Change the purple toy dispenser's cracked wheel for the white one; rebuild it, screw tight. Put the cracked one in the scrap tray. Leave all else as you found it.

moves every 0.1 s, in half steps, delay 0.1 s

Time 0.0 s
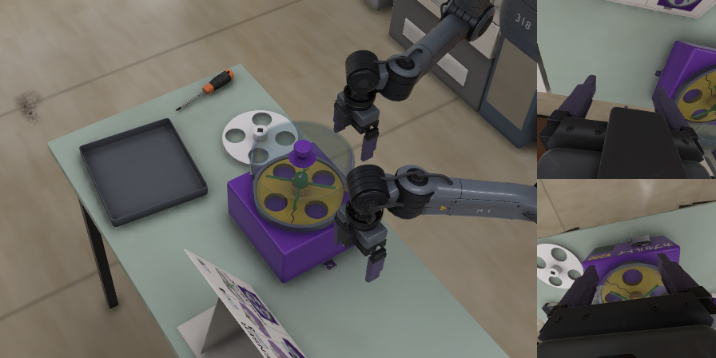C550 R559832555500600500554500416094e624782610 L555826471500600500446500584094e644782472

hold
L499496503498502505500
L497488503495508515500
L495476509490516533500
L491460515483522553500
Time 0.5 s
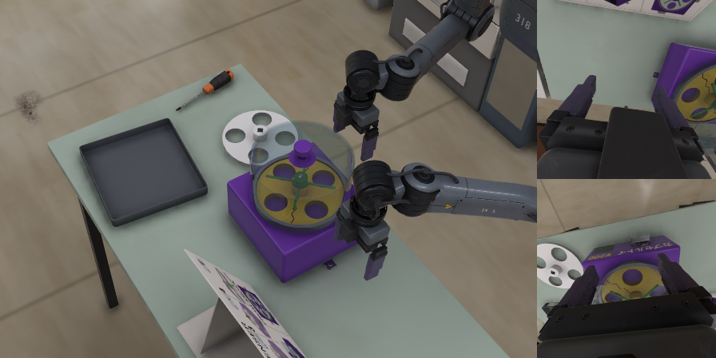C550 R559832555500600500554500416094e624782610 L554824472491600497450498587094e647783471

L490446522480530565500
L489436526480536571500
L492428534485540572500
L499420538488546570500
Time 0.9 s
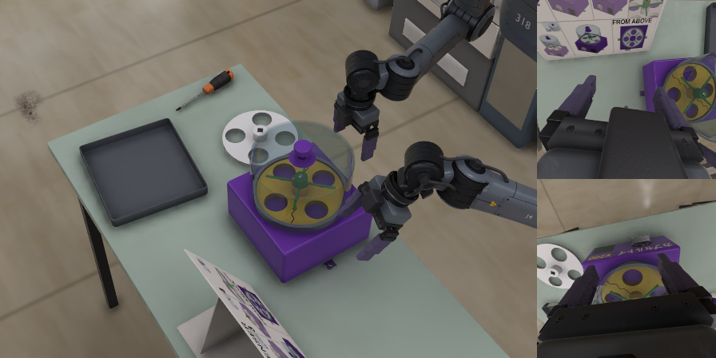C550 R559832555500600500554500416094e624782610 L552811477443582492475492597094e665787458

L504422540496548558500e572490450
L508430540505548537500e541486454
L512436538508548525500e515480448
L517440534507548512500e479470431
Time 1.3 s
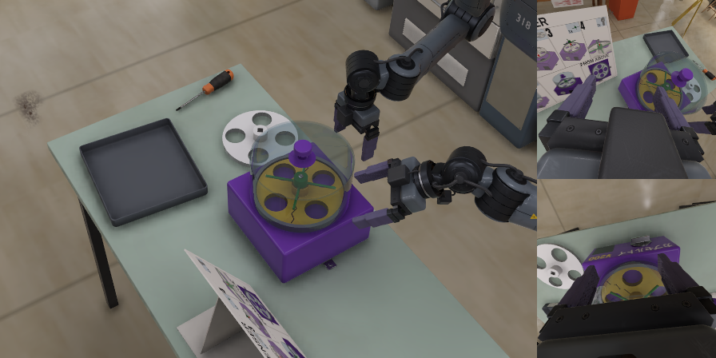C550 R559832556500600500554500416094e624782610 L553795486418555517514490599094e679784444

L524452531503548492500e430448406
L525458524496548480500e396428398
L529464518488546472500e379422423
L531472513477542466500e361420454
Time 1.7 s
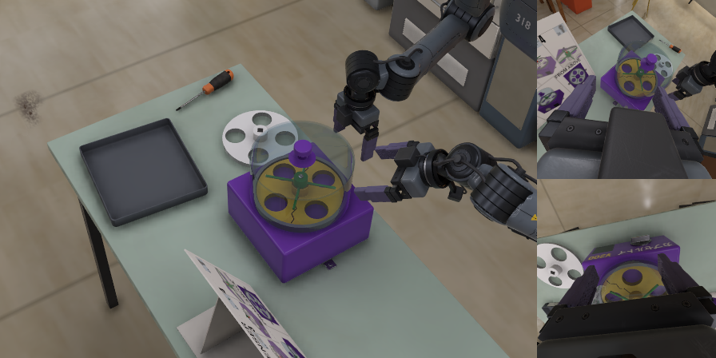C550 R559832555500600500554500416094e624782610 L559784493433560544547488587094e667774426

L530474509466538465500e349404471
L525478502463532468500e362376465
L521484498466524471500e386352461
L519488494468520475500e405346475
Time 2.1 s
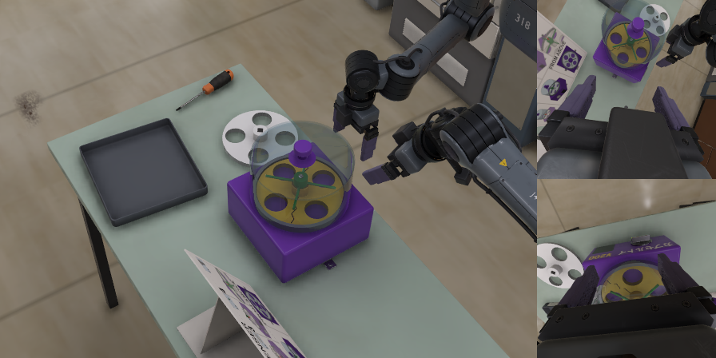C550 R559832555500600500554500416094e624782610 L566779495462583541567494574094e638753417

L517486495468520476500e414350497
L520486496465522474500e416346522
L524484494458524472500e413330552
L523482492458522472500e429346573
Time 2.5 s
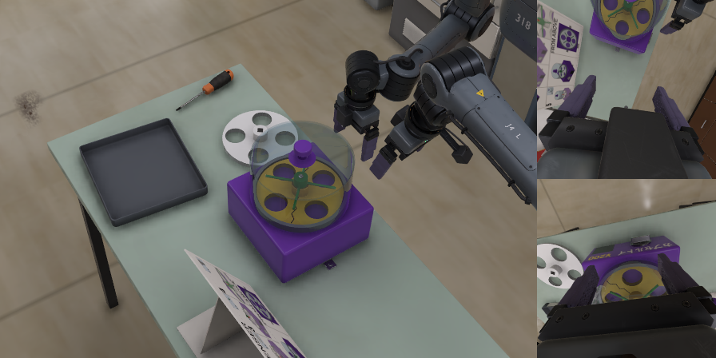C550 R559832555500600500554500416094e624782610 L570776494485596522577498563094e618719415

L517486493467518479500e453390568
L511490495479512485500e473432548
Le488468527
L502500499497502499500
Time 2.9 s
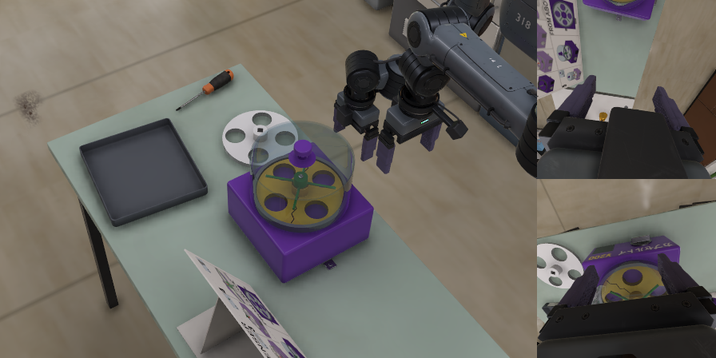C550 R559831555500600500554500416094e624782610 L574774493500600501584500554094e607693429

hold
hold
B500498500
B498489500
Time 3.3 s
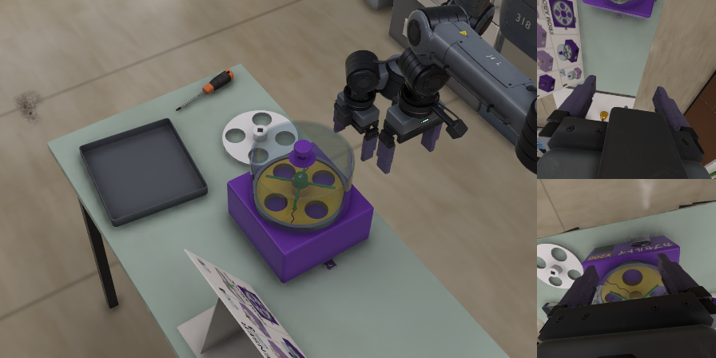C550 R559832555500600500554500416094e624782610 L574774493500600500584500554094e607692429

B494474500
B491460499
B489452499
B489450499
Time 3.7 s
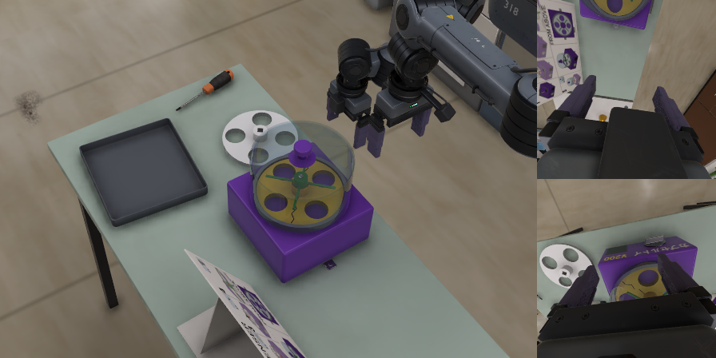C550 R554832568500600500554500416094e620782620 L569774505500600500584500554094e603692439

B490454499
B492463500
B495477500
B499491500
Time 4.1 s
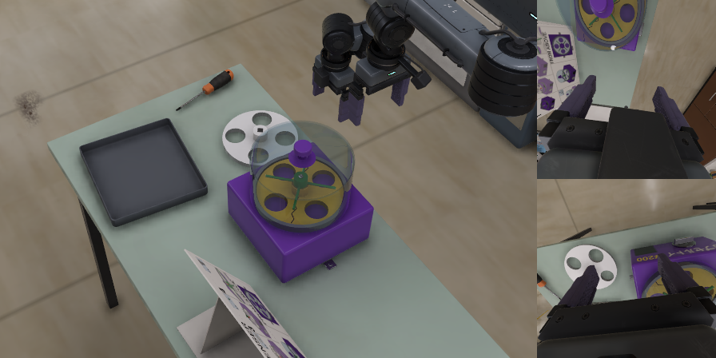C550 R547831587500600500554500416094e613782639 L562774524500600501585500553094e596692459

B505491503
B512480508
L493498505 B519466513
B524456516
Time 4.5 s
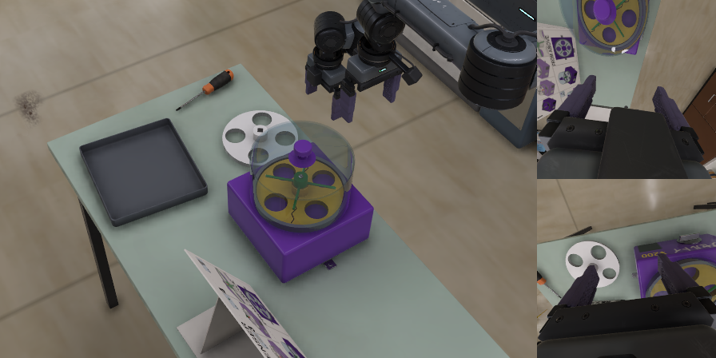C550 R541832589500600500555500417094e607782643 L557774526500600500584500555094e592692463

B526451518
B526452518
B523457516
B518466512
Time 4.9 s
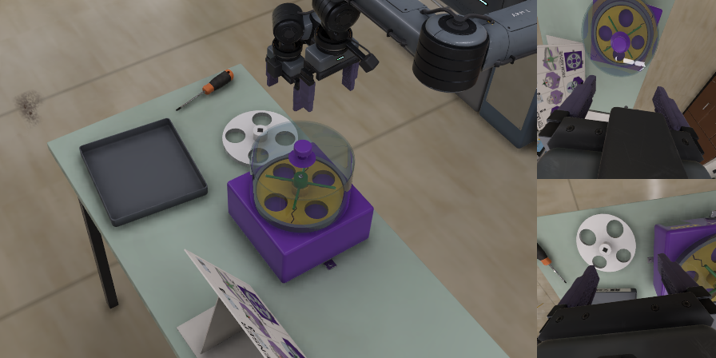C550 R518831595500600500560500420094e582782652 L537774534500600500581500559094e576692471

B512478508
B505491504
hold
hold
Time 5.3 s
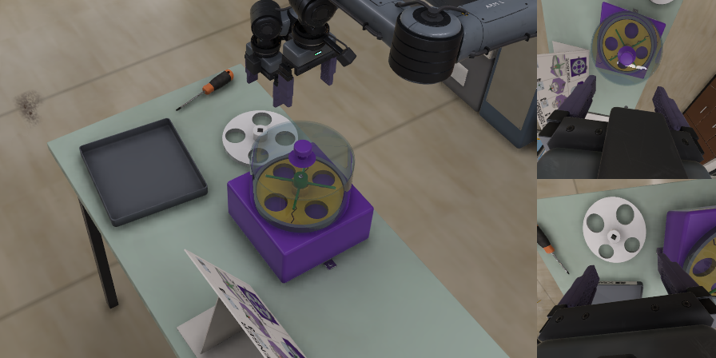C550 R509831597500600500561500421094e569782657 L529774536500600500579500561094e568692476

hold
hold
hold
hold
R498500501
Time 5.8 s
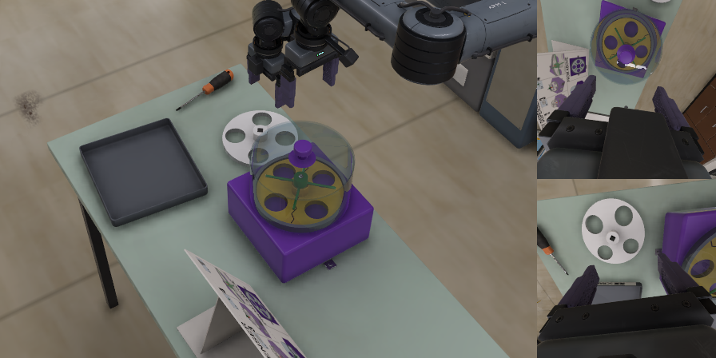C550 R510832597500600500561500421094e570782656 L530774536500600500579500561094e569692475

R491500497501494504500
R477498493503484510500
R459498490506472517500
R444496482509460522500
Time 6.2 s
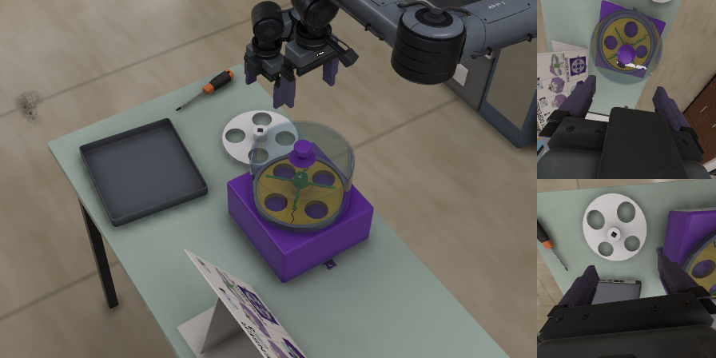C550 R507831596496600501566503425094e568782657 L530774536500600500579500561094e569692475

R433492475511450528500
R420488467514440536500
R414484456515430539500
R411480447517420541500
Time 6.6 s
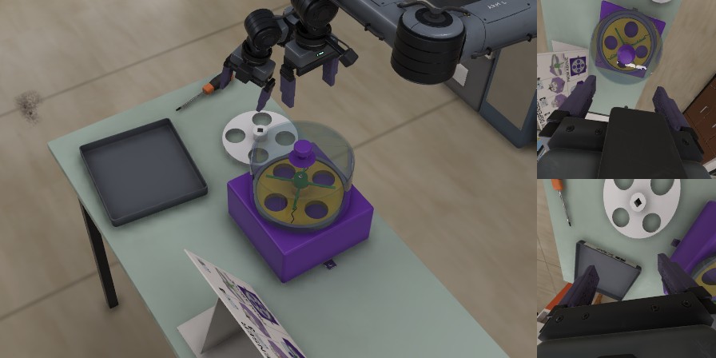C550 R493830590474596504586526455094e555780660 L530774536500600500579500561094e568692475

R417480437522412541500
R424482434526408542500e409460525
R435486435528402541500e407450530
R451498444531398538500e412444528
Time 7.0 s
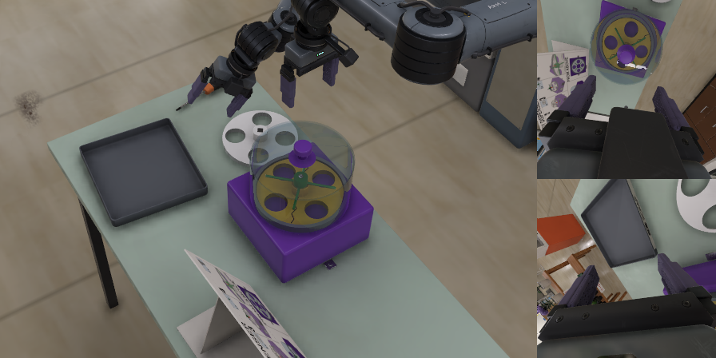C550 R474826577445583493581555520094e536774664 L530774536500600500579500561094e568692475

R469512462536398533500e419434528
R481524485540402525500e423424529
R487538517543406518500e428416530
R492548553545410509500e436410531
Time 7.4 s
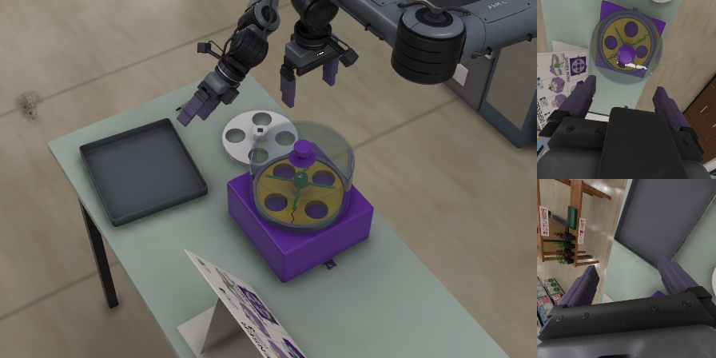C550 R465828569440574469525554580094e517760670 L530774536500600500579500561094e569692475

R495548588546418500500e447406532
R496544619546428494500e457404531
R498534644546440487500e469406529
R501522659543450482500e482412529
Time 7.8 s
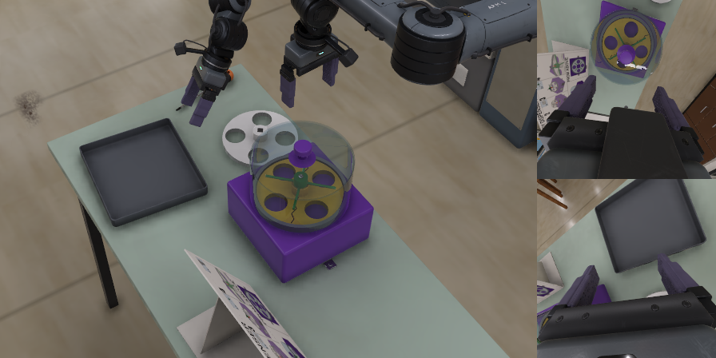C550 R464838587460585465467523592094e506740677 L530774536500600500579500561094e569692475

R503508665539460479500e489420525
R508494663537470478500e495424523
R510482650531478478500e500432519
R513478632524486477500
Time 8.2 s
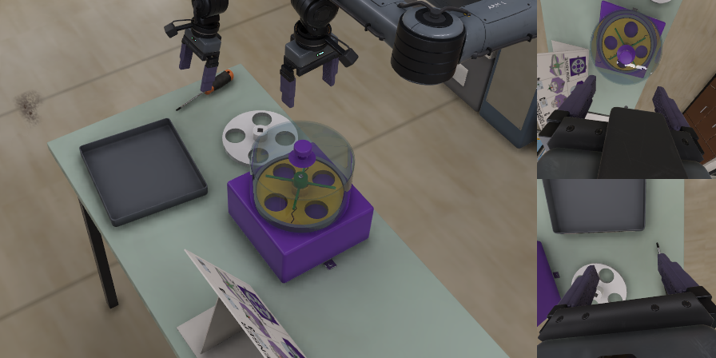C550 R465840623482597484441503581094e503721683 L530774536500600500579500561094e569692475

R515476611519492479500
R517478585514494485500
R513482559511496488500
R507490535
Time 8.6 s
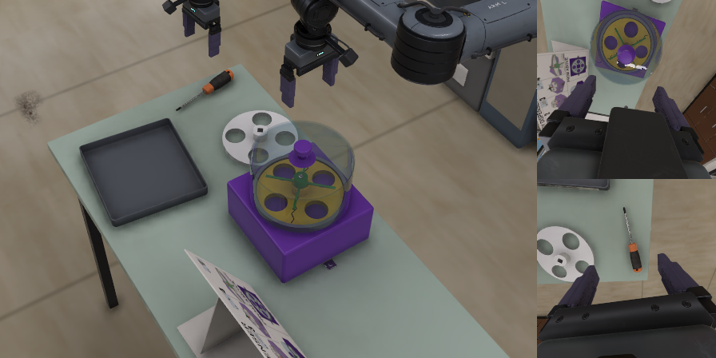C550 R468835647497600497435500576094e505710686 L530774536500600500579500561094e569692475

R502496512
R501498502502500499500
hold
hold
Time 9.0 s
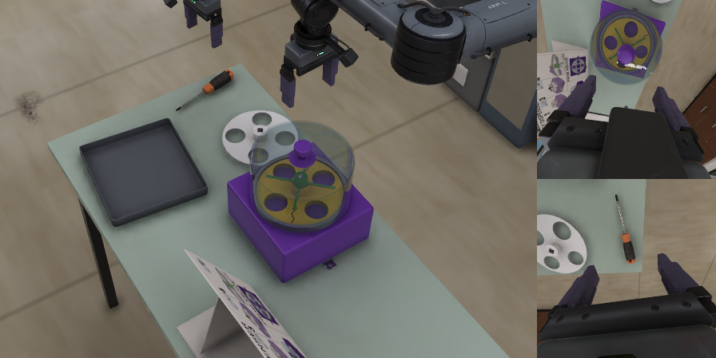C550 R469833652500600500434500575094e505709687 L530774536500600500579500561094e569692475

R500502500
R500508500e500508500 L500506500e500506500
R500520500e500520500 L500520500e500520500
R500534500e500534500 L500534500e500534500
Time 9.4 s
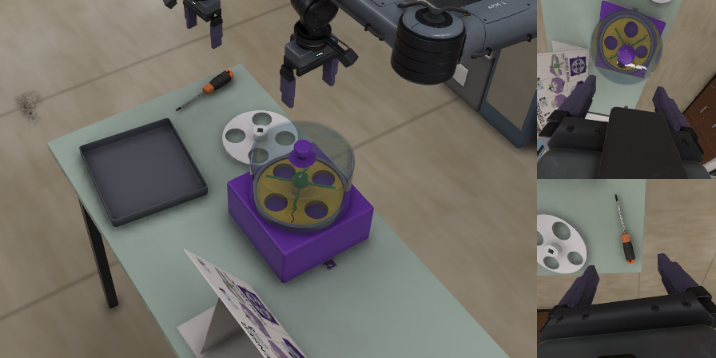C550 R469834652500600500434500575094e505709687 L530774536500600500579500561094e569693475

R502544499e500544500 L500544500e500544500
R502554499e499550498 L500554500e500550500
R500550500e499548498 L500550500e500548500
R500544500e500544500 L500546500e500544500
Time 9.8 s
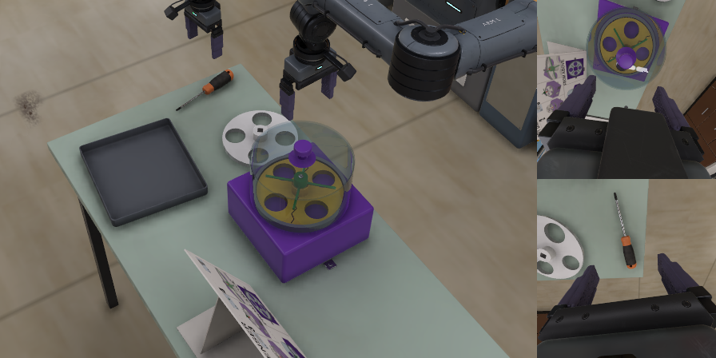C550 R469844652500600500434500575094e505719686 L530784536500600500579500561094e568702475

R498542501e500542500 L500544500e500542500
R500540500e500540500 L500540500e500540500
R500538500e500538500 L500536500e500540500
R500538500e500538500 L500538500e500540500
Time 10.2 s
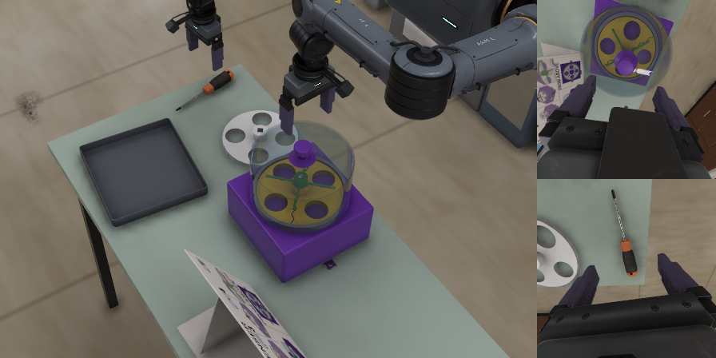C550 R469854652500600500434500575094e505729686 L530794536500600500579500561094e568712476

R500538500e500538500 L500538500e500538500
R500532500e501534502 L500532500e500534500
R500520500e503524503 L500520500e502524499
hold
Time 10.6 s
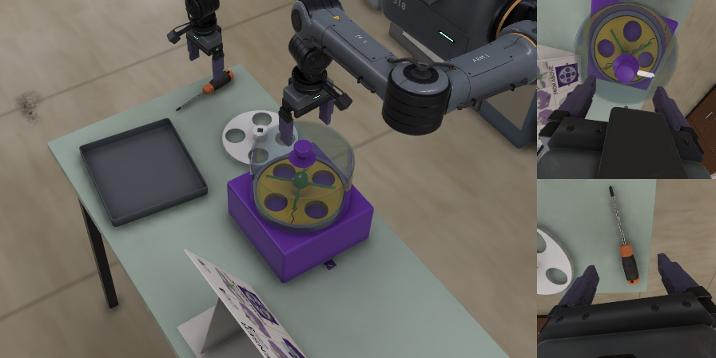C550 R469862652500600500434500575094e505737686 L530802536500600500579500561094e568720476

hold
hold
hold
hold
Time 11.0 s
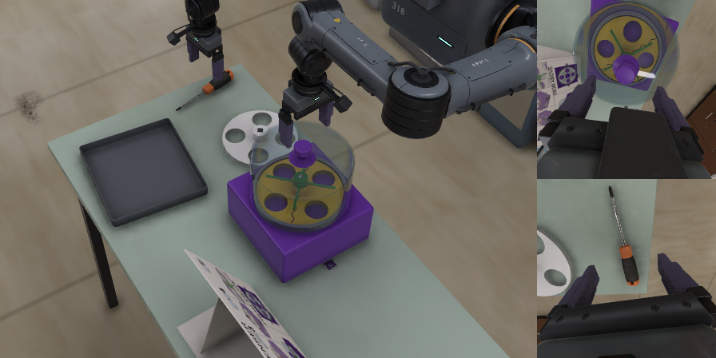C550 R469863652500600500434500575094e505738687 L530803536500600500579500561094e569722475

R500516500500500500462 L500516500500500500476e499496503
R500532500500498500500 L499532503e496490508
R504548501500496500500 L499544503e494482514
R503560501500496500500 L498552501e492482520
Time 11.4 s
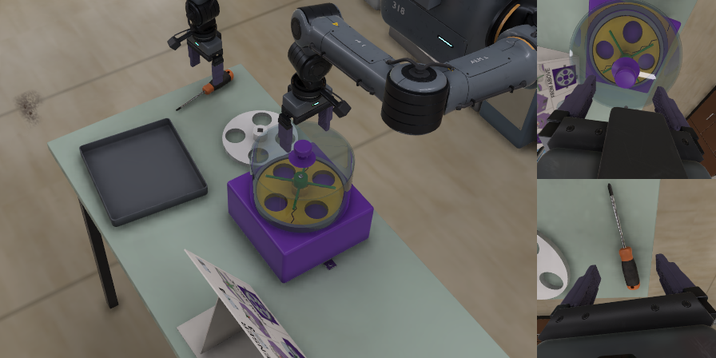C550 R469868652500600500434500575081e504741686 L530808536500600500579500561093e568720476

R502564499500496500500 L497546499500500500500e492488515
R502558499500496500500 L498532501e493498511
R503544501 L500516500e497504503
R501528502
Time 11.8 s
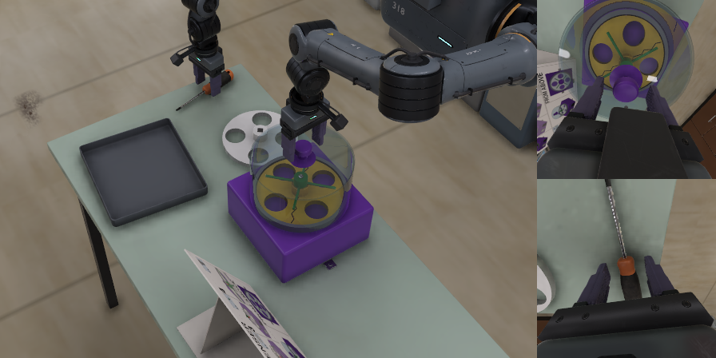C550 R469881652500600500431500573056e503751683 L529817536500600500579500561070e566718480

R498514501
hold
R500500500
R500500500500500500460 L500500500500500500460
R500500500500500500460 L500500500500500500460
R500500500500500500460 L500500500500500500460
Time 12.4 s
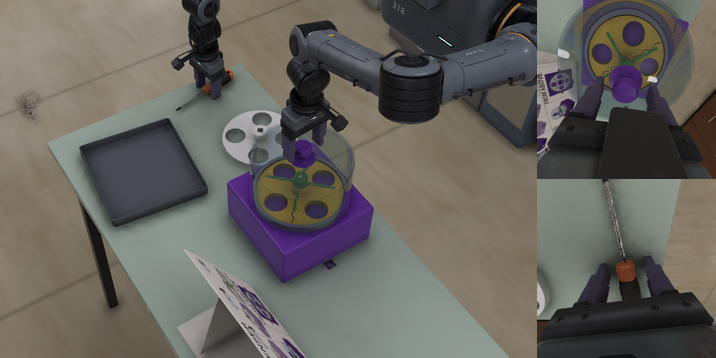C550 R469884652500600500431500573056e503754681 L530817536500600500579500561070e566718479

hold
R500500500500500500460 L500500500500500500460
R500500500500500500461 L500500500500500500460
R500500500 L500500500500500500490
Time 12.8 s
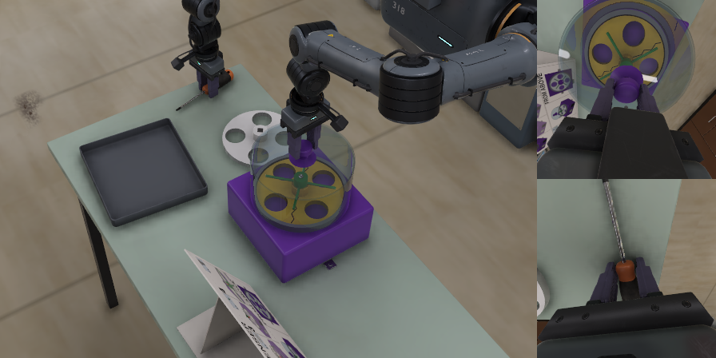C550 R469884652500600500431500573027e503754681 L530817536500600500579500561039e566718479

L500500500500500500490
L500500500500500500490
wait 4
R500486500 L500486500
R500468500497502499500 L500466500e508460504
R497440499497504499500 L499434498e516432505
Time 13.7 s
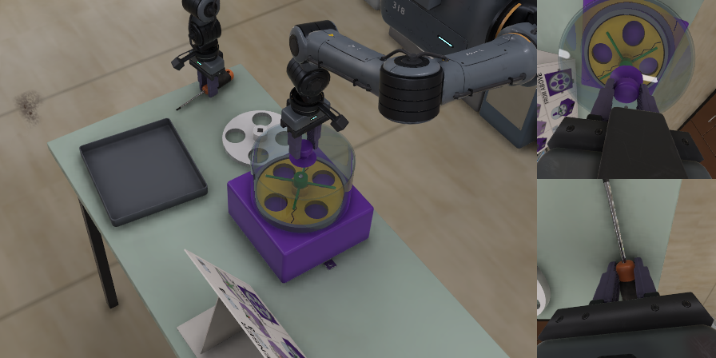C550 R469883652500600500431500573027e503753682 L530816536500600500579500561039e566718479

R501418496497508499500 L502408493e525428500
R506406487496512495500 L517406476e541436478
R514404477495516491500 L533422452e560430466
R522412457494524489500 L547454430e571446454
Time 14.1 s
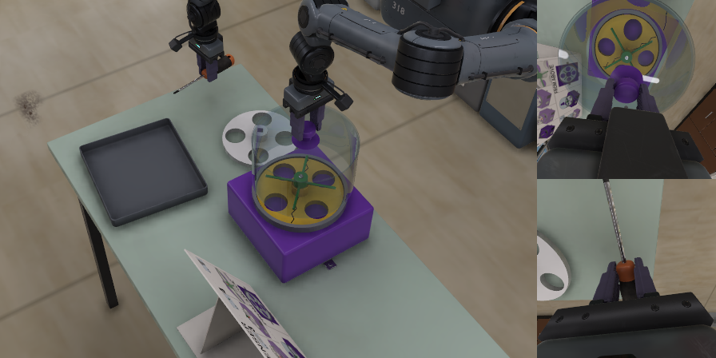C550 R470866651502600498436503577027e505740686 L531799534500600500579500561039e572703478

R531424440494530487500 L557482416e577478438
R539440426493534485500 L562498411e581496432
R543452417493536483500 L560502411e583502438
R547464411492538482500 L560502411e587504443
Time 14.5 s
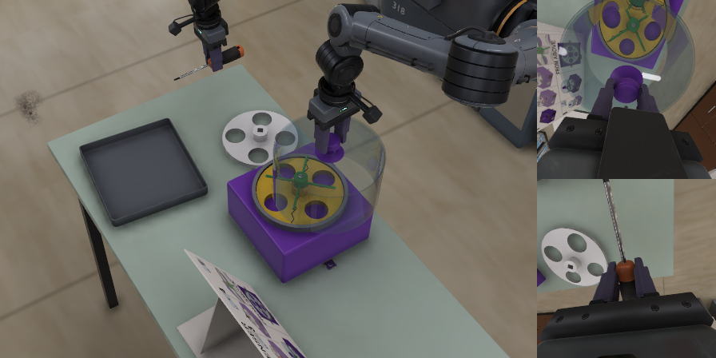C550 R477848639509599492455511589027e507732688 L543793516500600500579500561039e590697465

R548470407492540482500 L560500411e590506448
R548472407491540484500 L562502411e595510455
R545472406491540484500 L562504411e600514459
R546472408492538482500 L558512414e596522465
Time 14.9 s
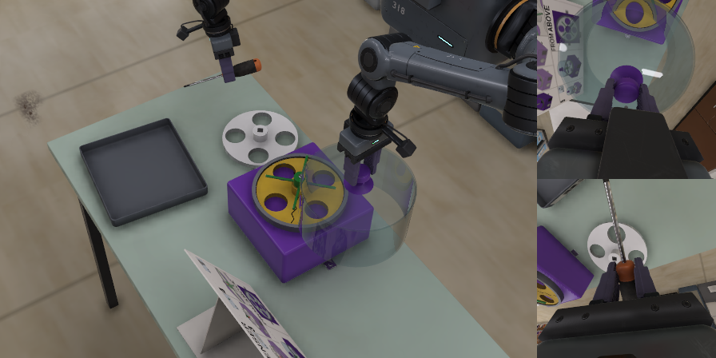C550 R487841619518597482486521597027e505735687 L557794496500600500579500561039e610698452

R546472408493538479500 L556526419e586530472
R546472409495538478500 L544552435e558540477
R548470409497536478500 L531576454e527556481
R546470408498536475500 L515594476
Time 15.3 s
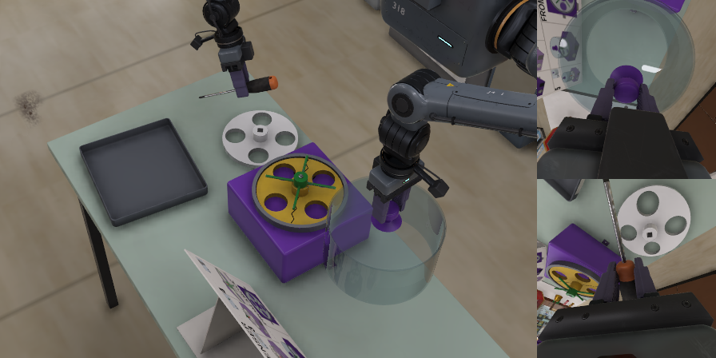C550 R498835598525592471518525595027e501741683 L569802479500600500579500561039e629706445

R546472407500534473500 L504602492
R546470407500534473500 L500604500
R548470409500534473500 L498602501e476574491
R548470409500534473500 L499592503
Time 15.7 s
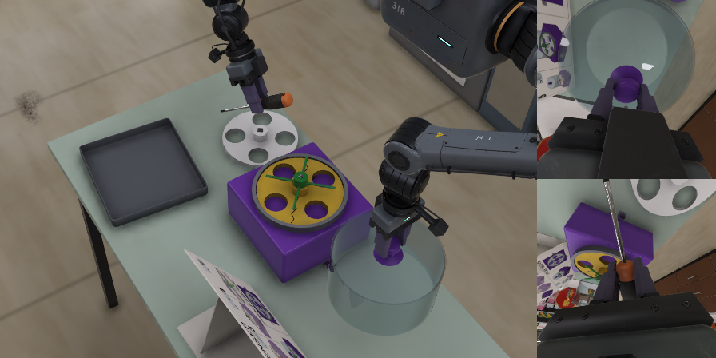C550 R508828578534586462547519586027e496752675 L571824476500600500579500561039e626719442

R546470407500534473500 L497578503
R543470413498534473500 L496554501e487542500
R539472420499530477500 L498536501e494528500
R530480442501522483500 L498526501
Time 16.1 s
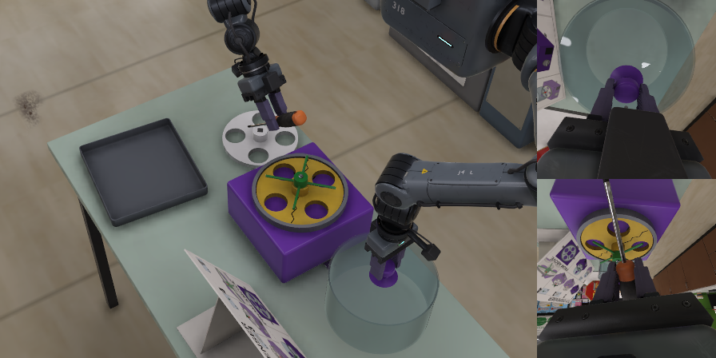C550 R518821557539579452571507570027e492763664 L571842476500600500579500561039e623732442

R516488463499514490500 L498522501500500500531
R507494483498506494500 L498512501
R503498495499502498500
L501502502
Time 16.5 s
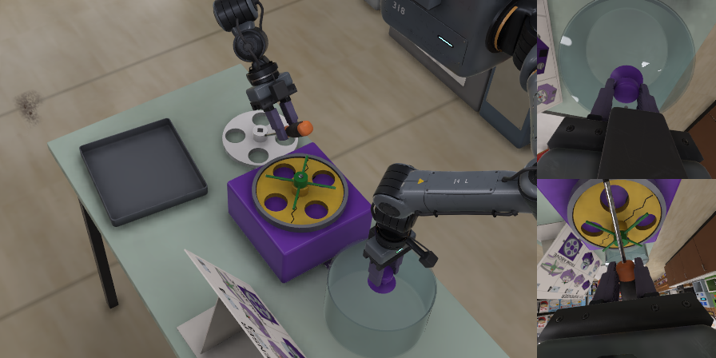C550 R523818548541575447579500562027e492767658 L571847476500600500579500561039e621735442

hold
hold
hold
hold
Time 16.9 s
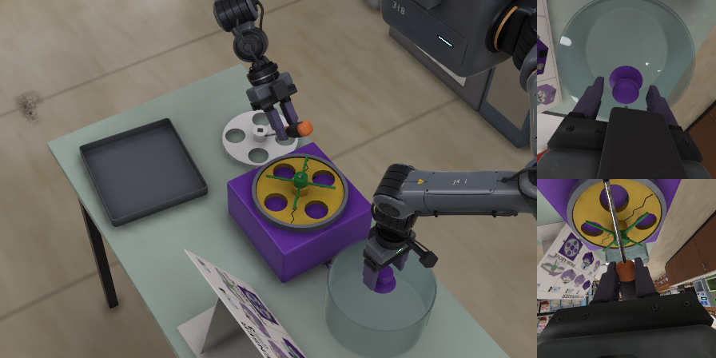C550 R523818548541575447579500561027e492767658 L571847476500600500579500561070e621735442

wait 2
L500486500
L498468501
L496442506503500501500
L490422516505500503486
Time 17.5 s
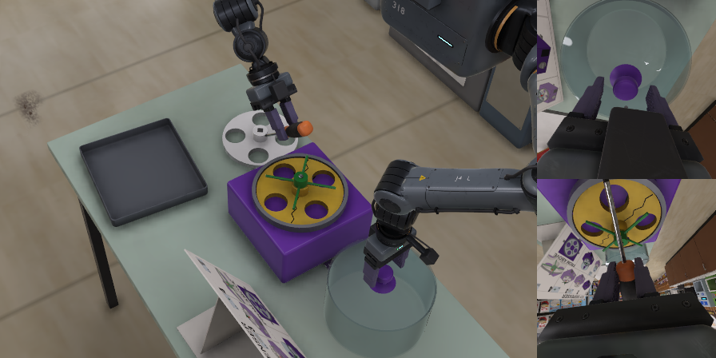C550 R523818548541575447579500561027e492767658 L571844476500600500579500561070e622734442

L476422537511500509500
L461432561518500515500e509474501
L451446577523500518500e499486503
L445452585527500519500e496496501
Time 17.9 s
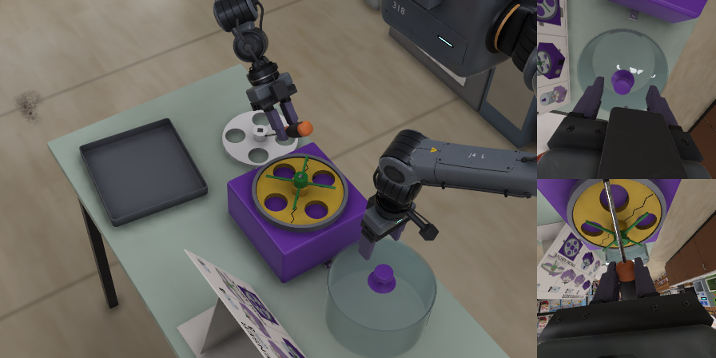C550 R523819548541575447579500561027e492767658 L566827484493599508579501561070e626727441

L444454587528500521500e492502502
L445454585526500521500e494504500
L445454585528500521500e490506501
L446454587528500521500
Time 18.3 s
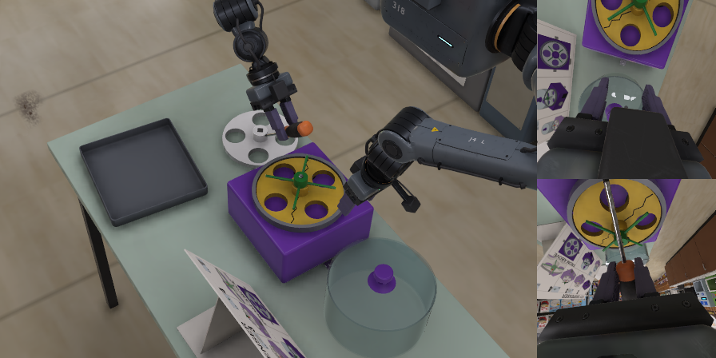C550 R523818548541575447579500561027e492767658 L554816503478594527579501561056e624726442

L443454585528500521500
L445454583528500521500
L446454580525500519500
L452458574523500518500e472518505
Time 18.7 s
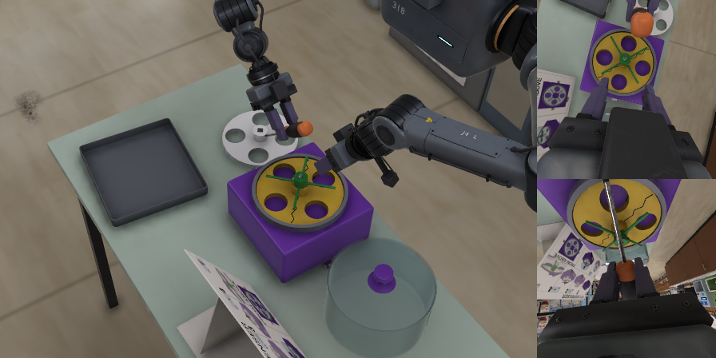C550 R523818548541575447579500561027e492767658 L542806522465582545579500561056e620730442

L465468555518500515500e480510504
L479480532511500509500
R500500500 L490490514506500504500
hold
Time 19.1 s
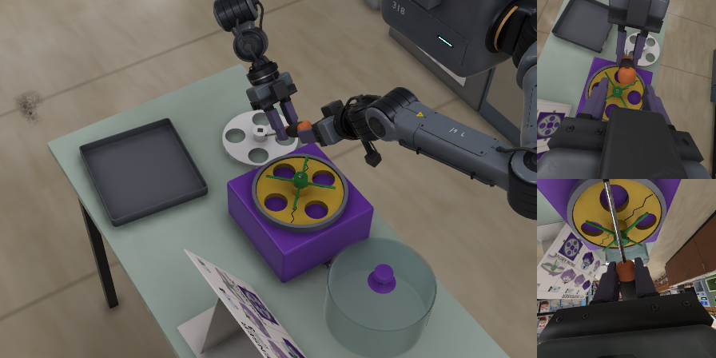C550 R523818548541575447579500561027e492767658 L534799535457571555579500561056e614732443

hold
hold
hold
L494510506
L488522514503500501500
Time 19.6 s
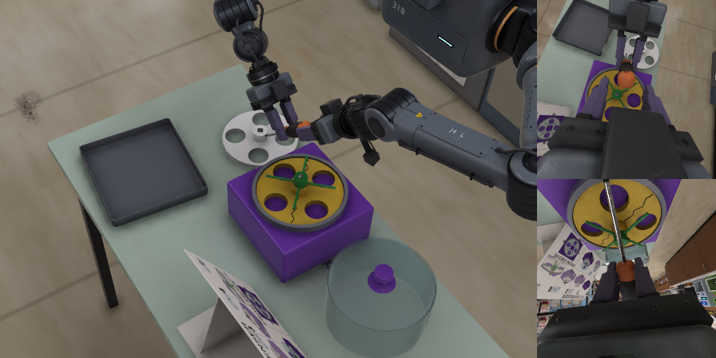C550 R523818548541575447579500561027e492767658 L533798535457570556579500561056e614733443

L481530525
L478536530
L476538531
L478536530
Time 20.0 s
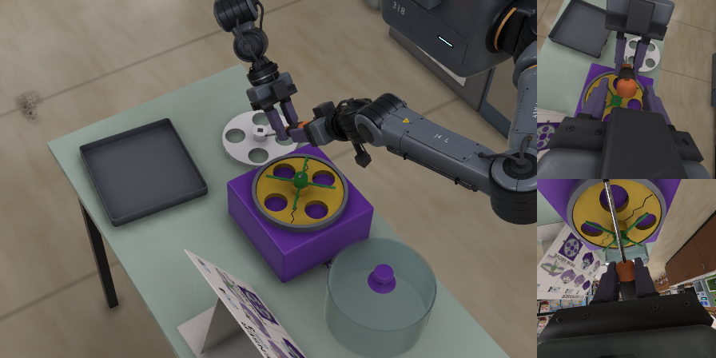C550 R523819548541575447579500561027e492767658 L529805540456570557579500561056e608738445

L481530525
L485522518
L492512509
hold
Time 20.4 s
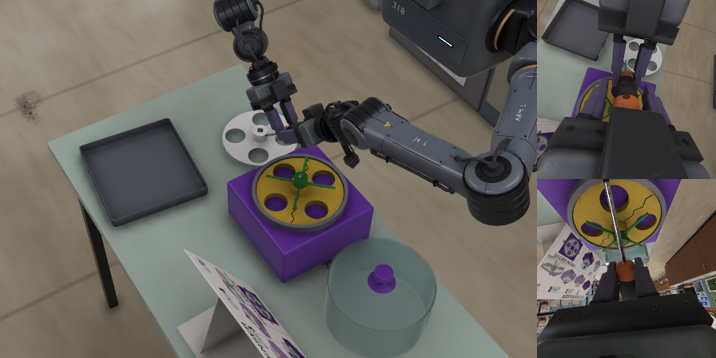C550 R523818548541575447579500561027e492767658 L525812546456570557579500561056e601743449

hold
L500500500500500500460
L500500500500500500460
L500500500500500500460
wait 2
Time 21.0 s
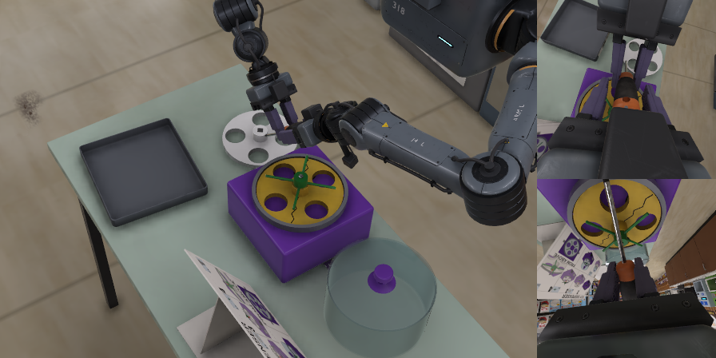C550 R523818548541575447579500561027e492767658 L525812546456570557579500561056e600743449

L500500500500500500460
L500500500500500500490
L500500500500500500490
L500500500500500500490
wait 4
R500500500500500500529
hold
hold
hold
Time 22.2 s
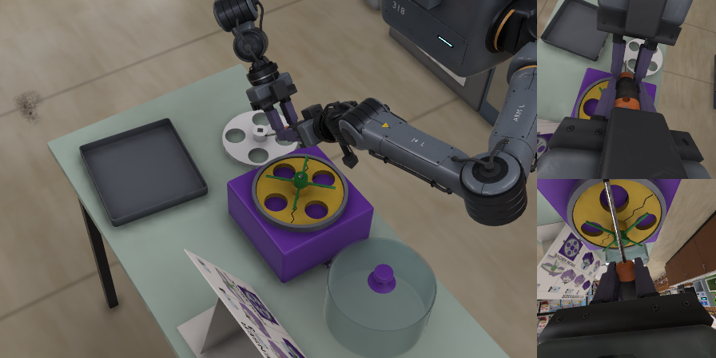C550 R523819548541575447579500561027e492767658 L525812546456570557579500561033e600744449

hold
hold
hold
hold
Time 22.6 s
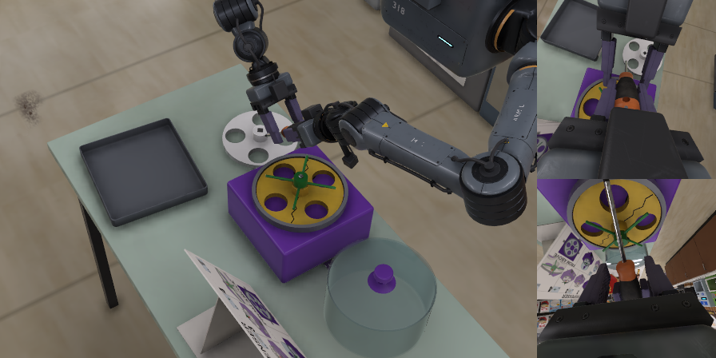C550 R523818548541575447579500561056e492767658 L525812546456570557579500561033e600743449

R497494503
R491484511
R479468526503500501500
R463452543503498503500
R444462556510492511506 L499496498497504503500
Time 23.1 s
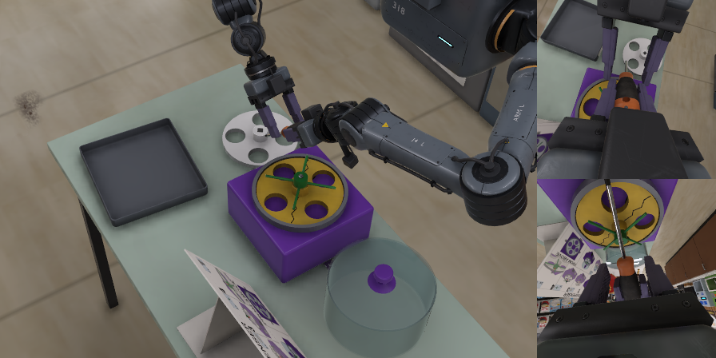C550 R521815551540575448579500561056e491764661 L525812546456570557579500561033e600743449

R428496563523484524500e484462497 L501494497490514507500e492480501
R418528560533478536500e471466469 L502490493478530516500
R413550557539474542500e465470450 L503484491465548522500
R414560553541472542500e464470440 L505480488456558527500
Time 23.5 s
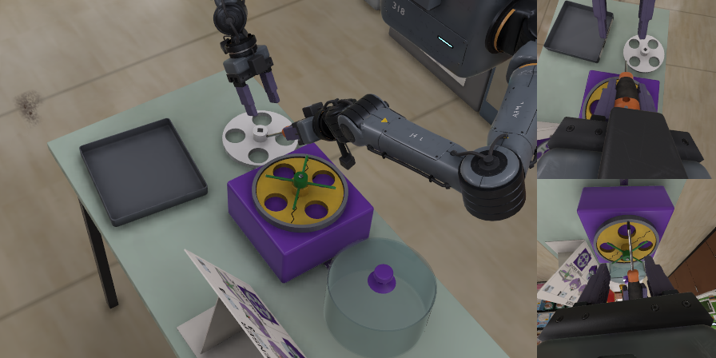C550 R506813564531588464572503569056e488754662 L525811545458572556586511551033e598739450

R421558548538474540500e466460441 L504478486453564530500
R431546541533478536500e473458448 L506476487453568530500
R449532531523484526500e481466462 L506476487454572527500
R471520520514492517500e490480474 L506476486455576525500
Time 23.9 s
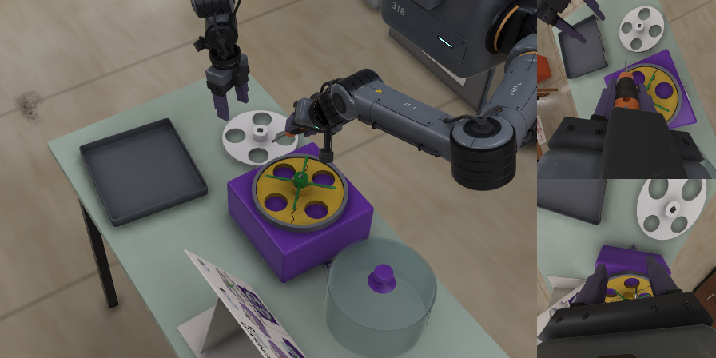C550 R489824575507600493557501582062e482746651 L526806542466582547592540496033e592724453

R488508508507496508500 L504476486457578522500
L504478486459580522500
L505482488462582519500e479436540
L504486492463582516500e477438547
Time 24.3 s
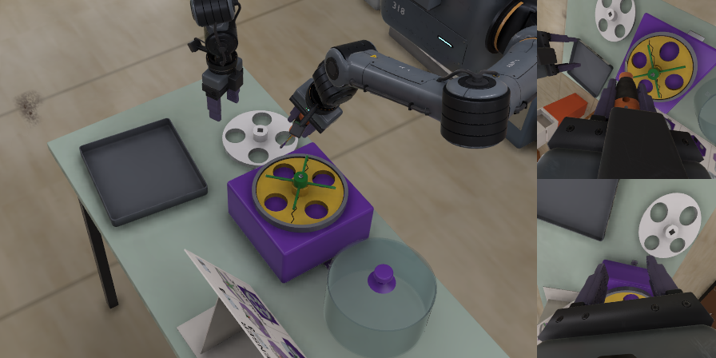C550 R485827577500600500553500585062e480744648 L527801539476590535561542433033e587709461

L504492494466584511500e474448550
L505496496469586508500e475454552
L503498495471588507500
L503498495472588505500
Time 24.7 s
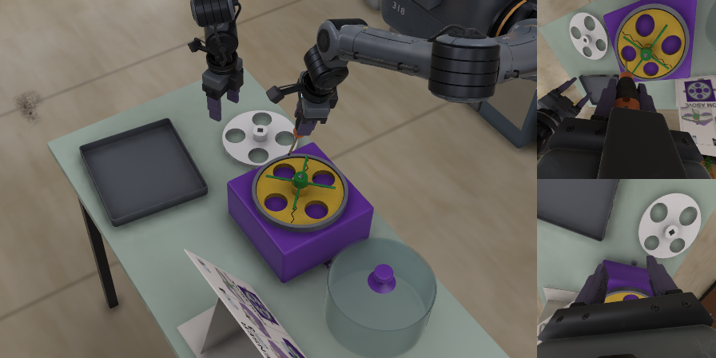C550 R485827577500600500553500585062e480744647 L528799538486596523502523403033e582697472

L503496497475588500500
L503496495476586497500e481460565
L503496495480584496500
L501496497484570497500
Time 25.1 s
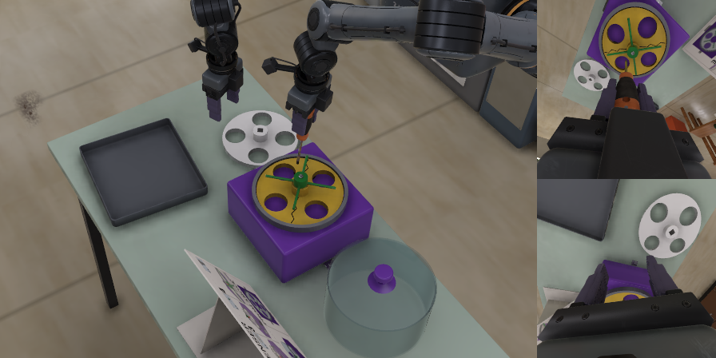C550 R485827577500600500553500585062e480744647 L529798537496600509439504421033e577688485

R500500500 L501498497489548497500
L501500497493528498500
hold
L500498500500502500500
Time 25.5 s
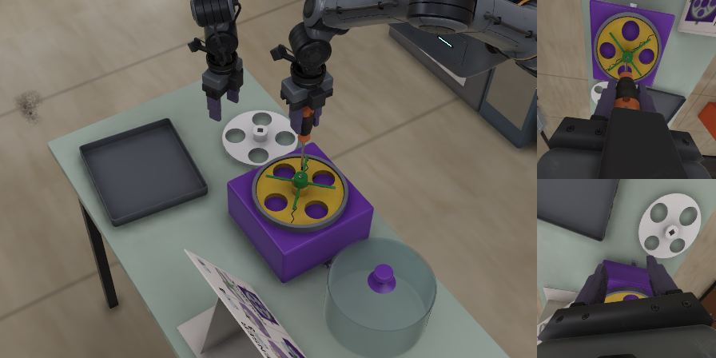C550 R485827577500600500553500585062e480744647 L529798536500600500413500451033e575684494

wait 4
R502500499
hold
hold
hold
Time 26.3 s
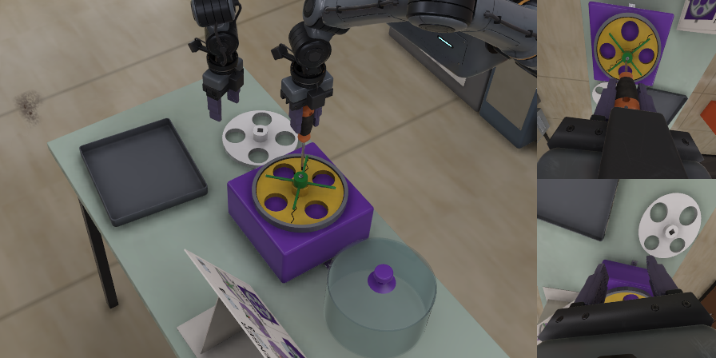C550 R485827577500600500553500585062e480744647 L529798536500600500412500452033e575684494

L497508499
L497516497
L497516497
L499512498
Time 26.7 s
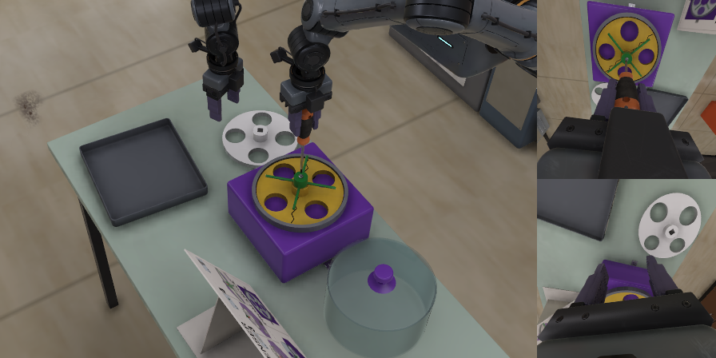C550 R485827577500600500553500585062e480744647 L529800536500600500412500452033e574685494

L499512498e496500506
L500510500e496500508
L500510500
L500512500
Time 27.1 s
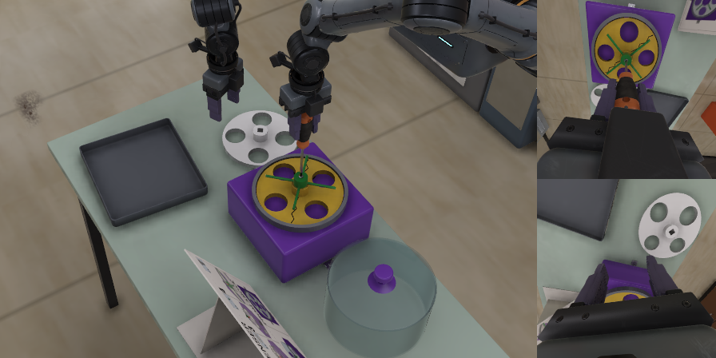C550 R485827577500600500553500585062e480744647 L529802535501600500412500452033e573686494

hold
hold
L503512501499458503500
L503514501499414503500
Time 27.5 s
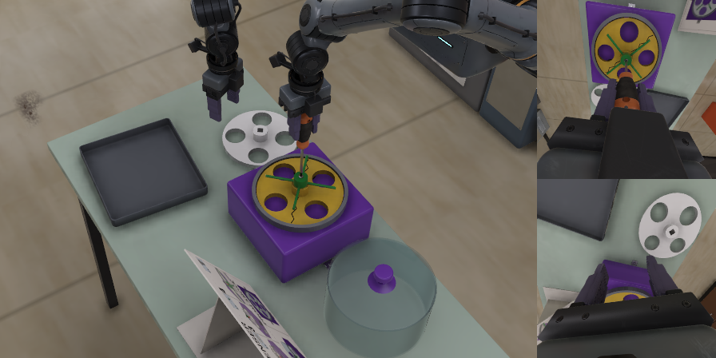C550 R485827577500600500553500585062e480744647 L529802535501600500415501448033e573686494

L503514501501400502500
L503514501501398502500
L503514501501398502500e493530479
L503514501501400502500e494528481
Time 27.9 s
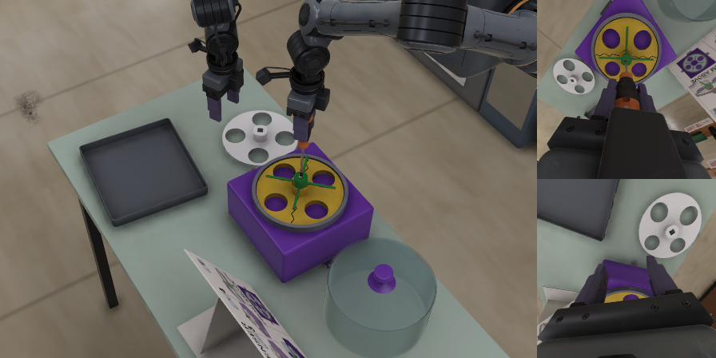C550 R485827577500600500553500585062e480744647 L529802536501600499474499403033e572691489

L503514501501398502500e493532477
L503514501501398502500e493534477
L501512502501398502500e494534481
L501512502501400502500e494534481
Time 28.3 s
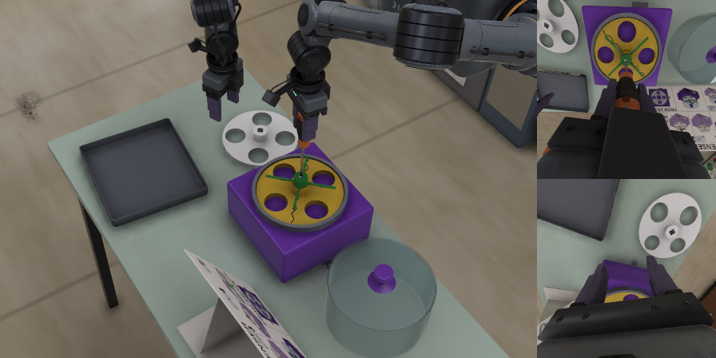C550 R485827577500600500553500585062e480744647 L529802536501600500549499413033e571696486

L501512502501400502500e494534483
R500500500 L501512502501398502500e494534483
L501512502501398502500e495532485
L499512503501398502500e495532485
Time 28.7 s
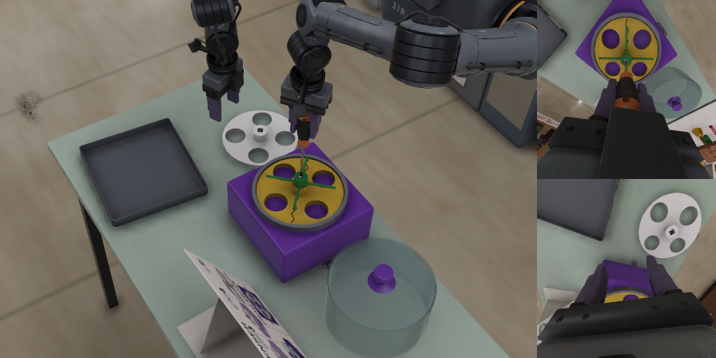C550 R485827577500600500553500585062e480744647 L529802536501600499596499472033e570702483

L498512501501398502500e496532487
L498512501501400502500e497524490
L498512501501398502500e499508496
L500512500501398502500e499508496
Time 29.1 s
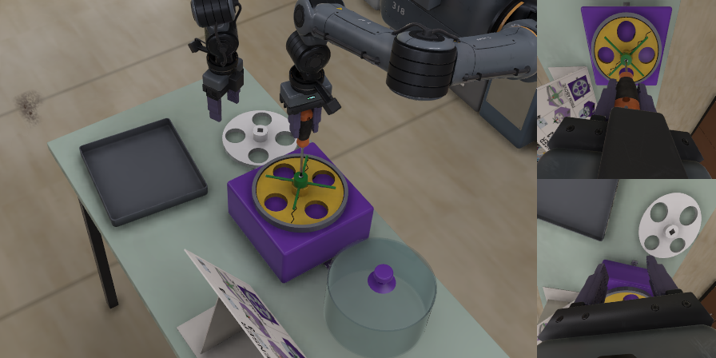C550 R485827577500600500553500585062e480744647 L529802536501600500588499547033e569707481

L500512500501400502500e499506498
L500512500501406502500e500502500
L500512500501440502500e499504498
hold
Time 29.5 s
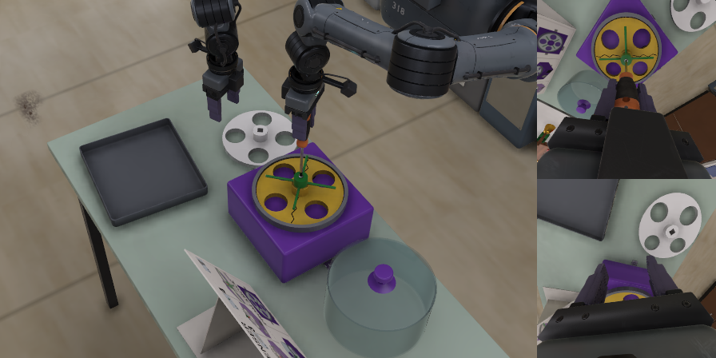C550 R485827577500600500553500585062e480744647 L529802536501600500537500593033e569706481

hold
hold
L503500501
L503490501501506502500
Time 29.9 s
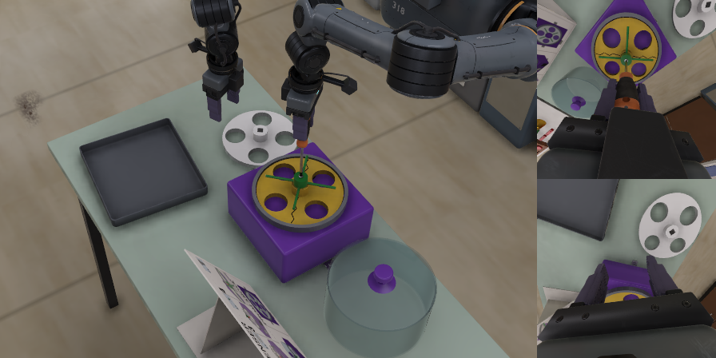C550 R485827577500600500553500585062e480744647 L529802536501600500533500594033e569706481

L500488500500546500500
L500494500500586500500
L500500500500602500500e506472511
L502500499500606500500
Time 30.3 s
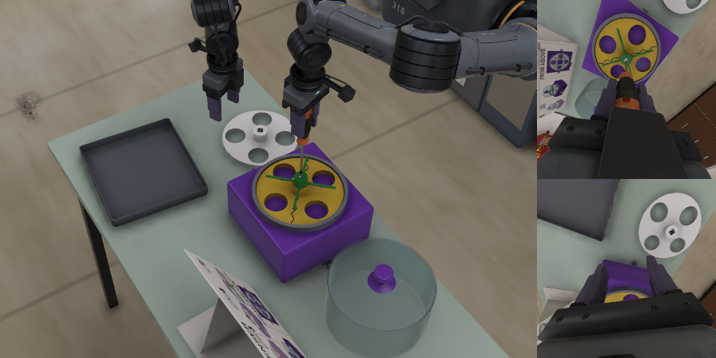C550 R485827577500600500553500585062e480744647 L529801536500600500571500571033e570704481

L502498499500608500500
L502500499500608500500e506472513
L501500497500606500500
L501500497500606500500e506470519
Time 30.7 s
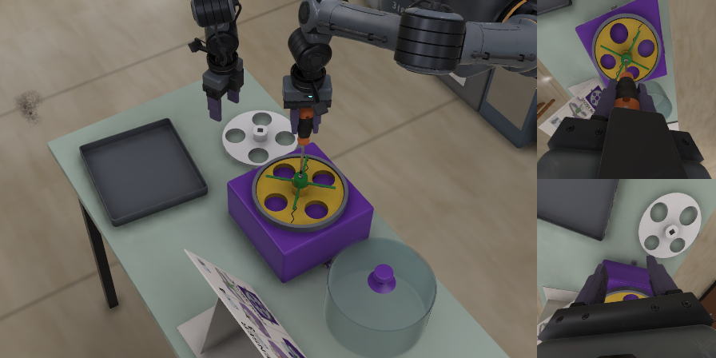C550 R485827577500600500553500585062e480744647 L530801536500600500600500495033e571697484

L499500498500608500500
L499498498500608500500
L499500498500606500500e506474519
L499500498500606500500
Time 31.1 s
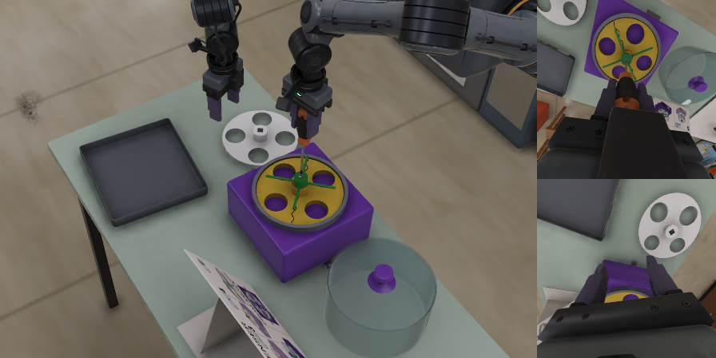C550 R485827577500600500553500585062e480744647 L530801536500600500564500423033e572691488

L500500500500606500500
L500500500500606500500e506472525
L497500499500608500500
L497498499502608499500
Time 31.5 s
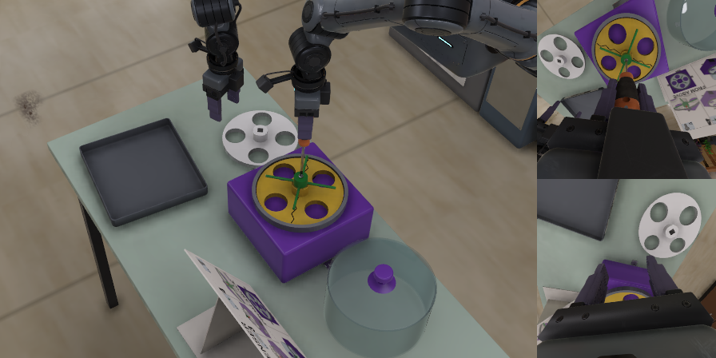C550 R485827577500600500553500585062e480744647 L529801536500600499487499401033e574686494

L498498501502606499500e507476529
L500500500500606500500
L500500500500608500500
L498500501500608500500e501494510
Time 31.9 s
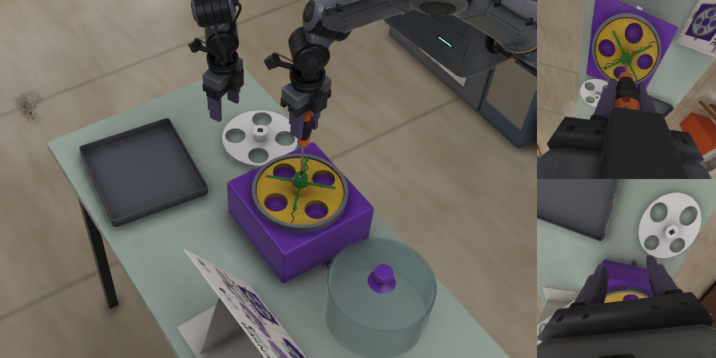C550 R485827577500600500553500585062e480744647 L529801536500600500418500443033e575680500

L498500501500606500500e499504496
L498500501500606500500e500500500
L498500501500608500500e501498502
L501504502500600500500e498502501
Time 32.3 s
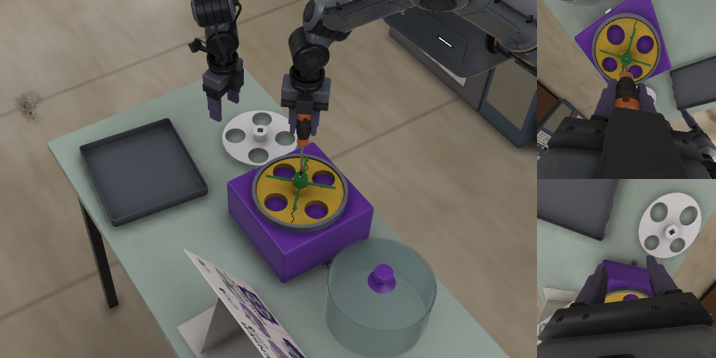C550 R485827577500600500553500585062e480744647 L529801536500600500402500522033e575679502

L501512502502560499500
L500518500500512500500e487522485
L500512500500458500500e487532466
L502512499500414500500
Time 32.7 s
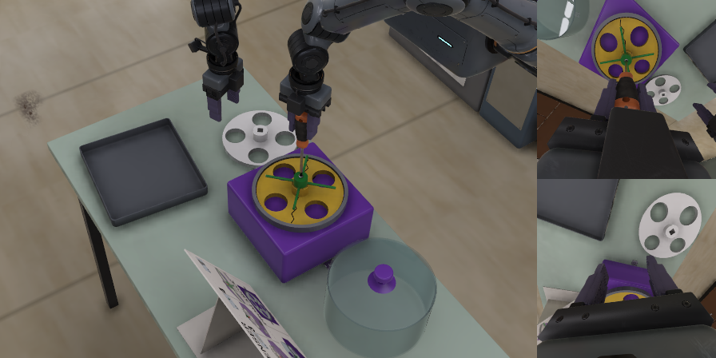C550 R485827577500600500553500585062e480744647 L529802536500600499414500550033e574681501

L502512499501394502500
L502512499501390502500
L502512499501390502500
L502512499501390502500
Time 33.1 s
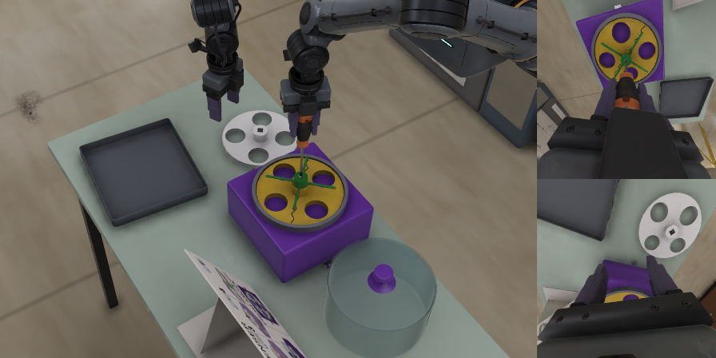C550 R485827577500600500553500585062e480744647 L529802536500600499403500474033e572687493

L502512499503390501500e494530475
L502512499501390502500
L503512501501390502500
L503512501501390502500
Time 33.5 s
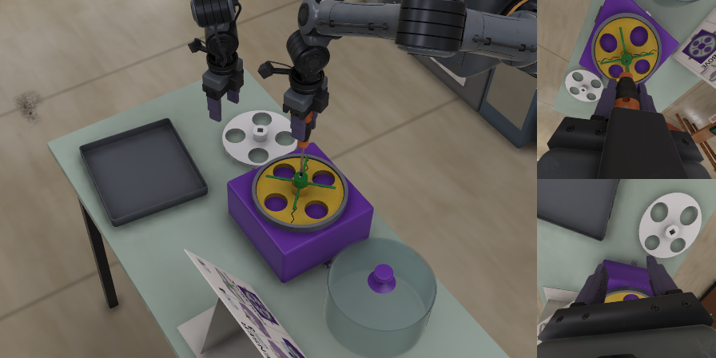C550 R485827577500600500553500585062e480744647 L529802536501600499454500411033e571693488

L503512501501392502500
L503512501501392502500e496532480
L503512501501390502500e496530482
L503512501501390502500e498524486
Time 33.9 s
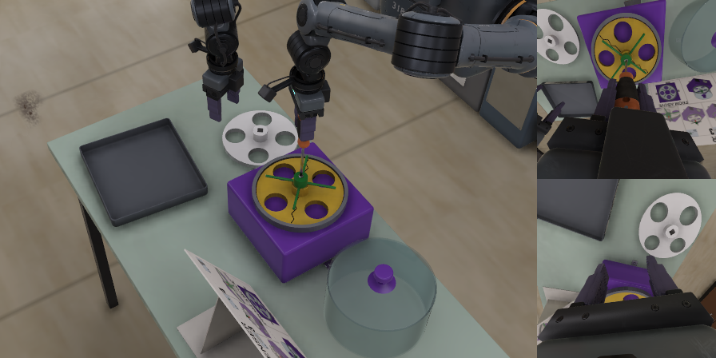C550 R485827577500600500553500585062e480744647 L529802536501600499534499406033e570699484

L501512502501390502500e496520489
L501512502501390502500e496526487
L501512502501392502500e496532487
L500512500501390502500e496534487
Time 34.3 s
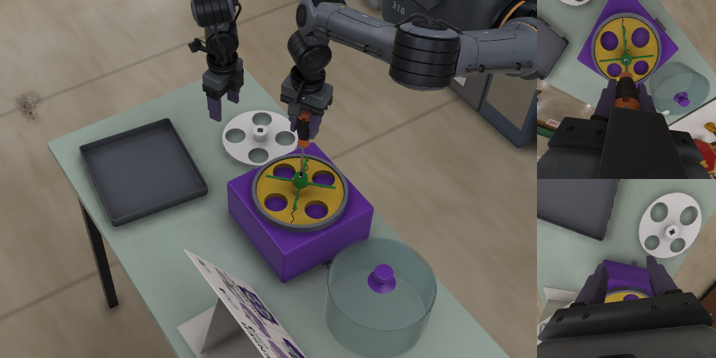C550 R485827577500600500553500585062e480744647 L530802536500600500592499461033e570703482

L500510500501390502500e498518492
L498510501501390502500e497508499
L498510501500390500500e497512497
L498510501501390502500e498504501
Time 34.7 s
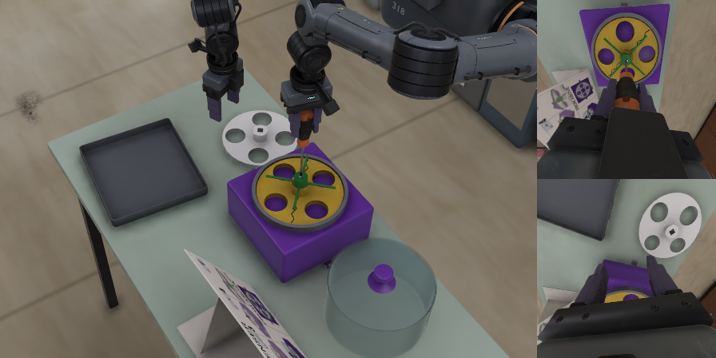C550 R485827577500600500553500585062e480744647 L529802536501600500591500542033e569706481

L500510500501390502500e499504498
L500510500501398502500e498516494
L500510500501438502500
L500510500501478502500
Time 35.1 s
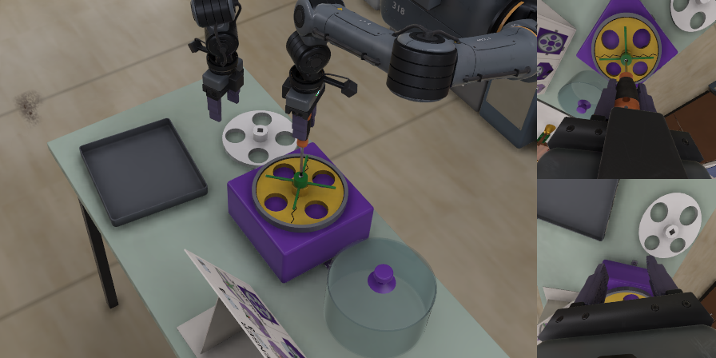C550 R485827577500600500553500585062e480744647 L529802536500600500537500593033e569707480

hold
hold
L501500502e501492504
L501490502500506500500e505474509
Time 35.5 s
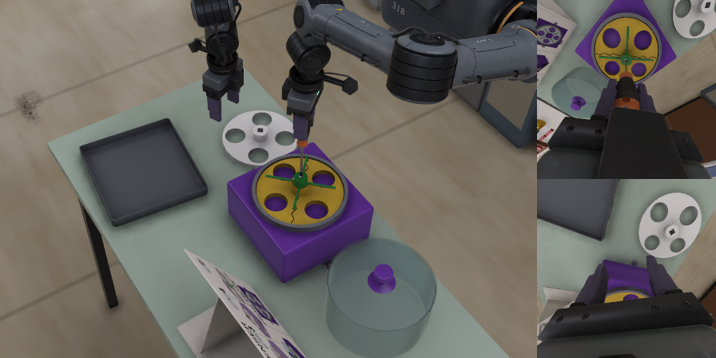C550 R485827577500600500553500585062e480744647 L529802536500600500533500594033e569708480

L501488502500544500500e508460512
L502494499500586500500e508462512
L501500497500604500500
L500500500500608500500
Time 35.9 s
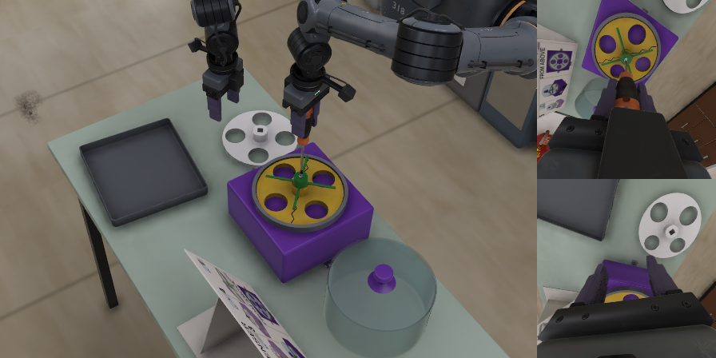C550 R485827577500600500553500585062e480744647 L529800536500600500571500571033e570701482

L500498500500606500500
L502500499500606500500
L501500497500608500500
L499500498500608500500
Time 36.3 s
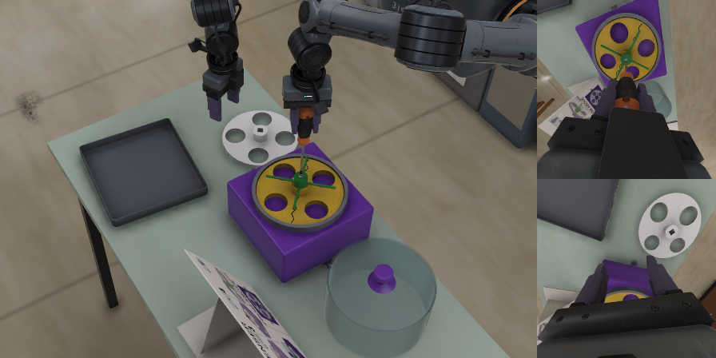C550 R485827577500600500553500585062e480744647 L530801536500600500600500495033e571696485

L499500498500606500500e507474515
L502500499500606500500
L499498498500608500500e507472521
L499498498500606500500
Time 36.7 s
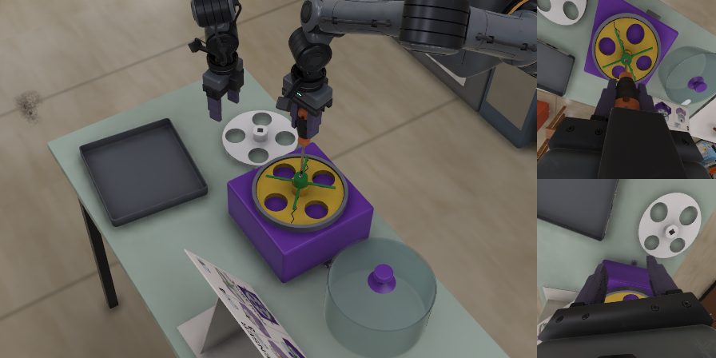C550 R485827577500600500553500585062e480744647 L530801536500600500564500423033e572691488

L499500498502606499500e507474523
L499500498500606500500
L498500501500608500500
L498500501500608500500
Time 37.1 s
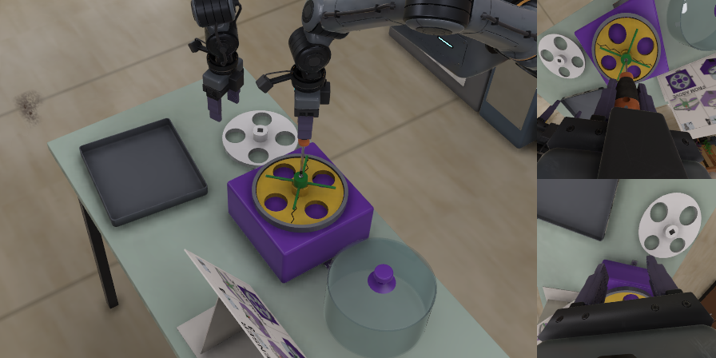C550 R485827577500600500553500585062e480744647 L529800536500600500487500401033e574685494

L497498499500606500500e507474529
L500498500500606500500
L500500500502606499500
L498500501502608499500e503490516
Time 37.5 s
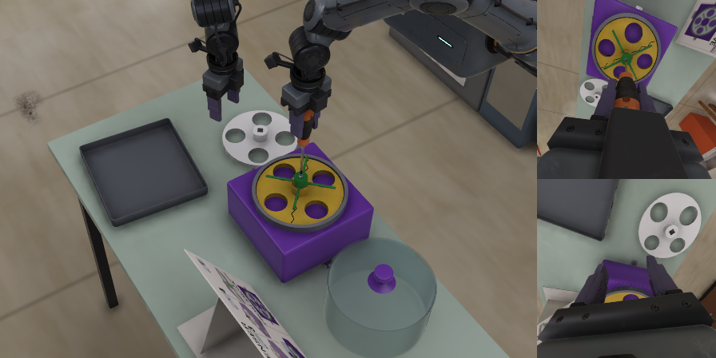C550 R485827577500600500553500585062e480744647 L529800536500600500418500443033e575680500

L498500501500608500500e499498504
L498500501500606500500e497504497
L498500501500606500500e497502499
L498502501500600500500e496506495
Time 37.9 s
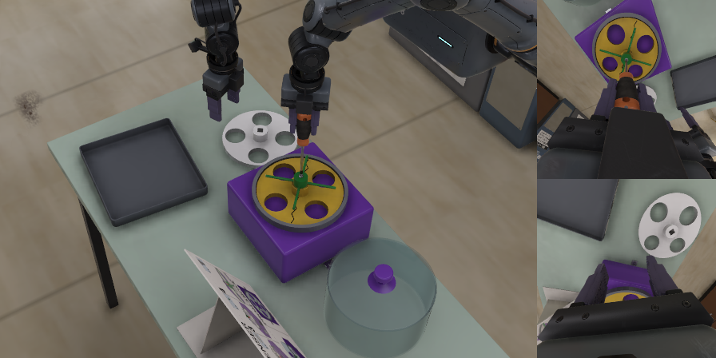C550 R485827577500600500553500585062e480744647 L529801536500600500402500521033e575679502

L501512502500562500500
L501518502500512500500
L500514500500456500500
L502514499501414502500
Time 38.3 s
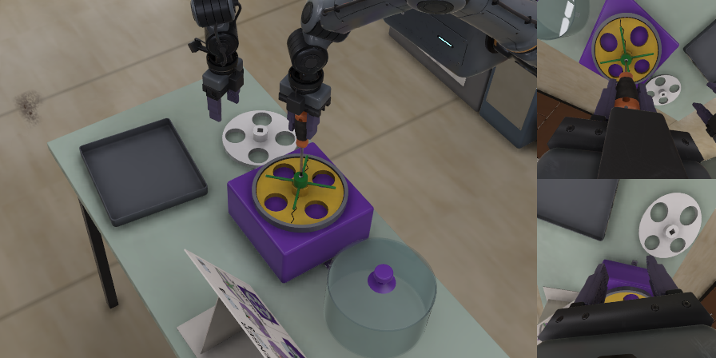C550 R485827577500600500553500585062e480744647 L528802536501600500413501550033e574680501

L504514499501396502500
L502512499501390502500
L502512499501390502500
L502512499501392502500
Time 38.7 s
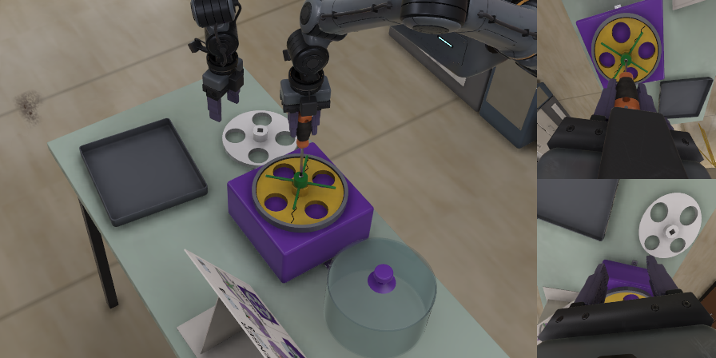C550 R485827577500600500553500585062e480744647 L529802536500600499403500474033e573686495

L502512499501390502500
L503512501501390502500e494532475
L503512501501390502500e495530477
L503512501501390502500e494532475
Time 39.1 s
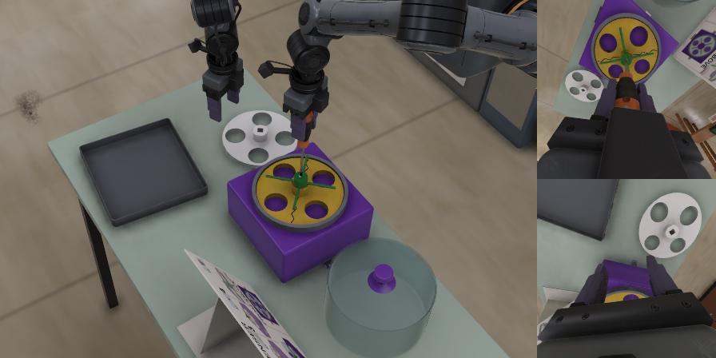C550 R485827577500600500553500585062e480744647 L529802536501600499454500411033e572692489

L503512501501390502500e494534475
L503510501501392502500e495534477
L503510501501392502500e495534478
L501510502501390502500e496534480
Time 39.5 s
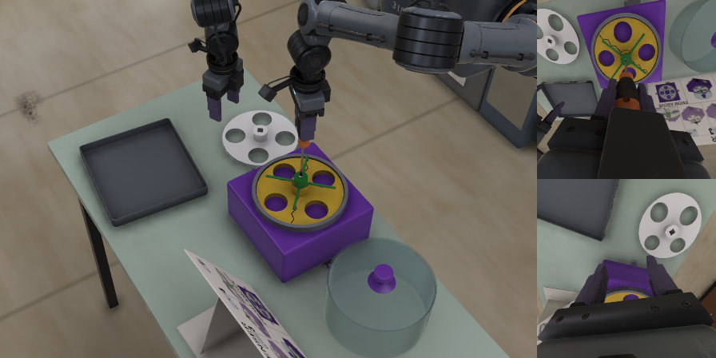C550 R485827577500600500553500585062e480744647 L529802536501600499534499406033e571697485

L501510502501390502500e496524489
L501510502501390502500e497518490
L501510502501390502500e496524489
L498510501501390502500e495534485
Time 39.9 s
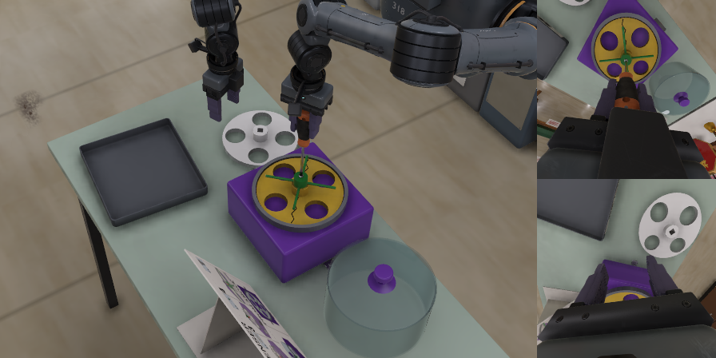C550 R485827577500600500553500585062e480744647 L530802536500600500592499462033e570702482

L498510501501392502500e496532487
L498510501501390502500e498514494
L498510501501390502500e499504498
L500510500501392502500e497514497
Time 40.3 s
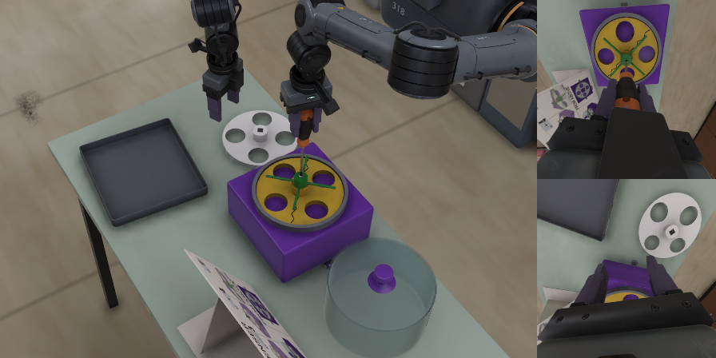C550 R485827577500600500553500585062e480744647 L529802536501600500591499542033e569706481

L500510500501392502500e499504498
L500510500501396502500e499502503
L500510500500436500500
L500510500500478500500
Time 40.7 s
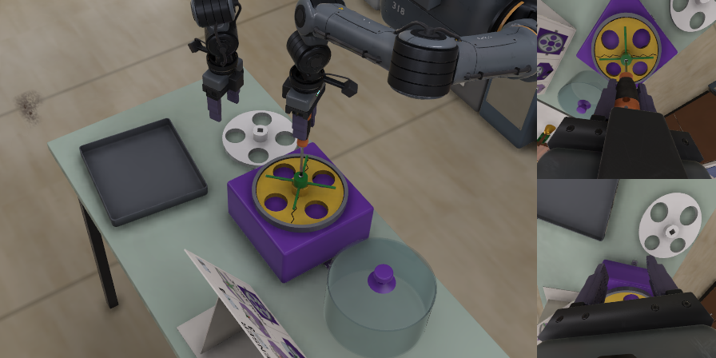C550 R485827577500600500553500585062e480744647 L529802536500600500537500593033e570706481

hold
hold
L503500501
L503490501501506502500
L500488500500544500500
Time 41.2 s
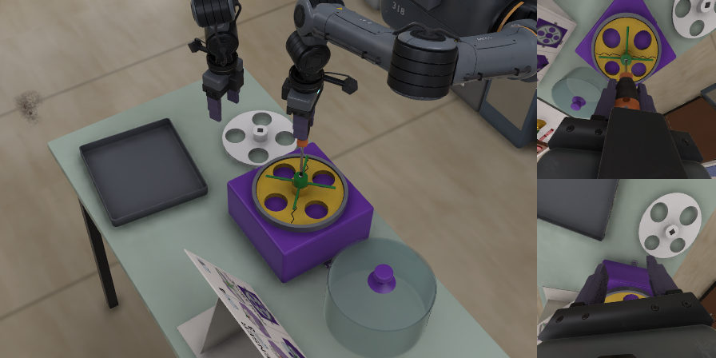C550 R485827577500600500553500585062e480744647 L529802536500600500534500594033e569706480

L500494500500586500500
L500498500500604500500e504470513
L502500499500606500500
L501500497500606500500
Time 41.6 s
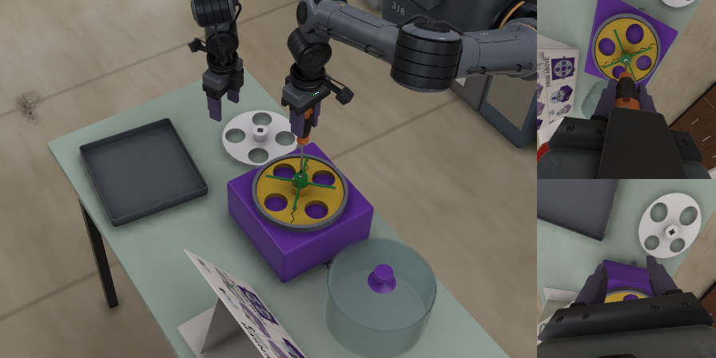C550 R485827577500600500553500585062e480744647 L529800536500600500578500563033e570702482

L501500497500606500500e506472513
L502498499500608500500
L502500499500608500500
L500500500500606500500e506472519
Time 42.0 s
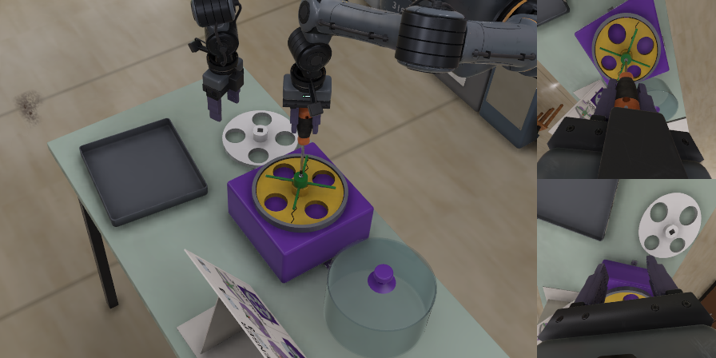C550 R485827577500600500553500585062e480744647 L530800536500600500599500485033e572696485

L499498498501606502500
L499498498501608502500
L499500498500608500500e505472523
L499500498500606500500
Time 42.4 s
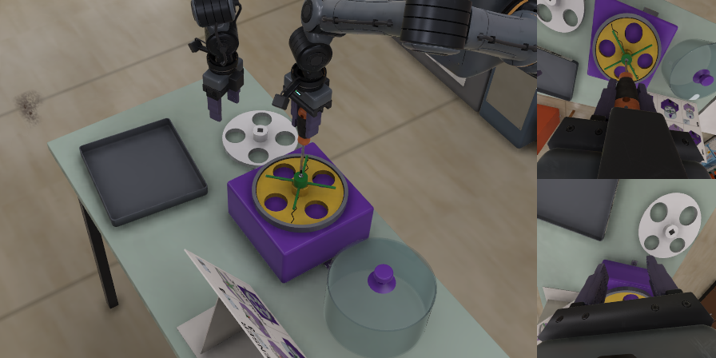C550 R485827577500600500553500585062e480744647 L530800536500600500556500417033e573690488

L497500499500606500500
L497500499500608500500e505474528
L500500500500608500500
L500498500500606500500
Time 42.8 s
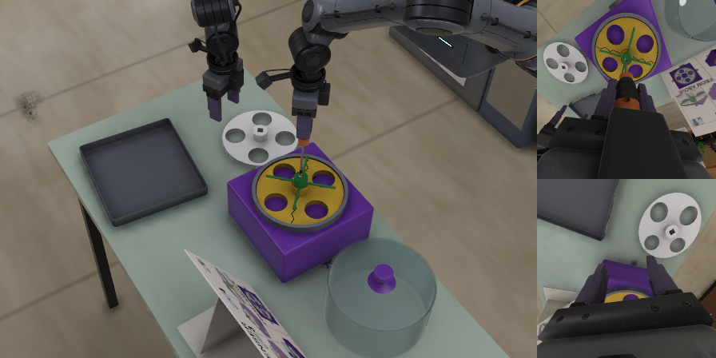C550 R485827577500600500553500585062e480744647 L529800536500600500476500403033e574684494

L498500501500606500500
L498500501500606500500e507478534
L498500501500606500500e505484522
L498498501500606500500e501494508
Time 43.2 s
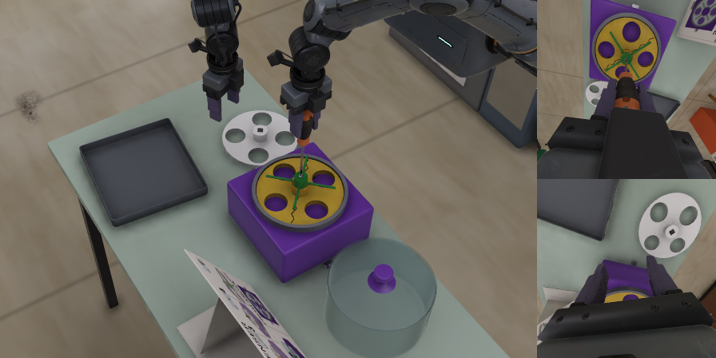C550 R485827577500600500553500585062e480744647 L529800536500600500412500452033e575679501

L498498501500608500500e499502498
L498500501500608500500e499502498
L500504500500600500500e497506497
L500512500500560500500
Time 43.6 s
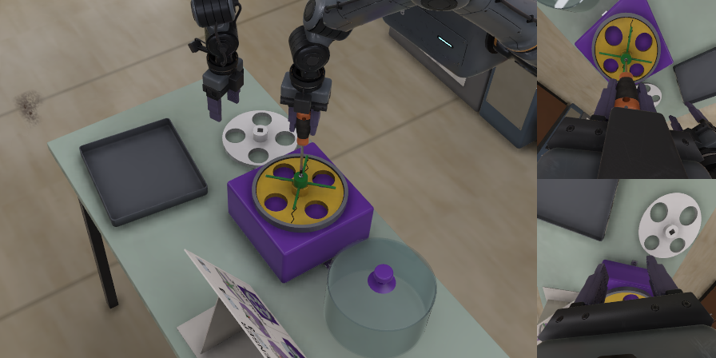C550 R485827577500600500553500585062e480744647 L529800536500600500405500532033e575679502

L501518502499512498500
L500512500500458500500
L502512499500414500500
L504512499501394502500
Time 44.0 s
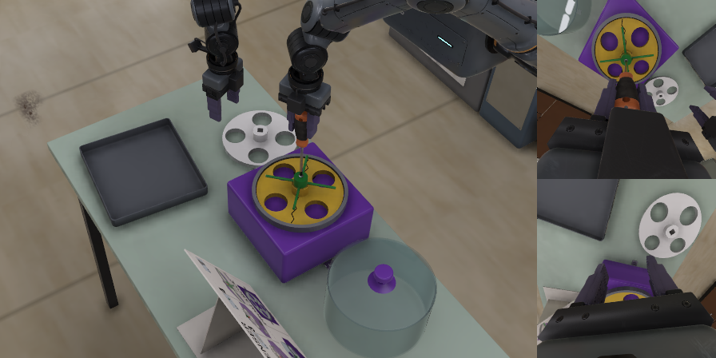C550 R485827577500600500553500585062e480744647 L528801536500600499410501543033e574681501

L504510499501390502500
L502510499501390502500
L502510499500390500500
L503510501501392502500e494528475
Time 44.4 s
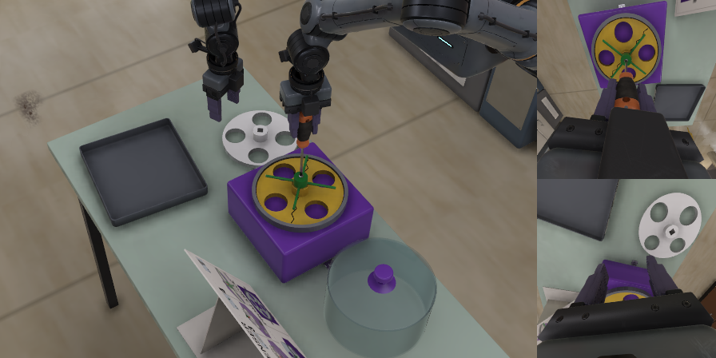C550 R485827577500600500553500585062e480744647 L529802536500600499407500464033e573687494

L503510501501392502500e495528477
L503510501501390502500e494532475
L503510501501390502500e494532475
L503510501501390502500e494532475
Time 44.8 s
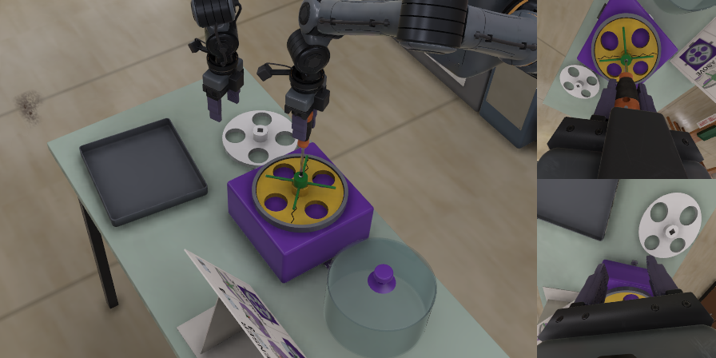C550 R485827577500600500553500585062e480744647 L529802536501600499463499407033e572692489

L501510502501390502500e495532477
L501510502501392502500e495534478
L501510502501392502500e495534478
L501510502501390502500e496526482
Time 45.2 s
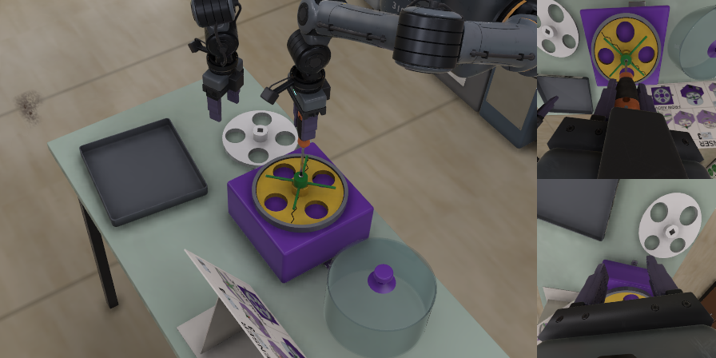C550 R485827577500600500553500585062e480744647 L529802536501600499543499410033e571698485

L501510502501390502500e497520490
L501510502501390502500e498520488
L501510502501392502500
L498510501501392502500
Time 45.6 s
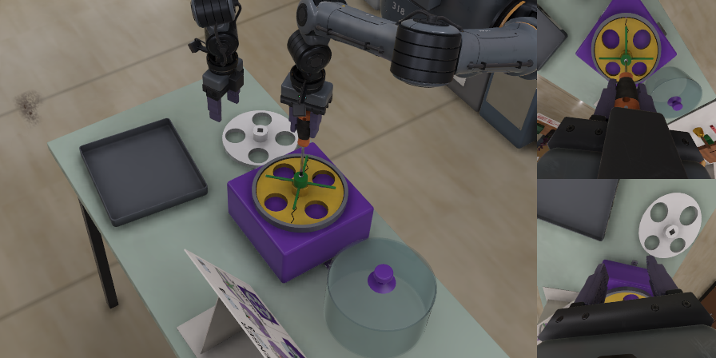C550 R485827577500600500553500585062e480744647 L530802536500600500596499471033e570702482

L498510501500390500500e495526491
L498510501501390502500e499506498
L500510500501390502500e499508498
L500510500501390502500e499504498
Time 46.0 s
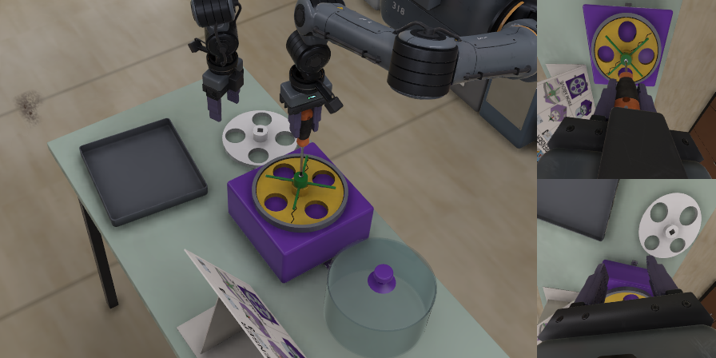C550 R485827577500600500553500585062e480744647 L529802536501600500586499551033e570706481

L500510500500398500500e498502501
L500510500500438500500e497504503
L501510502500478500500
hold
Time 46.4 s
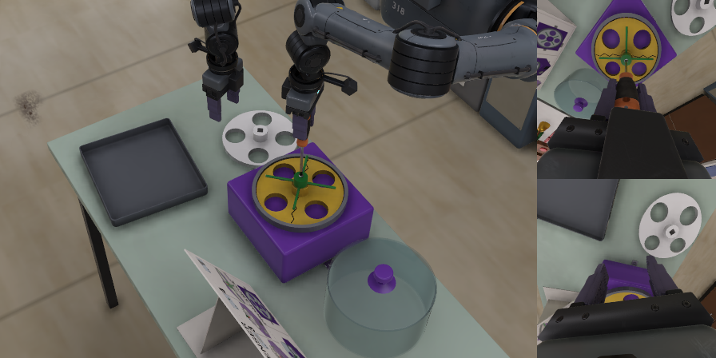C550 R485827577500600500553500585062e480744647 L529802536501600500535500594033e570706481

hold
L502498499
L502488499501506502500
L502488499500544500500
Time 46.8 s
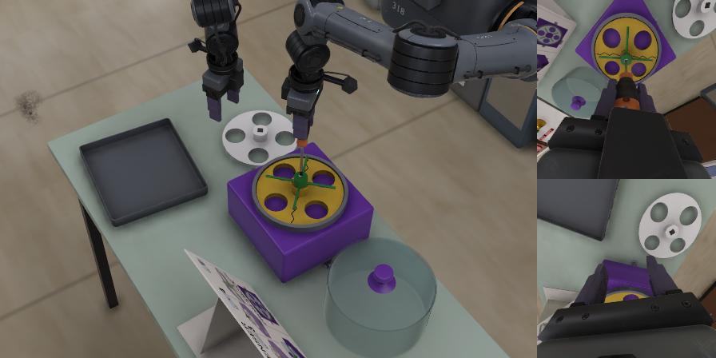C550 R485827577500600500553500585062e480744647 L529801536500600500533500594033e570706481

L500494500500586500500
L501498502500604500500e504472513
L503500501500608500500
L502500499500608500500
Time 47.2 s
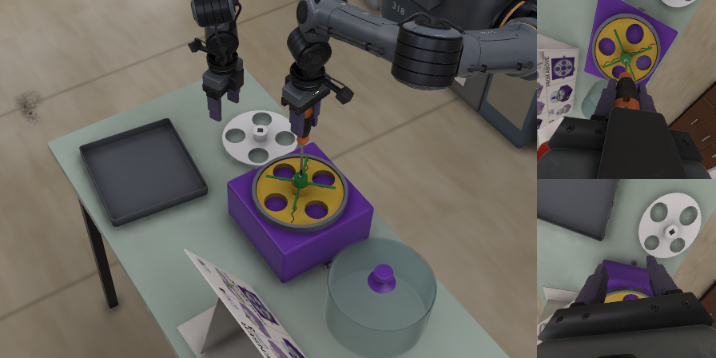C550 R485827577500600500553500585062e480744647 L529800536500600500578500563033e571701482

L501500497500606500500e507470515
L501500497500606500500
L499498498500606500500
L500498500500606500500e506472517
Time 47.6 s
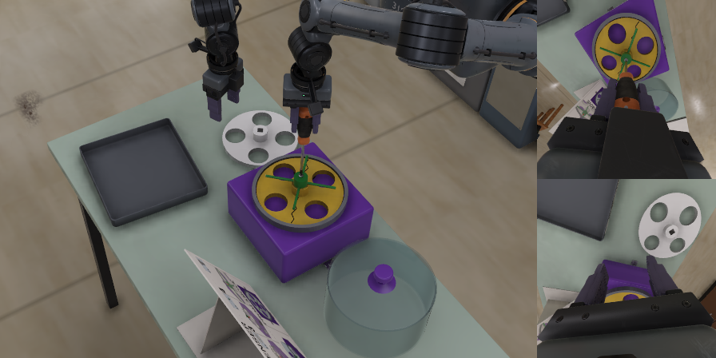C550 R485827577500600500553500585062e480744647 L530800536500600500599500485033e572695485

L500500500501608502500
L499500498500608500500
L499500498500606500500e506472525
L499500498500606500500
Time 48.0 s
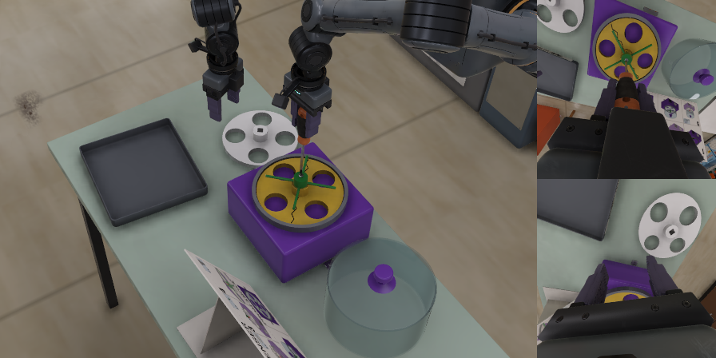C550 R485827577500600500553500585062e480744647 L530800536500600500556500417033e573690489

L499500498500606500500
L500500500500608500500
L498498501500608500500e507474529
L497500499500606500500
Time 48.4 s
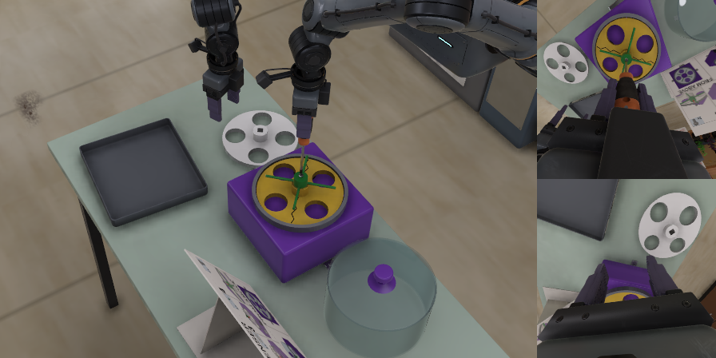C550 R485827577500600500553500585062e480744647 L529800536500600500476500403033e574684495

L497500499502606499500e507476529
L500498500502606499500
L498498501500608500500e502490514
L498500501500608500500e499498504
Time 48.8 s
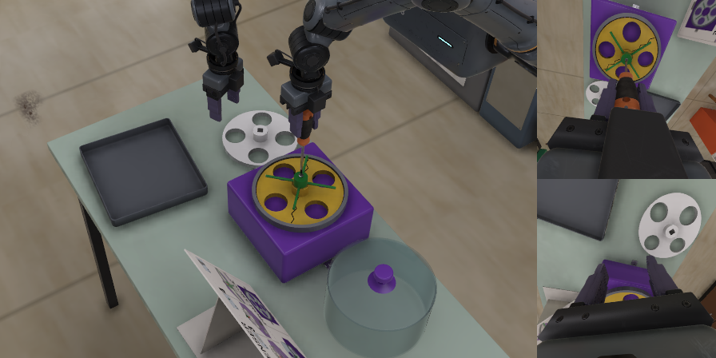C550 R485827577500600500553500585062e480744647 L529800536500600500413500451033e576679502

L498500501500606500500e500502500
L500500500500606500500e499504496
L501504502500600500500e497504499
L498512501500562500500
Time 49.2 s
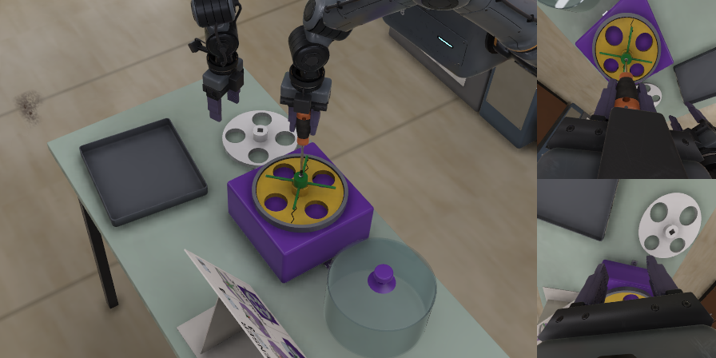C550 R485827577500600500553500585062e480744647 L529800536500600500405500532033e576679502

L500518500500512500500
L500512500500456500500
L502512499500412500500
L504512499501396502500
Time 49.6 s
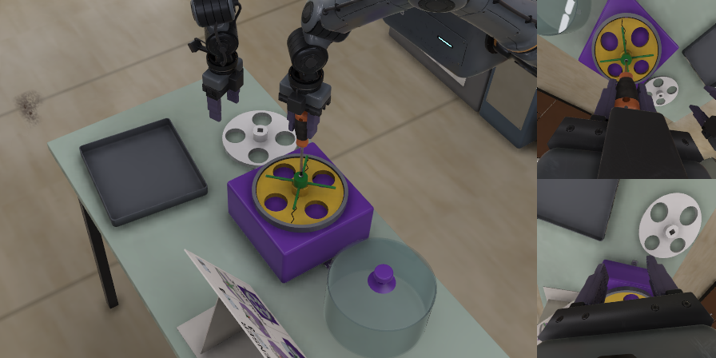C550 R485827577500600500553500585062e480744647 L528801536501600500410501543033e574681501

L504510499501392502500
L502510499501390502500
L503510501500390500500e491528473
L503510501501390502500e493526477
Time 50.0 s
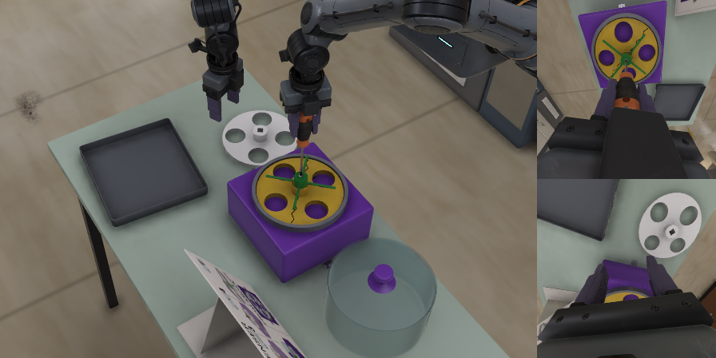C550 R485827577500600500553500585062e480744647 L529802536500600500407500464033e573686494

L503510501501392502500
L503510501501392502500
L503510501501390502500
L502510499503390501500e496532474
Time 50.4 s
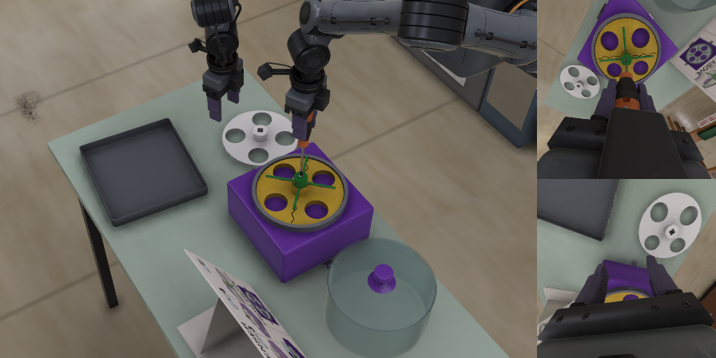C550 R485827577500600500553500585062e480744647 L529801536500600499462499407033e572692489

L500510500503390501500e495530478
L501510502501390502500
L501510502501390502500
L501510502501390502500
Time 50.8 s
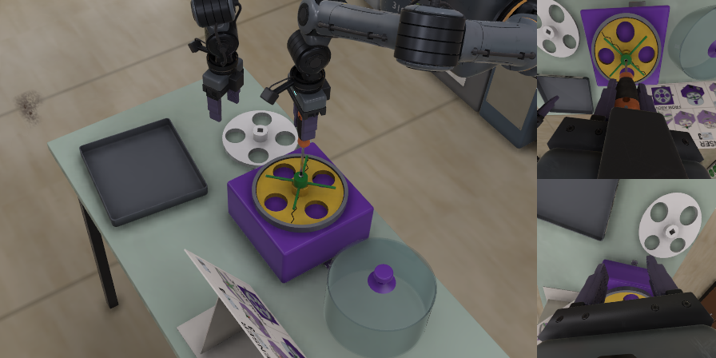C550 R485827577500600500553500585062e480744647 L529801536501600500544499410033e571697485

L501510502501392502500e497520490
L501510502501392502500e498514494
L501510502501390502500e495524491
L499510503500390500500e494532487
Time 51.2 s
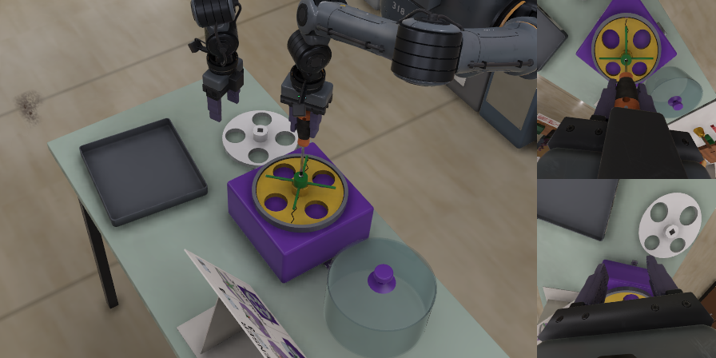C550 R485827577500600500553500585062e480744647 L530801536500600500596500471033e570702482

L498510501500392500500e494532487
L500510500501390502500e499510496
L500508500501390502500e499506498
L500508500501390502500e499512496
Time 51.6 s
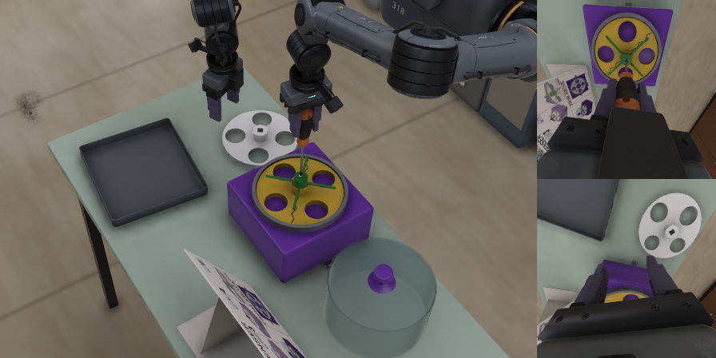C550 R485827577500600500553500585062e480744647 L529801536501600500586500551033e570705481

L500508500500398500500e499500503
L500510500500436500500e499496503
hold
hold
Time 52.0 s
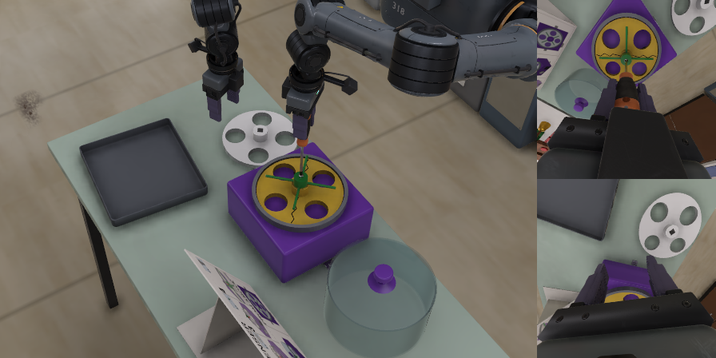C550 R485827577500600500553500585062e480744647 L529801536500600500535500594033e570705481

hold
L502498499
L502488499501506502500
L500486500500544500500
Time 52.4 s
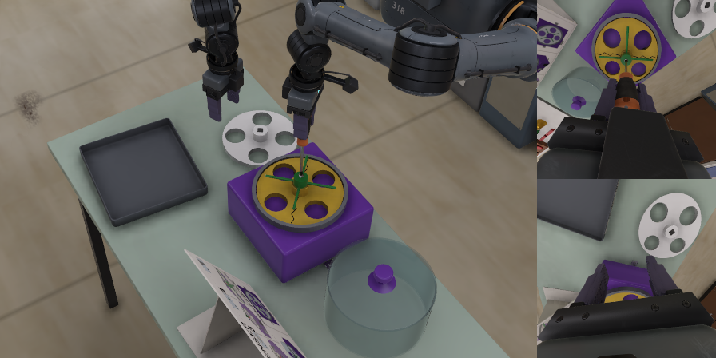C550 R485827577500600500553500585062e480744647 L529801536500600500534500594033e570705481

L500494500500586500500e504474513
L501500502500604500500
L502498499500606500500
L501498497500606500500e506472513
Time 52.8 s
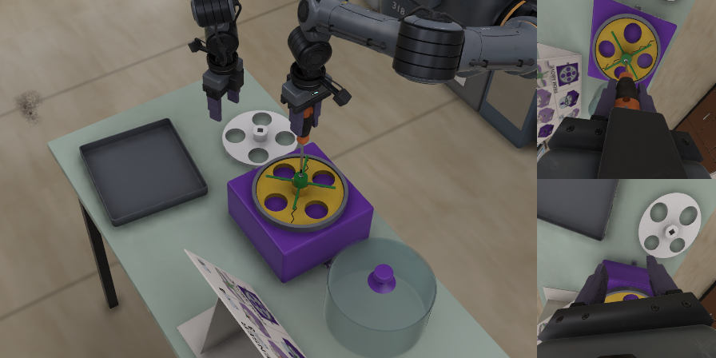C550 R485827577500600500553500585062e480744647 L529800536500600500584500554033e571700483

L502500499500606500500
L502500499500606500500
L500500500500606500500e506472519
L499500498500608500500
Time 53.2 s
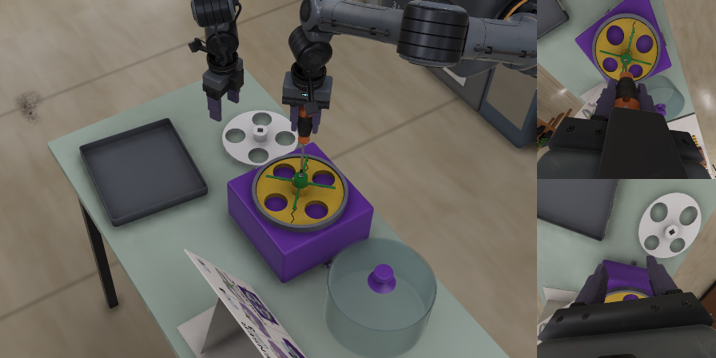C550 R485827577500600500553500585062e480744647 L530800536500600500597500475033e572695485

L499498498500608500500
L499498498500608500500e507472521
L499500498500606500500
L500500500500606500500
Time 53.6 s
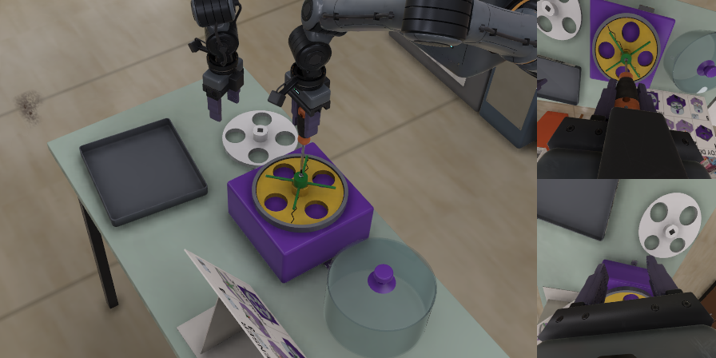C550 R485827577500600500553500585062e480744647 L529799536500600500547500412033e573688490

L500500500500608500500e506474525
L499500498502608499500
L497500499502606499500e507476527
L498500501500606500500
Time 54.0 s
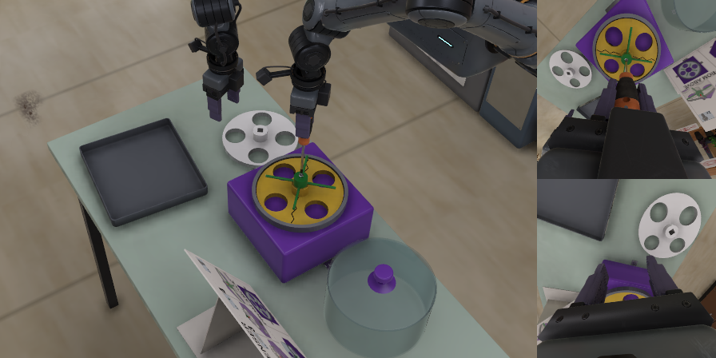C550 R485827577500600500553500585062e480744647 L529800535500600500467500406033e575683495

L498498501500606500500
L498498501500606500500
L498500501500608500500e504490511
L500500500500608500500e499502498
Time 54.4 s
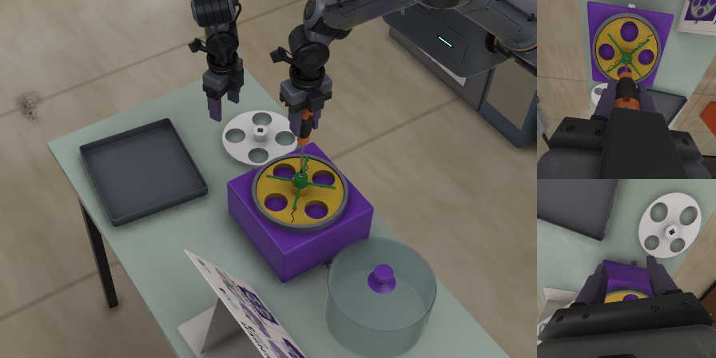C550 R485827577500600500553500585062e480744647 L529800536500600499408500461033e576678502

L498500501502606499500e500500500
L498500501500606500500e499502498
L501504502500600500500
L501512502500562500500e494508500
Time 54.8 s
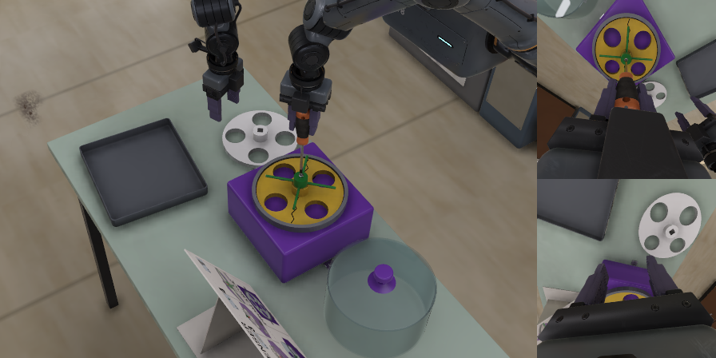C550 R485827577500600500553500585062e480744647 L529800536500600500409500541033e576679502

L500516500500512500500e486522483
L500512500500456500500e488530468
L501510497502412499500
L501510497501396502500
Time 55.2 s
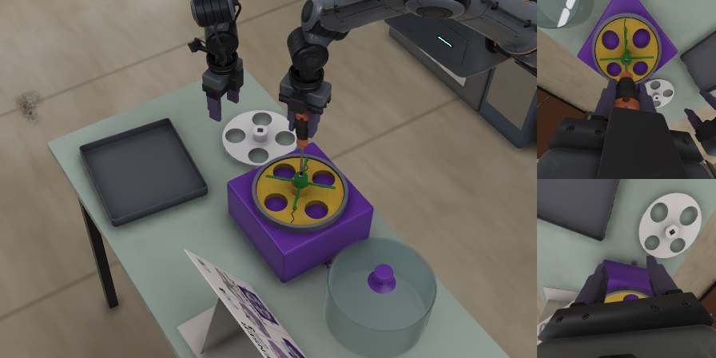C550 R485827577500600500553500585062e480744647 L529801536500600499406501535033e574682499

L502508499501392502500
L502508499501390502500
L502508499501390502500
L502508499501390502500e494528475
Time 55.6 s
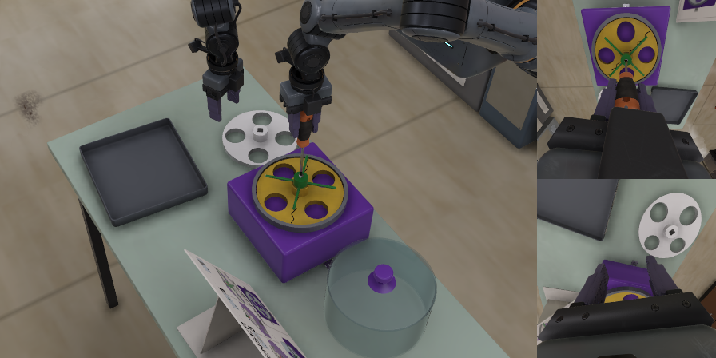C550 R485827577500600500553500585062e480744647 L529801536500600499411500455033e573688492

L502508499500390500500e493528479
L502508499500392500500e495530477
L503508501501390502500e495532477
L503508501501390502500e495530478
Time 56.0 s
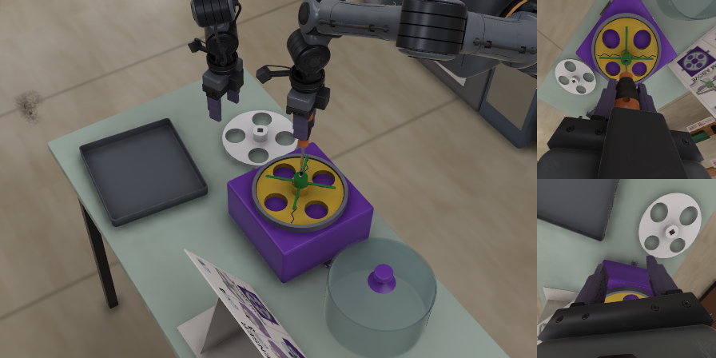C550 R485827577500600500553500585062e480744647 L529801536501600500473500404033e572693487

L501508502501392502500e494530481
L501508502500392500500e494532481
L501508502501390502500e494532483
L503508501501390502500e498520488
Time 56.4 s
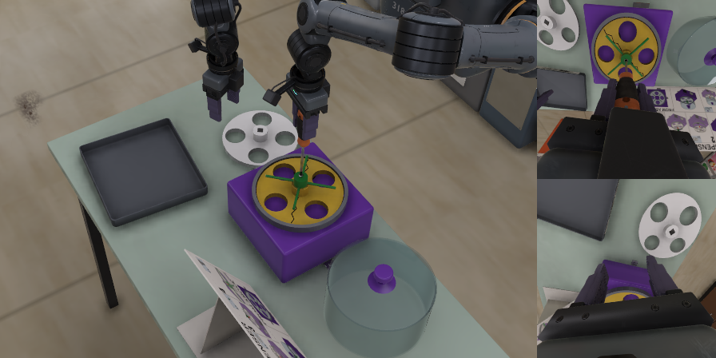C550 R485827577500600500553500585062e480744647 L529801536501600499552499415033e571699484

L501508502501390502500e497518490
L501508502500390500500e496526487
L500508500502390499500e496530487
L500508500503392501500e497524490
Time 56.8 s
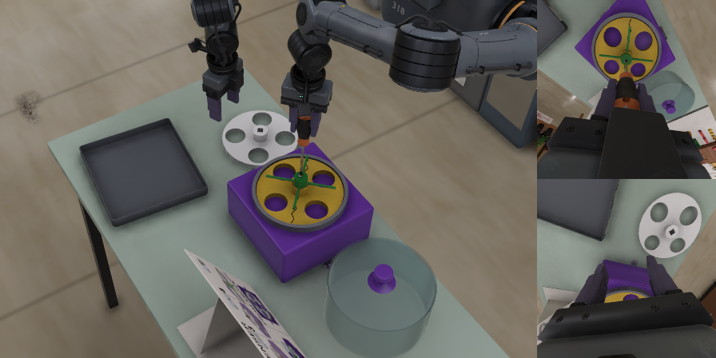C550 R485827577500600500553500585062e480744647 L529801536500600500598500482033e570703482

L501508502500392500500e498504501
L499508503500392500500e496510501
L501508502500390500500e497508499
L500508500501390502500e500502500
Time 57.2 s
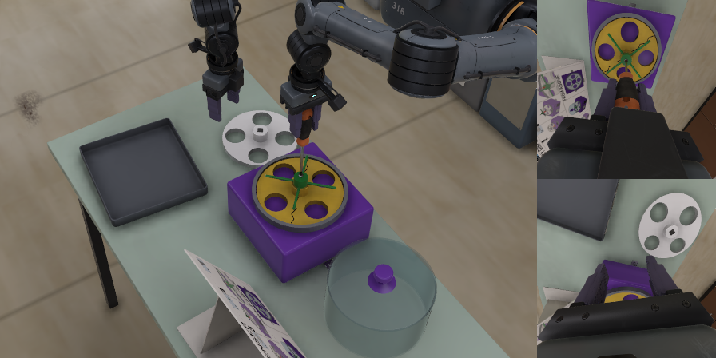C550 R485827577500600500553500585062e480744647 L529801536500600500580500560033e570706481

L500508500501398502500e499510496
L500508500500436500500
hold
hold
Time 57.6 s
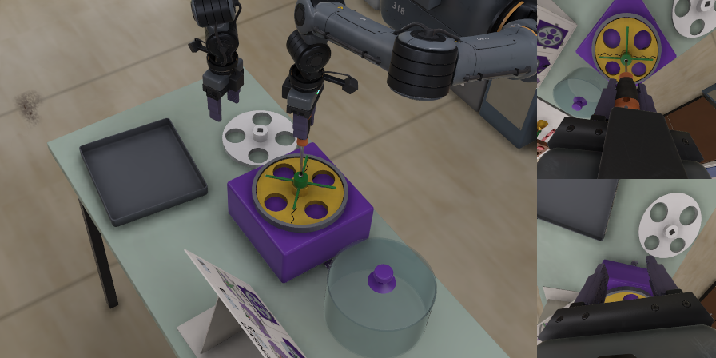C550 R485827577500600500553500585062e480744647 L529801536500600500534500594033e569706480

hold
L502492499
L503476497e513470500
L512456477e532446490
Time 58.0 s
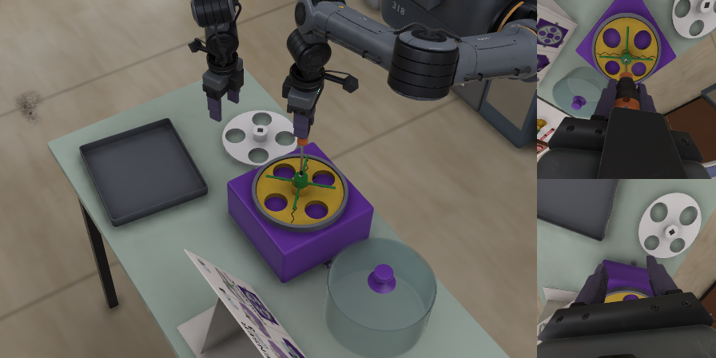C550 R485827577500600500553500585062e480744647 L529800536500600500534500594033e570706480

R501500497 L523448453e549450470
R511500488e496492489 L537466427e562472444
R522502478e491484473 L547488411e570490431
R540502462e486476450 L552496406e577498431
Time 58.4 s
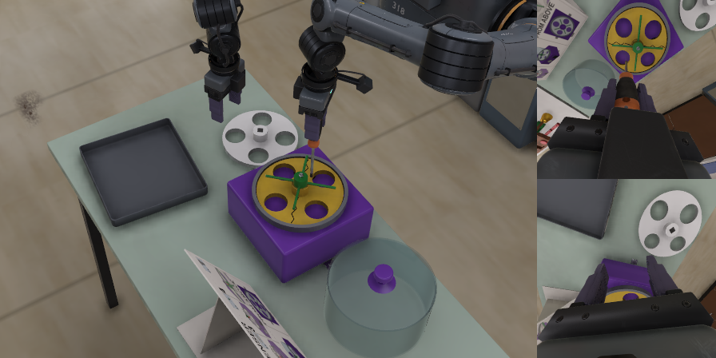C550 R487827576500600500553500585062e480743646 L535792524500600500533500594033e580697474

R558502446e482466426 L551498404e582500436
R570502436e485460406 L550500402e584502441
R573502432e491456394 L551498404e587504449
R572502431e499458387 L548498409e586506455
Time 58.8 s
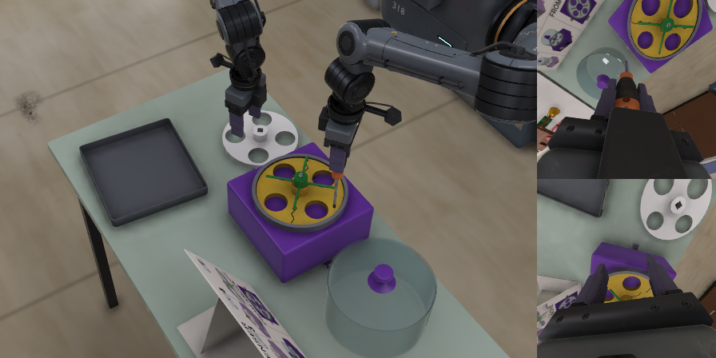C550 R500828563500600500553500585062e476736631 L547791502500600500533500594033e598697459

R573502432e507476391 L545498416e581508464
R575502432e514492395 L534498436e560506477
R575502432e525486393 L521500462e536502488
R570502436e529484400 L509500482
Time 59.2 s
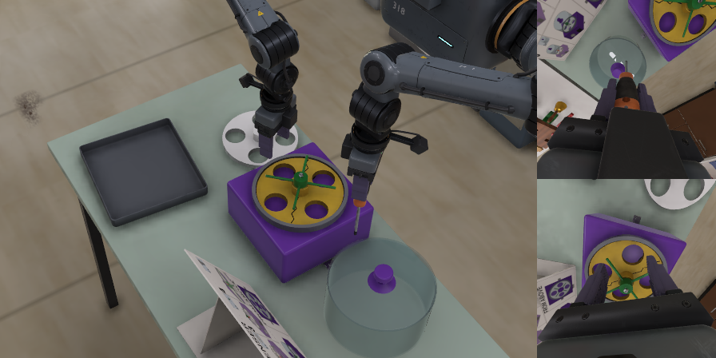C550 R517828548500600500553500585062e478730606 L556791486500600500533500594033e615699451

R561502441
R545502456
R527502474
R513500489 L498500501
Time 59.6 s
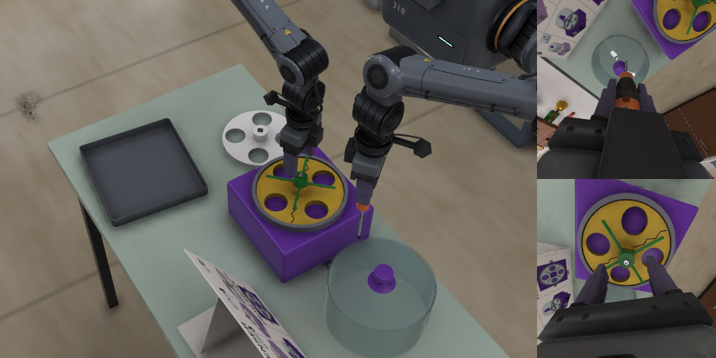C550 R529829537500600500553500585062e484729587 L556791485500600500533500594033e617699450

hold
hold
hold
R500512500
R500528500
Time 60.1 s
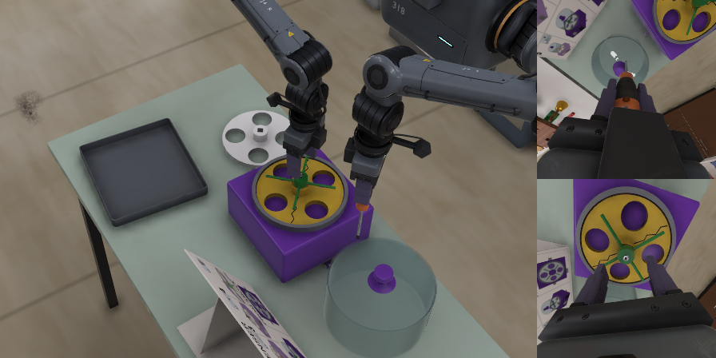C550 R530829536500600500553500585062e485730585 L556791485500600500533500594033e617699450

R500542500
R498550501
R498542501498500501500
R500530500
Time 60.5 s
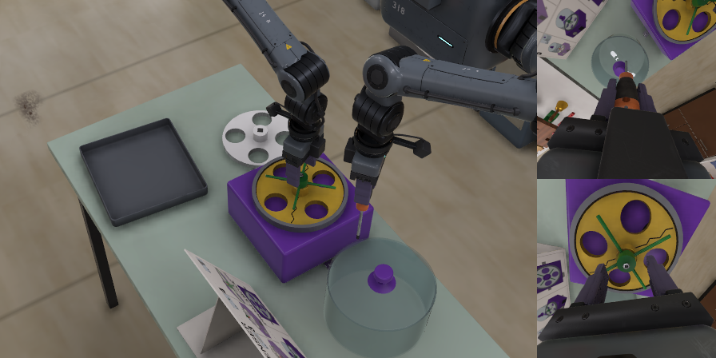C550 R529837536500600500553500585062e485736584 L556791485500600500533500594033e617699450

R498516501
hold
hold
R500500500500500500460
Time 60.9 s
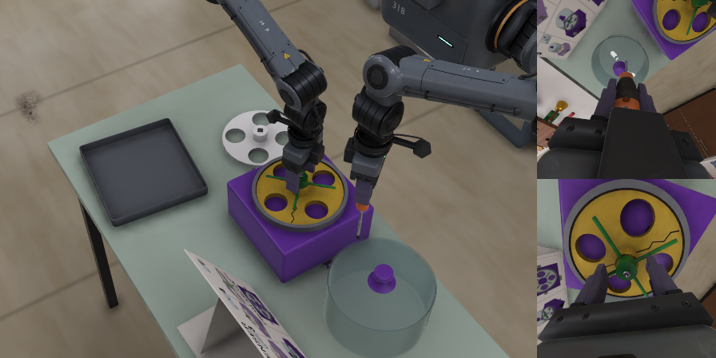C550 R529841536500600500553500585062e485738584 L556791485500600500533500594033e617699450

R502500499500500500460
R500500500500500500460
R500500500
R500500500500500500460
R500500500500500500467
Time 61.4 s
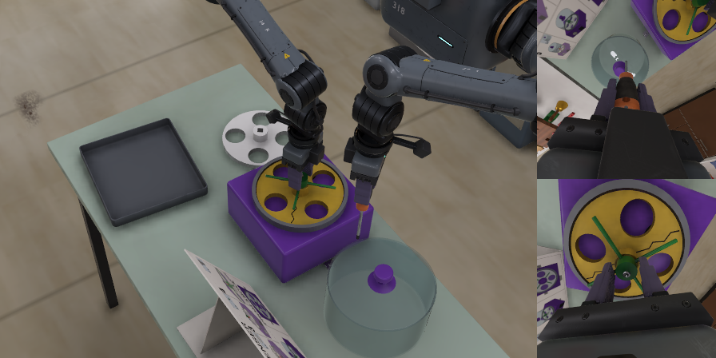C550 R529841536500600500553500585033e485738584 L556791485500600500533500594033e617699450

R500498500
R500490500
R500482500
R500486500
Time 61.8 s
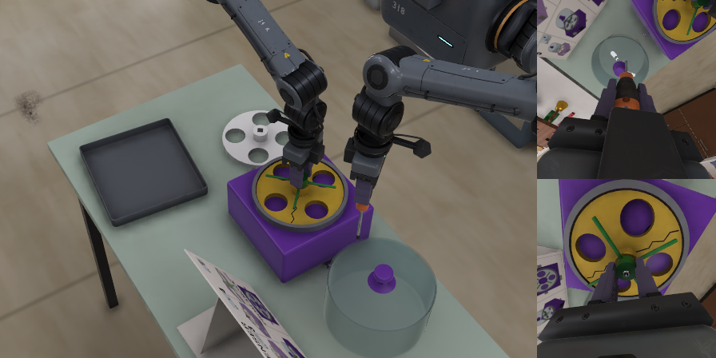C550 R529840536500600500553500585030e485738584 L556791485500600500533500594033e617699450

hold
hold
R500486500e501484496
R499468503
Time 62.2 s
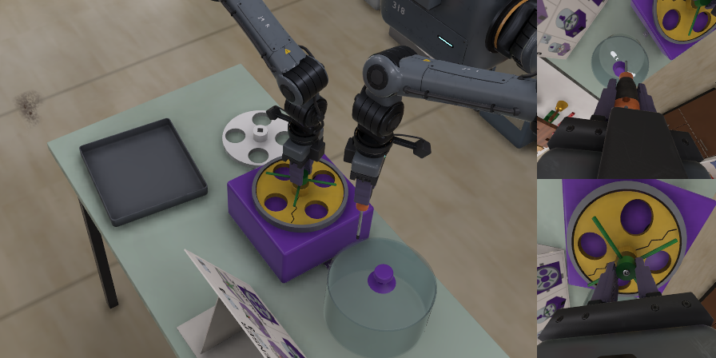C550 R529839536500600499553500585030e485737585 L556791485500600500533500594033e617699450

R494446513
R483434526
R467460553
R454496578
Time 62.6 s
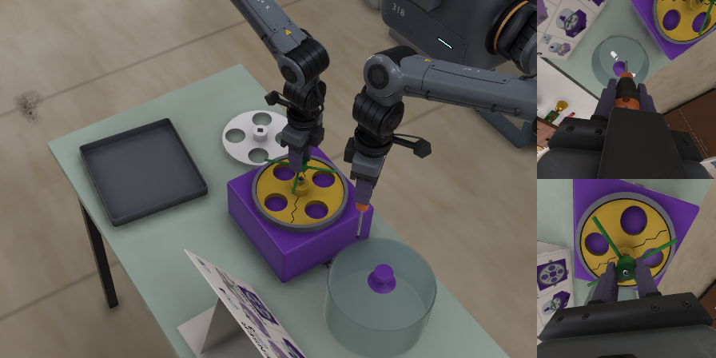C550 R528828539500600499553501585030e483729589 L556791485500600500533500594033e617699450

R447512591e470498602
R447514591e479500604
R447514589e486502607
R447516591e493508616
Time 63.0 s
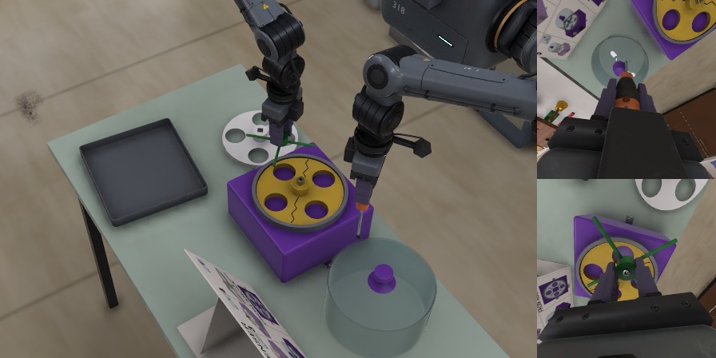C550 R516828557500600499553501585030e477728611 L556791485500600500533500594033e617699450

R447516589e503506613
R448520588
R448524588
R448526588
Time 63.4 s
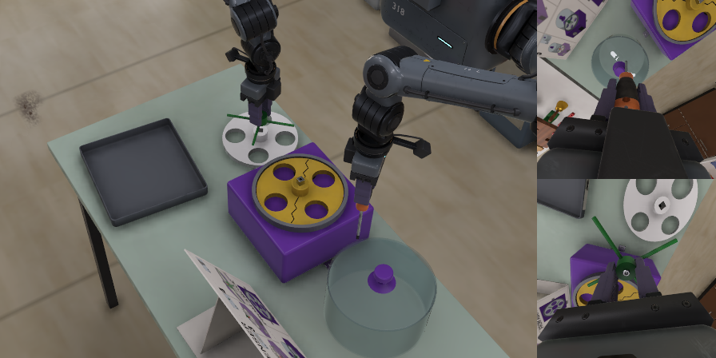C550 R505832578500600499553500585030e477730637 L556791485500600500533500594033e617699450

R450530585
R449532584
R450536585
R451540583
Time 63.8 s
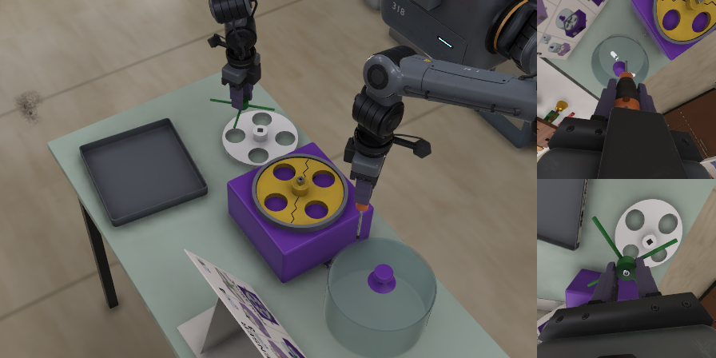C550 R493839597500600499553500585030e485734661 L556791485500600500533500594033e617699450

R451540583e547522569 Le499500498
R451540583
R451540583
R449540584
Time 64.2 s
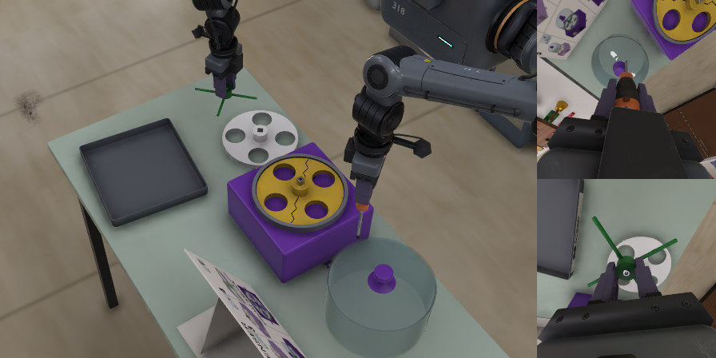C550 R482848616500600500553500585030e495738676 L556791485500600500533500594033e617699450

R451540583
R452542580
R453550576
R459560568
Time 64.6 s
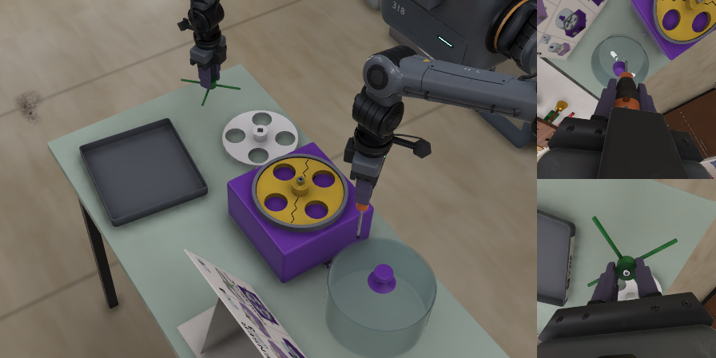C550 R471857634500600499553500585030e500739682 L556791485500600500533500594033e617699450

R474570544
R488576521
R497564505e480532471
R499544498
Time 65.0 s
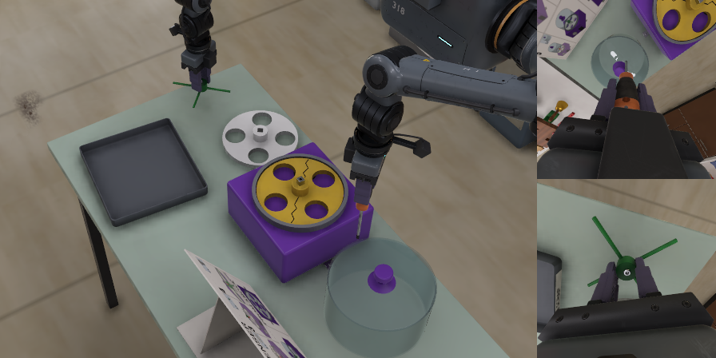C550 R465873645500600499553500585030e496743677 L556791485500600500533500594033e617699450

R500530500
R499522498500500500540
R502512499
hold
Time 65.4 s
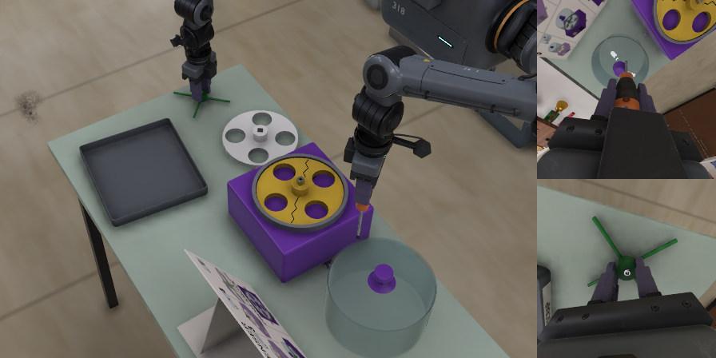C550 R465881645500600500553500585030e494748673 L556791485500600500533500594033e617699450

hold
hold
hold
hold
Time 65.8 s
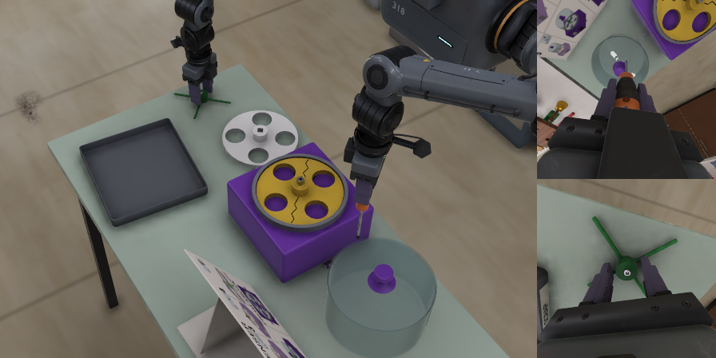C550 R465881645500600500553500585053e494748673 L556791485500600500533500594033e617699450

hold
hold
hold
R500486500
R500466500
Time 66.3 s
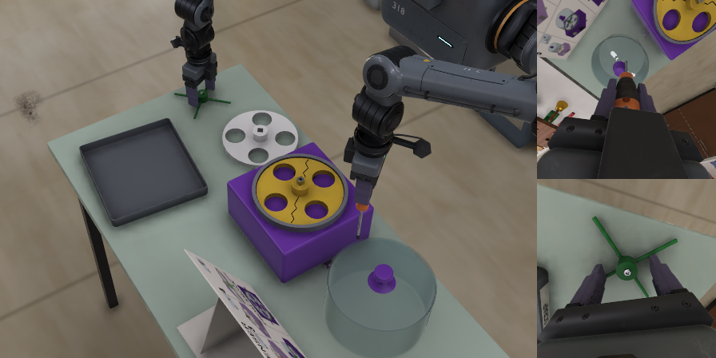C550 R465881645500600500553500585070e494748673 L556791485500600500533500594033e617699450

R501436497
R505414490
R519414469
R533426445
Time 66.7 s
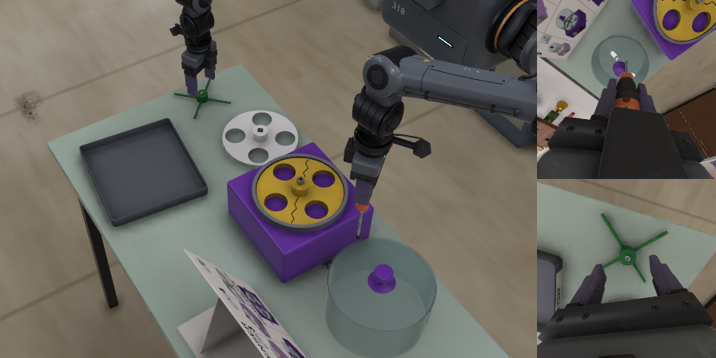C550 R466868644500600499553501585070e499742680 L556791485500600500533500594033e617699450

R543442425
R550456415
R553462411
R553462411
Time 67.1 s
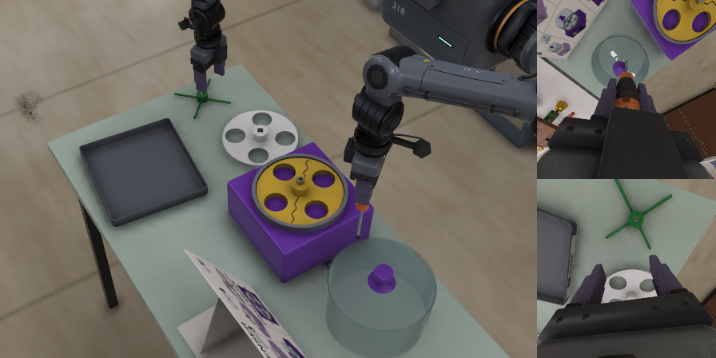C550 R474854629500600500553501585070e500739682 L556791485500600500533500594033e617699450

R552462412e463500457
R550464413e458498446
R550462413
R552464414
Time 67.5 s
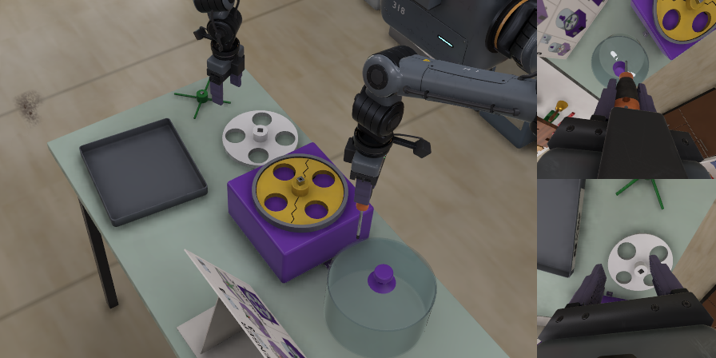C550 R486845609500600500553501585070e492740673 L556791485500600500533500594033e617699450

R552464412
R552466412
R553470411e458494396
R555474409e462486382
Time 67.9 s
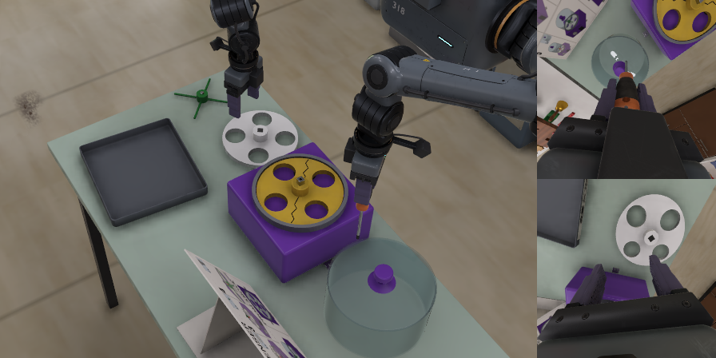C550 R498837590500600500553500585070e483741656 L556791485500600500533500594033e617699450

R553478409e472478373
R555482409e482468365
R554488407e493476368
R555492409e506488374
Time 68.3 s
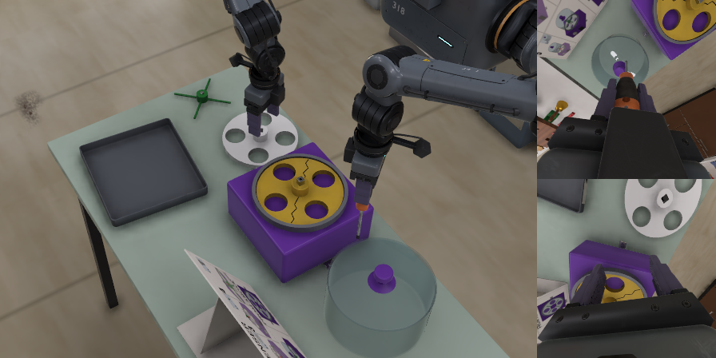C550 R510832569500600500553500585070e476735627 L556791485500600500533500594033e617699450

R556494406e516478373 Le500498500
R554496407500500500500e527480376
R552502412
R548512421
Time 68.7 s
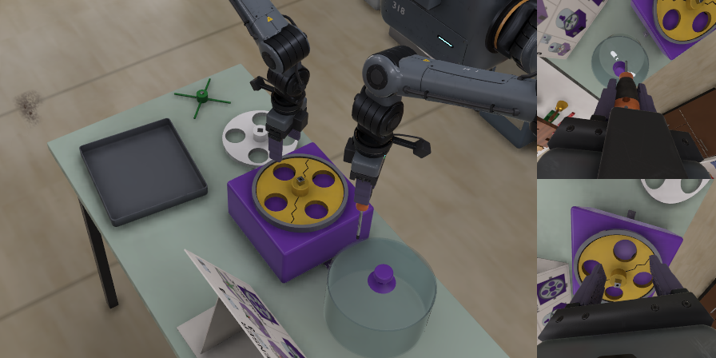C550 R522831548500600500553500585070e479731599 L556791485500600500533500594033e617699450

R532536448
R515556474
R504560492
R500552500
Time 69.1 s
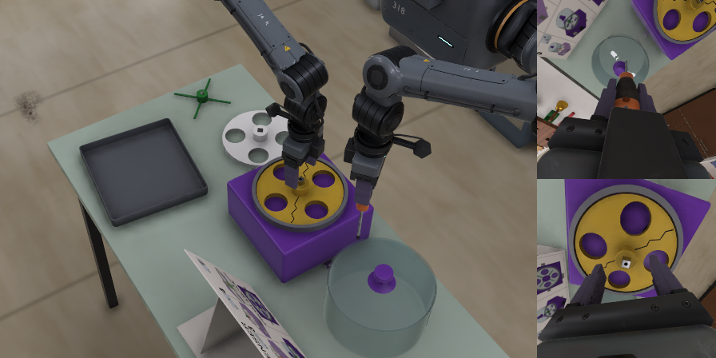C550 R529838536500600500553500585070e485738585 L556791485500600500533500594033e617699450

R498542501e503520497
R499532503
R500516500
hold
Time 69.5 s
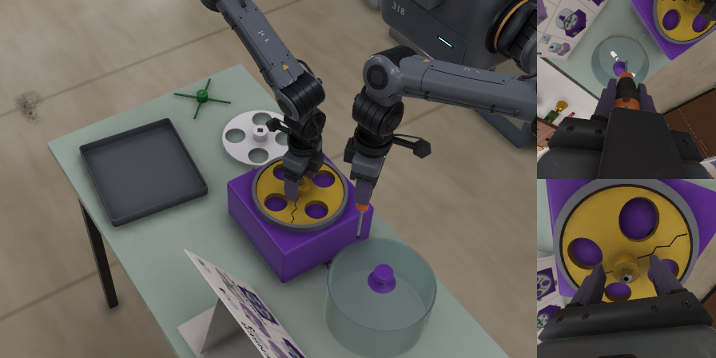C550 R529848536500600500553500585070e486744584 L556791485500600500533500594033e617699450

hold
R500500500500500500460
R500500500500500500460
R500500500500500500460
R500500500500500500460
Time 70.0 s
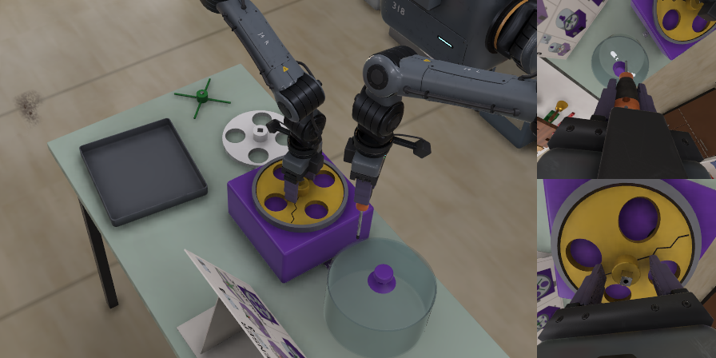C550 R529849536500600500553500585065e486744583 L556791485500600500533500594033e617699450

R500500500500500500460
R500500500500500500461
hold
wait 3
R500484500
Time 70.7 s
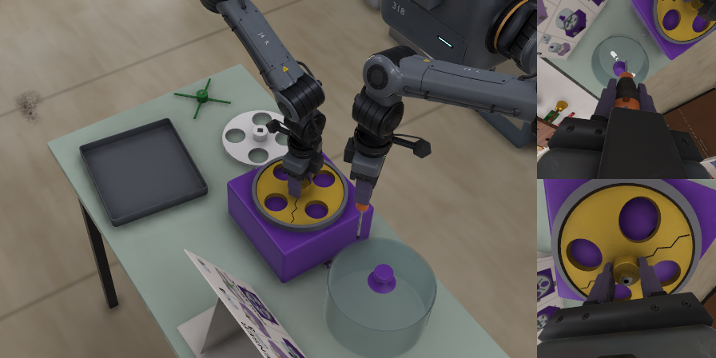C550 R529849536500600500553500585038e486744583 L556791485500600500533500594033e617699450

R500468500
R500448500
R500432500
R500424500
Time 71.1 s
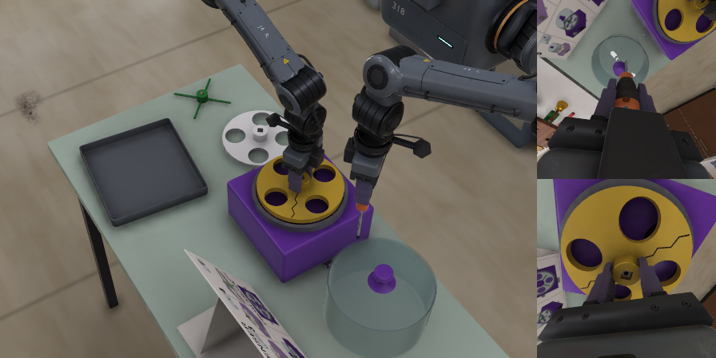C550 R529842536500600500553500585038e485740584 L556791485500600500533500594033e617699450

R494426502e495446510 Le498500501
R472440511e491434524
R442458523e484440547
R419486530e478470564
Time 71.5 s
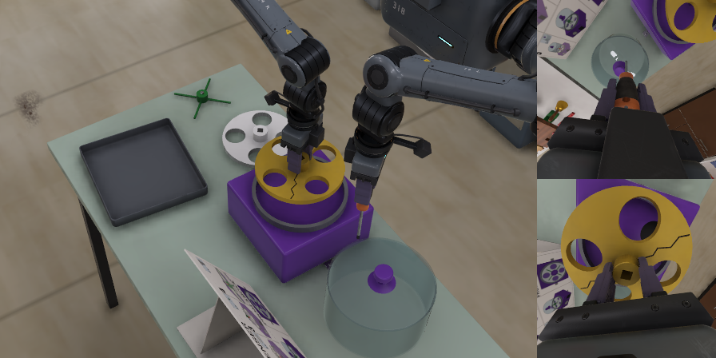C550 R527827537500600500553500585038e484728588 L556791485500600500533500594033e617699450

R409508538e477494572
R405516537e476506577
R401518538e482516573
R402518540
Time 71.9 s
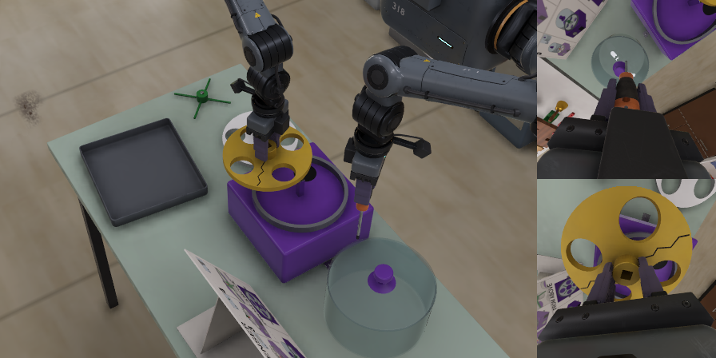C550 R507827545500600500553500585038e478725604 L556791485500600500533500594033e617699450

R403518539
R403518538
R403520538
R405524537
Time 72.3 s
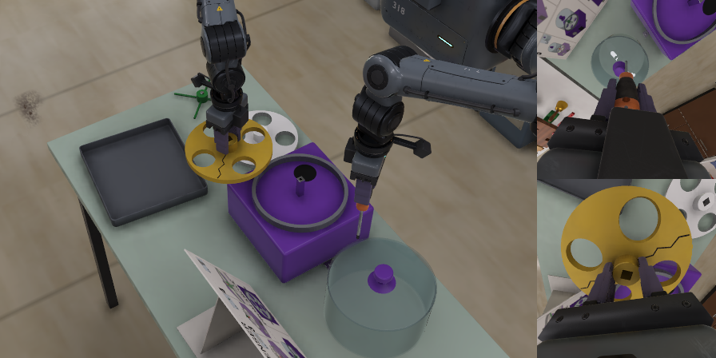C550 R486831554500600500553500585038e476727618 L556791485500600500533500594033e617699450

R407530538e498508528
R410536535e500508513
R412542535
R414550534
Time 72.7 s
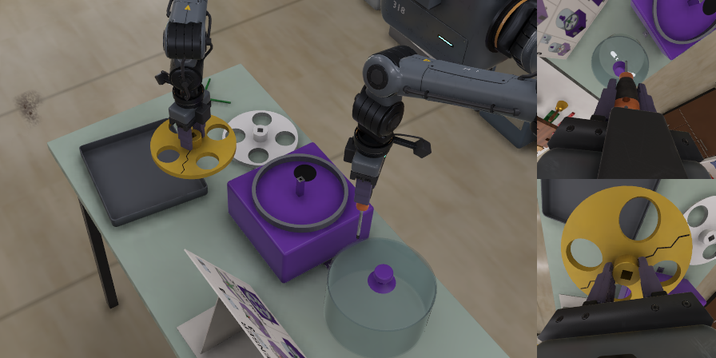C550 R465838562500600500553500585038e476730623 L556791485500600500533500594033e617699450

R418556533
R423564529
R427566528
R433566526e507560475
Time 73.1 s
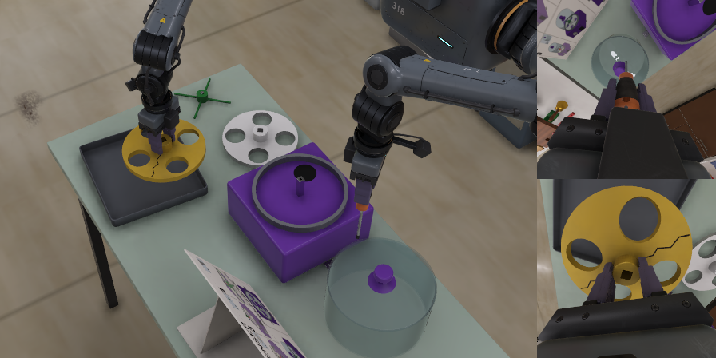C550 R446851569500600500553500585038e476738621 L556791485500600500533500594033e617699450

R438562524e510566474
R456548519
R473528509
R486512502
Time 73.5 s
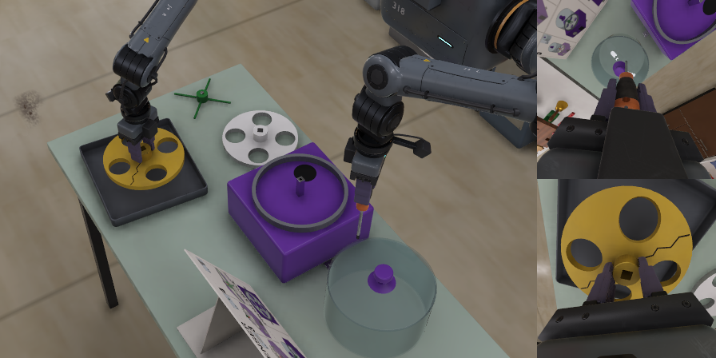C550 R433865575500600500553500585038e478750615 L556791485500600500533500594033e617699450

hold
hold
hold
hold
hold
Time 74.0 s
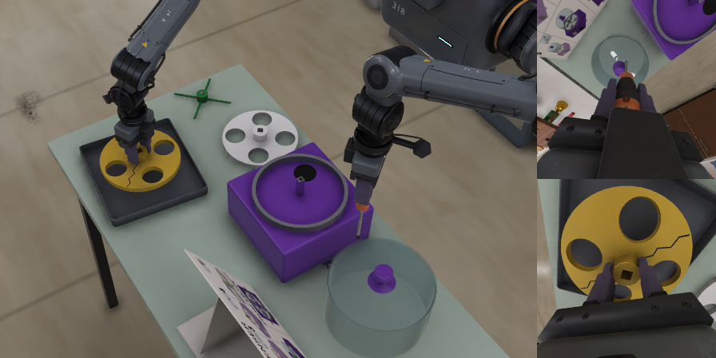C550 R431866575500600500553500585038e478752614 L556791485500600500533500594033e617699450

R500514500
R500530500
R500540500
R499540498
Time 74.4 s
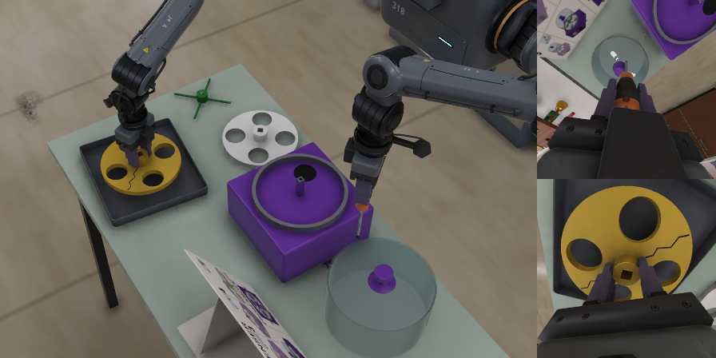C550 R432871575500600500553500585038e479755612 L556791485500600500533500594033e617699450

R500534500
R500526500500500500532
R498514501
hold
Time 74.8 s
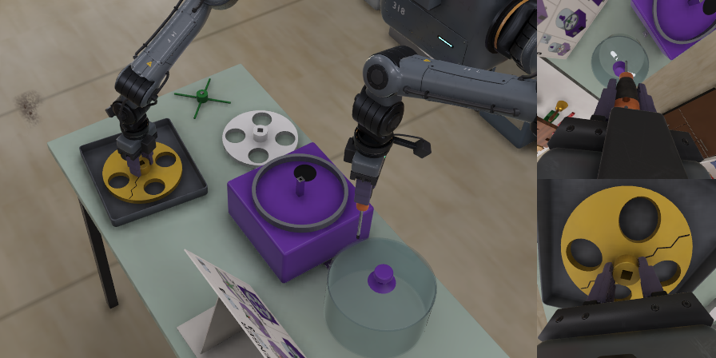C550 R432878575500600500553500585038e482761607 L556791485500600500533500594033e617699450

hold
hold
hold
hold
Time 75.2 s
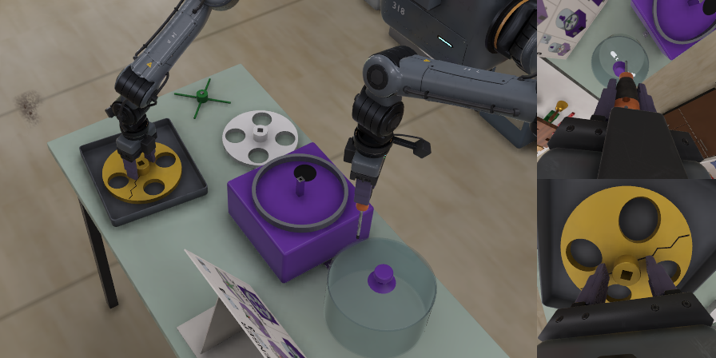C550 R431878575500600500553500585067e482762607 L556791485500600500533500594033e617699450

hold
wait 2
R500486500
R500468500
R501444502
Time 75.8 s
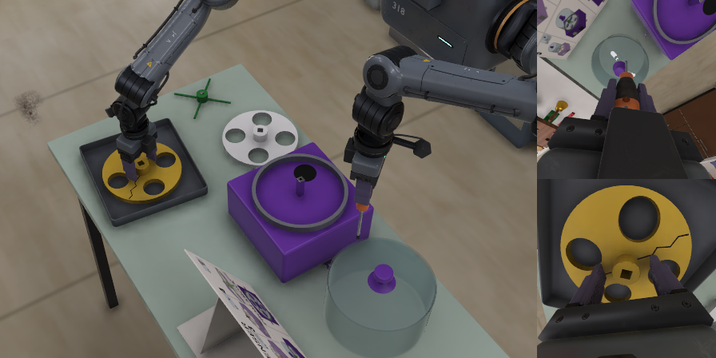C550 R432877575500600500553500585070e482761608 L556791485500600500533500594033e617699450

R510426505500496500500
R539436517500486500500
R568460529500476500500e486446580
R588486537499470498500e495460575
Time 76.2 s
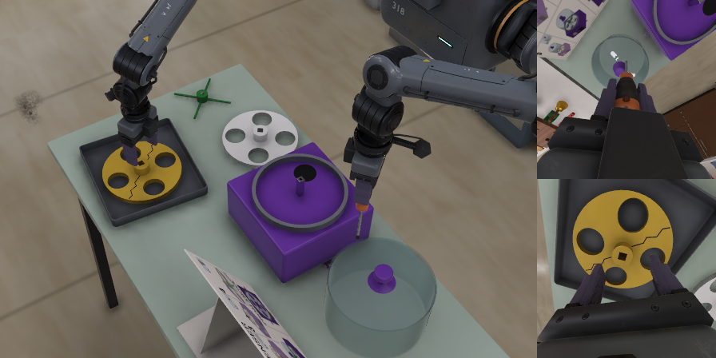C550 R435863577499600500549500587070e477749620 L556791485500600500533500594033e617699450

R594500539499466498500e502476571
R596506538501466497500e508498569
R594506539501466497500
R594506539500466500500e514506563
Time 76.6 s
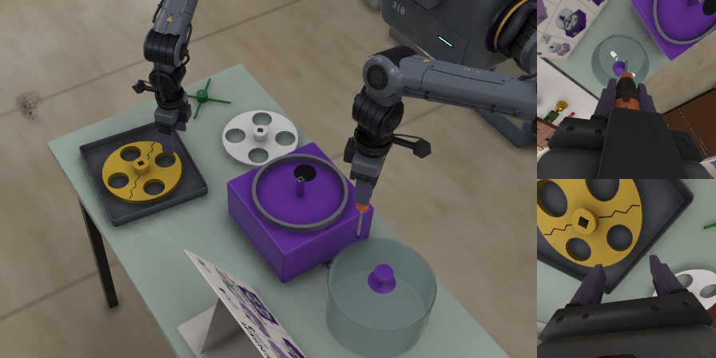C550 R455862585500600500526500597070e477743636 L556791485500600500533500594033e617699450

R592504538500466500500e518512562
R592506538499468498500e517508551
R592506538499468498500
R592504538500466500500
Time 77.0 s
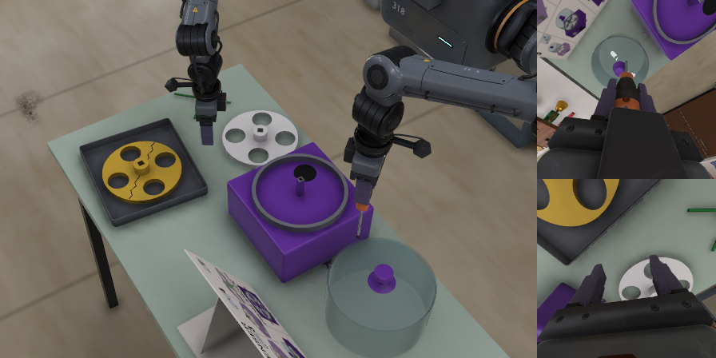C550 R476863594500600500500500600070e481744650 L556791485500600500533500594033e617699450

R593506540500466500500e520514544
R589506536499468498500e520516538
R580504533499472498500
R558504523500480500500
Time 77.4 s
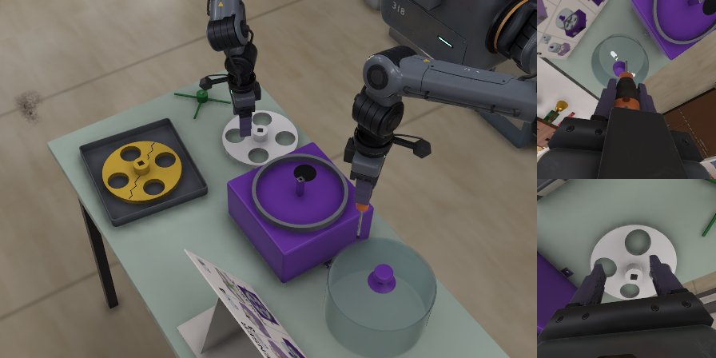C550 R497864602500600500474500597070e485746659 L556791485500600500533500594033e617699450

R535502516500486500500
R517502507
Re504506505
hold
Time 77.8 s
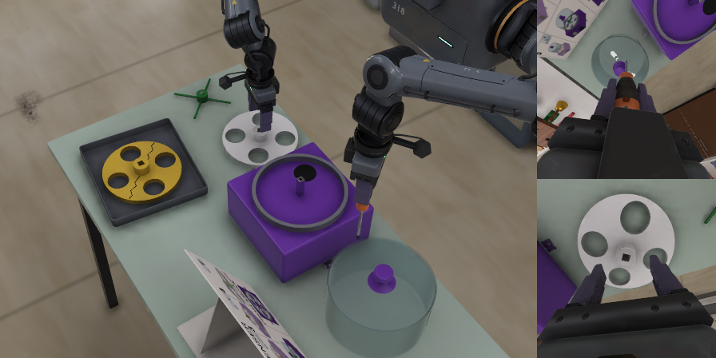C550 R506864606500600500463500593070e487747662 L556791485500600500533500594033e617699450

hold
R500514500
R500532500
R502548499502500499500
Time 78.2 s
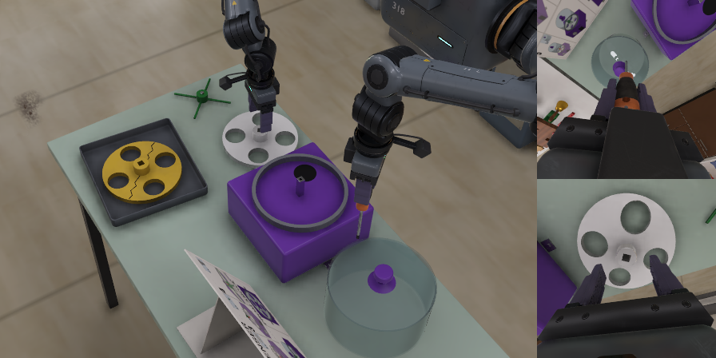C550 R506866606500600500464500593070e487749662 L556791485500600500533500594033e617699450

R500556500
R500548500
R500532500
R500516500
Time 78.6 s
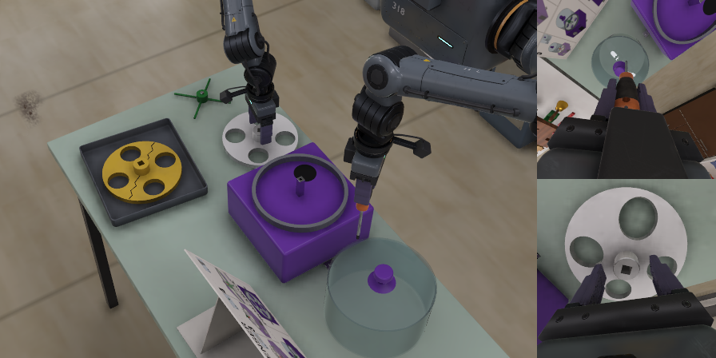C550 R506877606500600501464500593070e486755657 L556791485500600500533500594033e617699450

hold
hold
R500498500500500500460
R500500500500500500460
R500500500500500500460
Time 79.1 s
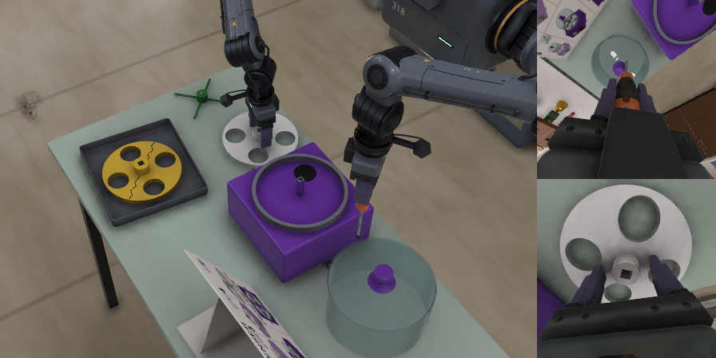C550 R506879606500600501464500593070e486756656 L556791485500600500533500594033e617699450

R500500500500500500460
R500500500500500500460
R500500500500500500461
hold
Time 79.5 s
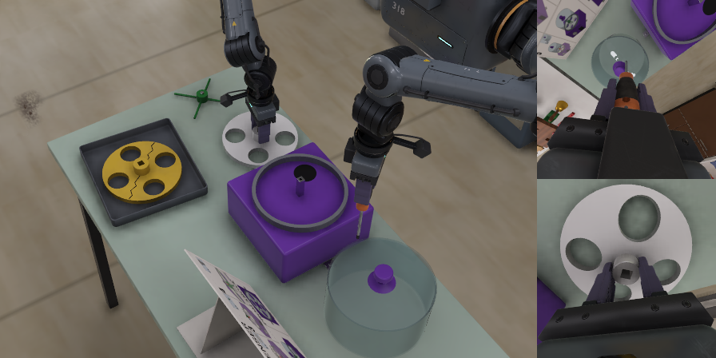C550 R506879606500600501464500593039e486756656 L556791485500600500533500594033e617699450

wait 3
R500486500
R498468501
R496442499500504500500
R495420497500508500500
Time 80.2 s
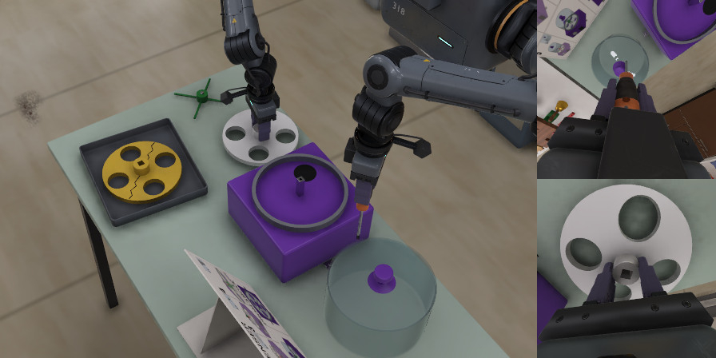C550 R506875606500600500464500593038e486754658 L556791485500600500533500594033e617699450

R492408494500516500500e506456525
R489402491500526500500
R486400490500530500500
R487402487502530499500
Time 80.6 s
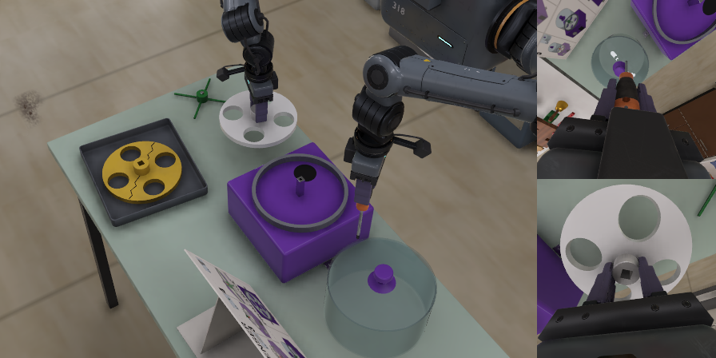C550 R504856605500600500476500597038e488745665 L556791485500600500533500594033e617699450

R495410470502532499500
R504420448500534500500
R518446427500532500500e458480423
R531472414500528500500
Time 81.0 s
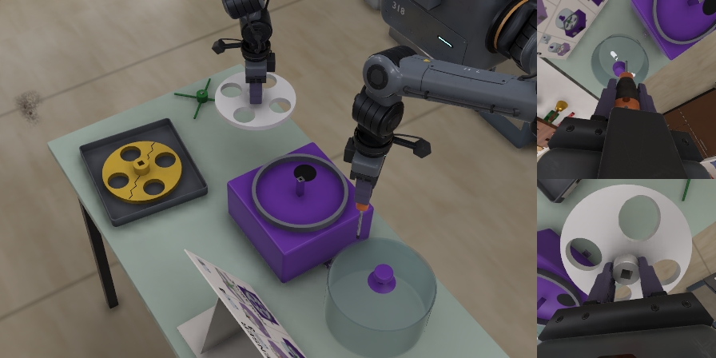C550 R503835598500600500501500600038e487739664 L556791485500600500533500594033e617699450

R539486406500524500500e455490374
R541494405500522500500e465484364
R540496407500522500500e480486366
R540494407499524498500e490480371
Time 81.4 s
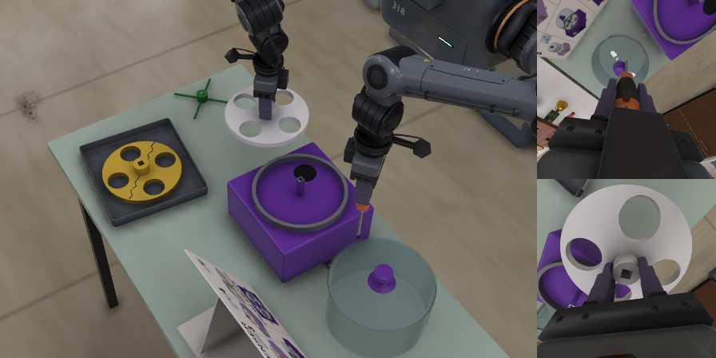C550 R511831578500600500520500598038e477736636 L556791485500600500533500594033e617699450

R541494407499522498500e503484377
R540496407500522500500e509496386
R540496407500522500500e521486388
R540494407498522501500e528476392
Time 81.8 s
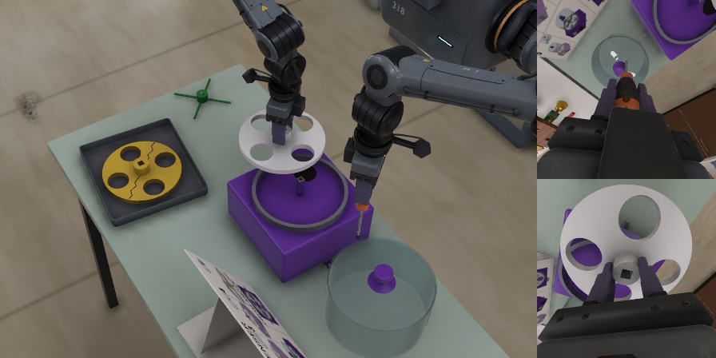C550 R520831558500600501537499593038e477733609 L556791485500600500533500594033e617699450

R536496415498520501500e531488408
R532500424498518501500
R521512453500512500500
R508518480
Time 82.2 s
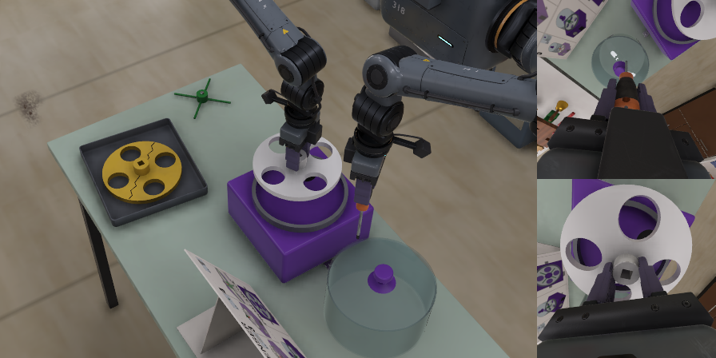C550 R528830539500600500551500586038e484731588 L556791485500600500533500594033e617699450

R501512496
hold
R500500500
hold
R500500500500502500500
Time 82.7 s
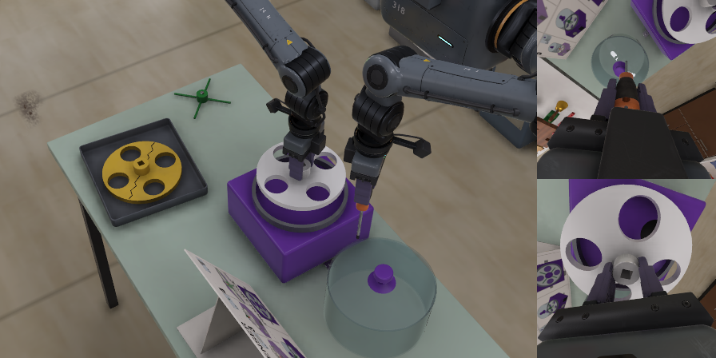C550 R530833536500600500553500585038e485733585 L556791485500600500533500594033e617699450

R500502500
R500506500
R500510500
R500510500
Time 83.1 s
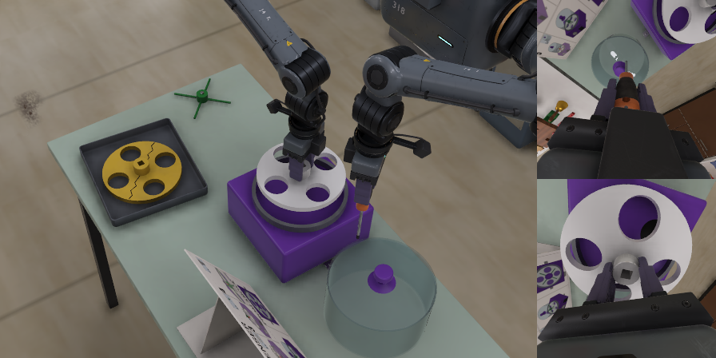C550 R530834536500600500554500584038e485734585 L556791485500600500533500594033e617699450

R500508500
R500508500
R500510500
R500510500
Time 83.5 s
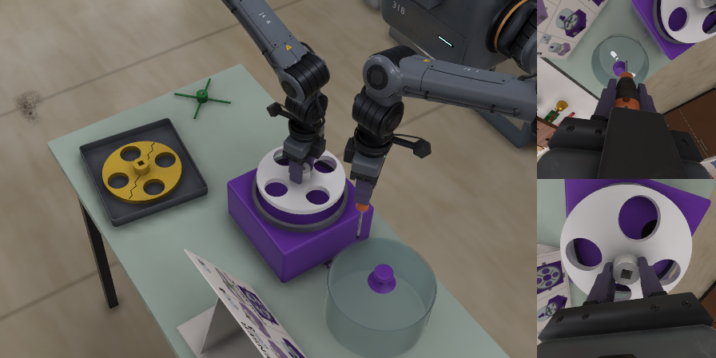C550 R530836536500600500554500584038e485735584 L556791485500600500533500594033e617699450

R500510500
R500508500
R500508500
R500510500
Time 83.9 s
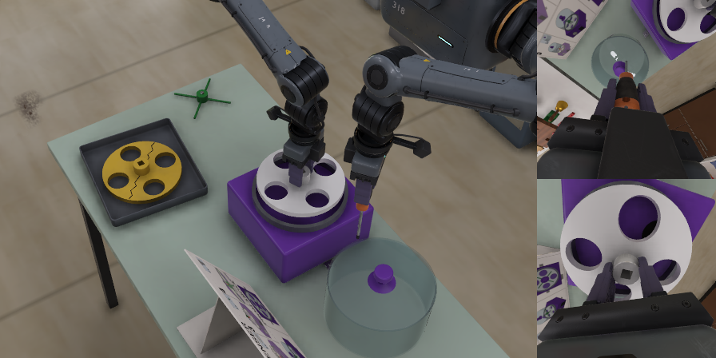C550 R530839536500600500554500584038e485737584 L556791485500600500533500594033e617699450

R500510500
R500508500
R501508502
R501510502
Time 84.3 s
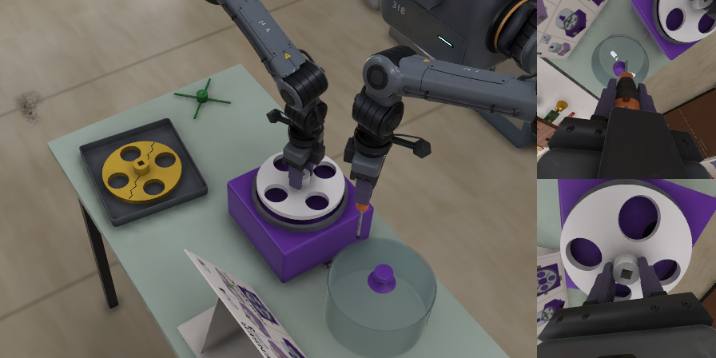C550 R530841536500600500554500584038e486739584 L556791485500600500533500594033e617699450

R500510500
R500508500
R500508500
R500510500
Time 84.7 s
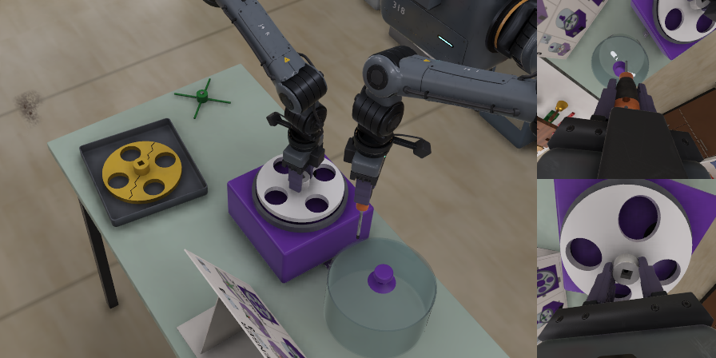C550 R530843536500600500554500584038e486740584 L556791485500600500533500594033e617699450

R500510500
R500508500
R501508502
R501510502
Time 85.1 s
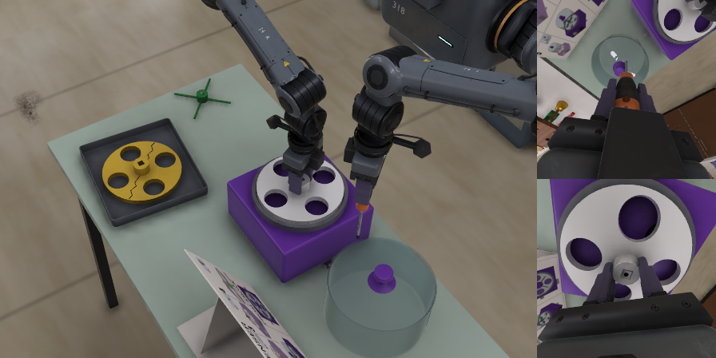C550 R530846536500600500554500584038e486742583 L556791485500600500533500594033e617699450

R500510500
R500510500
R500508500
R500506500
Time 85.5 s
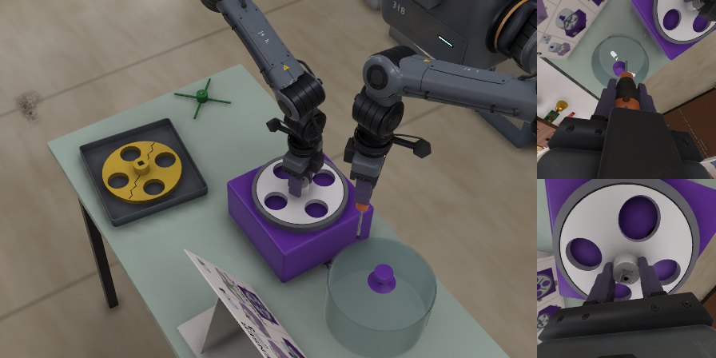C550 R530848536500600500554500584038e486743583 L556791485500600500533500594033e617699450

hold
R501502502
hold
hold
R500504500500500500523
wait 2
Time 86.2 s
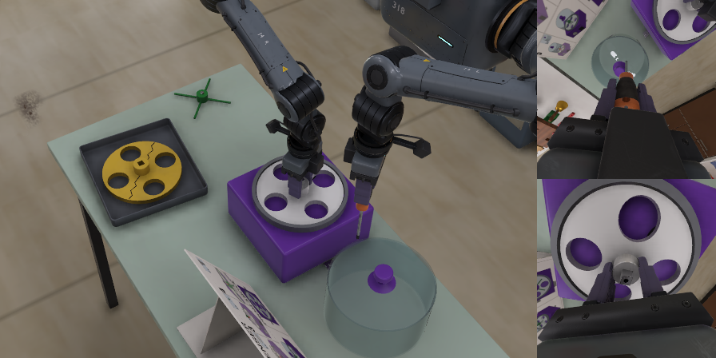C550 R530849536501600500554500584038e486744584 L556791485500600500533500594033e617699450

hold
hold
R500498500
R500490500
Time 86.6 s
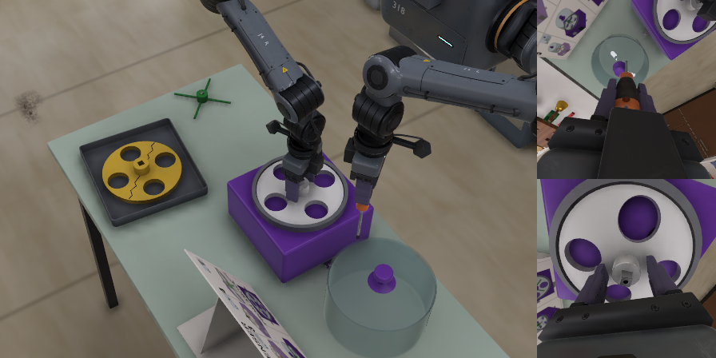C550 R530849536501600500554499584061e486744583 L556791485500600500533500594033e617699450

R500476500e497478499
R498454501
R497426503
R486424521
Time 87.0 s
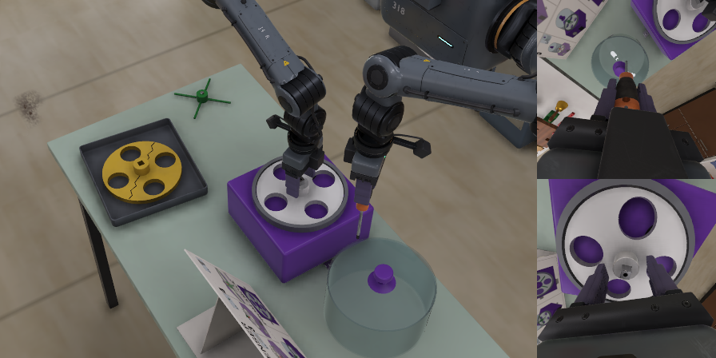C550 R530844536501600500554500584061e486740584 L556791485500600500533500594033e617699450

R467446553
R454474578
R449496590e471486598
R447506591e477492604
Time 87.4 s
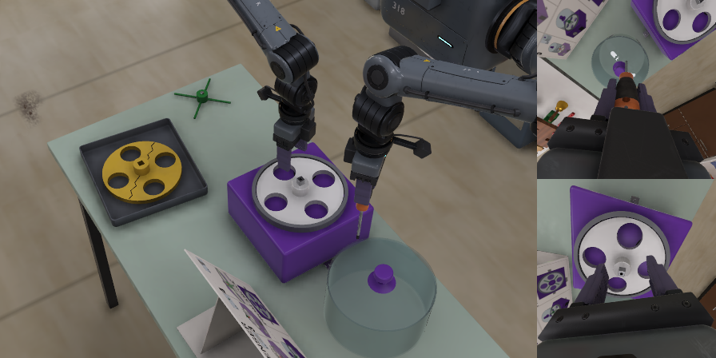C550 R523831547500600500554500584061e480732597 L556791485500600500533500594033e617699450

R445510591e482496613
R445512591e491500614
R445514591e499504616
R448518592e508508617
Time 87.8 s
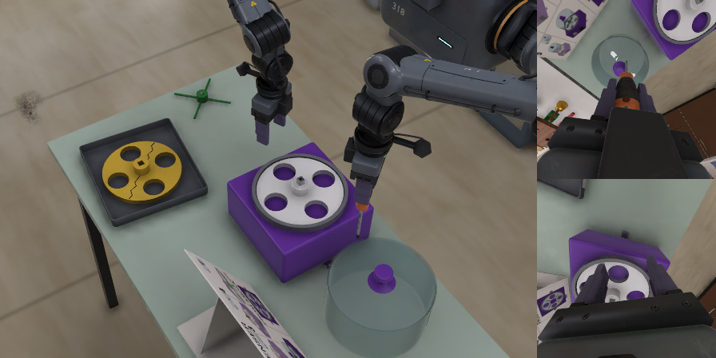C550 R511833567501600500554500584061e476731622 L556791485500600500533500594033e617699450

R447522591e517504612
R448528588e525514610
R448528586e536528612 Le500500500
R448532588
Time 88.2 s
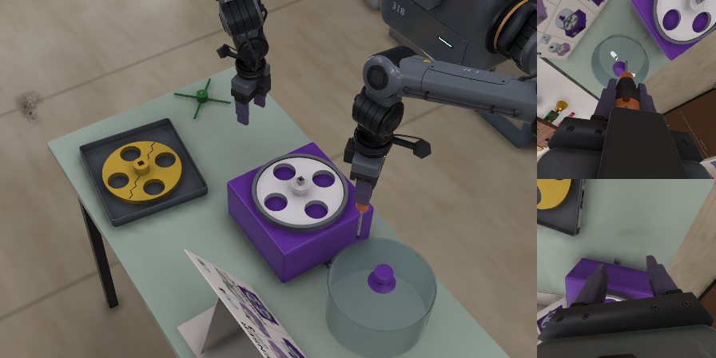C550 R499838587501600500554500584061e480733648 L556791485500600500533500594033e617699450

R450538585
R451542583
R451544583
R450544585
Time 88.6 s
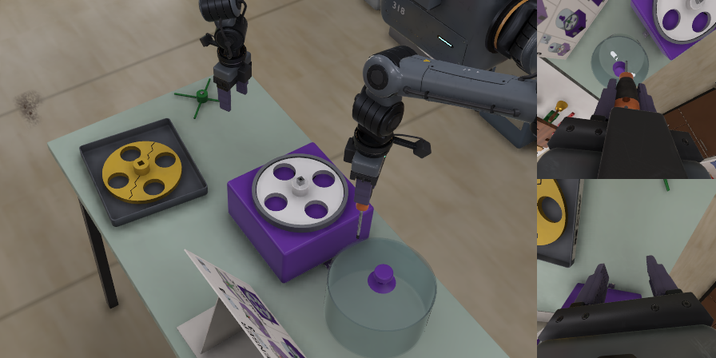C550 R488846606501600500554499584061e489737668 L556791485500600500533500594033e617699450

R451542583
R450542581
R450544581
R450542581
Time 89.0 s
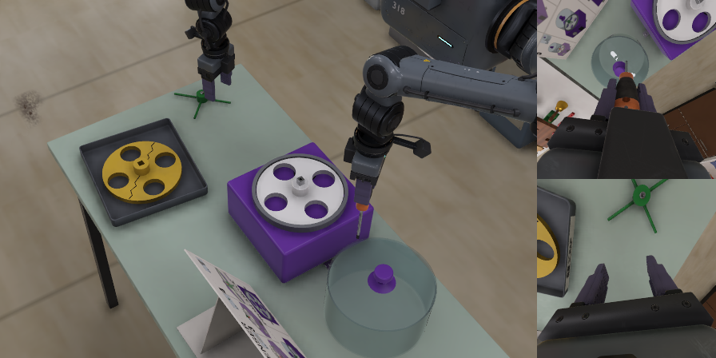C550 R477856625501600500554499584061e496739678 L556791485500600500533500594033e617699450

R454540578
R462534565
R474522544
R486512523
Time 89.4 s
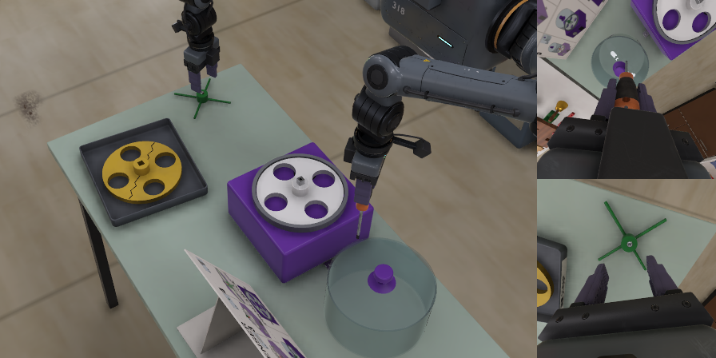C550 R467865642501600500554499584061e498740680 L556791485500600500533500594033e617699450

R494504508
hold
hold
hold
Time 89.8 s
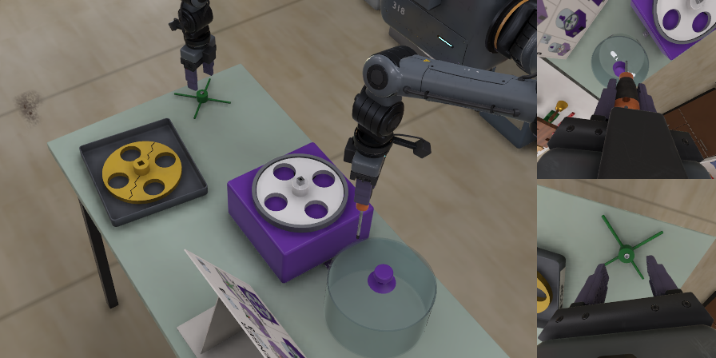C550 R465867645501600500554500584061e498741680 L556791485500600500533500594033e617699450

R502516499
R502534499501500502500e492514488
R502548499e488526481
R502556499500498500500
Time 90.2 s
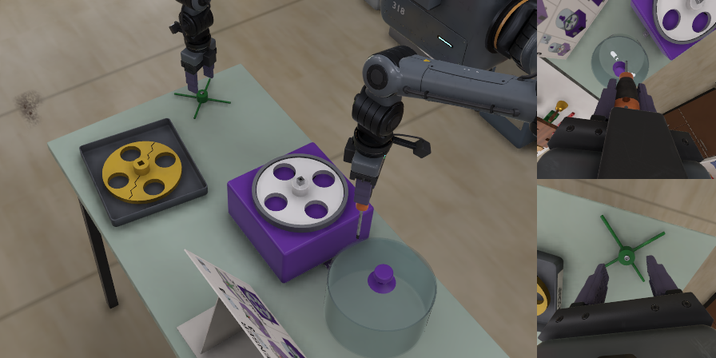C550 R465870645500600500554500584061e497742679 L556791485500600500533500594033e617699450

R499548498
R499534498
R501516502
R501504502
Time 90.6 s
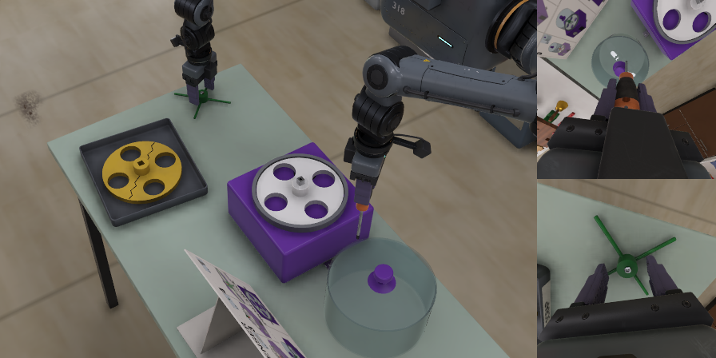C550 R465881645500600500553500585061e494748673 L556791485500600500533500594033e617699450

hold
R500500500501500502460
R500500500500500500460
R500500500500500500460
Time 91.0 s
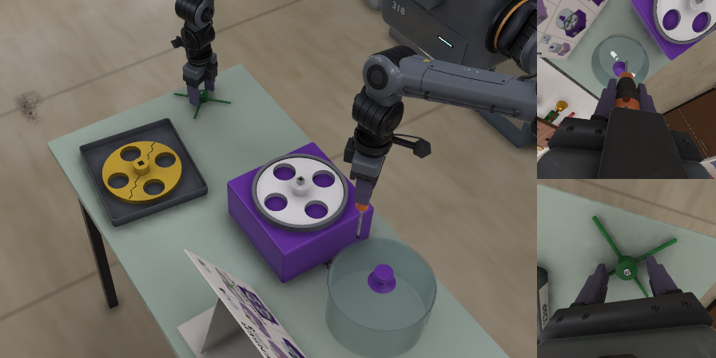C550 R465881645499600500553500585061e494748673 L556791485500600500533500594033e617699450

hold
hold
R500500500500500500460
R500500500500500500468
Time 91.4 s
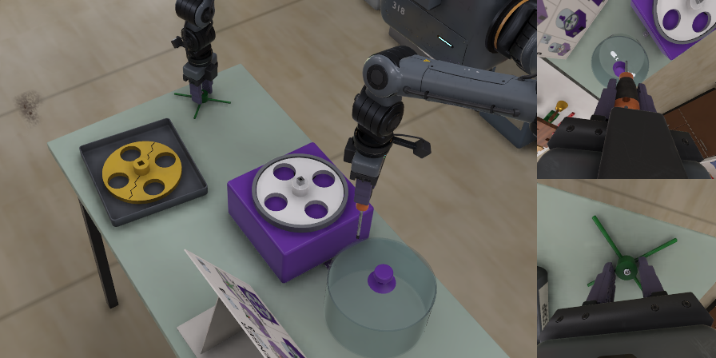C550 R465881645500600500553500585032e494748673 L556791485500600500533500594033e617699450

hold
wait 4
R500486500
R500468500
R499442498
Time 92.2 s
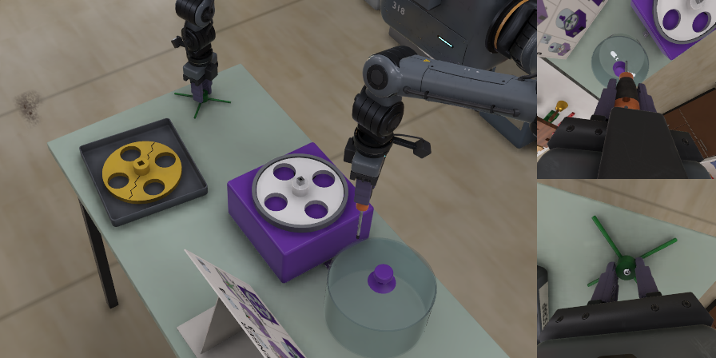C550 R465880645499600500553500585030e494747674 L556791485500600500533500594033e617699450

R504422494
R514414479
R524418459
R535434438
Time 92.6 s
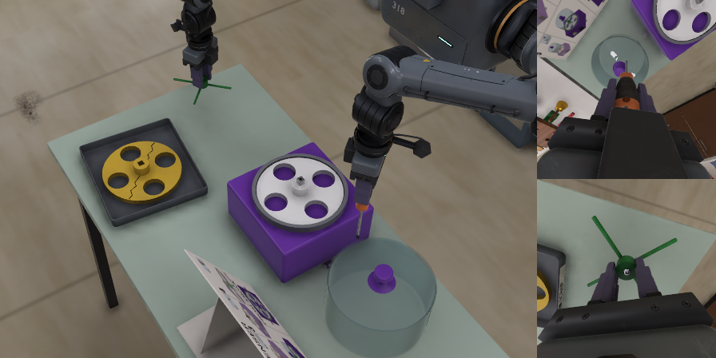C550 R467864643499600500553500585030e500741682 L556791485500600500533500594033e617699450

R545450425
R550458419499500498500
R549462417
R547462418
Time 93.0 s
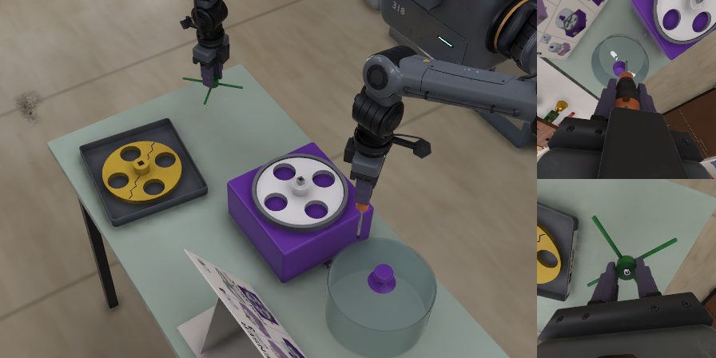C550 R476851627499600500553500585030e500739682 L556791485500600500533500594033e617699450

R547462418e463500457
R547462418
R547462418
R550464419
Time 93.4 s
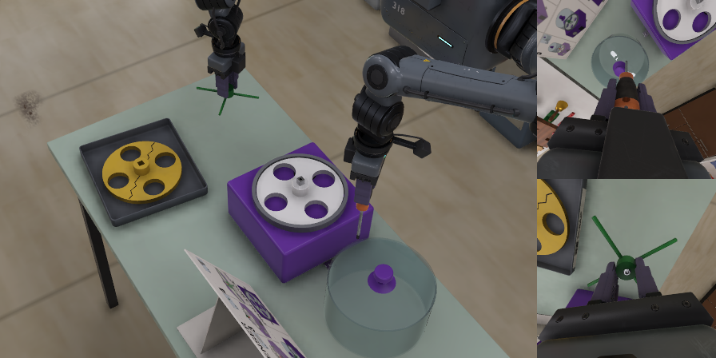C550 R486843609499600500553500585030e493739673 L556791485500600500533500594033e617699450

R549466417
R550470415e455498412
R552474414e457492398
R552480414e462480382
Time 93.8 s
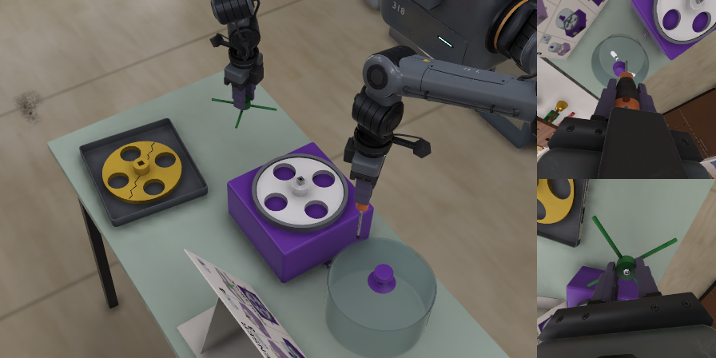C550 R498835590499600500553500585030e483740656 L556791485500600500533500594033e617699450

R552486414e470470373
R550492413e480474374
R552496412e491488379
R553498411e502484375
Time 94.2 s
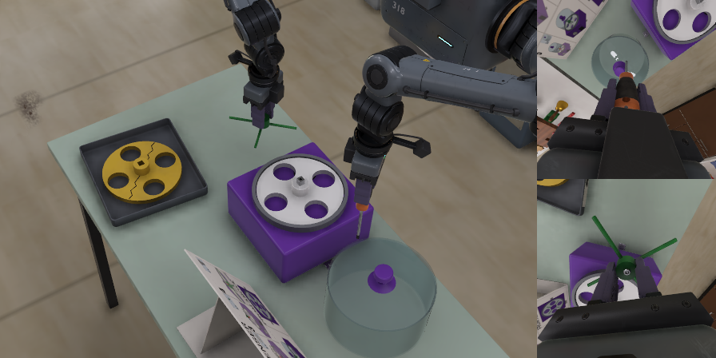C550 R509832571499600500553500585030e476735629 L556791485500600500533500594033e617699450

R552498412e512484381 Le500496500
R549500411e521496388
R552502414e528506397
R548502421
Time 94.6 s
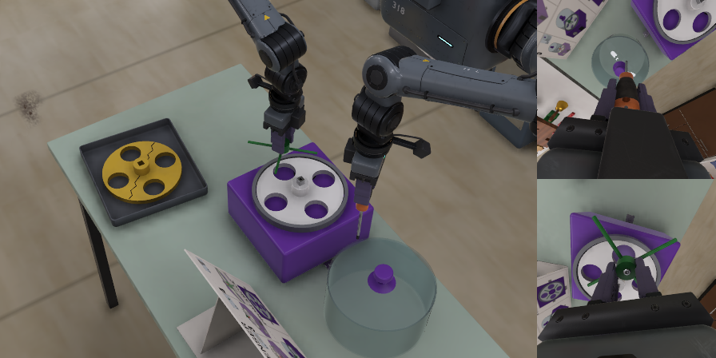C550 R520832551500600501553500585030e478733602 L556791485500600500533500594033e617699450

R541506430
R524516459
R509522482
R501516496
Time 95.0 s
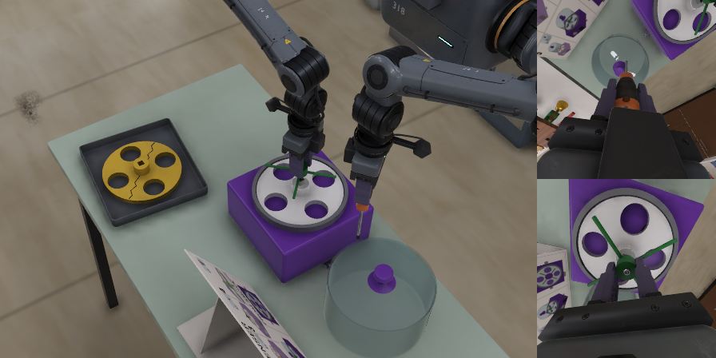C550 R529834536500600501553500585030e484735586 L556791485500600500533500594033e617699450

hold
hold
hold
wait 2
R500502500
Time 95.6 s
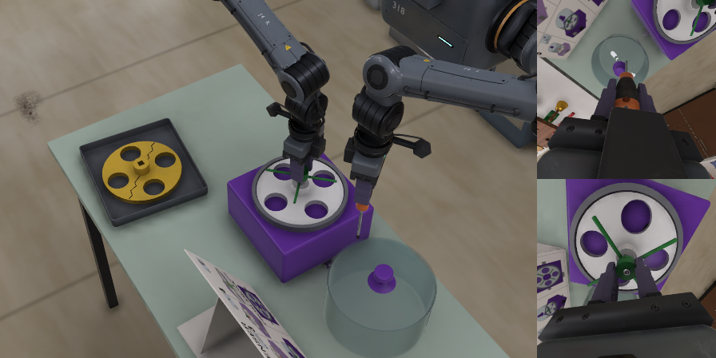C550 R529836536500600500553500585030e485737585 L556791485500600500533500594033e617699450

R500506500500502500500
R502510499
R502510499
R500510500
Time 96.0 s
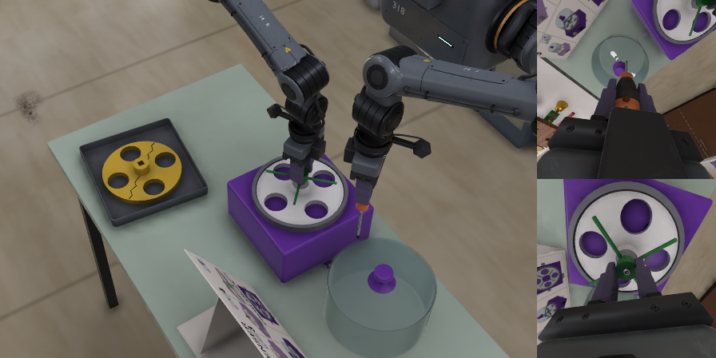C550 R530837536500600500554500584030e485738585 L556791485500600500533500594033e617699450

R500510500
R500512500
R500512500
R500510500
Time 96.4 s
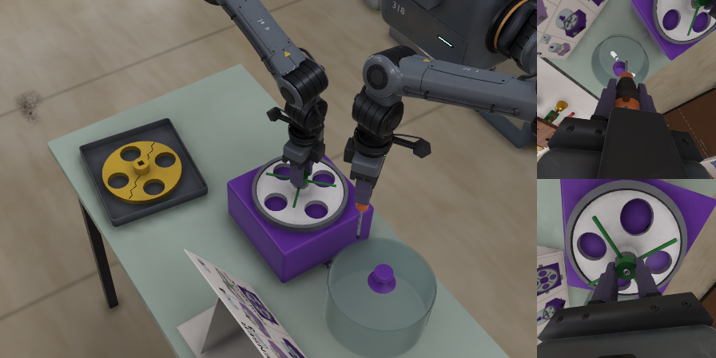C550 R530840536500600500554500584030e485739585 L556791485500600500533500594033e617699450

R500510500
R500508500
hold
hold
R500500500
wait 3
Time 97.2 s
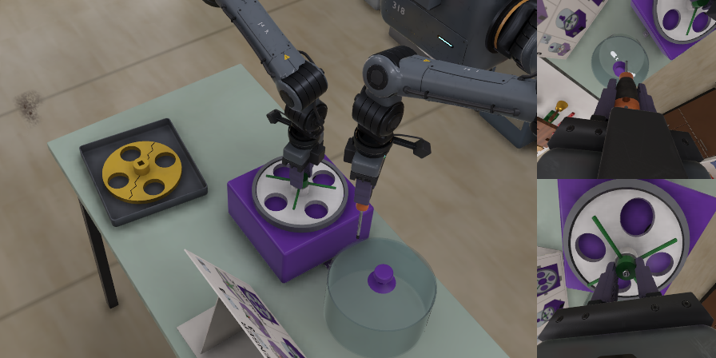C550 R530841536500600500554500584030e485741584 L556791485500600500533500594033e617699450

R500500500500500500526
hold
hold
hold
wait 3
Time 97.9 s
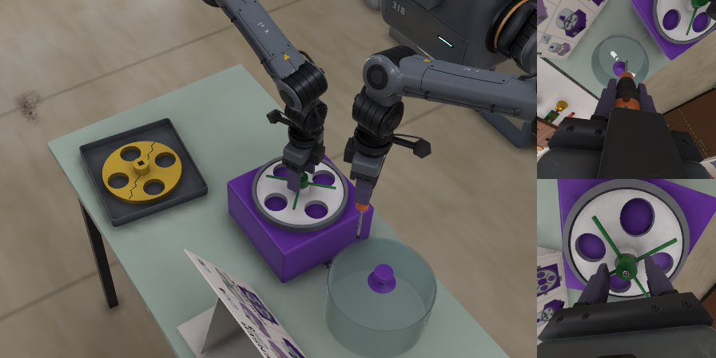C550 R530841536500600500554500584056e485741584 L556791485500600500533500594033e617699450

hold
R500496500
R502486499
R500466500
R498440501499502498500
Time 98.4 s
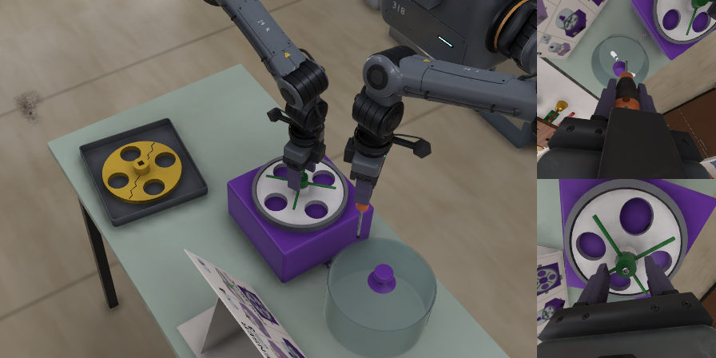C550 R530839536500600500554500584056e485740585 L556791485500600500533500594033e617699450

R493424511496504493500e482442535 L497500505e499500498
R481422527487508487500e466442584 L492500515e487498504
R470426543481512481500 L481502533e466494513
R465432555479514475500 L468502558
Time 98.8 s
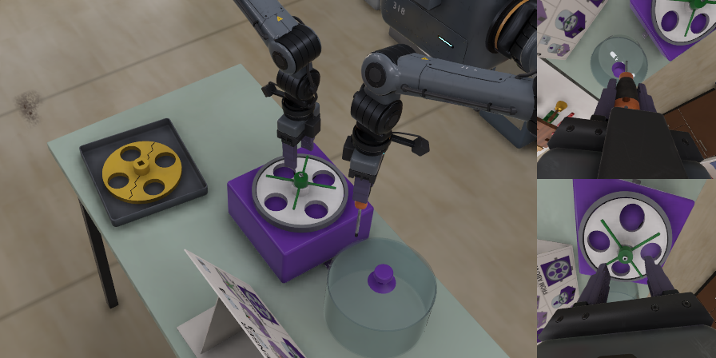C550 R527822540507600493558502582056e481729595 L555791487500600500533500594033e616699450

R464436558476516472500 L460502578
R463438556474516471500 L456504586
R463438556474516471500 L455504588e419494547
R461438557476518472500 L453502589e420494553
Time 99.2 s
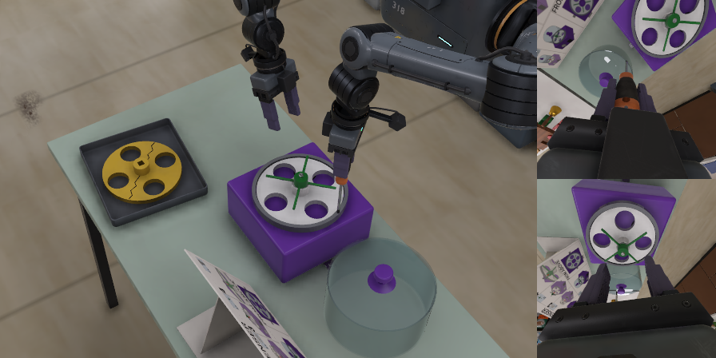C550 R519808553525593473568503573056e477728634 L546792504500600500533500594033e600698457

R461438557476518472500 L454502591e424498556
R462440552477516474500 L454504591e427502559
R468448544480512477500 L454504586e432504562
R478464530486508483500 L458506579e440506561
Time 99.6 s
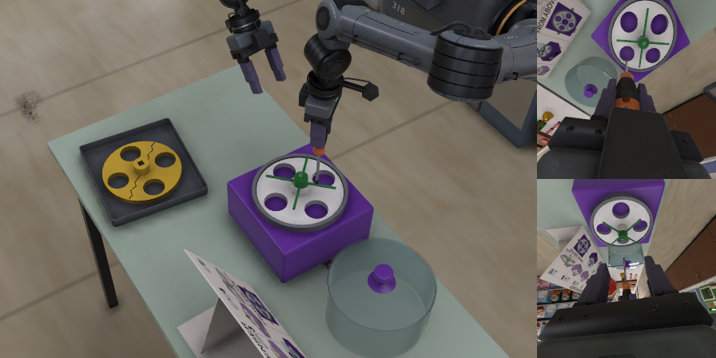C550 R510794565538580453577501564056e490730669 L536793525500600500533500594033e583697470

R487480517493506490500 L466510564e453510551
L480518536e472512530
L492520513
L499510503
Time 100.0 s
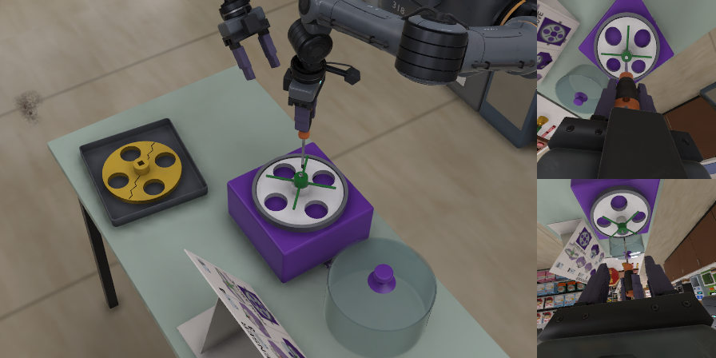C550 R508790568541575448579499561056e496732678 L529796536500600500533500594033e572700481

hold
hold
hold
hold
L500508500
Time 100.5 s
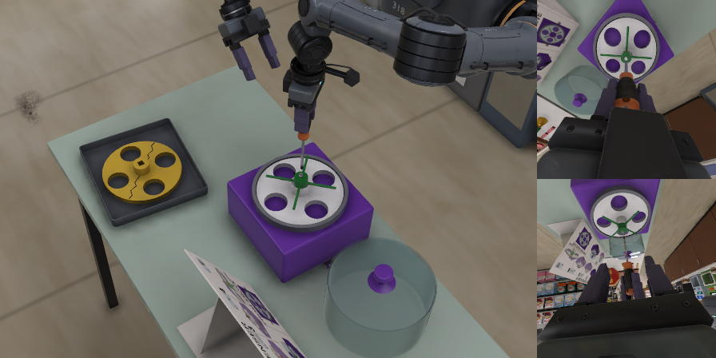C550 R508790568541575448579499561056e496732678 L529797536500600500533500594033e571700482

L502516499
L502516499
L499512498
L499510498
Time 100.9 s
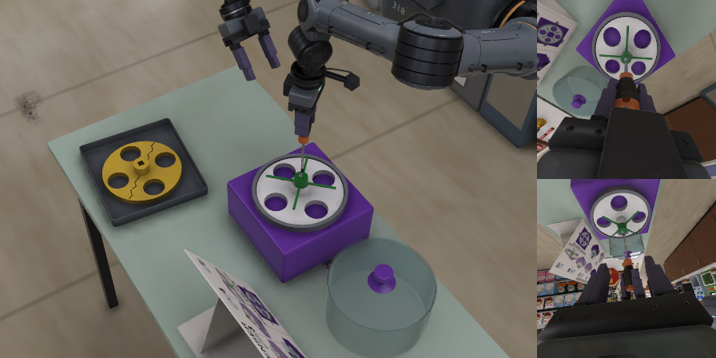C550 R508790568541575448579499561056e496732678 L530800536500600500533500594033e571702481

L500510500500498500500
L500510500
L502510499
hold
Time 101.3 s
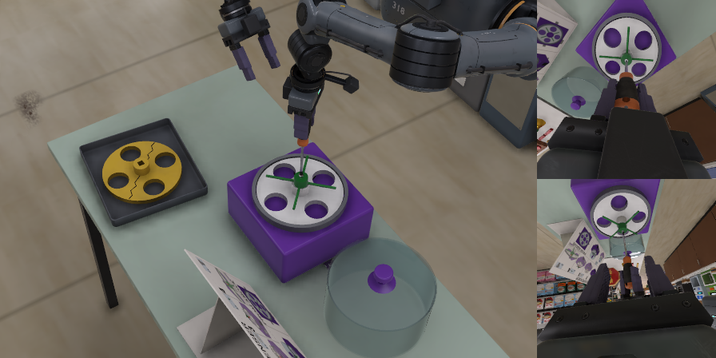C550 R508790568541575448579499561056e496732678 L529801536500600500533500595033e570703481

hold
L503510501500546500500
L503512501500592500500e500482513
L503512501500608500500e501476516
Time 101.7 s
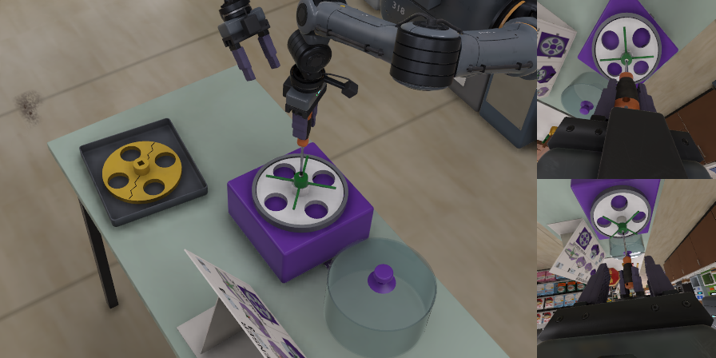C550 R508790568541575448579499561056e496732678 L529801536500600500554500584033e570703482

L503512501500608500500e502478514
L503512501500608500500e502480514
L502512499501610502500e503480516
L502512499501610502500e503478516
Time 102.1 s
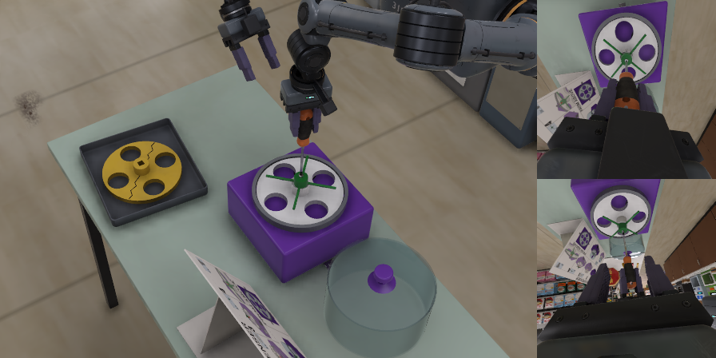C550 R508790568541575448579499561056e496732678 L529801536501600500599499517033e571696485

L503512501501608502500e502478518
L503512501501608502500e500480521
L503512501501608502500e501480523
L503512501501608502500e502480525
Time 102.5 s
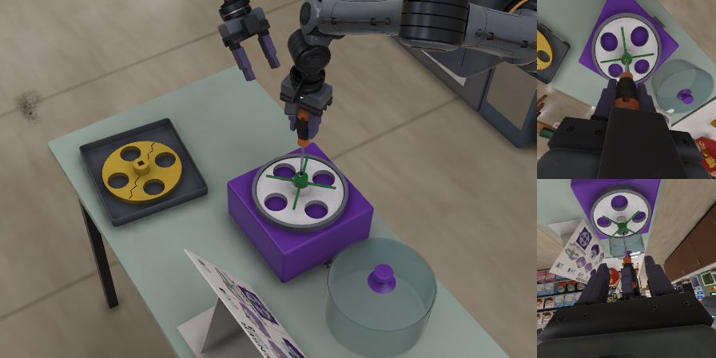C550 R508790568541575448579499561056e496732678 L529801536501600500579500439033e572690489

L503512501501610502500e500482525
L501512502500610500500e500482527
L501514502500608500500e501482529
L503514501501608502500e501482529
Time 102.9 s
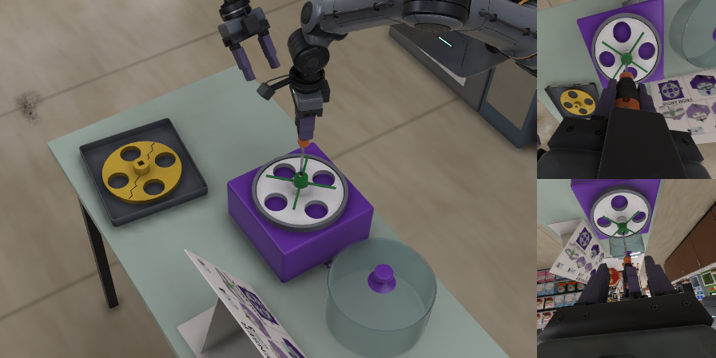C550 R508790568541575448579499561056e496732678 L529801536501600500508500400033e573685495

L503514501501608502500e500482527
L503514501501610502500e497498511
L503514501500610500500e496502508
L503514501500608500500e494506502
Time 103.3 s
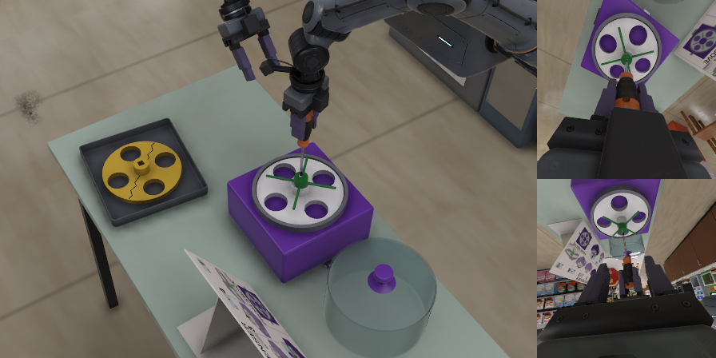C550 R508790568541575448579499561056e496732678 L529801536500600499432500427033e574681500

L503514501502608499500e494506500
L503514501502608499500e495508497
L503514501500610500500e494512494
L503514501500610500500e495508497
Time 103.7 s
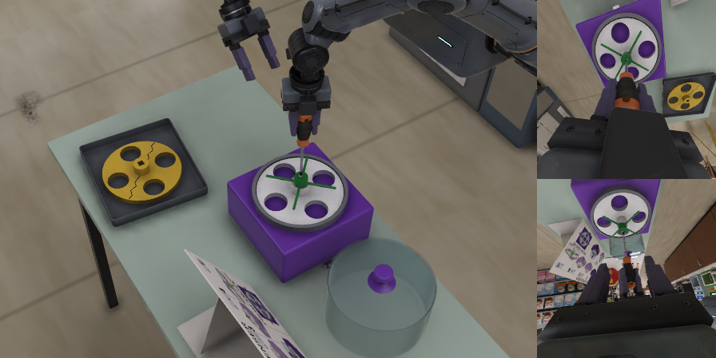C550 R508790568541575448579499561056e496732678 L529801536500600499400500501033e574680501

L503514501502600499500e494504502
L503514501502562499500e494504502
L503514501500522500500e496506499
hold
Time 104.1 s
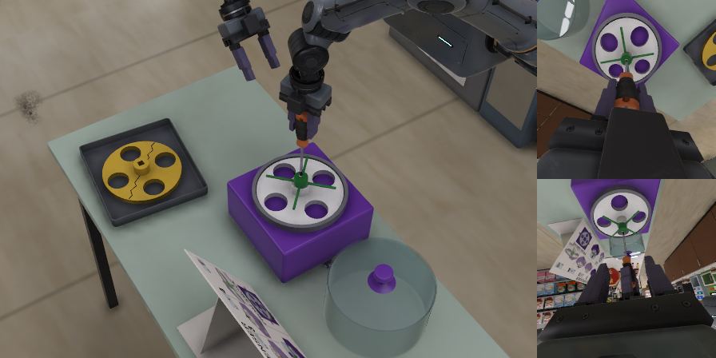C550 R508790568541575448579499561056e496732678 L529801536500600500417500555033e574680501

hold
L504500501
L504490501501494502500
L501488502502456499500
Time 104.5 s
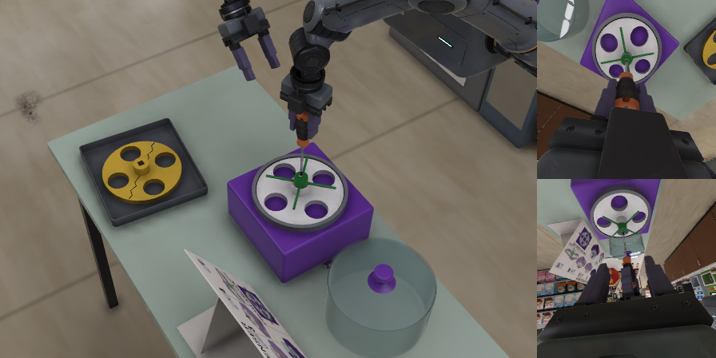C550 R508790568541575448579499561056e496732678 L529801536499600499417500555033e575680501

L498492501502414499500
L500498500500396500500
L500500500500392500500
L499500498500392500500e493522477
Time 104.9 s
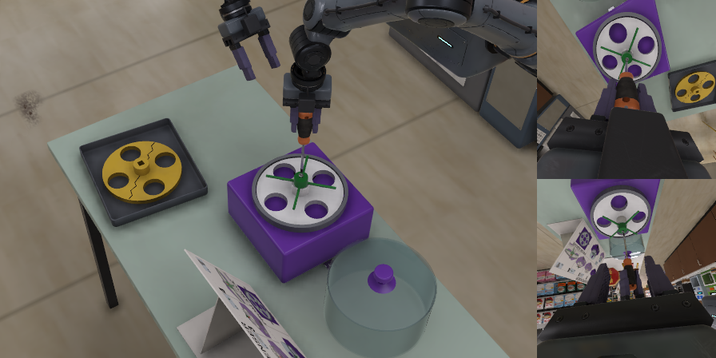C550 R508790568541575448579499561056e496732678 L529800536500600500400500494033e575683496

L499500498500394500500
L500500500500394500500
L501500502500394500500
L500500500500394500500e494524483
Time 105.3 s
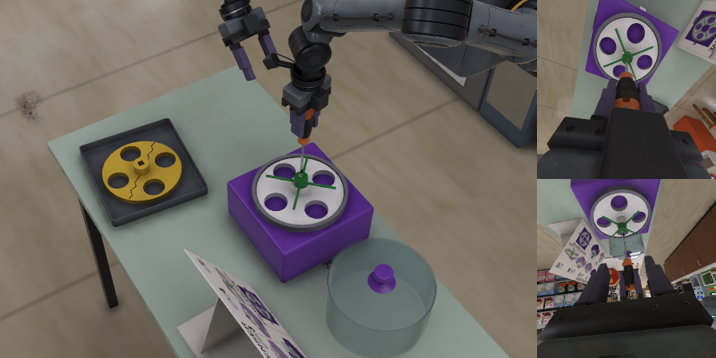C550 R508790568541575448579499561056e496732678 L529800536500600500437500422033e573689490

L500500500500394500500
L500500500500392500500
L500500500500392500500
L500500500499394498500e494522489
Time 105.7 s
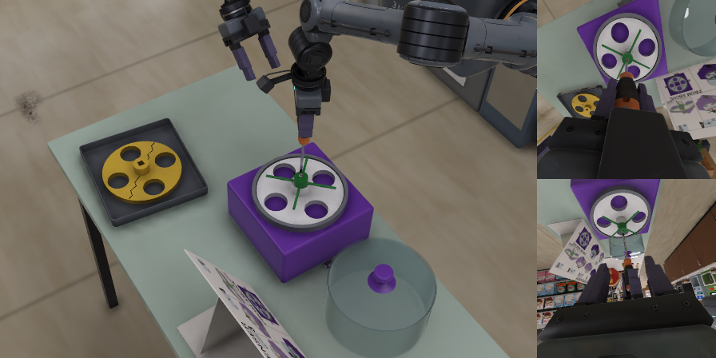C550 R508790568541575448579499561056e496732678 L529800536500600500515500401033e572695485

L500500500499394498500
L500500500498392501500
L500500500498394501500
L500500500500394500500e496522489
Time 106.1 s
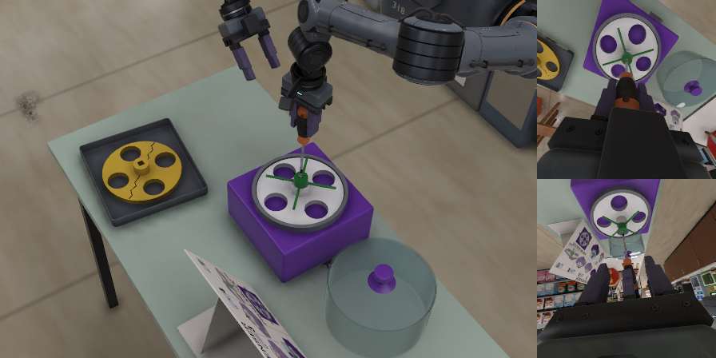C550 R508790568541575448579499561056e496732678 L529800536500600500583500444033e571700482

L501500502500392500500
L501500502500394500500e500502500
L500502500500394500500e501498502
L500500500500394500500e499504498
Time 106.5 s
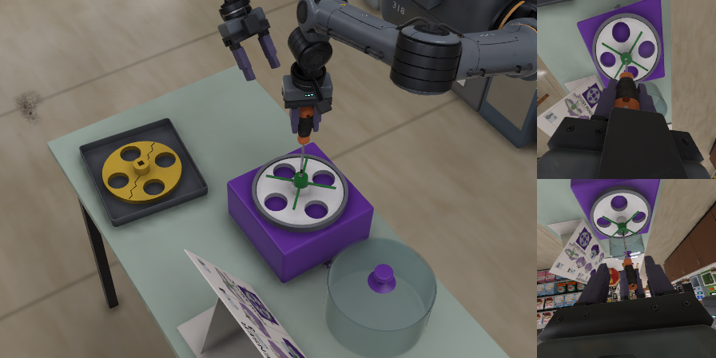C550 R508790568541575448579499561056e496732678 L529800536500600500597500523033e570704481

L500500500500392500500e501496502
L498500501500392500500
L500504500500402500500e498516492
L500512500500440500500
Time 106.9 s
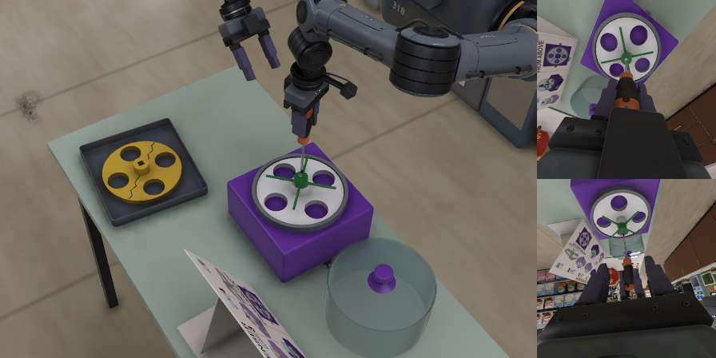C550 R508790568541575448579499561056e496732678 L529800536500600500549500587033e570705480

L500518500500488500500
L500514500500542500500
L502514499502586499500
L503512501500606500500e501482510
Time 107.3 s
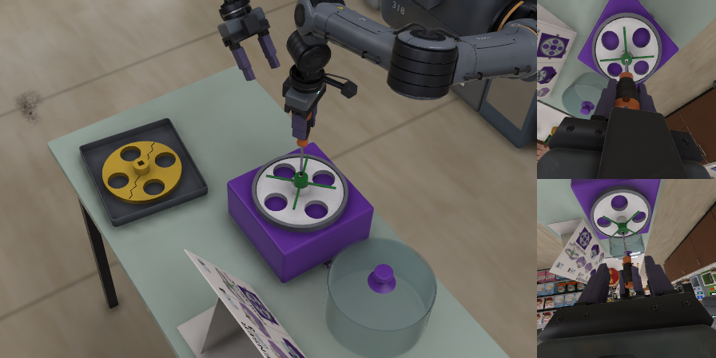C550 R508790568541575448579499561056e496732678 L529801536500600500555500584033e569706480

L503512501501610502500e502476514
L503512501501610502500e502488506
L503512501501610502500e500492506
L503512501500608500500e501484510
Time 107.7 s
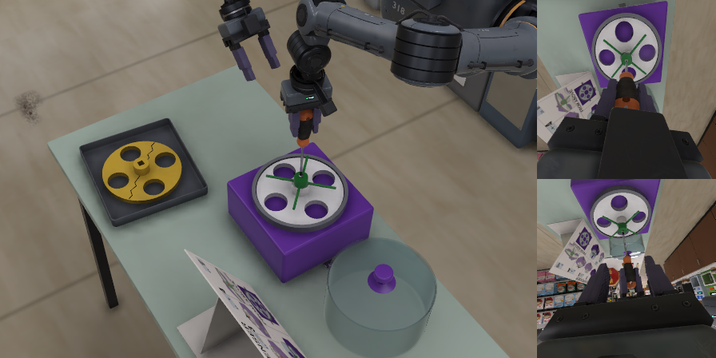C550 R508790568541575448579499561056e496732678 L529802536500600500599500516033e570701482

L502512499500608500500e500480515
L502512499501610502500e503478516
L503512501501610502500e503478516
L503512501501610502500e502480518
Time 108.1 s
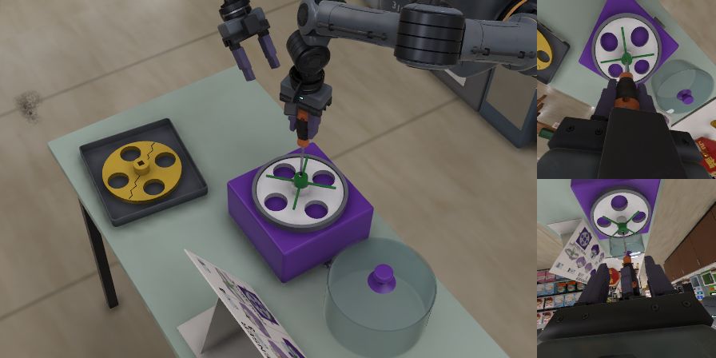C550 R508790568541575448579499561056e496732678 L529802536501600500579500439033e571696485

L503512501501610502500e500478521
L503512501501610502500e500480521
L501512502501608502500e501480523
L501512502501608502500e502480525
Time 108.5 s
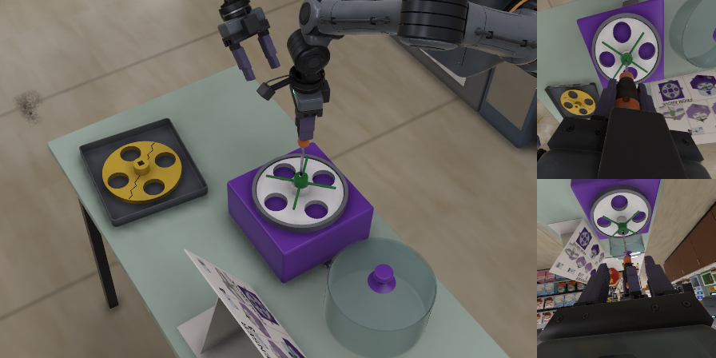C550 R508790568541575448579499561056e496732678 L529802536501600500508500400033e572690490

L501512502501610502500e502480525
L503512501501610502500e502482525
L503512501501610502500e502482527
L501512502503610501500e501482529
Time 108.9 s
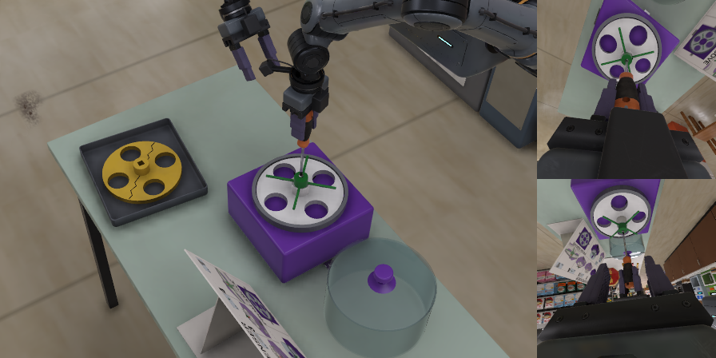C550 R508790568541575448579499561056e496732678 L529802536501600499432500427033e573685496

L501512502502610499500
L503512503501610502500e498496513
R501500502 L503512503501608502500e497504503
L503512501503608501500e496504501
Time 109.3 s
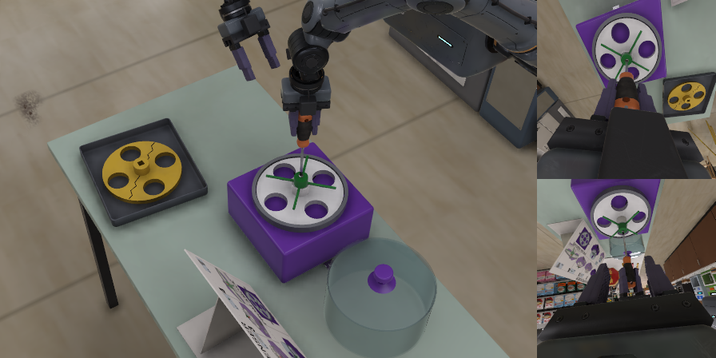C550 R508790568541575448579499561056e496732678 L529802536500600499400500501033e574681501

L503512501502602499500e496510493
L503512501500564500500e494512494
L503512501500524500500
hold
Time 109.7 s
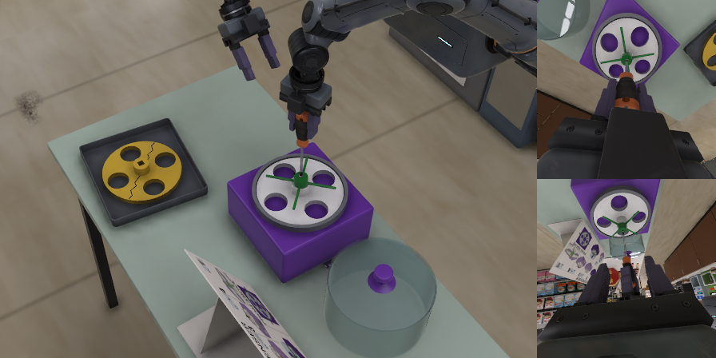C550 R508790568541575448579499561056e496732678 L529802536500600499417501555033e574681501

hold
L503500501
L503490501501494502500
L503488501502454499500
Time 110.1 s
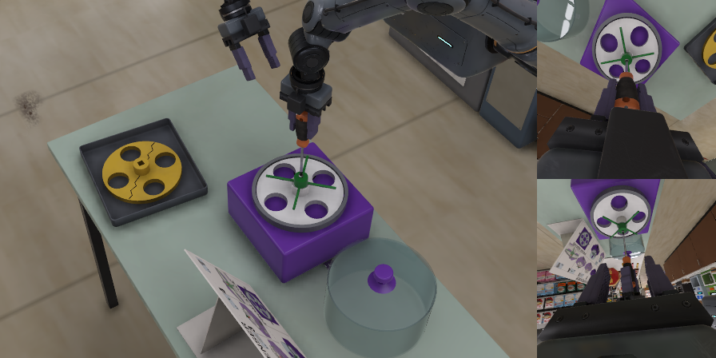C550 R508790568541575448579499561056e496732678 L529801536500600499417500556033e574681501

L500494500502414499500
L499500498500398500500
L500500500500394500500e495520477
L500500500500392500500
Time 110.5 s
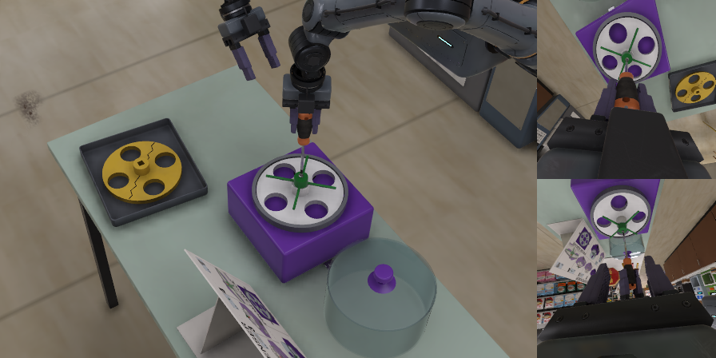C550 R508790568541575448579499561056e496732678 L529800536500600500400500494033e574684495

L500500500498392501500
L500500500498394501500
L500500500500394500500
L500500500500392500500e496524480
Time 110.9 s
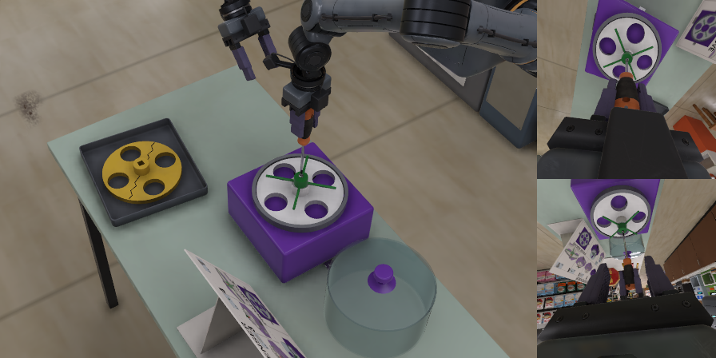C550 R508790568541575448579499561056e496732678 L529800536500600500437500422033e573689490

L500500500500394500500
L500500500500394500500
L500500500500392500500e495524485
L501500502500392500500
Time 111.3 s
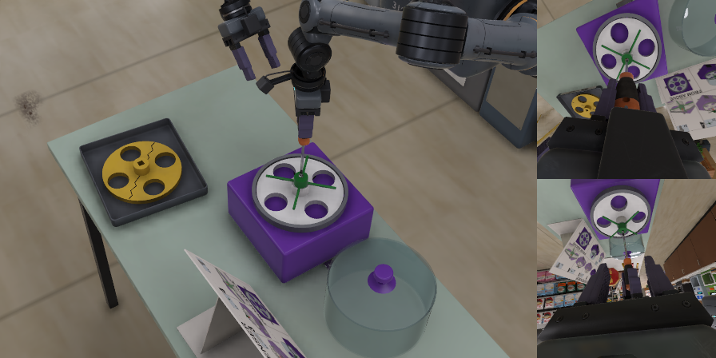C550 R508790568541575448579499561056e496732678 L529800536500600500514500401033e572695485

L500500500500394500500
L500500500500394500500
L500500500500392500500e495522491
L500500500499392498500
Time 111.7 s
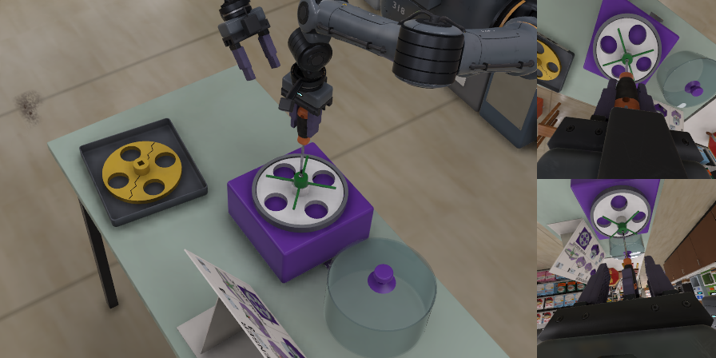C550 R508790568541575448579499561056e496732678 L529800536500600500583500444033e571701482

L500500500499394498500
L501500502500394500500e500502500
L500500500498394501500e499496504
L500500500500392500500e499504498
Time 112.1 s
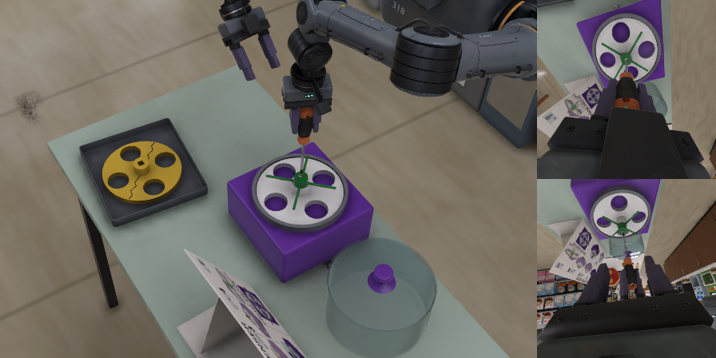C550 R508790568541575448579499561056e496732678 L529800536500600500597500523033e570704480

L498500501500392500500e502496499
L500500500500394500500
L500504500500400500500
L500512500500438500500
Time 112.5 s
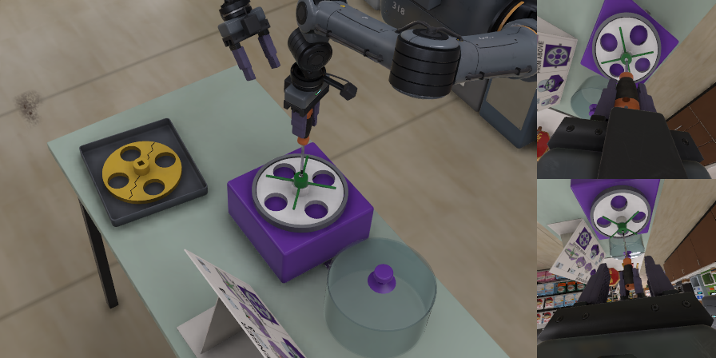C550 R508790568541575448579499561056e496732678 L529800536500600500550500587033e570705480

L500518500500488500500
L500514500500544500500
L503514501500588500500
L503514501500606500500
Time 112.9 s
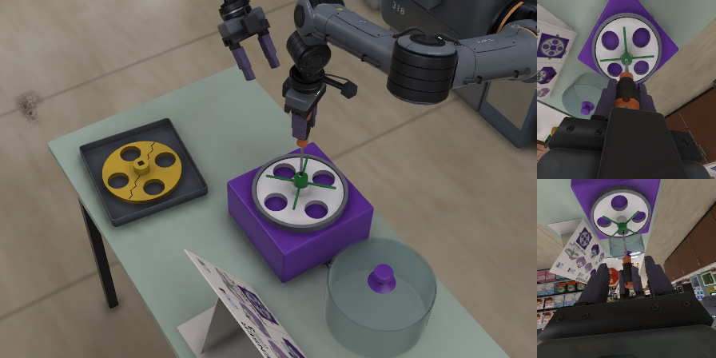C550 R508790568541575448579499561056e496732678 L529802536500600500555500584033e569708480

L503512501500608500500
L503512501500608500500e501478510
L504512501501610502500e502474514
L502512499501610502500e504476511
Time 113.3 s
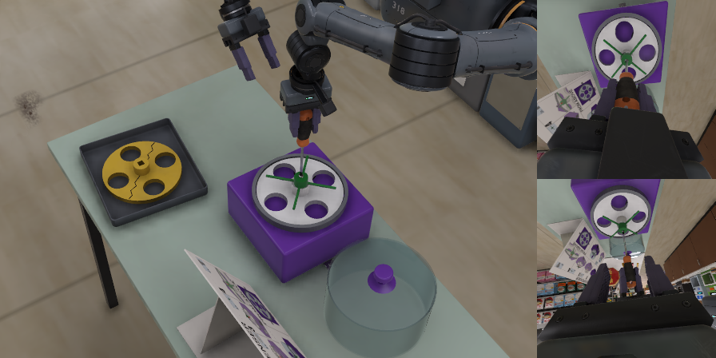C550 R508790568541575448579499561056e496732678 L529802536500600500599500517033e570703482

L502512499500610500500e502480514
L503512501500610500500e501480516
L503512501501610502500e502478518
L503512501501610502500e502476518
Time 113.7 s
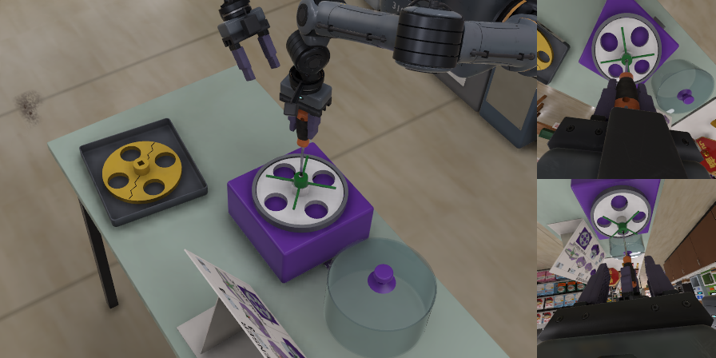C550 R508790568541575448579499561056e496732678 L529802536501600500579499438033e571697485

L503512501501608502500e502478518
L503512501501608502500e500480521
L501512502501610502500e501480523
L501512502501610502500e501480523
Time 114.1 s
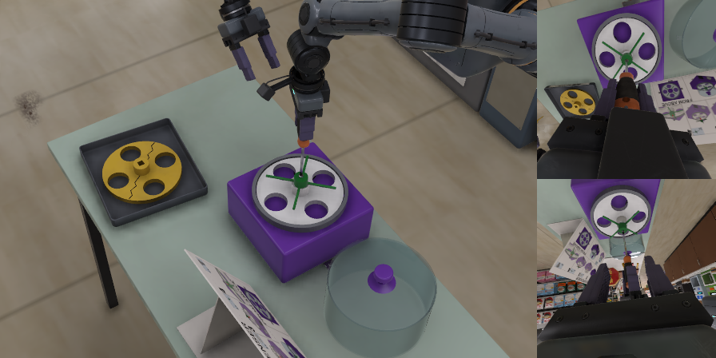C550 R508790568541575448579499561056e496732678 L529802536501600500508500400033e572691489

L501512502501610502500e502480525
L503512501501610502500e502480525
L503512501503610501500e502480527
L501512502503610501500
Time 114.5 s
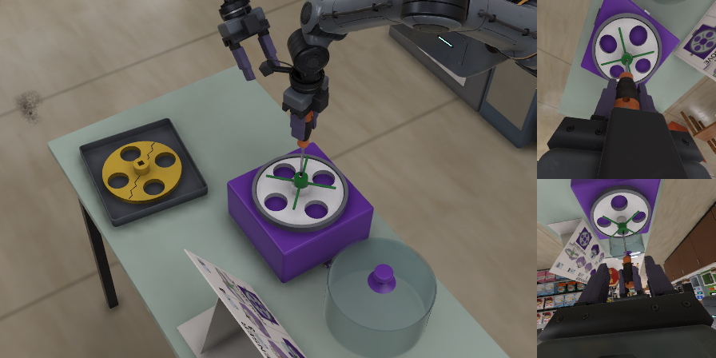C550 R508790568541575448579499561056e496732678 L529802536501600500432500427033e573685495

L501512502501610502500
L503512503501608502500e498496513
L503512501501608502500e498500507
L503512501502610499500e497504503
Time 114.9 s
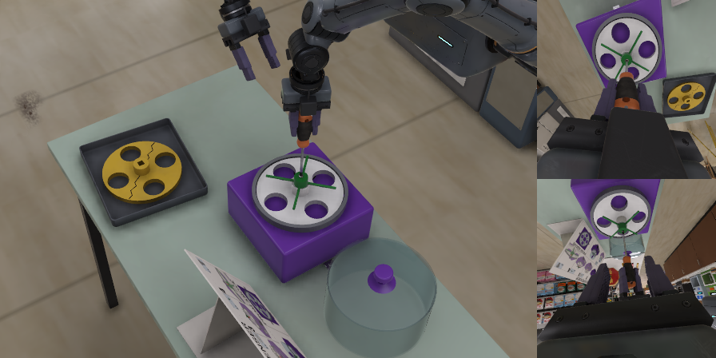C550 R508790568541575448579499561056e496732678 L529802536500600499400500500033e574681500

L501512502502602499500e493512492
L503512501501564502500e493512492
L503512501501524502500
hold
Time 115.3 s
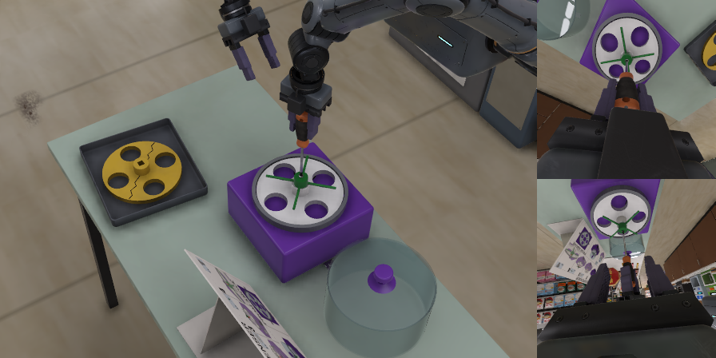C550 R508790568541575448579499561056e496732678 L529802536500600499417501556033e574681500

hold
L503500501
L503490501503492501500
L500490500502454499500
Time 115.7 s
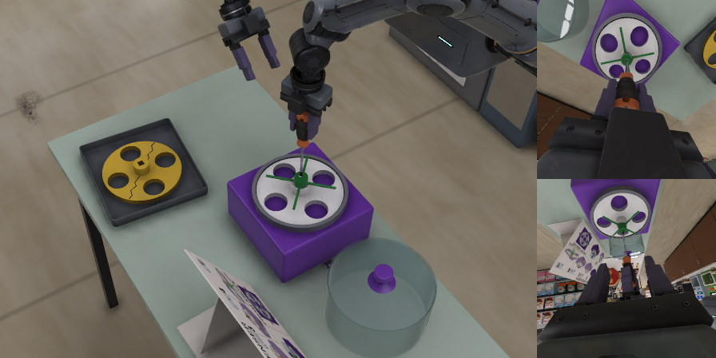C550 R508790568541575448579499561056e496732678 L529802536499600499417500556033e574681500

L499494498499414498500
L500498500500396500500
L501500502500394500500
L500500500500394500500e495522478
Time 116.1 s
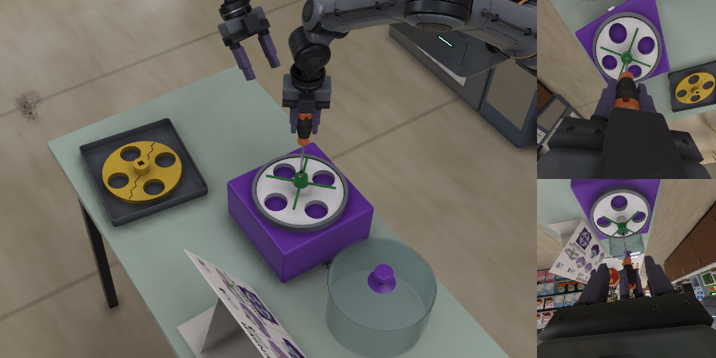C550 R508790568541575448579499561056e496732678 L529800536500600500400500494033e574684495

L500500500498394501500
L500500500500394500500
L500500500500392500500
L500500500500392500500e494524483
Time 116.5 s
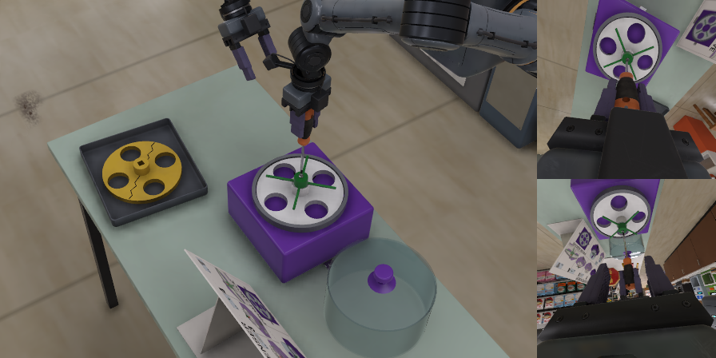C550 R508790568541575448579499561056e496732678 L529800536500600500437500422033e573690489

L500500500500394500500
L500500500500394500500
L500500500500394500500
L500500500498394501500e494522489
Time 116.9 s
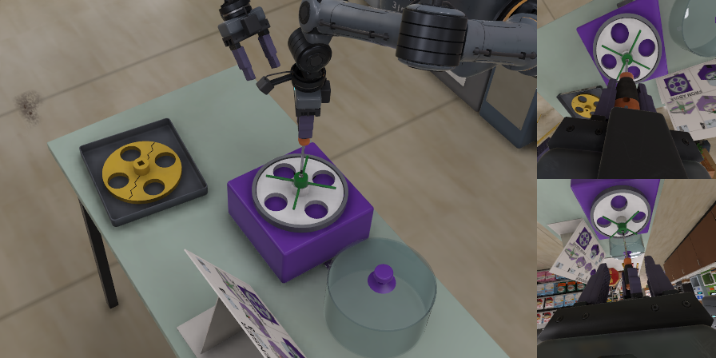C550 R508790568541575448579499561056e496732678 L529800536500600501514501401033e572696485

L500500500500392500500
L501500502500392500500
L500500500500394500500e495524491
L501500502500394500500
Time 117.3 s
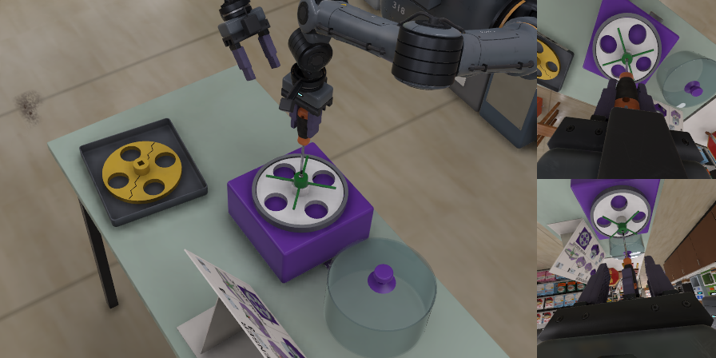C550 R508790568541575448579499561056e496732678 L529800536500600500583500444033e571702481

L500500500500394500500e496516495
L500500500500392500500e501496502
L500500500500392500500
L500500500500394500500e501496502
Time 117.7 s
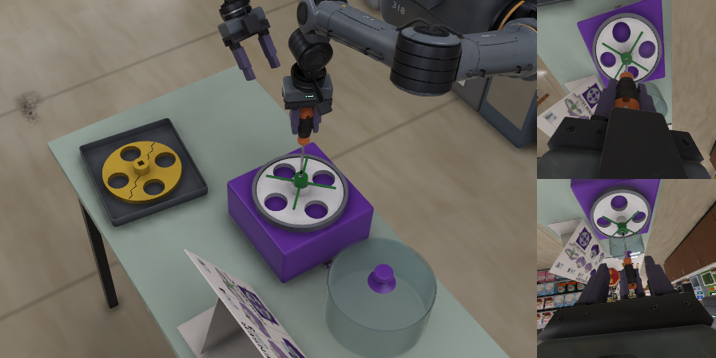C550 R508790568541575448579499561056e496732678 L529800536500600500597500523033e570704480

L498500501502394499500e501496502
L498502501502394499500
L500504500500400500500
L500512500500438500500
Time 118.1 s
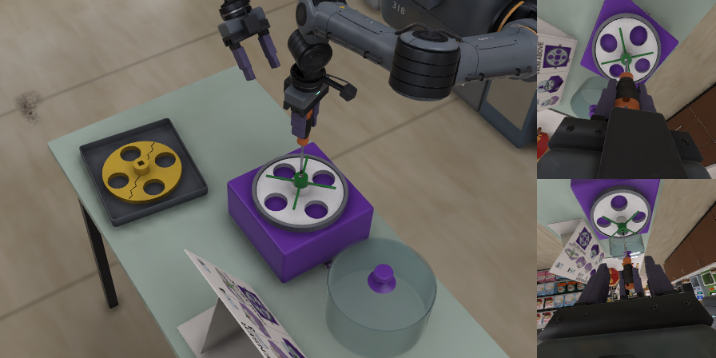C550 R508790568541575448579499561056e496732678 L529801536500600500550500587033e570706480

L500518500500486500500
L501514502500544500500
L503514501500588500500
L503514501500606500500
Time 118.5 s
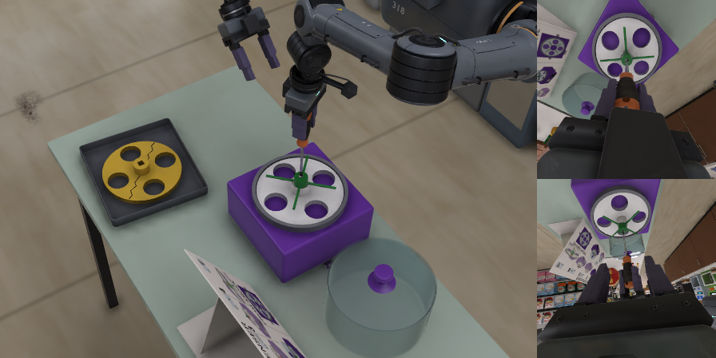C550 R508790568541575448579499561056e496732678 L529802536500600500555500584033e569708480

L504512501500608500500
L504512501500610500500e503478510
L502512499500610500500e502476514
L502512499500608500500e500478515
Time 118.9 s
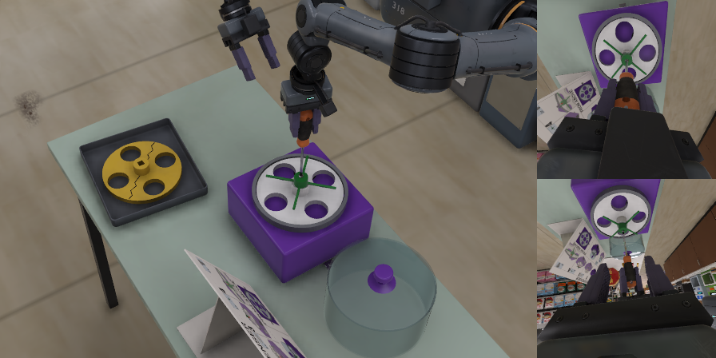C550 R508790568541575448579499561056e496732678 L529802536500600500599500516033e570704481

L503512501500608500500e500478515
L503512501501610502500e501478516
L502512499501610502500
L503512501501610502500
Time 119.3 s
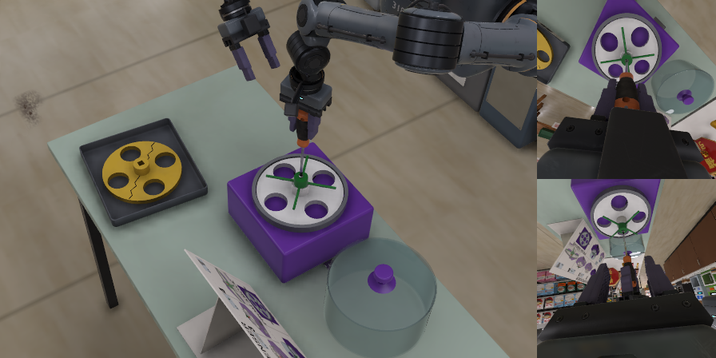C550 R508790568541575448579499561056e496732678 L529802536501600500579500439033e571698485

L503512501501610502500
L503512501501610502500e501476523
L503512501501610502500e502474527
L501512502501610502500e502478525
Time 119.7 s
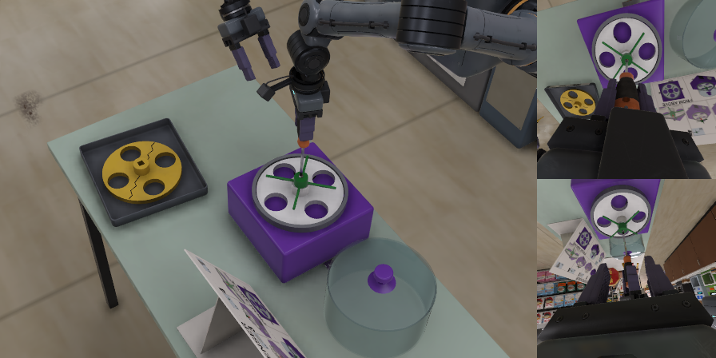C550 R508790568541575448579499561056e496732678 L529802536501600500508500400033e572692489

L501512502501610502500e502480525
L501512502501610502500e502480525
L501512502501610502500e502480525
L501512502501610502500e502480527
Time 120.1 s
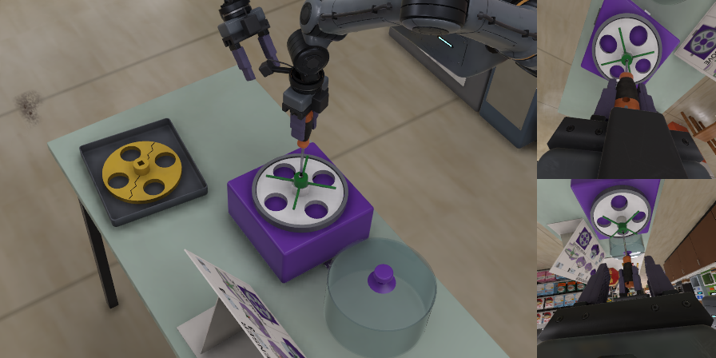C550 R508790568541575448579499561056e496732678 L529802536501600499432500427033e573686495

L501512502503608501500e503482528
L503512501503610501500e499492517
L503512501501610502500e498500507
L503512501501610502500e497502505
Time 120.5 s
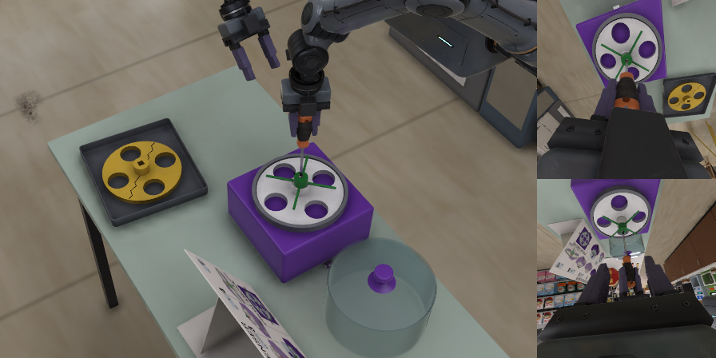C550 R508790568541575448579499561056e496732678 L529802536501600499400501500033e574681500

L503512501503602501500e496510493
L501512502502564499500e492514488
L501512502500524500500e493512492
Le494508496
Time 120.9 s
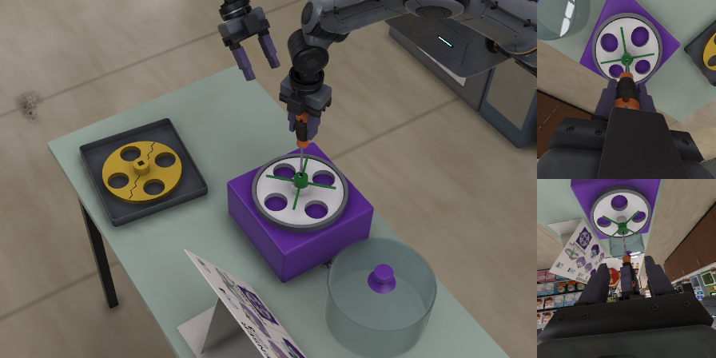C550 R508790568541575448579499561056e496732678 L529802536501600499417501556033e574682500

hold
L503510501
L503500501
L503492501503494501500
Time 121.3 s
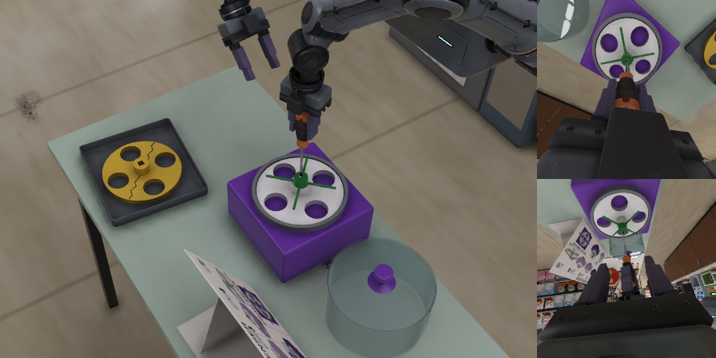C550 R508790568541575448579499561056e496732678 L529802536500600499417501556033e573682499

L501488502502454499500
L500494500500414500500
L499500498500396500500
L499500498500394500500e495522478
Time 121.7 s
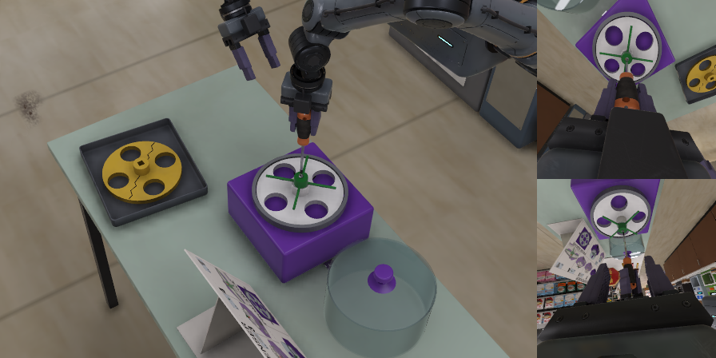C550 R508790568541575448579499561056e496732678 L529801536500600500401500515033e574684496

L500500500500394500500
L501500502500392500500
L500500500498392501500
L500500500498394501500
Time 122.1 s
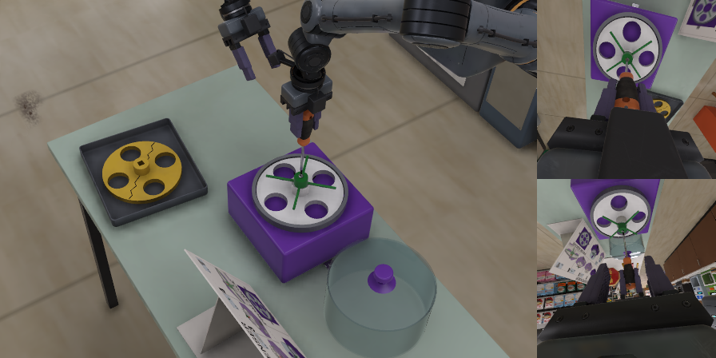C550 R508790568541575448579499561056e496732678 L529801536500600500422500437033e573689490

L500500500500394500500e496522482
L500500500500394500500
L500500500500392500500
L500500500500392500500
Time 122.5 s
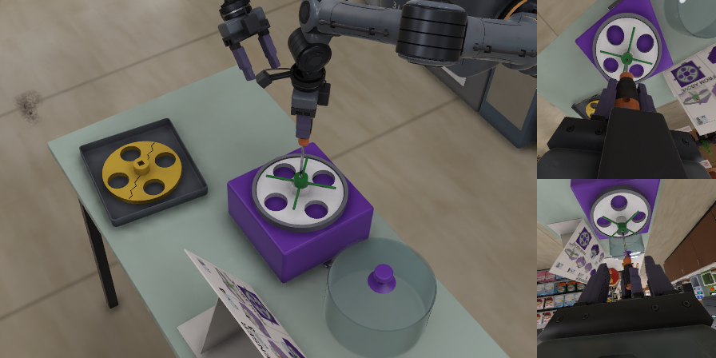C550 R508790568541575448579499561056e496732678 L529801536500600500494500400033e572695486

L500500500500394500500e496522487
L500500500500394500500
L500500500500394500500
L500500500500392500500
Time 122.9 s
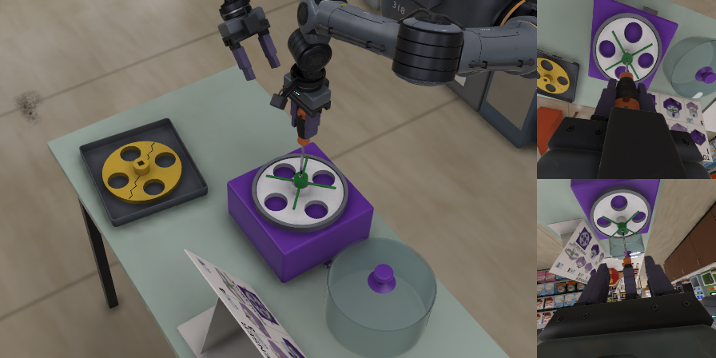C550 R508790568541575448579499561056e496731678 L529801536500600500569500428033e571701482

L501500502500392500500e496522493
L501500502500392500500e498504501
L500500500500394500500e501496502
L500500500500394500500e500500500
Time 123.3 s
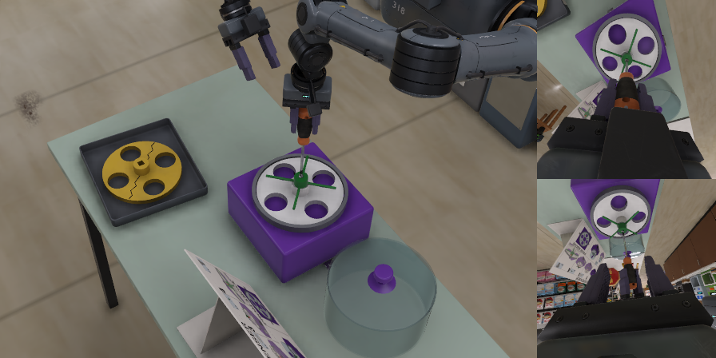C550 R508790568541575448579499561056e496732678 L529801536500600500600500503033e570705480

L500500500500392500500e501496502
L500500500500394500500e500502500
L500502500500394500500
L500504500502400499500
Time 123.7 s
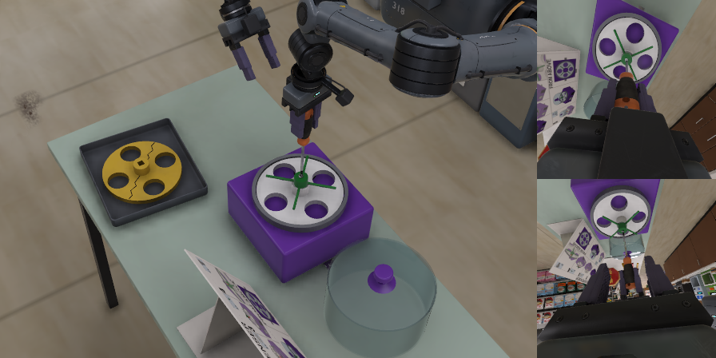C550 R508790568541575448579499561056e496732678 L529801536499600500566501575033e570705480

L500512500502438499500
L500516500500488500500
L500516500500544500500
L502516499500588500500
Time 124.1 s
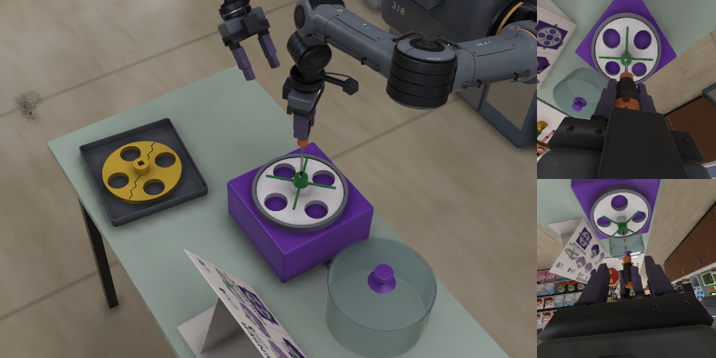C550 R508790568541575448579499561056e496732678 L529802536500600500540500592033e569709479

L504516501500606500500
L504512501500608500500
L504512501500608500500e500480513
L503512501500610500500e500474515
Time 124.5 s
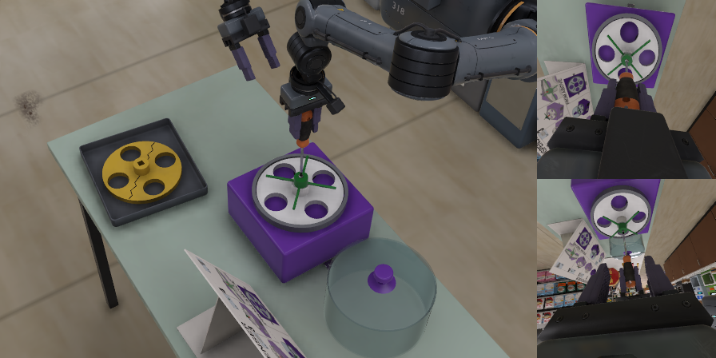C550 R508790568541575448579499561056e496732678 L529802536500600501593500537033e570706480

L503512501500610500500
L503512501498610501500
L502512499500610500500
L502512499501610502500e503476516
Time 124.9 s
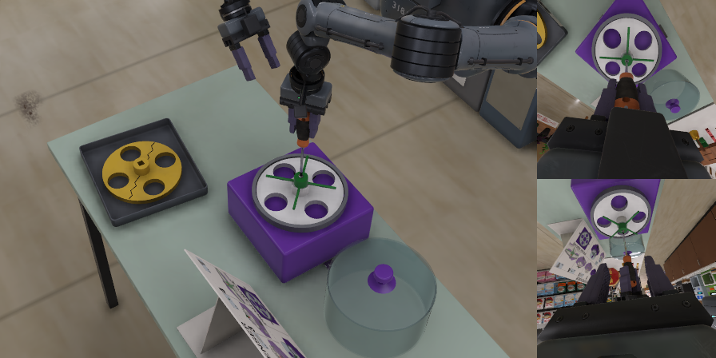C550 R508790568541575448579499561056e496732678 L529802536501600500590499456033e570700483

L502512499501610502500e502472520
L503512501499610503500e500476521
L503512501499610503500e500478521
L502512499501610502500e503478522
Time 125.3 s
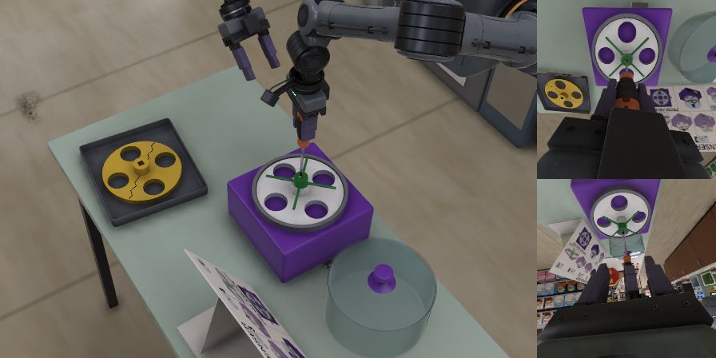C550 R508790568541575448579499561056e496732678 L529802536501600500529500404033e571694487

L500512500501610502500e503478522
L501512502501610502500e502480525
L501512502501610502500e502478525
L501512502501610502500e502480525
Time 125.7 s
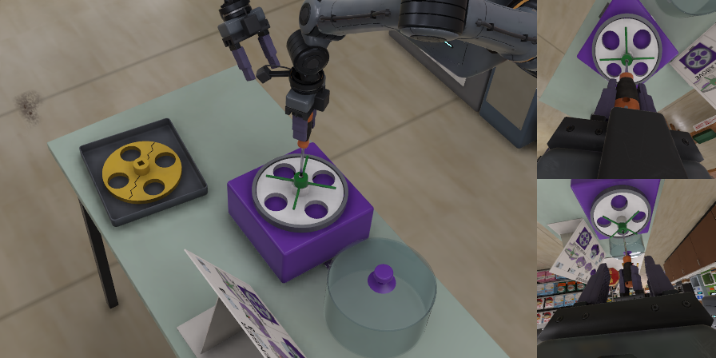C550 R508790568541575448579499561056e496732678 L529802536501600500449500414033e572688493

L501512502501610502500e502480527
L501512502503610501500e503480528
L501512502503610501500e501486523
L503512501501610502500e498498507
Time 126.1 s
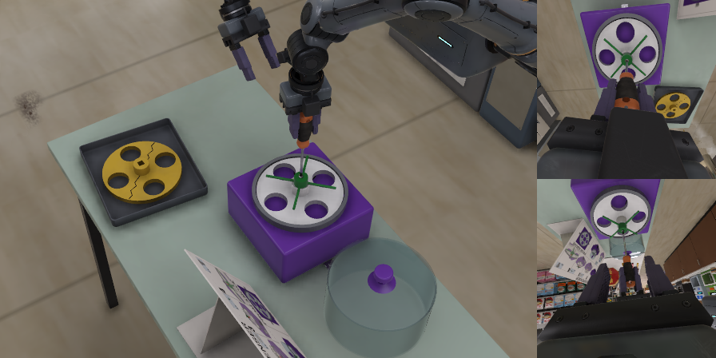C550 R508790568541575448579499561056e496732678 L529802536501600499402501480033e573683499

L503512501503610501500e497502503
L503512501503602501500e499498509
L503512503503564501500e498500507
Le496504501
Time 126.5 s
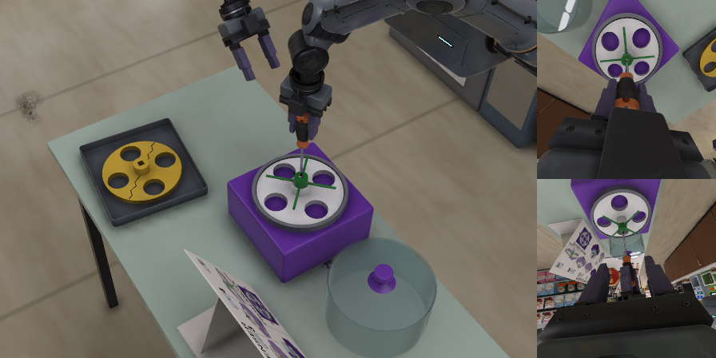C550 R508790568541575448579499561056e496732678 L529802536500600500415501552033e574681501

L501512504500506500500
hold
L503512501
L503510501503502501500
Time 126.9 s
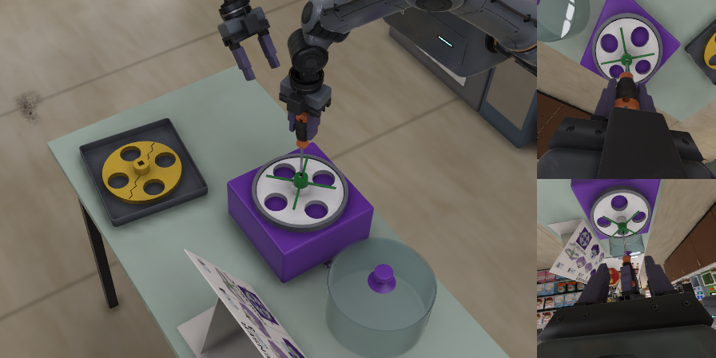C550 R508790568541575448579499561056e496732678 L529802536501600499417501556033e574680503

L503500501
L503490503503494501500
L501488502502456499500
L499494498500414500500
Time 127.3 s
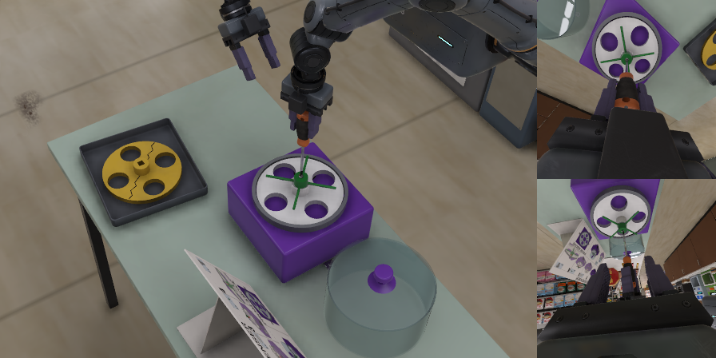C550 R508790568541575448579499561056e496732678 L529801536500600500414500550033e575680502

L499500498500396500500
L500500500500394500500
L500500500500392500500
L500500500500392500500e496522480
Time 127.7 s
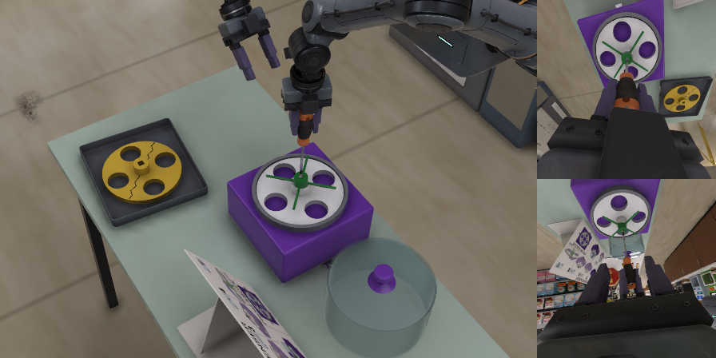C550 R508790568541575448579499561056e496732678 L529801536500600500404500474033e574684495

L500500500500394500500
L500500500498394501500
L500500500498394501500
L500500500500394500500
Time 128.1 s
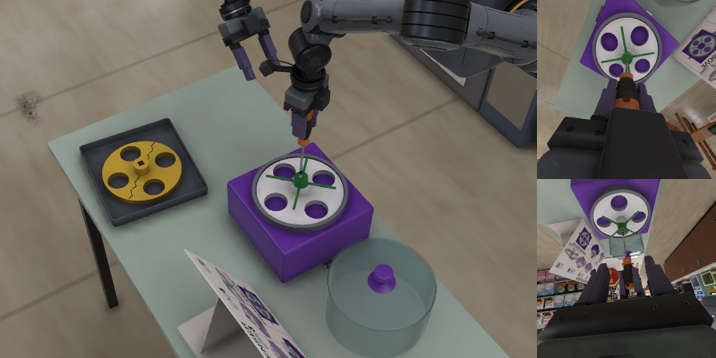C550 R508790568541575448579499561056e496732678 L529801536500600500454500411033e573690490

L500500500500392500500e494524483
L500500500500392500500
L500500500500394500500
L500500500500394500500e496524487
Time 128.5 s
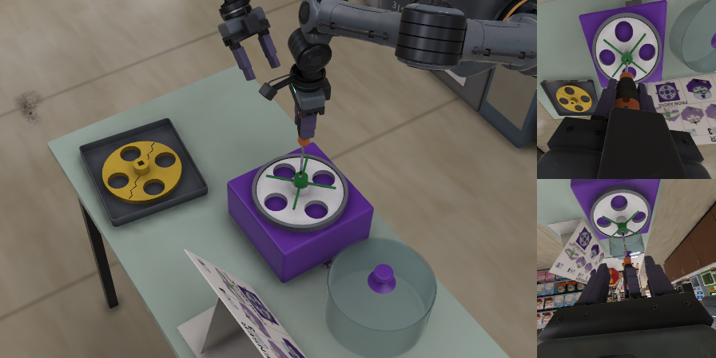C550 R508790568541575448579499561056e496732678 L529801536500600500535500406033e571696485

L501500502500394500500
L501502502500392500500
L500500500500392500500e496524489
L500500500500394500500
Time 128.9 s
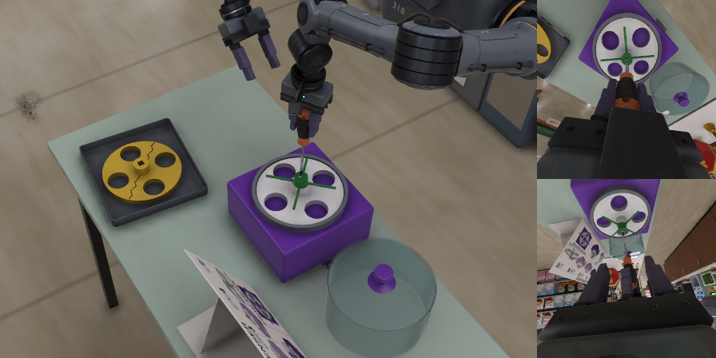C550 R508790568541575448579499561056e496732678 L529801536500600500593500462033e570702482

L500500500500394500500e498516492
L500500500500392500500e500498500
L500500500500392500500
L501500502500394500500e500500500
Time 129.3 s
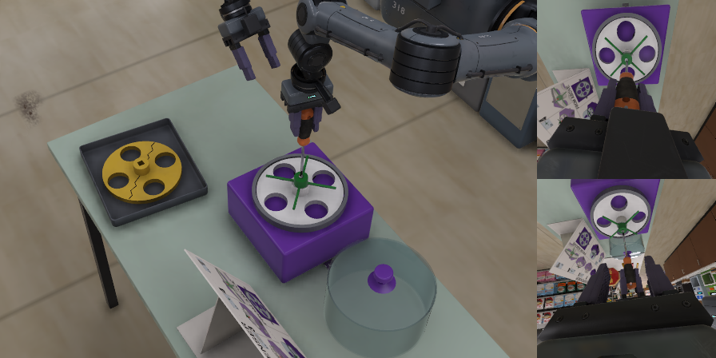C550 R508790568541575448579499561056e496732678 L529801536500600500590500543033e570705480

L501502502500394500500e499496504
L500504500500402500500
L498510501502440499500e496518495
L500518500500478500500e496510499
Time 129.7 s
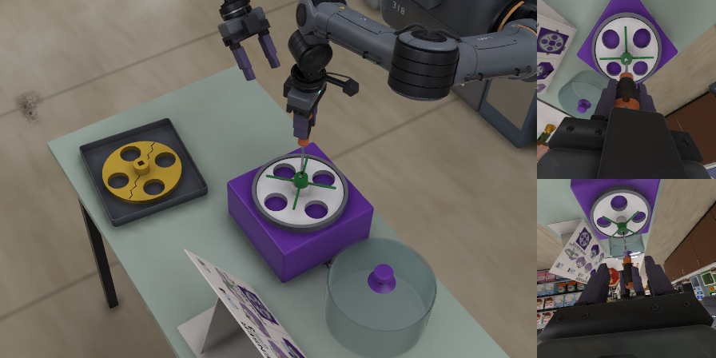C550 R508790568541575448579499561056e496732678 L529802536500600500537500593033e570706480

hold
L502518499
hold
L502518499501502502500
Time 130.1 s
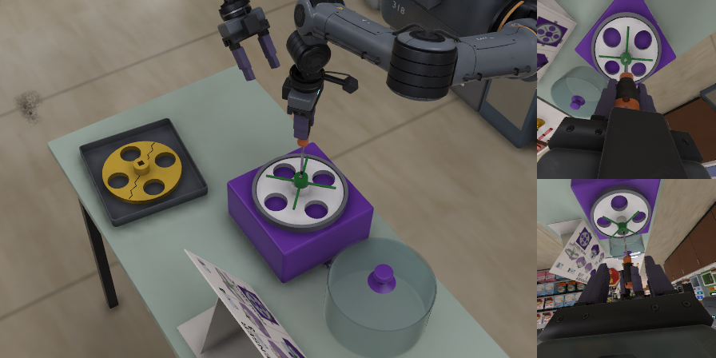C550 R508790568541575448579499561056e496731678 L529802536501600500532500595033e569707480

hold
L502518499501510502500
L502518499501548502500
L502518499501588502500
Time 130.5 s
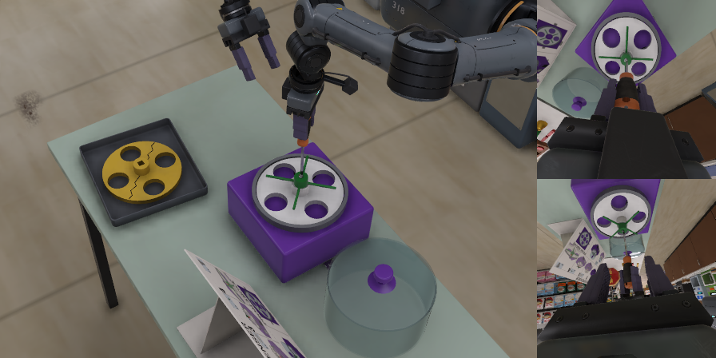C550 R508790568541575448579499561056e496732678 L529802536501600501540499592033e569707480

L503518501499606503500e500480513
L503518501499610503500e499478517
L502518499501610502500e502480512
L502518499501610504500e502480512
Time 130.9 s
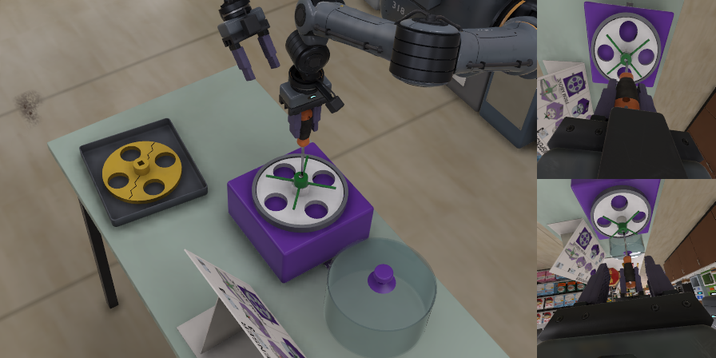C550 R508790568541575448579499561056e496732678 L529802536501600500593499537033e570702483

L503518501501612504500e500480515
L503518501499608504500e501482516
L502518499499588503500e500488513
L504512499500566500500e499488511
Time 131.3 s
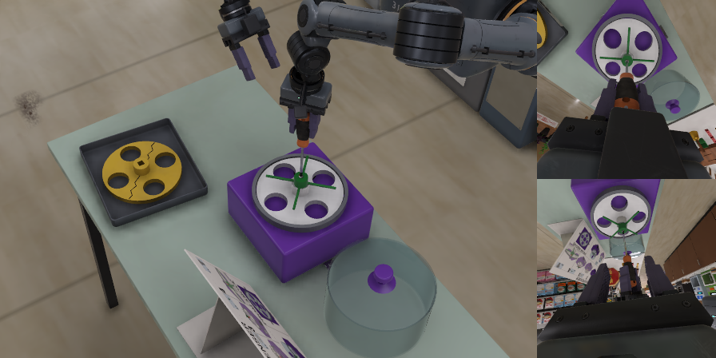C550 R508790568541575448579499561056e496732678 L529802536500600500591500459033e571696486

L501510497500558500500
L502510499498558501500
L502510499499556503500
L502510499499556503500
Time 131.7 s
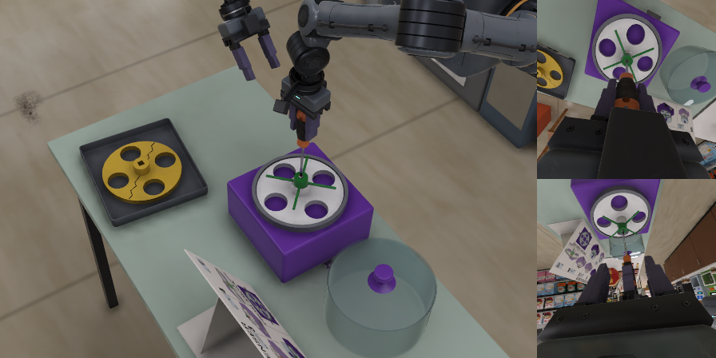C550 R508790568541575448579499561056e496732678 L529802536501600501566500425033e571693488

L502510499499558503500
L502510499498558501500e499488517
L499510498500558500500e500486519
L499510498501556502500
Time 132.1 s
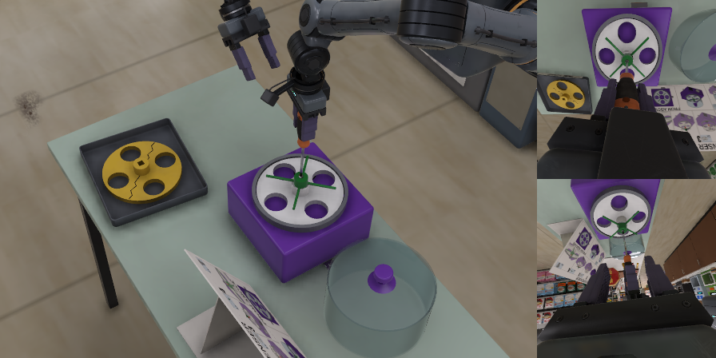C550 R508790568541575448579499561056e496732678 L529802536501600500531500405033e572690490

L502510499499544503500
L500510500499532503500
L500510500499526503500
L500510500499524503500
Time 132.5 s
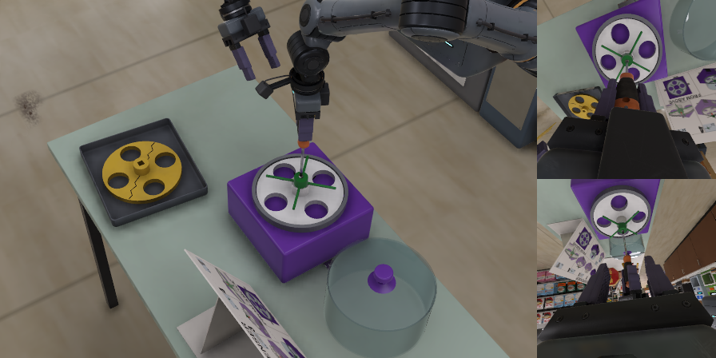C550 R508790568541575448579499561056e496732678 L529802536501600500506500400033e572688492

L500510500499524503500
L500510500501524502500
L500510500501524502500
L500510500499524503500
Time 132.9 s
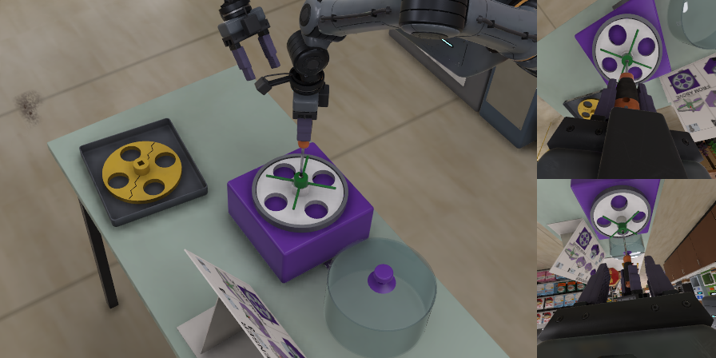C550 R508790568541575448579499561056e496732678 L529802536501600500492501400033e572687493

L500510500499524503500
L500510500501526502500
L500510500501526502500
L500510500499526503500
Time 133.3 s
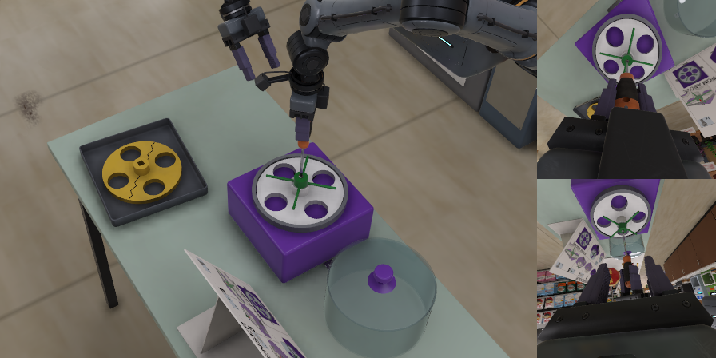C550 R508790568541575448579499561056e496732678 L529802536502600500479501402033e573686494

L500500500500500500500
hold
hold
hold
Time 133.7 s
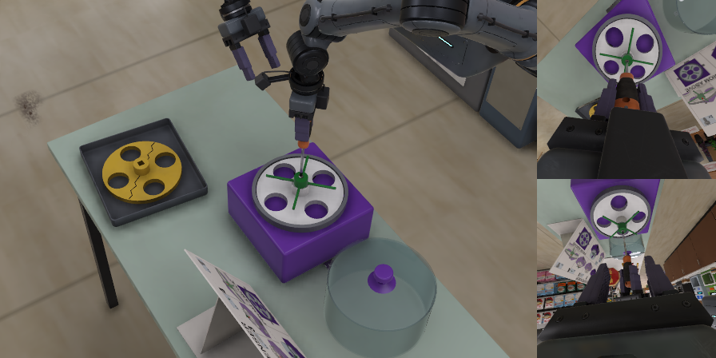C550 R508790568541575448579499561056e496732678 L529802536502600500477501403033e573686494

hold
L500484500
L501470502502496499500
L499470504507474502500
L498480507514448506500
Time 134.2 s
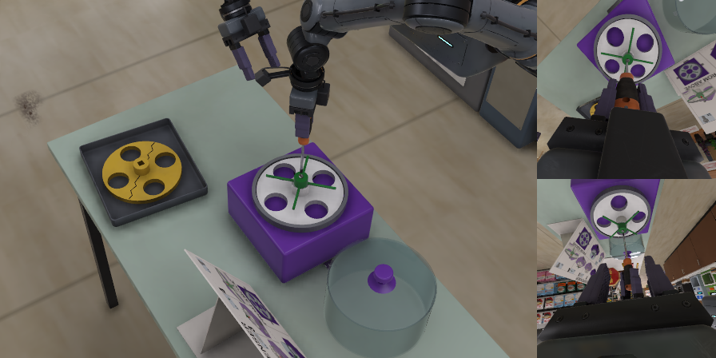C550 R508790568541575448579499561056e496732678 L529799536502600501478501402033e574685494

L497492509521428508500e522522438
L493500511526416508500
L494502513531412505500
L496502514534410500500
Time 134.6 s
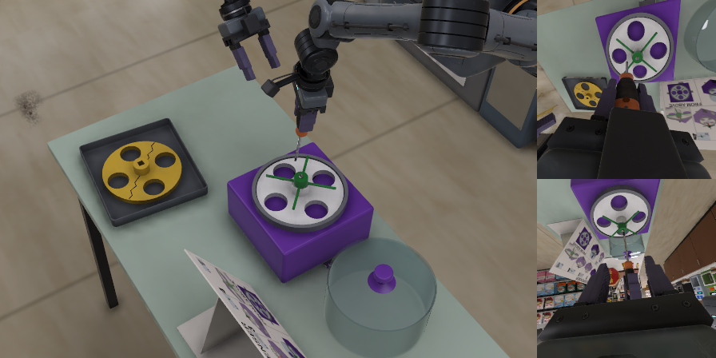C550 R508790568541575448579499561056e496732678 L528797538492599515529516406033e579689481

L495504512536412495500e526552437
L494506513540414493500e528554443
L496518514544416486500e526568443
R502502499 L496528514548418480500e525586446
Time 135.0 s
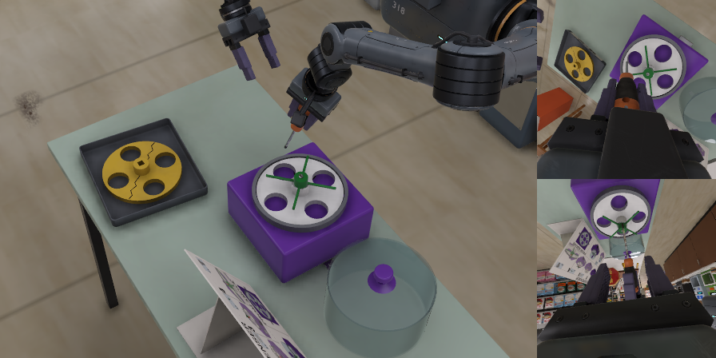C550 R508790568541575448579499561056e496732678 L527798541478592532581535453033e585701466

R504508494 L494536514551422477500e528596449
R510518486 L496540514553424475500e532594456
R517534476 L495538512551428475500e538592461
R525548467 L495534510548434478500e538586469
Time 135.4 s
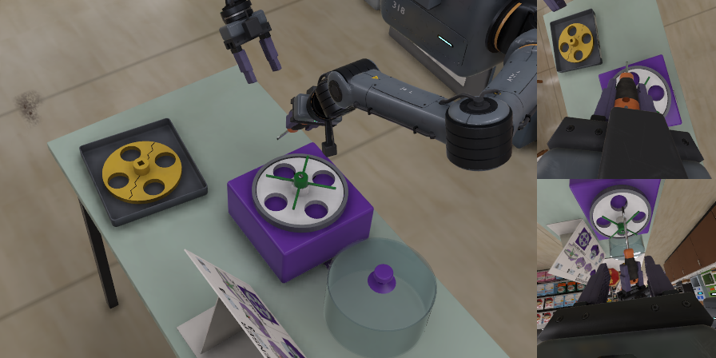C550 R509792566541575448579499561056e495732677 L526805544468581549595524522033e591721455

R530554463 L496526506535450485500
R528552464 L497516503520468491500
R521540472 L499506503509486495500
R512524484 L500502500504496499500
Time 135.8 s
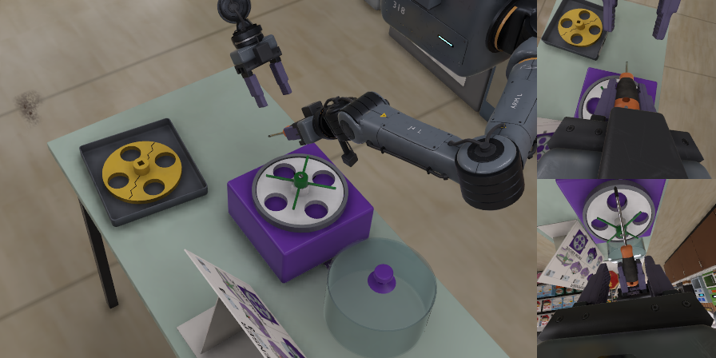C550 R515803558541575448579499561056e489734668 L525811546457571555580501560033e597736450

R504510494
hold
R500500500
hold
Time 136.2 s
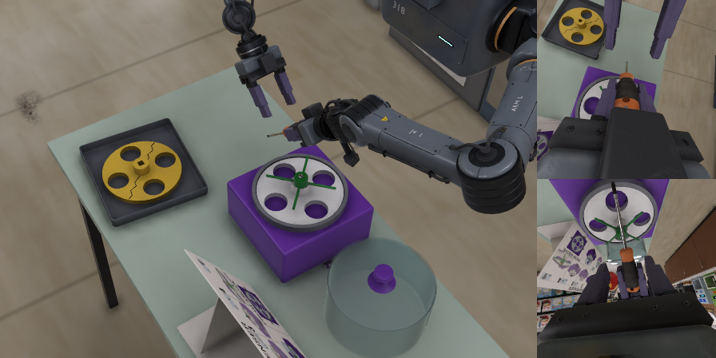C550 R517807556541575448579499561056e487735666 L525811546457571556579500562033e598737450

hold
hold
hold
R498500501
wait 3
R504506494
R511516488498500501500
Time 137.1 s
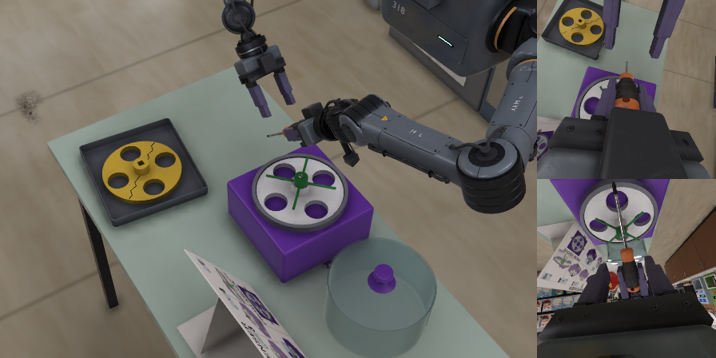C550 R517807556541575448579499561056e487735666 L525811546457571556579500562033e598736450

R517526482
R520530479498498501500
R519532475
R518532477
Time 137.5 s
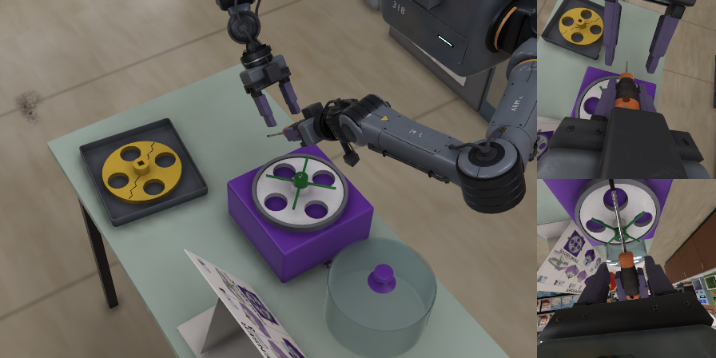C550 R520812553541574447579500561056e485737661 L525811546457571556579500562033e598736450

R515526482
R511520488
R506510492
hold
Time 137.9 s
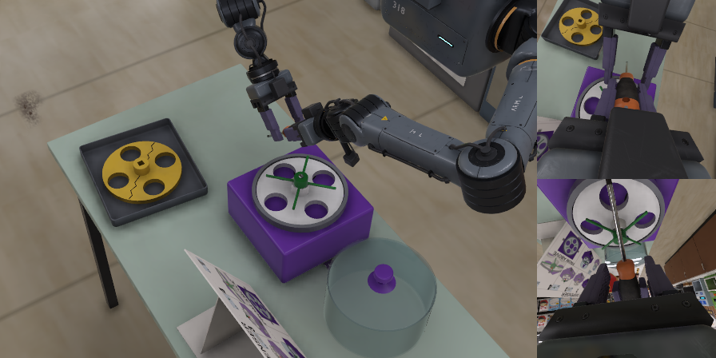C550 R523818548541574447579500562056e483741655 L525811546457571556579500562033e598736450

hold
R501500502500500500460
R501500502500500500460
R500500500500500500460
R500500500500500500460
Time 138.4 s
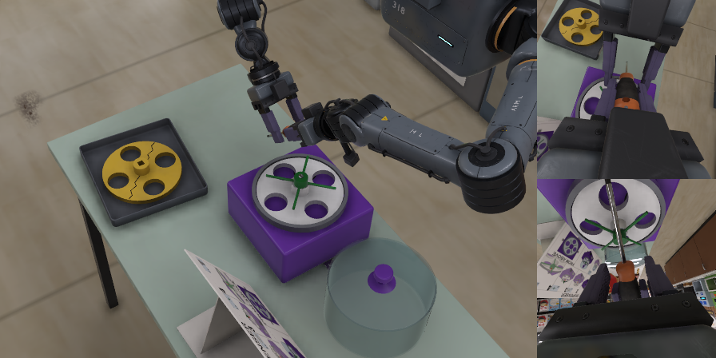C550 R524818548541574447579501561052e482741655 L525811546457571556579500562033e598736450

R500500500500500500462
R500500500
hold
hold
hold
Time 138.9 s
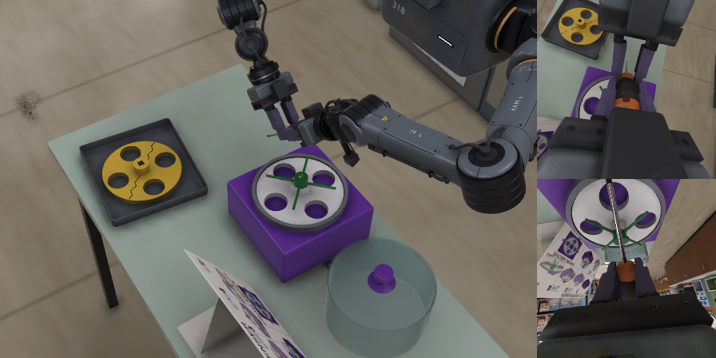C550 R524818548541574447579501561027e482741655 L525811546457571556579500562033e598737450

hold
L500500500500500500523
hold
hold
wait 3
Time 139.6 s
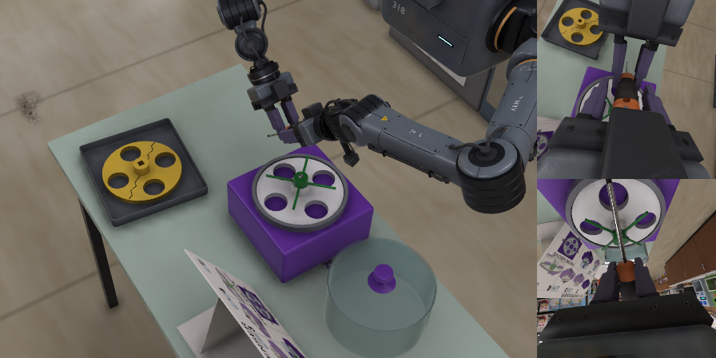C550 R524818548541574447579500561027e482741655 L525811546457571556579500562056e598736450

L503494497
L509484489
L519470475
L531452460
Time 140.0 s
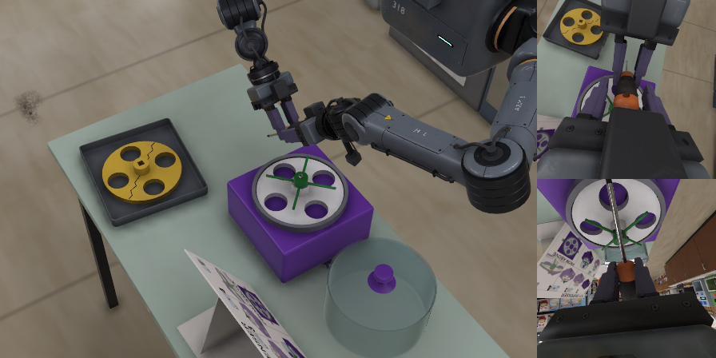C550 R524818548541574447579501561027e482741655 L527809544457571556579500562056e599735449

R496502508501498502500 L541448445497500497500
R490506520499492504500 L549460432492500494500e574450481
R478512543500484513500e510488524 L553486424486500488514
R465522568500474521500e517482541 L554518420477500482500
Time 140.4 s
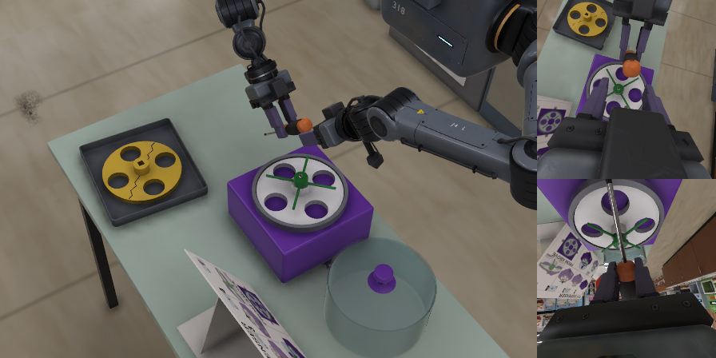C550 R522819551541575449576503565027e483741656 L536799530458574552579500562056e614726444

R456528586500466527500 L555538415474502479500
R452530593501464529500 L556542413474502477500
R450530594501462529500 L555542411472500478500
R449532596501462529500 L555542411470500478500e513480500
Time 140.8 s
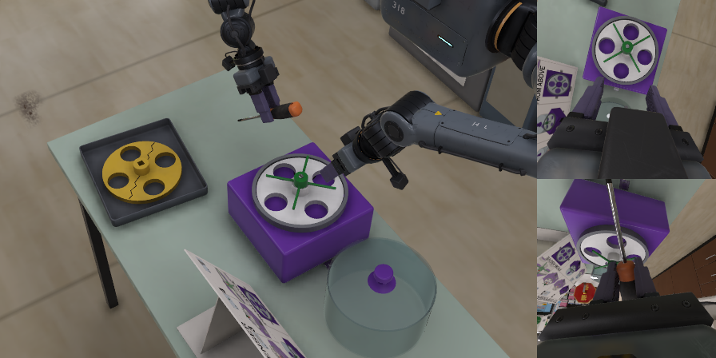C550 R512825570536583458555517582027e488738667 L549807512472588537579500561070e623721442

R449532596503462528500 L555540411472500478500e509480501
R449530596503462528500 L557540408472500478500e507486502
R447530595503462528500 L557542408472500478500e501492502
R449530596504460526500 L556544413472500478500
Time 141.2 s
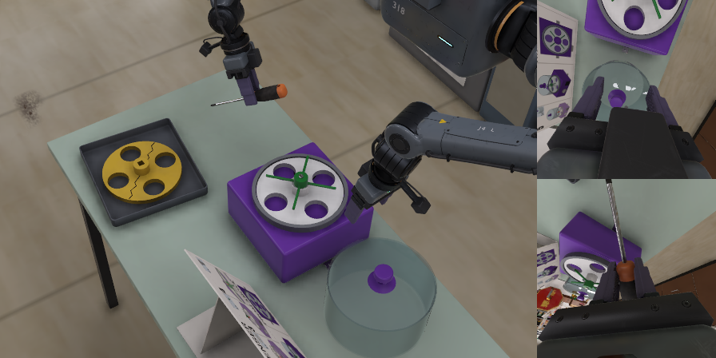C550 R501832592528591469524525594027e496737678 L561815492486598517579500561070e627718442

R449530596505458523500 L547552424475500481500e494520496
R449530596507458521500 L536566442481500485500e486542496
R449530596509458520500 L524566465486500490500
R449530596509458520500 L512550484
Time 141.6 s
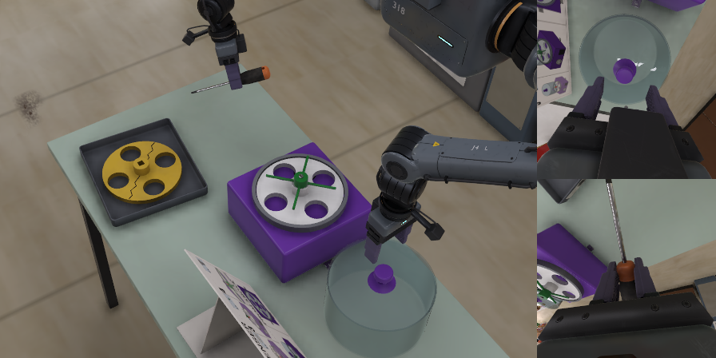C550 R490839613520596480489522597027e503737685 L571828477499600502579500562070e626722442

R448528594510456518500 L502530493
R448528594510456518500
R450534592510458518500
R453546589510460518500
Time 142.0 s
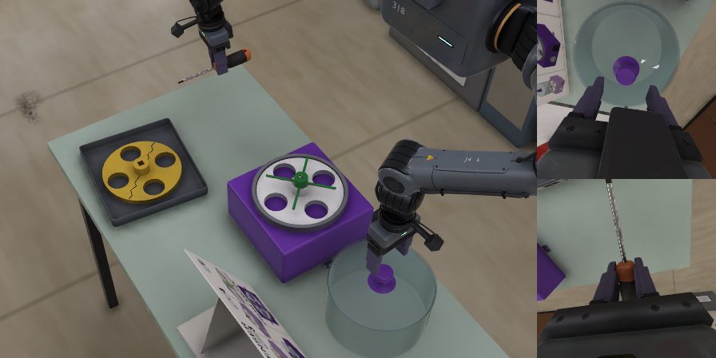C550 R478846635511599492455512589027e508737689 L571833476500600500579500561070e624726442

R459560576507464517500
R466576559506472513500 L500500500
R477590541505480509500
R488594521502490506500
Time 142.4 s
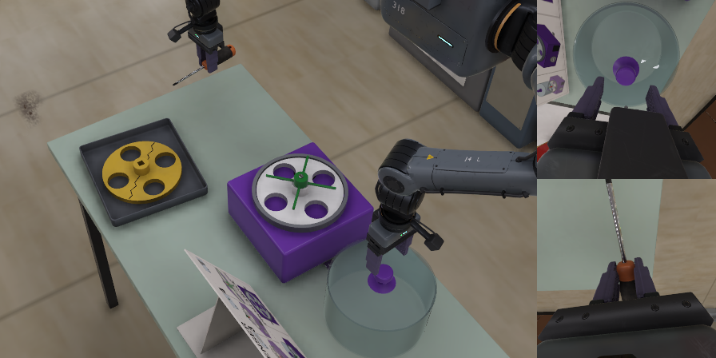C550 R470861651502600500434501575027e507738688 L571833476500600500579500561070e624726442

R496582506501496502500
R499556498
R499530498
hold
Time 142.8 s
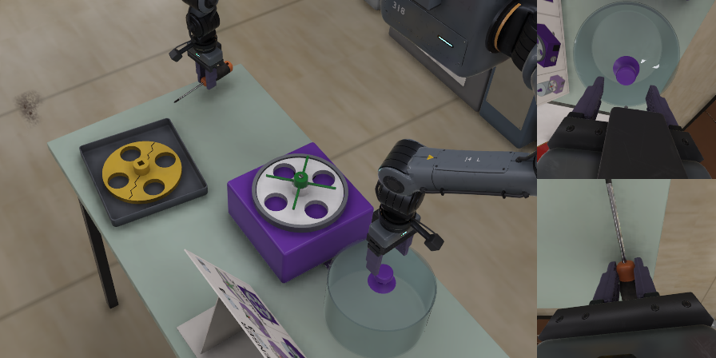C550 R469876652500600501431500573027e499743680 L571833476500600500579500561070e624726442

hold
hold
hold
R502508499497500503500 L500514500e500518500
R502516499494498506500e503504501 L500530500e502536499
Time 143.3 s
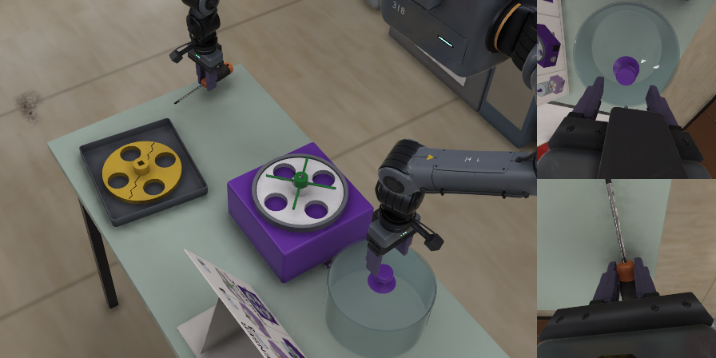C550 R469877652500600500431500573026e498744679 L571833476500600500579500561070e624726442

R504520501496498506500 L501544502
R499520498496500506500 L497552499
R497518499 L497546499
R500512500 L500530500
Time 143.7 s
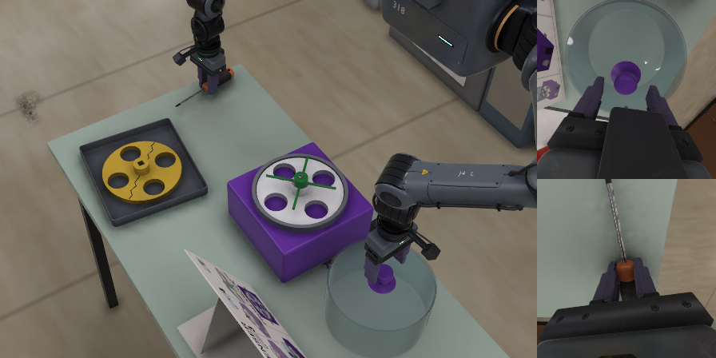C550 R469881652496600497431500572026e498745679 L571842476500600500579500561070e623734442

L500516500
R500502500
hold
R501500502500500500529 L501500502500500500460
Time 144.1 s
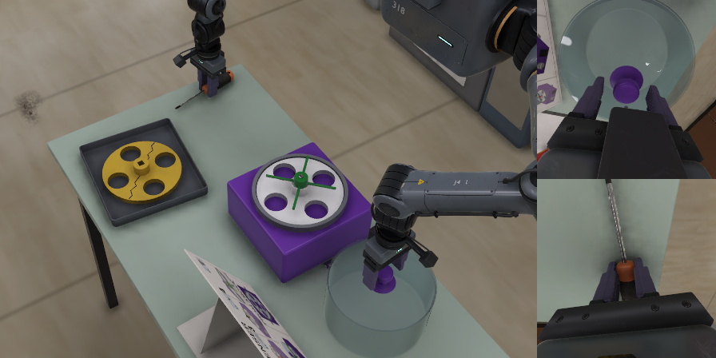C550 R469883652496600496431500572026e497746678 L571847476500600500579500561070e622736442

L501500502500500500460
L500500500500500500460
hold
L500500500500500500460
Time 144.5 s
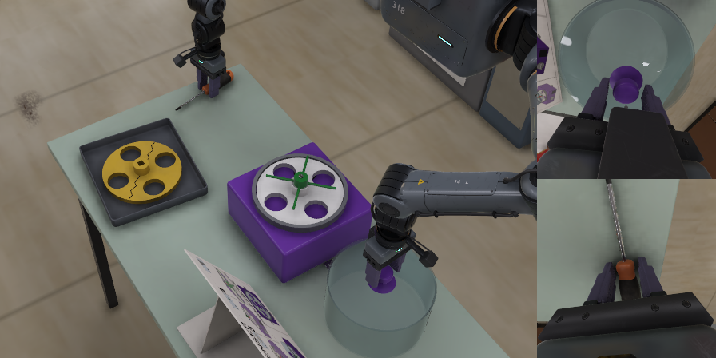C550 R469883652496600496431500572045e498746678 L571847476500600500579500561047e622736442

L500500500500500500460
hold
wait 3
R500486500 L500484500
R500466500 L500464500
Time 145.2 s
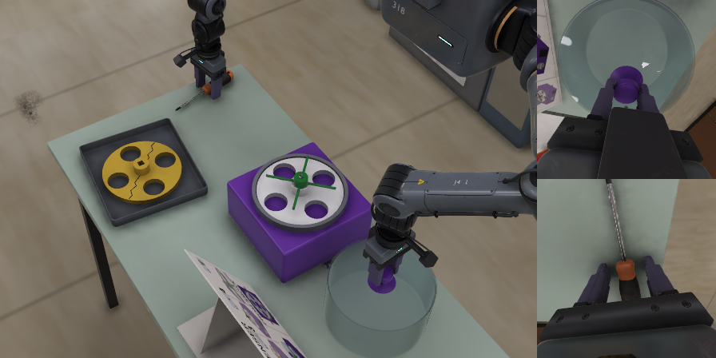C550 R469883652496600496431500572055e498746678 L571847476500600500579500561039e622736442

R499440498 L497432499
R497416499500500500538 L499404498e525448498
R500404500 L499392498e525440500
R500398500 L500390500e528442502
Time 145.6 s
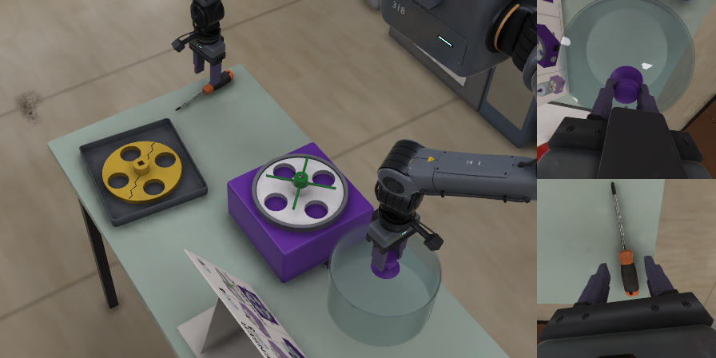C550 R469867652495600496431500572055e504740686 L571830476500600500579500562039e626729441

R499400498 L500390500e525440507
R499408498 L496388501e519426513
R502432499 L489392512e506416519
R500458500 L478402528e487414525
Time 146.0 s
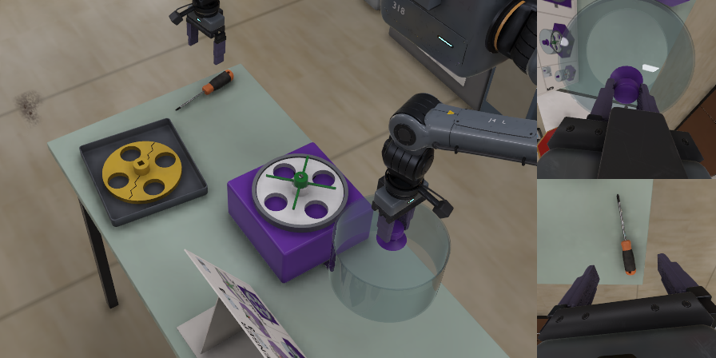C550 R469846652495600496431499572093e516734695 L571806476500600500579500562039e631715443

R500482500 L462428552e454434527
R499494498 L446456574e424456526
L440478587e405472531
R497500499 L436490590e397480539
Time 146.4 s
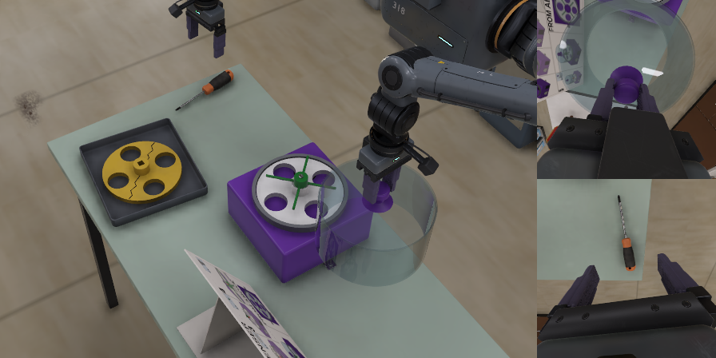C550 R469842652496600496431500572093e518733696 L562792490500600500579500562039e621700448

L438496589e401486545
R500500500 L438496589e405490550
L436496590e409492557
L436496590e413496562
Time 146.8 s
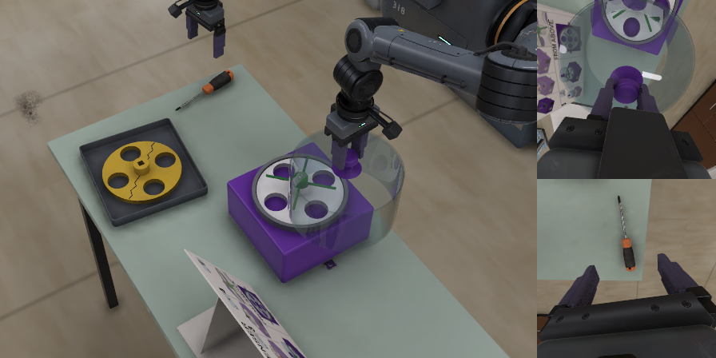C550 R469842652496600496431500572093e518733696 L548792510500600500579500562039e598697458

L438496587e420498566
L440500587e425502568
L449516575e434512563
L458534560e445522551
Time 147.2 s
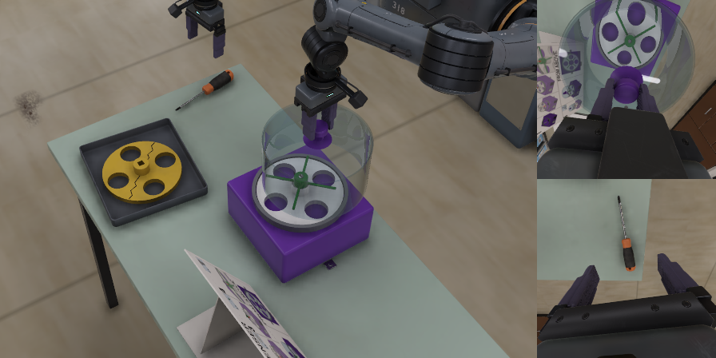C550 R469842652496600496431500572093e518733696 L534793529500600500579500562039e579697474

L475554533e459534530
L490564514e473540513
L498556501e484532503
L501538497
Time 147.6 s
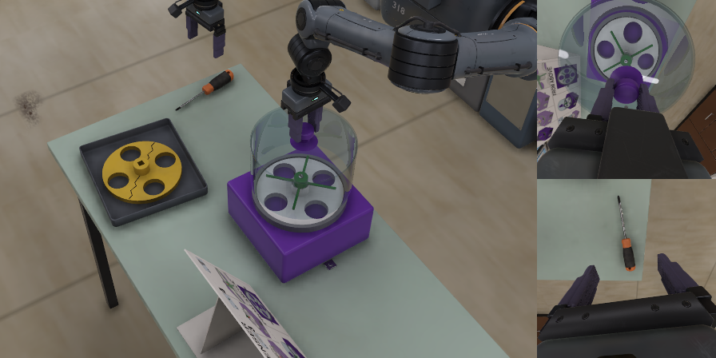C550 R469842652496600496431500572093e518733696 L530806536500600500579500561039e569704482

L499516498
hold
hold
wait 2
L499498498
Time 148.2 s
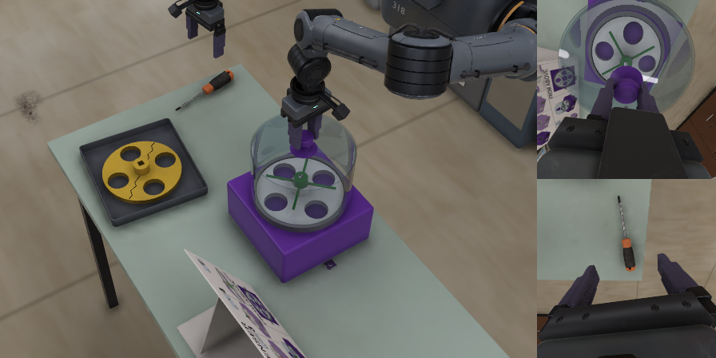C550 R469842652496600496431500572093e518733696 L530809536500600500579500561039e568707482

L499502498
L499506498
L499506498
L497506499
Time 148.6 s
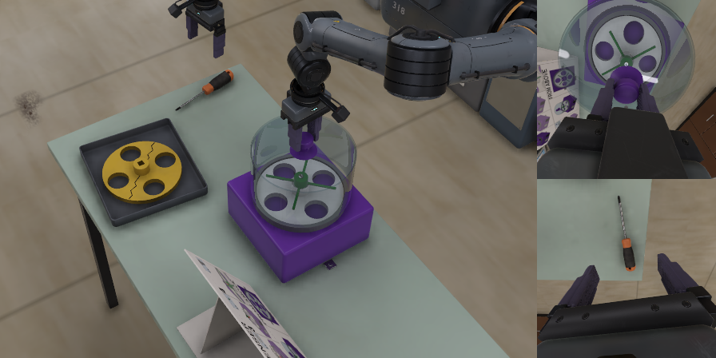C550 R469842652496600496431500572093e518733696 L530811536500600500579500561039e568708482

L498508501
L501508502
L500508500
L500508500
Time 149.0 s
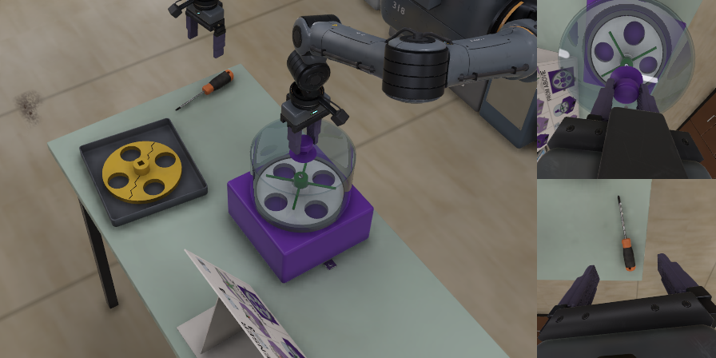C550 R469842652496600496431500572093e518733696 L529813536500600500579500561039e567710482

L500506500
L499506498
L499508498
L500508500
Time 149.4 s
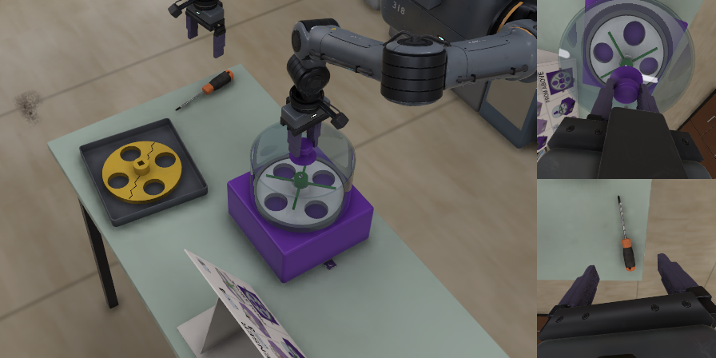C550 R469842652496600496431500572093e518733696 L529815536500600500579500561039e567711482

L500506500
L500506500
hold
hold
hold
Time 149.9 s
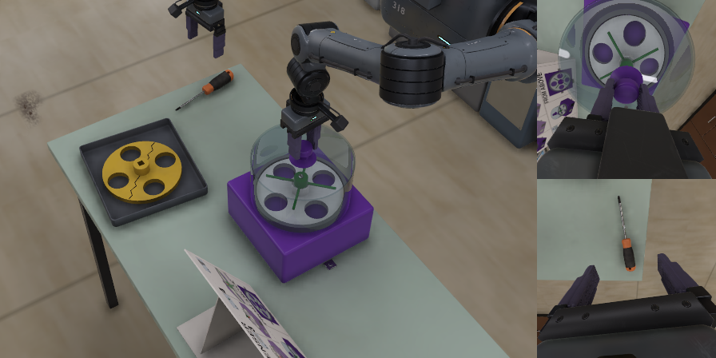C550 R469842652496600496431500572093e518733696 L529817536500600500579500561039e566713482

L500498500
hold
hold
hold
L500500500500500500531
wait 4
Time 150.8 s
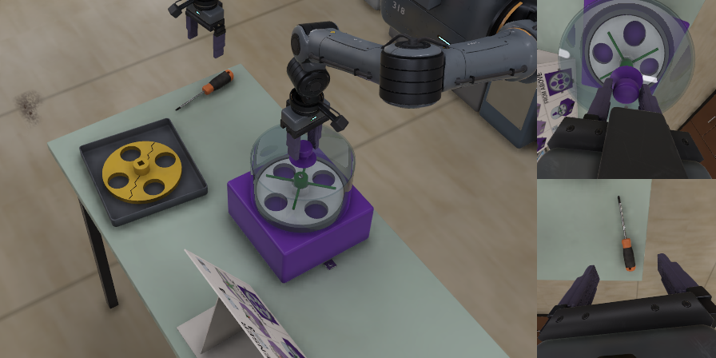C550 R469842652496600496431500572093e518733696 L529817536500600500579500561051e566713482

hold
hold
hold
L500496500500500500524
L500488500
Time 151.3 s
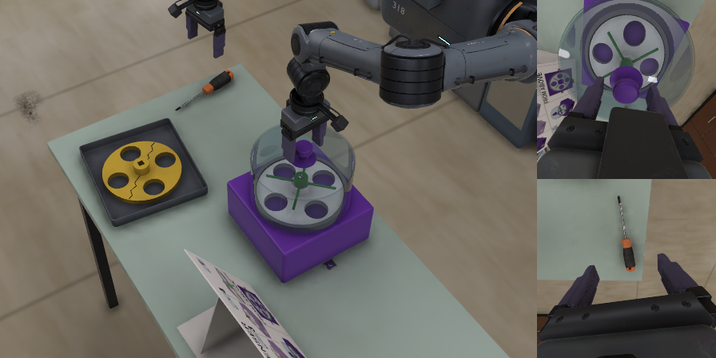C550 R469842652496600496431500572093e518733696 L530817536500600500579500561070e566713482

L499474498
L501450497
L507434489
L520434470
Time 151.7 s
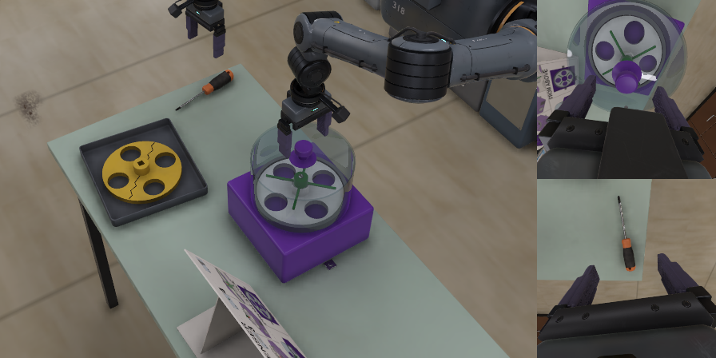C550 R469842652496600496431500572093e518733696 L530808535500600500579500561094e568709481

L530442455e550458459
L535460445e555466455
L534474449
L526486464
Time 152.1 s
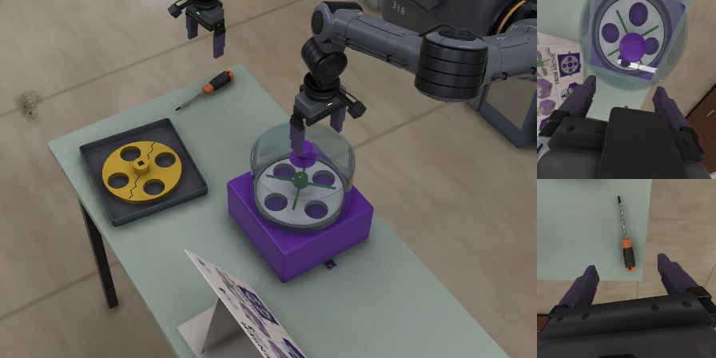C550 R469842652496600496431500572093e518733696 L536797525500600500579500562094e578700473

L512492479
L504496492
hold
hold
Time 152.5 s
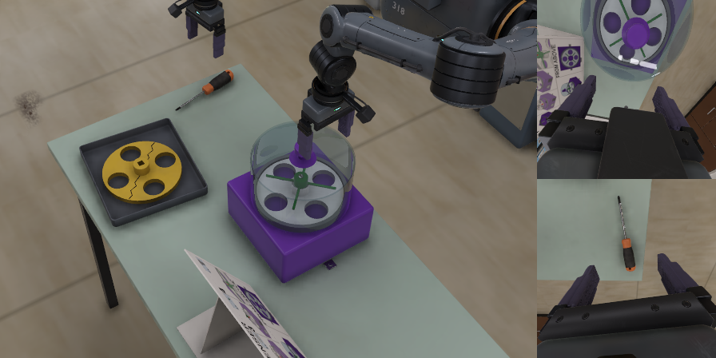C550 R469842652496600496431500572093e518733696 L539795521500600500579500561094e584699468

hold
hold
hold
hold
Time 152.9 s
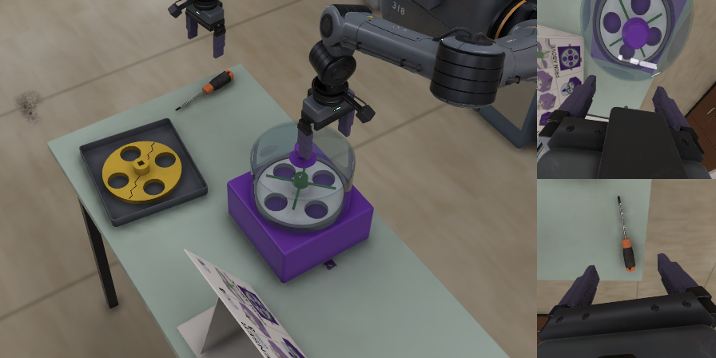C550 R469842652496600496431500572093e518733696 L539795521500600500579500561094e583699469

hold
hold
hold
hold
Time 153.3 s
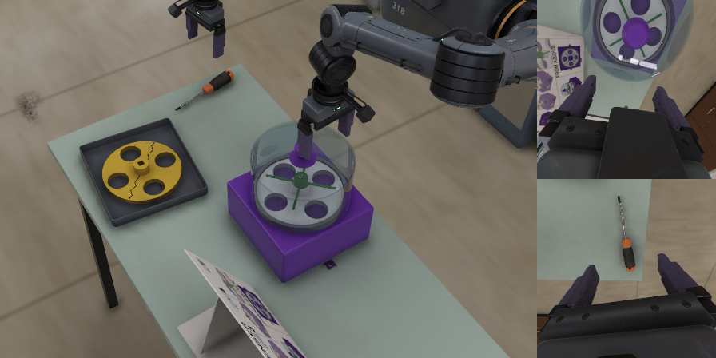C550 R469842652496600496431500572093e518733696 L539795521500600500579500561094e583699469

done
